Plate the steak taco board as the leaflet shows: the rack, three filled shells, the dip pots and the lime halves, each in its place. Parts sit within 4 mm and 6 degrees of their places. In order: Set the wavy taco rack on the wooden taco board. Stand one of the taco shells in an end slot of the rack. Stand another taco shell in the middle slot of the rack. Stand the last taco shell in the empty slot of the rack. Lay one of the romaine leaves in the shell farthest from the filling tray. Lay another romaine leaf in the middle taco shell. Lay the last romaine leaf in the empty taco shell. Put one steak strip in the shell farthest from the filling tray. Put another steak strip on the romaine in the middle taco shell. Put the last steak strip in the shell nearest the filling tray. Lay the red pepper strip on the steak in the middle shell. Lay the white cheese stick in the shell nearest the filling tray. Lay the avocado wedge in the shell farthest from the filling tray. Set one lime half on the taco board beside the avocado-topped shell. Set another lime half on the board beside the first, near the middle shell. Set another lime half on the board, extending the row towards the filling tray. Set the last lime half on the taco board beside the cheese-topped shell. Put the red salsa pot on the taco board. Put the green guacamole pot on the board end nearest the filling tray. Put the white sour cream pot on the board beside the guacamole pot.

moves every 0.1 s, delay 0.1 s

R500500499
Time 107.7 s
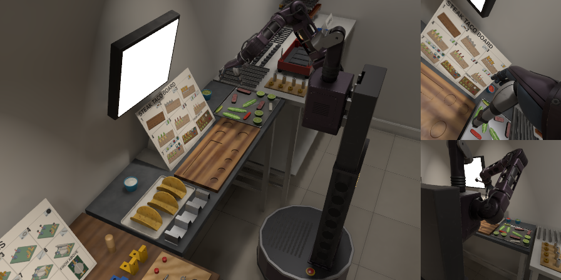C540 R526741638500600500411500546081t513490603i518589604m503590605r489590602l476588586e594680674

B500503502
B501509506
B501518512
B501529519
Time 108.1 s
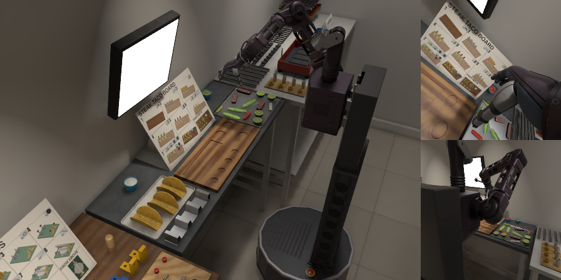C540 R525741636500600499411500545081t513490603i518589604m503590605r489590602l476588586e593680672

B501538526
B502546531
B502553536
B502558539
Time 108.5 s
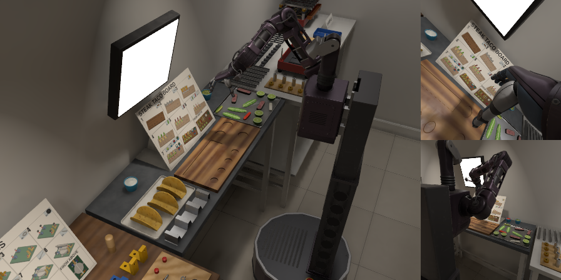C540 R513741611500600500408500538081t513490603i518589604m503590605r489590602l476588586e580680656

B502563543
B502568546
B502570547
B502571548
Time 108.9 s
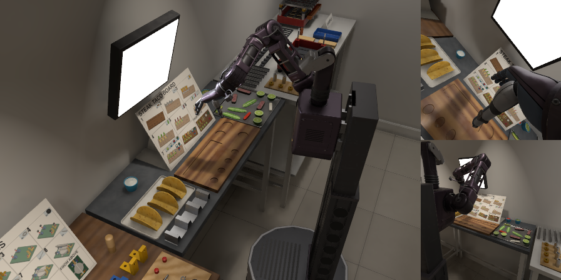C540 R500741572500600500403500526081t513490603i518589604m503590605r489590602l476588586e561680626

B501570548
B501569547
B502565544
B502563543
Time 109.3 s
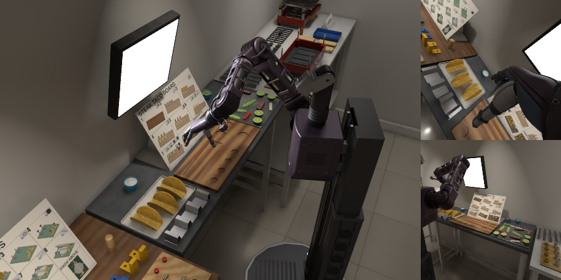C540 R492741527500600500401500512081t513490603i518589604m503590605r489590602l476588586e545680589

B502557539
B502550534
B502544529
B501535523
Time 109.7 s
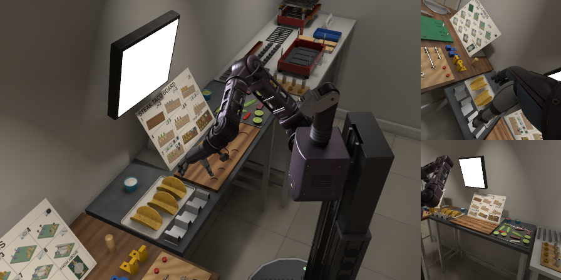C540 R489741490500600500400500501081t513490603i518589604m503590605r489590602l476588586e535680557

B501526518
B501516512
B501507505
hold
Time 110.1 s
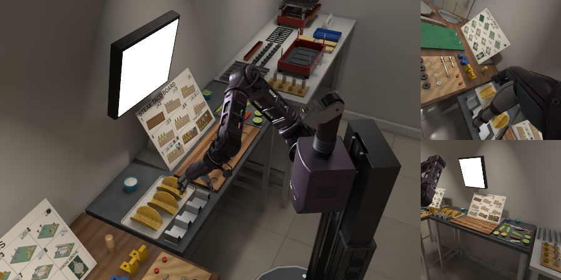C540 R490741475500600500400500496081t513490603i518589604m503590605r489590602l476588586e532680541

hold
hold
hold
hold
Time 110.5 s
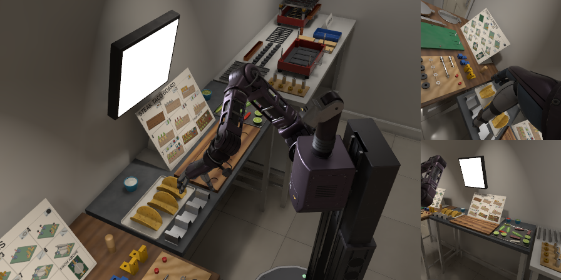C540 R489741476500600500400500496081t513490603i518589604m503590605r489590602l476588586e531680541

hold
Ri499500500m500490501r500495501l500499500
Ri497500500m500463490r500472498l501485506
Ri496500500m501450470r501448478l504459500
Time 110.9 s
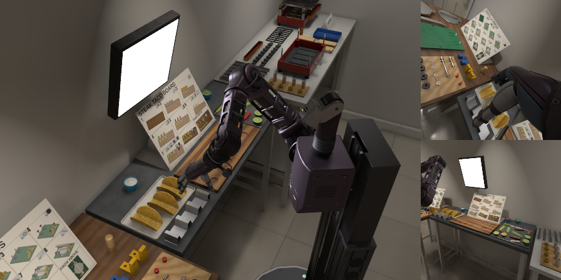C540 R489741476500600500400500496081t513490603i517589604m503584606r489587603l476587586e531680541

Ri496500500m502461461r502452460l506447479
Rm502482469r501473457l504461462
Rr501493473l502484465
Rm500498494r501499492l500500483
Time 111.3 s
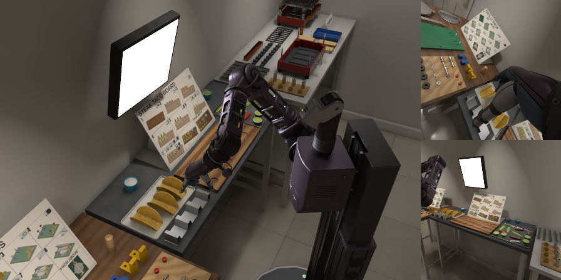C540 R489741476500600500400500496061t513490603i513588604m505538567r491534562l482532562e531680541

Rm500499496r500500498l500501494
R500502500t500505501i500495501r500500498l500500497
R499506502501502500500
R496515505503505500500t500506501i500495501
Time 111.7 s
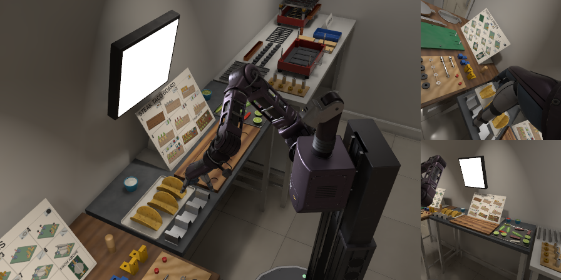C540 R489742476500600500400500497056t513492604i513584605m505536563r492534557l482533551e531680541

R493525509505507500500t500506500i500499499
R490535512507510500500i500501499
R488543515508512500500i500502498
R487548516509513499500e485516479
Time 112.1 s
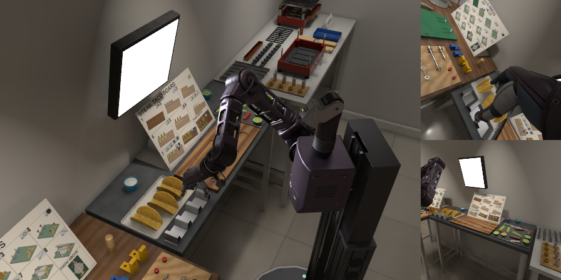C540 R486753481501600507400500508046t513499604i513577607m505536562r492534556l482532550e528683538

R487549517509513499500e484519478
R487549517508513499500i500501499e483524479
R487549517508513499500e481528481
R487548516508512498500
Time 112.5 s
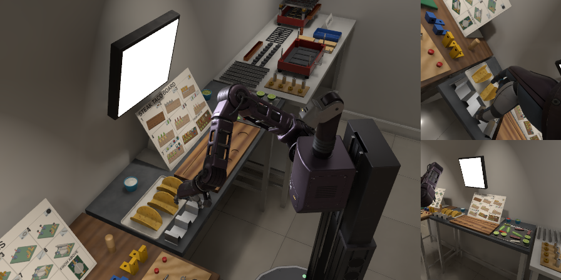C540 R481773489505598518404500527046t513499604i513580605m505536562r492534556l482532550e521691529

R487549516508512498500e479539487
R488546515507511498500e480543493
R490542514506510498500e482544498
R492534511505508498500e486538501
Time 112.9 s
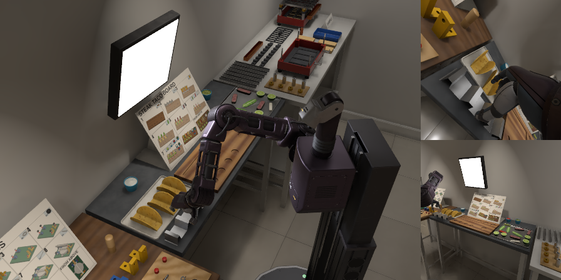C540 R475793496513595527409500542046t513499604i513580605m505536562r492534556l482532550e513707524

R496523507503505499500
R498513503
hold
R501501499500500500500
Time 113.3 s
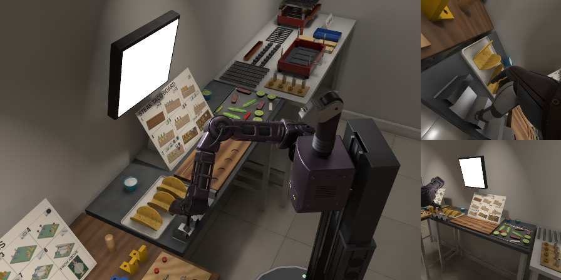C540 R473802499516594530412500548046t513499604i513580605m505536562r492534556l482532550e509718524

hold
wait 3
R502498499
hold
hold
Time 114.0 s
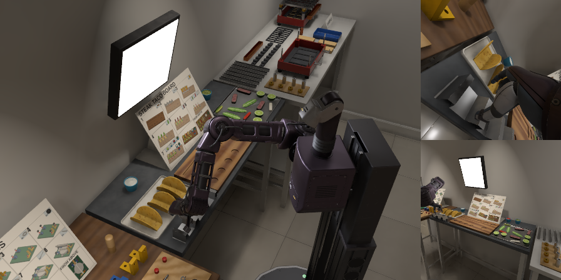C540 R474802499517594530412500548046t513499604i513580605m505536562r492534556l482532550e509718524

hold
R504497501
R508496502
R513495503e503490500
R515496504e504488500
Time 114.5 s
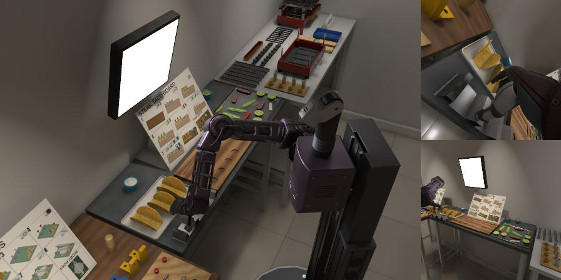C540 R475801499517594530412500548046t513499604i513580605m505536562r492534556l482532550e509717525

R515498504
R512501504
R507501502
hold
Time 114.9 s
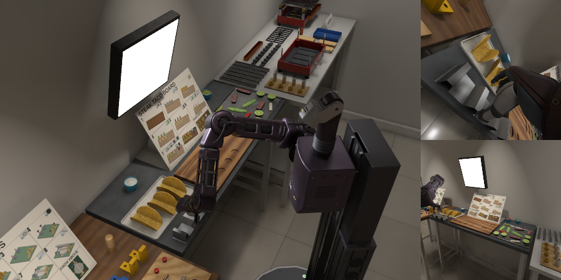C540 R480800501516594530412500548046t513499604i513580605m505536562r492534556l482532550e510714525

hold
hold
R503513504501500500500
R505525509
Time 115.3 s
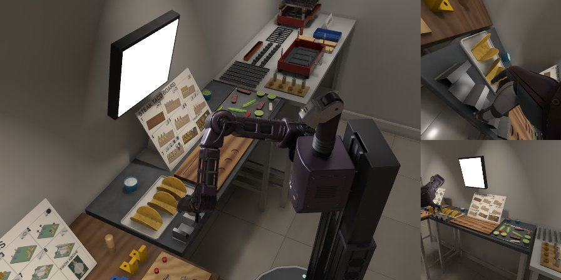C540 R481801501516594530412500548046t513499604i513580605m505536562r492534556l482532550e510714525

R505526509
R504518506
R503509503
hold
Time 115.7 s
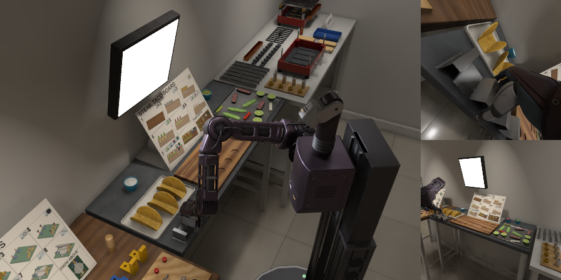C540 R482810504517594531412500548046t513499604i513580605m505536562r492534556l482532550e508720526

hold
Rt500507500i500493500
hold
Ri500494500
Rt500505500i500494500
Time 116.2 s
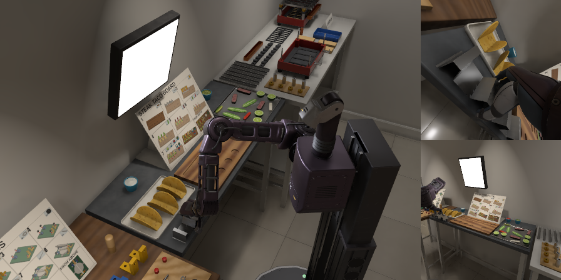C540 R483810504516594531412500548039t513504604i513575605m505536562r492534556l482532550e508720526

Rt500505500i500494500
Ri500494500
Rt500504500i500495500
Rt500504500i500495500
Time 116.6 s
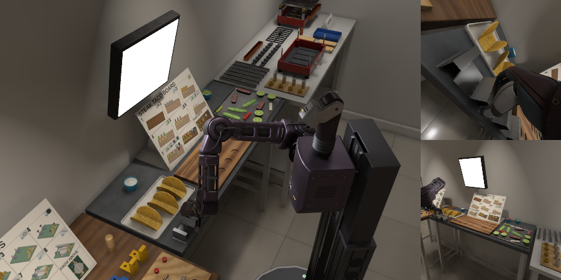C540 R483810504516594531412500548031t513509604i513568605m505536562r492534556l482532550e508720526

Rt500504500i500495500
Rt499500500i499500500
Rt500508499i500492499m500500499r500500499l501500499
Rt501518498i502484497m500500497r500500497l501500498
Rt501524495i503477494
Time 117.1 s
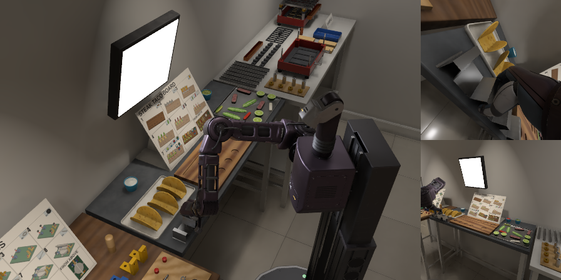C540 R482810504516594531412500548026t513511604i513564605m505536562r492534556l482532550e508720526

Rm500500497l501500498
R501500499501500500500i502482496m500500497r500500498l501500498
R501499499503500498500i501484496r500500498
R501498500506500496500m500500497r500500498l500500498
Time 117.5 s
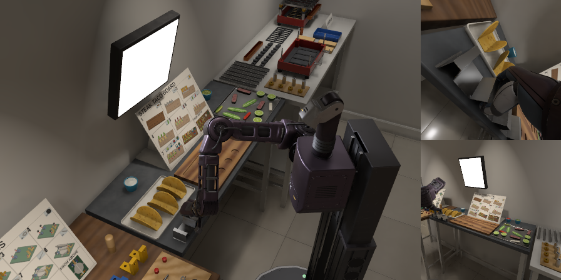C540 R483810504517594531412500548019t514516603i514558604m505537559r492534553l483533548e508720525

R501496500510500495500
R501490500511500495500m500500497r500500498l500500498e504496482
R501482499508500496500e506487484
R501472499504500498500e508476491
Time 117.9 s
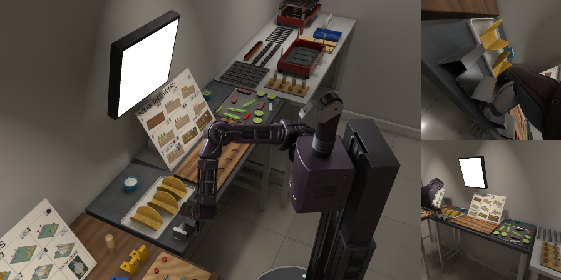C540 R483809505523588542412500548019t514516603i514558603m506537557r492533551l482533546e509721521

R501462499m500500498r500501498l500501499e510469498
R501462500e511469500
R501470500e509477501
R501482499m500500498r500501499l500501499e505488500
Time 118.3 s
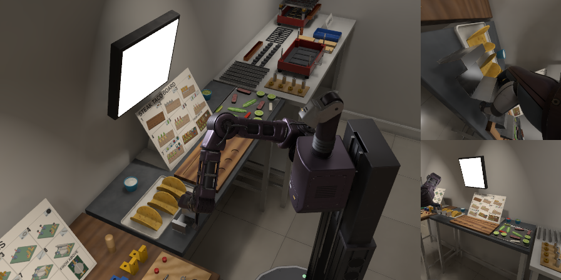C540 R483795505524586544412500548019t514516603i514558603m506538555r492534549l482533544e513709519

hold
hold
R501499500501500500500
Rr499501499l500501499
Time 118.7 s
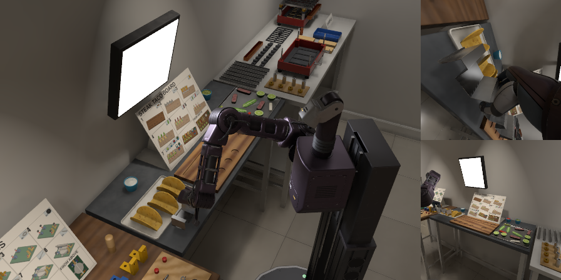C540 R483791505525586545412500548019t514516603i514558603m506538554r492535548l482534543e514706519

B500500499
B500499490
B500499473
B501499456
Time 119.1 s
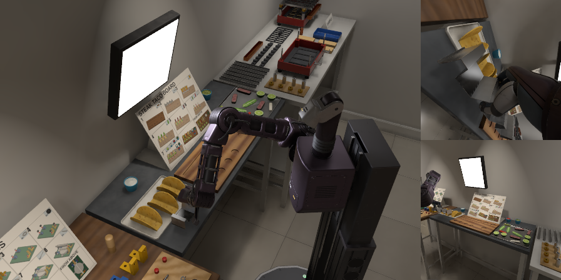C540 R483791507525586545413500550019t514516603i514558603m506538553r491536547l482535542e514706520

B501499443
B501499437
R501499499 B500499438
B500499446
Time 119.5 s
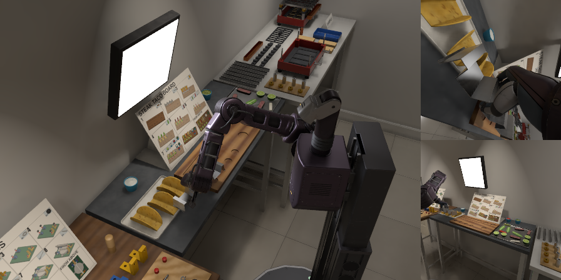C540 R486791528532586540423500564019t514516603i514558603m506538553r491536547l482535542e519706534

B500499460
B501500478
hold
hold
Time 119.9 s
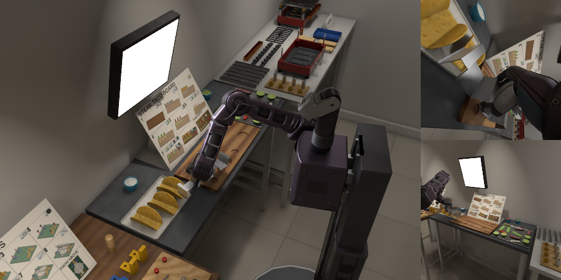C540 R491791540536586536430500571019t514516603i514558603m506538553r491536547l482535542e524706544

hold
hold
hold
R501498505500499500500
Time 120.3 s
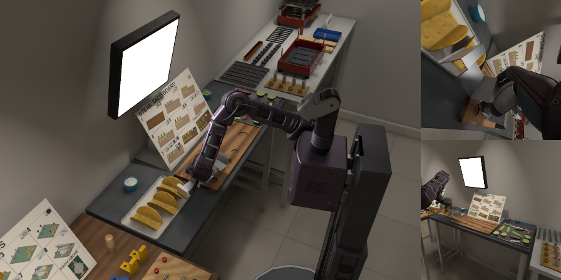C540 R490791539536586536429500571019t514516603i514558603m506538553r491536547l482535542e524706544

R501497513500497500500
R501496526500495500500
R501496538500493500500
R501497549500491500500
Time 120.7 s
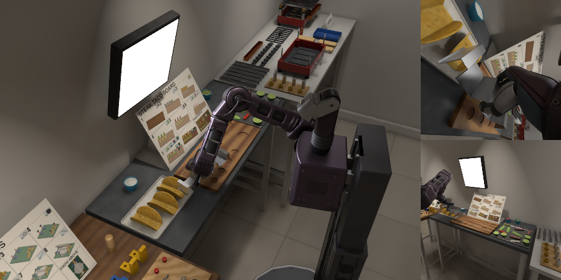C540 R490791547534586538426500567019t514516603i514558603m506538553r491536547l482535542e525704548

R502500552500490500500
R502506553500490500500e514506550
R501513550501491500500e514518555
R501520544501492500500e513526550
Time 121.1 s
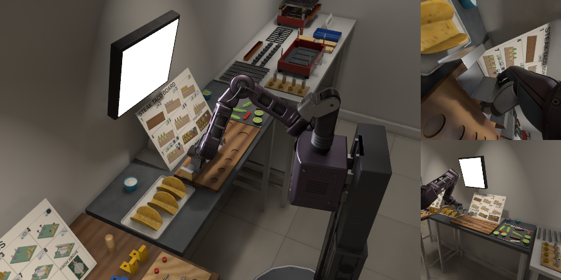C540 R491792569529586542417500556019t514516603i514558603m506538553r491536547l482535542e531703566

R501522536500493500500e512526539
R501518524500495500500e509520526
R501511514501497500500e505513515
R501505505
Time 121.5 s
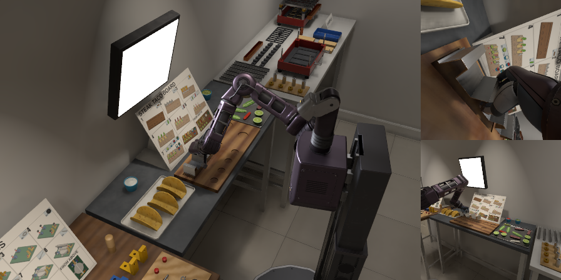C540 R491801583525586544413501549019t514516603i514558603m506538553r491536547l482535542e536713583

hold
hold
hold
R500500498498500503500
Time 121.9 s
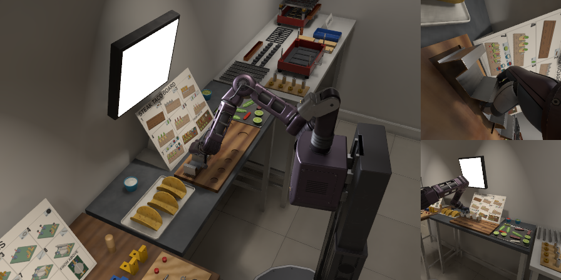C540 R491802584525586545412500548019t514516603i514558603m506538553r491536547l482535542e536714584

R500503498496500505500
R500507498
R500509498e500512505
R500509498e500514506
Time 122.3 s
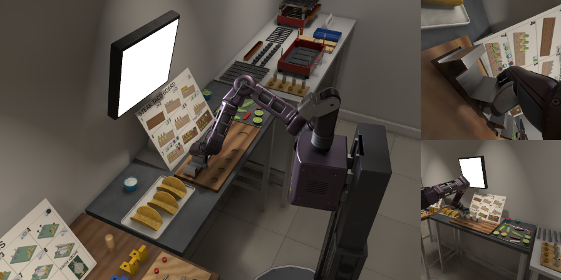C540 R490804583521589542412498548019t514516603i514558603m506538553r491536547l482535542e537716586

R501507499e500512505
R501503499
hold
hold
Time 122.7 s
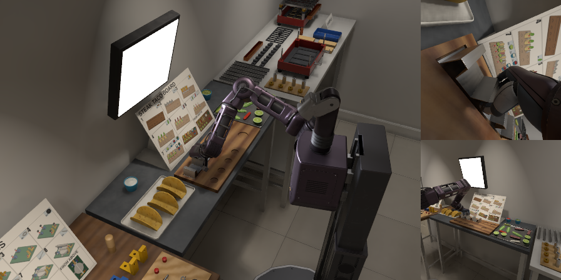C540 R490807583521588542412498548019t514516603i514558603m506538553r491536547l482535542e537720588

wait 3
R501499499t500510499i501492499
Rt500499500i500499500
Rt500498500i500502500
Rt500497500i500504500
Rt499491500i499512501m500500502r500500501l500500501
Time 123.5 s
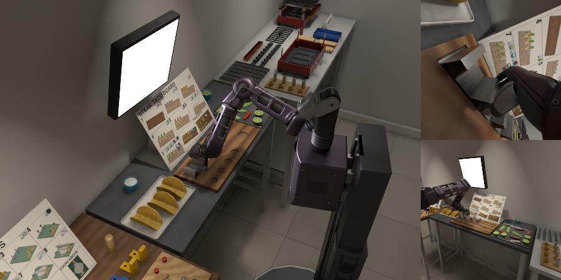C540 R490807583521588542412498548023t514513603i514560604m506538553r491536547l482535542e537720588

Rt499482501i499521501m500500505r501497503l500498504
Rt498482500i498523500r500498505l500499503
Rt499491500m500500505r500499503l501498505
Rt499500500i500502500m500500504r500500502l500500503
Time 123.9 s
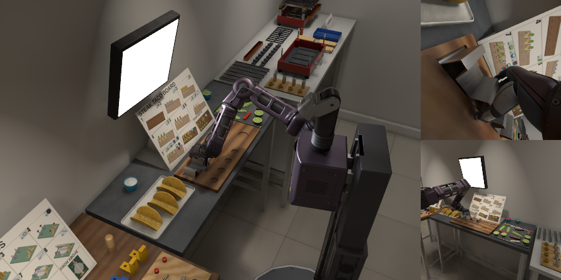C540 R490807583521588542412498548052t513496604i513583605m506537558r492533551l481534545e537720588

Ri500496501m500499504r500501503
Rl500500501
Rr500501503l501500501
Rr500500502
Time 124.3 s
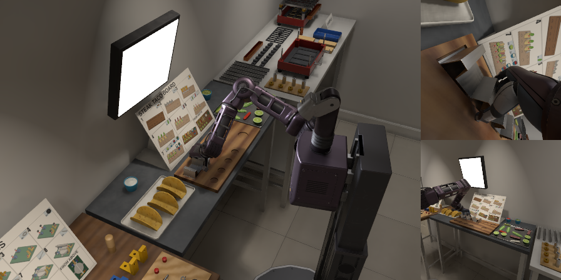C540 R490807583521588542412498548048t512498604i512581605m506536562r492534554l482533549e537720588

Rl500500501
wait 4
R500498498
R500495497
R498489494500500501500
R497482491
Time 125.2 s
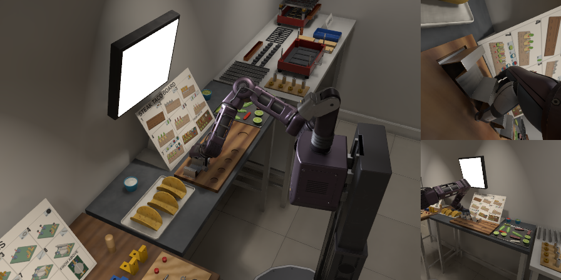C540 R490806583521588542412498548048t512498604i512581605m506536562r492534555l482533549e537720588

R496479489
R497482490
R498487493
hold
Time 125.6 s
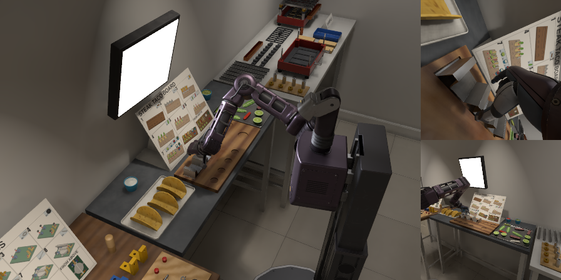C540 R489799579520589542412497548048t512498604i512581605m506536562r492534555l482533549e537716586

hold
hold
R500498498500498500500t500507500i500494500l501499501
R499495496499496501500t500513500i500488500
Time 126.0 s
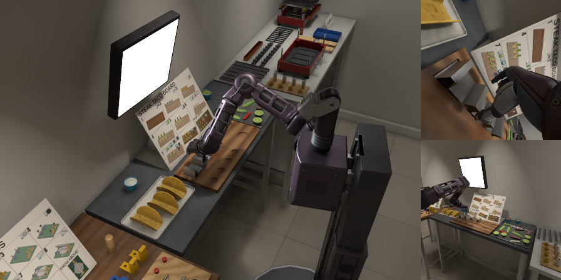C540 R488798579520589542412498548048t512498604i512581605m506536562r492534555l482533549e538715586

R498493494498492502500t500513500
R496492492498488503500t500512500i500489500e508493506
R495493490497484504500t500510500i500488500e511497510
R494495489496482504500t500510500i500488500e515506519
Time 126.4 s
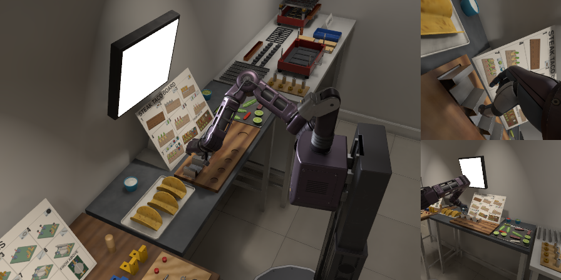C540 R486795577512590542407496536027t512513604i512567605m506536562r492534555l482532550e540713588

R494496489495480503500t500508500e518514524
R493496489494480502500t500507500i500494500e519519525
R492496489494480502500t501507498i501489497l500500499e519521523
R492496489494481501500t500502500i500498500e517522520
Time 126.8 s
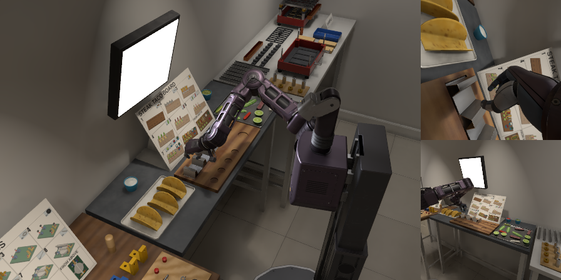C540 R483793572497593536401494509012t512522604i513556606m506536562r492534555l482532550e546718596

R492497489494481500500t501510498i502489497m500500499r500500499e515519516
R492497489494481500500t503521492i504480491m500500498r500500497l500500498e512514512
R492498489494480500500t500503499i500497499m499500500r500499500l500501500e509504507
R491498489494480499500t499492502i498511503r500500501l500500501e504497502
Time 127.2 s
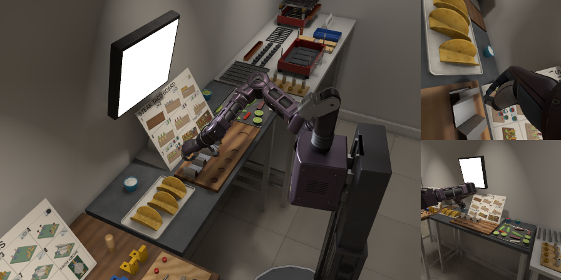C540 R479792568489596526402493482000t514534601i515542601m506536561r492534554l482533549e552725602

R491498488494480498500m500500502e501497500
R491498488494481498500m500500501e498501499
R492499489494481498500e498506500
R492499489494480498500e497506499
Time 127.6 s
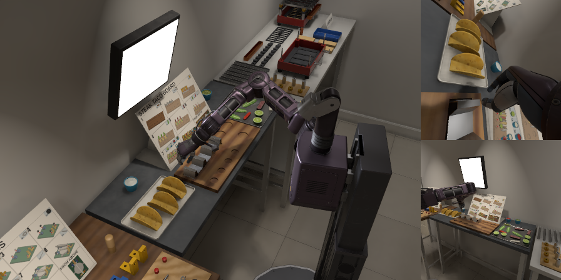C540 R475792563486598514410493457008t512525604i513554605m505536563r492534555l482533550e553724603

R491499490494480499500e495509498
R491499490494481500500
R492500490492481501500
R493501490491482502500
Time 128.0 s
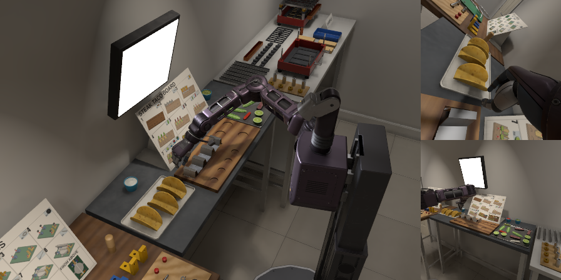C540 R471792559485599501425489435009t512524604i513554605m505537563r492534555l482533550e551728602

R493501491490482503500
R493501491490483503500
R494503491490484502500
R495505492491487501500
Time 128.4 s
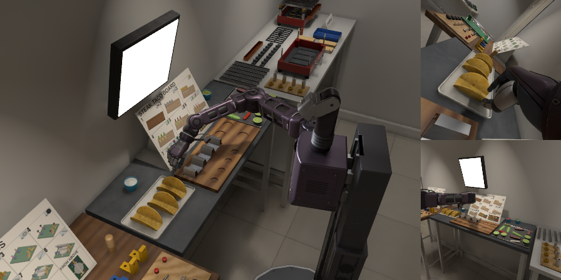C540 R468793555484597483444477421009t512524604i513554605m505537563r492534555l482533550e549742601

R497506495494491501500
R499506497497495501500
R500503498
hold
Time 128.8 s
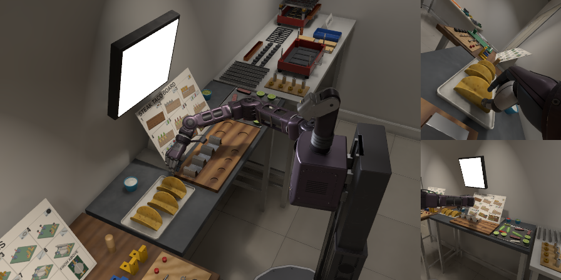C540 R466795554485595473453469417009t512524604i513554605m505537563r492534555l482533550e545749598

R501499498500500500500
hold
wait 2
R499510496
R498519493
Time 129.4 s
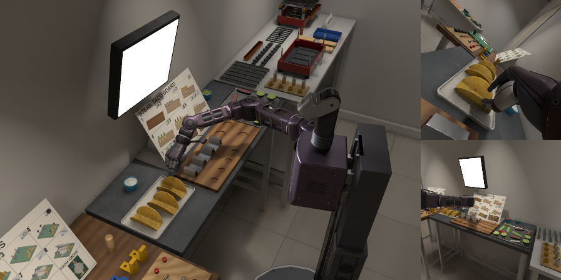C540 R466795553485595473453469417009t512524604i513554605m505537563r492534555l482533550e545750597

R498520492
R498514494
R499507497
hold
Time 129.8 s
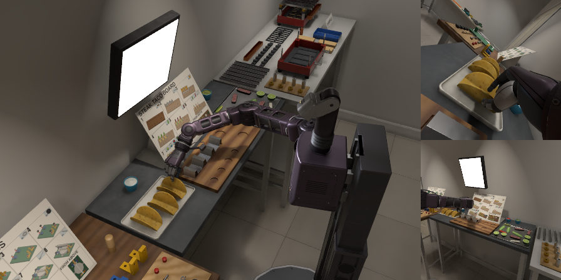C540 R465803551485595473453469417009t512524604i513554605m505537563r492534555l482533550e544754595

R501500499
hold
hold
Rt500504500i500496500
hold
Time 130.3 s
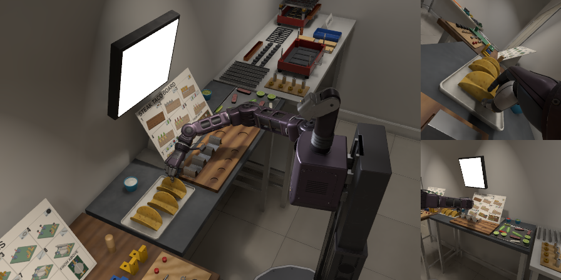C540 R465803551485595473453469417009t512524604i513554605m505537563r492534555l482533550e544755595

Rt500504500i500496500
Rt500504500i500496500
Ri501496500
Rt500503500i501495500
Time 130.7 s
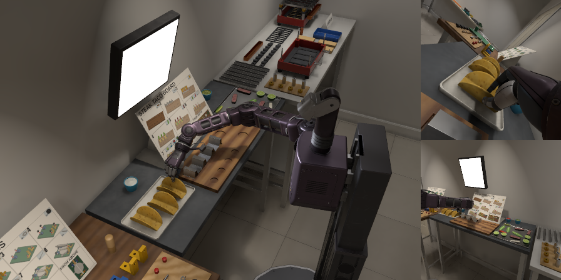C540 R465803551485595473453469417002t513528604i513550605m505536562r492534555l482533550e544755595

Rt500504500i501495500
Ri500495500
Rt500504500
Rt500501500i500498500
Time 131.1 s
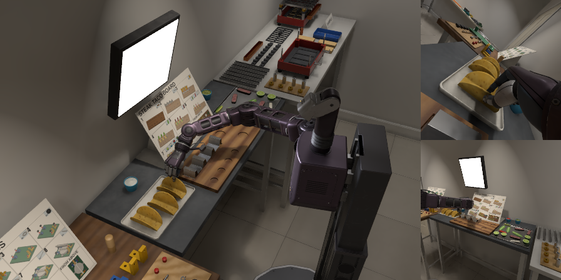C540 R465803551485595473453469417000t513532604i514545606m505536562r492534555l482533550e544755595

Rt500505499i501494498m500500499r500500499l500500499
Rt500505498m500500497r500500497l501500498
R501498499t500508498i501492498
R501496499i501495498m500500497l501500498e499494501
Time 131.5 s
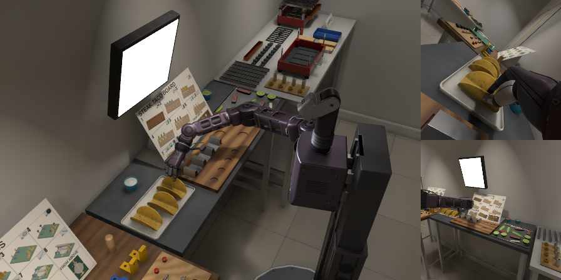C540 R465803551485595473453469417000t513532605i514542605m505536561r492534554l482533549e544755595

R501491500m500500497r500500498l500500498
R502484501t501508498i501494498r500500498
R507476506
R513469513500501499500t502506498i501492498m500500498r500501498l500501499
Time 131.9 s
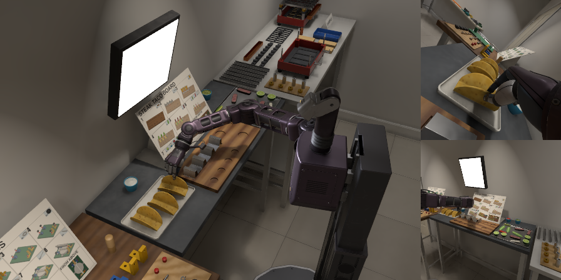C540 R465800551485595473453469417000t512534605i514544606m505537558r492534552l482533547e544752596

R519467522499502499500
R525470530499503499500
R530478536499504498500e533485524
R533487539499504498500
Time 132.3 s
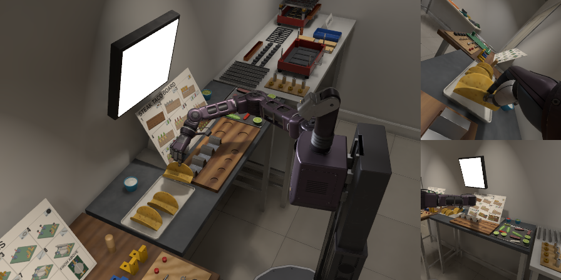C540 R472787560485595473451469419000t512532605i514543605m505537556r492535550l482534546e553745603

R532497537499504498500
R527506532499503498500
R520510523499502498500
R512510514
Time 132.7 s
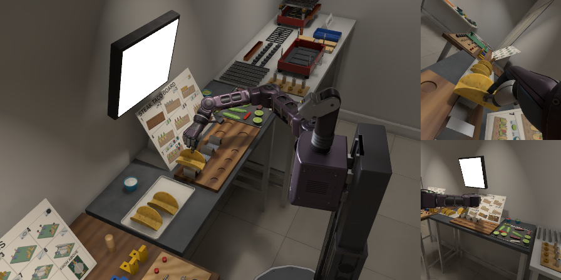C540 R485785575486595473445469422000t512532605i514542605m505537556r492535550l482534546e567743611

R505507505
R502504501
hold
hold
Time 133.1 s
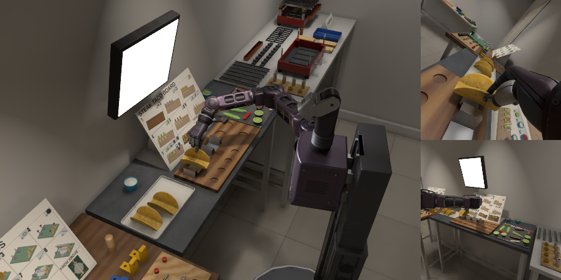C540 R488789579487595472444469423000t512532605i514542605m505537556r492535550l482534546e570745612

R501500499500502499500
R501502499499504498500
R501502499499505498500t502508497i501495498l500501499
R501503499499505499500
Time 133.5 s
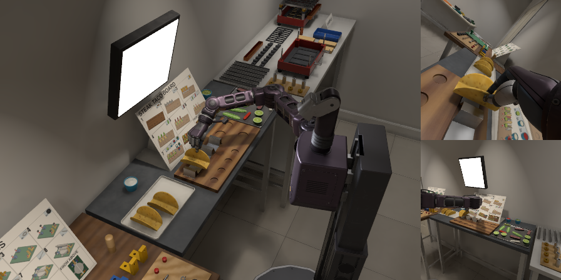C540 R488789579487595472442470424000t512532605i514542605m505537556r492535550l482534546e570745612

R501506499
R501511499
R500515499
R500516499
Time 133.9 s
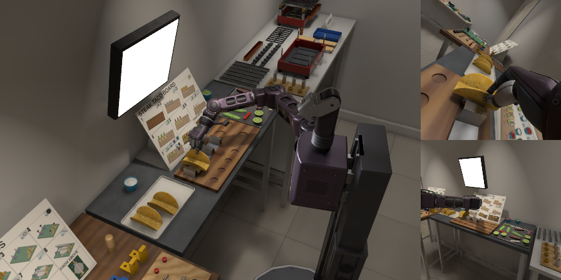C540 R489792579487595471439470427000t512532605i514542605m505537556r492535550l482535545e571746612

R500513499
R500507499
R501503499
hold
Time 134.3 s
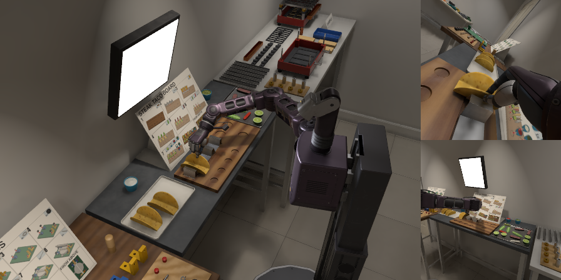C540 R488797579487595471439469427000t512532605i514542605m505537556r492535550l482535545e571748612

hold
hold
Rt501505499i500498500
Rt499500500i500501500
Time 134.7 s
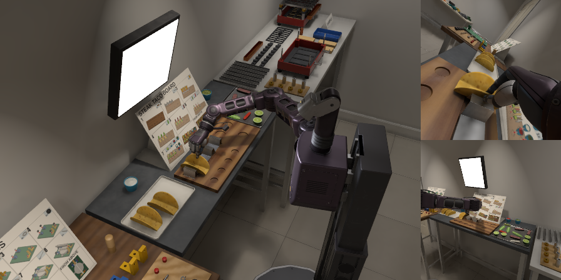C540 R489798579487595471439470427000t512532605i514542605m505537556r492535550l482535545e571749612

Rt500498500i500502501
Rt500495500i499503501
Rt501489500i499511501m500500502r500500501l500500501
Rt501489500i499511500m500500504r500499502l500498502
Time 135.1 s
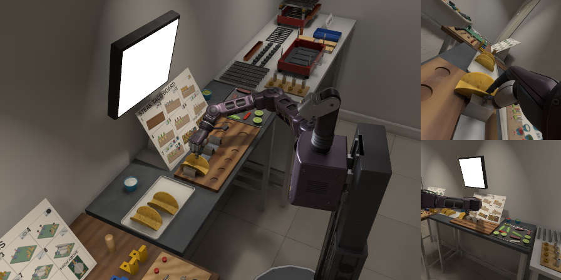C540 R489798579487595471439470427000t512529605i514546606m505537556r492535550l482535545e571749612

Rt500494500i499508499m500500505r500498503l500499503
Rt500501499m500500504r500498503l500500501
Rt500503500l500500501
Rm500500502r500500502l500500501
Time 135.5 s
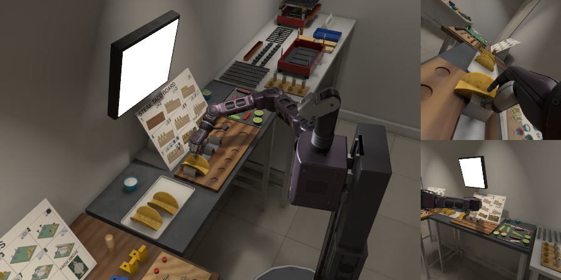C540 R489798579487595471439470427010t513523604i513554606m505536561r492533553l482534547e571749612

Rm500500501r500501502l501499503
Rt500501500r500501502
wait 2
R501498499
R501495499
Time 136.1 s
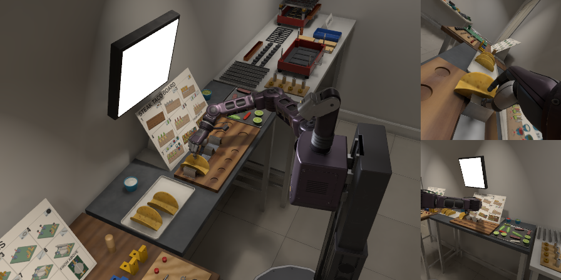C540 R489798579487595471439470427009t513524605i513555606m505537562r492534555l482533550e571749612

R501489498e500493501
R499482496e499490501
R494479488501499500500e493491499
R487479476501497501500e486491496
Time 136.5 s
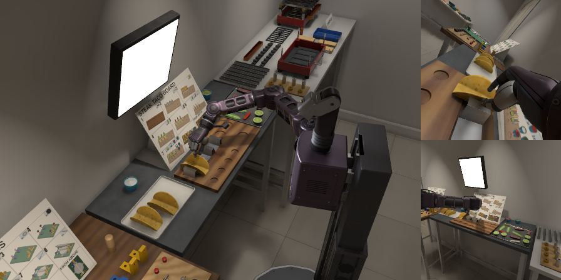C540 R488794579487595471439470427009t513524605i513555606m505537562r492534555l482533550e571746612

R479483463501496501500
R474489455501496502500
R471496451501495502500
R470501450501495502500
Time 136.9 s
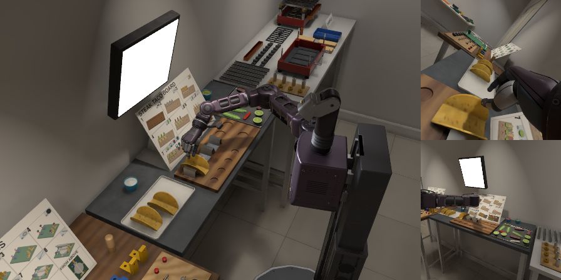C540 R481787566487595472443470424009t513524605i513555606m505537562r492534555l482533550e562743609

R471506451501495502500e462503474
R471510451501495503500e464506471
R473513454501496503500e466509469
R476515458501496502500e471510469
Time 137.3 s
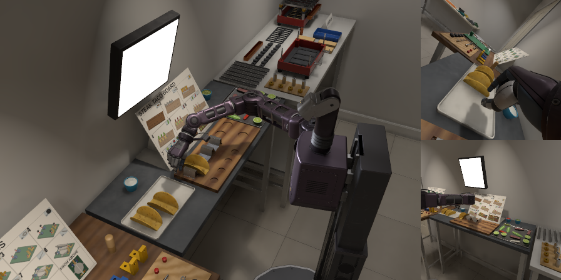C540 R468789547487595473449470419009t513524605i513555606m505537562r492534555l482533550e546745598

R482513468501497502500
R488509479
R494505488
hold
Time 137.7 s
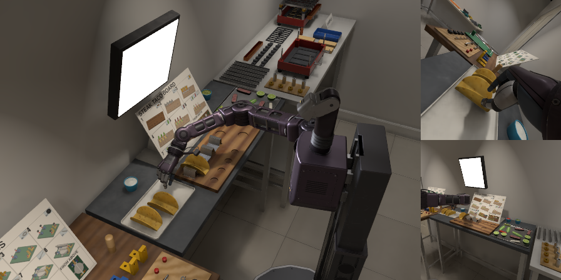C540 R459795533486595473454469417009t513524605i513555606m505537562r492534555l482533550e535749587

hold
hold
R500509496501499500500
R499519494
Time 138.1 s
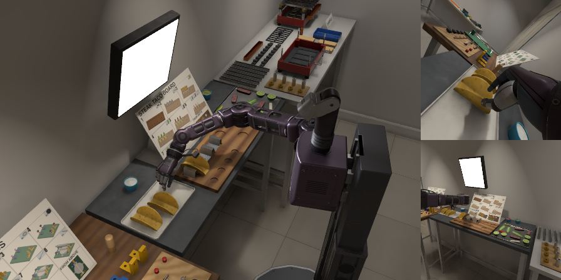C540 R458795532485595473454469417009t513524605i513555606m505537562r492534555l482533550e535749587

R498520493500499500500
R498515494
hold
R501502498
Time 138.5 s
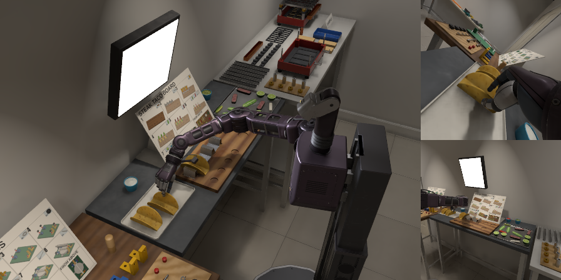C540 R458802530486595473455470416009t513524605i513555606m505537562r492534555l482533550e533754583

hold
hold
hold
Rt500506500i501494500
hold
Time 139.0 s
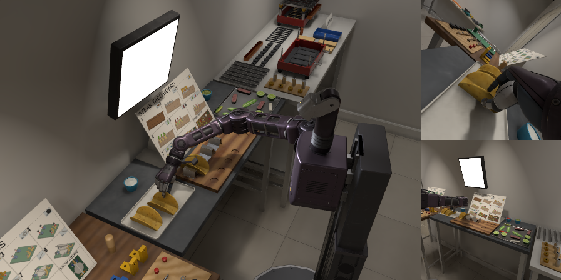C540 R458803530486595473455469416009t513524605i513555606m505537562r492534555l482533550e533754583

Rt500506500i501494500
Rt500506500i500494500
Rt500505500i500494500
Rt500505500i501494500
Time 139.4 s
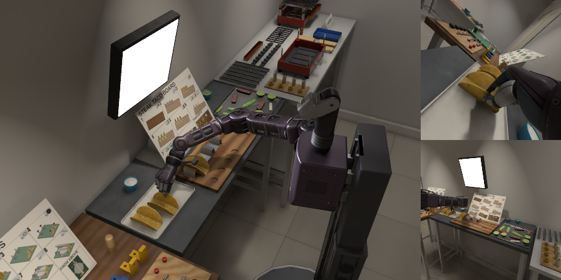C540 R458803530486595473455469416000t513531605i513548606m505537562r492534555l482533550e533754583

Rt500503499i501496499
R500497499t500507497i501492497m500500498r500500499l500500499
R501491500m500500497r500500497l500500498
R502484501t501508498
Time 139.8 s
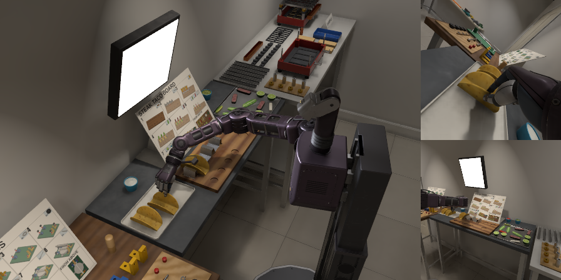C540 R457802530486595473455469416000t513533605i514544606m505537561r492534555l482533550e533754583

R506478507t501507498m500500497l500500498e506485512
R511473515500501500500m500500497r500500498l500500498e510481519
R516471525r500500498e519481526
R521472534500502499500e523483529
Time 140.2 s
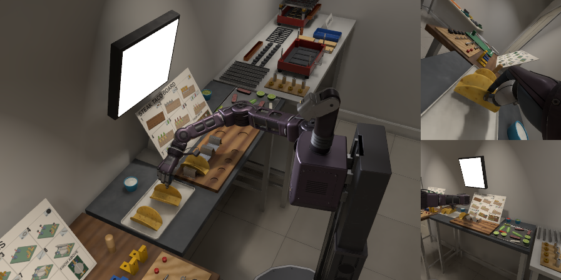C540 R460793535485595473454470417000t512534604i514545606m505537558r492534552l482533547e536749588

R525474540m500500499r500501498l500501499e530485531
R527477542499502499500e533488530
R527478543499502499500e534491527
R526481543499502499500e532491523
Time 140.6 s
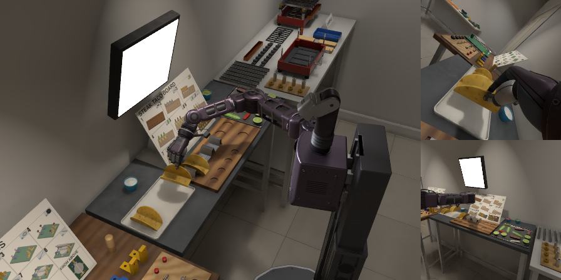C540 R471783552485595473451469418000t512534604i514545606m505537556r492534550l482534546e548742600

R527484544500502498500e532495520
R528489545500502498500e532498518
R528494546500502499500e533499516
R528499546499502499500e531501513
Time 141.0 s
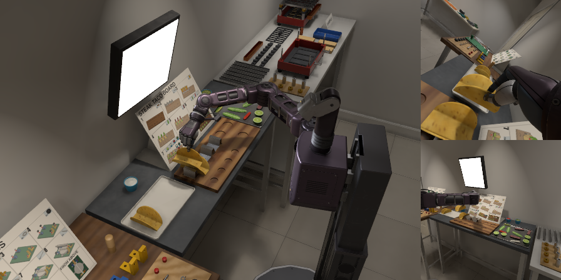C540 R482777570486595473448470420000t512534604i514545606m505537556r492534550l482534546e562740609

R528504545499502499500e529503511
R527509544500502499500e525502509
R524515539500502499500
R518520530
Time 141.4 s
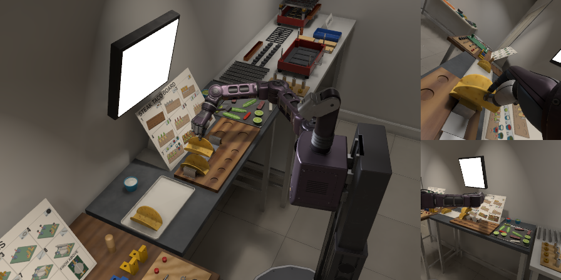C540 R494780589486595472445469422000t512534604i514545606m505537556r492534550l482534546e574741613

R512522519500501499500
R506518509
R503512503
hold
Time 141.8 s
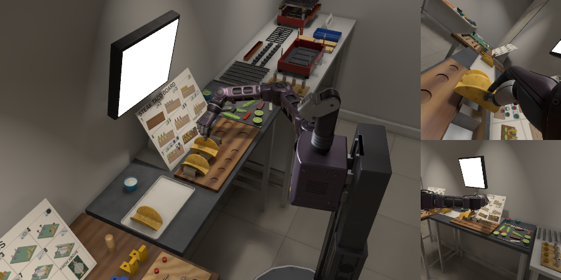C540 R498788596486595472444469423000t512534604i514545606m505537556r492534550l482534546e578743614

hold
hold
hold
Rt502507498r499501500l500500499
R499499498
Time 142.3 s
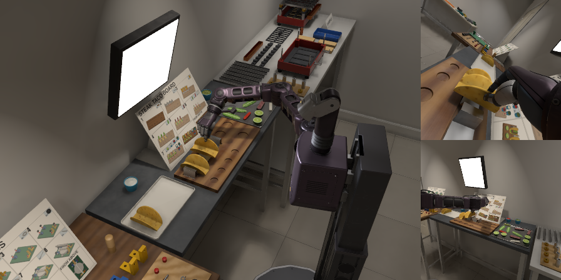C540 R498789597487595472444469423000t512534604i514545606m505537556r492534550l482534546e578744614

hold
hold
hold
R501506499
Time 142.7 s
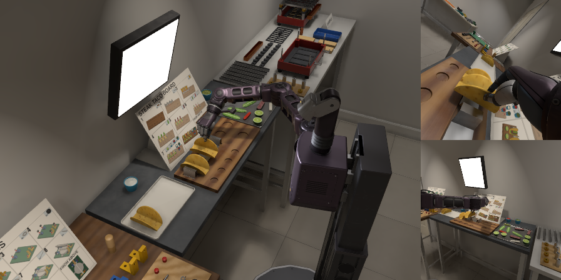C540 R498789596487595472444469423000t513534605i514545606m505537556r491535550l482534545e578744614

R502514499
R502519499
R501519499
R500514499
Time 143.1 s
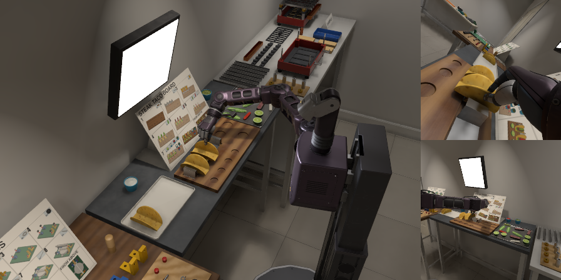C540 R498794597487595472444469423000t513534605i514545606m505537556r491535550l482534545e578746614

R500508499
R501504499
hold
hold
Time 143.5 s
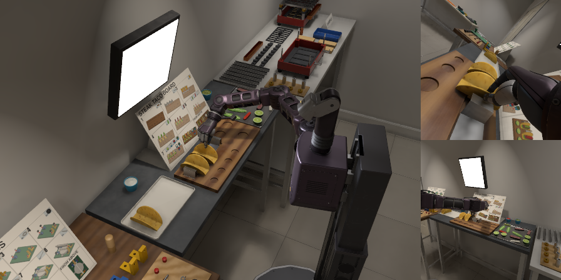C540 R498798597486595472444469423000t513534605i514545606m505537556r491535550l482534545e577748614

hold
Rt501503499i500497499
Rt500501500i500500501
Rt500498500i500502500
Rt500496500i499504500
R500499498t500490500i498512500m500500502r500500501l500500501
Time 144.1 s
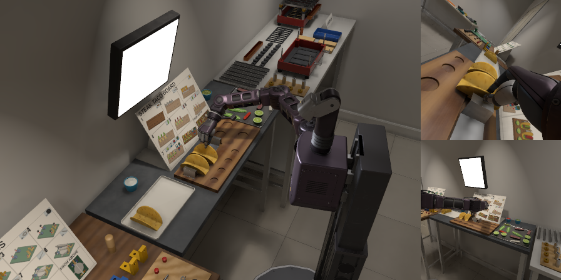C540 R498798597487595472444469423000t512532605i514545606m505537556r491535550l482534545e577748614

Rt500490499i498515499m500500504r500500502l501499502
Rt500494499i499508498m500500504l501498503
Rt500498500i500502499m500499503
Rm500500502r500500502l500500501
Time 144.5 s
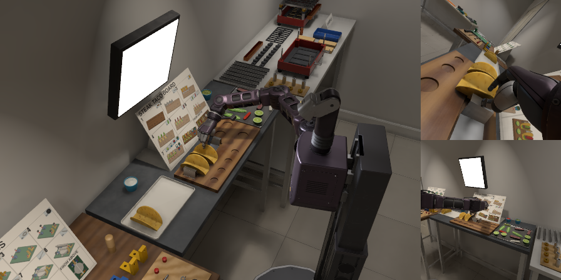C540 R498798596487595472444469423010t512523604i512556605m505536560r491535552l482532548e577748614

Rm500500502l500500501
Ri500499500l500500501
Rr500500501l500500501
Rr500500501l500500501
hold
R501498500
R501496500r500499501l501501501
R501490499501500501500
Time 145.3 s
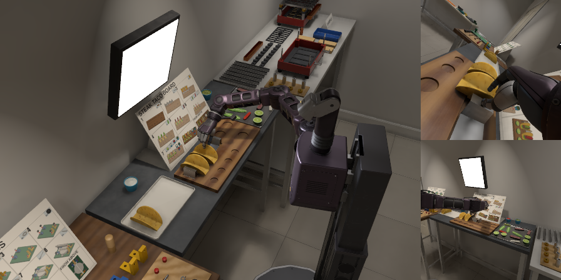C540 R498797597487595472444469423010t512524605i513555605m505536562r491535554l482532549e577747614

R500483497
R495479490r500499501
R488480478e492491499
R480484466500499500500
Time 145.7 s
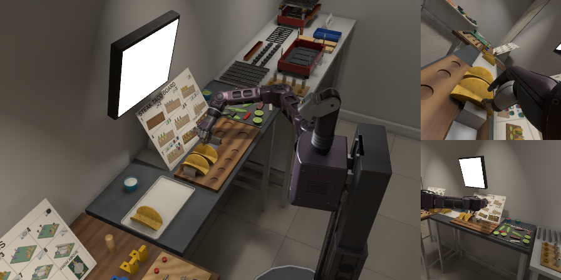C540 R497791594486595473444470423010t512524605i513555605m505536562r491534555l482533550e578746614

R475489458500498500500
R471494453501498501500
R470495451501498501500
R471496452500498501500e468498486
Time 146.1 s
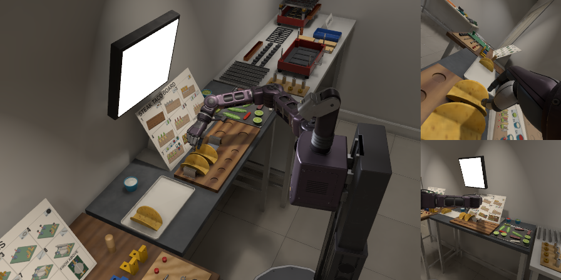C540 R486787578486595473446470421010t512524605i513555605m505536562r491533556l482533550e569744612

R471497452500498501500e465498483
R471500452500498501500e464499480
R471502451e466500478
R472503452501499501500
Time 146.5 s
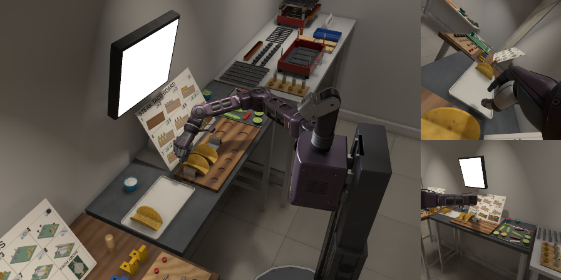C540 R473787558486595473449470419010t512524605i513555605m505536562r491533556l482533550e555743605

R472505452501498501500
R471506452500498501500
R472507453500498501500
R472508453e470505461
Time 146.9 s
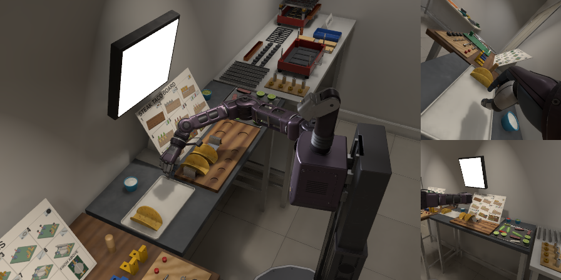C540 R461789539487595473451470418010t512524605i513555605m505536562r491533556l482533550e540745593

R472509452501499502500e470506456
R473509455501499502500e472507453
R476510460500498501500e478509452
R481509469500499501500
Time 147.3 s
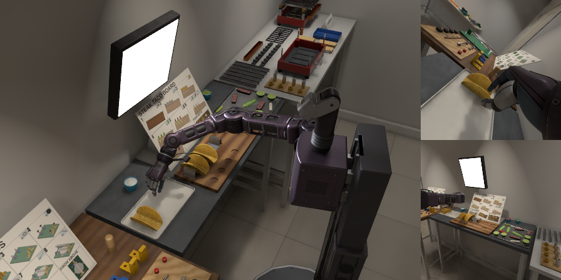C540 R449793521486595473454470417010t512524605i513555605m505536562r491533556l482533550e527748575

R488506479
R494504489
hold
hold
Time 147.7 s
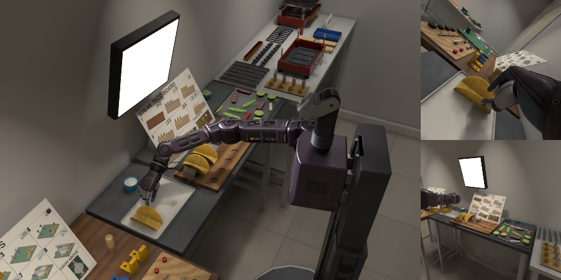C540 R444796513486595473454470416010t512524605i513555605m505536562r491533556l482533550e522750562

R501499499
hold
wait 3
R501499500
hold
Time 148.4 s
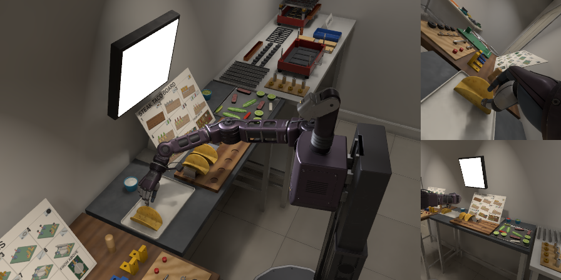C540 R444796513485595473454470416010t512524605i513555605m505536562r491533556l482533550e522750562

hold
hold
R501509496
R500518494
R499519493
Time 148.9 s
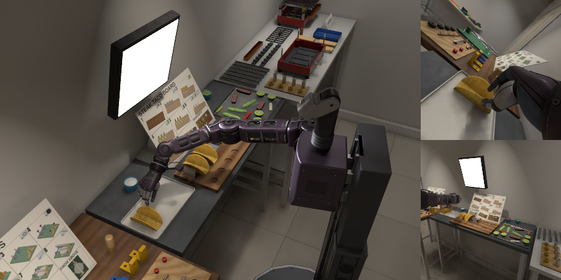C540 R444797513485595473454470416010t512524605i513555605m505536562r491533556l482533550e522751562

R499514495
R500507496
hold
R501500499
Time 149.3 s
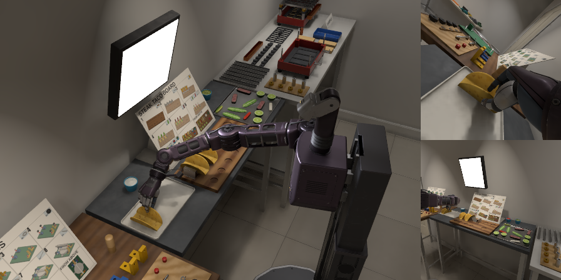C540 R443803512486595473454470416010t512524605i513555605m505536562r491533556l482533550e521755557

hold
hold
Rt500506500i500495500
hold
Rt500506500i500495500
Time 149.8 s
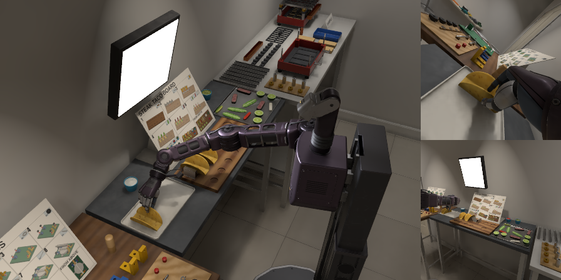C540 R443803512485595473454470416006t512526605i513553606m505536562r491533556l482533550e521755557

Rt500506500i501494500
R501499499t500506500i501494500
Rt500506500i501494500
Rt500503499i500495499
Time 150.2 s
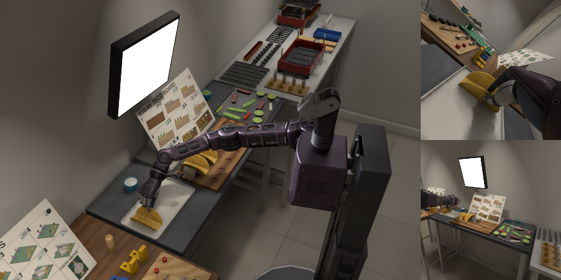C540 R443803512485595473454470416000t512533605i514547606m505536562r491533556l482533550e521755557

Rt501506498i501494498m500500499r500500499l500500499
R501498499t501507497i501493497m500500497r500500497l500500498
R501496499t501508498
R501491501i501493498m500500497l500500498
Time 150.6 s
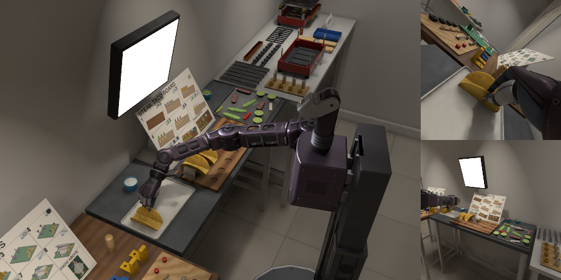C540 R443803512485595473454470416000t513534605i514545605m505536561r491533554l482533549e521755557

R503485503m500500497r500500498l500500498
R508480511500501500500r500500498
R514477521
R521478532500501500500m500501498r500501498l500501498e516482547
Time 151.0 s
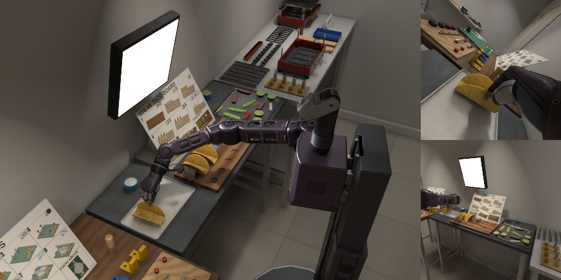C540 R445796515485595474454470417000t512535605i514545606m505536557r492533552l482533547e522752563

R526480540500501499500e522481550
R529482545499501499500e528486550
R530483546499501499500e531490546
R530483547499501499500e531491541
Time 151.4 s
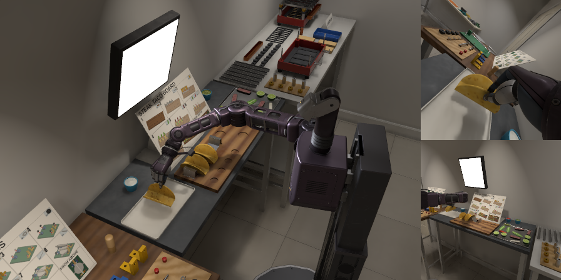C540 R456789531485595473452469418000t512535605i514545606m505537556r492534550l482534545e531745583

R530484547500501499500e533491537
R529485547500501499500e534491533
R530486547500501499500
R530486547500501498500
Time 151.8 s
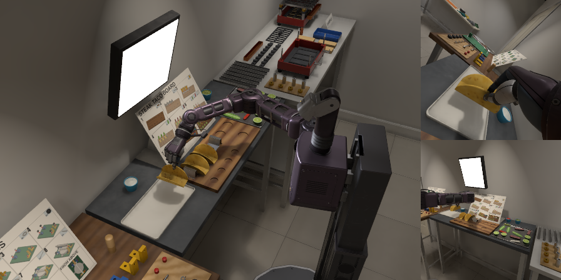C540 R468783551485595473450469419000t512535605i514545606m505537556r492534550l482534545e545741598

R529487547499501499500
R529489548499501499500
R530493547500501499500e533497517
R530496548500501499500e532495515
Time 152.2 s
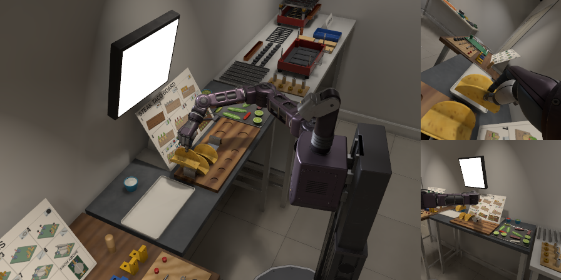C540 R480778571486595472448469420000t512535605i514545606m505537556r492534550l482534545e560740608

R530499548500501499500
R530502547500501499500
R529502547500502499500
R530505548
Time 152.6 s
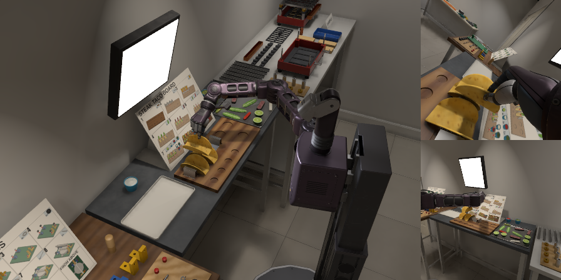C540 R493778591486595472447469421000t512535605i514545606m505537556r492534550l482534545e573740613

R529508546500501499500
R526514541499501498500
R520520533e505502500
R514521523500501499500e500503500
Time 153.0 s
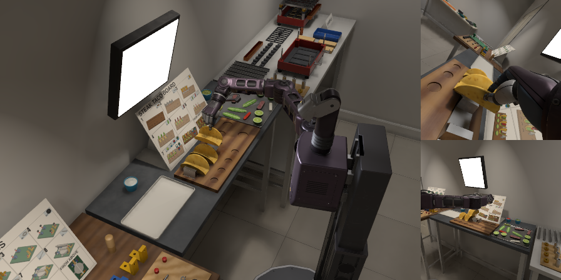C540 R505782609487595471445469423000t512535605i514545606m505537556r492534550l482534545e581742615

R508518512
R504512504
hold
R500500499
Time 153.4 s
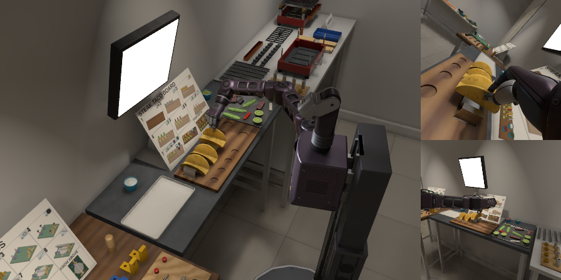C540 R508789614487595471444469423000t512535605i514545606m505537556r492534550l482534545e581743615

hold
hold
hold
hold
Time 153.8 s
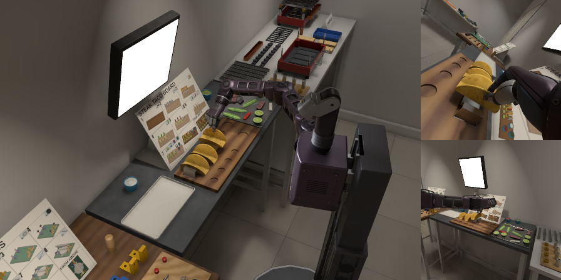C540 R508789614487595472444470423000t512535605i514545606m505537556r492534550l482534545e581743615

R500499498
hold
hold
R500499499
hold
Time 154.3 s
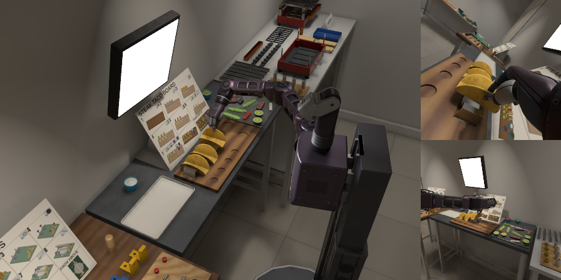C540 R508789614487595472444470423000t512535605i514545606m505537556r492534550l482534545e581743615

hold
R501506499501499501500
R501512499501498502500
R501518499
R501519499
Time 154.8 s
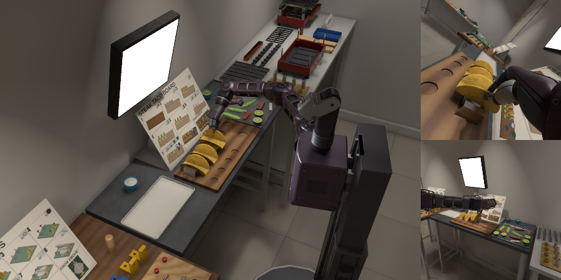C540 R508791614486595472445469422000t512535605i514545606m505537556r492534550l482534545e580744615

R501515499501500500500
R501508499
R501503498
hold
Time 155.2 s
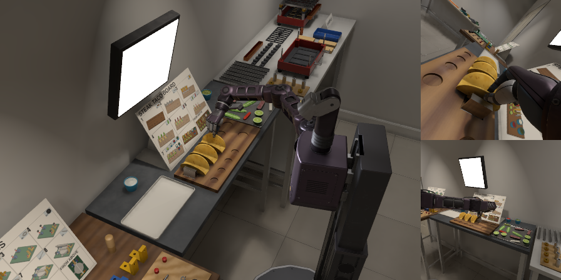C540 R508798614486595473446470422000t512534605i514545606m505537556r492534550l482534545e579747614

hold
hold
R500499499t501504499i501496499
Rt499500500i500499500
Rt500498500i500502500
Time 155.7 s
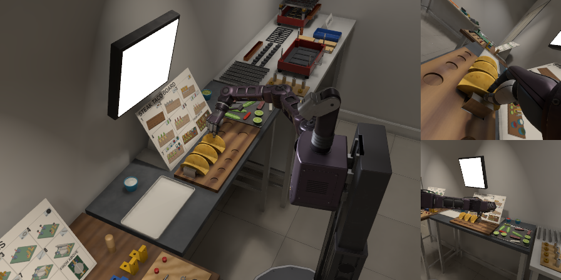C540 R508798614486595473446470422000t512534605i514545606m505537556r492534550l482534545e579747614

Rt500496500i499504500
Rt500490499i498512500m500500502r500500501l500500501
Rt500489499i498516499m500499504r500500502
Rt500493499i499508498m500500505
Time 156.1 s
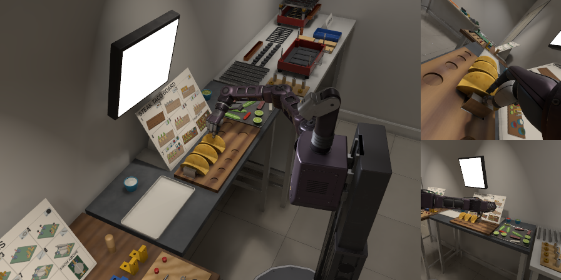C540 R508798614486595473446470422004t512528605i513550607m505537557r492534550l482534546e579747614

Rt501498500i500502499m500499503r500500502l500500501
Rm500500503l500500501
Ri500498500r500500502l500500501
Rt500501500l500500501
Ri500499500r500500502l500500501
Rr500500502l500500501
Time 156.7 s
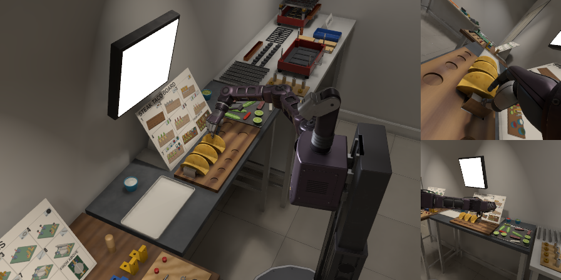C540 R508798614486595473446470422010t513524605i513555605m505537562r492534554l481534548e579747614

Rl501499502
R501498499l501499502
R501495500
R502489502
R503481503
R504477503
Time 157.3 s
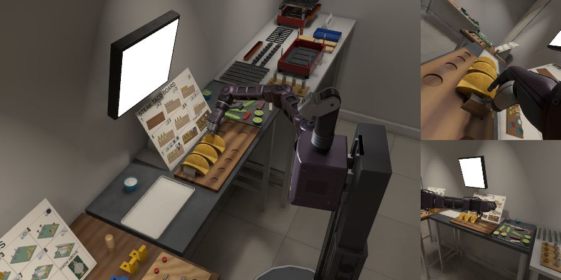C540 R508796615486595473446470422009t513524605i513555605m505537562r492534555l482533550e580746614

R503480502
R502486501
hold
hold
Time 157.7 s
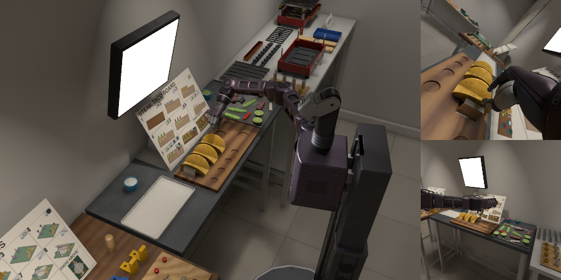C540 R509788616486595473446470422009t513524605i513555605m505537562r492534555l482533550e582744615

hold
B499498500
B497490500
B495479500
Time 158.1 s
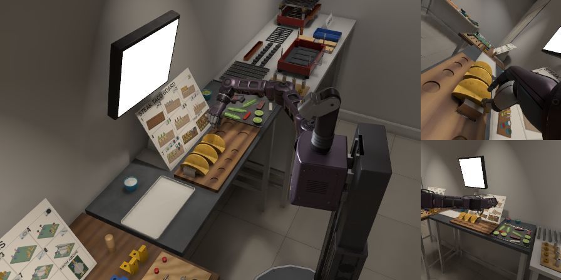C540 R509788616486595473446470422009t513524605i513555605m505537562r492534555l482533550e582743615

B492468501
B489459501
B487452501
B487448500
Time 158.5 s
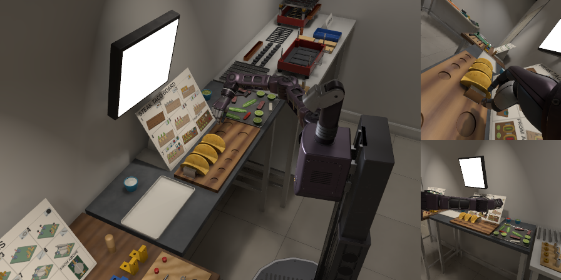C540 R516788629486595473446470421009t513524605i513555605m505537562r492534555l482533550e587744626

B486446500
B486447501
B487451501
B489457501
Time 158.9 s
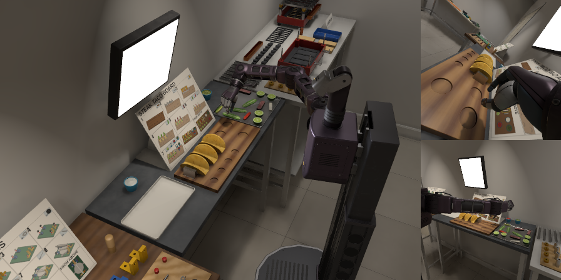C540 R527788650486595473446470421009t513524605i513555605m505537562r492534555l482533550e598743646

B491466500
B494475500
B497486500
hold
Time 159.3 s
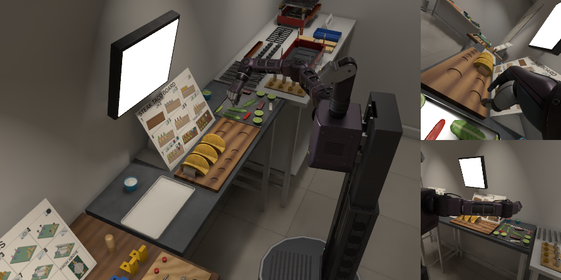C540 R534788662486595473446470421009t513524605i513555605m505537562r492534555l482533550e606743660

hold
hold
hold
hold
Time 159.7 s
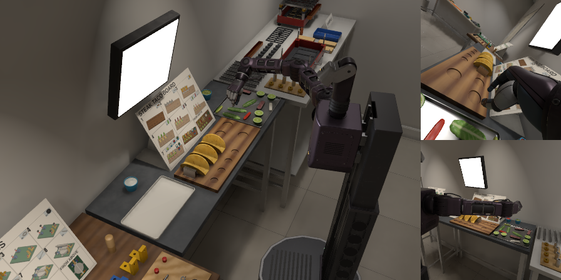C540 R534788662486595473446470421009t513524605i513555605m505537562r492534555l482533550e606743661

hold
hold
hold
Rt500499500i500501500
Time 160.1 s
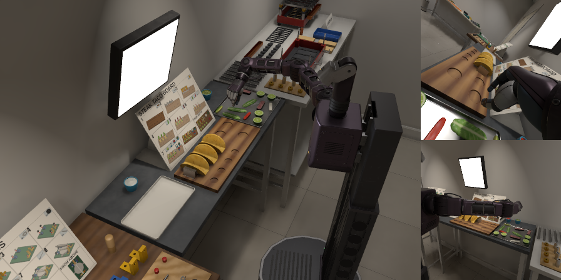C540 R534788662486595473446470421009t513524605i513555605m505537562r492534555l482533550e606743661

Rt500493501i500509501
Rt499481502i499521502
Rt500471500i500529500
Rt500472498i500525497
hold
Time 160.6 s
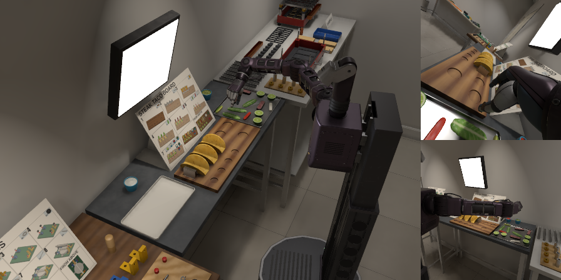C540 R534788662486595473446470421036t512508607i512575607m505537562r492534555l482533550e606743661

hold
hold
hold
R501500500501502500500t500508500i500492500
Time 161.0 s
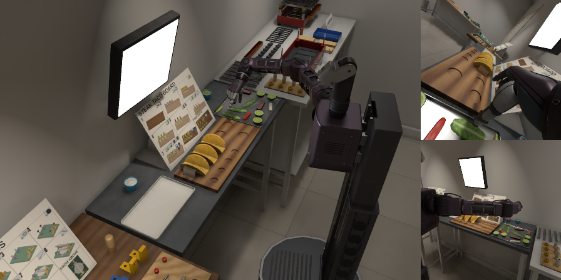C540 R534788662486595473446470421060t512490603i512589604m505537562r492534555l482533550e606743661

R502500501503504500500t500513496i500488496
R504500503505508500500t500515490i500488493
R505500505507511499500t500513487i500488487
R506501507509515498500t501511490i501490490
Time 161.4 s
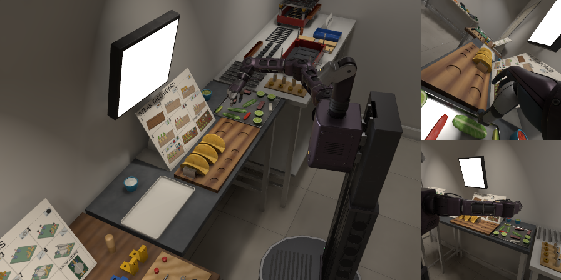C540 R535788664485596479440474424039t513505598i512575599m505537562r492534555l482533550e610743662

R506502508510517498500t501507496i501492495
R506502508510517498500t500506499i501496500m500500499r500500499
R506502508509517498500t500503499i500497500m500500501r500499500
R506503509508518498500t500508498i501492497m500500499r500500499
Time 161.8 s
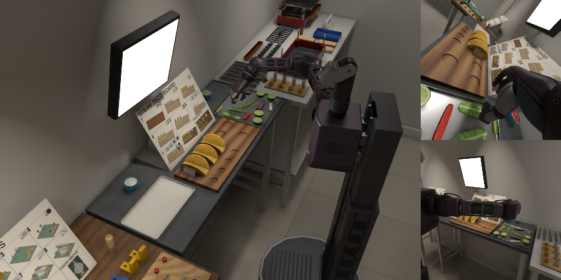C540 R537789668485599495423486438025t513514591i513565593m505537562r492534555l482533550e620740663

R506504509507518499500t500501499i500499499m500500501r500500501
R507504510507518500500t500504499i501494498m500500499r500500499l500500499
R507504510507518500500t500497500i499503501m500500501r500500501l500500501
R507504510506519501500
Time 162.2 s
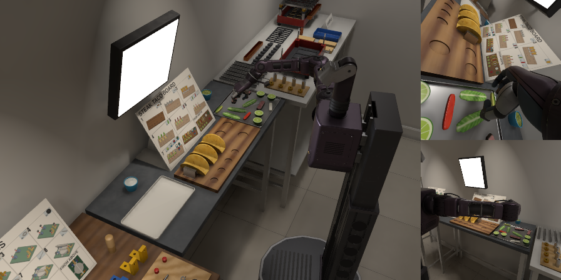C540 R540791673487599509409492458018t513518590i514560591m505537562r492534555l482533549e627739662

R506505509505519501500l500500501
R506505509505519501500i500502500
R506506510506519501500
R506506511506519501500
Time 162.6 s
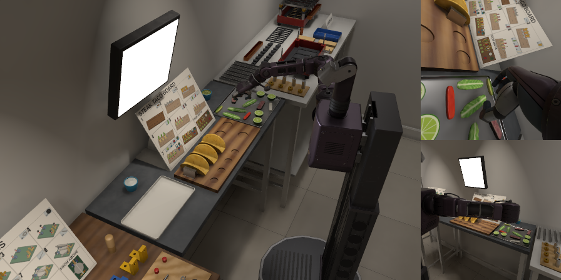C540 R543793678490597520402494484022t513515590i513564591m505537563r492534556l482533550e633739662

R506506510506518500500
R506506510506519500500
R506506511506520500500
R505507511506519499500
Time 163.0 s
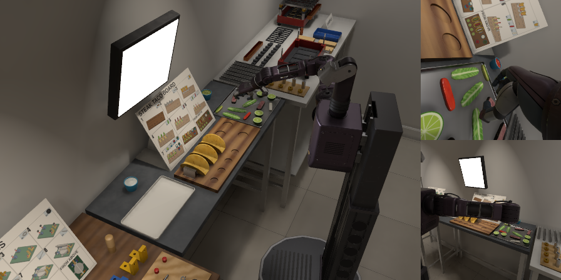C540 R546796683497595530401494510023t513515590i514564591m505537563r492534556l482533550e635739661

R505507511506519499500
R505508511506519499500
R505507511506519498500
R505507511505519497500
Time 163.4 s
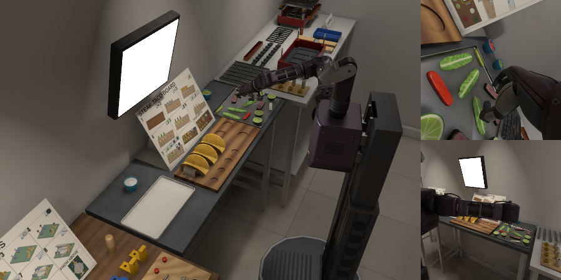C540 R549799688507593537407493536023t513515590i514564591m505537563r492534556l482533550e632739662

R505508510505519496500
R505509511504519495500
R504508511504519495500
R504508510503517495500
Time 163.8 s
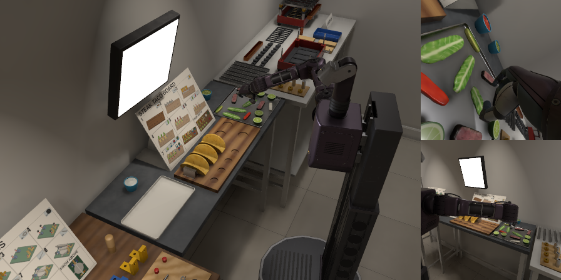C540 R551803693523589539419495559023t513515590i514564591m505537563r492534556l482533550e626742662

R503508508502515496500e482504500
R502507505501510497500e485501500
R501504502501506498500
R501502501
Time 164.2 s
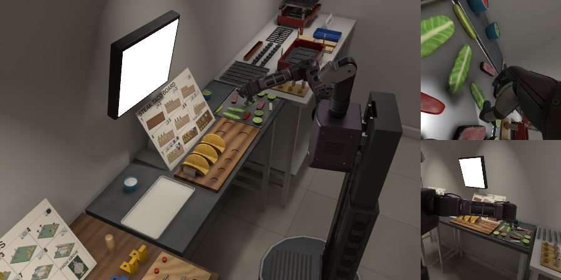C540 R553806696535587535431498573023t513515590i514564591m505537563r492534556l482533550e618743663

hold
hold
hold
R500511499500501500500
R499521500501503500500
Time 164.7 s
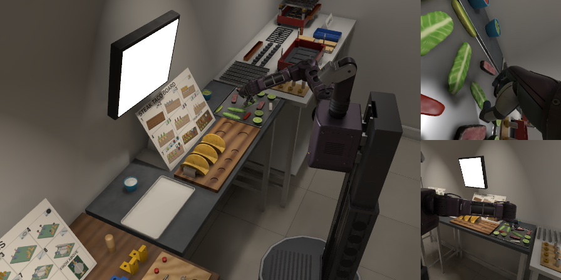C540 R553806696536587535432498574023t513515590i514564591m505537563r492534556l482533550e617744663

R499522500
R499516499
R500508499
hold
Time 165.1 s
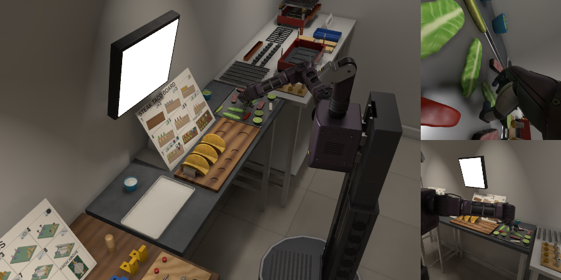C540 R553814697537586535434497575023t513515590i514564591m505537563r492534556l482533550e614746662

hold
Rt501504501i500495500
hold
hold
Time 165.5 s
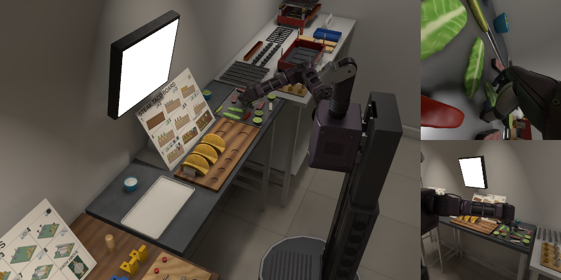C540 R553815697537586535434497575020t513516590i514562591m505537563r492534556l482533550e613746662

Ri501495500
Rt501502500i500495500
Rt501502500
Rt501499500i500499500
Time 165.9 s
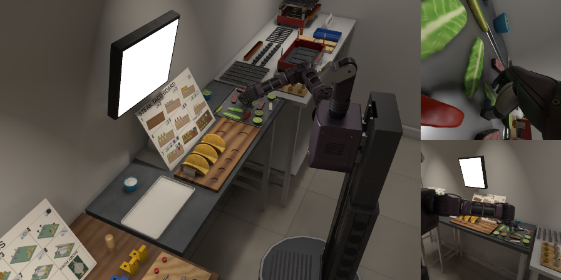C540 R553815697536586535434497575015t513519590i514556591m505537563r492534556l482533550e613746662

Rt501501500i500498499m500500498r500500498l500500498
R500500499m500500497
R500498499t501502500r500500497
R500494499t501502500i501497500m500500497l501500498
R500488499
R500481497500499500500t500502499m500500498r500501498l500501498
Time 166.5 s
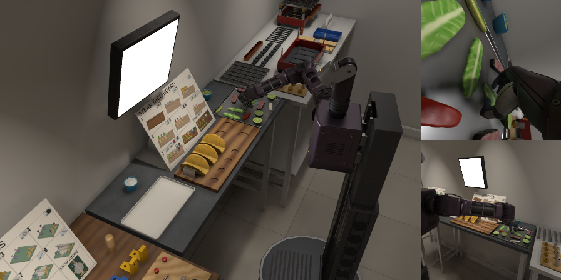C540 R553813697536586535434497575014t514520591i515557592m505537559r492534553l482533548e614746662

R499474493500498500500
R495472485500494500500
R490475473500489500500
R486481462500485500500
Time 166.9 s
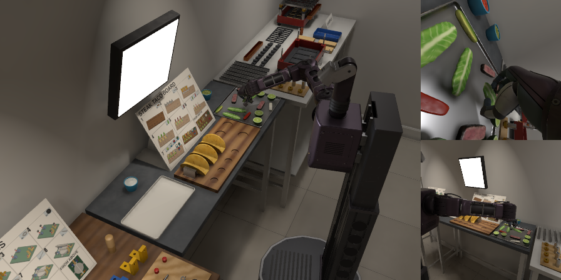C540 R551803693534586537430497571014t514520591i515557592m505537558r492535551l482534546e617744663

R484487454500482500500
R483490450500480499500
R482491450500480499500
R482491450500480500500e490497500
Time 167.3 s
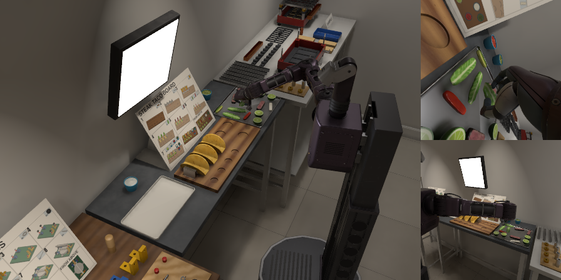C540 R544798674524586545414498550014t514520591i515557592m505537558r492535551l482534546e617743663

R482492450500480500500
R482492450499479500500
R482493449499479500500
R483493449500479500500
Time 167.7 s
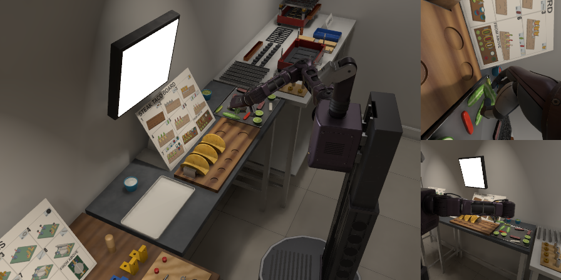C540 R535795654510586549403498523014t514520591i515557592m505537558r492535551l482534546e611742662

R483494449500479500500
R482494450500479500500
R482494450499479500500e474497493
R482495451500480500500
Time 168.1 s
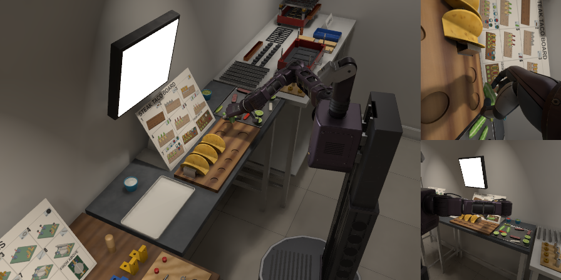C540 R527792634495586550400498494014t514520591i515557592m505537558r492535551l482534546e602744661

R482495450500480500500
R482496450500480500500
R482497450499479500500
R483500451499479500500
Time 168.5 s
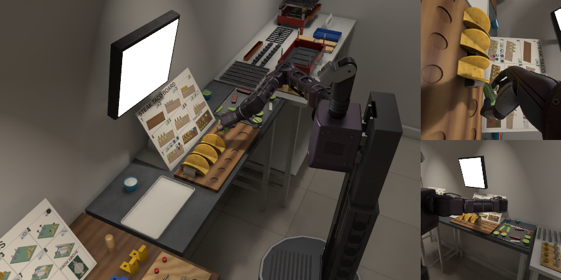C540 R519790614481586547406498465014t514520591i515557592m505537558r492535551l482534546e590743656

R483501451500479500500e472499485
R482502451500479500500
R482502450500479500500
R483503451499480500500t499501499i500496498
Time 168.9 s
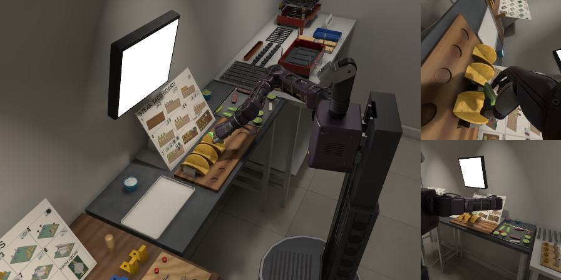C540 R510791594469586539421499439014t514520591i515557592m505537558r492535551l482534546e577743650

R482503450499479501500
R483506452500480501500
R484510455500481500500e476502475
R487517464500485500500e481504478
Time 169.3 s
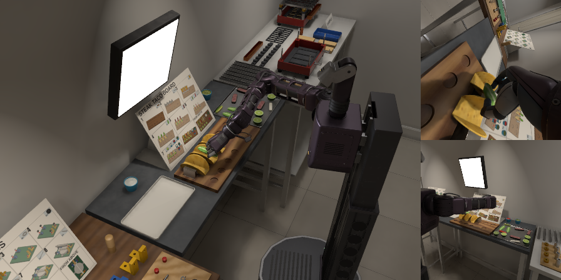C540 R502793574459586529441498419014t514520591i514556592m505537558r492535551l482534546e566745640

R491525475500489500500
R496528486499494500500
R499522494
R501514498500499501500
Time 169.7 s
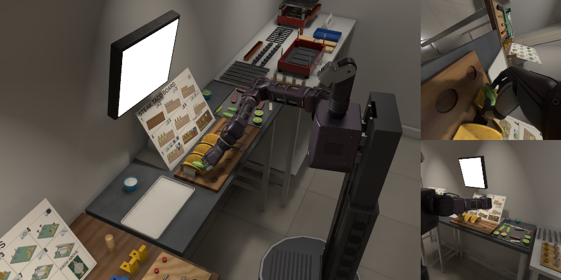C540 R498803565456587522453498412014t514520591i514556592m505537558r492535551l482534546e560749633

R501506499
hold
hold
R501503499500501499500
R501506499
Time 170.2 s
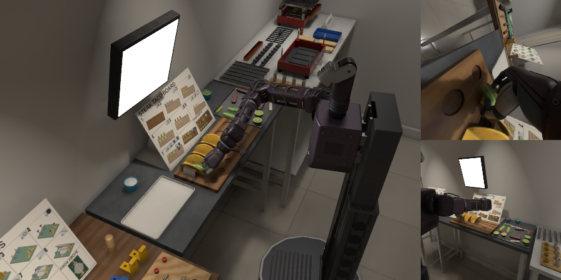C540 R498806565455586522453498412014t514520591i514556592m505537558r492535551l482534546e560751632

R501507499499501500500
R500506499
R500504499
hold
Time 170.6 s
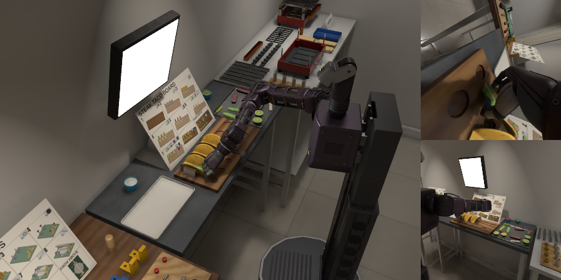C540 R499809565456587522452497412014t514520591i514556592m505537558r492535551l482534546e560754632

hold
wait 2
R500499498
hold
hold
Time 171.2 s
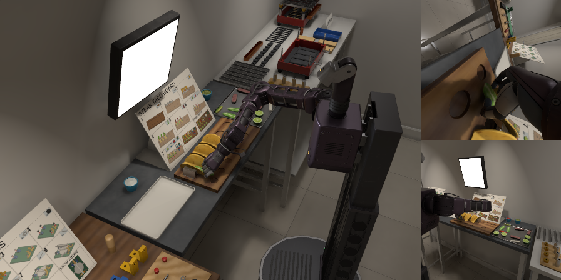C540 R498809565455587522452497412014t514520591i514556592m505537558r492535551l482534546e560754632

hold
Ri500497499
Rt500501500i500499500
Rt500499500i500501500
Rt500496500i500503500
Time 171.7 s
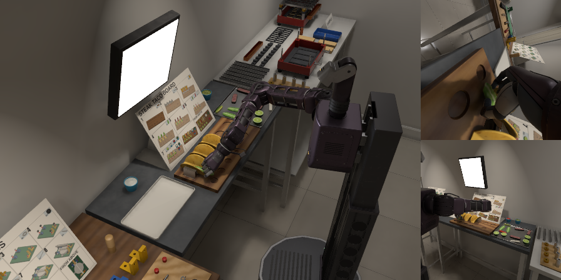C540 R498809565455587522452497412014t514520591i514556592m505537558r492535551l482534546e560754632

Rt499494501i499505500
Rt499495500i499507500m500500502r500500502l500500501
Rt500498500i499505500m500500503
Rm500500504
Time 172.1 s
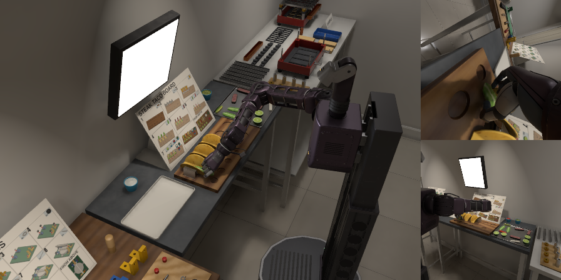C540 R498809565455587522452497412022t513515591i514561592m505537558r492535552l482534546e560754632

Rr500500502l500500501
Rl500500501
Rl500500501
Rr500499501l501499502
R501499498
R501497498
R501493498
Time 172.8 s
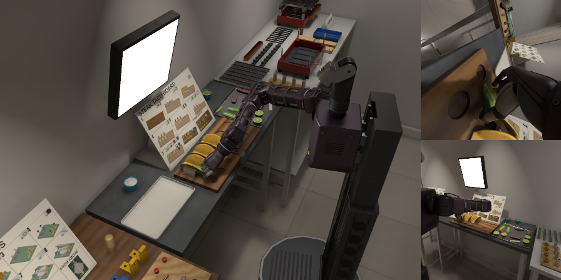C540 R498809565455587522452497412023t513515591i513564592m505537562r492534555l482533549e560754632

R503482498
R506472500
R509466508501500500500
R511467519501499499500
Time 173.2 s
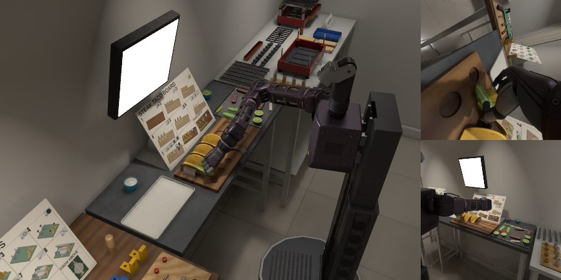C540 R499802564455587521452497412023t513515591i513564592m505537562r492534555l482533550e560750633

R514475534500498500500e523475528
R517485546500498500500
R519492553500498500500
R520494555500497500500
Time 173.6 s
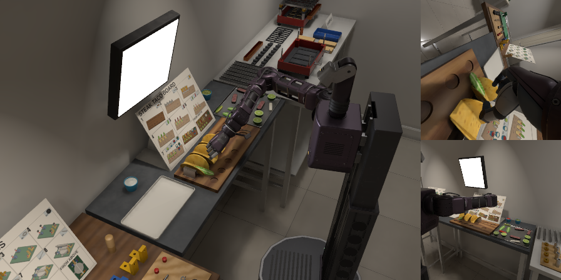C540 R505792577455587521454498411023t513515591i513564592m505537562r492534555l482533550e569741644

R520495554500497500500
R520496555501497500500
R519498554501498499500
R518500554500498499500
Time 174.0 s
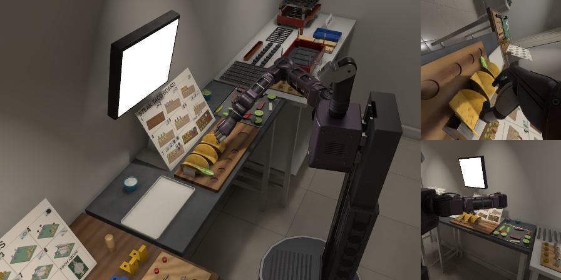C540 R514790600454587519458497409023t513515591i513564592m505537562r492534555l482533550e590737657

R518502554500497500500
R519505555501497500500
R519508555501497500500
R519510554501497500500
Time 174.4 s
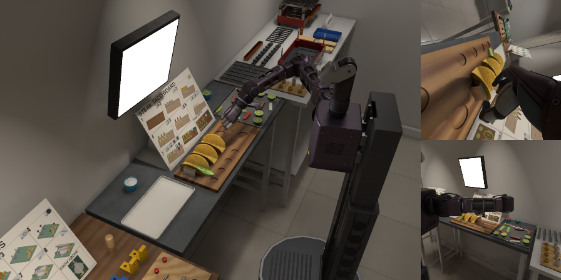C540 R522791623454587518461498408023t513515591i513564592m505537562r492534555l482533550e608737662

R519511554501497500500
R519512554501497500500
R518513554500497500500
R518513553500497500500
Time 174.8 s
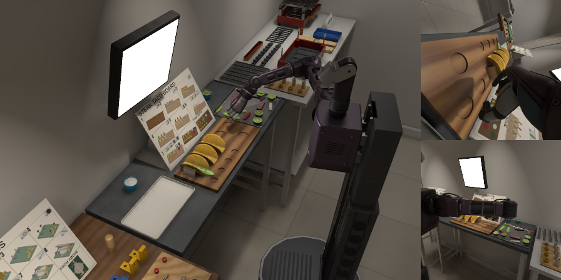C540 R530796646453587516464498407023t513515591i513564592m505537562r492534555l482533550e620740663

R518514554501497500500
R518515553501497500500e496501501
R516514548501497500500
R514512544
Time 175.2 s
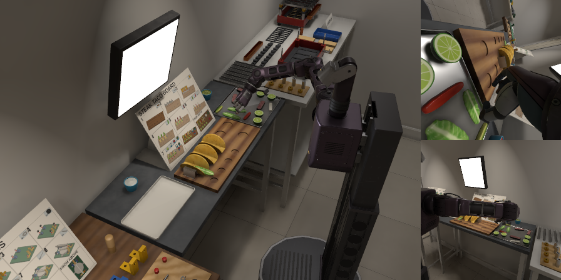C540 R538802668452587513468497405023t513515591i513564592m505537562r492534555l482533550e622741663

R511510531501499500500
R507506520501499500500
R504502509
R501500502
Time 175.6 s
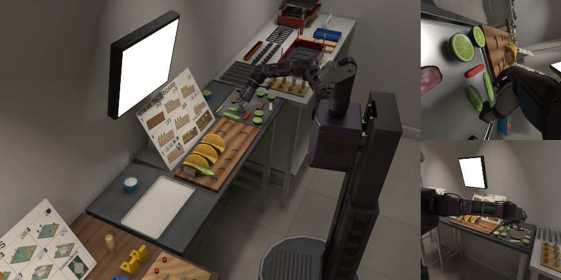C540 R543806682451586513471498404023t513515591i513564592m505537562r492534555l482533550e617743663

hold
hold
R500511499
R500521499500499499500
R500523499
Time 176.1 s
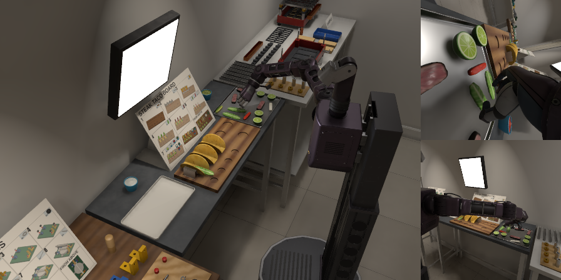C540 R543807683451586513471498404023t513515591i513564592m505537562r492534555l482533550e616744662

R500516499
R500508499
hold
R500501498
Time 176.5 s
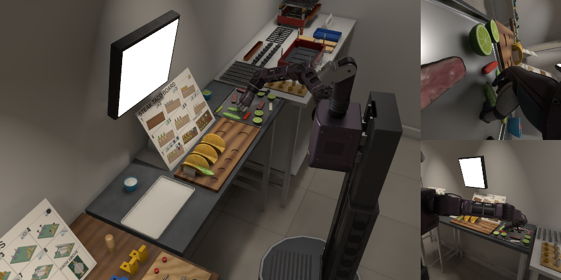C540 R543815683452587512472498404023t513515590i513564592m505537562r492534555l482533550e613747662

Ri500500499
hold
Rt502505500i501495500
Rt502504500
hold
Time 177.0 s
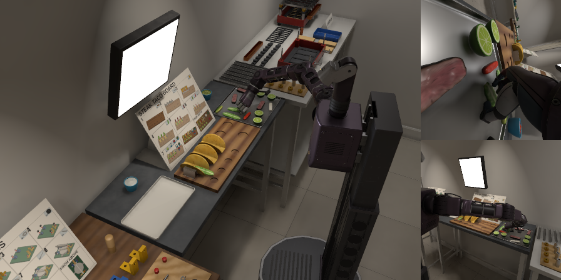C540 R543815683452587513472498404021t513516590i514562591m505537562r492534555l482533550e613747662

Rt501502500i501495500
Ri500495500
Rt500502500
Rt501503500i500500501
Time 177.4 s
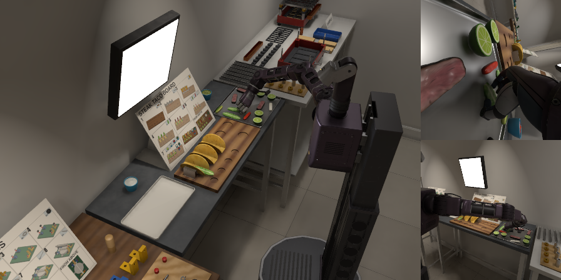C540 R543815683452587512472498404016t513519590i514557591m505537562r492534555l482533550e613747662

Rt500501500i500498500
R500500499i500498499m500500498r500500498l500500498
R500499499t501502499i501496499m500500497
R500495499r500500497e504503500
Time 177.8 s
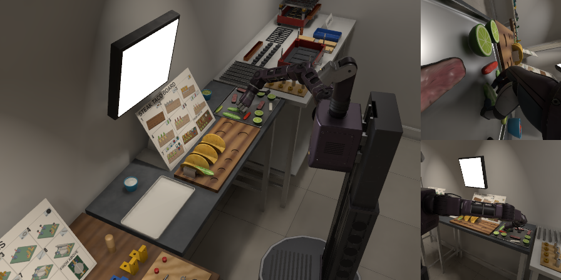C540 R543815683452587512472498404015t513520590i514557591m505537561r492534554l482533549e613747662

R500489499m500500498l500500498
R500481497
R498473493
R496472484500501500500i500497499m500500499r500501499l500501499
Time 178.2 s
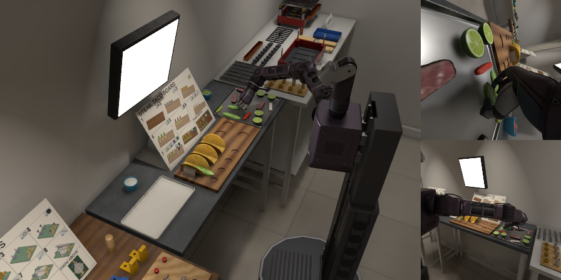C540 R543809683452587513472498404014t514520590i515557592m505537558r492533552l482533547e615746662

R492473473500502500500
R487477460500502501500
R484482451500502501500
R483486446499503500500
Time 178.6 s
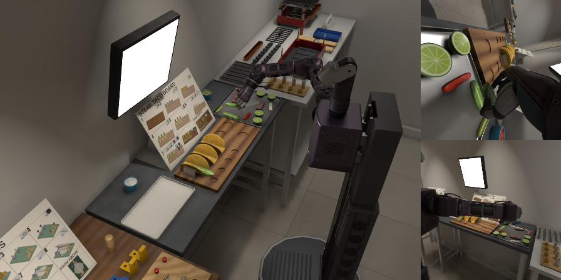C540 R539799670452587514469498405014t514520590i514557592m505537558r492534551l482534546e622742663

R482487444499503500500
R482488443499503500500
R482489444500503500500
R482490443500503500500
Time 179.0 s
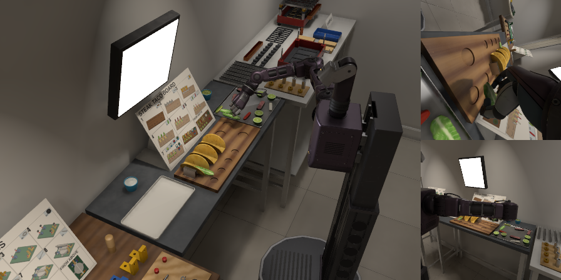C540 R531794648453587516465498406014t514520590i514557592m505537558r492534551l482534546e622741663

R483492444499503500500e478497500
R483493443499503500500e471495498
R482494443500503500500t499501500
R482496443500503500500
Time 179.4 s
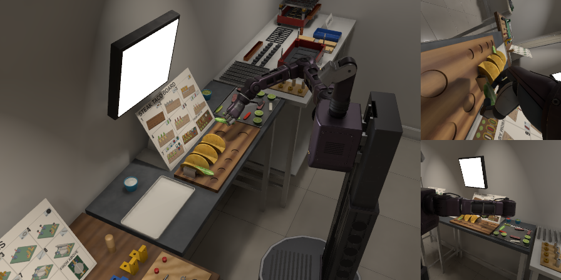C540 R523791626454587518461498408014t514520590i514557592m505537558r492534551l482534546e613740662

R482499444499504500500
R482502443499504500500
R482503443500504500500
R483507445500503500500
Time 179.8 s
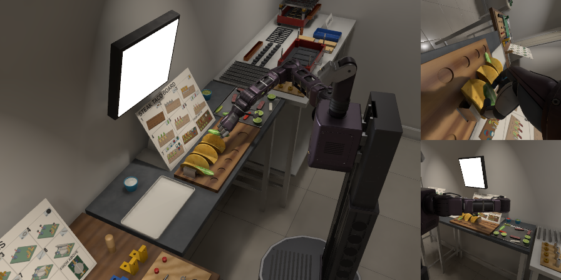C540 R515791603455587520457498410014t514520591i514556592m505537558r492534551l482534546e596741659

R485511449500503501500
R488519460e467517478
R492526473499502501500
R496528485
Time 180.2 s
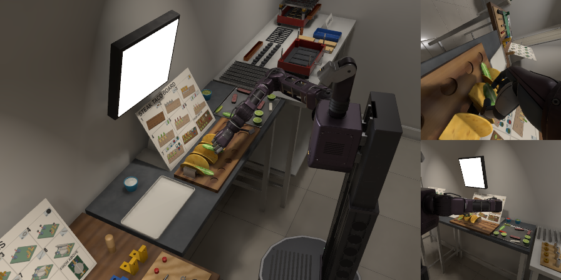C540 R509797584455587522454499411014t514520591i514556592m505537558r492534551l482534546e578747650

R499522494500500500500
R501514498
hold
hold
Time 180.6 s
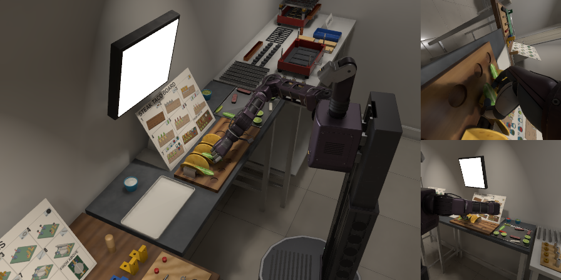C540 R508806582456587522453498412014t514520591i514556592m505537558r492534551l482534546e575754647

hold
R500503499500501500500
R500506499
R500507499
R501506499
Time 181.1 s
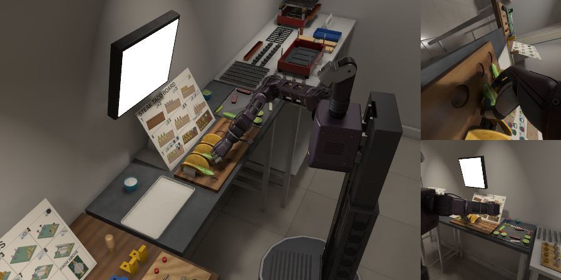C540 R508807582456587522452498412014t514520591i514556592m505537558r492534551l482534546e575755646

R501504499
hold
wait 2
Ri500499500
Rt500499500i500501500
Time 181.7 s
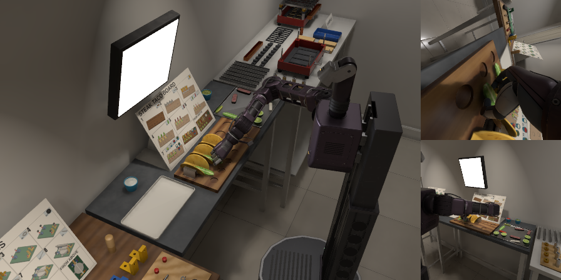C540 R508809582456587522452498412014t514520591i514556592m505537558r492534551l482534546e575756646

Rt500496500i500503500
Rt499494500i499505499
Ri499506500m500500502r500500502l500500501
Rm500500503l500499502
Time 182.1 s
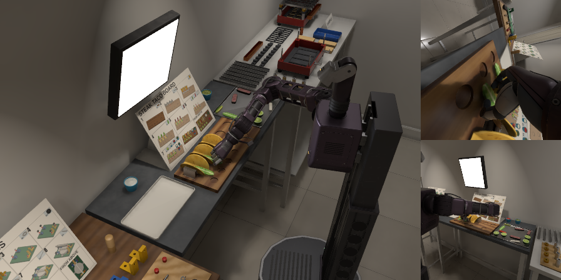C540 R508809582456587522452498412019t514517591i514559591m505537558r492534551l482534546e575756646

Rt500500499m500500504l500499503
Rr500500502
Rl501499502
Rr500500502l500500501
Rm500500501
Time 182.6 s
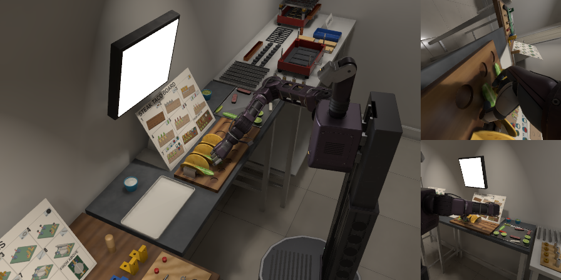C540 R508809582456587522452498412023t513515590i513563592m505537562r492534555l482533549e575756646

R500499499l500500501
R500497498
R501495498
R503489498
R504484497
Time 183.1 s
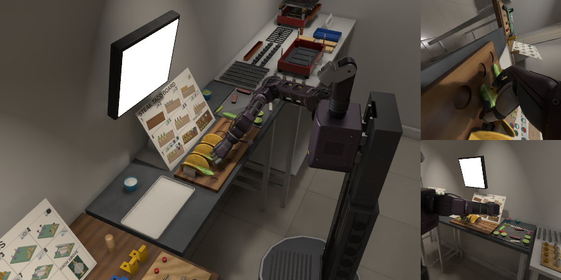C540 R508807582456587522452498412023t513515590i513563592m505537563r492534555l482533550e575755646

R505483497
R504487497
R502493498
R501497498
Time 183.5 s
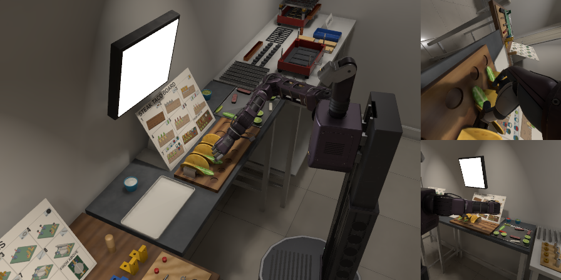C540 R510801581456587522452498412023t513515590i513563592m505537563r492534555l482533550e575752647

hold
hold
hold
R501494499t499492504i499511506
R501486500t500488511i499518513
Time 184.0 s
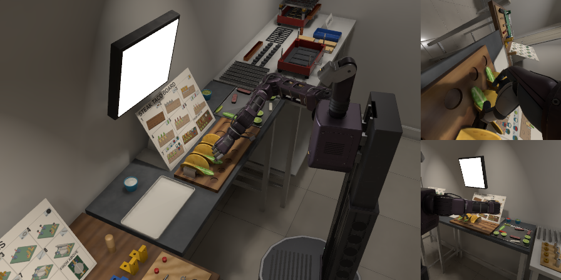C540 R510801581456587522452498412023t513515590i513564592m505537563r492534555l482533550e575752647

R503478506500499501500t500484513i500516512
R506473515500498501500t501487510
R510476530500496500500t501493505i501503502
R514482542501494500500t500498501
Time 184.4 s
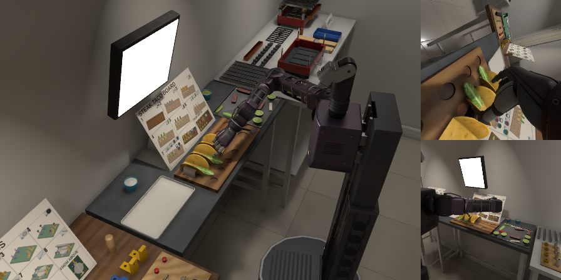C540 R511792585454586521454498411049t513497604i513582605m505537563r492534555l482533550e578747650

R517489549501493500500t499499500i500501500
R518493553500492500500
R517496554500492500500
R517498555501492499500
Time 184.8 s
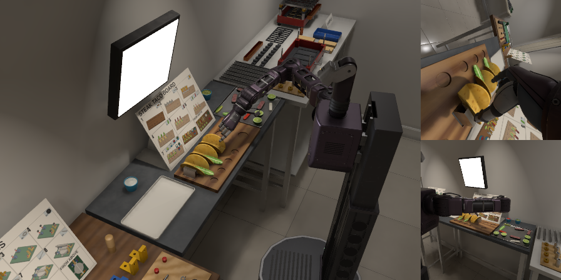C540 R519788606453587516464498407051t513496604i513583605m505537563r492534555l482533550e596740659

R518501555501492499500
R518506554501492500500
R517511553501492500500
R517513552501492500500
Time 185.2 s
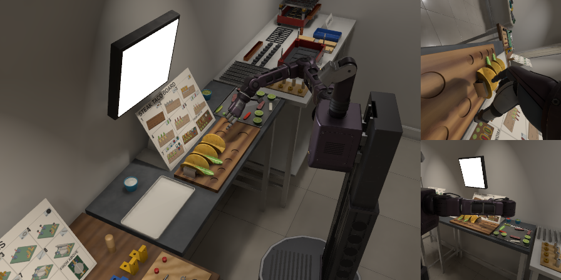C540 R526789629451586512474499403052t512496604i513583605m505537563r492534555l482533550e613740662

R517516552501492500500
R517518552501492500500
R516519552501492500500
R516519551501492500500e493502501
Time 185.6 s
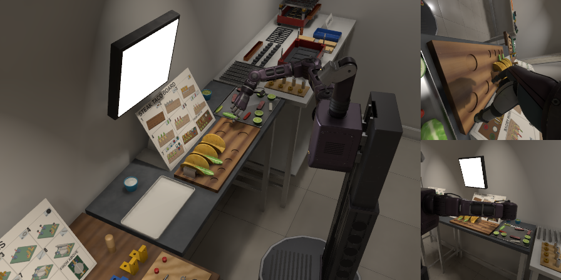C540 R534796651450587507485499401052t512496604i513583605m505537563r492534555l482533550e620742663

R515518547501492500500
R513516542501493500500
R510513530
R506508518502498500500
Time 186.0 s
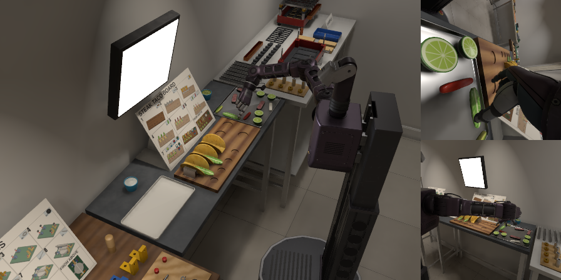C540 R540803669450586501495499400052t512496604i513583605m505537563r492534555l482533550e616743662

R503503508
R501501502501499499500
hold
R499499499500500500500
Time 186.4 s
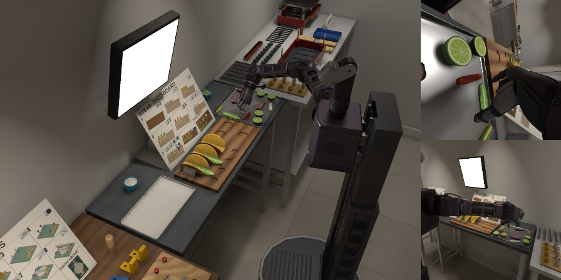C540 R541805673450587501497500400052t512496604i513583605m505537563r492534555l482533550e614745662

R500499499
hold
R500504499
R500511499
R500515499
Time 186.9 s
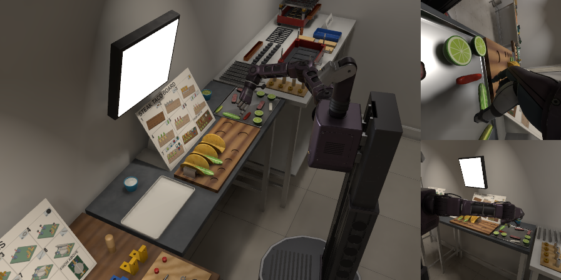C540 R541805673450587501497500400052t512496604i513583605m505537563r492534555l482533550e613745662

R500515499
R500510501
R501504506
R501500511
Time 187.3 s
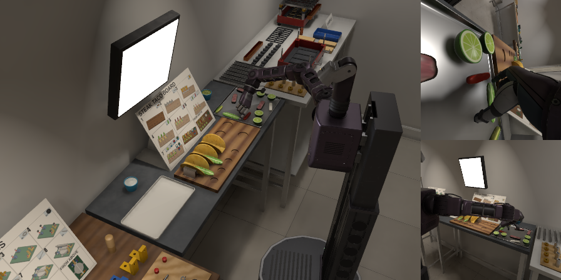C540 R541811673450587501497500400052t512496604i513583605m505537563r492534555l482533550e611747662

R501499517
R501500518
R500500515
R500498509
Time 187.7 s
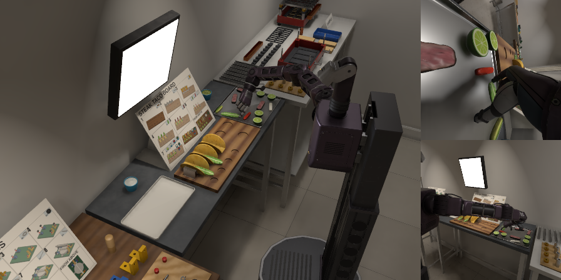C540 R542811680450586501497500400052t512496604i513583605m505537563r492534555l482533550e607749661

R500494503
R501492499
R501492498
R501494498
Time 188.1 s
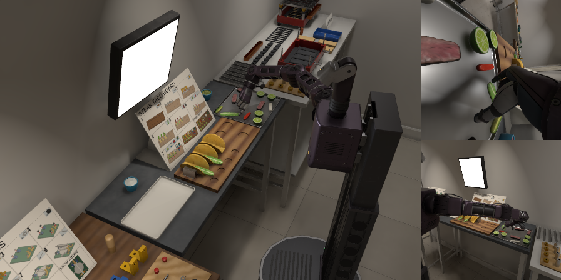C540 R541810683450586501497500400052t512496604i513583605m505537563r492534555l482533550e605749660

R500496499
R500498499
hold
hold
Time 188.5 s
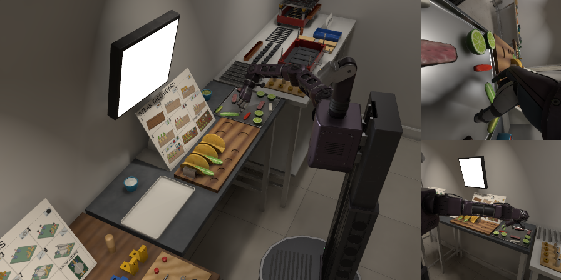C540 R541808682450587501497500400052t512496604i513583605m505537563r492534555l482533550e605749661

R499499497t500505498i499493495
R497498495t501510492i500487487
R494497493t500513487i500488487
R492497492499499500500t500510488i501491490
R490498490t500509492i500497496
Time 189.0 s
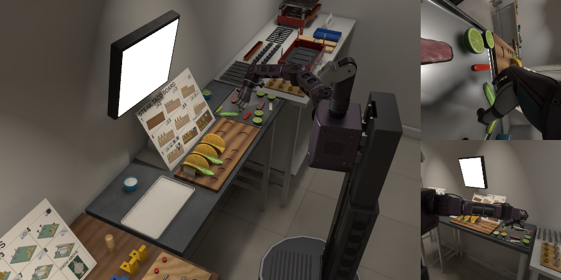C540 R540808681450587502497500400035t513506598i513570595m505537563r492534555l482533550e605748661

R489499490t500503497i500497499
R490499490t500504499i500497500
R491500491499499500500t500506499i501494499m500500499r500500499l500500499
R493500493t500502500i500498500m499500500r500499500l501500500
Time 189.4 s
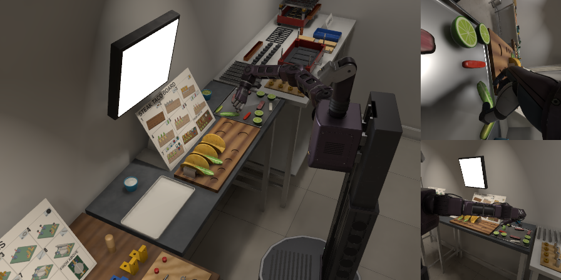C540 R536808678450587500498499400026t513513591i513566591m505537563r492534555l482533550e603749660

R495501494t501506499i501493498m500500499r500500499l500500499
R497500496t501499501i500501501m500500501r500500501l500500501
Rt500503499i500495499m500500499r500500499l500500499
Rt500497500i500504501m500500501r500500501l500500501
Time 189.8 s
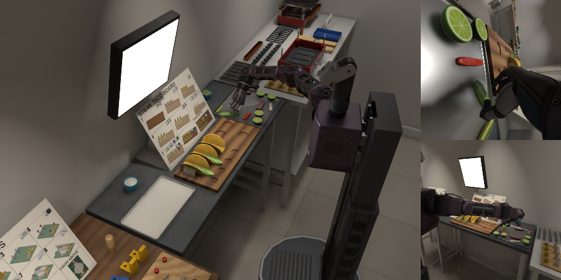C540 R533808676450587499499498400018t514518590i514560590m505537562r492534555l482533550e601749660

Ri500503501
hold
R502503498500501500500e501498500
R503509496500504500500
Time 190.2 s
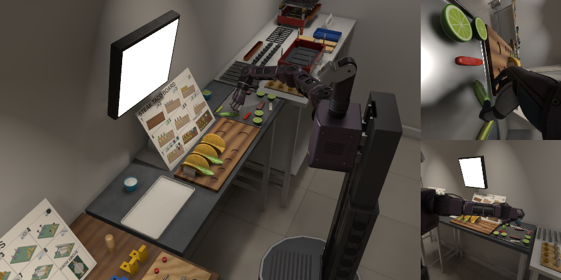C540 R533808676450587499499498400022t514516590i514563592m505537563r492534556l482533551e601749659

R503513495500504500500l500500499
R502515496
R501512498500501500500
R500506499
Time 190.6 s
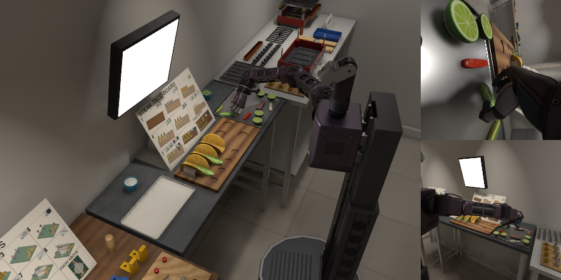C540 R534813675450587501495498400023t514515590i514564592m505537563r492534556l482533550e602750660

hold
Rt500500501
hold
Rt500504501i500495500
hold
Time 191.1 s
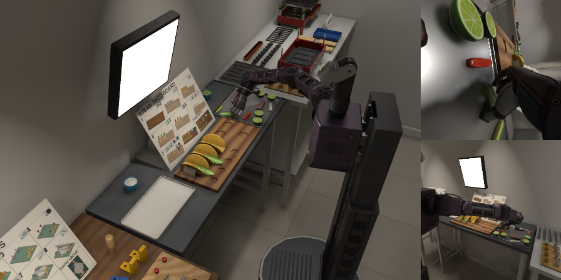C540 R534815675450587501494498400022t513515590i514564592m505537563r492534556l482533550e602751659

Ri501495500
Rt501503500i501495500
Ri501495500
Rt501502500i500495500
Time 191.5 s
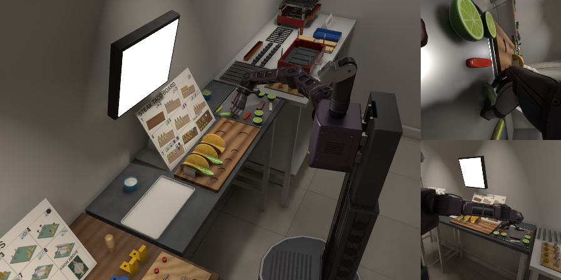C540 R534814675450587501494498400015t513519591i515557592m505537563r492534556l482533550e602751659

Rt500499499i500499499m500500499
Rt500501499i500498499m500500497r500500498l501501499
Rt501502499i501497499l501500498
R500499499t501503500m500500497r500500497
R500497499m500500497l500500498
R500492499r500500498
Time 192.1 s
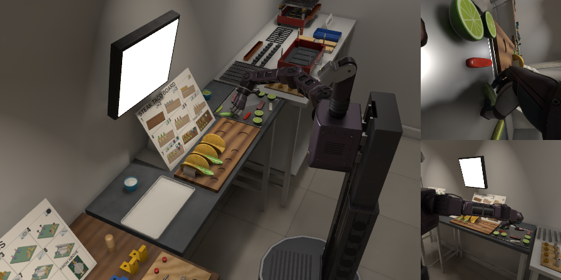C540 R534814675450587501494498400014t514520590i515556592m505537560r492534554l483533548e602751659

R500486498t500502499
R501477497
R500470495
R498467485500502501500
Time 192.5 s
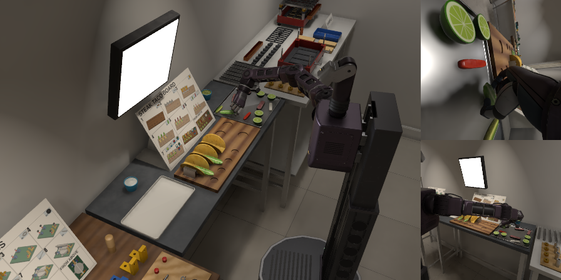C540 R534809675450587501494498400014t514520591i515556592m505537558r492534552l482533547e604749660

R496470474500504500500
R494476461500506500500
R491481451500508500500
R490486445499509500500
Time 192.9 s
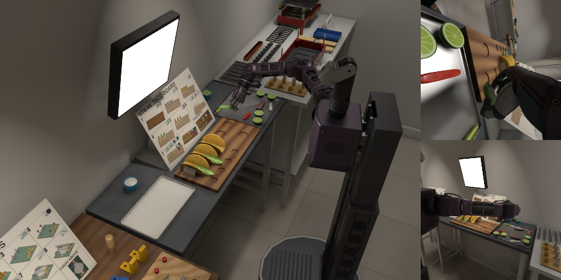C540 R532798666450587504489498401014t514520591i515556592m505537558r492534552l482533547e613743662

R489488442499509501500
R490491442499509501500
R490492441499509500500e493495500
R489494441500509499500e487494500
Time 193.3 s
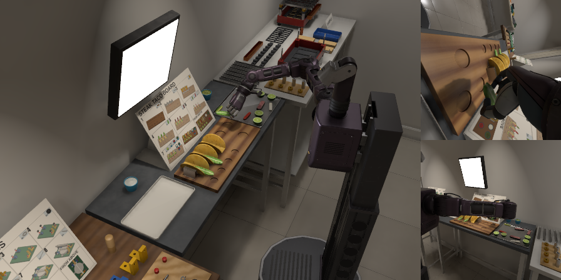C540 R527793644451586511476498403014t514520591i515556592m505537558r492534552l482533547e617741663

R489496442500509500500e479495498
R489499442499509500500e472497496
R490502443499509500500
R491508446499508500500
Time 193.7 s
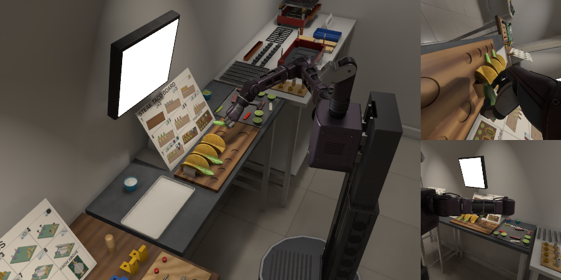C540 R522791620453587517464498407014t514520591i515556592m505537558r492534552l482533547e608739662

R492515454499508500500
R494523467500506500500
R496528478500504501500
R498525490
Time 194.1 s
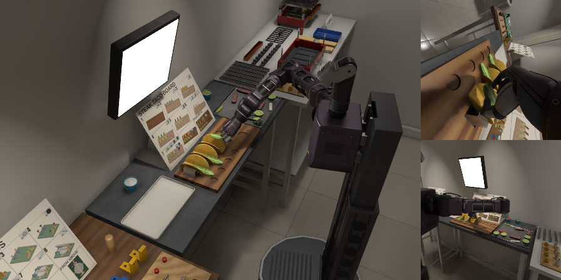C540 R519797602455587521454498411014t514520591i515556592m505537558r492534552l482533547e594743658

R500518497
R501509499500500500500
R500503499
R500500499
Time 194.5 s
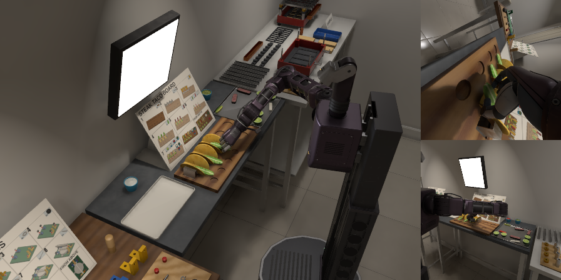C540 R518805599455587522453498412014t514520591i515556592m505537558r492534552l482533547e592749657

hold
hold
hold
R500503500
R500507500t498501499r499501499l500501499
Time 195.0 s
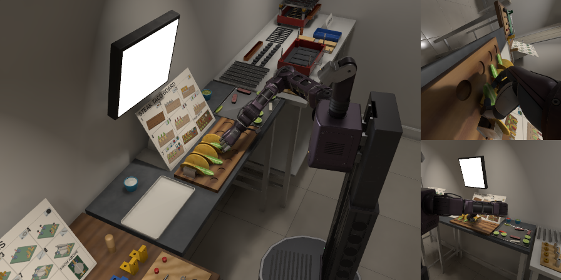C540 R518806599455587522453498412014t514520591i515556592m505537558r492534552l482533547e592749657

R500509500
R501507499
R501504499
hold
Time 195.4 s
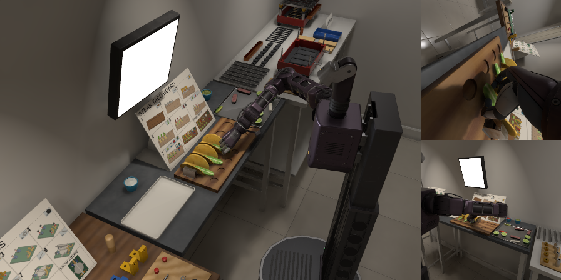C540 R518809600455587522453498412014t513520591i515556592m505537558r491535551l482534546e592751656

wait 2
Ri500498499
R500499499t501500500i500499500
Rt500498500i500502500
Rt499495501i500505500
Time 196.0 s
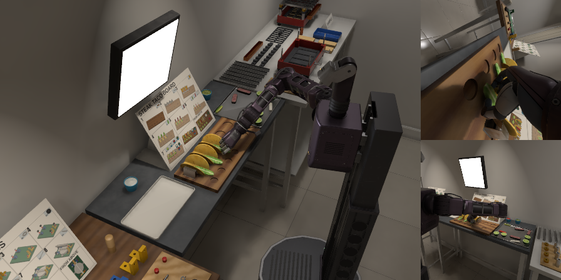C540 R518809600455587522453498412014t513520591i515557592m505537558r491535551l482534546e592751656

Rt499493500i499508500m500500501r500500501l500500501
Rt500496500i499506500m500500503r500499502
Rt501499499m500500504r500499503
Rl500500501
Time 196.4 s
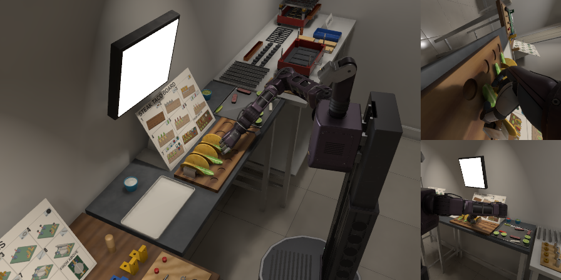C540 R518809600455587522453498412023t512514591i514563592m505537559r491534552l482534547e592751656

Rm500500502l500500501
Rr500500502l500500501
Rl500500501
hold
R500498499
R501495499l501500501
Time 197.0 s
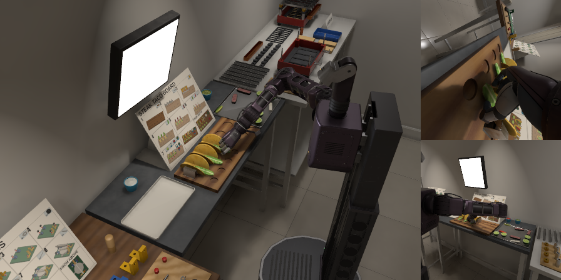C540 R518809600455587522453498412023t513515590i514564592m505537562r491534555l481534548e592751656

R502488498
R504477496501500500500
R505473496l500499500
R504476497
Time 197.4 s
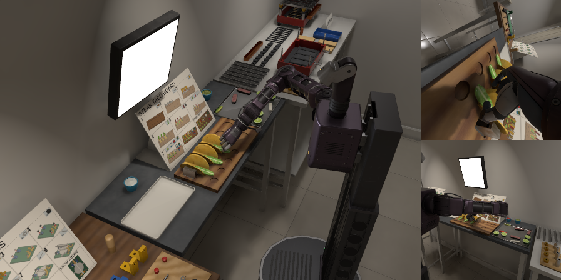C540 R519802599455586522453498412023t513515590i514564592m505537562r491534556l482534549e592748657

R502484498l500499500
R501493499l500500501
hold
hold
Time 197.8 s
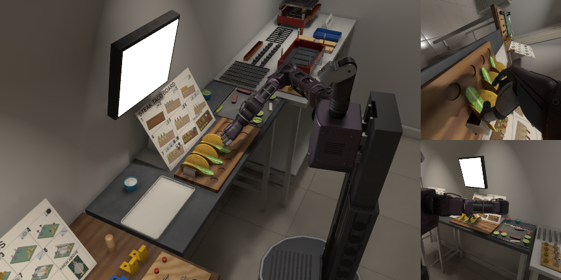C540 R520797599455586523453498412023t513515590i514564592m505537562r491534556l482533550e593745658

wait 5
Rt500500501i499500501
Rt501496507i499506508
Rt502488513i498515512
Rt502479512i500520510
Rt499480507i500515505
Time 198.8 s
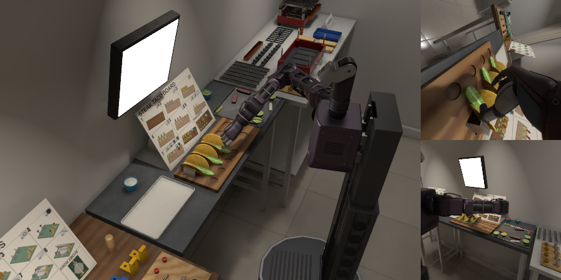C540 R520797599455586522453498412036t515508600i512575602m505537562r491534556l482533550e593745658

Ri501509500
Rt498493499i501504499
hold
Ri500503499
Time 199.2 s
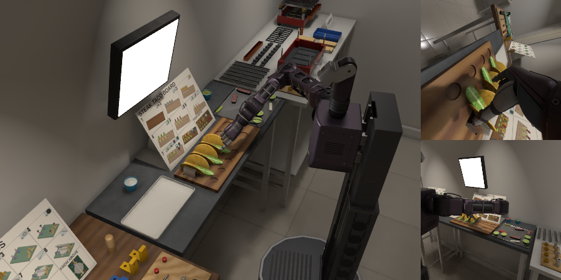C540 R520797599455586522453498412059t513490603i513585605m505537562r491534556l482533550e593745658

hold
R500496498
R500491497500501499500
R500486494500505498500
R500483490499509497500
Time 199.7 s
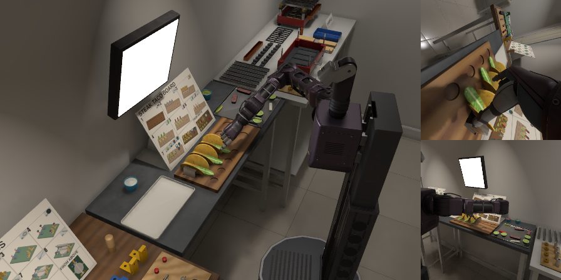C540 R520796599455587523452499412061t513489603i513588604m505537562r491534556l482533550e593744658

R499486485499513496500e482493493
R499491481499516495500e475495489
R499493480499519494500e472500486
R499495480498519494500e472501484
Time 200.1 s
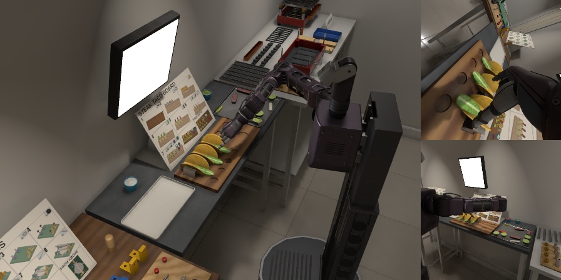C540 R520790594465589528438500422061t513489603i513588604m505537562r491534556l482533550e586742655

R499495480497519494500
R499496480497519494500e472495481
R499496480497519494500e472488479
R499497480497519494500e472480477
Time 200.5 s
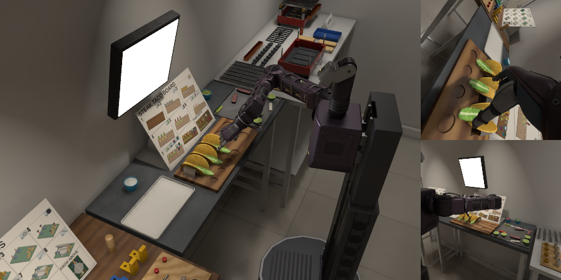C540 R520789586481593532419504441061t513489603i513588604m505537562r491534556l482533550e574742648

R499499481496519495500e476477476
R499500481495520495500e477476474
R499501481495519495500e479479473
R499503481495519495500e481481473
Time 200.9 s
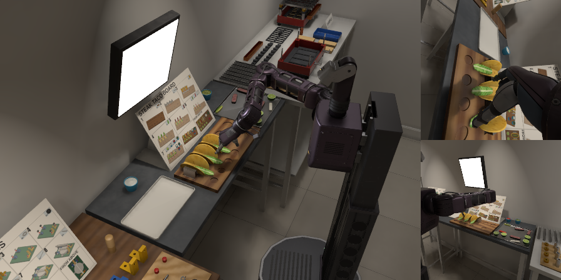C540 R519788578497596529407508465061t513489603i513588604m505537562r491534556l482533550e563733638

R500505481495519496500e483482473
R500507481495519497500e485482474
R500508480494519497500e486484472
R500508480493519497500e488484473
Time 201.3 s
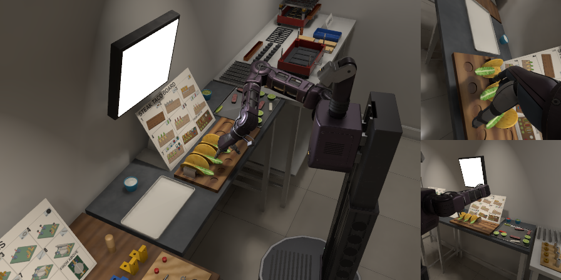C540 R519790571510597522401512491061t513489603i513588604m505537562r491534556l482533550e555726627

R500508481493519497500e490485473
R500508481494519498500e491486473
R500509481494519498500e492490475
R500509481493518499500e493494478
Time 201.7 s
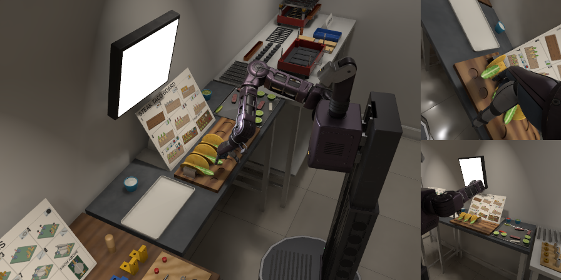C540 R519794563518598509403516517061t513489603i513588604m505537562r491534556l482533550e551720616

R501509483493517499500e494497479
R501509485494516500500e494502482
R501507488496512500500e495505487
R500504492497508500500
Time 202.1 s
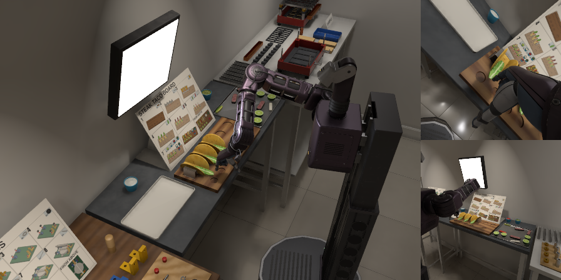C540 R519798556519598495410520538061t513489603i513588604m505537562r491534556l482533550e548718607

hold
R501500498
hold
hold
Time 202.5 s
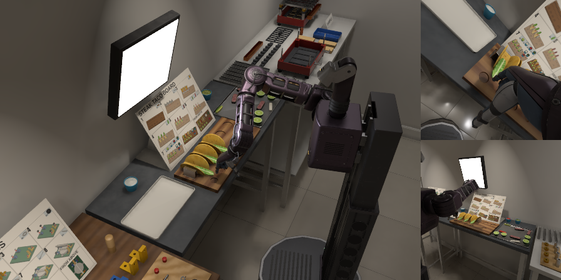C540 R519799554519598491413521544061t513489603i513588604m505537562r491534556l482533550e547720605

hold
R500503502
R499507505
R498510505
R497511503
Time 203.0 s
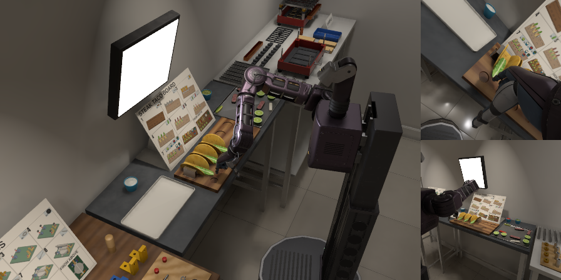C540 R518801554519598491413521544061t513489603i513588604m505537562r491534556l482533550e547721606

R494508503
R490503505
R483500508
R478499510
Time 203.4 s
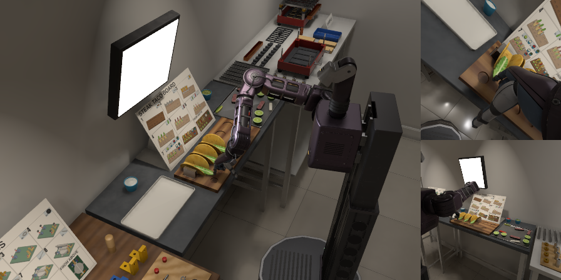C540 R516804556519598491413521544061t513489603i513588604m505537562r491534556l482533550e547723607

R480499509
R486499507e500500500
R493500503
R499499500
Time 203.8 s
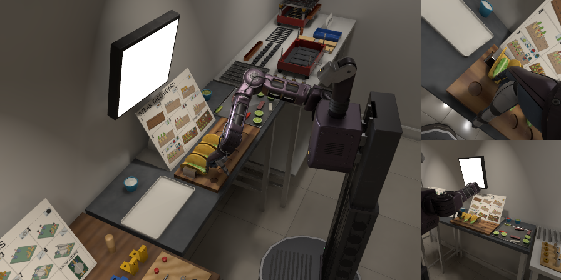C540 R508804561519598491413521544061t513489603i513588604m505537562r491534556l482533550e547724609

R509498497
R518496498
R531492509
R539490522
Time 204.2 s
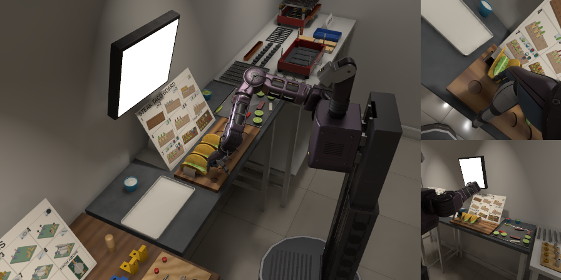C540 R511803560519598491413521544061t513489603i513588604m505537562r491534556l482533550e547723609

R540493530e517486533
R534499528
R520506519
R505510508
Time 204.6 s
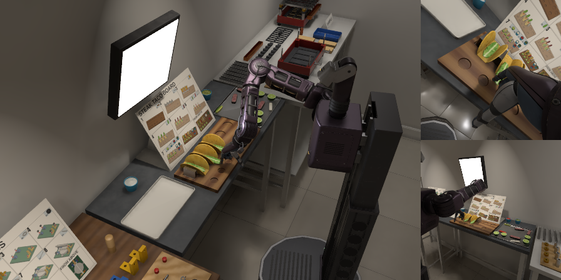C540 R526801571518598490413520544061t513489603i513588604m505537562r491534556l482533550e554718621

R495508503
R490503504
R484501508
R479500511
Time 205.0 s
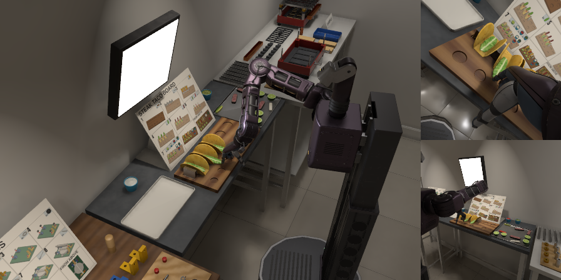C540 R525804574519598491413521544061t513489603i513588604m505537562r491534556l482533550e554721623

R480500510
R486499506e501498501
R493499502
R499499499
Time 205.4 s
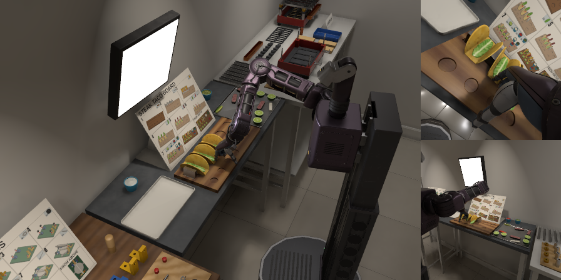C540 R518804578519598491413521544061t513489603i513588604m505537562r491534556l482533550e555721625

R509498497
R518496498
R530492509
R540490523
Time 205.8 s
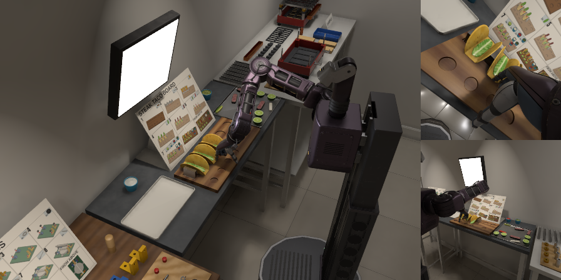C540 R520803578519598491413521544061t513489603i513588604m505537562r491534556l482533550e556720625

R542493530e528491533
R536498528
R520506517
R504511507
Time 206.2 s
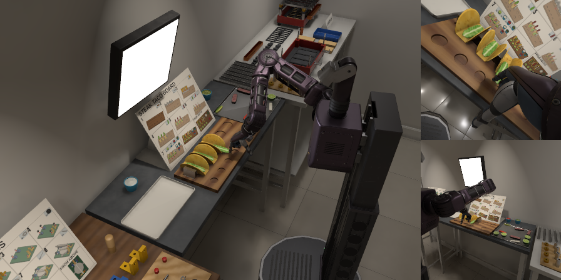C540 R536800588518598490413520544061t513489603i513588604m505537562r491534556l482533550e566717638

R494509504
R488503505
R483500509
R478499511e504508506
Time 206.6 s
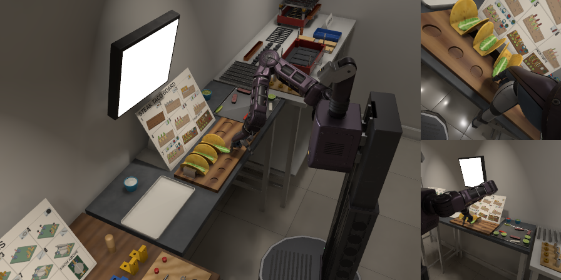C540 R535804592519598491413521544061t513489603i513588604m505537562r491534556l482533550e567720640

R480499510e505509508
R485500507e503505505
hold
R498500499
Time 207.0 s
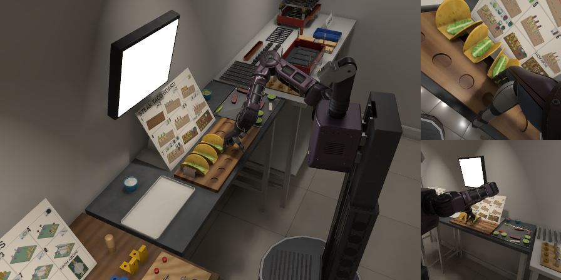C540 R527804596519598491413521544061t513489603i513588604m505537562r491534556l482533550e569722642

hold
hold
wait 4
R502499499
R503499499
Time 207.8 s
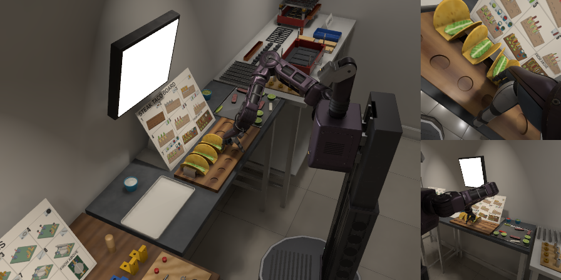C540 R527804596519598491413521544061t513489603i513588604m505537562r491534556l482533550e568722641

R503499501
R503499503
R501499503
hold
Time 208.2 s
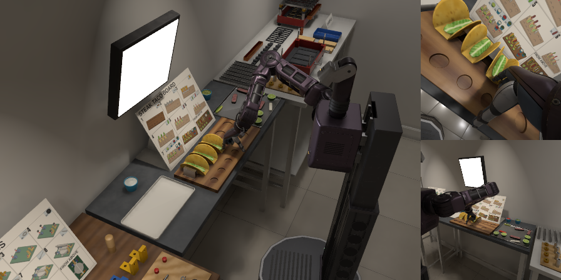C540 R528803597519598491413521544061t513489603i513588604m505537562r491534556l482533550e570722642

R499500500
R499500499
R499500499
R499499498
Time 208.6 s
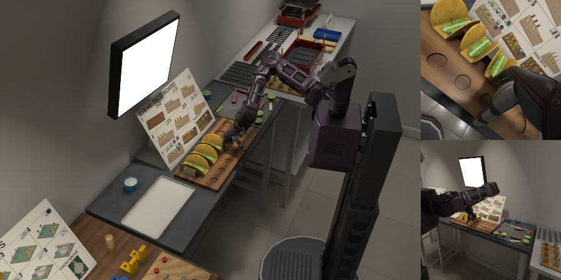C540 R527804598519598491413521544061t513489603i513588604m505537562r491534556l482533550e570722643

R499499497
R499499497
R499500497
R500500498
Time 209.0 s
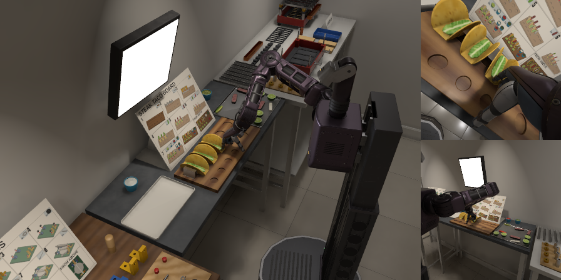C540 R527803597519598491413521544061t513489603i513588604m505537562r491534556l482533550e569722642

hold
hold
hold
R506496496
R511493493
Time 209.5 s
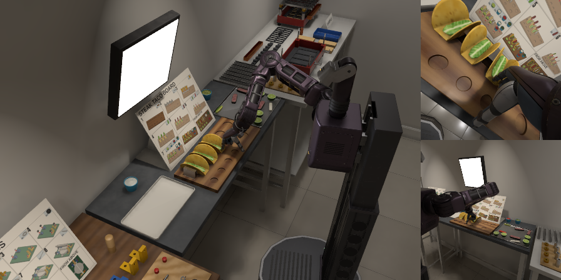C540 R527803597519598491413521544061t513489603i513588604m505537562r491534556l482533550e569722642

R512489492
R510487494
R506490496
hold
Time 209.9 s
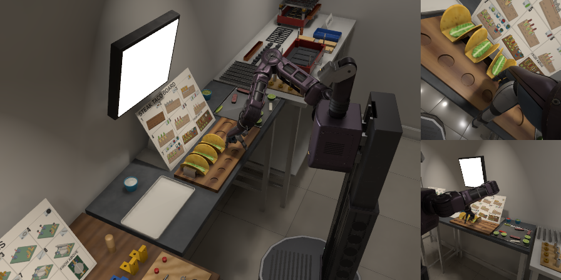C540 R531799594518598491413521544061t513489603i513588604m505537562r491534556l482533550e570720642

hold
hold
Rm500500501
Ri502501500m499501510
Ri505501500m499511528
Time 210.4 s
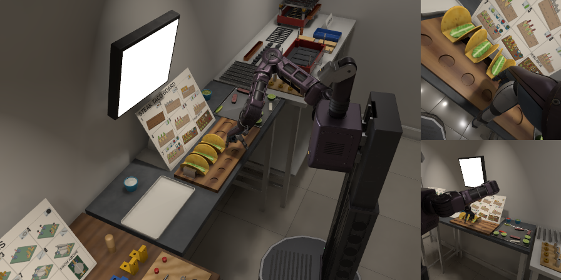C540 R531799594519598491413521544061t513489603i513588604m505537563r491534556l482533550e570720642

Ri506501500m499537540
Ri505501500m501549532
Rm501538517
Rm501523502
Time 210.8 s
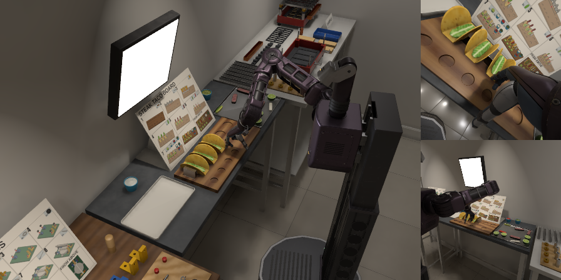C540 R531799594519598491413521544080t513489603i519588605m505575605r491534556l482533550e570720642

Rm500510499
hold
R501496499
R501490499
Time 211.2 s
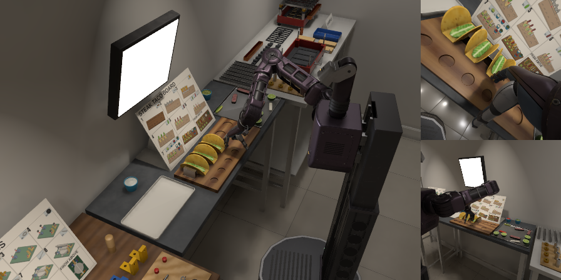C540 R531799594519598491413521544081t513489603i520589604m505590605r491534556l482533550e570720642

R501482504500502500500e509487503
R501475513501505501500e516483507
R501476526502509501500e523486513
R502483540502513501500e529495519
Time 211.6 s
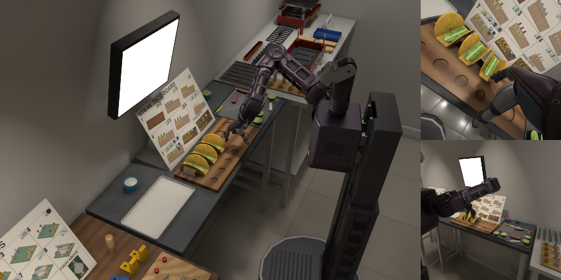C540 R531791598517598491415520548081t513489603i520589604m505590605r491534556l482533550e574715644

R503493551503517501500e532503522
R503499557504519501500e532507521
R502502559504519501500e530509518
R502503558504519501500e526511515
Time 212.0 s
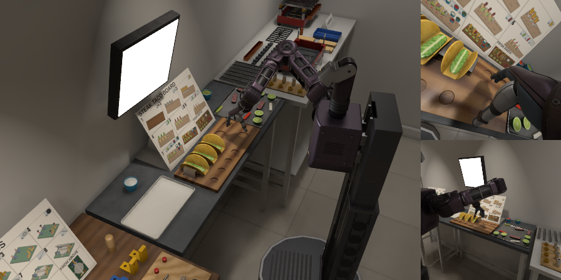C540 R533788620514599490429517568081t513489603i520589604m505590605r491534556l482533550e587715652

R502505559504520501500e524511513
R502506558504520501500e519510510
R502507559505519500500e516509508
R502508558505519500500e511509506
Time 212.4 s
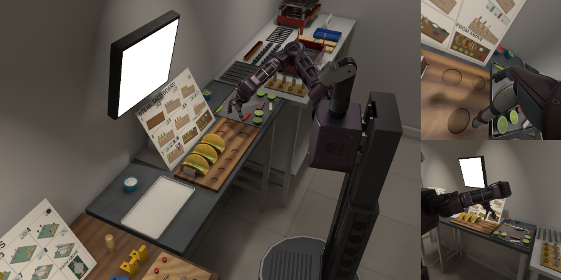C540 R534790644510599491450513586081t513489603i520589604m505590605r491534556l482533550e597719657

R502509558505519500500e507509504
R502509557504519499500e501508502
R502510558504519499500e496507500
R501510558504519499500e491509499
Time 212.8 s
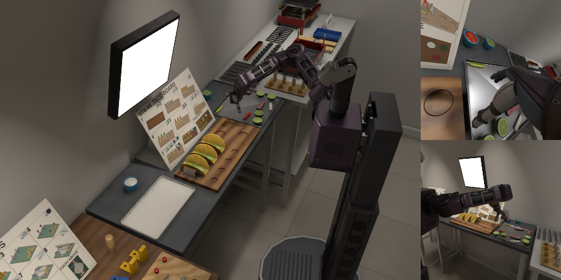C540 R535794669510599494475508596081t513489603i520589604m505590605r491534556l482533550e600723659

R501511558505519499500e486514498
R501512558505519499500e482516496
R501512555504518499500
R500511550504517499500
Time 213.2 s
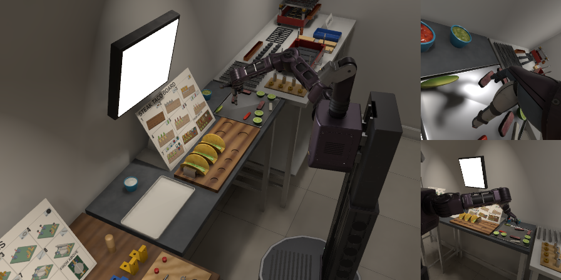C540 R536799693511599496502504600081t513489603i520589604m505590605r491534556l482533550e595728658

R500510541503514499500e472525490
R500507527502509499500
R500504514502505500500
R499501504
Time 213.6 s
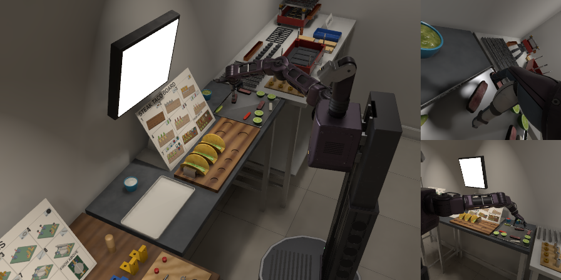C540 R537803709512599497520501598081t513489603i520589604m505590605r491534556l482533550e585736654

hold
hold
hold
hold
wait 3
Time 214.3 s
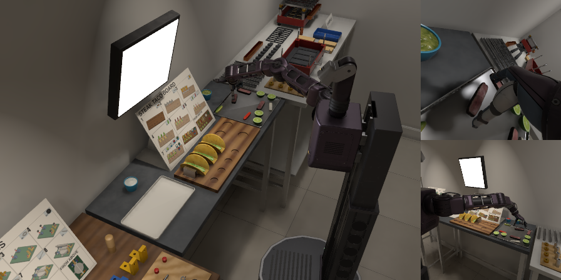C540 R537803709512599498520500598081t513489603i520589604m505590605r491534556l482533550e583737654

R501509500499500499500
R502519500
R501522500
R501516499
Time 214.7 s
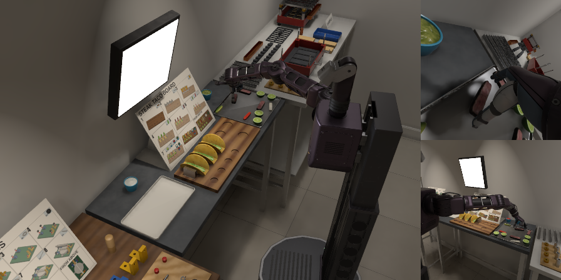C540 R537809710513599497520500598081t513489603i520589604m505590605r491534556l482533550e582740653

R501508499
hold
hold
hold
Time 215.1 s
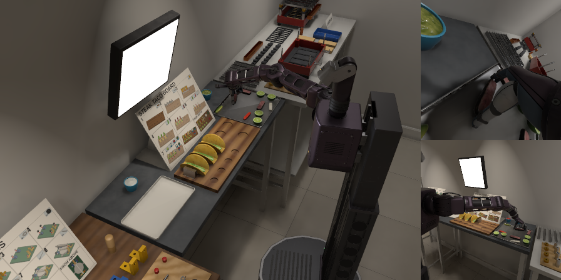C540 R537812710513599497520500598081t513489603i520589604m505590605r491534556l482533550e580743652

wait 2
Rm501500501
hold
Rm501499501
R501500499
hold
Rt500505501i500495501m500495499
hold
Rt500504501i500494501m500495500
Ri500499501m500494501
Rt500506502i500497501m500497501
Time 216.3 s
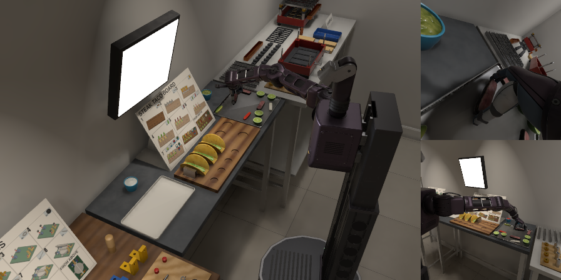C540 R537812710513599497520500598081t513492604i520586605m505586605r491534556l482533550e580743652

Rt500509502i500496501m500496501r500500498l501500498
Rm500497500
R501498499r500500497
R501495498t500506501i500496501m500496500l500500498
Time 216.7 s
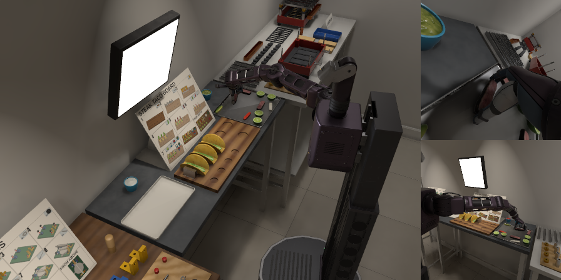C540 R537812710513599497520500598079t513494605i520585605m505586605r491534554l482533549e580743652

R500488496500499500500r500500498l500500498
R498482491500498500500
R494478480500495500500
R491478469500492500500i499496501r500501498l500500499
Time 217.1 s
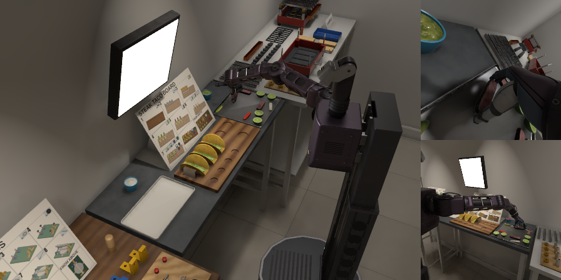C540 R537808709513599497519500598078t513494604i520585605m505585605r491533552l482533547e582740653

R486481458500489500500
R483484450500487500500
R482485446500486500500
R482486446500486500500
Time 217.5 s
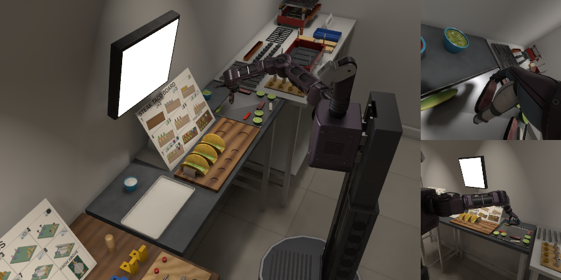C540 R531800693513599500505500600078t513494604i520585605m505585605r492534550l482533546e587732655

R481487446499486500500e494487495
R481487445499486500500e490487493
R482488446499486500500e487487491
R482488446500486500500e483486488
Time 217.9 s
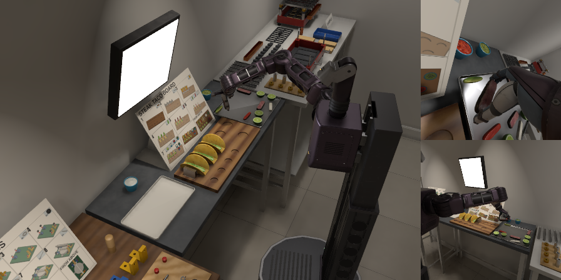C540 R523795672513599502484500599078t513494604i520585605m505585605r492534550l482533546e585727654

R482489446500486500500e480482484
R481489445499485500500e478479480
R481490446499486500500e477477476
R481490446500486500500e477481475
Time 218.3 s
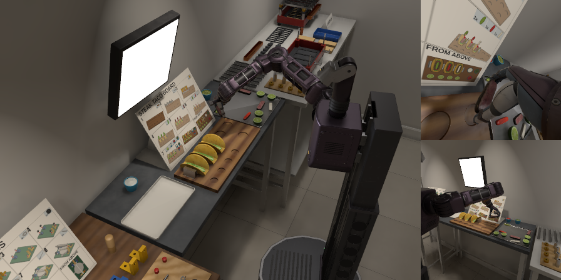C540 R514791650512599505464500593078t513494604i520585605m505585605r492534550l482533546e577720648

R482491446500486500500e478488476
R482493446499486500500e479493477
R482495445499485500500e478496475
R482497446500485500500e478499474
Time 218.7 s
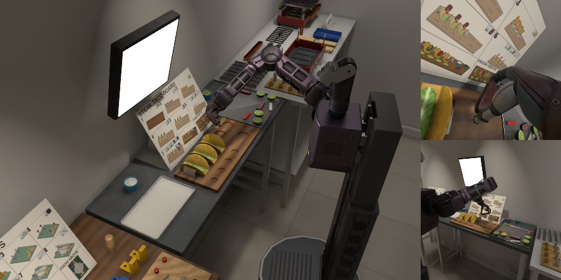C540 R506787628511599507446500584078t513494604i520585605m505585605r492534550l482533546e567714637

R482500446500486500500e478502472
R481501445500486500500e478503469
R481502445499486501500e480504469
R481503444499485501500e481506468
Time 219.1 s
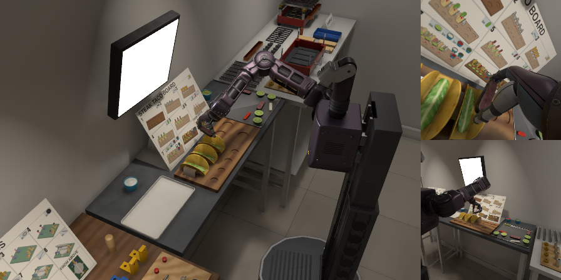C540 R498787606510599509430500572078t513494604i520585605m505585605r492534550l482533546e558714625

R482504446500485501500e482507467
R482504447500485500500e483508465
R484506452500487500500
R487508460500490500500
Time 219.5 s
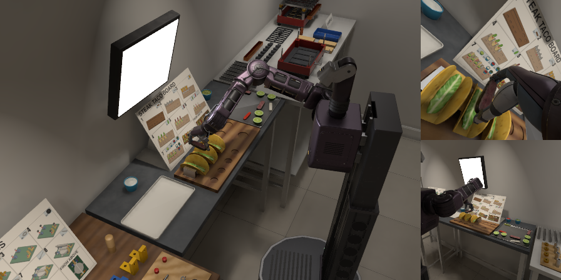C540 R489789584507599510417500555078t513494604i520585605m505585605r492534550l482533546e550717611

R492508473500493501500
R496507484499496501500
Re498507499
hold
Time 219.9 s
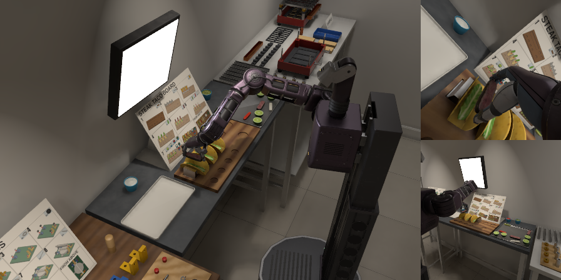C540 R485792572506599511411501546078t513494604i520585605m505585605r492534550l482533546e546721603

R501500500
hold
hold
R501509499501500500500
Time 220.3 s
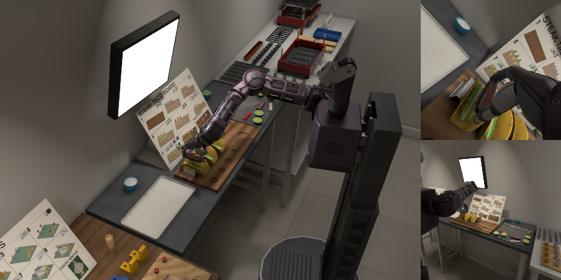C540 R485793572506599510411500546078t513494604i520585605m505585605r492534550l482533546e546723604

R501518500
R501524500t501506501i498497500m501497500
R501524500
R501518499
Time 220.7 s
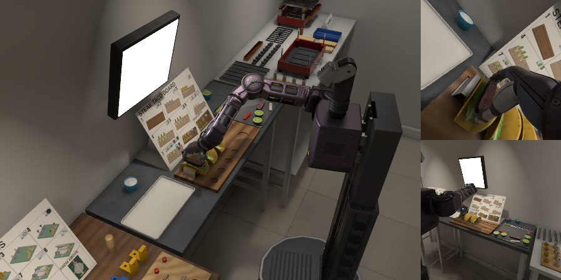C540 R485800572506599511411500546078t513494604i519585605m505585605r492534550l482533546e545727603

R501510498
hold
hold
Rt499506501i500496501
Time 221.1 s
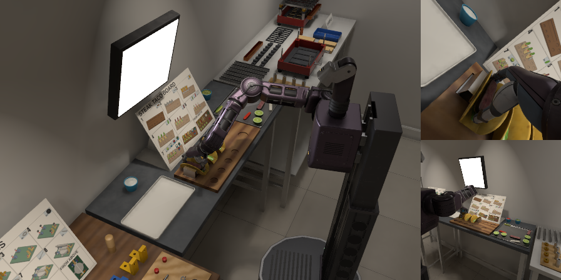C540 R485804572506599511411500546078t513494604i519585605m505585605r492534550l482533546e544730602

hold
hold
Rt500503501i499498501m501499501
Rt501500500i499500500m499500500
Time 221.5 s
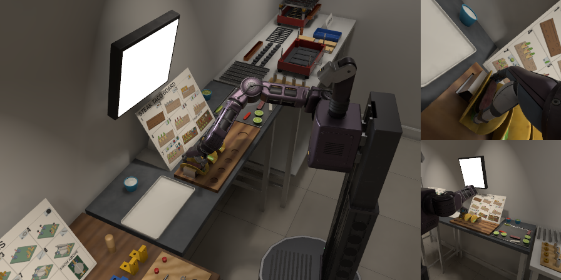C540 R485804572506599511411500546078t513494604i520584605m505585605r492534550l482533546e544730602

Rt501498500i499502500m500502500
Rt501496499i500504499m500504499
Rt500496499i500505499m501505500r500500501l500500501
Rr500499502
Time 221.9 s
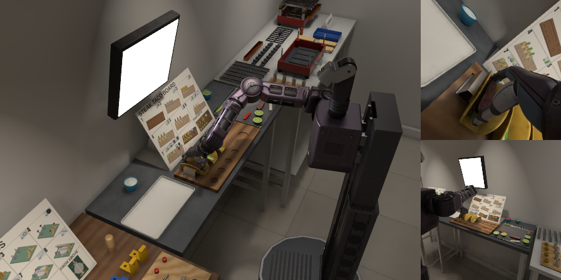C540 R485804572506599511411500546081t514491604i519588605m505588605r492534550l482533546e544730602

Ri501501500r500499503l500500502
Rt499500500m500499500l500500502
Rm500499500r500500502
Rr500500502l501500501
R501497499l501500501
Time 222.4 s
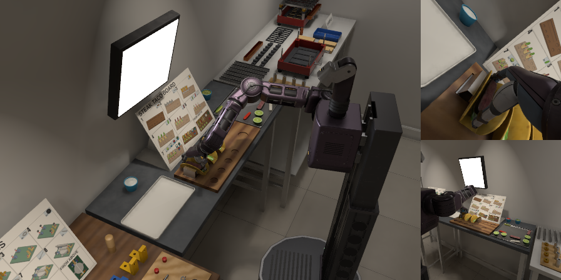C540 R485804572506599511411500546081t513489603i520590604m506590605r492533553l481533548e544730602

R501492499
R501481500l500500501
R501466499e504477503
R501461499e505474502
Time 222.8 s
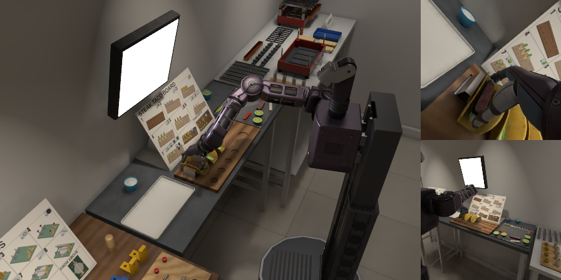C540 R485801572506599511411500546081t513489603i520590604m506590605r492533555l482533549e545728603

R501467499501500501500
R501479499
R501490499500500500500
hold
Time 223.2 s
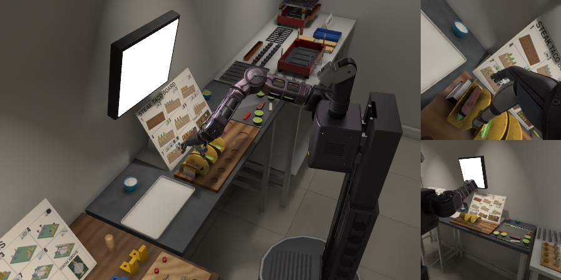C540 R485788572505599512411499546081t513489603i520590604m506590605r492533555l482533549e547720604

hold
hold
hold
B504502500
B514508500
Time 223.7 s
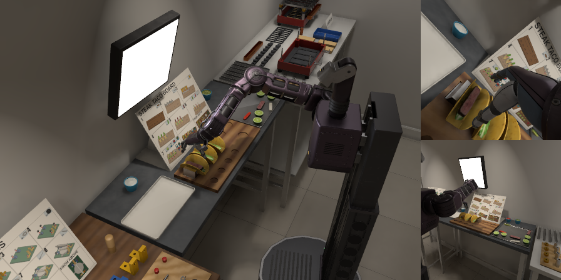C540 R485787572505599511411500546081t513489603i520590604m506590605r492533555l482533549e547719604

B526515499
R496502498 B531518499
B525514500
hold
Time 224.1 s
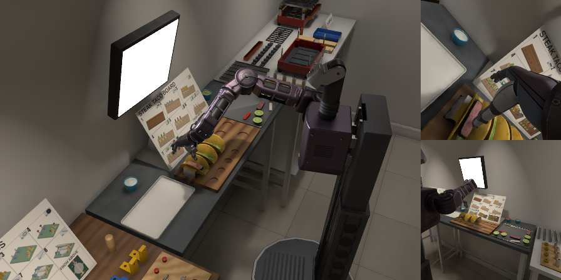C540 R473788569506599511411500546081t513489603i520590604m506590605r492533555l482533549e537719601

hold
hold
hold
hold
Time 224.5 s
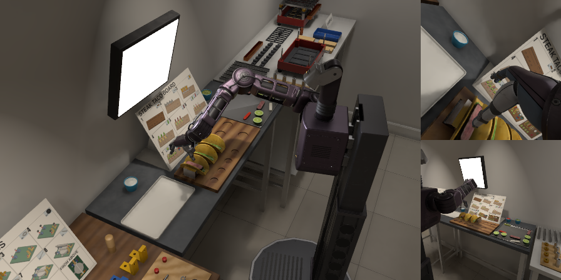C540 R473786569505599511411499546081t513489603i520590604m506590605r492533555l482533549e534719601

hold
hold
hold
hold
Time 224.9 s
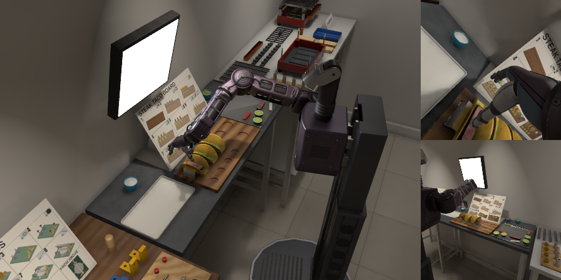C540 R472787569505599511411500546081t513489603i520590604m506590605r492533555l482533549e534719600

hold
R501500500
R507498504
R514496512
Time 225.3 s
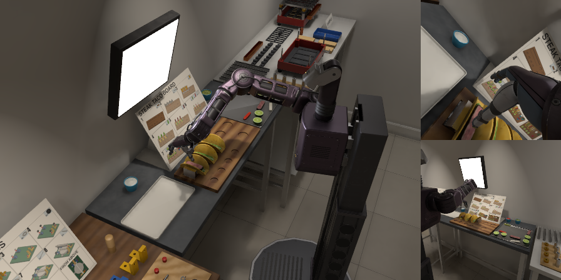C540 R472787569505599511411500546081t513489603i520590604m506590605r492533555l482533549e534719601

R526495523e513486528
R536495533e520475533
R541498538e524476536
R540502536e524486537
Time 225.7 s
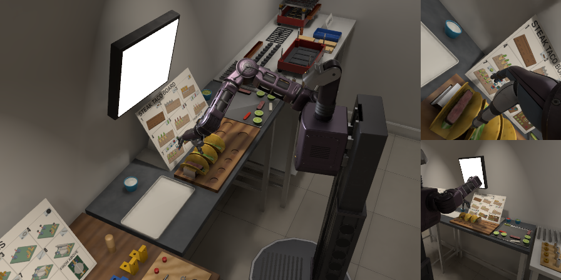C540 R483786579505599511411499546081t513489603i520590604m506590605r492533555l482533549e539713610

R532504528e519494530
R521503518
R510502508
hold
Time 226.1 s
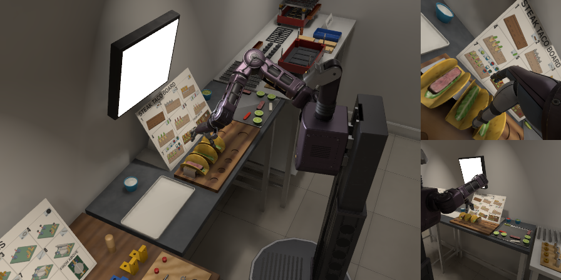C540 R495787590505599511411499546081t513489603i520590604m506590605r492533555l482533549e547710622

hold
R501499499
hold
R501497499
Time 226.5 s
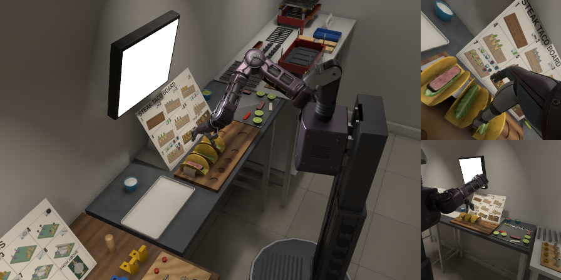C540 R495787590505599511411499546081t513489603i520590604m506590605r492533555l482533549e548710623

R500491499e500491500
R500482498e500482500
R501476498e500477500
R501476498e501477501
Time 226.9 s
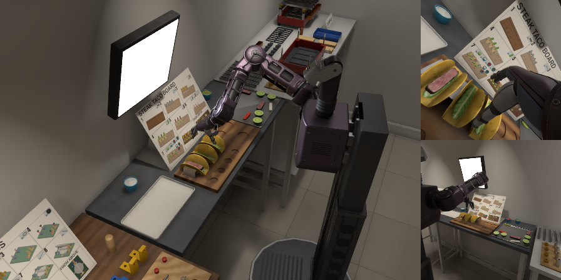C540 R495782590505599511411499546081t513489603i520590604m506590605r492533555l482533549e548706623

R501479499e500479501
R501485499e499484500
R501494499
hold
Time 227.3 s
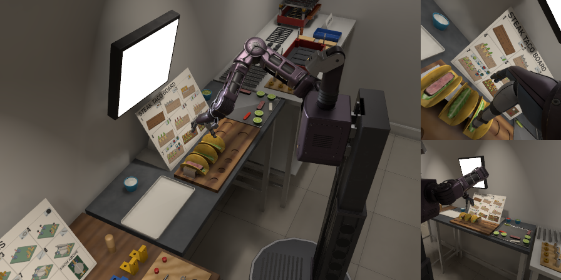C540 R495775590505599511411499546081t513489603i520590604m506590605r492533555l482533549e548697623

hold
hold
hold
B501502498
B503511491
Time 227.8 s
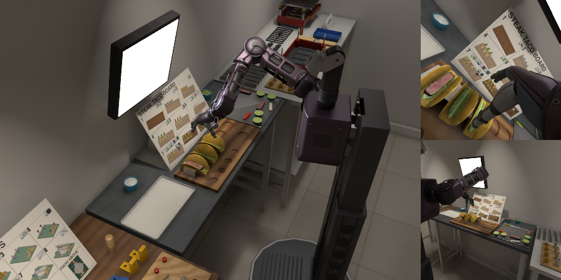C540 R495775590505599511411500546081t513489603i520590604m506590605r492533555l482533549e548697623

B507524480
B512538468
B517549459
B519555454
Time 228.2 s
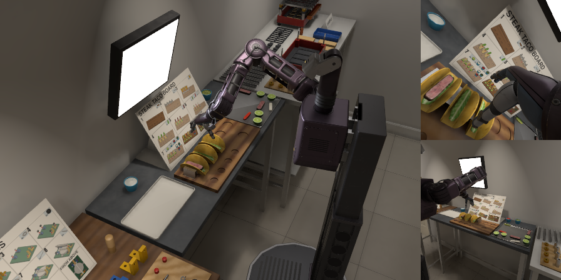C540 R493775588506599511415499552081t513489603i520590604m506590605r492533555l482533549e547697618

B520558451
B518554454
B516548458
B513538467
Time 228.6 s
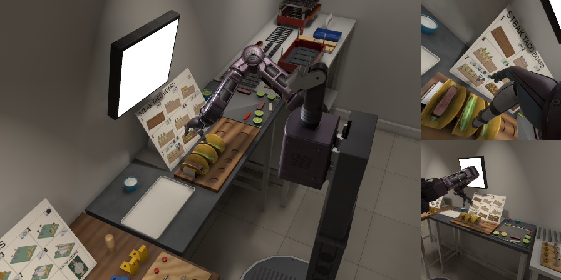C540 R487775583508599510423499563081t513489603i520590604m506590605r492533555l482533549e545697606

B509525478
B504512490
hold
hold
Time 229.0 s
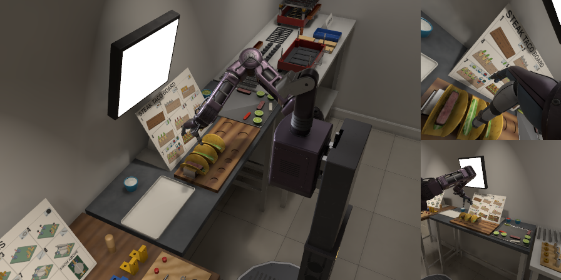C540 R483775582508599510426500567081t513489603i520590604m506590605r492533555l482533549e544697601

hold
hold
hold
hold
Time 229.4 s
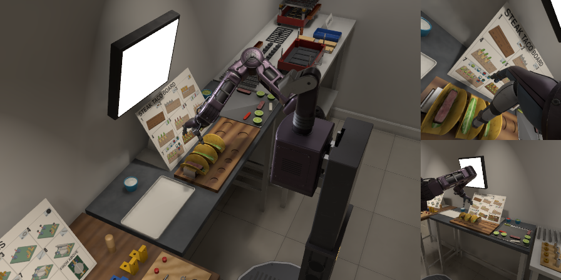C540 R484775583508599510426499567081t513489603i520590604m506590605r492533555l482533549e544697601

hold
hold
R504500503500502500500
R508501509500504500500
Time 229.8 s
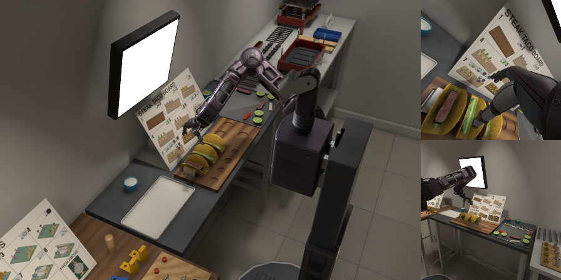C540 R485775583508599509426500567081t513489603i520590604m506590605r492533555l482533549e544697601

R516502520500507500500
R524503531500510500500
R531505539500513500500e528503520
R534506542500514500500e532503520
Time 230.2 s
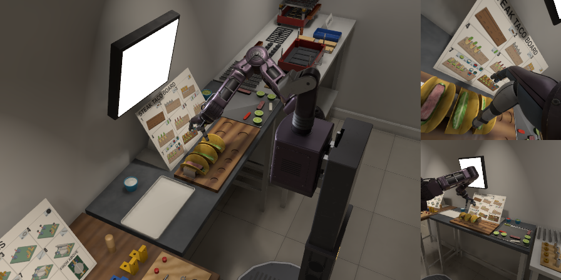C540 R492776593509599508434500575081t513489603i520590604m506590605r492533555l482533549e550698606

R534507543500515500500e534505520
R534507544501515500500e535507519
R534508544501515500500e535509517
R534508544500515500500e536510515
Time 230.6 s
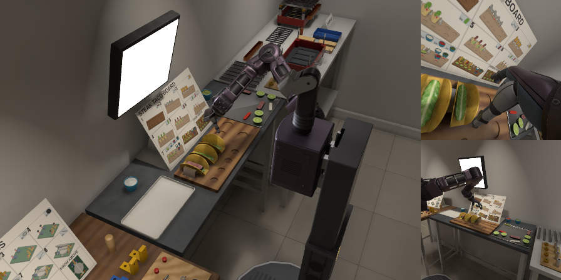C540 R507779611510599506452499588081t513489603i520590604m506590605r492533555l482533549e564700614

R534508544500515499500e535511513
R534509544501515499500e534512511
R534510544501515500500e536519511
R534510544500515500500e536521509
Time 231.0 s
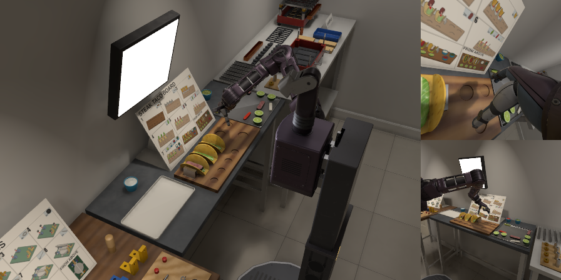C540 R521783629512599504471500596081t513489603i520590604m506590605r492533555l482533549e578704619

R534511544500515500500e534522507
R534511544501515500500e532525505
R534511544501515500500e529523503
R534512543501515500500e523518501
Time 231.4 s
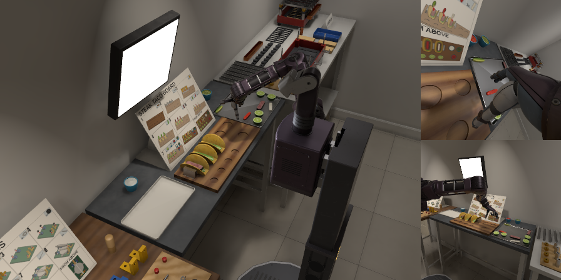C540 R535788647512599501493500600081t513489603i520590604m506590605r492533555l482533549e593714622

R533512543500514500500e518516500
R533513543500515500500e513516500
R533513543501515500500e508514500
R533514543501515500500e501512501
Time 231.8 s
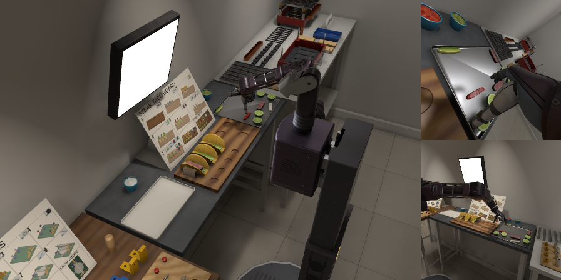C540 R550793665512599498514501599081t513489603i520590604m506590605r492533555l482533549e600721622

R532514543501514500500
R531514542501514500500
R529514539501513500500
R525513534501511500500e484518500
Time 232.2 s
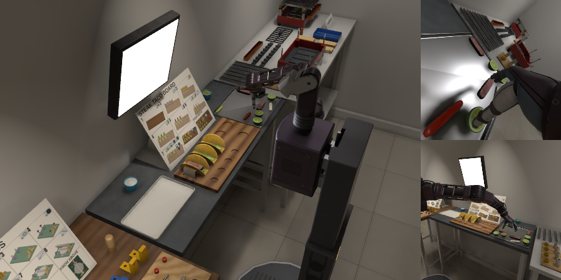C540 R564799683511599495534500594081t513489603i520590604m506590605r492533555l482533549e599725622

R517510523501508500500
R510507513501505500500
R503502505
hold
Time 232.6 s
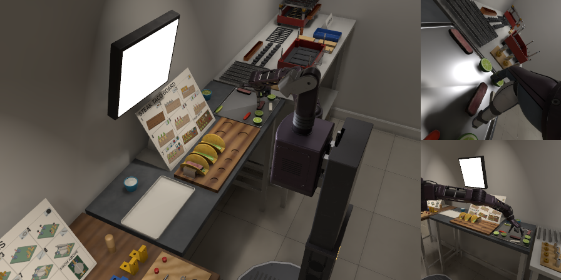C540 R571803692511599495544500590081t513489603i520590604m506590605r492533555l482533549e594731623

hold
hold
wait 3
R500500498
R500500498499500500500
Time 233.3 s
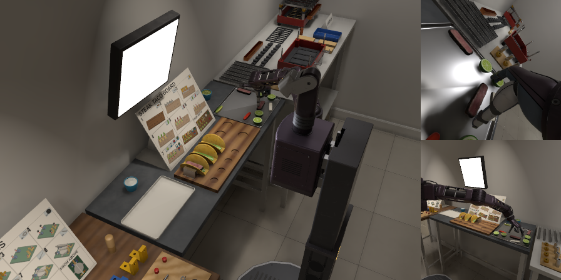C540 R571803692511599495543500590081t513489603i520590604m506590605r492533555l482533549e593731623

hold
R500499499
hold
R500504499
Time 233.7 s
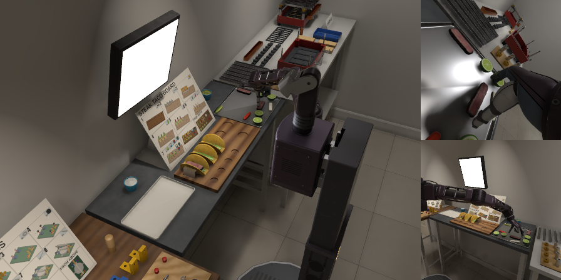C540 R571804692511599494543500590081t513489603i520590604m506590605r492533555l482533549e593731623

R500514499501500500500
R500520499
R500518499
R500511499
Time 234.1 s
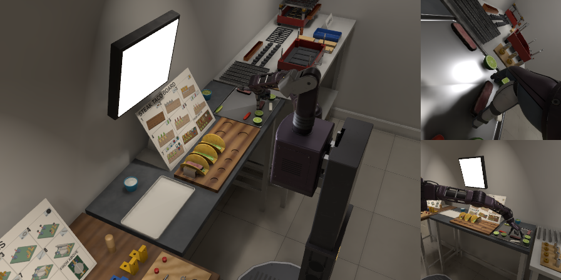C540 R571810692511599495543500590081t513489603i520590604m506590605r492533555l482533549e590734622

R500505498
hold
hold
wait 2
Rt500505501i500495501m499494500l500499501
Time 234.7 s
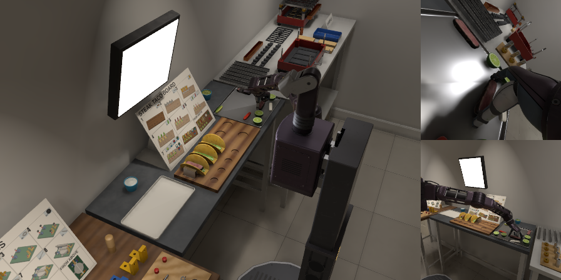C540 R570812692511599495543499590081t513489603i520590604m506590605r492533555l482533549e589736622

hold
Rt500504501i500494501m500494500
Rt500503501i500495501m500494501
Rt500506501i500497501m500497501
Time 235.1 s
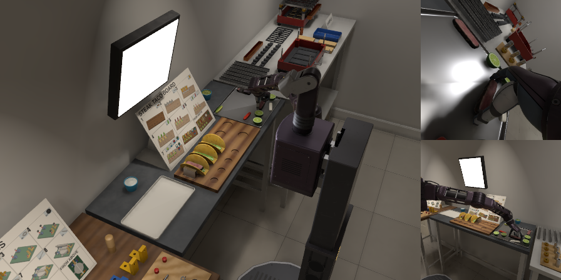C540 R571812693511599495543499590081t513492604i520586605m505586605r492533555l482532550e589736622

Rt500509502i500496501m500497501r500501499l501501498
Rr500500498
R500497499r500500497
R500494499m500496500l500500498
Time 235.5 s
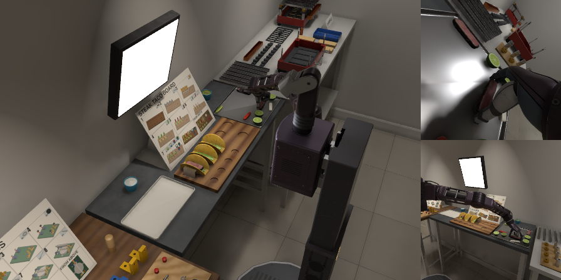C540 R571812692511599495543499590079t513494604i520585605m505586605r492534554l482533549e589736622

R499486497500499500500t500506501i499496501r500500498l500500498
R496479493500497500500
R490475483500494500500
R483476473500490500500
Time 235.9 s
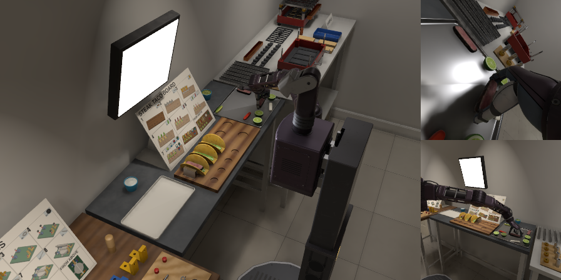C540 R569806691511599495541500591078t513494604i520585605m505585605r492533551l482533547e592733622

R475479463500485500500r500501499l500501499
R469483456500481500500
R466486451500480500500e515493499
R466488451499480500500e509494499
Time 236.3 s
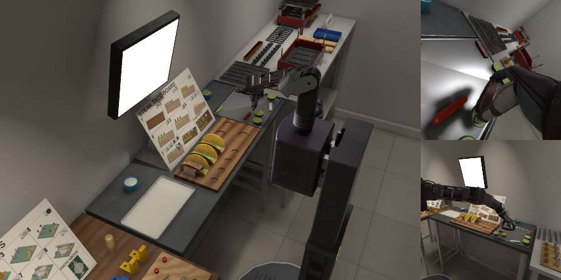C540 R559798676512599499520499598078t513494604i520585605m505585605r492534551l482534546e602728622

R466489450499480500500e503496500
R466490451499480500500e499497501
R465490450499479500500e495497501
R465490450499479499500e490496501
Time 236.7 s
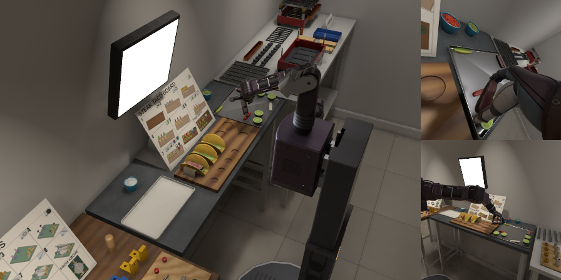C540 R544793657512599502491499600078t513494604i520585605m505585605r492534550l482534546e605726621

R466491451499480500500e486496502
R465492451500480500500e481495502
R466493451500480500500e478495502
R466493451499480500500e474495501
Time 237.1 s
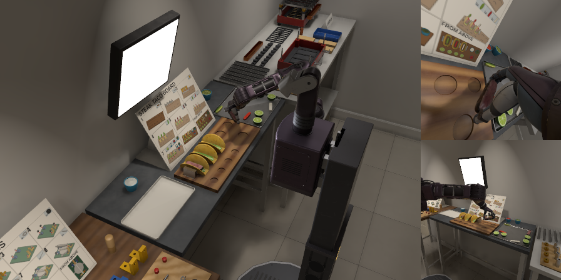C540 R530790637511599505463499593078t513494604i520585605m505585605r492534550l482534546e599724622

R466494450499479500500
R465496450499479500500
R465499450500479500500
R466501451500480500500e462498495
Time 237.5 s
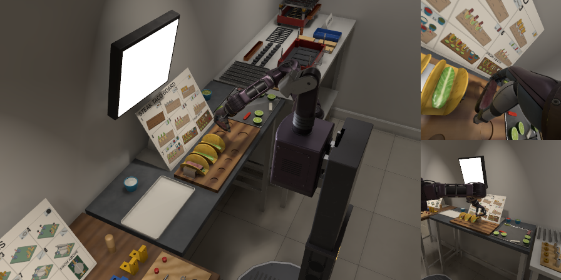C540 R515788618510599508438500578078t513494604i520585605m505585605r492534550l482534546e586722623

R466503451500480500500e460496493
R467505451499480500500
R470507455499481500500
R475509463500485500500
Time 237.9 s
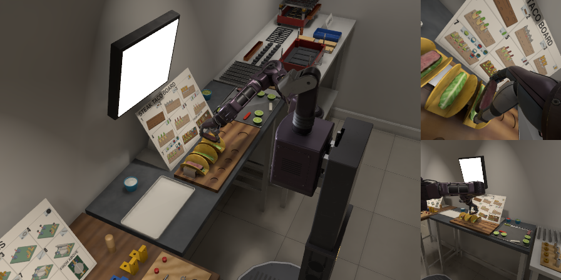C540 R501790598508599510418501557078t513494604i520585605m505585605r492534550l482534546e569722620

R483508475500490501500
R491508486500494500500
R497504494
hold
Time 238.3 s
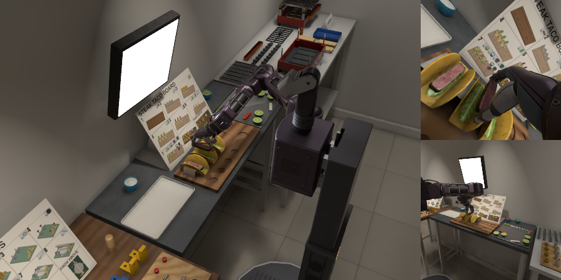C540 R494793589506599511411501546078t513494604i520585605m505585605r492534550l482534546e560724617

R501499499500500501500
hold
hold
R500509499500501500500e498502500
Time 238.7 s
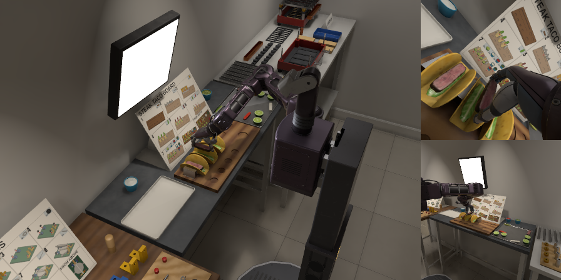C540 R494793589506599511411500546078t513494604i520585605m505585605r492534550l482534546e560725617

R501518500e497508498
R501523500500501500500e498513499
R501522500e497513498
R501517499
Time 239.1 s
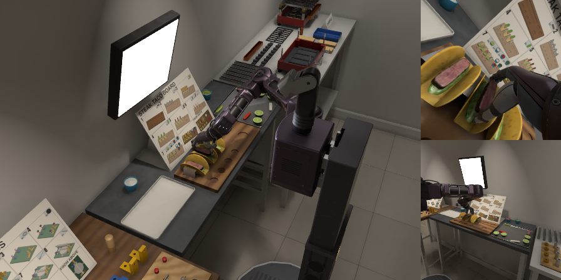C540 R494801590506599511412500547078t513494604i520585605m505585605r492534550l482534546e559728616

R500510498
R500504499
hold
hold
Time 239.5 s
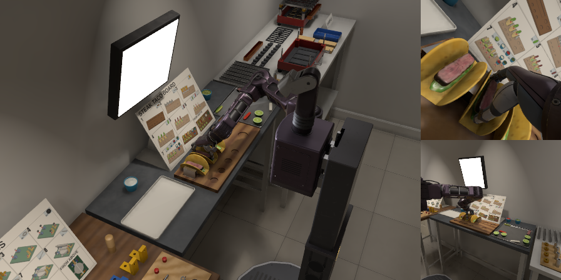C540 R494805590506599511412500547078t513494604i520585605m505585605r492534550l482534546e558731616

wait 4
Rt500503500i500498500m501499500
Rt500499500i500499500m500499500
Rt500498500i500502500m500502500
Rt500496499i500504499m500504500
Rt500497499i500504499m500505500
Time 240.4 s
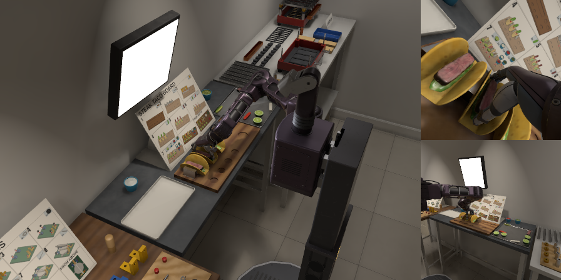C540 R494805590506599511412500547081t513492604i520586605m505586605r492534550l482534546e558731616

Ri500503499
Rr500500502l500500501
Rr500500503
hold
Rl500500501
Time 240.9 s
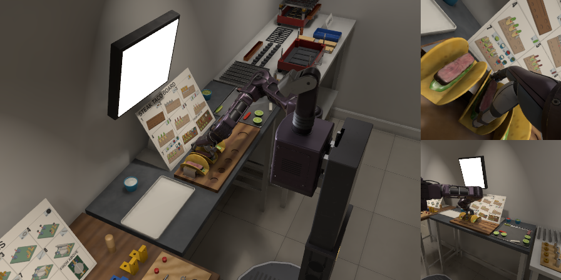C540 R494805590506599511412500547081t512489603i520590604m505590605r492534552l482534546e558731616

Rr500500502l500500501
Rl500500501
Rl501499503
Rr500500501
Rl500500501
Rl500499501
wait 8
R501497499
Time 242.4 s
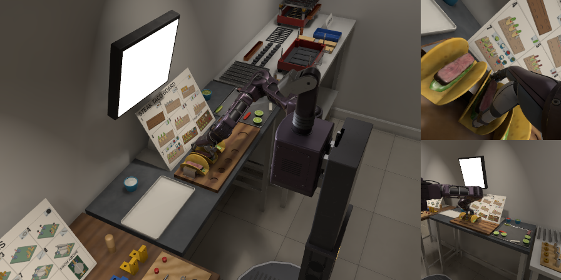C540 R494805590506599511412500547081t512489603i520590604m505590605r492534555l482533550e558731616

R501494499
R501484499
R501470500
R504459507i500499500
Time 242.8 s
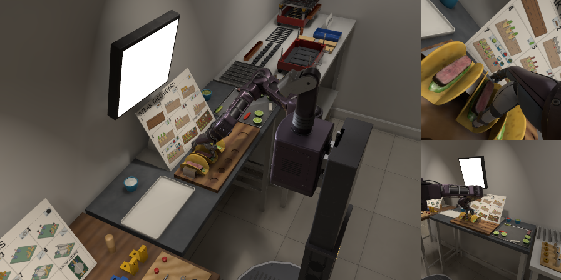C540 R495800590506599511412500547081t512489603i520590604m505590605r492534555l482533550e558729616

R509455517500501500500e526471510
R515456526
R520459534500500500500
R522463539
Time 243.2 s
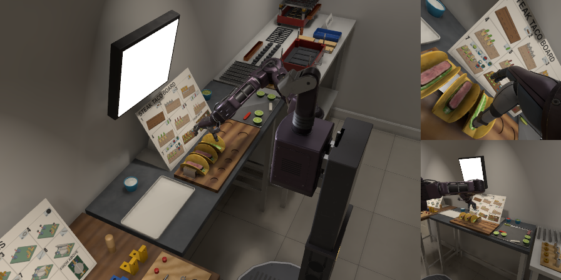C540 R499783598505599511412500548081t512489603i520589604m505590605r492534555l482533550e568719619

R522467541
R519474534
R513482524
R507490513
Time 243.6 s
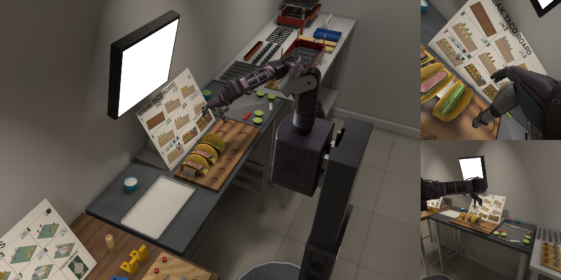C540 R508770613505599510412500547081t512489603i520589604m505590605r492534555l482533550e587715622

R502496505
R501499501
hold
hold
hold
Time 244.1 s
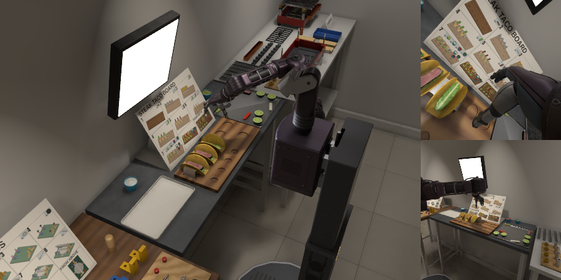C540 R509769616505599510412500547081t512489603i520589604m505590605r492534555l482533550e591715622

B500498500
B500490500
B500477500
B501465499
B501456499
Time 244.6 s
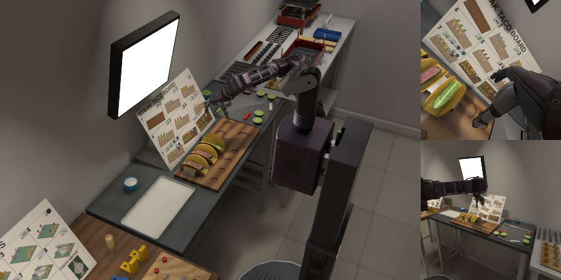C540 R511768619506599511412500547081t512489603i520589604m505590605r492534555l482533550e594715626

B501451499
B500450499
B500453499
B500462500
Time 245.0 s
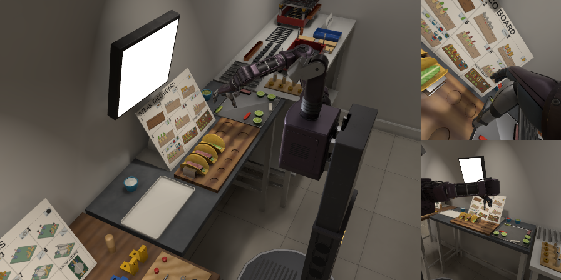C540 R521769638506599510412500548081t512489603i520589604m505590605r492534555l482533550e603715644

B501472500
B500486500
hold
hold
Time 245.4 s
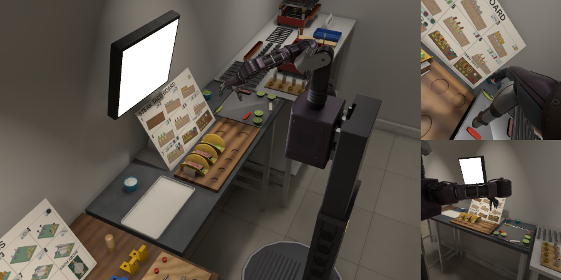C540 R527769649505599510412500548081t512489603i520589604m505590605r492534555l482533550e609715655

hold
hold
hold
hold
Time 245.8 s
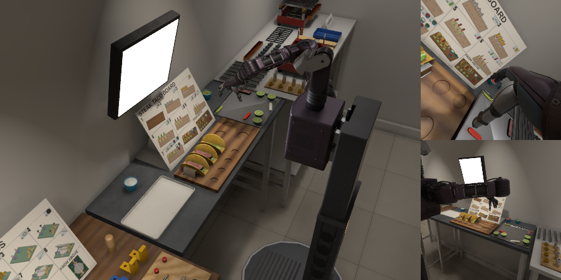C540 R527769648506599511412500547081t512489603i520589604m505590605r492534555l482533550e609715654

hold
hold
hold
hold
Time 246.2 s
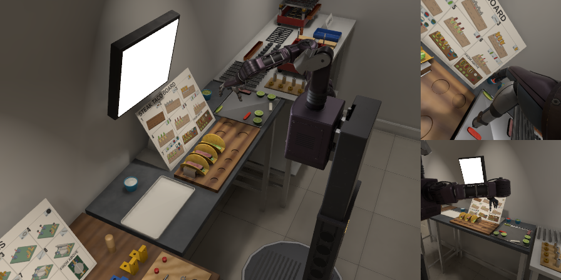C540 R527769648506599510412500548081t512489603i520589604m505590605r492534555l482533550e609715654

hold
R500501499
R500507498e501508500
R500515498e501517500
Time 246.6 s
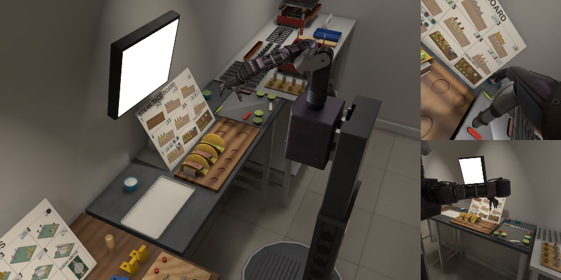C540 R527769648506599510412500548081t512489603i520589604m505590605r492534555l482533550e609715654

R500523499e501523500
R500527500e500525500
R500527499e500525500
R500524498e501524500
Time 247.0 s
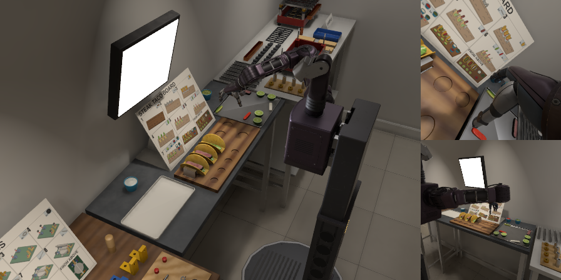C540 R527778648506599510412500548081t512489603i520589604m505590605r492534555l482533550e609724654

R500522498e501524500
R500519499e501523500
R500513499e502518500
R500505499
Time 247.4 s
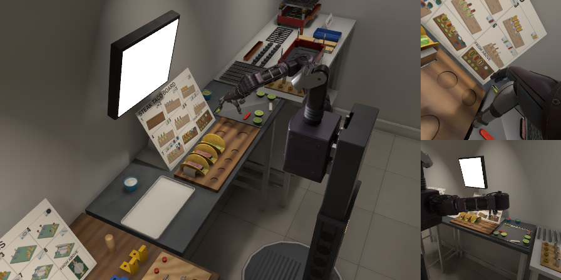C540 R527788648506599510412500548081t512489603i520589604m505590605r492534555l482533550e609733654

hold
hold
hold
hold
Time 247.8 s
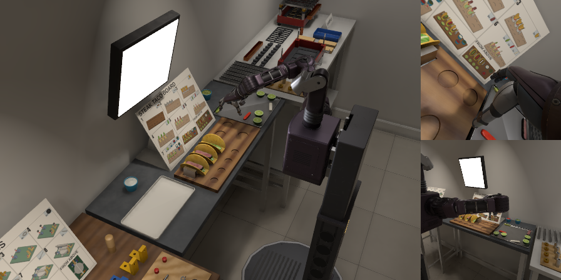C540 R527789648506599510412500548081t512489603i520589604m505590605r492534555l482533550e609735654

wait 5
R500500500
R501500505
R504500512
R508500524500501500500
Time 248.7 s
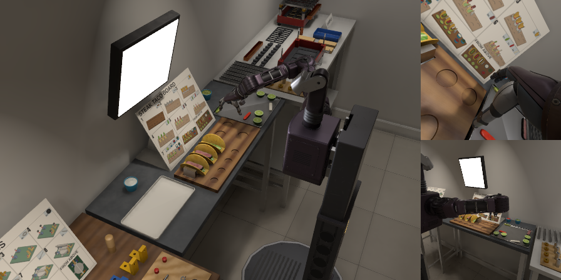C540 R527789650506599510412500548081t512489603i520589604m505590605r492534555l482533550e610736654

R511501537
R513503546500501500500
R514504552501502500500
R515505553
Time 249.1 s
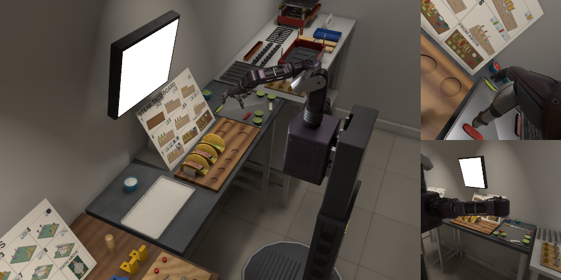C540 R532790666506599510413500549081t512489603i520589604m505590605r492534555l482533550e617738654

R516506553501502500500
R515507552
R515509552500502500500e499502500
R514511553e493501501
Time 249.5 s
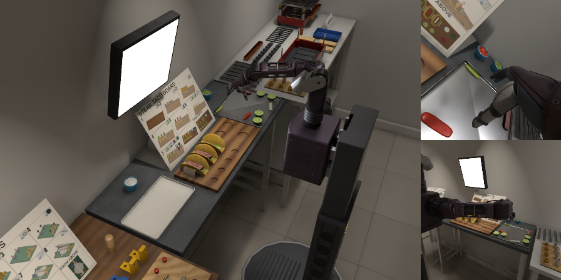C540 R539793688506599510414500551081t512489603i520589604m505590605r492534555l482533550e621741654

R514511553501502500500e487502502
R515513552e483504502
R515514551
R514515547501501500500
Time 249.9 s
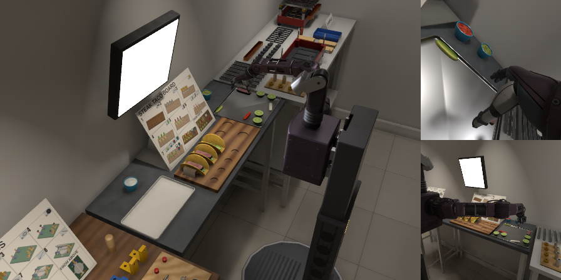C540 R546798710507599509415501553081t512489603i520589604m505590605r492534555l482533550e616741654

R512514541501502500500
R508510529
R505506517
R502503507
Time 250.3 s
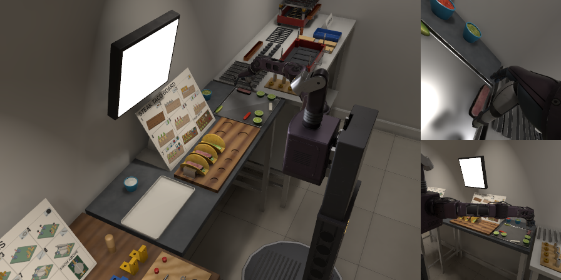C540 R550803726506599510416500554081t512489603i520589604m505590605r492534555l482533550e604747655

hold
hold
R500499498
hold
hold
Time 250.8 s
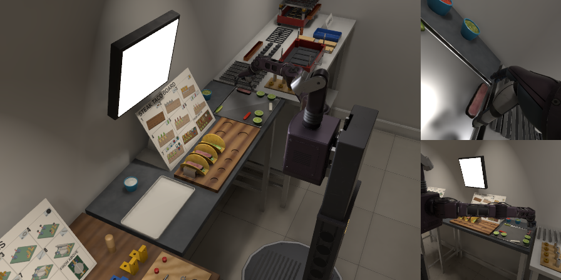C540 R551804727507599510416500554081t512489603i520589604m505590605r492534555l482533550e601749655

hold
hold
R500498497
hold
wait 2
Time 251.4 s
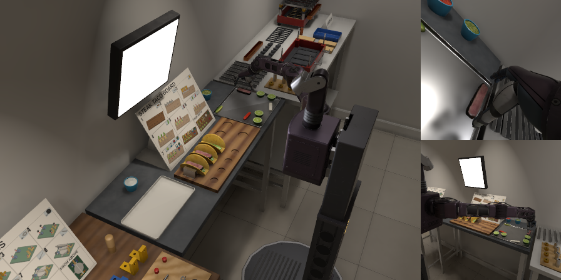C540 R551804727507599510416500554081t512489603i520589604m505590605r492534555l482533550e601749655

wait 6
R501510498
R501520498501499500500
R501521499
R501515499
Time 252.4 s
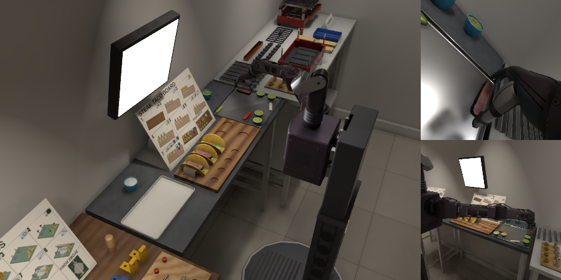C540 R551809727507599511415500553081t512489603i520589604m505590605r492534555l482533550e600751654

R501507498
hold
Rm501500500
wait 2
R500499498
Rm500499500
Rm500499501
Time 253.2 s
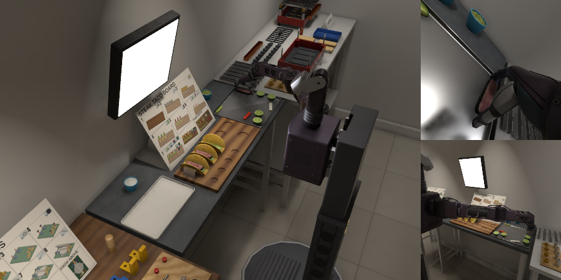C540 R551812727506599511415500553081t512489603i520589604m505590605r492534555l482533550e599753654

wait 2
Rt500508501i500495501m500495500
Rt500510502i500490502
Rt500509501i500491501
Rt500504501i499497501m500499500
Rt500509501i499496501m500498500r500500499l500500499
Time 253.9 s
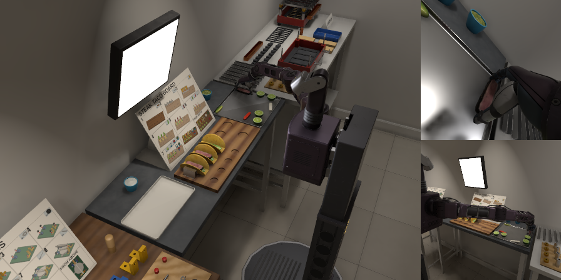C540 R551812727506599511415499553079t513494604i521585605m505587605r492534555l482533550e599753654

Rr500500497l500500498
Ri499495501m500497500l501500498
R500497498m500496501l501500498
R500494498r500500498l501500498
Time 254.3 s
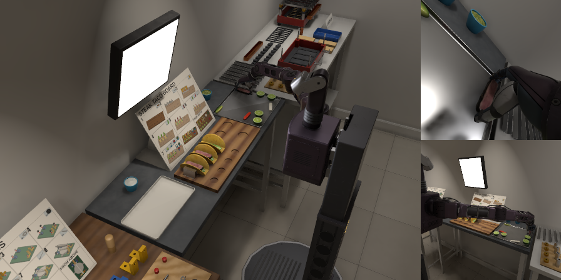C540 R551812727506599511415500553078t512496604i520585605m505587605r492534553l482533549e599753654

R499488496500499500500
R497482491
R493479479
R489479467t500506501i500494501r500501499l500501499
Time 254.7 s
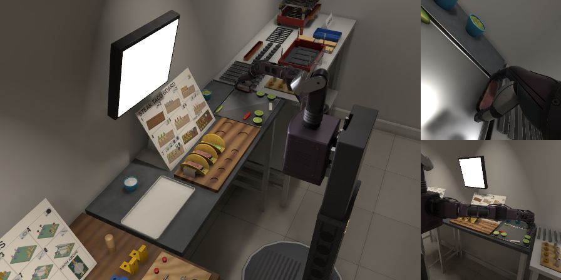C540 R550808726506599511415500553077t513497604i520585605m505587605r492534551l483533547e602751655

R485482455500499500500
R482486448e523482498
R480488444499499500500e517484498
R479488443499499500500
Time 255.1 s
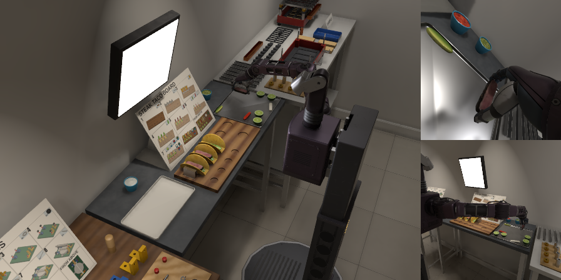C540 R544801710507599511415500552077t512495604i520584605m505586606r492535551l482534546e614743655

R480489444499499500500
R479490443499498500500
R479491443
R479491443
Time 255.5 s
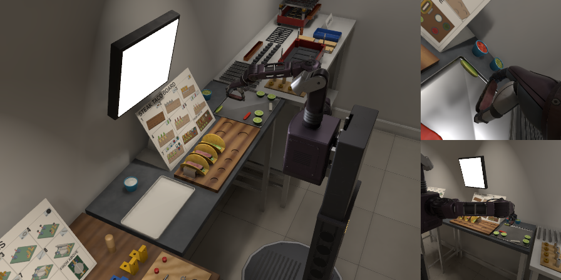C540 R536797688506599511414500551077t512495604i521584605m505586606r492535551l482534546e617739654

R479492445499499500500e484491500
R480493445e480490500
R480493445500498500500e475490499
R480494443e470490498
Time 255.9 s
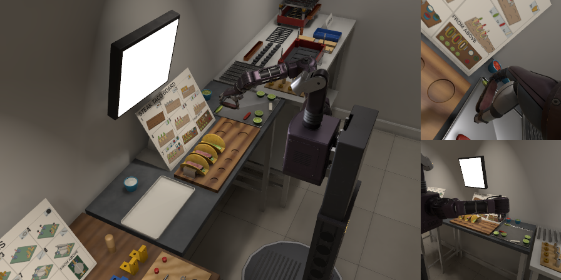C540 R527793665506599511413500549077t512495604i521584605m505586606r492535551l482534546e611736654

R479495444
R479495444499499499500
R480496445
R480496444499499500500e458490488
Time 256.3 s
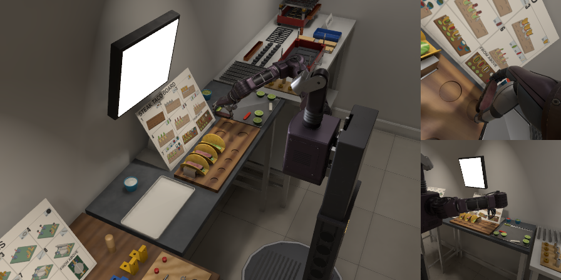C540 R518791642506599511412500548077t512495604i521584605m505586606r492535551l482534546e596733653

R480497443500498500500e453486482
R480499445e452477476
R482502451500499500500e456477473
R485506458e463488476
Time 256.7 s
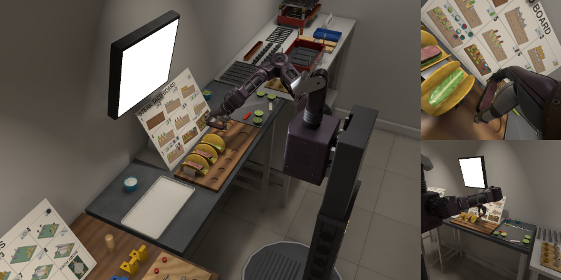C540 R509790620506599511411500546077t512495604i521584605m505586606r492535551l482534546e577726646

R490508471e474496482
R495507483499499500500e485496488
R498504492e494497495
hold
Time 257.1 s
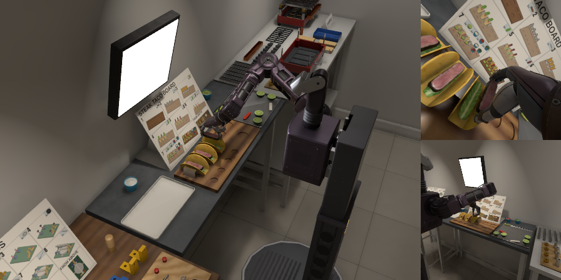C540 R504793607506599511411501546077t512495604i521584605m505586606r492535551l482534546e565722638

hold
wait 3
R500500500
hold
hold
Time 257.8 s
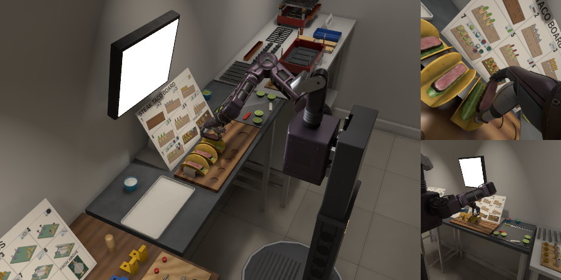C540 R504794607506599510411501545077t512495604i521584605m505586606r492535551l482534546e565722638

Rt501508501i498496501m501498500
hold
hold
R502508498501501500500
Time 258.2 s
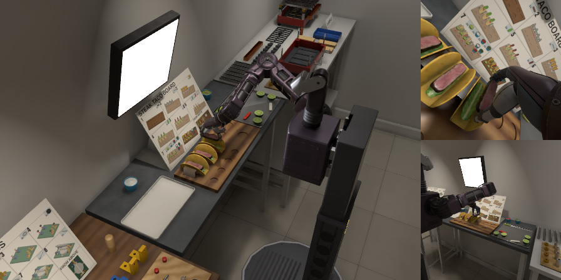C540 R504794607506599510411501545077t513496604i520584605m505587605r492535551l482534546e565723638

R502517498502502501500
R502523498
R501522499
R501516499
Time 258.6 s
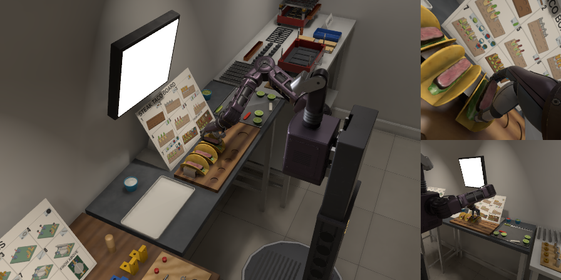C540 R504801607506599512412500547077t513496604i520585605m505587605r492535551l482534546e562726638

R501510499
hold
Rt499506501i500494501m501496500
R500500499
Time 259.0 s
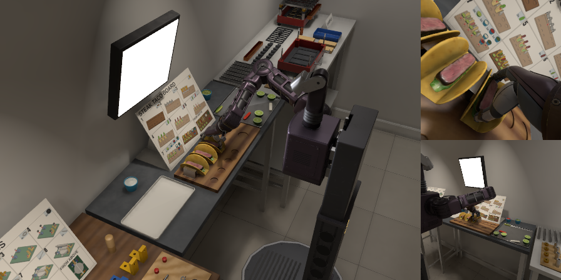C540 R504805607506599512412499547077t513496604i520585605m505587605r492535551l482534546e561730638

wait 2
Rt500504501i499498501m500499501
Rt500501500i500501500m500501500
Rt500498500i500502500m500502500
Rt500496500i500504500m500503500
Rt501493499i500506499r500500501l500500501
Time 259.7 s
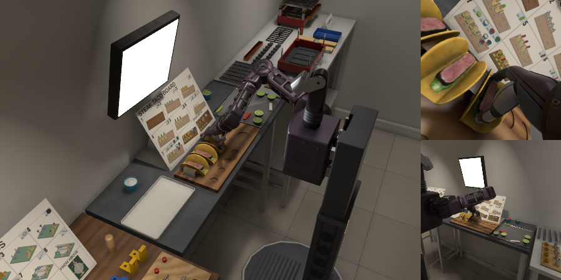C540 R504805607506599512412499547080t512494604i520585605m505588605r492535551l482534546e561730638

Rt501495499i500504499r500499502
Rt501498500i500501500r500499504l500499502
Rt500501500r500499503l500499502
Rl500499502
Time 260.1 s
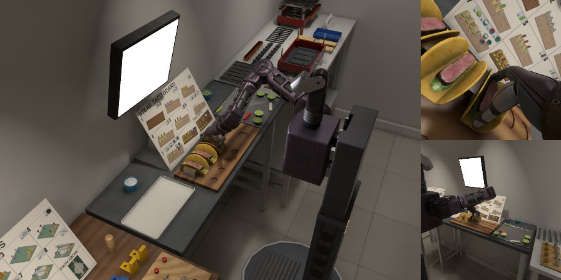C540 R504805607506599512412499547081t513488603i520590604m505590606r492534552l482533547e561730638

Rr499500502
R500497499l500500501
R500493499
R501483499e504486499
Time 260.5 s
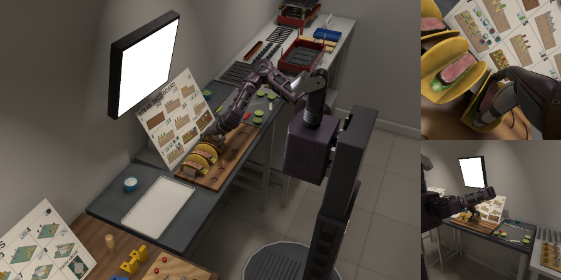C540 R504804607506599512412499547081t513490603i520590604m505590606r492534555l482532549e561730638

R501470498
R501465498e509474497
R500470499e507473494
R500481499e504478493
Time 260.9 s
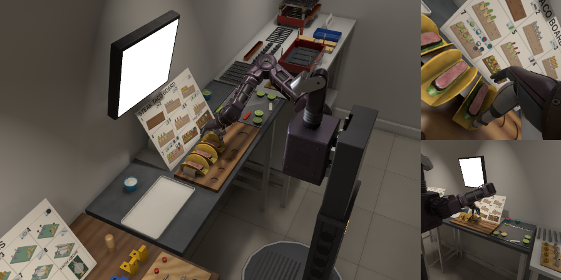C540 R504794607505599512412499547081t513489603i520590604m505590606r491534556l482533550e564722637

hold
R500498499
hold
hold
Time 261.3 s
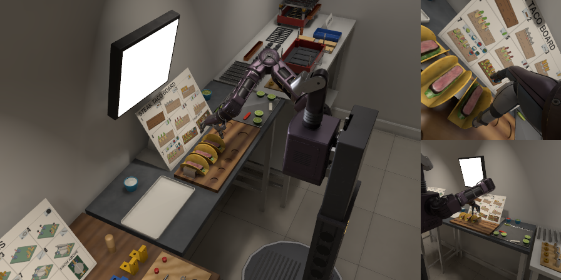C540 R504789607506599512412499547081t513489603i520590604m505590606r491534556l482533550e565717636

hold
Ri498500500m499494500
Ri496500500m499474496
Ri494499500m499454479
Ri494499500m500456465
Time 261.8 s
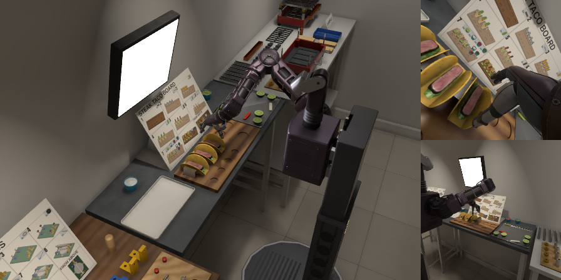C540 R504789607506599512412499547081t513489603i519590604m505581605r491534556l482533550e565717636

Rm500473462
Rm500491479
Rm501498493
Rm501499496
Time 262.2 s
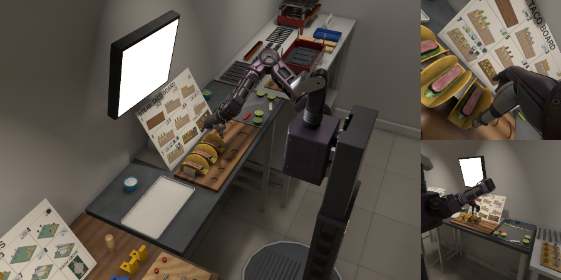C540 R504790607506599512412499547061t513489603i513589604m505537566r491534556l482533550e565717636

hold
Rt500505501i500497501
R503499502t500517501i500489501
R507499507500501500500t500517501i500489501
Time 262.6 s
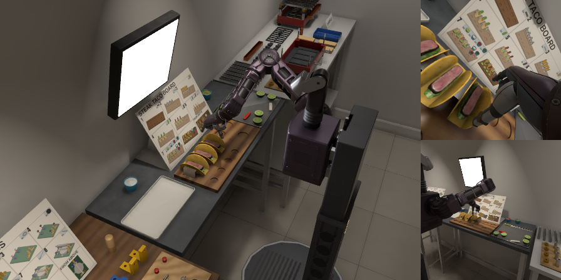C540 R504790607506599512412499547057t513492603i513587604m506536563r491534556l482533550e565717636

R514498518499501500500t500514500i500487500
R520498527498501500500t500514500i500488500
R526500536498502501500t500515500i500487500
R530502541498502501500t500508500i500488500e550508525
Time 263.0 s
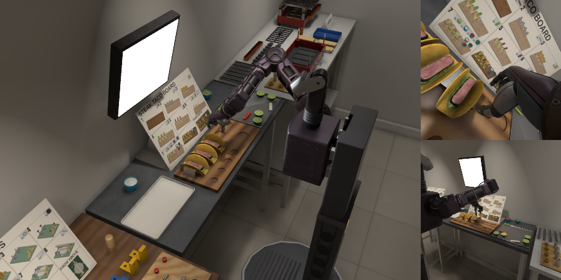C540 R511789616506599510412500548030t513511604i513570605m506536562r491534556l482533550e573717641

R532504543498502501500t500504500i500490500e556519526
R532505542498502501500t500501500i500495500e559528524
R532507544498502501500t500502500i500496500e561533519
R531509543498502501500t500503500i500498500e557531511
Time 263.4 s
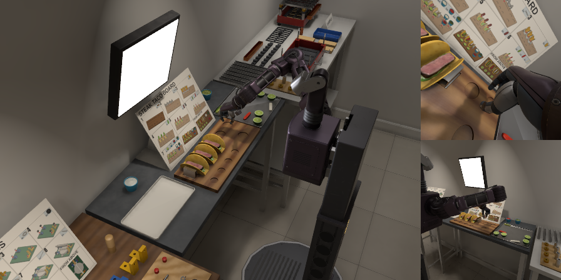C540 R524791634504600506414500551018t513518604i513560605m506536562r491534556l482533550e596725651

R530510543499502501500t501506499i501492498r500500499e554530505
R530511542499502501500t500501500i500499500r501500500
R531513542498502501500t501507499i501492499m500500499r500500499
R530514542498502502500t499499501i499504501m499500500r500500501
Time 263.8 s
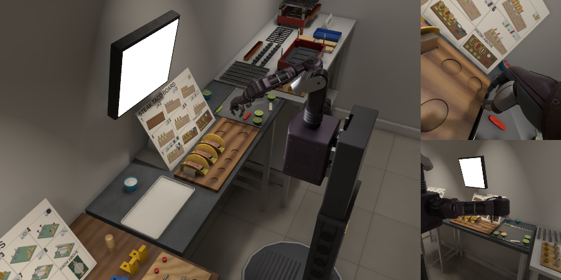C540 R537796652502600503415500553011t513522604i513555605m506536562r492534555l482533550e618737654

R528515539498502501500
R524514534499501501500
R518511525499501501500t500498500i500502500
R511506516
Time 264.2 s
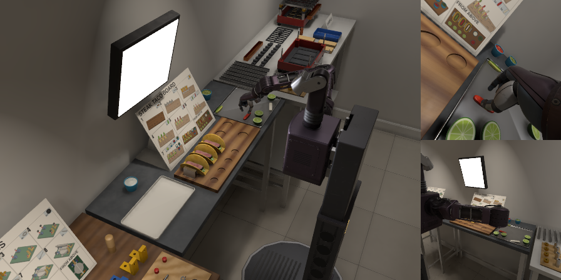C540 R548802667500600501416500555013t512521605i513558605m505536562r492534556l482533550e633744650

R505503508
hold
R500500499
hold
hold
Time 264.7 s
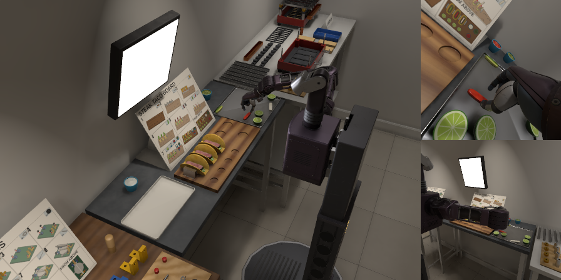C540 R551803670500600500416500555014t513521604i513558605m505536562r492534556l482533550e636746649

R499510499
R499521500
R499522500
R499516500
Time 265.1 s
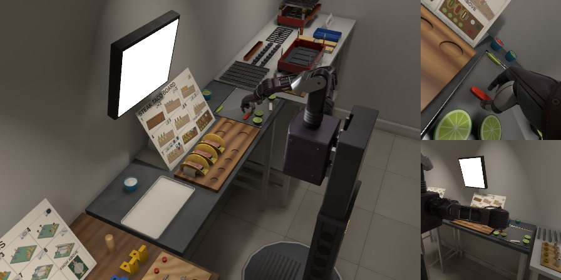C540 R551808670500600500417500555014t513521604i513558605m505536562r492534556l482533550e635746650

R499508499
R500503499
hold
hold
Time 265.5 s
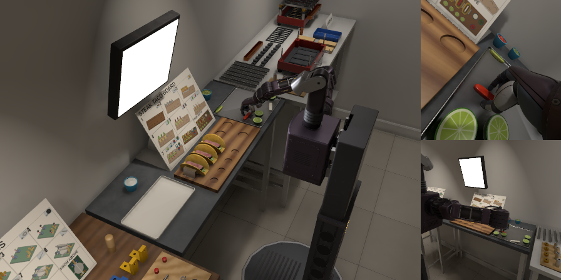C540 R550812670500600500416500555014t513521604i513558605m505536562r492534556l482533550e633746650

hold
hold
hold
R499500500i499500500
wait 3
Rt500505500i500495500
hold
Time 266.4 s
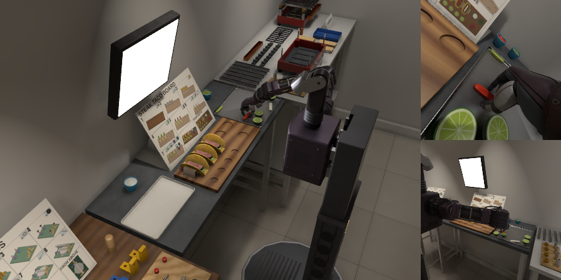C540 R550812671500600500417500555014t513520604i512558605m505536562r492534556l482533550e633746650

Rt500505500
Rt500504500i501495500
Rt500504500i501495500
Rt500505500i501495500
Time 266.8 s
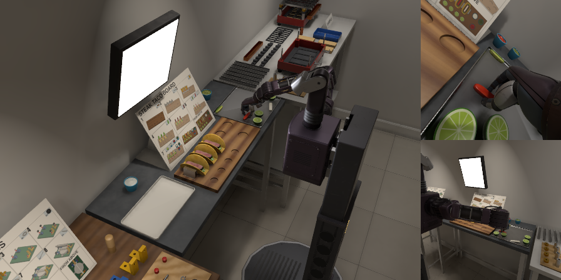C540 R550812671500600500416500555007t513525605i513553606m505536562r492534556l482533550e633746650

Rt500502499i500497499r500500499
Rt500504498i500495498m501500498r500500498l500501499
R500499499r500500497l501501498
R500497499t500507499i501494499m500500497
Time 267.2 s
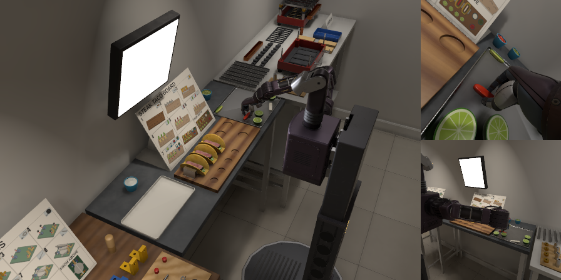C540 R550812671500600500416500555005t513526604i513551605m505536561r492534555l482533549e633746650

R499492498m500500497r500500498l500500498
R498485496500499500500
R494480491500495500500
R489479484500491500500m500500499r500501498
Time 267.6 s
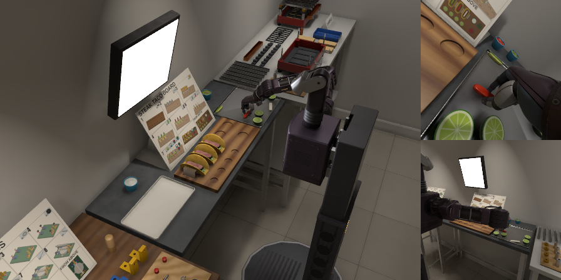C540 R550807670500600500416500554004t513527605i513551606m505536558r492534553l482533547e634746650

R484480476500487500500
R480482470500483500500
R477485466500481500500
R476486465500480500500
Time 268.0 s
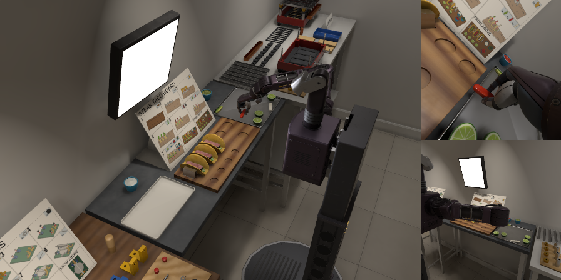C540 R543800660500600500407500536004t513527605i513551606m505537558r492535551l482533547e632744651

R477487465500480500500
R477487465500480500500
R477488465500480500500
R477489465500480500500
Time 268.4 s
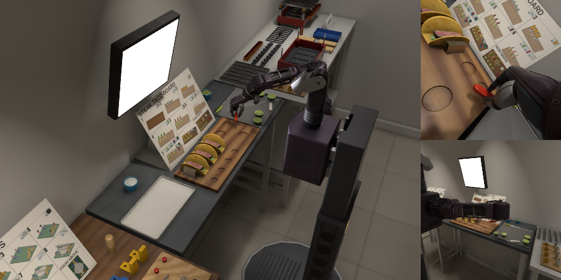C540 R533794646500600501400500508004t513527605i513551606m505537558r492535551l482533547e623741653

R477489465500481500500
R477490465499481500500e471488501
R477490465499481500500e467489499
R477491465500480500500e468489498
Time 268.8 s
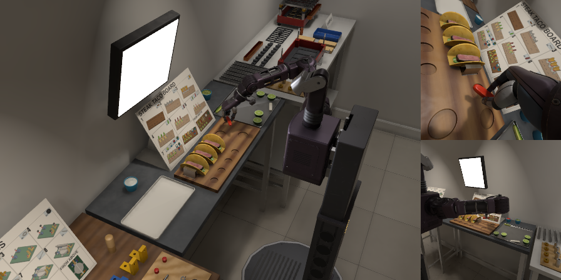C540 R523790632500600500402500481004t513527605i513551606m505537558r492535551l482533547e611736654

R477493465500480500500t502505498
R477494465500480500500
R478497465500481500500
R478500465500481501500
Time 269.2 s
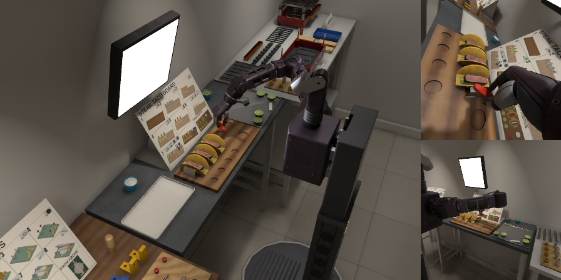C540 R514788618501600500411501454004t514527604i513551606m505537558r492535551l482533547e596733653

R477502465500480501500
R477503465500480500500e462505488
R478504465500481500500e461505485
R478504465500481500500e462507483
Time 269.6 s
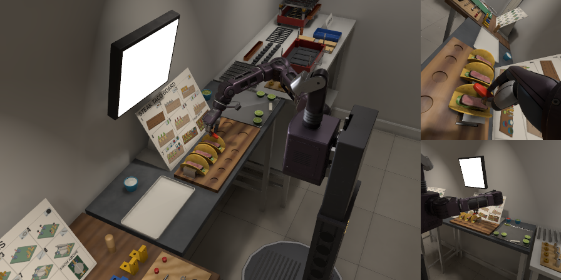C540 R504788605500600501428501431005t514527604i513551606m505537558r492535551l482533547e581734649

R479505467500481500500t499505499e464511482
R482507471500483500500e470511483
R486508478500488501500e477511486
R492507486500493501500e486508491
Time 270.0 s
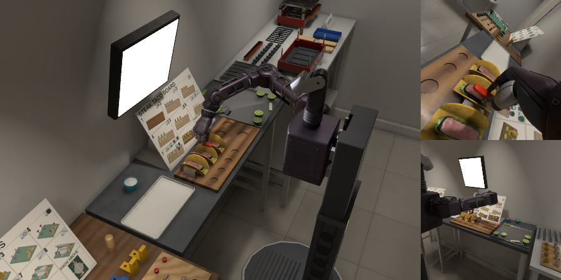C540 R495791592501600500448501415005t513526605i513551606m505537558r492535551l482533547e566738642

R496505493500497500500e493503495
R499502497500499500500
hold
hold
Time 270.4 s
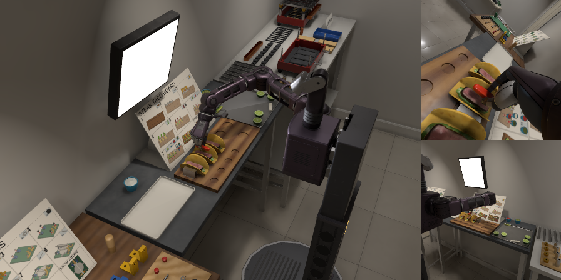C540 R493793590500600500451500413005t513526605i513551606m505537558r492535551l482533547e561740639

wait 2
R501506499
R502512498499501499500
R503516498
R502515499
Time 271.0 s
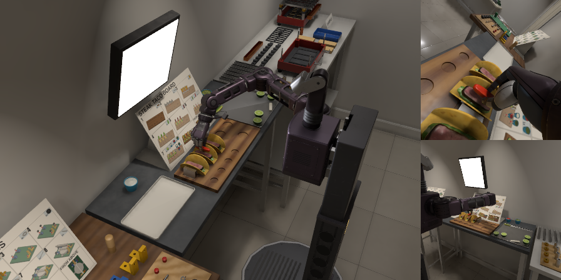C540 R494795590501600500451500413005t513526605i513551606m505537558r492535551l482533547e561741640

R501512499
R500507499
R500503499t501506499
hold
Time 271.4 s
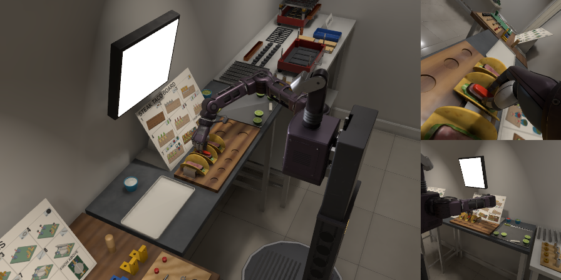C540 R494800590501600499451500413005t513526605i513551606m505537558r492535551l482533547e561744640

hold
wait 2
R501500498
hold
R501500498
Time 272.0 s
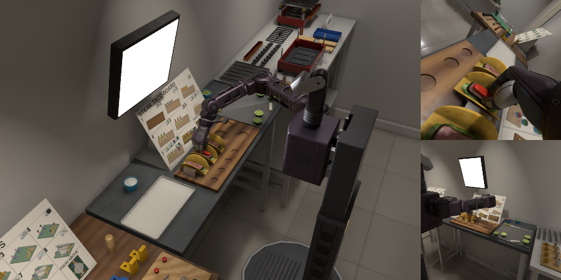C540 R494801590501600499451500413005t513527605i513551606m505537558r492535551l482533547e561744640

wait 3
Rt501503499i500497499
Rt500499500i500499500
Rt500498500i500502500
Rt500497500i500504500
hold
hold
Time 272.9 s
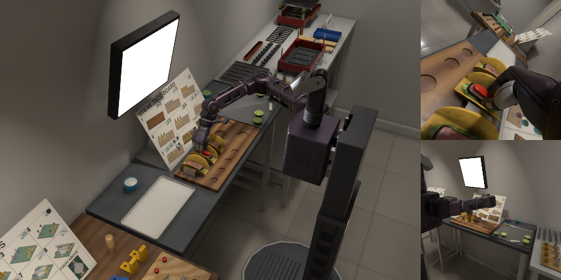C540 R494801590501600499451500413008t513524605i513553606m505537558r492535551l482533547e561744640

Rt500501500m500500502r500500502l500500501
Ri500500499m500499503l501499502
Rr500500503
Ri500499500m500500502l500500501
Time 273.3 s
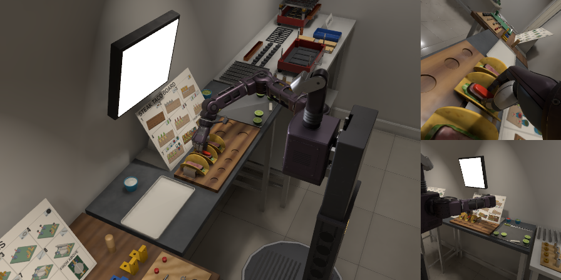C540 R494801590501600499451500413009t513524605i513555605m505536560r492534553l482533548e561744640

R500498499r500500502l500500501
R500495499m500501501l500500501
R501489500500501500500m500501501
R502481502500502500500r500499501
R503477508500505500500m500500501
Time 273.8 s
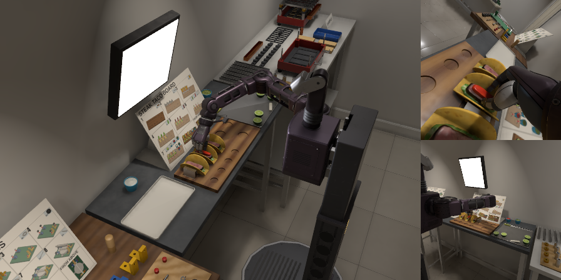C540 R494799590501600499450500413008t513524605i513554606m505536561r492534555l482532549e562743640

R505478517500509500500e515483509
R507482526500514500500
R509489533500517500500
R511494536501519500500
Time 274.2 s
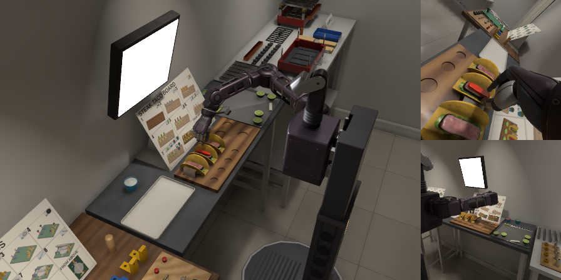C540 R496790597501600499440500420008t513524605i513554606m505536562r492533556l482532550e568737644

R511496536501519500500
R510496537500520500500
R510497536500520500500e525492509
R510497537500520500500
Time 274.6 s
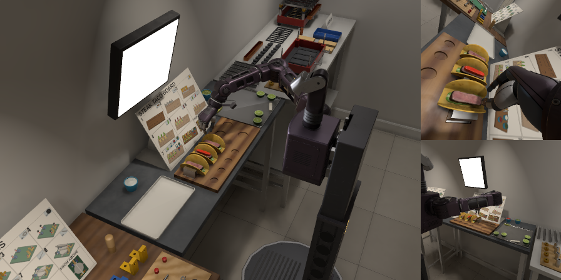C540 R501788612500600499420500439008t513524605i513554606m505536562r492533556l482532550e580735649

R510498537501519500500
R510500537501520500500
R510501537501520500500
R510502537500520500500
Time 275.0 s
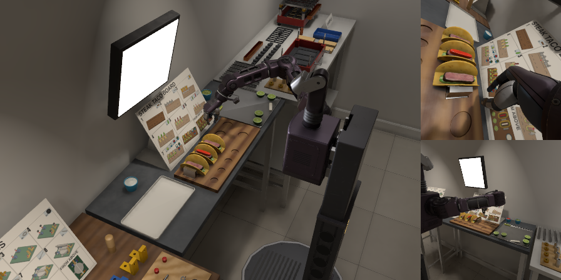C540 R505788628500600499407500464008t513524605i513554606m505536562r492533556l482532550e590733652

R510503537500520500500e518498503
R510503537501520500500
R510503536501519500500
R510504537501519500500
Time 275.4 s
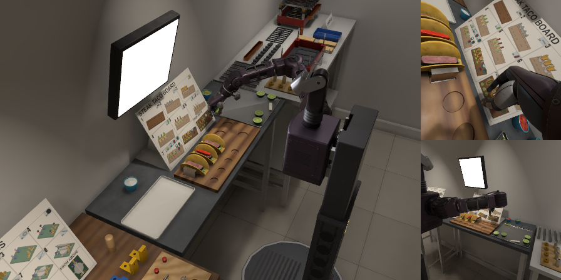C540 R509789644500600499400500492008t513524605i513554606m505536562r492533556l482532550e598733653

R510505538500520500500
R510506537500520499500
R510506537501520499500
R509508537501520500500e504500500
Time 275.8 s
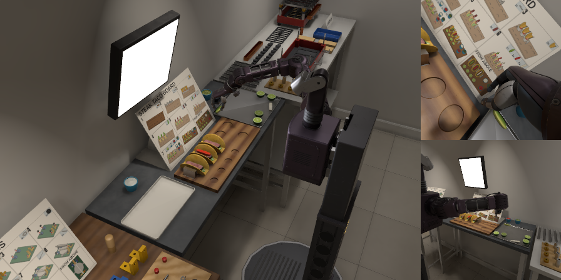C540 R514791660500600499402500520008t513524605i513554606m505536562r492533556l482532550e602734654

R509511537501520500500e503501500
R510514537501519500500
R510517537501519500500
R510519536501519500500
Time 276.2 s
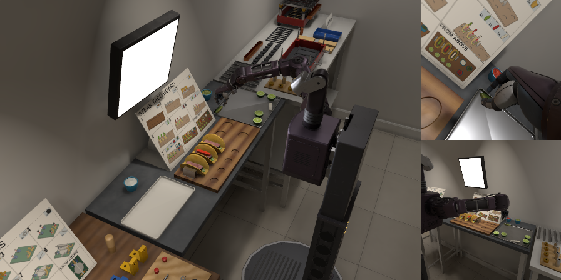C540 R518796675500600500412500547008t513524605i513554606m505536562r492533556l482532550e603736654

R509518533500518500500
R507515526500514500500
R504509517501510500500
R502504508501505500500
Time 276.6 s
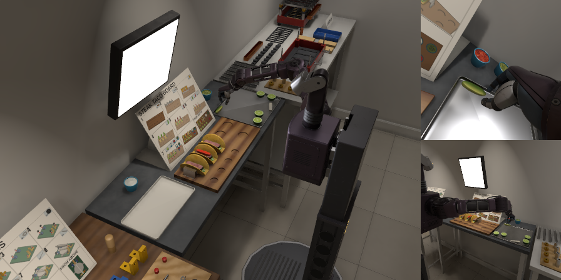C540 R522804689500600499426501567008t513524605i513554606m505536562r492533556l482532550e601739654

hold
R501500500
hold
hold
hold
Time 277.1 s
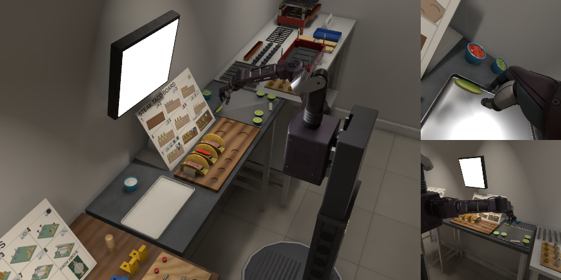C540 R523805692500600500429500570008t513524605i513554606m505536562r492533556l482532550e600740654

hold
R500498498
R500498498500501500500
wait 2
R500499499t500495500i500505500
hold
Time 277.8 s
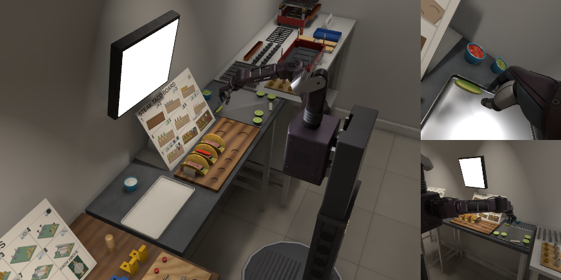C540 R523805692500600500429500571008t513524605i513554606m505536562r492533556l482532550e600740654

hold
Ri499502500
hold
hold
hold
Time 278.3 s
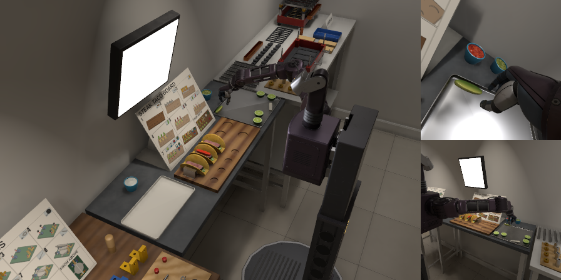C540 R523805692500600500429500571016t513520605i512559606m506536562r492533556l482532550e600740654

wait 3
R500507499
R500514499501501500500
R500516499501502500500
R501512498
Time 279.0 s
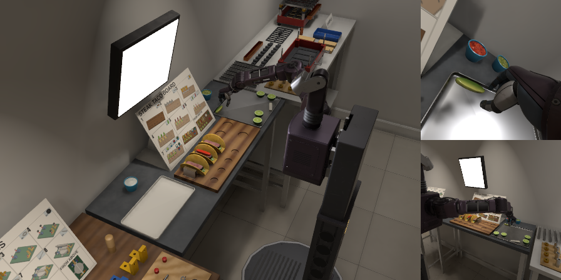C540 R523808692500600500430500571016t513520605i512559606m506536562r492533556l482532550e599741654

R502507493
R504502488
R505499484
R504497484
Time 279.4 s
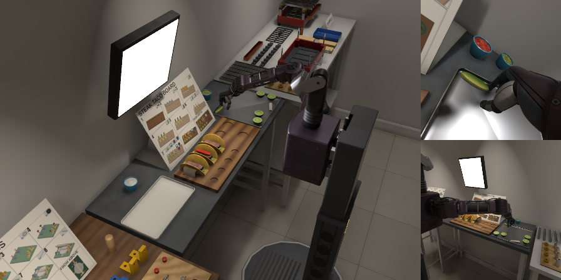C540 R523811689500600501431500572016t513520605i512559606m506536562r492533556l482532550e600742654

R499491488
R491484491
R480483489
R474487486
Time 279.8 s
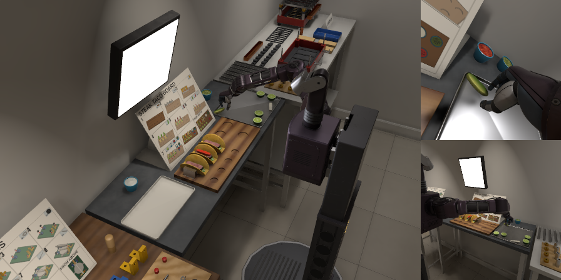C540 R522807685500600501431499572016t513520605i512559606m506536562r492533556l482532550e601741655

R481493489
R492497494
hold
hold
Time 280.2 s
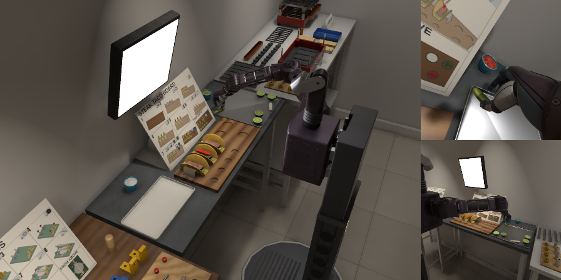C540 R515805682500600501431500572016t513520605i512559606m506536562r492533556l482532550e595740654

hold
R505498500499498500500t500501500i500499500
R511497502499495499500
R522494506498491498500
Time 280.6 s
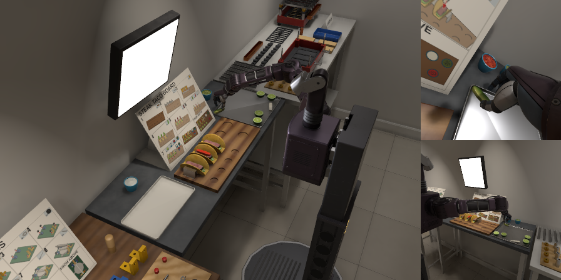C540 R516804682500600500429500571015t513520605i512559606m506536562r492533556l482532550e596740654

R532492508498487497500
R540491510497484496500
R544492511497482496500
R544492511497481495500
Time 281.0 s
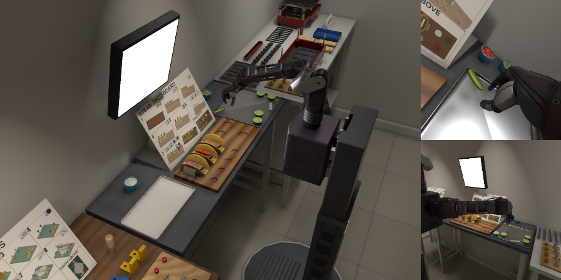C540 R530802685505600497417506556014t513521605i513558606m506536562r492533556l482532550e608740655

R545493511498481495500
R544495511498481494500
R545496512498480494500
R545497511499480494500
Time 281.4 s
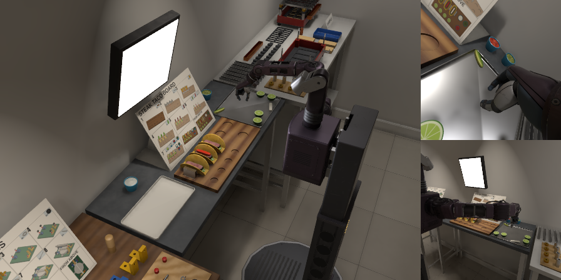C540 R549799690513599495406514532014t513521605i513558606m506536562r492533556l482532550e621742654

R544498511500481494500
R544500511500481494500
R544501511500481494500
R544502511500481494500
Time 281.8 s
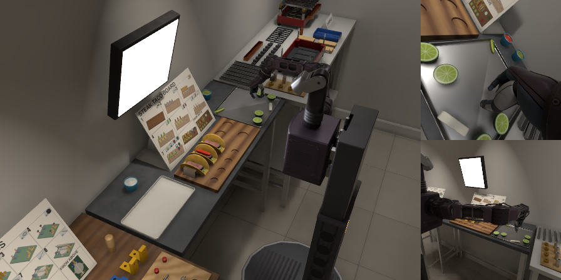C540 R567799695521598499402521505014t513521605i513558606m506536562r492533556l482532550e629744652

R544503510500481494500
R539506509501483494500
R532508507501486495500
R522508505501490497500
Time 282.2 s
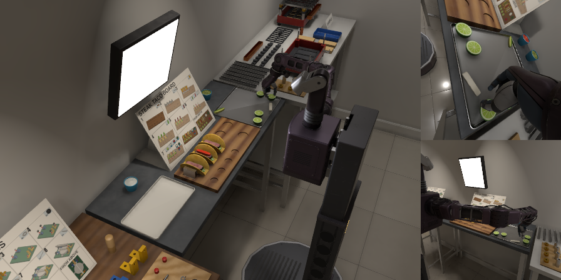C540 R585801699528596506406529481014t513521605i513558606m506536562r492533556l482532550e632745651

R512506503501494498500
R505503500
hold
hold
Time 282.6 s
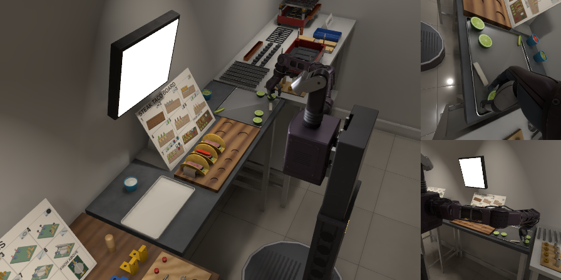C540 R590803700530595508408531474014t513521605i513558606m506536562r492533556l482532550e633745651

hold
R499497498500501501500
R498495497500502502500
R497494494499505504500
R495494491498508506500
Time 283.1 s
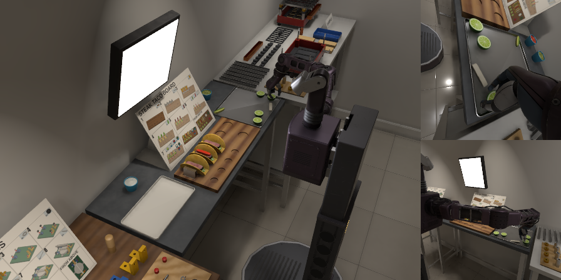C540 R589802700528596508407529476014t513521605i513558606m506536562r492533556l482532550e634745650

R493496488498511509500
R492498487498514511500
R492501486499515511500
R492502485499514511500
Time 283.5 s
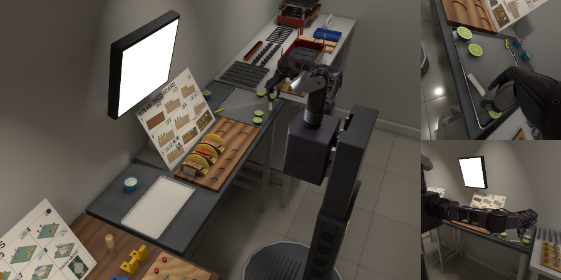C540 R586801695516599501402516492014t513521605i513558606m506536562r492533556l482532550e640746648

R493503485500513511500
R494503487500512510500e518508489
R495503491500508507500e512507492
R496502494500505504500e506505496
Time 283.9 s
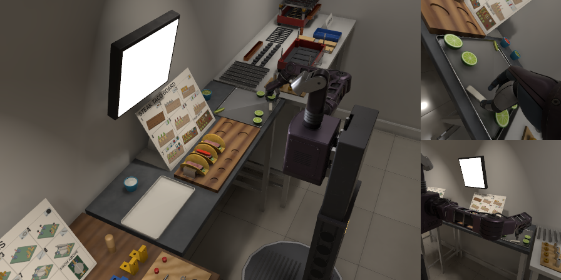C540 R583803690502600500400502510014t513521605i513558606m506536562r492533556l482532550e649749643

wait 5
R499500499
hold
R499500500
hold
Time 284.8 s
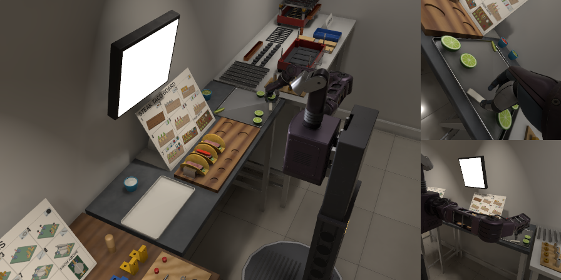C540 R582803689500600500401500512014t513521605i513558606m506536562r492533556l482532550e651750642

hold
hold
R499507499500501500500
R500514498
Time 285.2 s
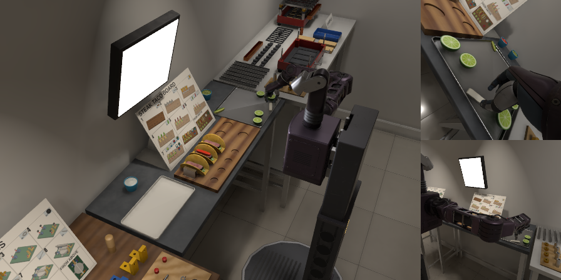C540 R582803690500600500401500512014t513521605i513558606m506536562r492533556l482532550e650750642

R500515499
R499513499
R495508499
R491504500
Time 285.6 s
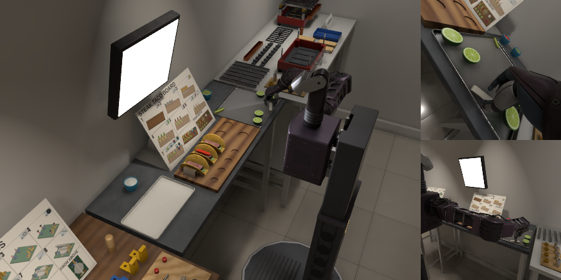C540 R582810689500600500401500513014t513521605i513558606m506536562r492533556l482532550e650750642

R488502501
R488501500
R493496499
R500490499
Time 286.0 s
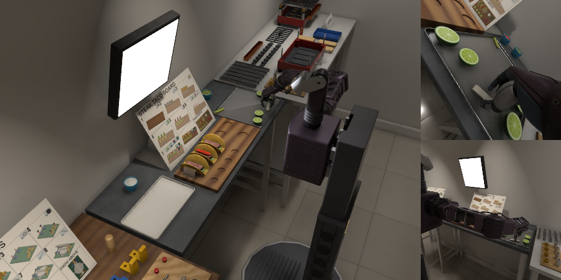C540 R578810690500600500401500513014t513521605i513558606m506536562r492533556l482532550e646749644

R504485499
R506485498
R503490498
hold
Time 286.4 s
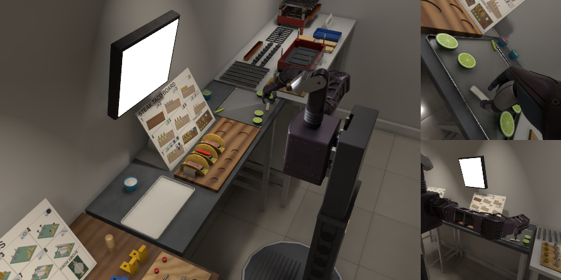C540 R579805690500600500401500513014t513521605i513558606m506536562r492533556l482532550e648749643

hold
hold
R500502499500503500500
R499505499500506500500
R499511499500507500500
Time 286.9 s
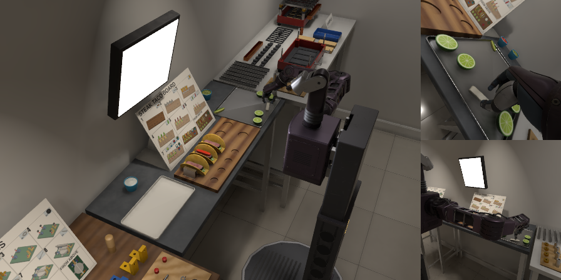C540 R579805690500600500401500514014t513521605i513558606m506536562r492533556l482532550e649749643

R498515500500506500500
R499514500
R499509499
R499504499501501500500
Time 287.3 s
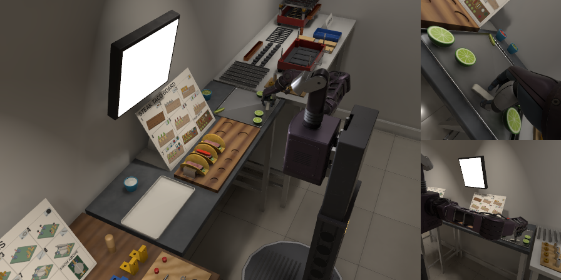C540 R579810690500600500403500522014t513521605i513558606m506536562r492533556l482532550e648749643

hold
hold
R500500499t500506500i501494500
hold
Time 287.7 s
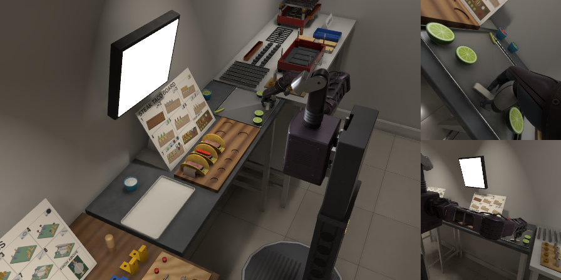C540 R579811690500600500403500523014t513521605i513558606m506536562r492533556l482532550e648749643

Rt500506500i501493500
Rt500506500i500493500
Rt500506500i500493500
Rt500504498i500495498
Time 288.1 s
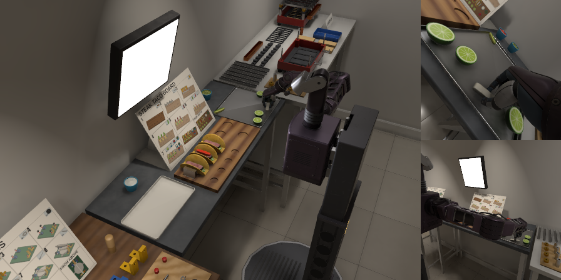C540 R579811690500600500403500523006t513526605i513553606m506536562r492533556l482532550e648749643

Rt500506497i501494497m500500498r500500498l500501499
R500498500m500500497l501501498
R499495499r500500497
R497488497500499500500t501505499m500500497l500500498
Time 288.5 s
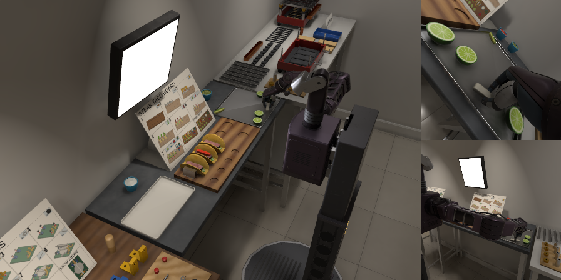C540 R579811690500600500403500523005t512527604i513551605m506537561r492534554l482533549e648749643

R494482493500497500500
R487478484500493500500
R479477475500490500500m500500499r500501499
R471480467500486500500
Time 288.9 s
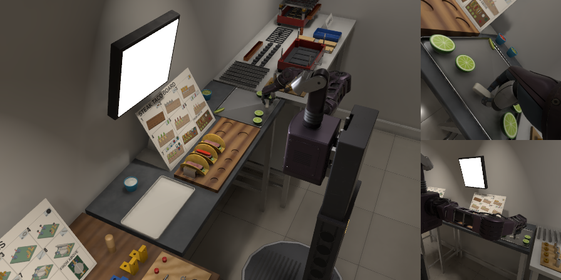C540 R577805687500600500402500519005t513526604i513551605m506537558r492533552l482533547e649749643

R465483461500483500500
R463486458500481500500
R463487457499481500500
R463488457499481500500
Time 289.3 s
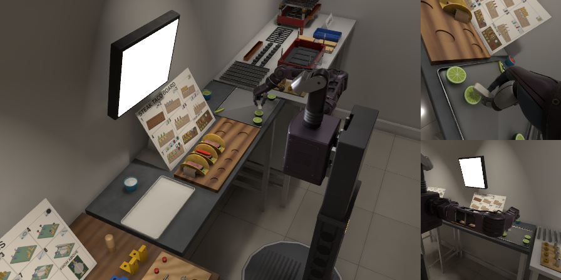C540 R563798673500600501400500496005t513526605i513551605m506537558r492534552l482533547e645747645

R462489457500481500500
R462490457500482500500
R462491456499482500500
R462492456499481500500
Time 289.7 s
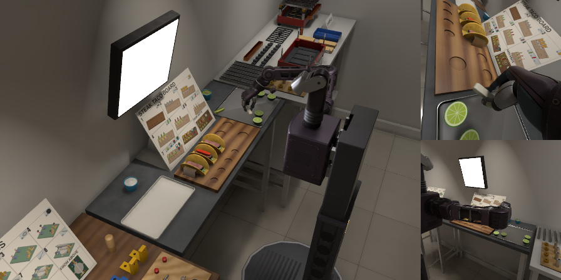C540 R548793656500600501405500470005t513526605i513551605m506537558r492534552l482533547e633745650

R462493456500481500500e457483507
R463493457500481501500
R463492457500481501500
R463495456500481500500
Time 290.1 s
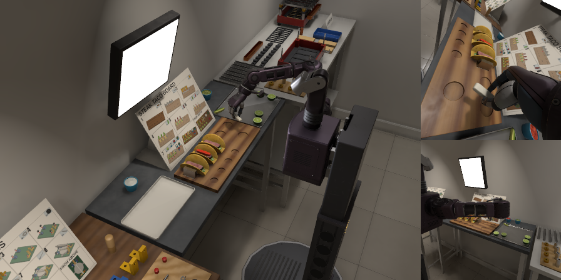C540 R532790639500600500416500446005t513526605i513551605m506537558r492534552l482533547e615739654

R463497457500482500500
R462498456500481500500e446495492
R463501457500482501500e446496488
R467505461500484501500
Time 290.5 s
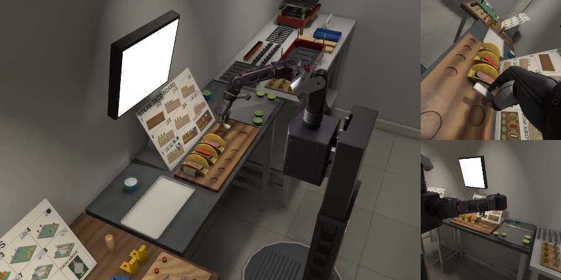C540 R516789622501600500434501425005t513526605i513551605m506537558r492534552l482533547e593737653

R474508468499486501500
R482508478499490500500
R490506487500495500500
R496503494
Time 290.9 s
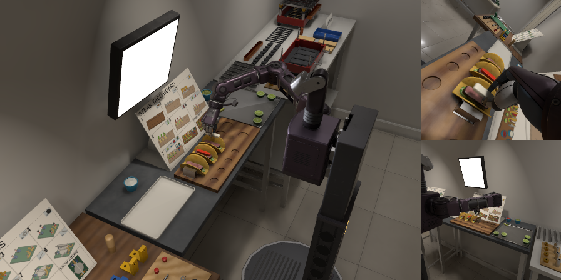C540 R504792609500600499450500413005t513526605i513551605m506537558r492534552l482533547e576738648

hold
R501499499500500501500
hold
hold
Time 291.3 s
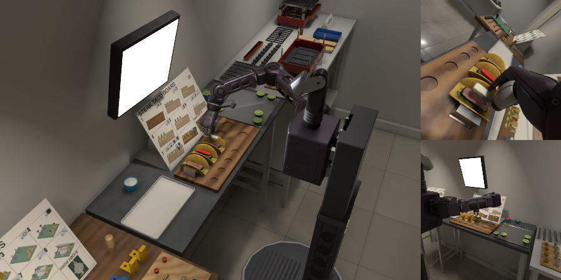C540 R503793607500600500451500413005t513526605i513551605m506537558r492534552l482533547e575739647

hold
hold
R501500499
hold
hold
R501499498
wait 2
R501506499
R501512499501500499500
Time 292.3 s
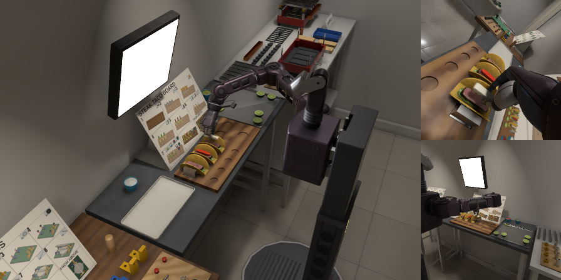C540 R503793607500600500451500413005t513526605i513551605m506537558r492534552l482533547e575739648

R502516498
R501516498
R501513499
R500507499
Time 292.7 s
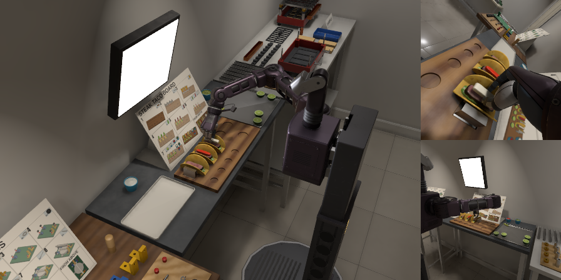C540 R504799607501600500452501413005t513526605i513551605m506537558r492534552l482533547e575742647

R500503499
hold
hold
R501499498
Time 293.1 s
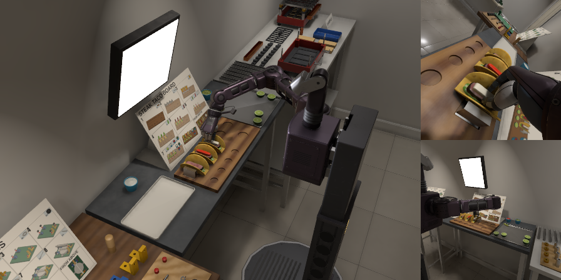C540 R504801607501600500452501413005t513526605i513551605m506537558r492534552l482533547e574743647

Re500497500
hold
hold
hold
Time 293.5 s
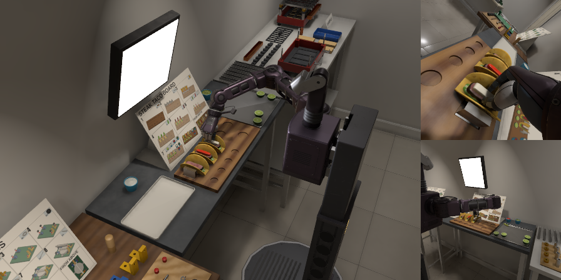C540 R504801607500600500452501413005t513526605i513551605m506537558r492534552l482533547e574742647

Rt500503499i500498499
Rt500499500i500499500
Rt500498500i500502500
Rt500497500i500503500
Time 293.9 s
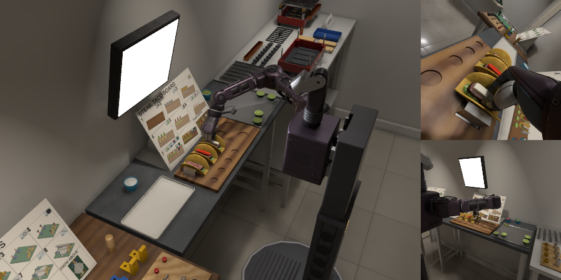C540 R504801607501600500452501413006t513526605i513552605m506537558r492534552l482533547e574742647

hold
Rt500499500m500500501
Rm500500502r500500502l500500501
hold
R500498499500499500500m500500502l501499502
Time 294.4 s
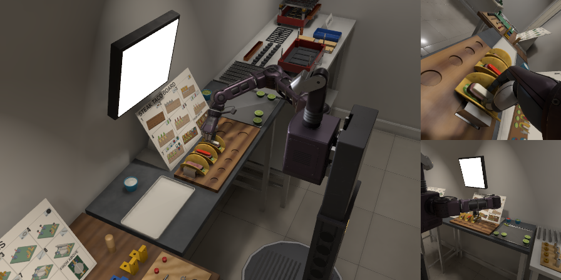C540 R504801607501600500452501413010t513523605i513555605m506537559r492534552l482533547e574742647

R500495499m500500502r500500502
R501488500500501500500l500500501
R501479502500503500500t500501500m500500502l500500501
R502476506500506500500r500500501
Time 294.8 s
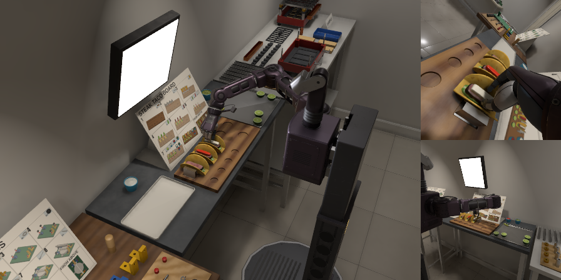C540 R504798608501600500451500413010t513523605i513555605m506537561r492534555l482532549e575741647

R504478512500510500500l500500501
R505484518500514500500e518487506
R506490523500518500500
R506494524500520500500
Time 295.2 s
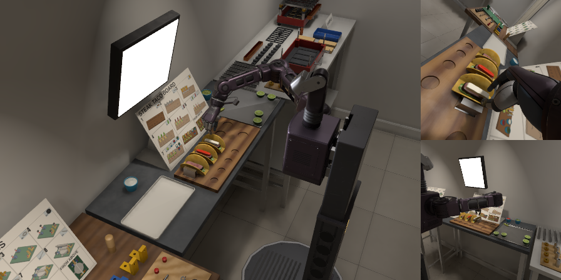C540 R506790614501600500438500422009t513524605i513555605m506536562r492534555l482532550e580736649

R507496525500521500500
R507498525500521500500
R506500525500520500500
R506501525501520500500
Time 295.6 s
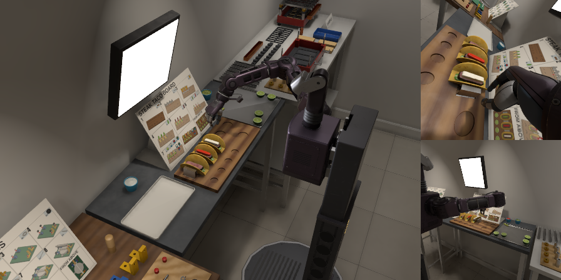C540 R508788625500600500417500444009t513524605i513555605m506536562r492534555l482532550e589734652

R506502525501520500500e516493502
R506503525500520500500
R506503525500521500500
R507504525500521500500
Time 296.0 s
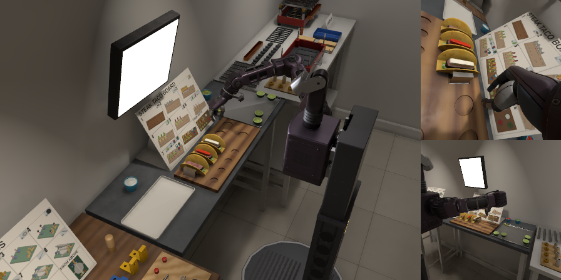C540 R511790636500600499405500470009t513524605i513555605m506536562r492534555l482532550e596732653

R506504525501520500500
R506505525501520500500
R506505525500520500500
R506505525500521500500
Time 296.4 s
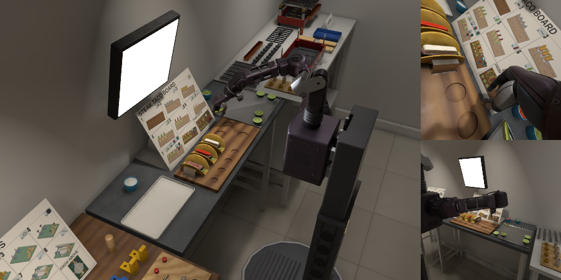C540 R514792646500600500400500498009t513524605i513555605m506536562r492534555l482532550e601732653

R506505525500521500500
R506506525501521500500e508508502
R506506525501520500500e506508502
R506507526500521500500e503505501
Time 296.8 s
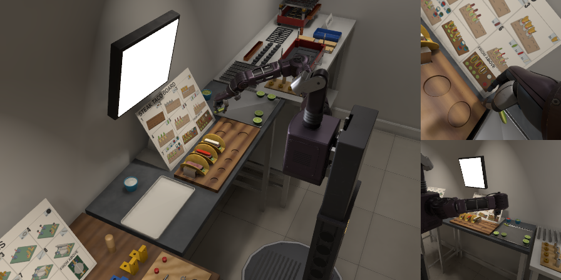C540 R516794657500600500404500528009t513524605i513555605m506536562r492534555l482532550e604734654

R505507525500520500500e499501500
R503508525501520500500e496503500
R501507525501520500500
R500508525500521500500
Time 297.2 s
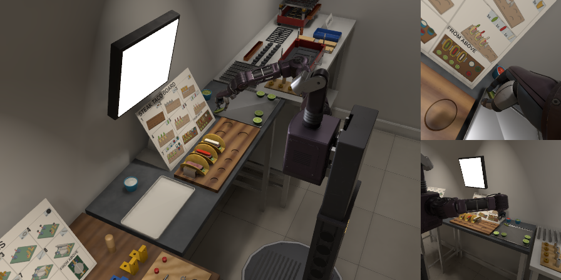C540 R518798668500600500416500554009t513524605i513555605m506536562r492534555l482532550e604735654

R499509525500521500500
R498509524500520500500
R498508523501518500500
R498506519501515500500
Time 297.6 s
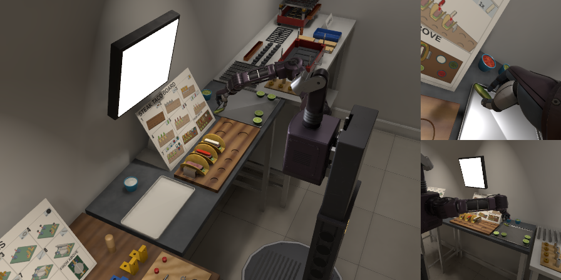C540 R518801679500600499435500576009t513524605i513555605m506536562r492534555l482532550e599737654

R499504512501510500500
R500502506500505500500
R500500502500502500500
R500499499
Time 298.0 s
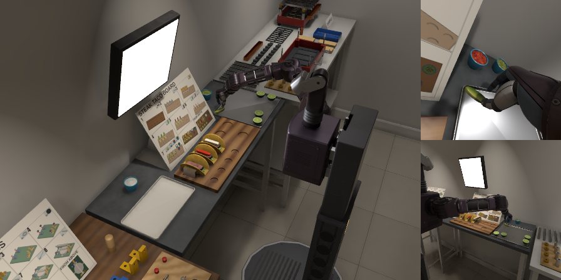C540 R518803684500600499445500584009t513524605i513555605m506536562r492534555l482532550e595738654

hold
hold
R501510500501499500500t500497500i500503500
R502520501e497507500
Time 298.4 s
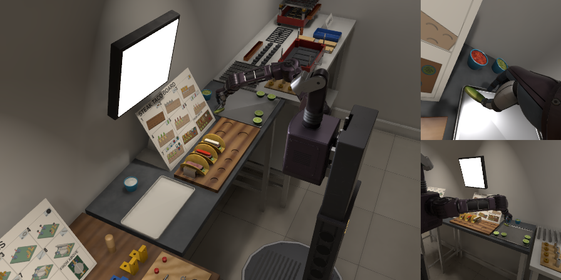C540 R518803684500600500445500584009t513524605i513555605m506536562r492534555l482532550e595738654

R502522500e494507500
R501516499500499500500
R500508499
hold
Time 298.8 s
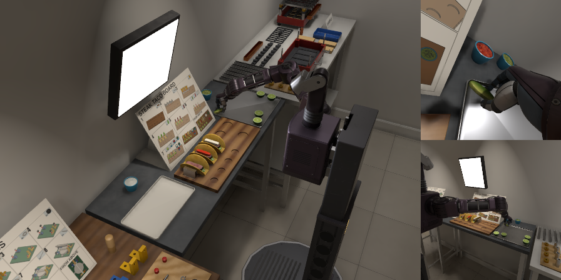C540 R518811685500600500444500583013t512521605i513557605m506537562r492534555l482532550e593741653

hold
Rt500506500i500496500
hold
Rt500506500i500495500
Rt500505500i500495500
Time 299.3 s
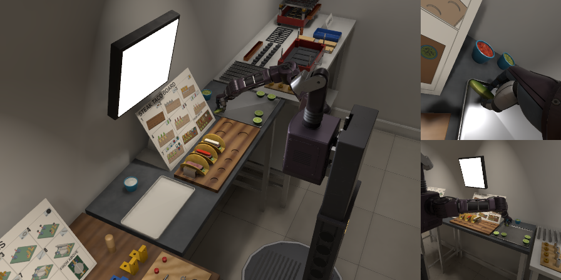C540 R518811685500600500444500583009t512524605i513555605m506537562r492534555l482532550e593741653

Rt500505500i500495500
Rt500503499i500497499
Rt501505498i501496498m500500498r500500498l501501499
R500498499t501507498i501494498m500500497l501500498
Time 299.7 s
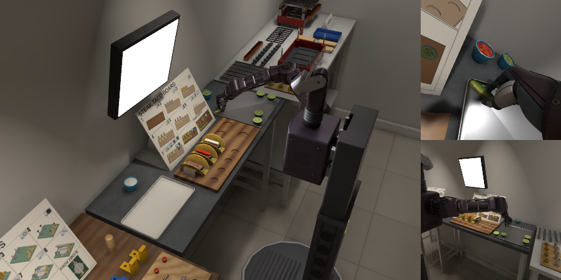C540 R518811685500600500444500583006t512526605i513553606m506537562r492534555l482532550e593741653

R500494499i501494499r500500497
R500484499m500500497l500500498
R500475498
R499465495500498500500
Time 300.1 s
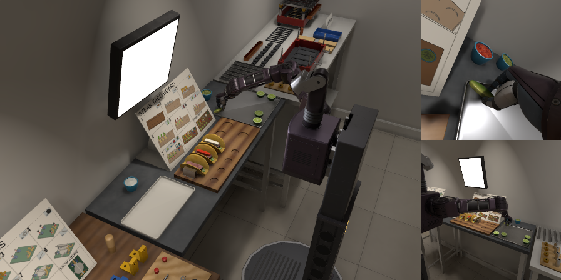C540 R518809685500600500444500583005t513527605i513552606m506537559r492534553l482533548e594740654

R498459491500496500500i501493498r500501499l500501499
R496459483501492500500
R493465475501488500500e506483498
R491476467500484499500
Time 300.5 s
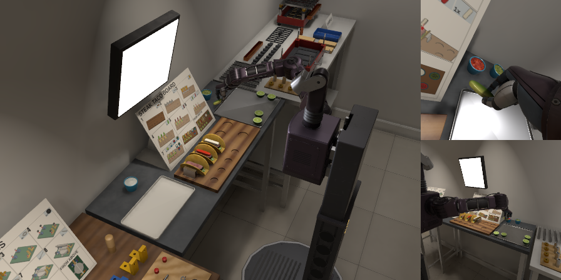C540 R517794681500600501439499579005t513527605i513552606m506537558r492535552l482534547e597735654

R489485463500481499500
R488492460500479500500
R488496460499479500500
R489497460499479500500
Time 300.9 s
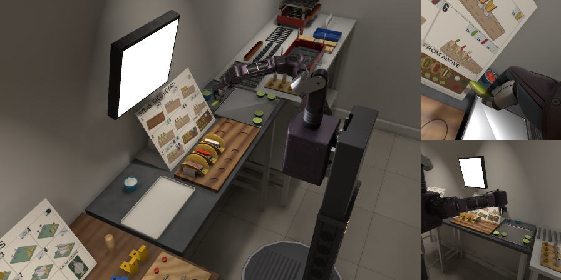C540 R512787667500600501421499561005t513527605i513552606m506537558r492535551l482534546e598731653

R489498459499479500500e493495498
R488498459500480500500e491497498
R488498460500480500500e489496497
R488499460500479500500
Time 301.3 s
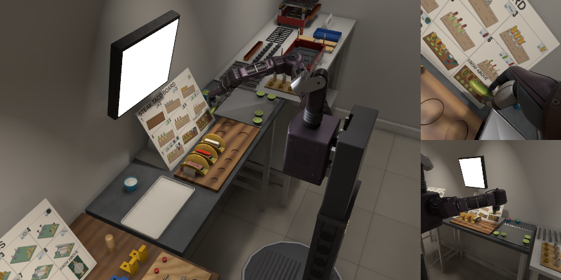C540 R507786651500600501407500536005t513527605i513552606m506537558r492535551l482534546e595730652

R488499460500479500500
R488499459499479500500
R489500459499480500500
R489500460500480500500
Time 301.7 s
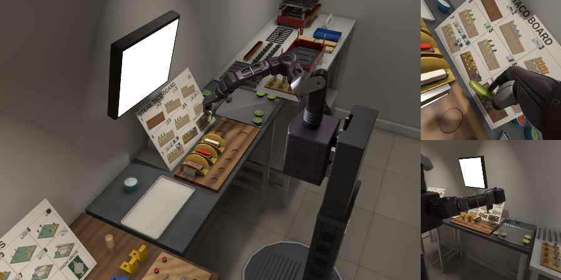C540 R502786635500600501400500506005t513527605i513552606m506537558r492535551l482534546e589729651

R489501460500479500500
R488501459499479500500e478500492
R488501460499480500500
R488502460500480500500
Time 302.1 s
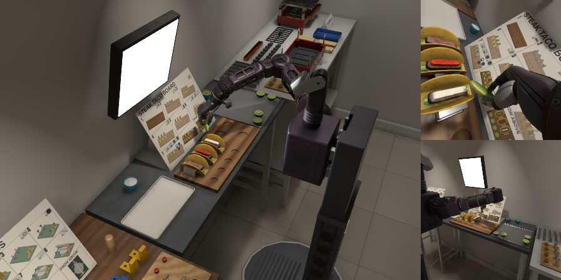C540 R497786619500600500403500477005t513527605i513552606m506537558r492535551l482534546e580729648

R489502460500479500500
R489503460500480501500
R489503460500480501500
R488503460500479500500e472508483
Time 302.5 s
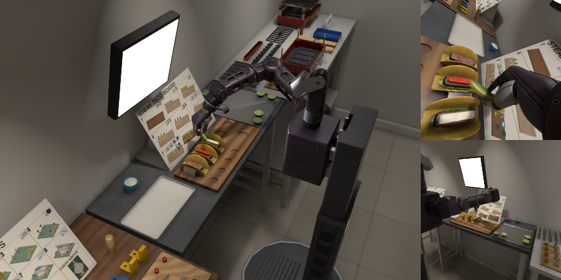C540 R492787603500600500413500450005t513527605i513552606m506537558r492535551l482534546e570732644

R488504460500479500500
R488504459500480500500
R489505461500480500500
R491506464500482500500
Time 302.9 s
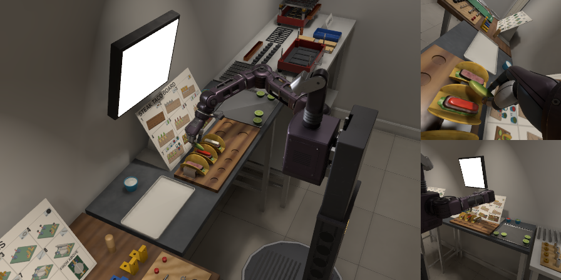C540 R486789587500600500432501427005t513527605i513552606m506537558r492535551l482534546e558736636

R492508469499484500500
R494508478500489500500
R497506487500494501500
R500503494
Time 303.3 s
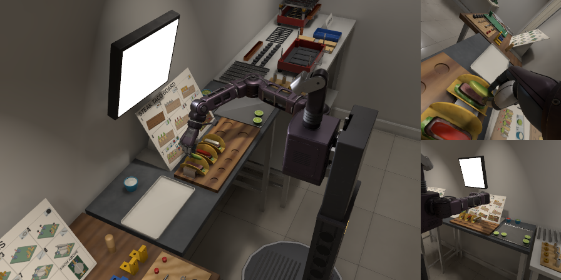C540 R482792575501600500450500413005t513527605i513552606m506537558r492535551l482534546e549742628

hold
hold
hold
R500505499e499499499
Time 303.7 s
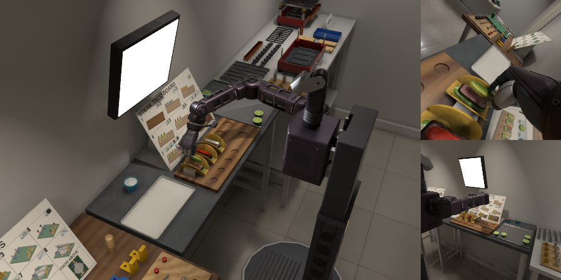C540 R482793573500600500452500412005t513527605i513552606m506537558r492535551l482534546e548743627

R501512500500500499500
R501516500
R501516499
R501511499501501500500
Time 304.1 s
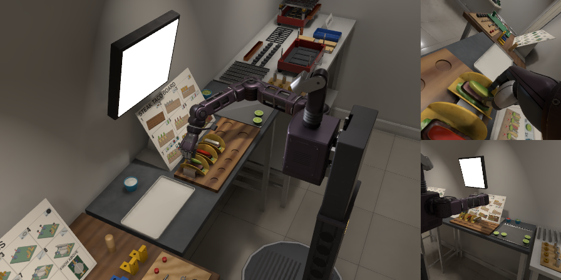C540 R482798574501600500452500412005t513527605i513552606m506537558r492535551l482534546e548744627

R501507499t500506498
hold
hold
R500500499
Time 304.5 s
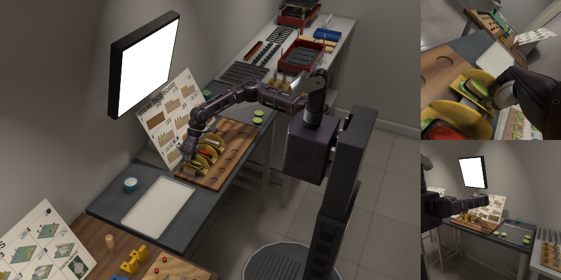C540 R482801574501600500451501413005t512527605i513552606m506537558r492535551l482534546e548746627

hold
hold
Rt500503499i500497499
Rt500501500i500500501
Rt500498500i500502500
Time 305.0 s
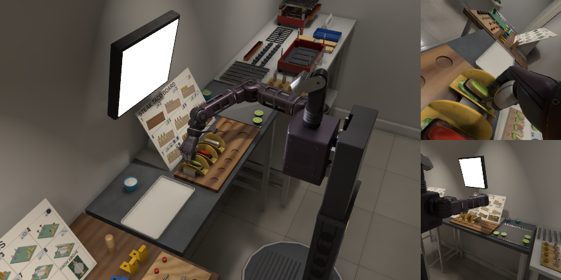C540 R482801574501600500451501413005t512527604i513552606m506537558r492535551l482534546e548746627

Rt500497500i500503500
Ri500502499
Rt500499500
Rm500500502r500500501l500500501
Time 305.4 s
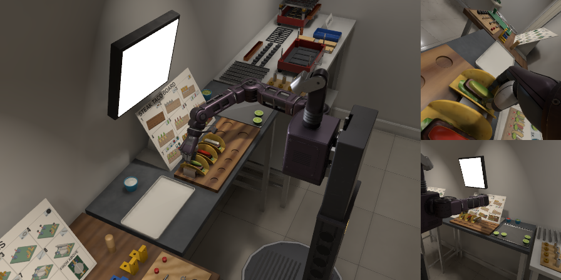C540 R482801574501600500451501413009t512524605i513554606m506537558r492535551l482534546e548746627

Rr500500502
hold
Rm499500502l500500501
R501498498i500499500r499500502l500500501
R501496498m500500502l500500501
R500490499m500500502l500500501
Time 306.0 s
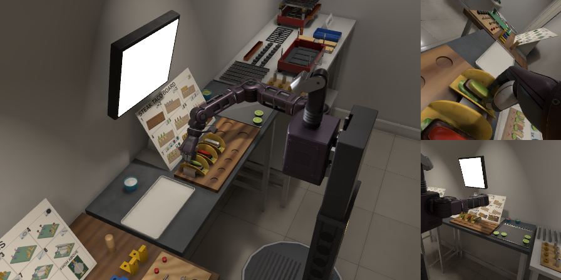C540 R482800574501600500451501413009t512524605i513555605m505536561r492535554l482534548e548746627

R500483499r500499501
R501481499
R501483498
R501489498
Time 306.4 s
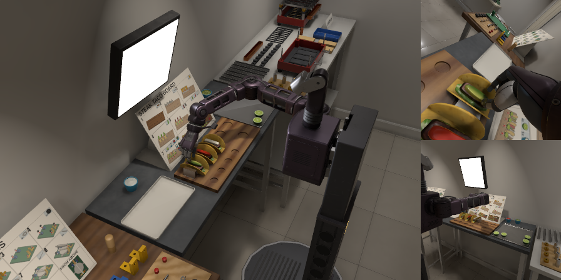C540 R482794574501600500451501413009t512524605i513554605m505536562r491534555l482534549e548743627

Rl500499501
R500498499
hold
Rl501500501
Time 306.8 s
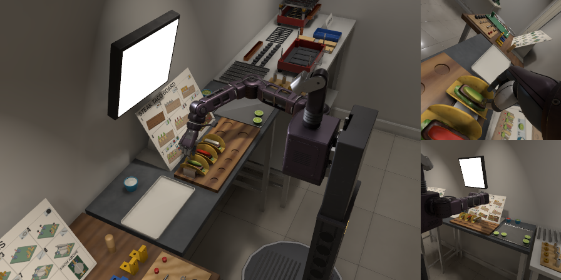C540 R482792574501600500451501413009t512524605i513554605m505536562r491534555l482533550e548742627

R501499499t500494500i499506500
R504498502t500483500i499518500
R508496507500501500500t501482500i500518500
R515493517500503501500e517491518
R523492526500504501500t500494500e525489525
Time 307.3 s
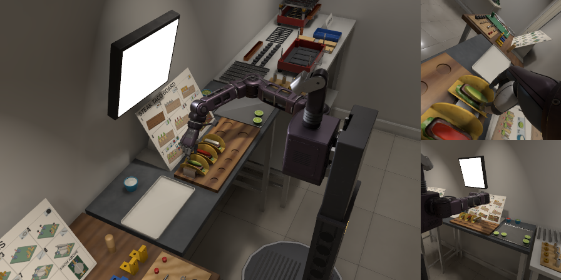C540 R484792575501600500451501413028t512511605i512568606m505536562r491534555l482533550e550742629

R531493535500505500500e535490531
R535494541500506500500t500499500
R537495543501507501500
R536496542501507501500
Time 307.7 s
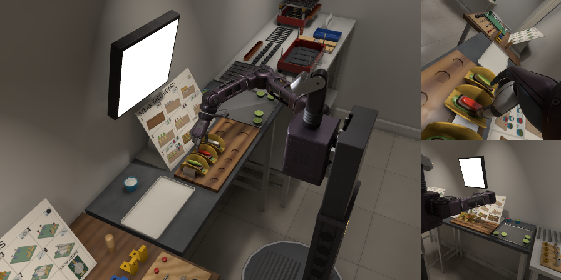C540 R495789589500600500444500417037t513505605i513573605m505536562r491534555l482533550e564738641

R537496542501506500500
R536497542501506500500e550501520
R536498542501506500500e550501516
R536500542501507500500e550502512
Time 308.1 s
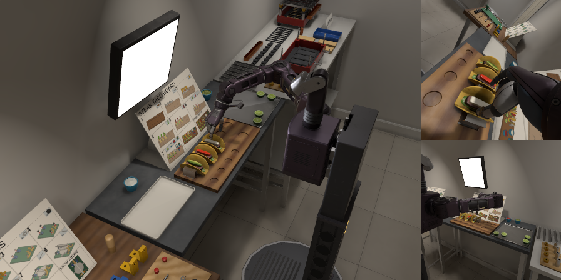C540 R510787607498600501437500423037t513505605i513573605m505536562r491534555l482533550e585738651

R536502542501507500500e551506509
R536504542501506500500e549507505
R535506542501506500500e547508502
R535508542501507500500e545508499
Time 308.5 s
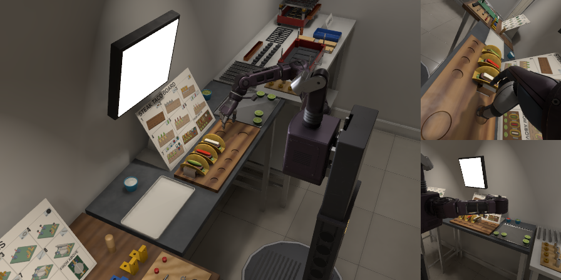C540 R525788624497600503430500429037t513505605i513573605m505536562r491534555l482533550e605740655

R535509542501507500500
R535510542501506500500
R536510543501506500500
R535510541501506501500
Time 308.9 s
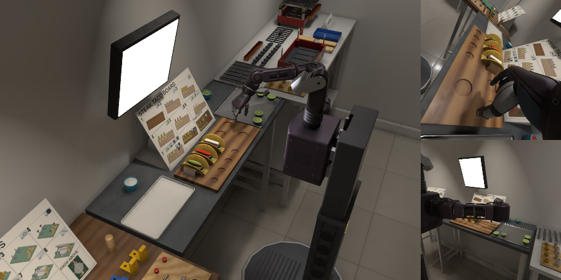C540 R541792642497600503423500436037t513505605i513573605m505536562r491534555l482533550e623743653

R535511541501507501500
R534512541501507500500
R532511538501506500500
R528510533501505500500
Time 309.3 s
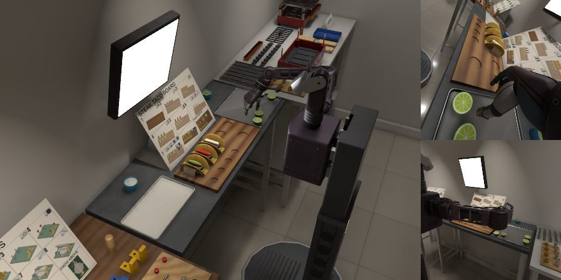C540 R556796659496600505418499443037t513505605i513573605m505536562r491534555l482533550e636746649

R520507524501504500500
R512504515
R505502506
hold
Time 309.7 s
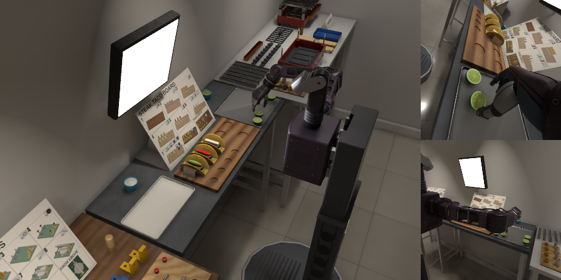C540 R565800670496600505415499448037t513505605i513573605m505536562r491534555l482533550e640747648

hold
R499499499
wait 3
R498500499
hold
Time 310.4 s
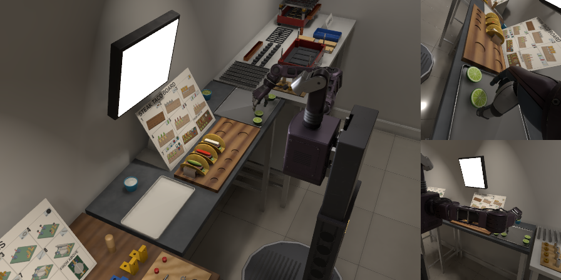C540 R565800671496600506415500448037t513505605i513573605m505536562r491534555l482533550e640747648

hold
hold
R500510499501501500500
R501520499
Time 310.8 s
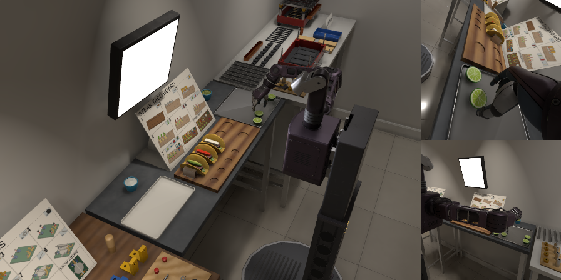C540 R565800671496600506415500448037t513505605i513573605m505536562r491534555l482533550e640747648

R501521499
R500516499
R500508499
hold
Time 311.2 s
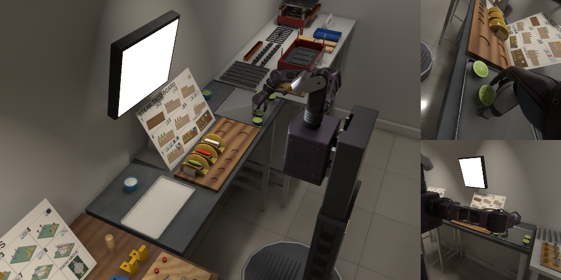C540 R565808671496600506414500449037t513505605i513573605m505536562r491534555l482533550e639747648

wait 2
Rt500504500i500495500
R499500499
hold
R499500499500500499500t500503500i500495500
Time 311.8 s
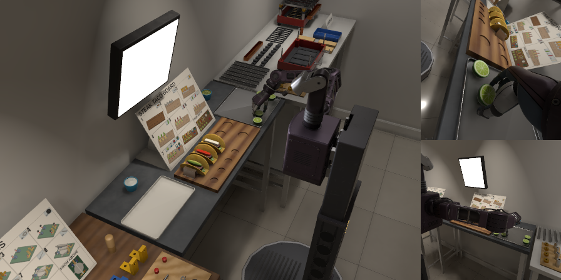C540 R565808671496600506414500449033t513508605i513570605m505536562r491534555l482533550e639747648

R500499499t500503500i500495500
Rt500503500i500495500
Rt500500499i500499500
Rt500504499i500496499m500500499r500500499l500500499
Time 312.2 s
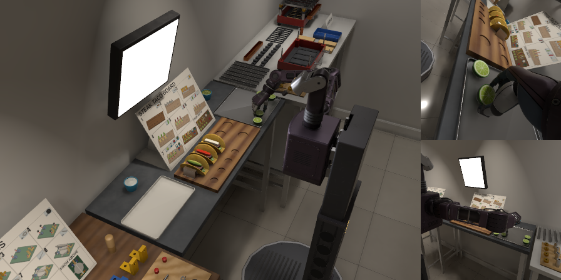C540 R565808671497600506414501449029t513510605i513565606m505536562r491534555l482533550e639747648

Rm500500497r500500498l500500498
R499497499t500506500i500495499
R499494499m500500497r500500497l500500498
R498488497m500500498l500500498
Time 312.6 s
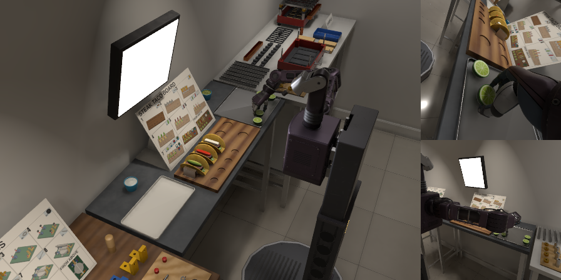C540 R565808671497600506414501449028t513510604i513565605m505537560r491534554l482533549e639747648

R495482493m500500498
R489477483
R482476474
R475478464
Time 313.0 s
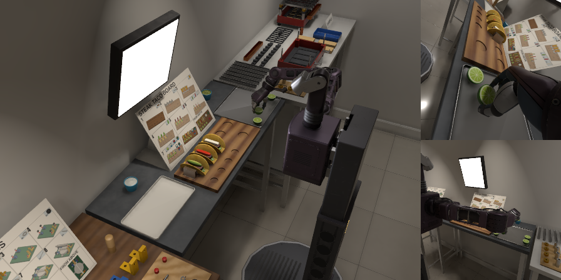C540 R563802668497600507414501449027t513511604i512565605m505537558r492534552l482533547e640747648

R470481457
R468484453
R467486453
R467486453
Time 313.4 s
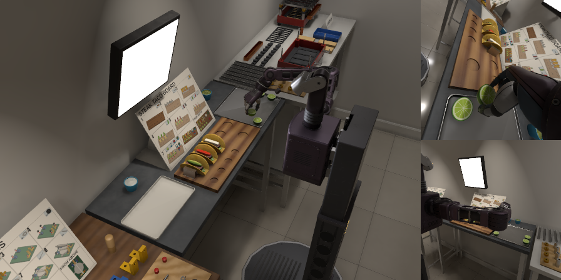C540 R552794652497600507414501449027t513511604i512565605m505537558r492534552l482533547e636746650

R467487453
R468488453
R468488453
R469489452499500501500
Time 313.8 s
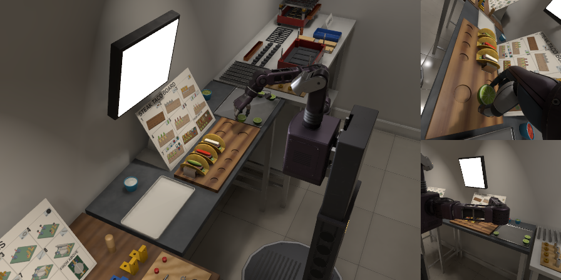C540 R538789633497600507414501449027t513511604i512565605m505537558r492534552l482533547e623745653

R471490450e457477501
R475492448
R478493447
R481498445
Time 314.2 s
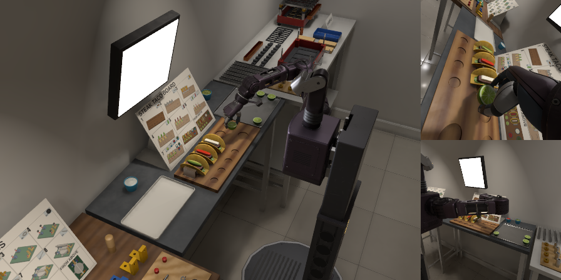C540 R525784614497600507414501449027t513511604i512565605m505537558r492534552l482533547e605738654

R483501446
R483502444
R483503444e447494480
R483507446
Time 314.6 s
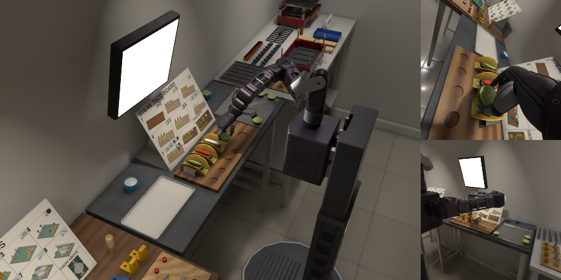C540 R517784592497600507414501449027t513511604i512565605m505537558r492534552l482533547e584735650

R484513448
R485520450
R486525453
R488528458
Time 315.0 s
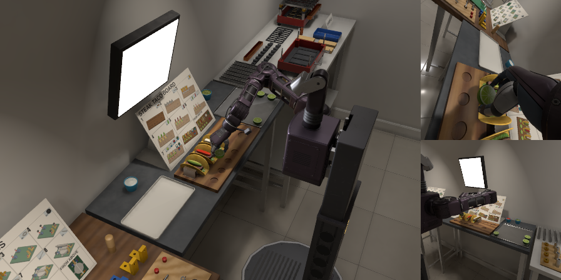C540 R510790571497600506414500449027t513511604i512565605m505537558r492534552l482533547e562737640

R490527466
R493521476
R496513486
R499506493
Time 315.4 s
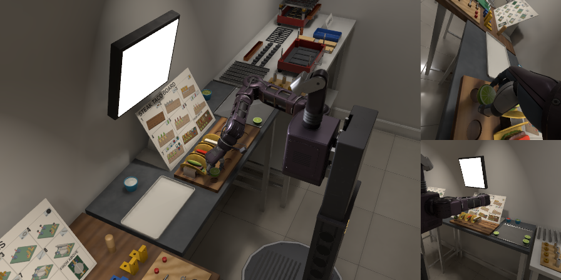C540 R505800556497600506414500449027t513511604i512565605m505537558r492534552l482533547e549745629

hold
hold
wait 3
R501500500
Re500495500
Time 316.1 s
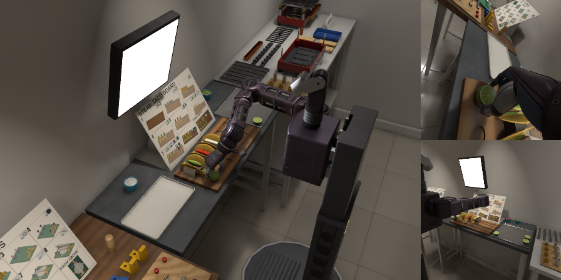C540 R505802555496600506414500449027t513511604i512565605m505537558r492534552l482533547e548747628

hold
hold
hold
R501504498500499500500
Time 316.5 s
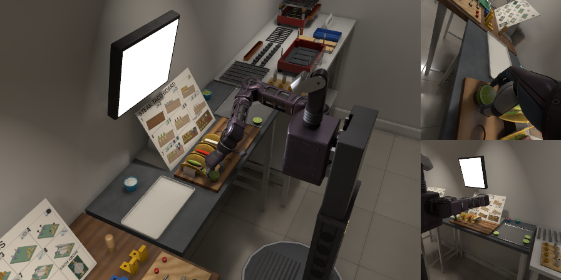C540 R505802555496600506414500449027t513511604i512565605m505537558r492534552l482533547e548746628

R501508498
R501509498
R501507499
R501504499
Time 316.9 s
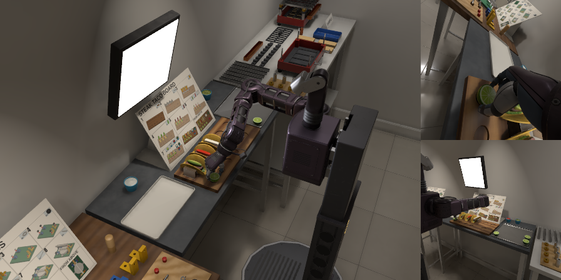C540 R505805555496600506415500448027t513511604i512565605m505537558r492534552l482533547e548748628

hold
hold
Rt499503500i501496500r500501499
R500500499t500501500i500499500
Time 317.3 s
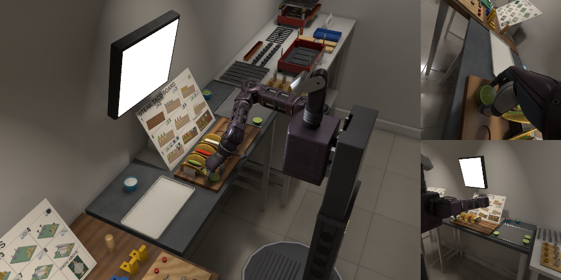C540 R505806555496600506415500448027t513511604i512565605m505537558r492534552l482533547e548749628

Rt500499500i500501500r500499500
Rt501497500i500503500r500499501
Rt501495500i500505500
Rt500494500i500508500m500500502r500500502l500500501
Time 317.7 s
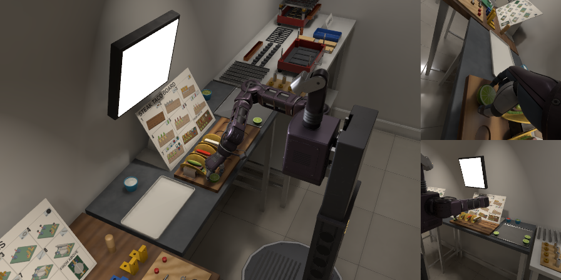C540 R505806555496600506415500448030t513509604i513567605m505537558r492533552l482533547e548749628

Rt500497500i500506500m500500503
Rm500500504r500500502l500500501
Rl500500501
Rm500500502r500500502l500500501
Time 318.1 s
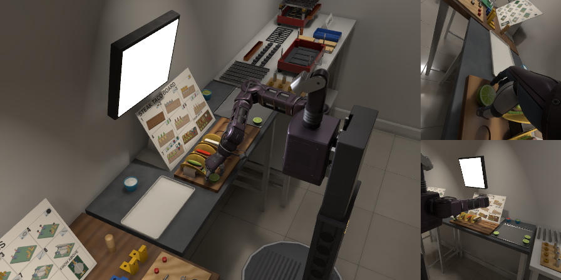C540 R505806555496600506415500448037t513505604i513573605m505536561r492533554l482533548e548749628

Rl501500501
R500497499l501500501
R501493499
R503487503l500500501
R506483510500499500500
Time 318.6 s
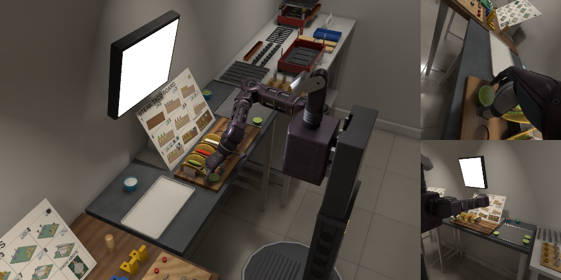C540 R506804555496600506415500448037t513505604i513573605m505536562r492533555l482533549e548748628

R512482521500498500500
R518485532
R523489541500497500500
R525493546500496499500
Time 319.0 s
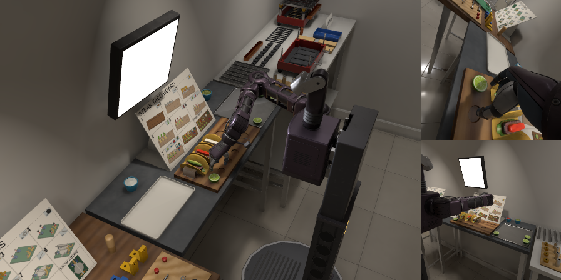C540 R511797565496600506416500446037t513505604i513574605m505536562r492533555l482533550e556743635

R526496547500496499500e553490532
R526497548501497500500e557491529
R526497547501497500500e559493524
R527498548500496499500
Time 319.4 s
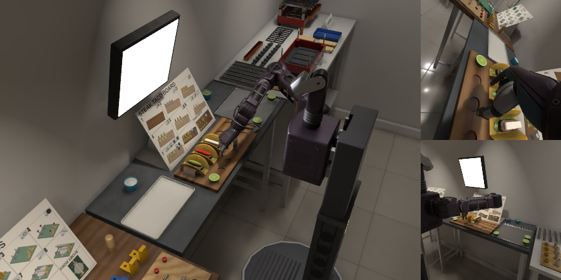C540 R522795585495600506419500442037t513505604i513574605m505536562r492533555l482533550e578739649

R526500548500496499500
R525500548501496500500
R525500548501496500500
R526501548501497500500
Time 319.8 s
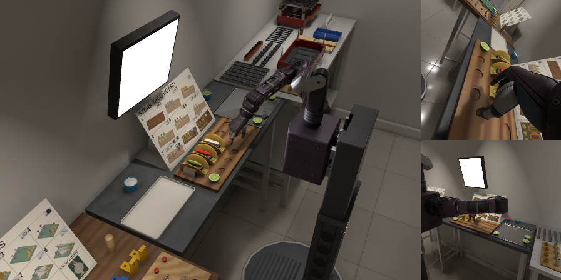C540 R533795605495600505422500437037t513505604i513574605m505536562r492533555l482533550e604739655

R526502548501496499500
R526502548501496499500
R525503548500496500500
R525504548500496500500
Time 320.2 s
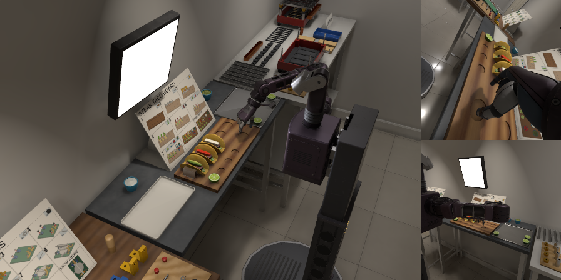C540 R545796625495600505425500434037t513505604i513574605m505536562r492533555l482533550e624743653

R526505548501496500500
R525505547501496499500
R523505543501497499500
R520505538501497500500
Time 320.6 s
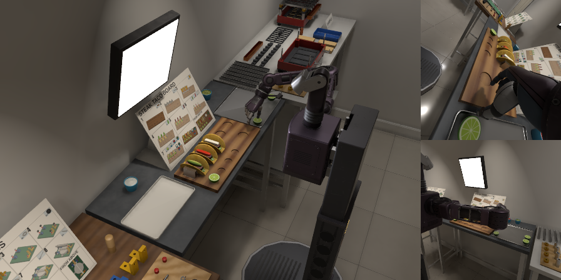C540 R556798645495600504429500430037t513505604i513574605m505536562r492533555l482533550e636745649

R514504527
R509503517501498500500
R503501507
hold
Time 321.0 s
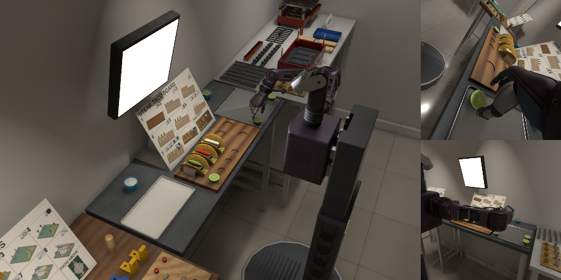C540 R562800655494600505431500428037t513505604i513574605m505536562r492533555l482533550e638746648

R499499499
hold
R500500499
R500506499
R500517500500501499500
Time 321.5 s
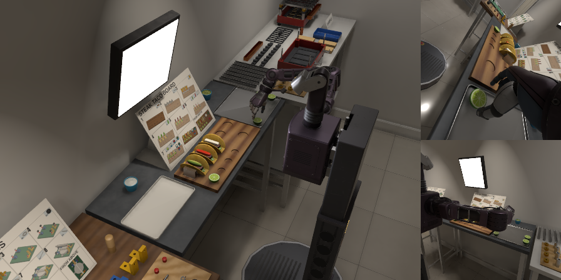C540 R562800656495600505431500428037t513505604i513574605m505536562r492533555l482533550e638746648

R500522500
R500520500
R500512499
R500505499
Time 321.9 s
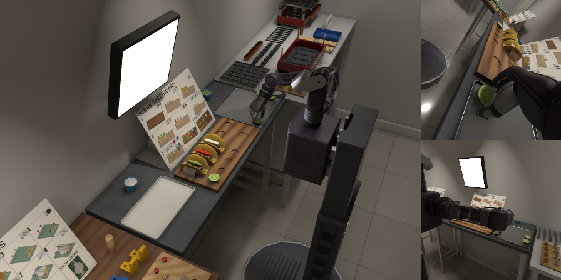C540 R562808656496600505430500428037t513505604i513574605m505536562r492533555l482533550e637746649

hold
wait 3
R498499499
hold
hold
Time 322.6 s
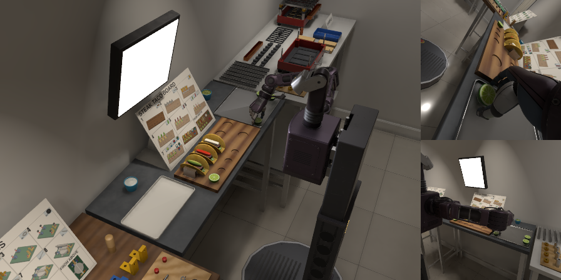C540 R562808656496600505430500428037t513505604i513574605m505536562r492533555l482533550e637746649

hold
Rt500505500i500494500
hold
Ri500494500
Rt500504500i500495500
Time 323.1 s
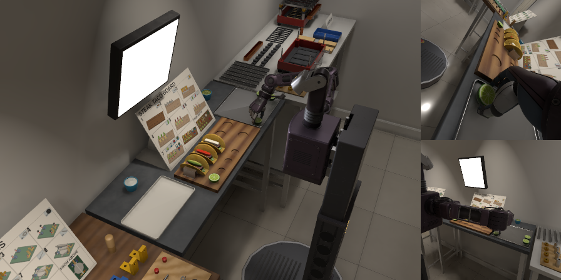C540 R561808656496600505430500428031t513509604i513569605m505536562r492533555l482533550e636746649

Rt500504500i500495500
Rt500504500i500495500
Rt500502500i500497500
Rt500504500i500496500m500500498r500501498l500500499
Rt500505500i501495500m500500497r500500498l500500498
R500497499r500500497
R500494499t500506499m500500497l501500498
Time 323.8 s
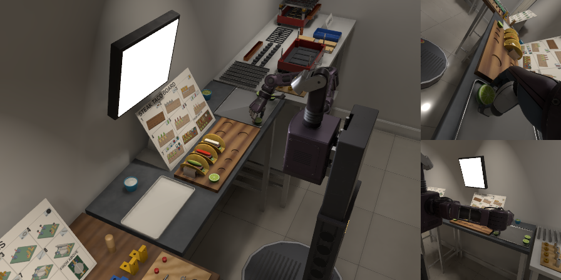C540 R561808656496600505430500428027t513511605i512565605m505536561r492534554l482533549e636746649

R500486499
R499477498
R496470493t500504500i500495499r500501499l500501499
R492469485500501500500
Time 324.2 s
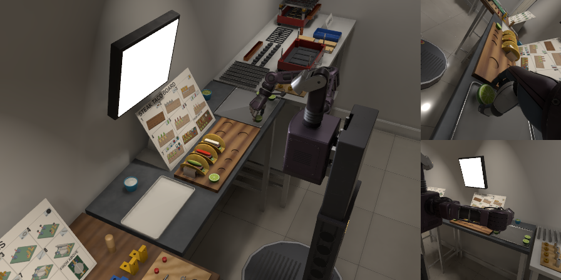C540 R561803656495600505430500428027t513512604i513565606m505536558r492533552l482533547e638746649

R486476473500502500500
R480484462500503500500
R474492453500504500500
R472496448499504500500
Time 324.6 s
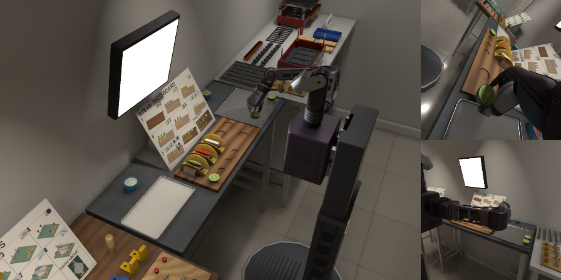C540 R556793646496600506428501430027t513511605i513564605m505536558r492534552l482534546e637745649

R471499446499504500500
R472500447500505500500
R472501447500505501500
R472502446499505501500
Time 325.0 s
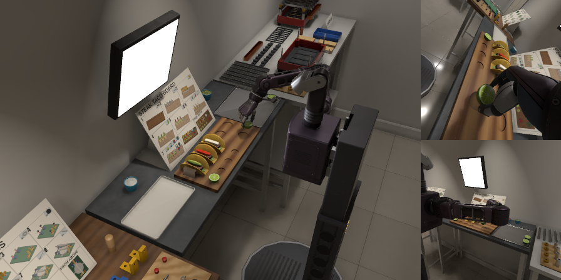C540 R544793625497600506424501435027t513511605i513564605m505536558r492534552l482534546e626744653

R472504446499504500500e448491504
R472505447499505500500e440490499
R471506447500505500500t501506500r500500499
R472507447499505500500
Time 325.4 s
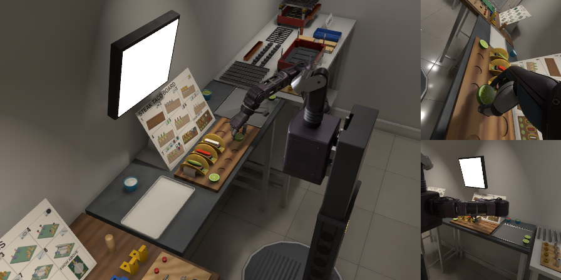C540 R532794604496600506420501440027t513511605i513564605m505536558r492534552l482534546e604741655

R472508446499505500500
R473509448500505501500
R475511452500504501500
R479511459500504501500
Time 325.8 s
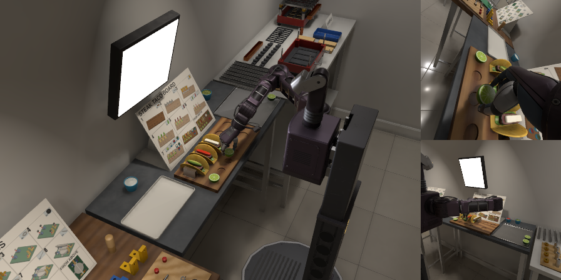C540 R520797583497600506417501445027t513511605i513565605m505536558r492534551l482534546e577744649

R486510472e470510481
R492507484e484505489
R497504493e494502496
R499501497500501500500
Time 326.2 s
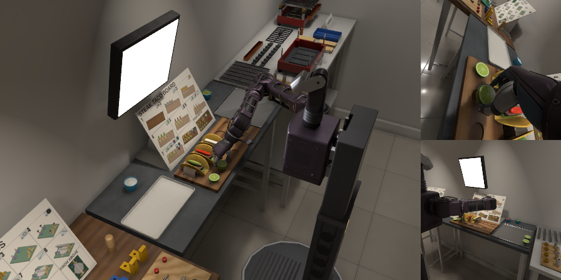C540 R513802571497600506415500448027t513512605i513565605m505536558r492534551l482534546e563748641

hold
R500499499500500500500
hold
hold
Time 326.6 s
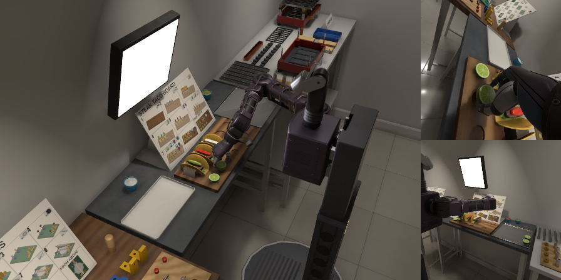C540 R513802570497600506414500448027t513512605i513565605m505536558r492534551l482534546e562749640

R501505499
R502509499
R502509499
R501507499
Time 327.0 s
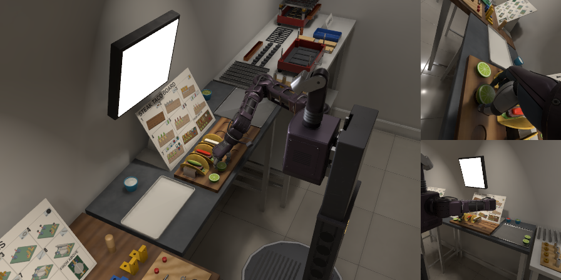C540 R513804570497600506414500448027t513512605i513565605m505536558r492534551l482534546e563750641

R500504498
hold
hold
hold
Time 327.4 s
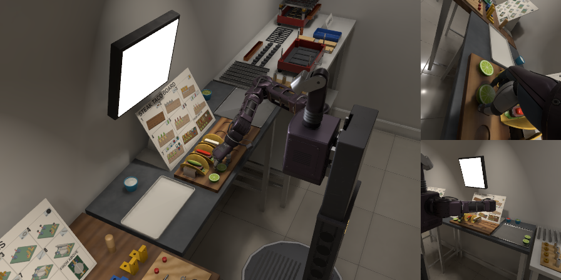C540 R513806570497600506414500448026t513512605i513565605m505536558r492534551l482534546e563752640

hold
hold
R501501498
hold
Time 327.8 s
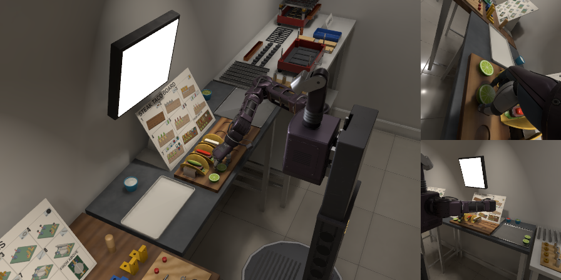C540 R513806570497600506414500448026t513512605i513565605m505536558r492534551l482534546e563752640

hold
R501500499
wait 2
Rt500502500i500497500
Rt500499500i500499500
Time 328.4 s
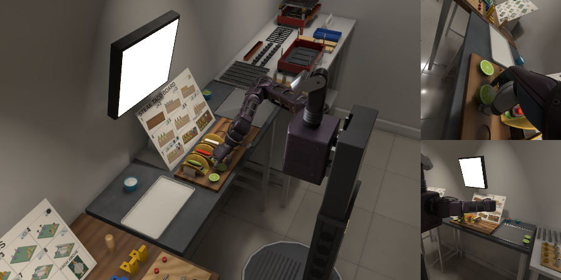C540 R513806570497600506414500448026t513512605i512565605m505536558r492534551l482534546e563752640

Rt500497500i500502500
Rt500495500i500504500
Rt500493500i500507500m500500501r500500501l500500501
Rt500495500i500507500m500500503r500500502l500499502
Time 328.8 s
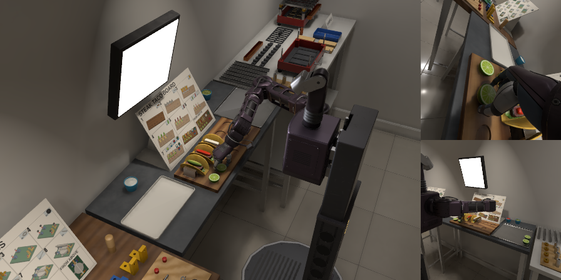C540 R514806570497600506414500448031t512509605i512569605m505536558r492534551l482534546e563752640

Ri500504500m500500504r500500504
Rl500499502
hold
Rm500500501r500500501l500500501
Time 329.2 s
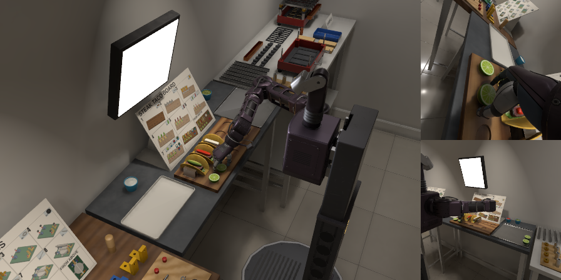C540 R514806570497600506414500448038t512505605i512574605m505536561r492534554l482533549e563752640

R500498498l500500501
R500495498
R501488501
R503479507
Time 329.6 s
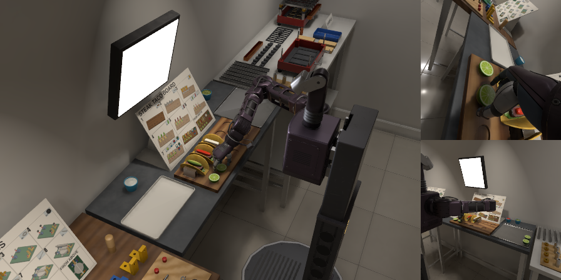C540 R514805570497600506414500448038t512505605i512574605m505536562r492534555l482533550e563751640

R507472517500502500500
R511469528500503500500
R514472538500504500500
R517479545500505500500e550482522
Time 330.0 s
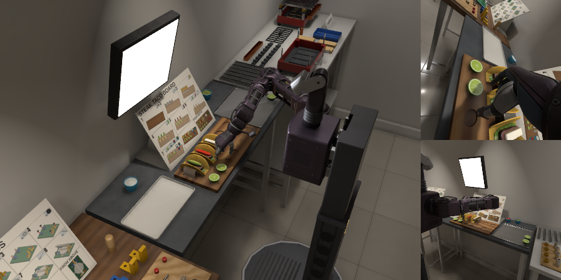C540 R517793579496600506413500451038t512505605i512574605m505536562r492534555l482533550e570744645

R518486550500505500500
R519492553500506500500
R519496554500506500500
R519498554501506500500
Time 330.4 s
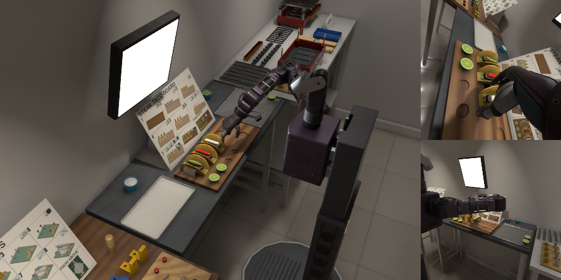C540 R525788600496600506409499458038t512505605i512574605m505536562r492534555l482533550e593740653

R519499554501505499500
R519501554501505499500e549502499
R519502554500506500500
R519503555501506500500
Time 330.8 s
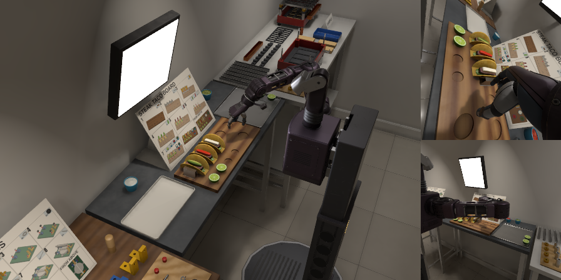C540 R533788623497600506406500465038t512505605i512574605m505536562r492534555l482533550e615742654

R520504554501506500500
R522504552501506499500
R525505550500506499500
R529505549500505500500
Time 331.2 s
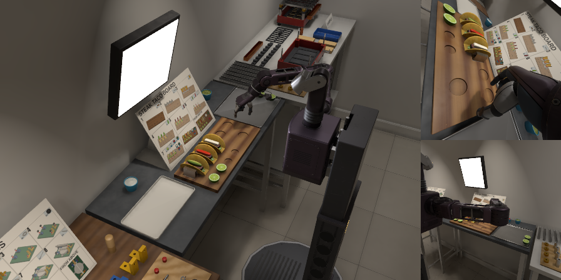C540 R543790645498600506404500473038t512505605i512574605m505536562r492534555l482533550e630744651

R531506549501505500500
R532506548501506500500
R532506547501506499500
R532507546501506499500
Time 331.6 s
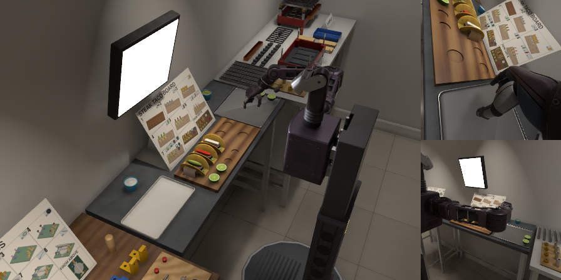C540 R556793665498600506402499481038t512505605i512574605m505536562r492534555l482533550e640745647

R532507548501506500500
R531508547500505500500
R532508548500506499500
R531508547501506499500
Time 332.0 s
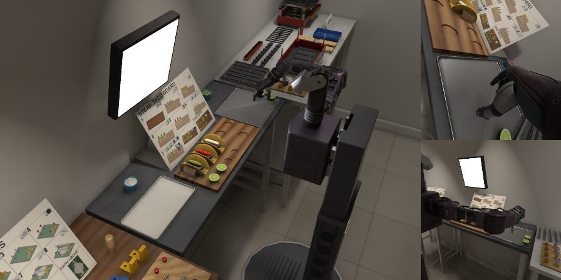C540 R570796685499600506401499488038t512505605i512574605m505536562r492534555l482533550e644745646

R531508545501505500500
R528508541501505500500
R522507533501504499500
R515505523501503499500
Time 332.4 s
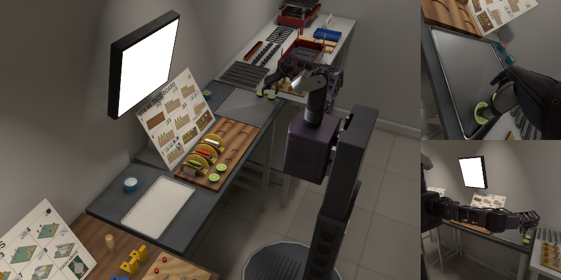C540 R583799703499600507400499496038t512505605i512574605m505536562r492534555l482533550e641746647

R507502512
hold
hold
R500499499
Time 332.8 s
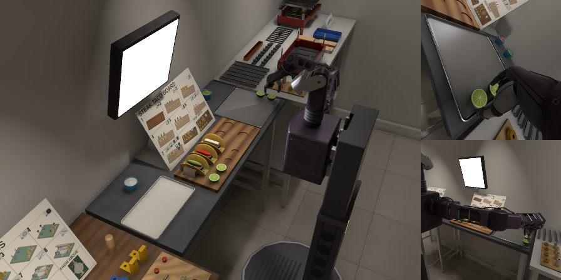C540 R586800708500600507400500498038t512505605i512574605m505536562r492534555l482533550e637746649

hold
hold
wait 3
R499499498
hold
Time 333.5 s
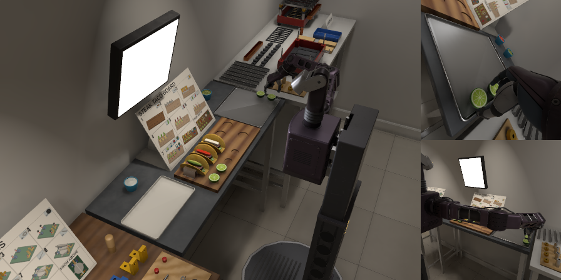C540 R586800708500600507400500498038t512505605i512574605m505536562r492534555l482533550e637746649

R499499499
hold
hold
R500510499
R500520499499501500500
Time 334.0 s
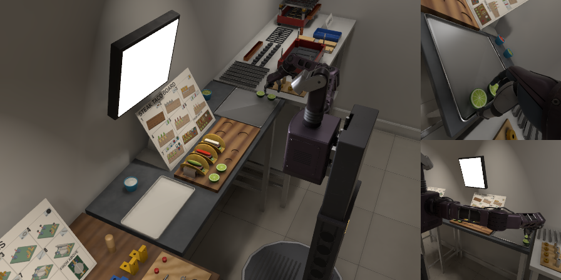C540 R586800708500600507400500498038t512505605i512574605m505536562r492534555l482533550e637746649

R500521499
R500516499
R500508499
hold
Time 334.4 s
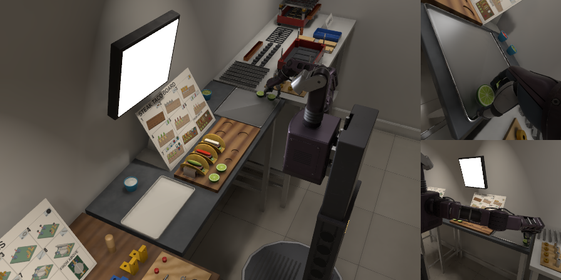C540 R586808708500600506400500499038t512505605i512574605m505536562r492534555l482533550e635747650

hold
R500499498t500503500i500495500
hold
hold
Rt500502500i500495500
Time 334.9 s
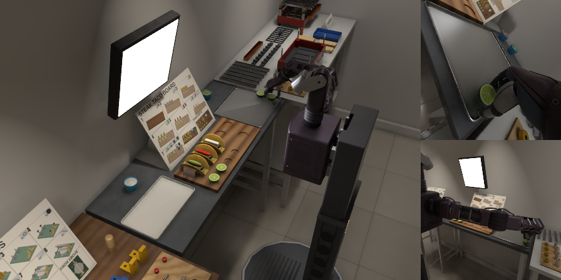C540 R586809708500600506400500499034t512507605i512570605m505536562r492534555l482533550e635747650

Rt500502500i500495500
Rt500502500i500495500
Rt500503500i500495500
Ri500495500
Rt500501500i500498500
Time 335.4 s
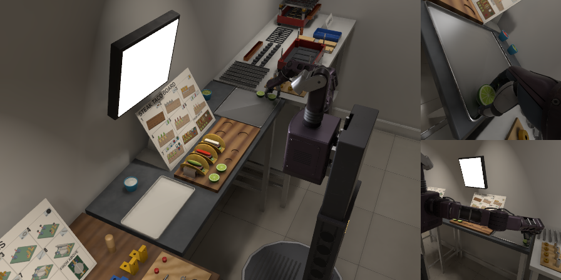C540 R586809708500600506400500499029t512509605i512564605m505536562r492534555l482533550e635747650

Rt500504499i501496499m500500498r500500499l501500499
Rr500500498l501500498
R499497499t501505499i501495499m500500497
R499494499t500505500r500500498l500500498
R499486499m500500498r500500498
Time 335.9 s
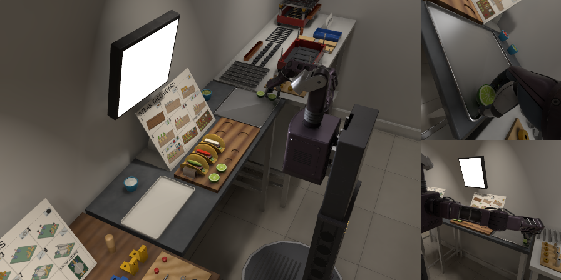C540 R586808708500600506400500499028t512509604i513563605m505536560r492534554l482533548e635747650

R499478498t500505500m500500498l500501499
R496471494r500501498l500501499
R491468489
R482472480
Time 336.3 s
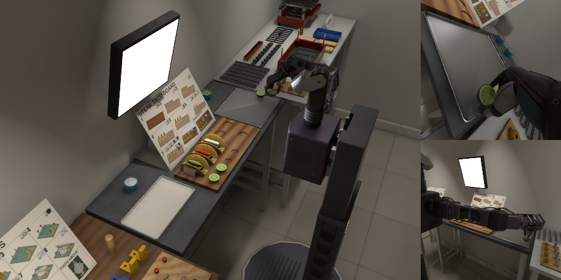C540 R585801707500600506400500499028t512510604i513563605m505536558r492534552l482534547e638746649

R473479471
R466486463
R462490458
R460492456
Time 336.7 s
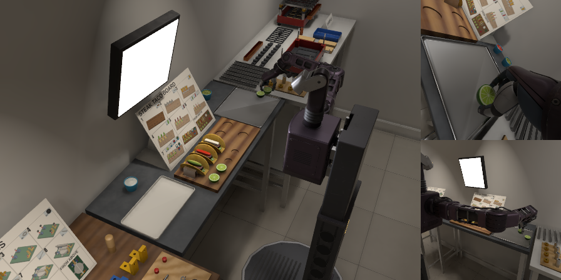C540 R575792697500600507400500499028t512510604i513563605m505536557r492535551l482534546e642745647

R461493457
R460494456
R460494456
R460495456
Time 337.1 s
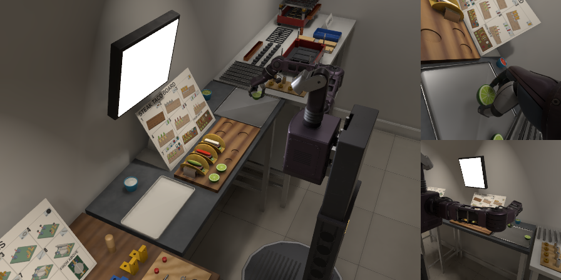C540 R559789680500600507400500499028t512510604i513563605m505536557r492535551l482534546e640744648

R460495456
R463495456
R466496453
R474497450
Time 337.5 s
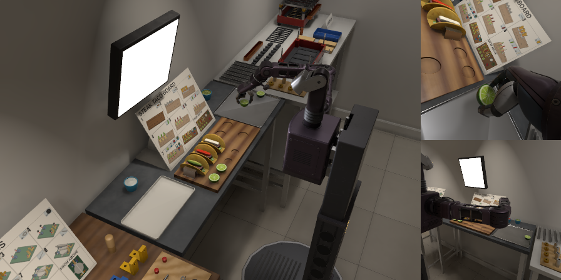C540 R543787662500600507400500499028t512510604i513563605m505536557r492535551l482534546e631745651

R480497447
R485497444t502505500i500495500
R488498442
R489499442500499500500
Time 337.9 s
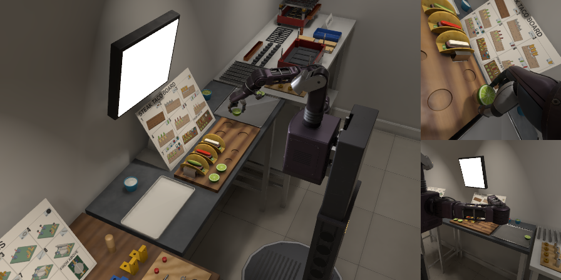C540 R533786641500600507400500499028t513510604i513563605m505536557r492535551l482534546e621745654

R489499442
R489500443
R490501442t499505500
R490503442
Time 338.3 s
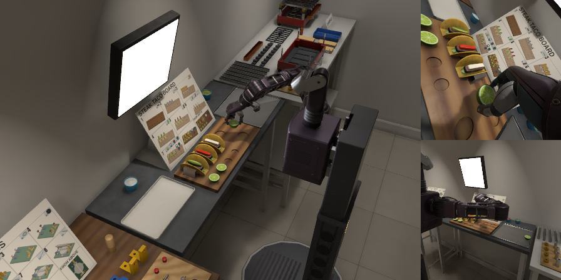C540 R528785618500600507400500498027t514510605i512563605m505536557r492535551l482534546e606747655

R489506443499500500500
R490512447
R492519452
R494527464e456446479
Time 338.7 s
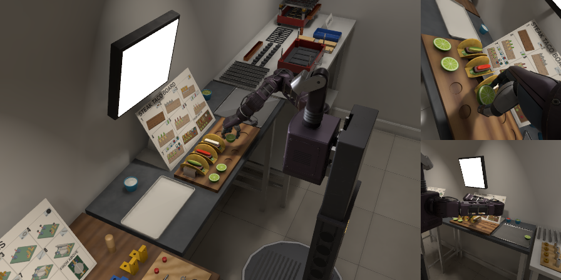C540 R523788595500600507400500498027t513510605i512563605m505536557r492535551l482534546e583750651

R496530478e467444481
R499527492e481469486
R501521497e491497493
R501509500e498503498
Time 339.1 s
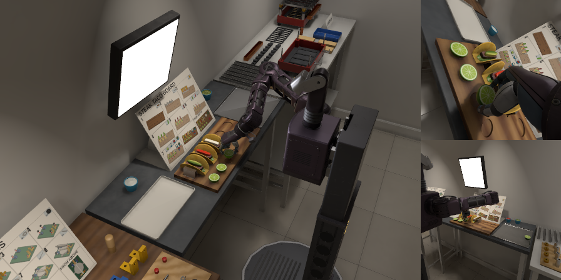C540 R521800585500600507400500498027t513510605i512563606m505536557r492535551l482534546e568737644

R500503499e499502499
R500500499e500501499
Re500500499
hold
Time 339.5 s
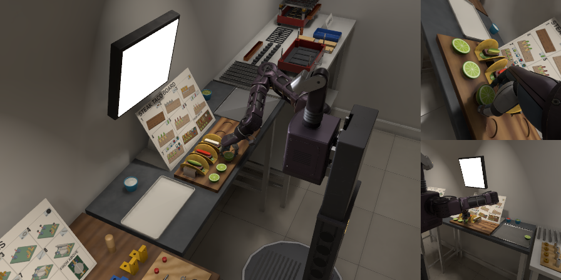C540 R521802585500600506400500498027t513510605i512563606m505536557r492535551l482534546e568737643

hold
hold
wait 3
R500504500501500500500
R500509500
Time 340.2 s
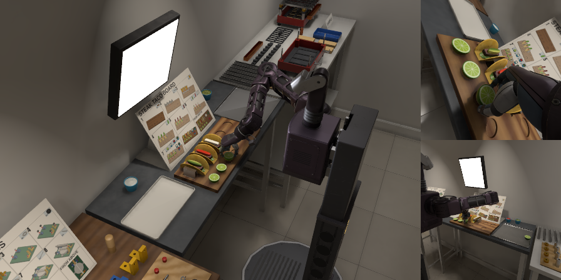C540 R521802585500600507400500498027t513510605i512563606m505536557r492535551l482534546e568737644

R500510499
R500507498
R500504499
R500501499
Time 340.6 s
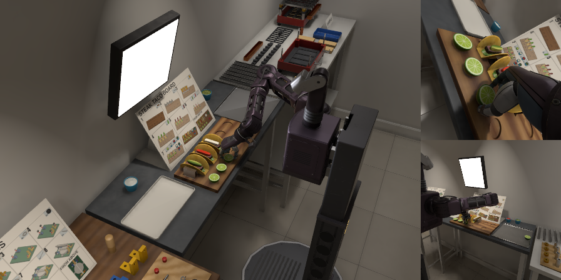C540 R521806585500600507400500498027t513510605i512563606m505536557r492535551l482534546e567740643

hold
Rt499504499
hold
Rt499502500i500497500
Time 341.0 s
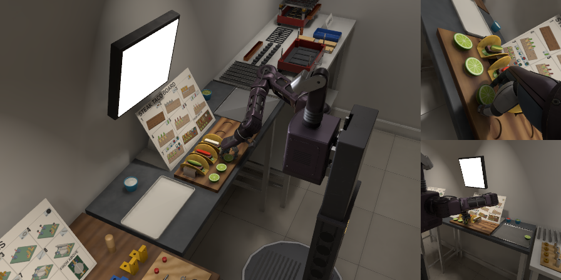C540 R521806585500600507400500498027t513510604i512563606m505536557r492535551l482534546e567740643

Rt500500501i500500501
Rt500498501i500502500
Rt500496500i500504499
Rt500493500i500510499m500500501r500500501l500500501
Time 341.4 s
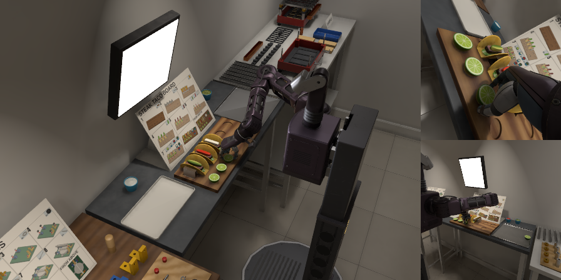C540 R521806585500600507400500498030t513509605i512565606m505536557r492535551l482534546e567740643

Rt500496499m500500503r500500502l500499502
Rt500499500i500506500m500500504
Rl500499502
Rt500501500m500500502r500500502
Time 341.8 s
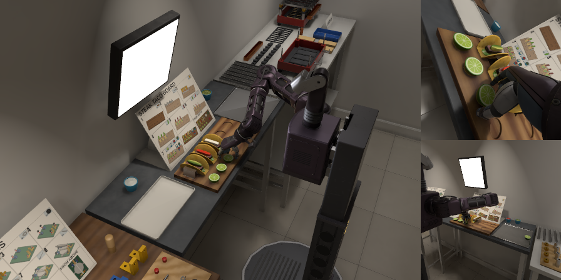C540 R521806585500600507400500498038t513504605i512574605m505536561r492535552l482533548e567740643

Rl500500501
R500497499l501500501
R500493499r500500501
R500481499
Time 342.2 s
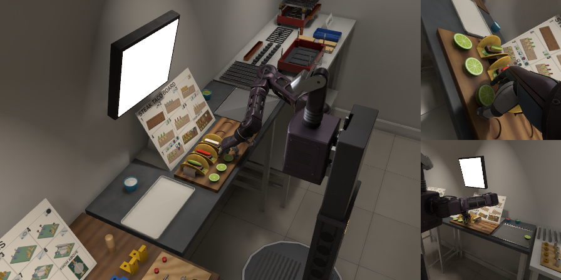C540 R521805585500600507400500498037t513505605i512574605m505536562r492535554l482533549e567740643

R500466498r500499501
R500462498
R500467499
R500479499
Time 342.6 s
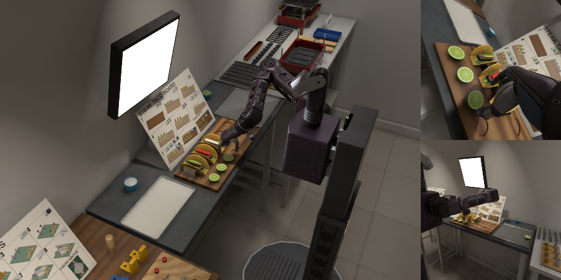C540 R521793585500600507400500498037t513505605i512574605m505536562r492534555l483533550e569732644

R500490499
hold
hold
hold
B500497500
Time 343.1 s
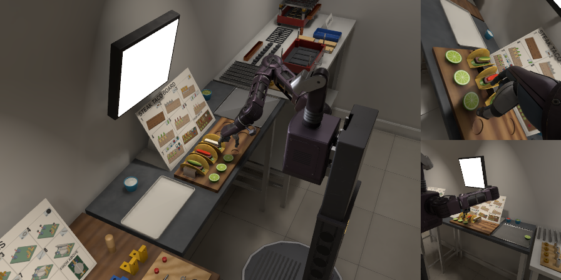C540 R521789585500600507400500498037t513505605i512574605m505536562r492534555l483533550e571728644

B500488500
R501499499 B500475500
B500461501
B501451501
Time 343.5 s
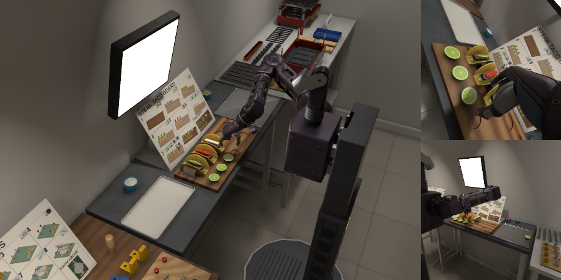C540 R524789590500600508400500498037t513505605i512574605m505536562r492534555l483533550e573728648

B501446500
B501444500
B500446501
B500453501
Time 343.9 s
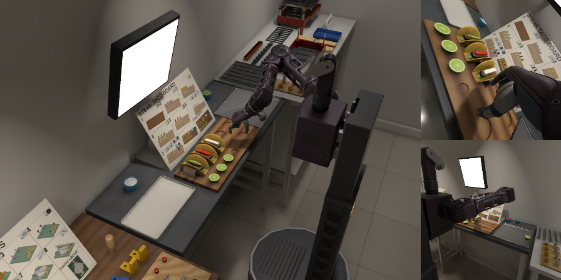C540 R535789611500600507400500498037t513505605i512574605m505536562r492534555l483533550e583728667

B500462500
B500473500
B500487500
R499500497
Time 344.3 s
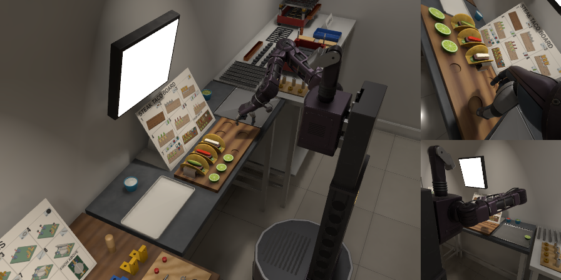C540 R543789624500600507400500498037t513505605i512574605m505536562r492534555l483533550e591728681

hold
hold
hold
hold
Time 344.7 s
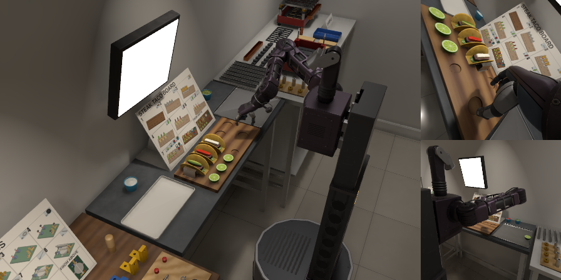C540 R542789624500600507400500498037t513505605i512574605m505536562r492534555l483533550e591728682

hold
hold
R500500505500501500500
R502499514500502500500
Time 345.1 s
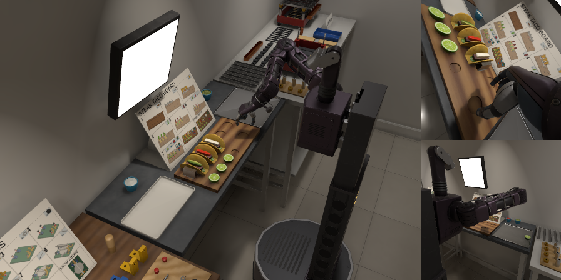C540 R542789624500600507400500498037t513505605i512574605m505536562r492534555l483533550e592728683

R504499528500505500500
R505499540500506500500
R505500550500508500500
R505501555500509500500e550506516
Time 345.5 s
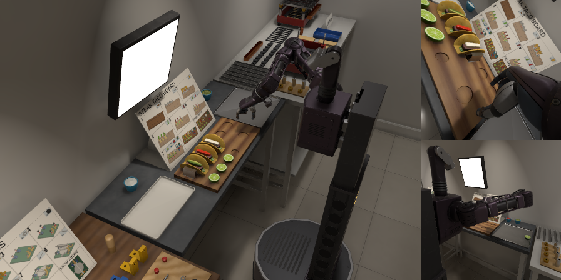C540 R544789637500600507400500504037t513505605i512574605m505536562r492534555l483533550e602730688

R506502557501509500500e549505512
R506502556501509500500
R507503556501509500500
R509505556500509500500
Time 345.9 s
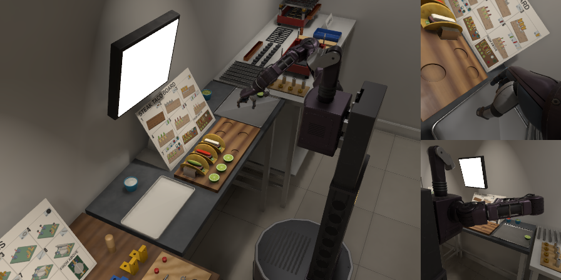C540 R547790661501600507402500517037t513505605i512574605m505536562r492534555l483533550e622732693

R514506555500509500500
R519507553501510500500
R524508551501510500500
R526509549501509500500
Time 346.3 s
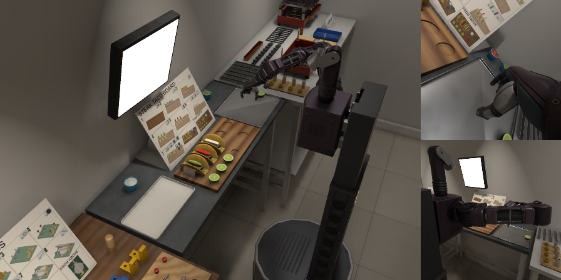C540 R554793684502600506405500530037t513505605i512574605m505536562r492534555l483533550e638738693

R528510549500509500500
R527510548500509500500
R525511545501508500500
R522510539501507500500
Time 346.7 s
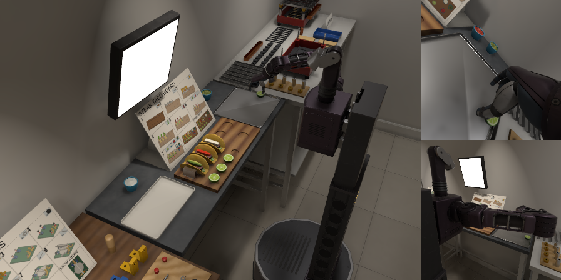C540 R566797704503600506409500542037t513505605i512574605m505536562r492534555l483533550e651743691

R516508529501506499500
R510505518
R504502508500502500500
hold
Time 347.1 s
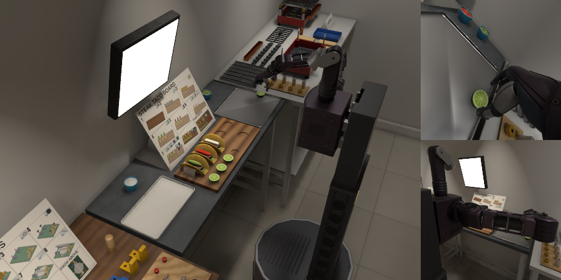C540 R572800715504600506412500548037t513505605i512574605m505536562r492534555l483533550e656745689

hold
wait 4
R499500498
hold
hold
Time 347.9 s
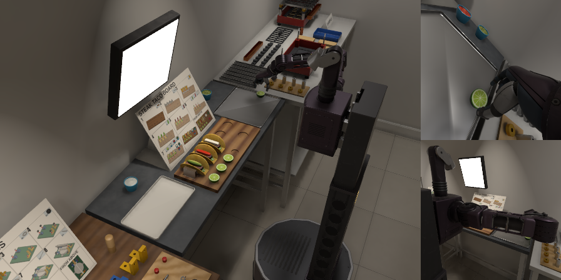C540 R572800715503600506413500549037t513505605i512574605m505536562r492534555l483533550e656745689

hold
R501510500
R501520501500499500500
R501522501
R500516500
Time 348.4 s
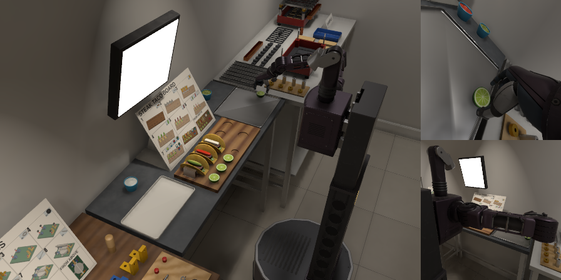C540 R572804715503600506412500548037t513505605i512574605m505536562r492534555l483533550e656745689

R500508499
hold
hold
hold
Rt500504500i501495500
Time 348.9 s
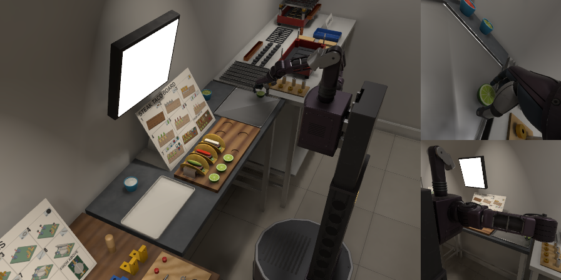C540 R572808716503600506412500548037t513505605i512574605m505536562r492534555l483533550e655746689

hold
Rt500504500i501495500
Rt500504500i500495500
Ri500495500
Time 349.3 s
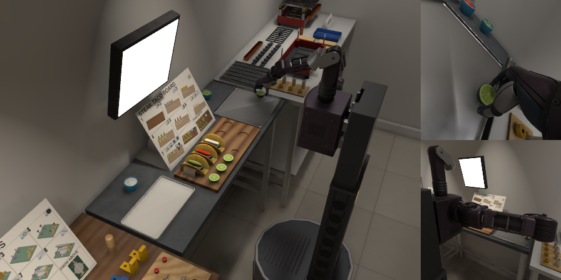C540 R573808716503600506412500548031t513509605i513569605m505536562r492534555l483533550e655746689

Rt500504500i500495500
Rt500499500i499500500
Rt500504500i500496500r500500499
R500499498m500500498r500500498l500500498
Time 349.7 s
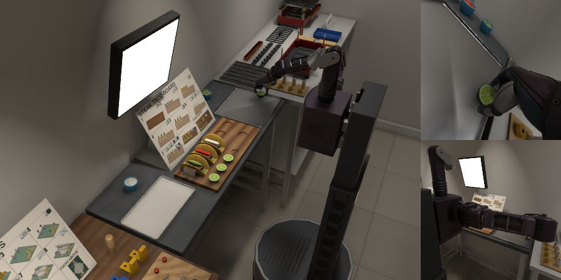C540 R573808716503600506412500548029t513510605i513566605m505536562r492534555l483533550e655746689

R499496499t500505500i501495500r500500497
R499490499t500505499m500500497l500500498
R499481499t500506499i500495499
R498473496m500500498r499501498l500501499
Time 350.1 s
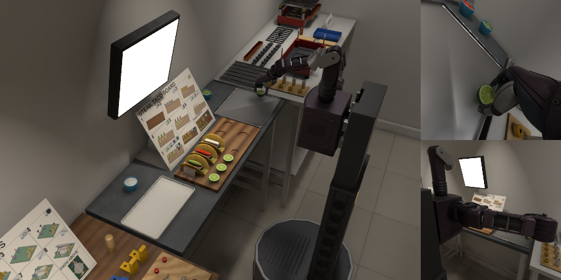C540 R572806716503600506412500548027t513511605i513565606m505536559r492534553l482533548e655745689

R495468490501499500500t500505500l500501499
R490471480501498500500
R483477468500496499500e491491503
R477485458500494499500
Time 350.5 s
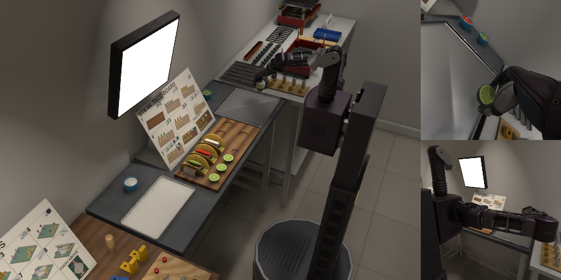C540 R570794710503600507411500546027t513511605i512565605m505536558r491535551l482534546e656744689

R473490451500494500500
R472494448499494500500e472488506
R472494448499493500500e467485506
R472494447500493500500e462485505
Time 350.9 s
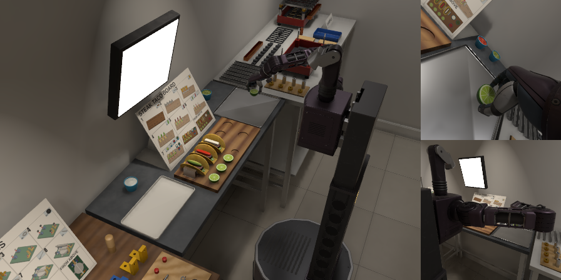C540 R558790691503600507408500538027t513511605i512565605m505536558r491535551l482534546e647740692

R473496447500493500500e457486502
R473497446500493500500
R475497446500493500500
R478497445499494500500
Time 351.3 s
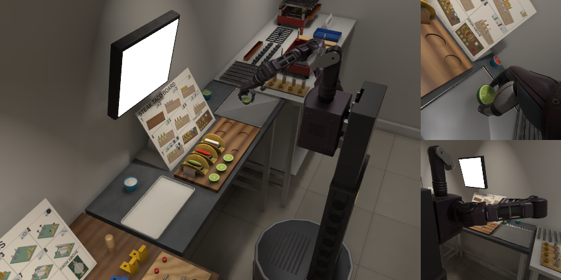C540 R547789670502600507404500529027t513511605i512565605m505536558r491535551l482534546e629734693

R483499443499494500500e451491490
R486499442500493500500e451491487
R488500441500493500500e451490483
R489500440499493500500e450487477
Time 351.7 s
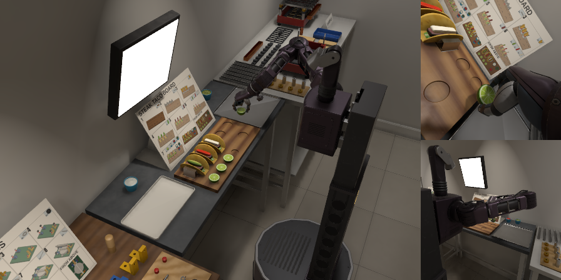C540 R539788647502600508402500520027t513511605i512565605m505536558r491535551l482534546e608730690

R490501440499493500500e449481469
R491502441500493500500e451477463
R490503441500493500500e453481458
R490505443500494500500e457483454
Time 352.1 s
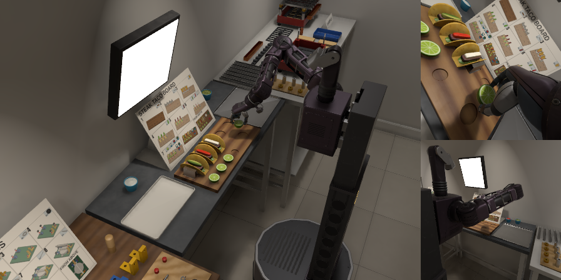C540 R534789622501600507401500510027t513511605i512565605m505536558r491535551l482534546e586722678

R491508447500494500500e462492456
R493515455500495501500e467505462
R495523467499496501500
R497526481
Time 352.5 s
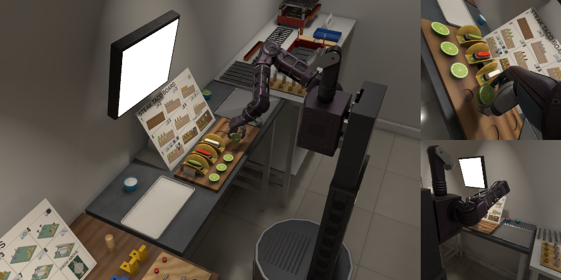C540 R530794602500600508400500503027t513511605i512565605m505536558r491535551l482534546e569719660

R499522493500499500500
R500514498
R501506499
hold
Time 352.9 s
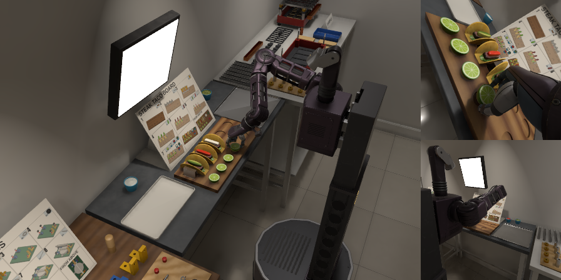C540 R530802599500600507400500501027t513511605i512565605m505536558r491535551l482534546e564727656

R501500500
hold
hold
Rt499505500i501495500
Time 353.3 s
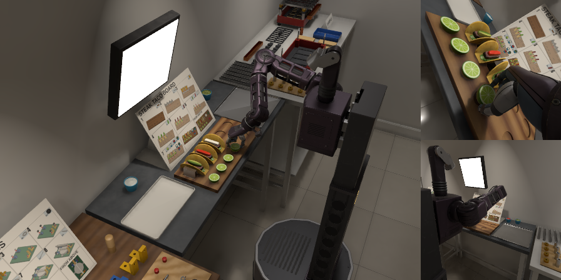C540 R530802600500600507400500501027t513511605i512565605m505536558r491535551l482534546e564727656

hold
R501500499
hold
hold
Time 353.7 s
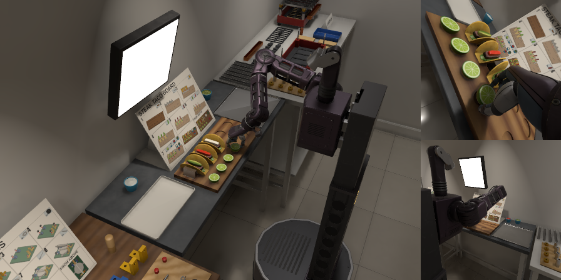C540 R530802600500600507400500501027t512511605i513565605m505536558r491535551l482534546e564727656

hold
R500503499
R500507500
R500509500
R500507499
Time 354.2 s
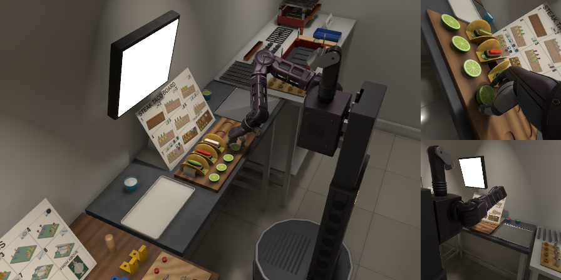C540 R530804600500600507400500501027t512511605i513565605m505536558r491535551l482534546e564728656

R500504499
Rt501505499
hold
hold
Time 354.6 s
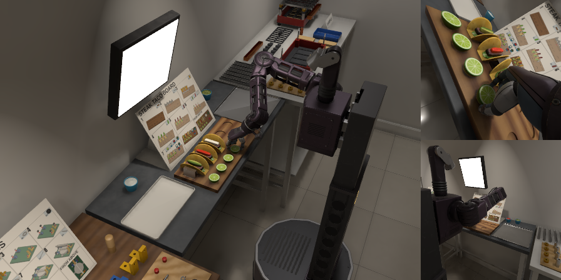C540 R530805600500600507400500501026t512512605i513565606m505536558r491535551l482534546e564730656

hold
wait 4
Rt501504500i500496500
Rt501502500i500498500
Rt500499500i500501500
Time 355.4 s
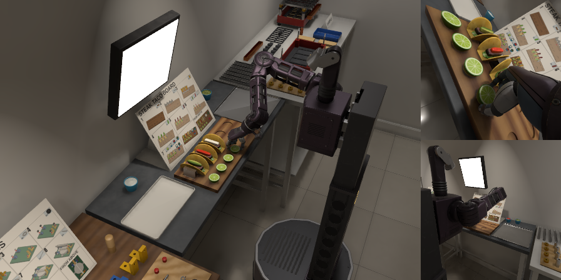C540 R530806600500600507400500501027t512512604i513565606m505536558r491535551l482534546e564730656

Rt499497500i500502500
Rt499495500i500504500
Rt500493500i500508500m500500502r500500501l500500501
Rt500496500i500506500m500500503r500499502l500499502
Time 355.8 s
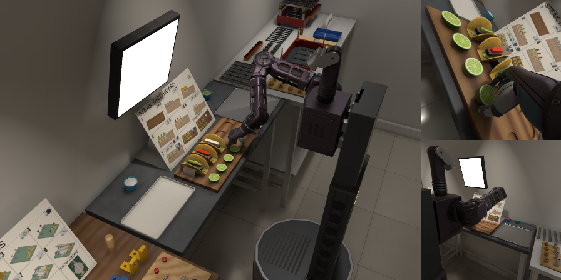C540 R530806600500600507400500501032t512508604i513569606m505536558r491535551l482534546e564730656

Rm500500503r500499503
Rm500500503l500499502
Rr500500502
Rl501500501
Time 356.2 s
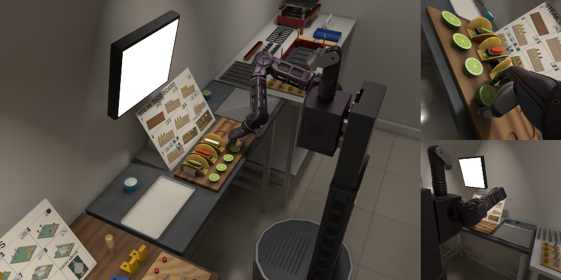C540 R530806600500600507400500501037t512505604i513574606m505536562r491534554l482533549e564730656

R500497499r500500501l501500501
R500493499r500500501
R500482499e504483500
R500470499e508474501
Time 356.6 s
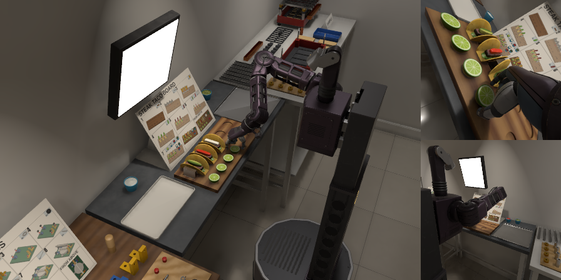C540 R530804600500600507400500501037t512505604i513574606m505536562r491534555l482533550e564729656

R500467499e509474501
R501473499e508481501
R500483499e505488501
Re502495501
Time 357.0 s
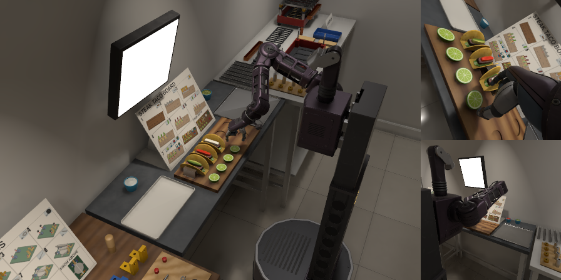C540 R530792600500600507400500501037t512505604i513574606m505536562r491534555l482533550e567720657

hold
hold
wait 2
Rt500499500i500501500m500500501
Rt500496500i502505500m499502511
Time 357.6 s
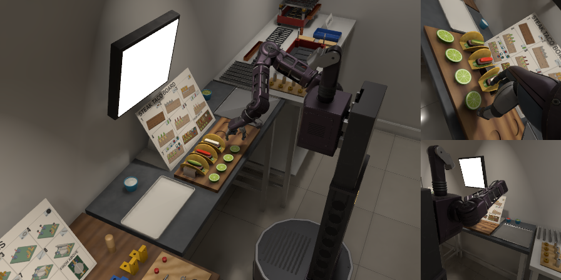C540 R530791600500600507400500501037t512505604i513574606m505536562r491534555l482533550e568719657

Rt500490500i504511500m499513530
Rt501487499i505513499m499540540
Rt501488499i506510498m501550531
Rm501538514
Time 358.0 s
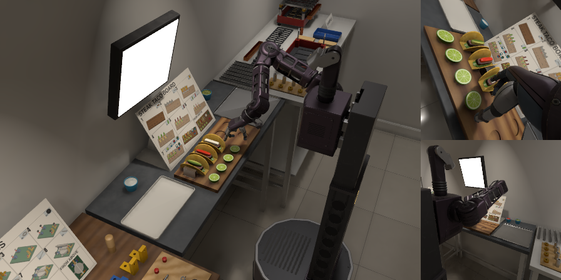C540 R530791600500600507400500501065t512495604i517586605m504558599r491534555l482533550e568719657

Rm501522501
hold
Ri500503499
Rt500502501i500501500m500499500
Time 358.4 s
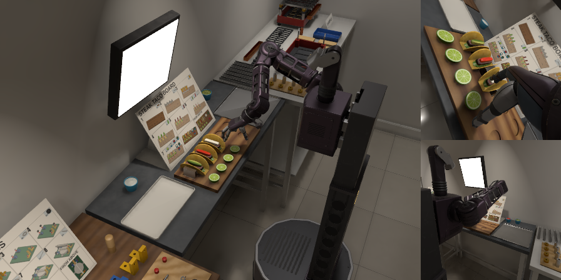C540 R530791600500600507400500501081t513490603i520586605m505589605r491534555l482533550e567719657

R500499503500501500500t500509501i500497500m500494500
R500498509i500496500
R498496521500501500500t500505501i500496500m500495500
R497495535500502500500i500497499m500495500
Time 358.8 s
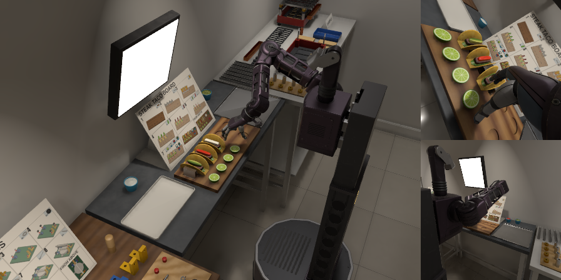C540 R529791602500600507400500502075t513496604i520583606m505584605r491534555l482533550e569719658

R496495548499503500500i500497500e531498534
R495497555499503500500e536500536
R494498558500503500500t500501499e538502535
R494500559500504500500t500502500i500498500m500498500e537505531
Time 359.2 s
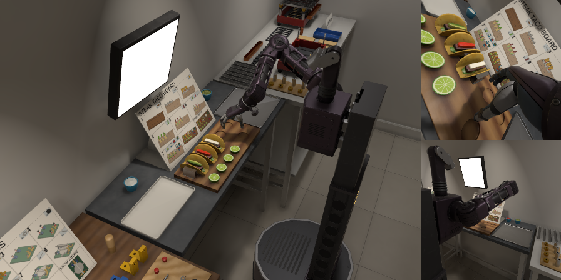C540 R528789623501600506400500506070t513497605i520580605m505580605r491534555l482533550e580718671

R494501557500504500500t500512502i500493501m500493500r500500498l500500499e535506526
R494502557500504500500t500505500i500498500m500497500r500500499l500501500e533507522
R494503557501503500500t500499499i500502500m500502500r500500501l500500501e530507518
R494504559501504501500r500500501l500500501e527507515
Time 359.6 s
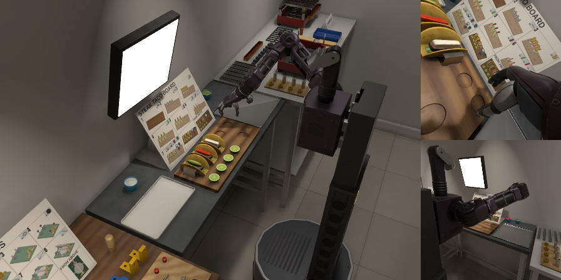C540 R526790647501600505401501511058t513505606i520575606m505576605r492534554l482533550e595720682

R492505556500504501500e523513514
R489505553500504500500e513517510
R480507548500503500500
R469507540501503500500
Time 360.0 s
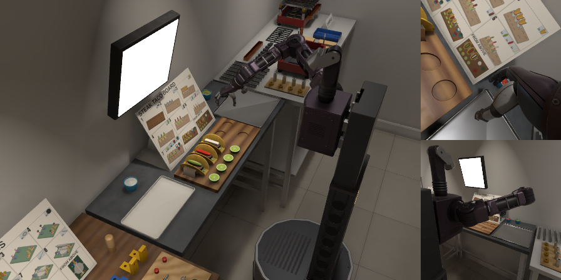C540 R522792671501600505401500516068t513499604i520579606m505580605r492534555l482533550e604725688

R458508533501503500500
R451509528501504500500
R450510525500504501500
R454509522500503501500
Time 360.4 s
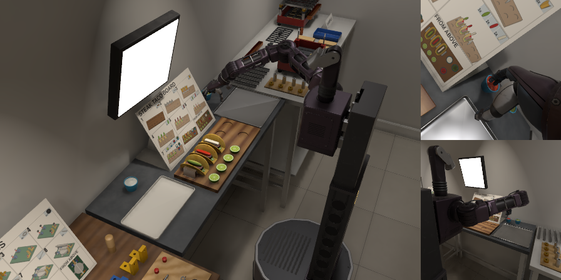C540 R505796685502600505402501521068t513499604i520579606m505580605r492534555l482533550e594731684

R463507517501502501500
R475505510
R487502504501501501500
R495500500
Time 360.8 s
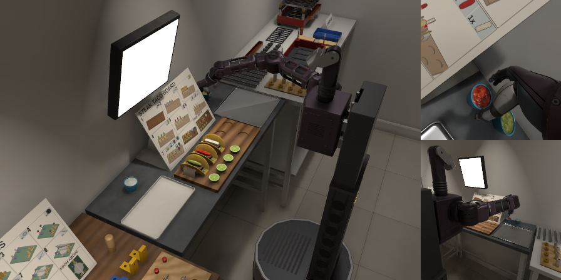C540 R492799693502600505403500523068t513499604i520579606m505580605r492534555l482533550e580740677

hold
R500499498500500500500
hold
hold
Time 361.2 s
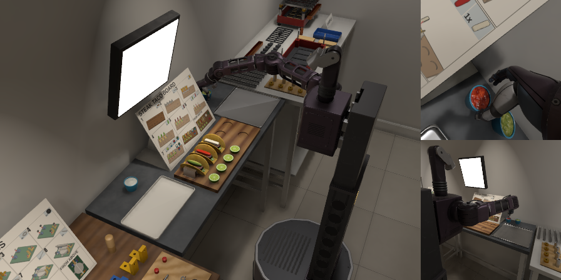C540 R492799693501600505403500524068t513499604i520579606m505580605r492534555l482533550e578741675

hold
hold
R500499498
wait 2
R501500498
R501508499e499500498
R501515499e499505498
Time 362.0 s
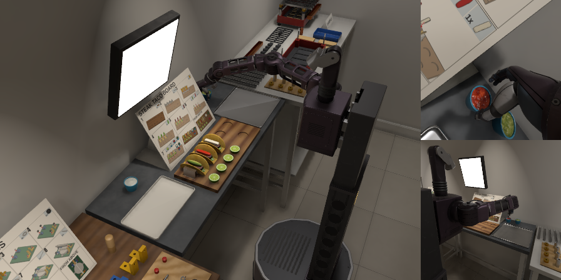C540 R491799692501600505403500524068t513499604i520579606m505580605r492534555l482533550e578741675

R501517499
R501513499
R501508499
hold
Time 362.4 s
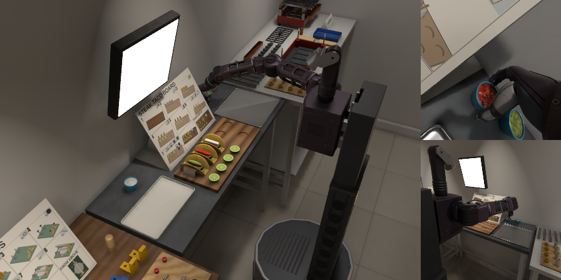C540 R492806693502600505403500524068t513499604i520579606m505580605r492534555l482533550e578744675

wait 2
Rt500506500i500496500m500495500
hold
Rt500506500i500496500m500495500
Rt500505500i500496500m500495500
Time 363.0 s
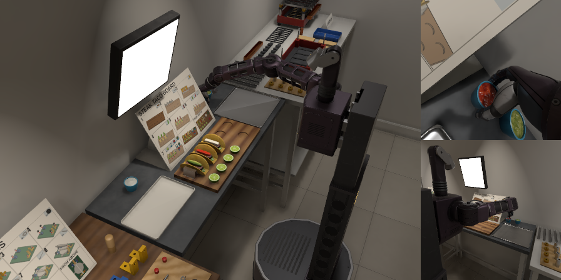C540 R492806693501600505403500524061t513503604i520576606m505576605r492534555l482533550e577744675

Rt500505500i500496500m500495500
Rt500505500i500496500m500495500
Rt499500500i500496500m500495500
Ri500496500m501500500
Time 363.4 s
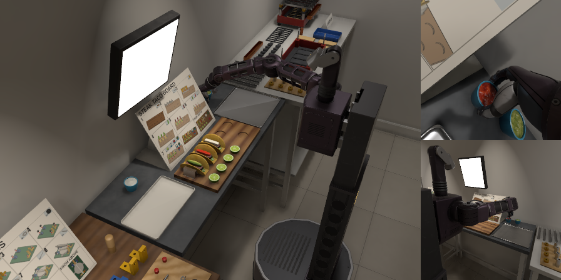C540 R492806693501600505403500524052t513507604i520572606m505572605r492534555l482533550e577744675

Rt500503500i500499500m500499500
Rt501509500m500498500r500500498l500500498
R500498499l501500498
R500495499i500498500r500500497
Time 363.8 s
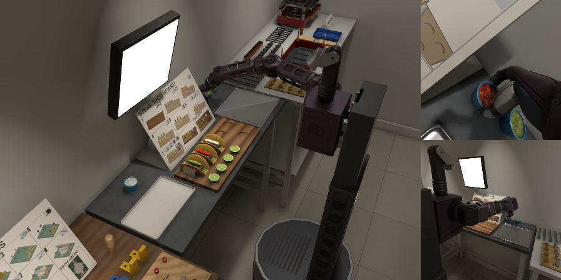C540 R492806693501600505403500524052t513507604i520571606m505571605r492534555l482533550e577744675

R502490497t500506500m500496499l501500498
R507484495i500496500r500500498
R516480491r500500498l500500498
R528479485
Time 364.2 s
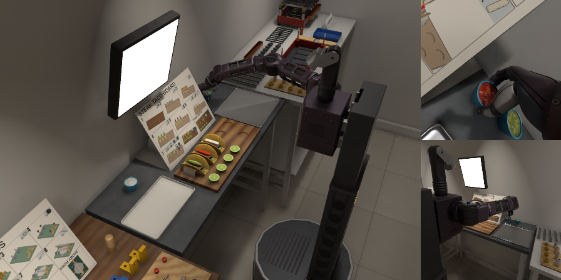C540 R492803692501600505403500524051t513508605i520571606m505571605r492534552l482533547e579742676

R539482478e535469520
R548487473e539470519
R551491469i499498500r500501499l500501499e540480518
R550494467e540496518
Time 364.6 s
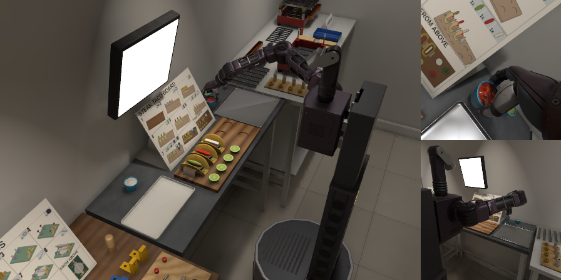C540 R507796684501600505403500524051t513508605i520571606m505571605r492533551l482533546e592730683

R546495462
R538497456
R531498449
R526501445
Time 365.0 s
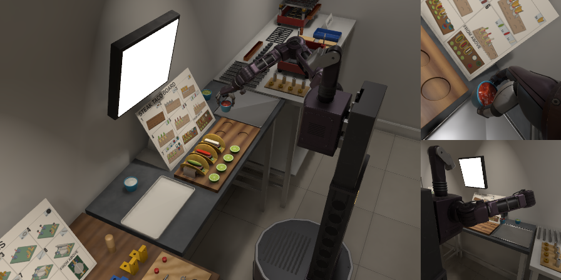C540 R525794670501600505403499524051t513508605i520571606m505571605r492534550l482534545e605729689

R524503443
R523505442e476499490
R522506445e469495484
R520507450e467496482
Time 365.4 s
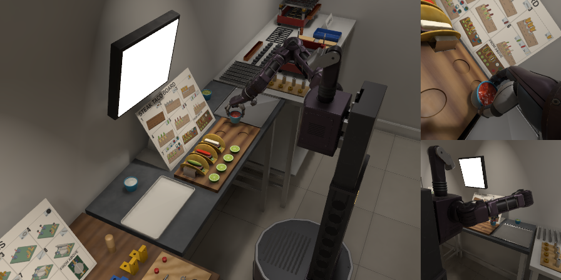C540 R535795647501600505403499524051t513508605i520571606m505571605r492534550l482534545e600729687

R517506460e471497483
R511505473e478494485
R506503485e486492488
Re494495493
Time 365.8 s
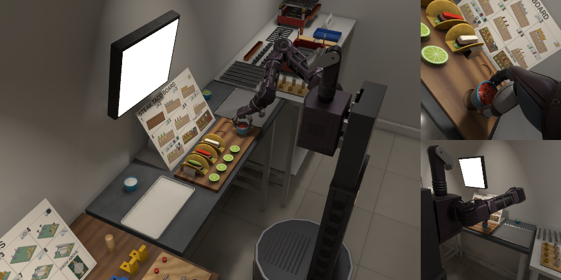C540 R541798630501600505403500524051t513508605i520571606m505571605r492534550l482534545e588727680

R501500498
hold
hold
hold
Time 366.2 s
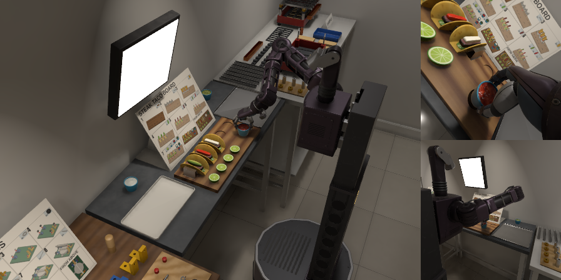C540 R542798629501600505403500524051t513508605i520571606m505571605r492534550l482534545e587725679

hold
R500500498
hold
R500500499
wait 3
R501504499
R501508499
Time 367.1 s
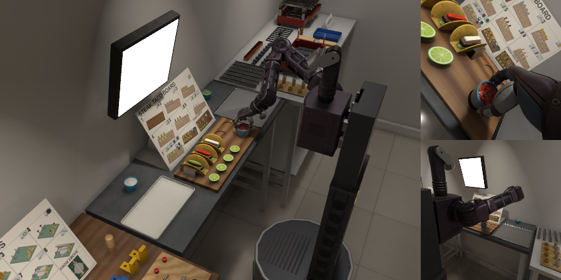C540 R542799629501600505403500524051t513508605i520571606m505571605r492534550l482534545e586726679

R500509500
R500507500
hold
hold
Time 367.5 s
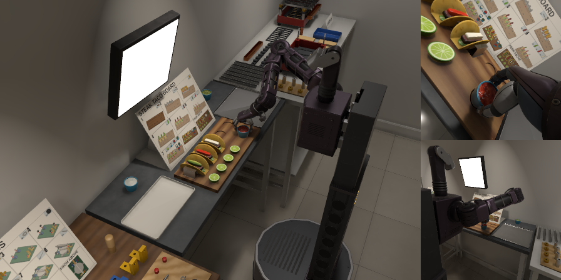C540 R542802629501600505403500524051t513508605i520571606m505571605r492534550l482534545e586729679

R500499498
hold
hold
hold
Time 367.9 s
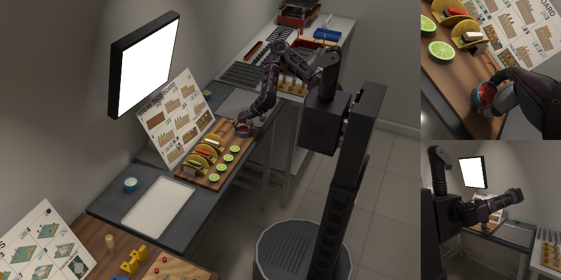C540 R542802629501600505403500524051t513508605i520571606m505571605r492534550l482534545e586729679

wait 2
R500500499t500503500i500499500m500498500
Rt499500500i500499500m500499500
Rt500498500i500502500m500502500
Rt500496500i500505500m500504500
Rt500492500i500509500m500508500r500500501l500500501
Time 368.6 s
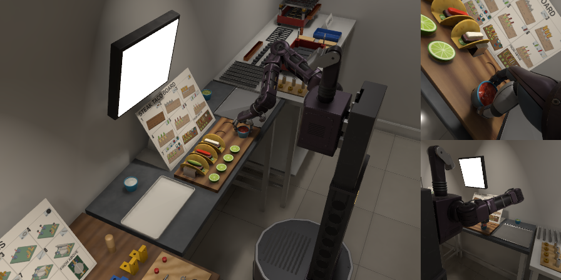C540 R542803629501600505403500524053t513506605i520572606m505572605r492534550l482534545e586729679

Ri500506500r500500503
Rr500500504l500500502
Rr500500504l500500502
Rr500500502
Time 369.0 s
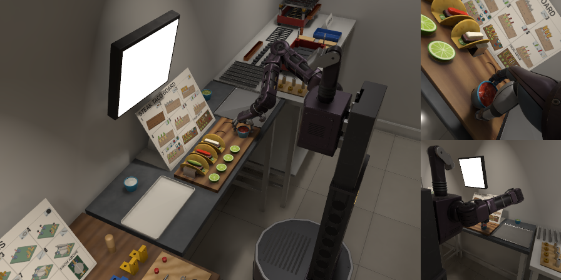C540 R542803629501600505403500524068t513499605i520579606m505579605r492534553l482534547e586729679

Rr500500501l500500501
R500498499r500500501l501499502
R500495499l500500501
R499490501l500500501
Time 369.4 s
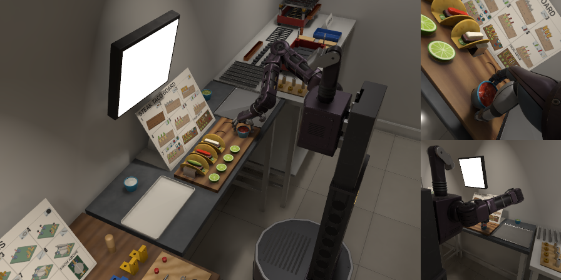C540 R542802629501600505403500524068t513498605i520579606m505580605r492534555l482534548e586729679

R496484506500502500500l500500501
R491481517500504500500
R485482530501505500500e521485508
R479486540501507500500e522490510
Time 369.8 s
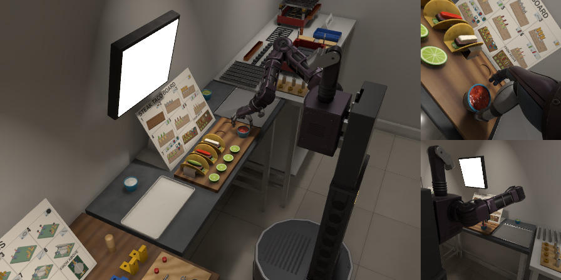C540 R540797633501600505404500527068t513498605i520579606m505580605r492534555l482533550e589725680

R476491546500508500500e519495508
R474494549500509500500
R474496550500509500500
R474498550500509500500
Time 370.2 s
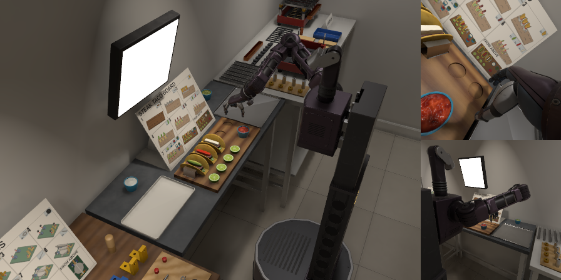C540 R531793651502600505407500537068t513498605i520579606m505580605r492534555l482533550e597722684

R474499549501509501500
R474500550501509501500e495505499
R474502549501509501500e491505497
R473504550501509500500e487508496
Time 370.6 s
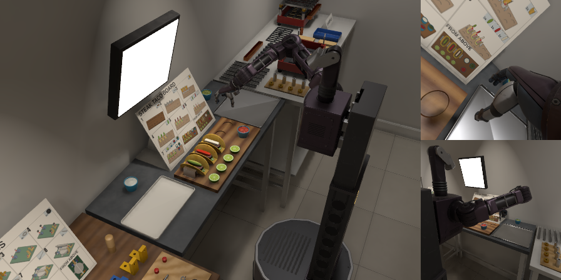C540 R520792673503600504412501548068t513498605i520579606m505580605r492534555l482533550e598724685

R473506550501509500500e483513495
R474506549501509501500e481514493
R474508549501509501500
R475508547501509501500
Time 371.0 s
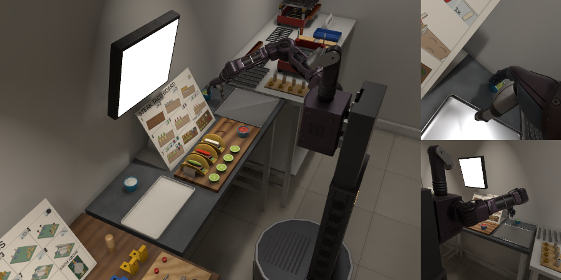C540 R510795694504600504419501559068t513498605i520579606m505580605r492534555l482533550e592729683

R477508542501508500500
R482507533501506500500
R487506522501504500500
R493503511501503501500
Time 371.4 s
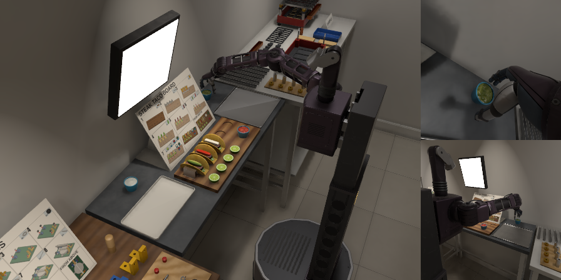C540 R501798712504600504426501568068t513498605i520579606m505580605r492534555l482533550e581739677

R497501503
hold
hold
R501509499500499500500
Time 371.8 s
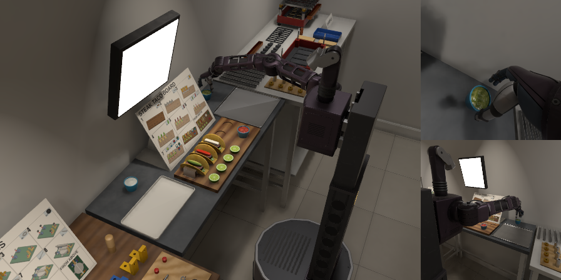C540 R499799716504600504428500570068t513498605i520579606m505580605r492534555l482533550e577742674

R501517499
R501519499
R500513499500500500500
R500506498
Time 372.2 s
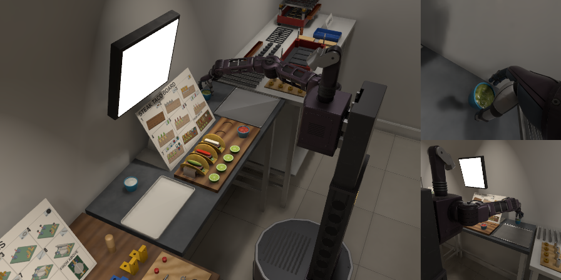C540 R499804716504600504428500569068t513498605i520579606m505580605r492534555l482533550e576746674

hold
hold
R501500499
hold
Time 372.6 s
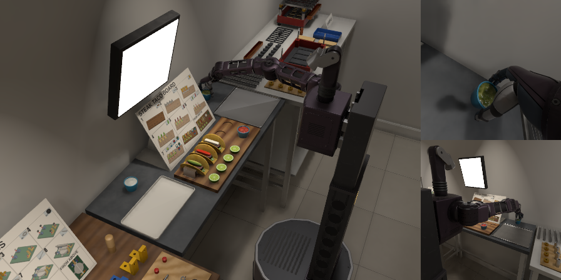C540 R499806716504600504428500569068t513498605i520579606m505580605r492534555l482533550e576747673

Rt500505500i500496500m500495500
hold
Rm500495500
Rt500504500i500496500m500495500
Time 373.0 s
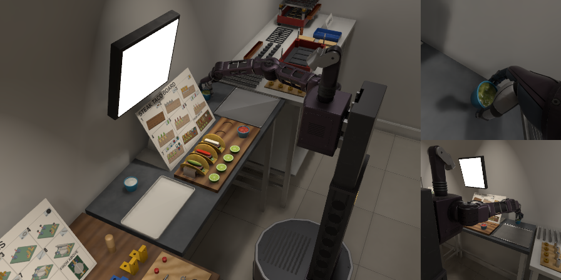C540 R499806716504600504428500569061t513502605i520576606m505576605r492534555l482533550e576747673

Rt500504500i500496500m500495500
Rt500504500m500495500
Rt500504500i500496500m500495500
Rt500499500i500496500m500495500
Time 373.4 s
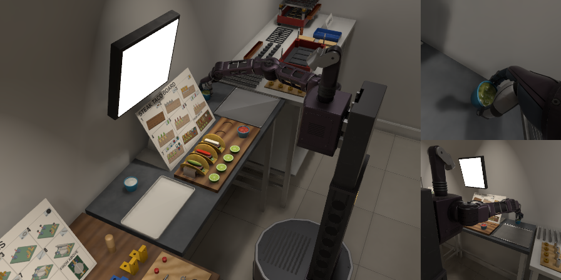C540 R499806716504600504428500569053t513506605i520572606m505570605r492534555l482533550e576747673

Ri500496500m501500500
Rt500502500i500500499m500499500
Rt500509500i500499500m500498500r500500498l500500499
Rm500497499l501500498
R501497498i500498500r500500497
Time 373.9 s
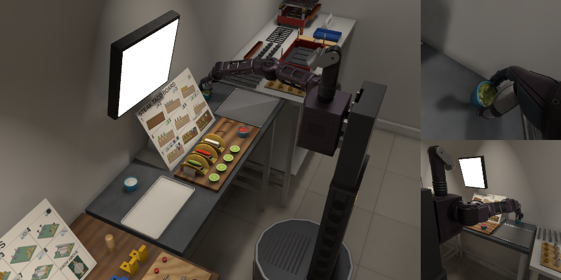C540 R499806716504600504428500569051t513506605i520570605m505569606r492534555l482533550e576747673

R500495499i500497500m500496499l501500498
R501490497t500506500r500500498l500500498
R502483494r500500498l500500498
R506476487e512474510
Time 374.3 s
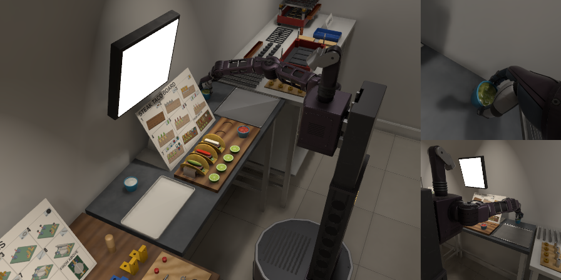C540 R499804716504600504428500569050t513507605i520570605m505569605r492534552l482533547e576746674

R510471477
R515470465r500501499l500501499
R518471457
R519473452
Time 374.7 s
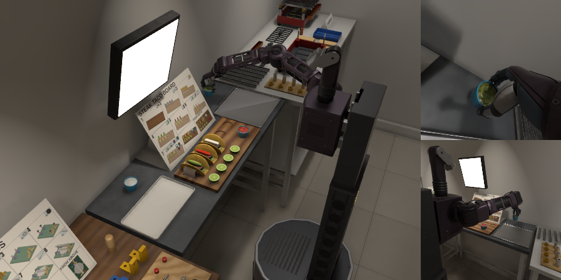C540 R504793705503600504428500569050t513507605i520570605m505569605r492534551l482534546e583734678

R520474450
R520477449e513473500
R521480448e509475497
R521487448e504481495
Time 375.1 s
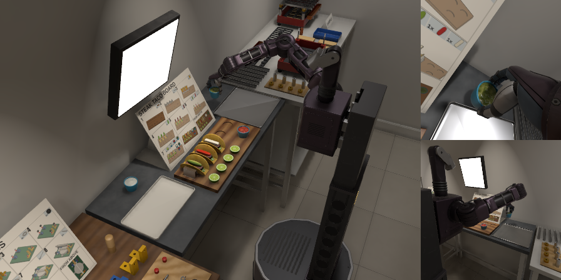C540 R511783686503600504428499569050t513507605i520570605m505569605r492535550l482534545e591721680

R520499449e500489495
R518512451e493496494
R517524454e487503493
R516530457
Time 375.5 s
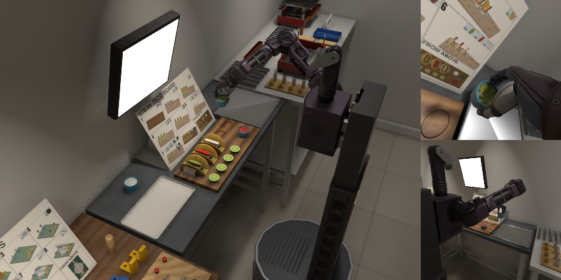C540 R519785665503600504428499569050t513507605i520570605m505569605r492535550l482534545e591716678

R515532462
R512526470
R508518480
R505510488
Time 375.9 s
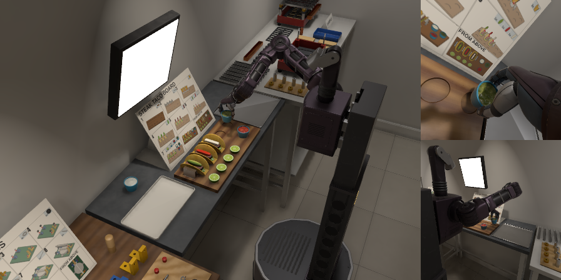C540 R524797652503600504428500569050t513507605i520570605m505569605r492535550l482534545e584720675

hold
hold
hold
hold
R500503499500501500500
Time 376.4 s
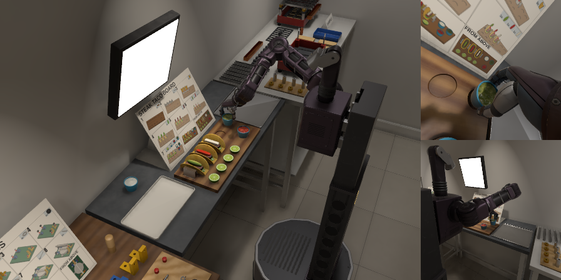C540 R525799650504600504428500569050t513507605i520570605m505569605r492535550l482534545e582722675

R500508499
R500510499
R501508499
hold
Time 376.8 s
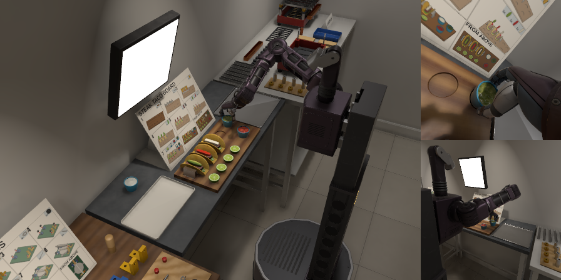C540 R524802650504600504428500570050t513507605i520570605m505569605r492535550l482534545e581724675

hold
hold
hold
hold
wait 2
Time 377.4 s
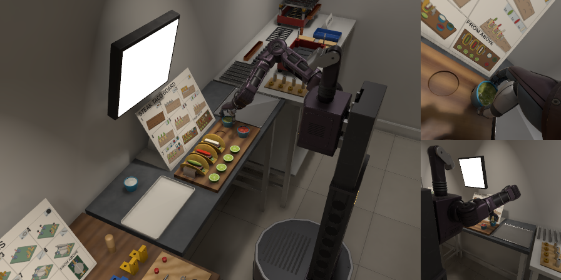C540 R525803650504600504428500570050t513507605i520570605m505569605r492535550l482534545e581725675

hold
hold
hold
Rt501506500i499497500r499500499
Rt501505500m500497500
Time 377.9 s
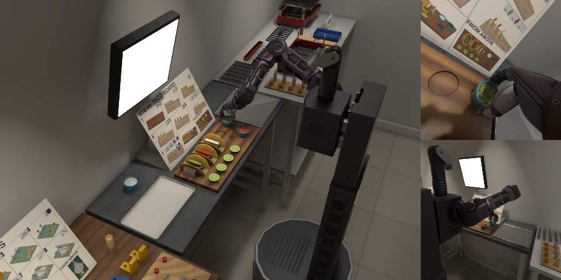C540 R525803650504600504428500570050t513507605i520570605m505569605r492535550l482534545e581725675

Rt500502500i500499500m500499500r500500499
Rt499499500i500501500m500501500r501500501
Rt499497500i500503500m500503500
Rt500495500i500505500m500505500
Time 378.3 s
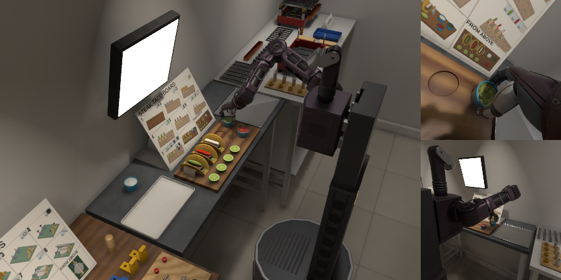C540 R525803650504600504428500570053t513505605i520571605m505570605r492535550l482534545e581725675

Rt500492500i500509500m500510500r500500502l500500501
R500500499t500495500i500507500m500508500r500499502l500499503
Rm500505500r499499504l500499503
Rl500499503
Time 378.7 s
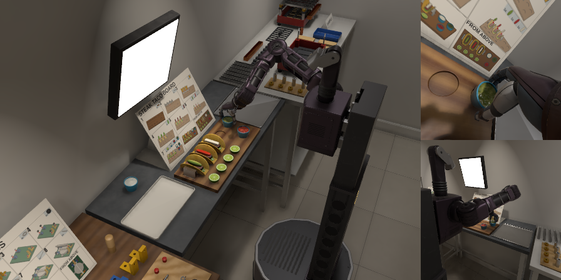C540 R525803650504600504428500570068t513499605i520579606m505579605r492534552l482534547e581725675

hold
Rr500500501
R500496498r500500501l500500501e500495498
R500492498e502492499
R500481499e506486500
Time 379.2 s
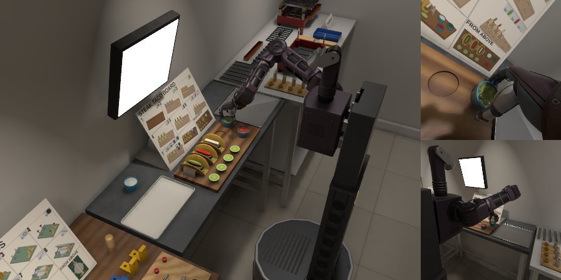C540 R525802650504600504428500570068t512499605i520580606m505580605r492534555l482533549e581724674

R501470499e509482500
R501469499e510481500
R501475499
R500485499
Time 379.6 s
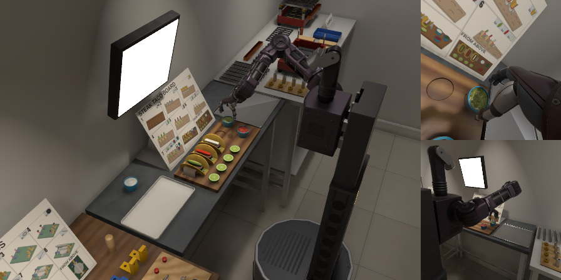C540 R525792650503600504428500570068t512499605i520580606m505580605r492534555l482533550e584718674

hold
hold
hold
hold
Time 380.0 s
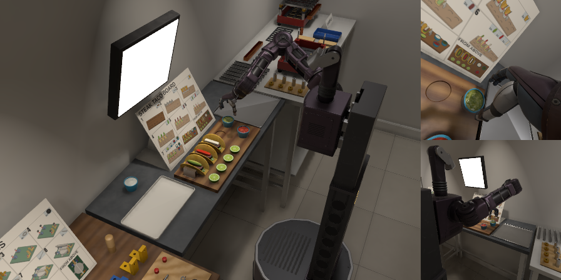C540 R525789650504600504428500570068t512499605i520580606m505580605r492534555l482533550e585716674

B500504500
B501512500
B502523500
B503533500
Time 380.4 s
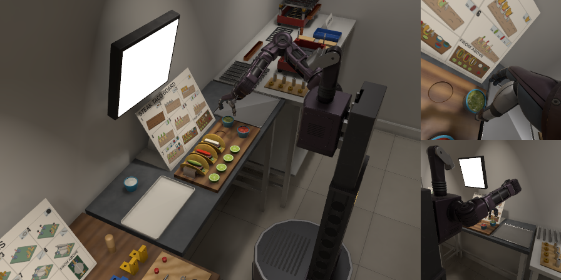C540 R523789648503600503428500570068t512499605i520580606m505580605r492534555l482533550e584716672

B503542500
B504550500
B504557500
B505562500
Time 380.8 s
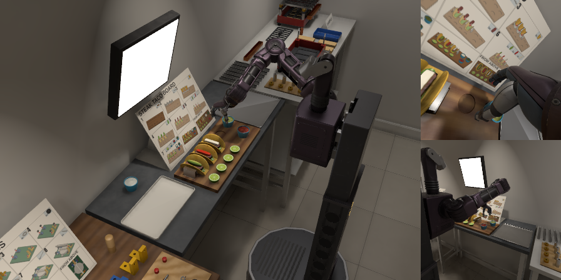C540 R513789632504600504428500570068t512499605i520580606m505580605r492534555l482533550e575716658

B505567500
B506568500
B506570500
B505570500
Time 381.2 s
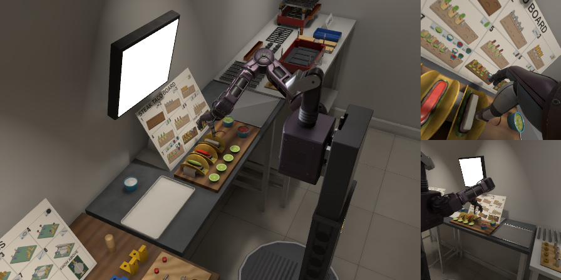C540 R497789608504600504428500570068t512499605i520580606m505580605r492534555l482533550e560716635

B505566500
B505563500
B505557500
B504552500
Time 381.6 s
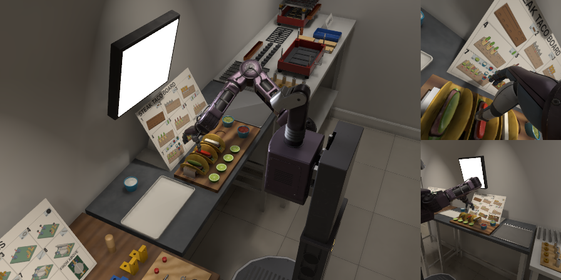C540 R481789585504600504428500570068t512499605i520580606m505580605r492534555l482533550e544716611

B503543500
B502533500
B502524500
B501514500
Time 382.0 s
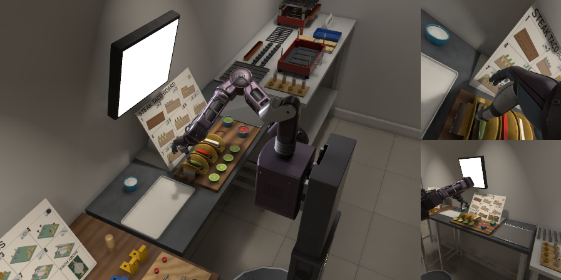C540 R472789570504600504428500570068t512499605i520580606m505580605r492534555l482533550e534716595

hold
hold
hold
hold
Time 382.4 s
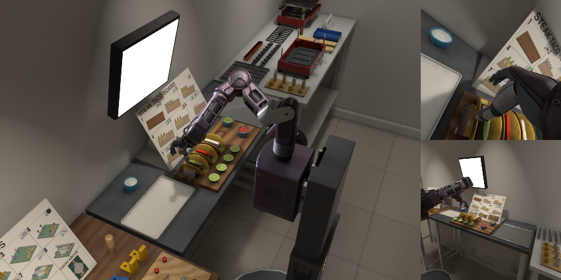C540 R471789569504600504428500570068t512499605i520580606m505580605r492534555l482533550e532716592

hold
R495496496500499500500
R489491494500498500500
R478485491500497500500
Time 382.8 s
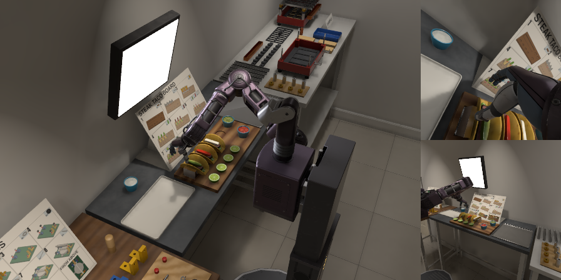C540 R470788568504600504428500569068t512499605i520580606m505580605r492534555l482533550e531716592

R467482486500495500500
R458486482500494500500
R453494481501493500500
R450506481501493501500e469514472
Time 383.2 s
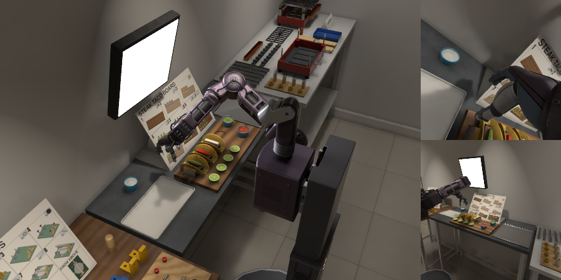C540 R455782563504600504423501564068t512499605i520580606m505580605r492534555l482533550e525715586

R450516480500492501500e468521470
R451524480500492501500e468529469
R452526480500493501500e470534467
R455526482500493501500
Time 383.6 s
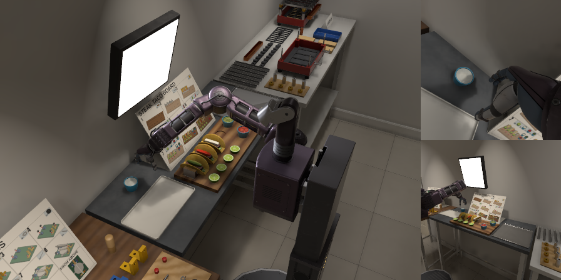C540 R435789556504600504417501555068t513499605i520580606m505580605r492534555l482533550e512723574

R460525484500494501500e478540467
R472519489501496501500e487536476
R484512493501497501500e492527485
R493506497e497514493
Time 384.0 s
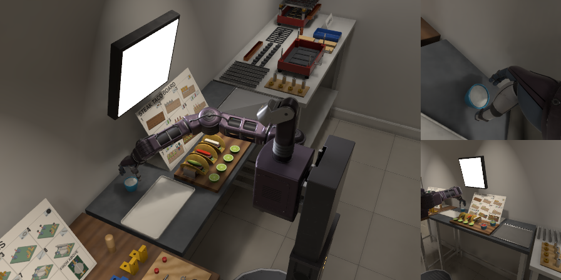C540 R420798551504600505413501549068t513499605i520580606m505580605r492534555l482533550e502738561

R498502499e498506497
hold
hold
hold
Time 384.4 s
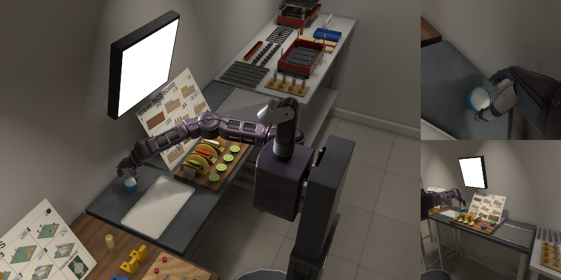C540 R419799550503600505412500548068t513499605i520580606m505580605r492534555l482533550e501742560

hold
hold
R502499500
hold
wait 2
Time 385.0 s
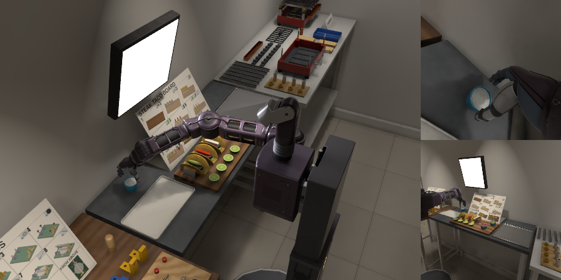C540 R419799550503600505412500548068t513499605i520580606m505580605r492534555l482533550e502741560

R501509500
R501518501
R501519501
R501514500e502518502
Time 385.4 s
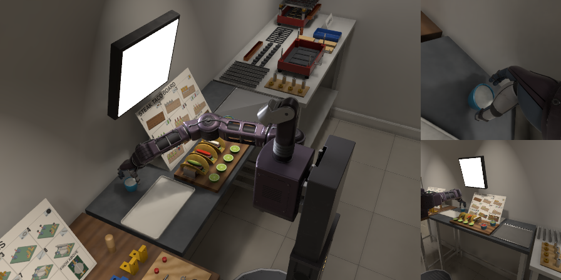C540 R419803551503600505412500548068t513499605i520580606m505580605r492534555l482533550e502744560

R501507499
hold
hold
hold
R501500499t500504500i500496500m500495500
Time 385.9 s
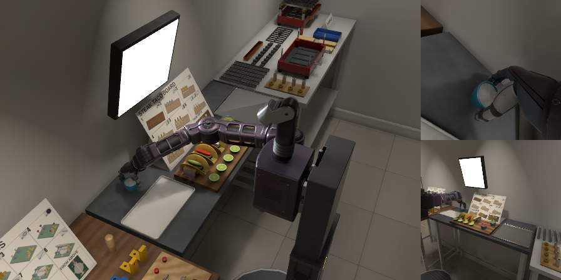C540 R419806551503600505412500548068t513499605i520580606m505580605r492534555l482533550e502748560

hold
Rt500504500i500496500m500495500
Rt500504500i500496500m500495500
Rt500504500i500496500m500495500
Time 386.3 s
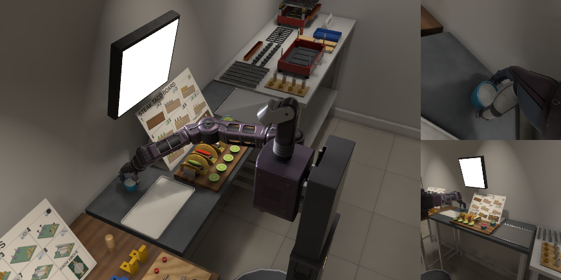C540 R419806551503600505412500548060t513503605i520576606m505575605r492534555l482533550e502748560

Rt500504500i500496500m500495500
Rt500504500i500496500m500495500
Rt500500499i500496500m500495500
Rt500499500i500496500m500500499
Ri500496500m500501500
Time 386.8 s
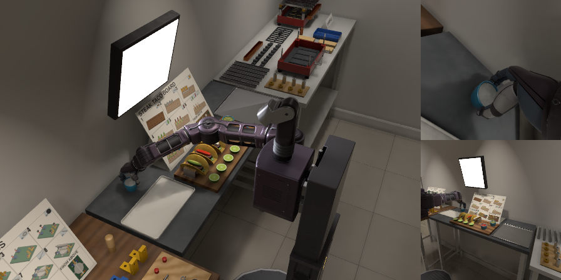C540 R419806551503600505412500548052t513506605i520570606m505569606r492534555l482533550e502748560

Ri500496500
Rt500507500i500499500m500497500
Rt500510500i500499500m500495500r500500498l501500498
Rm500496499
R501498499t500507500i500497499r500500497
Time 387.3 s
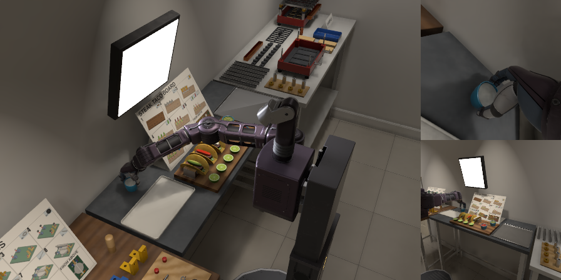C540 R419806551503600505412500548051t513506605i520569606m505569606r492534555l482533549e502748560

R501496499m500496499l500500498
R502490500r500500498l500500498e502500505
R506483500r500500498e504497511
R515478501e508485521
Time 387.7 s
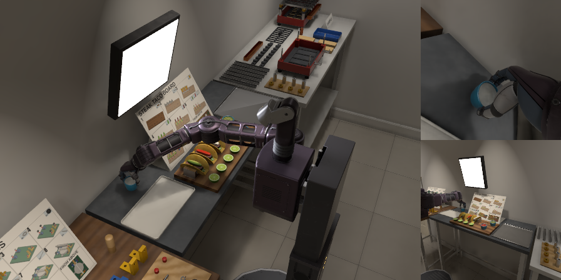C540 R420804551503600505412500548050t513506605i520569605m505569605r492533552l482533547e502748561

R527474503t501506500r500501498l500501499e513477531
R540474506e520475540
R549475507e527468542
R554477508e529460536
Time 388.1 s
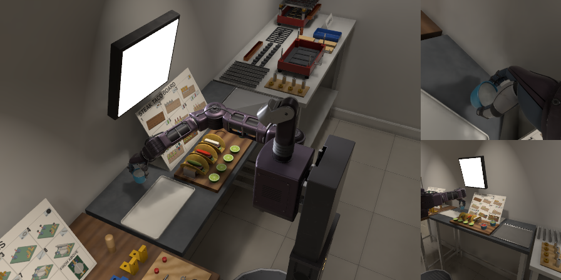C540 R432794553502600505412499548050t513506605i520569605m505568605r492534550l482534546e508741573

R556478509e531452529
R554480512e533453523
R550481518e537463524
R545482528e541477528
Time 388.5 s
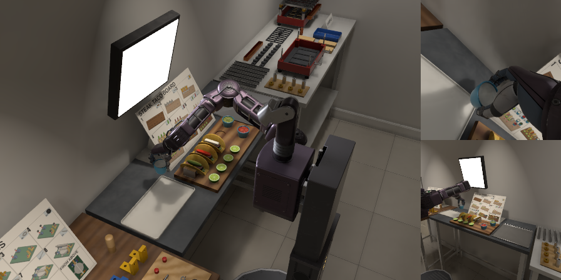C540 R454786557502600505412499548050t513506605i520569605m505568605r492534550l482534546e520723586

R540485537e546488532
R537490543e549496532
R535494545e551502530
R535497546e553510528
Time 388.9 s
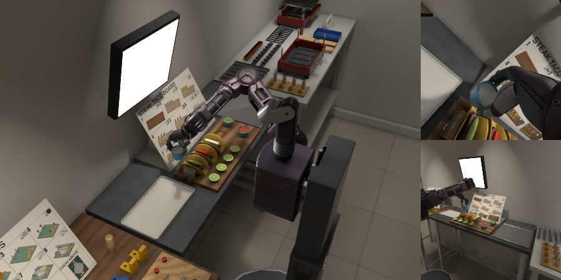C540 R470781573502600505412499548050t513506605i520569605m505568605r492534550l482534546e539717598

R534499546
R534500546
R535500547
R535501547t499506500r500501499l500500499
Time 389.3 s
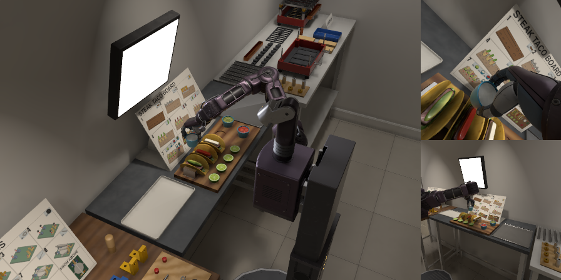C540 R485781592502600505412500548050t513506605i520569605m505568605r492534550l482534546e561722608

R534502546e551517506
R534503546
R534504545
R533509544
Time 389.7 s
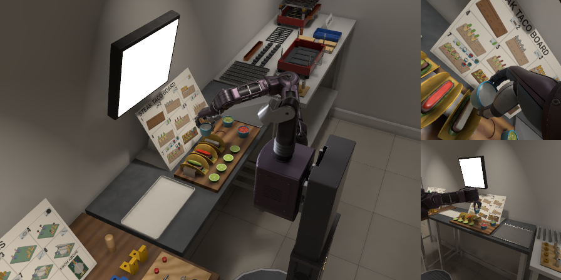C540 R499782611502600505412500548050t513506605i520569605m505568605r492535549l482534545e583730611

R530516541
R526525536
R520531528
R514530520
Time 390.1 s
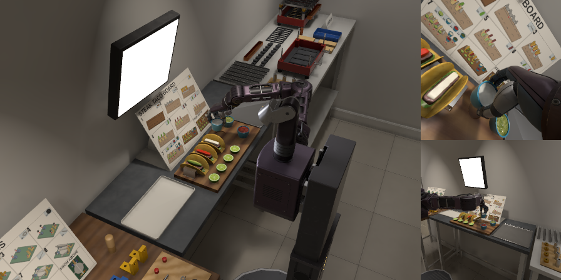C540 R512790628503600504412500548050t513506605i520569605m505568605r492535549l482534545e597739609

R509522512
R505513506
hold
hold
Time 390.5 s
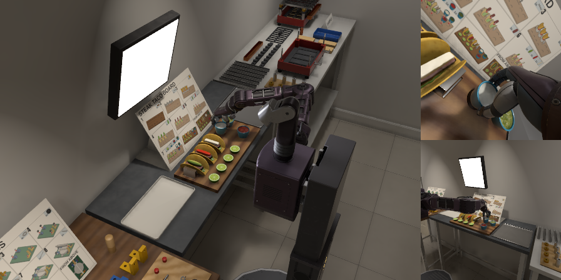C540 R515798633503600505412500548050t513506605i520569605m505568605r492535549l482534545e600742608

hold
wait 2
R499499498
R498499498
hold
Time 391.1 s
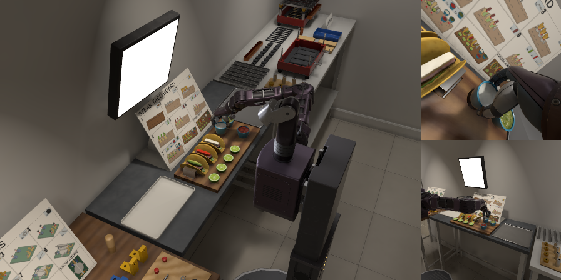C540 R515798633503600505412500548050t513506605i520569605m505568605r492535549l482534545e600742608

hold
hold
R501504499
R501509499500501501500
R501510500
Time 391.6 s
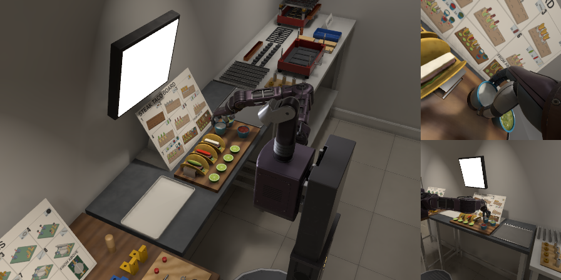C540 R515799632503600505412500548050t513506605i520569605m505568605r492535549l482534545e599742608

R500507500
R500504499
hold
hold
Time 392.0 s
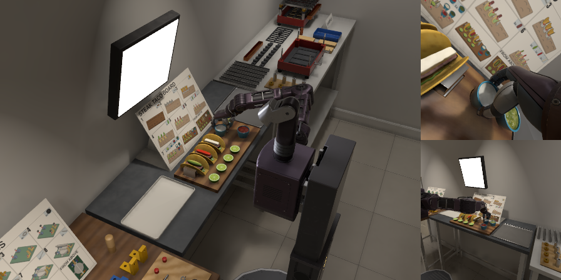C540 R515803633502600505413500549050t513506605i520569605m505568605r492535549l482534545e599743608

hold
Rt500503500i499498500m500498500
Rt501500500i500499500m500499500
Rt500498500i500502500m500502500
Rt500496500i500505500m500504500
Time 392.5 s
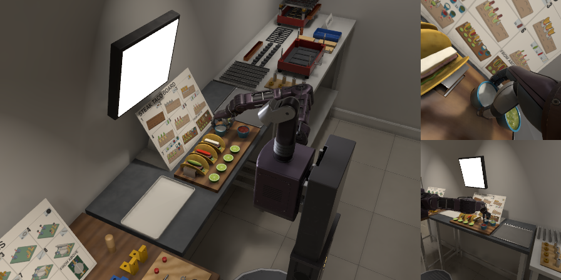C540 R515803633502600505413499549052t513505604i520569605m505569605r492535549l482534545e599743608

Rt499490500i500513500m500514500r500500501l500500501
Rt500485498i500519499m500520500r500499504l500499503
Rt500488498i500514499
Rt500494499i500507499r500499504l501499503
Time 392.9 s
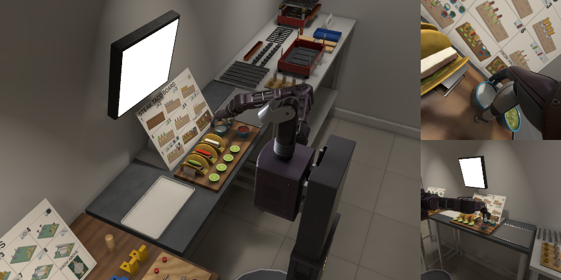C540 R515802633502600505413499549080t513493604i520586605m505585606r492535551l482534546e599743608

Rl501499502
Rr500500502l500500501
Rl500500501
Rr500500501l500500501
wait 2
R500498499
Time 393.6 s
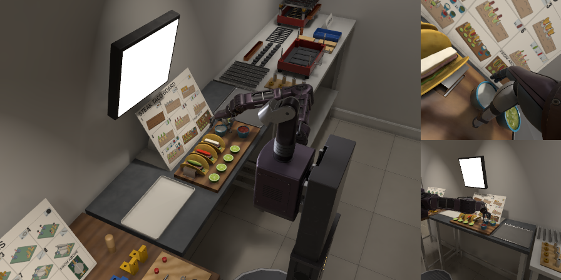C540 R515803633502600505413499549081t512490603i520589604m505590605r492534555l482533550e599743608

R500495499
R500488500
R501478502
R504467507
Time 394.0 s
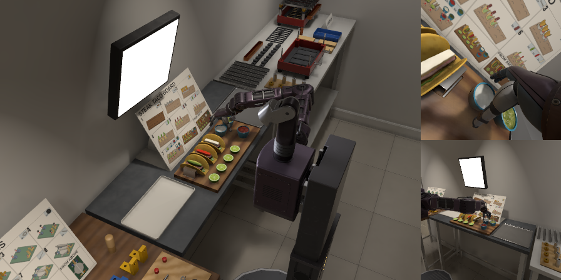C540 R515799633502600505413499549081t512490603i520589604m505590605r492534555l482533550e600743608

R507459513
R510458517
R511460519
R509466517
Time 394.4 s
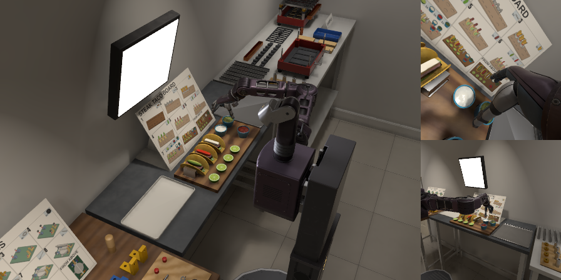C540 R519783639502600505413499549081t512490603i520589604m505590605r492534555l482533550e602742607

R506476512
R503487506
R501495502
hold
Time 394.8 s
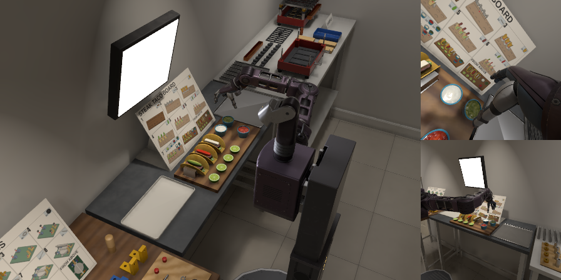C540 R521775644502600504413499549081t512490603i520589604m505590605r492534555l482533550e603741607

hold
hold
hold
hold
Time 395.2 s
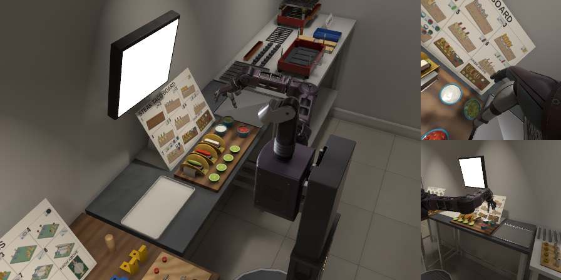C540 R521775644502600505413499549081t512490603i520589604m505590605r492534555l482533550e603741607

R500499499
hold
hold
hold
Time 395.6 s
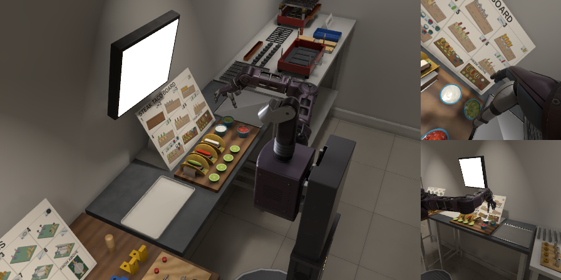C540 R521775644502600505413500549081t512490603i520589604m505590605r492534555l482533550e603741607

done
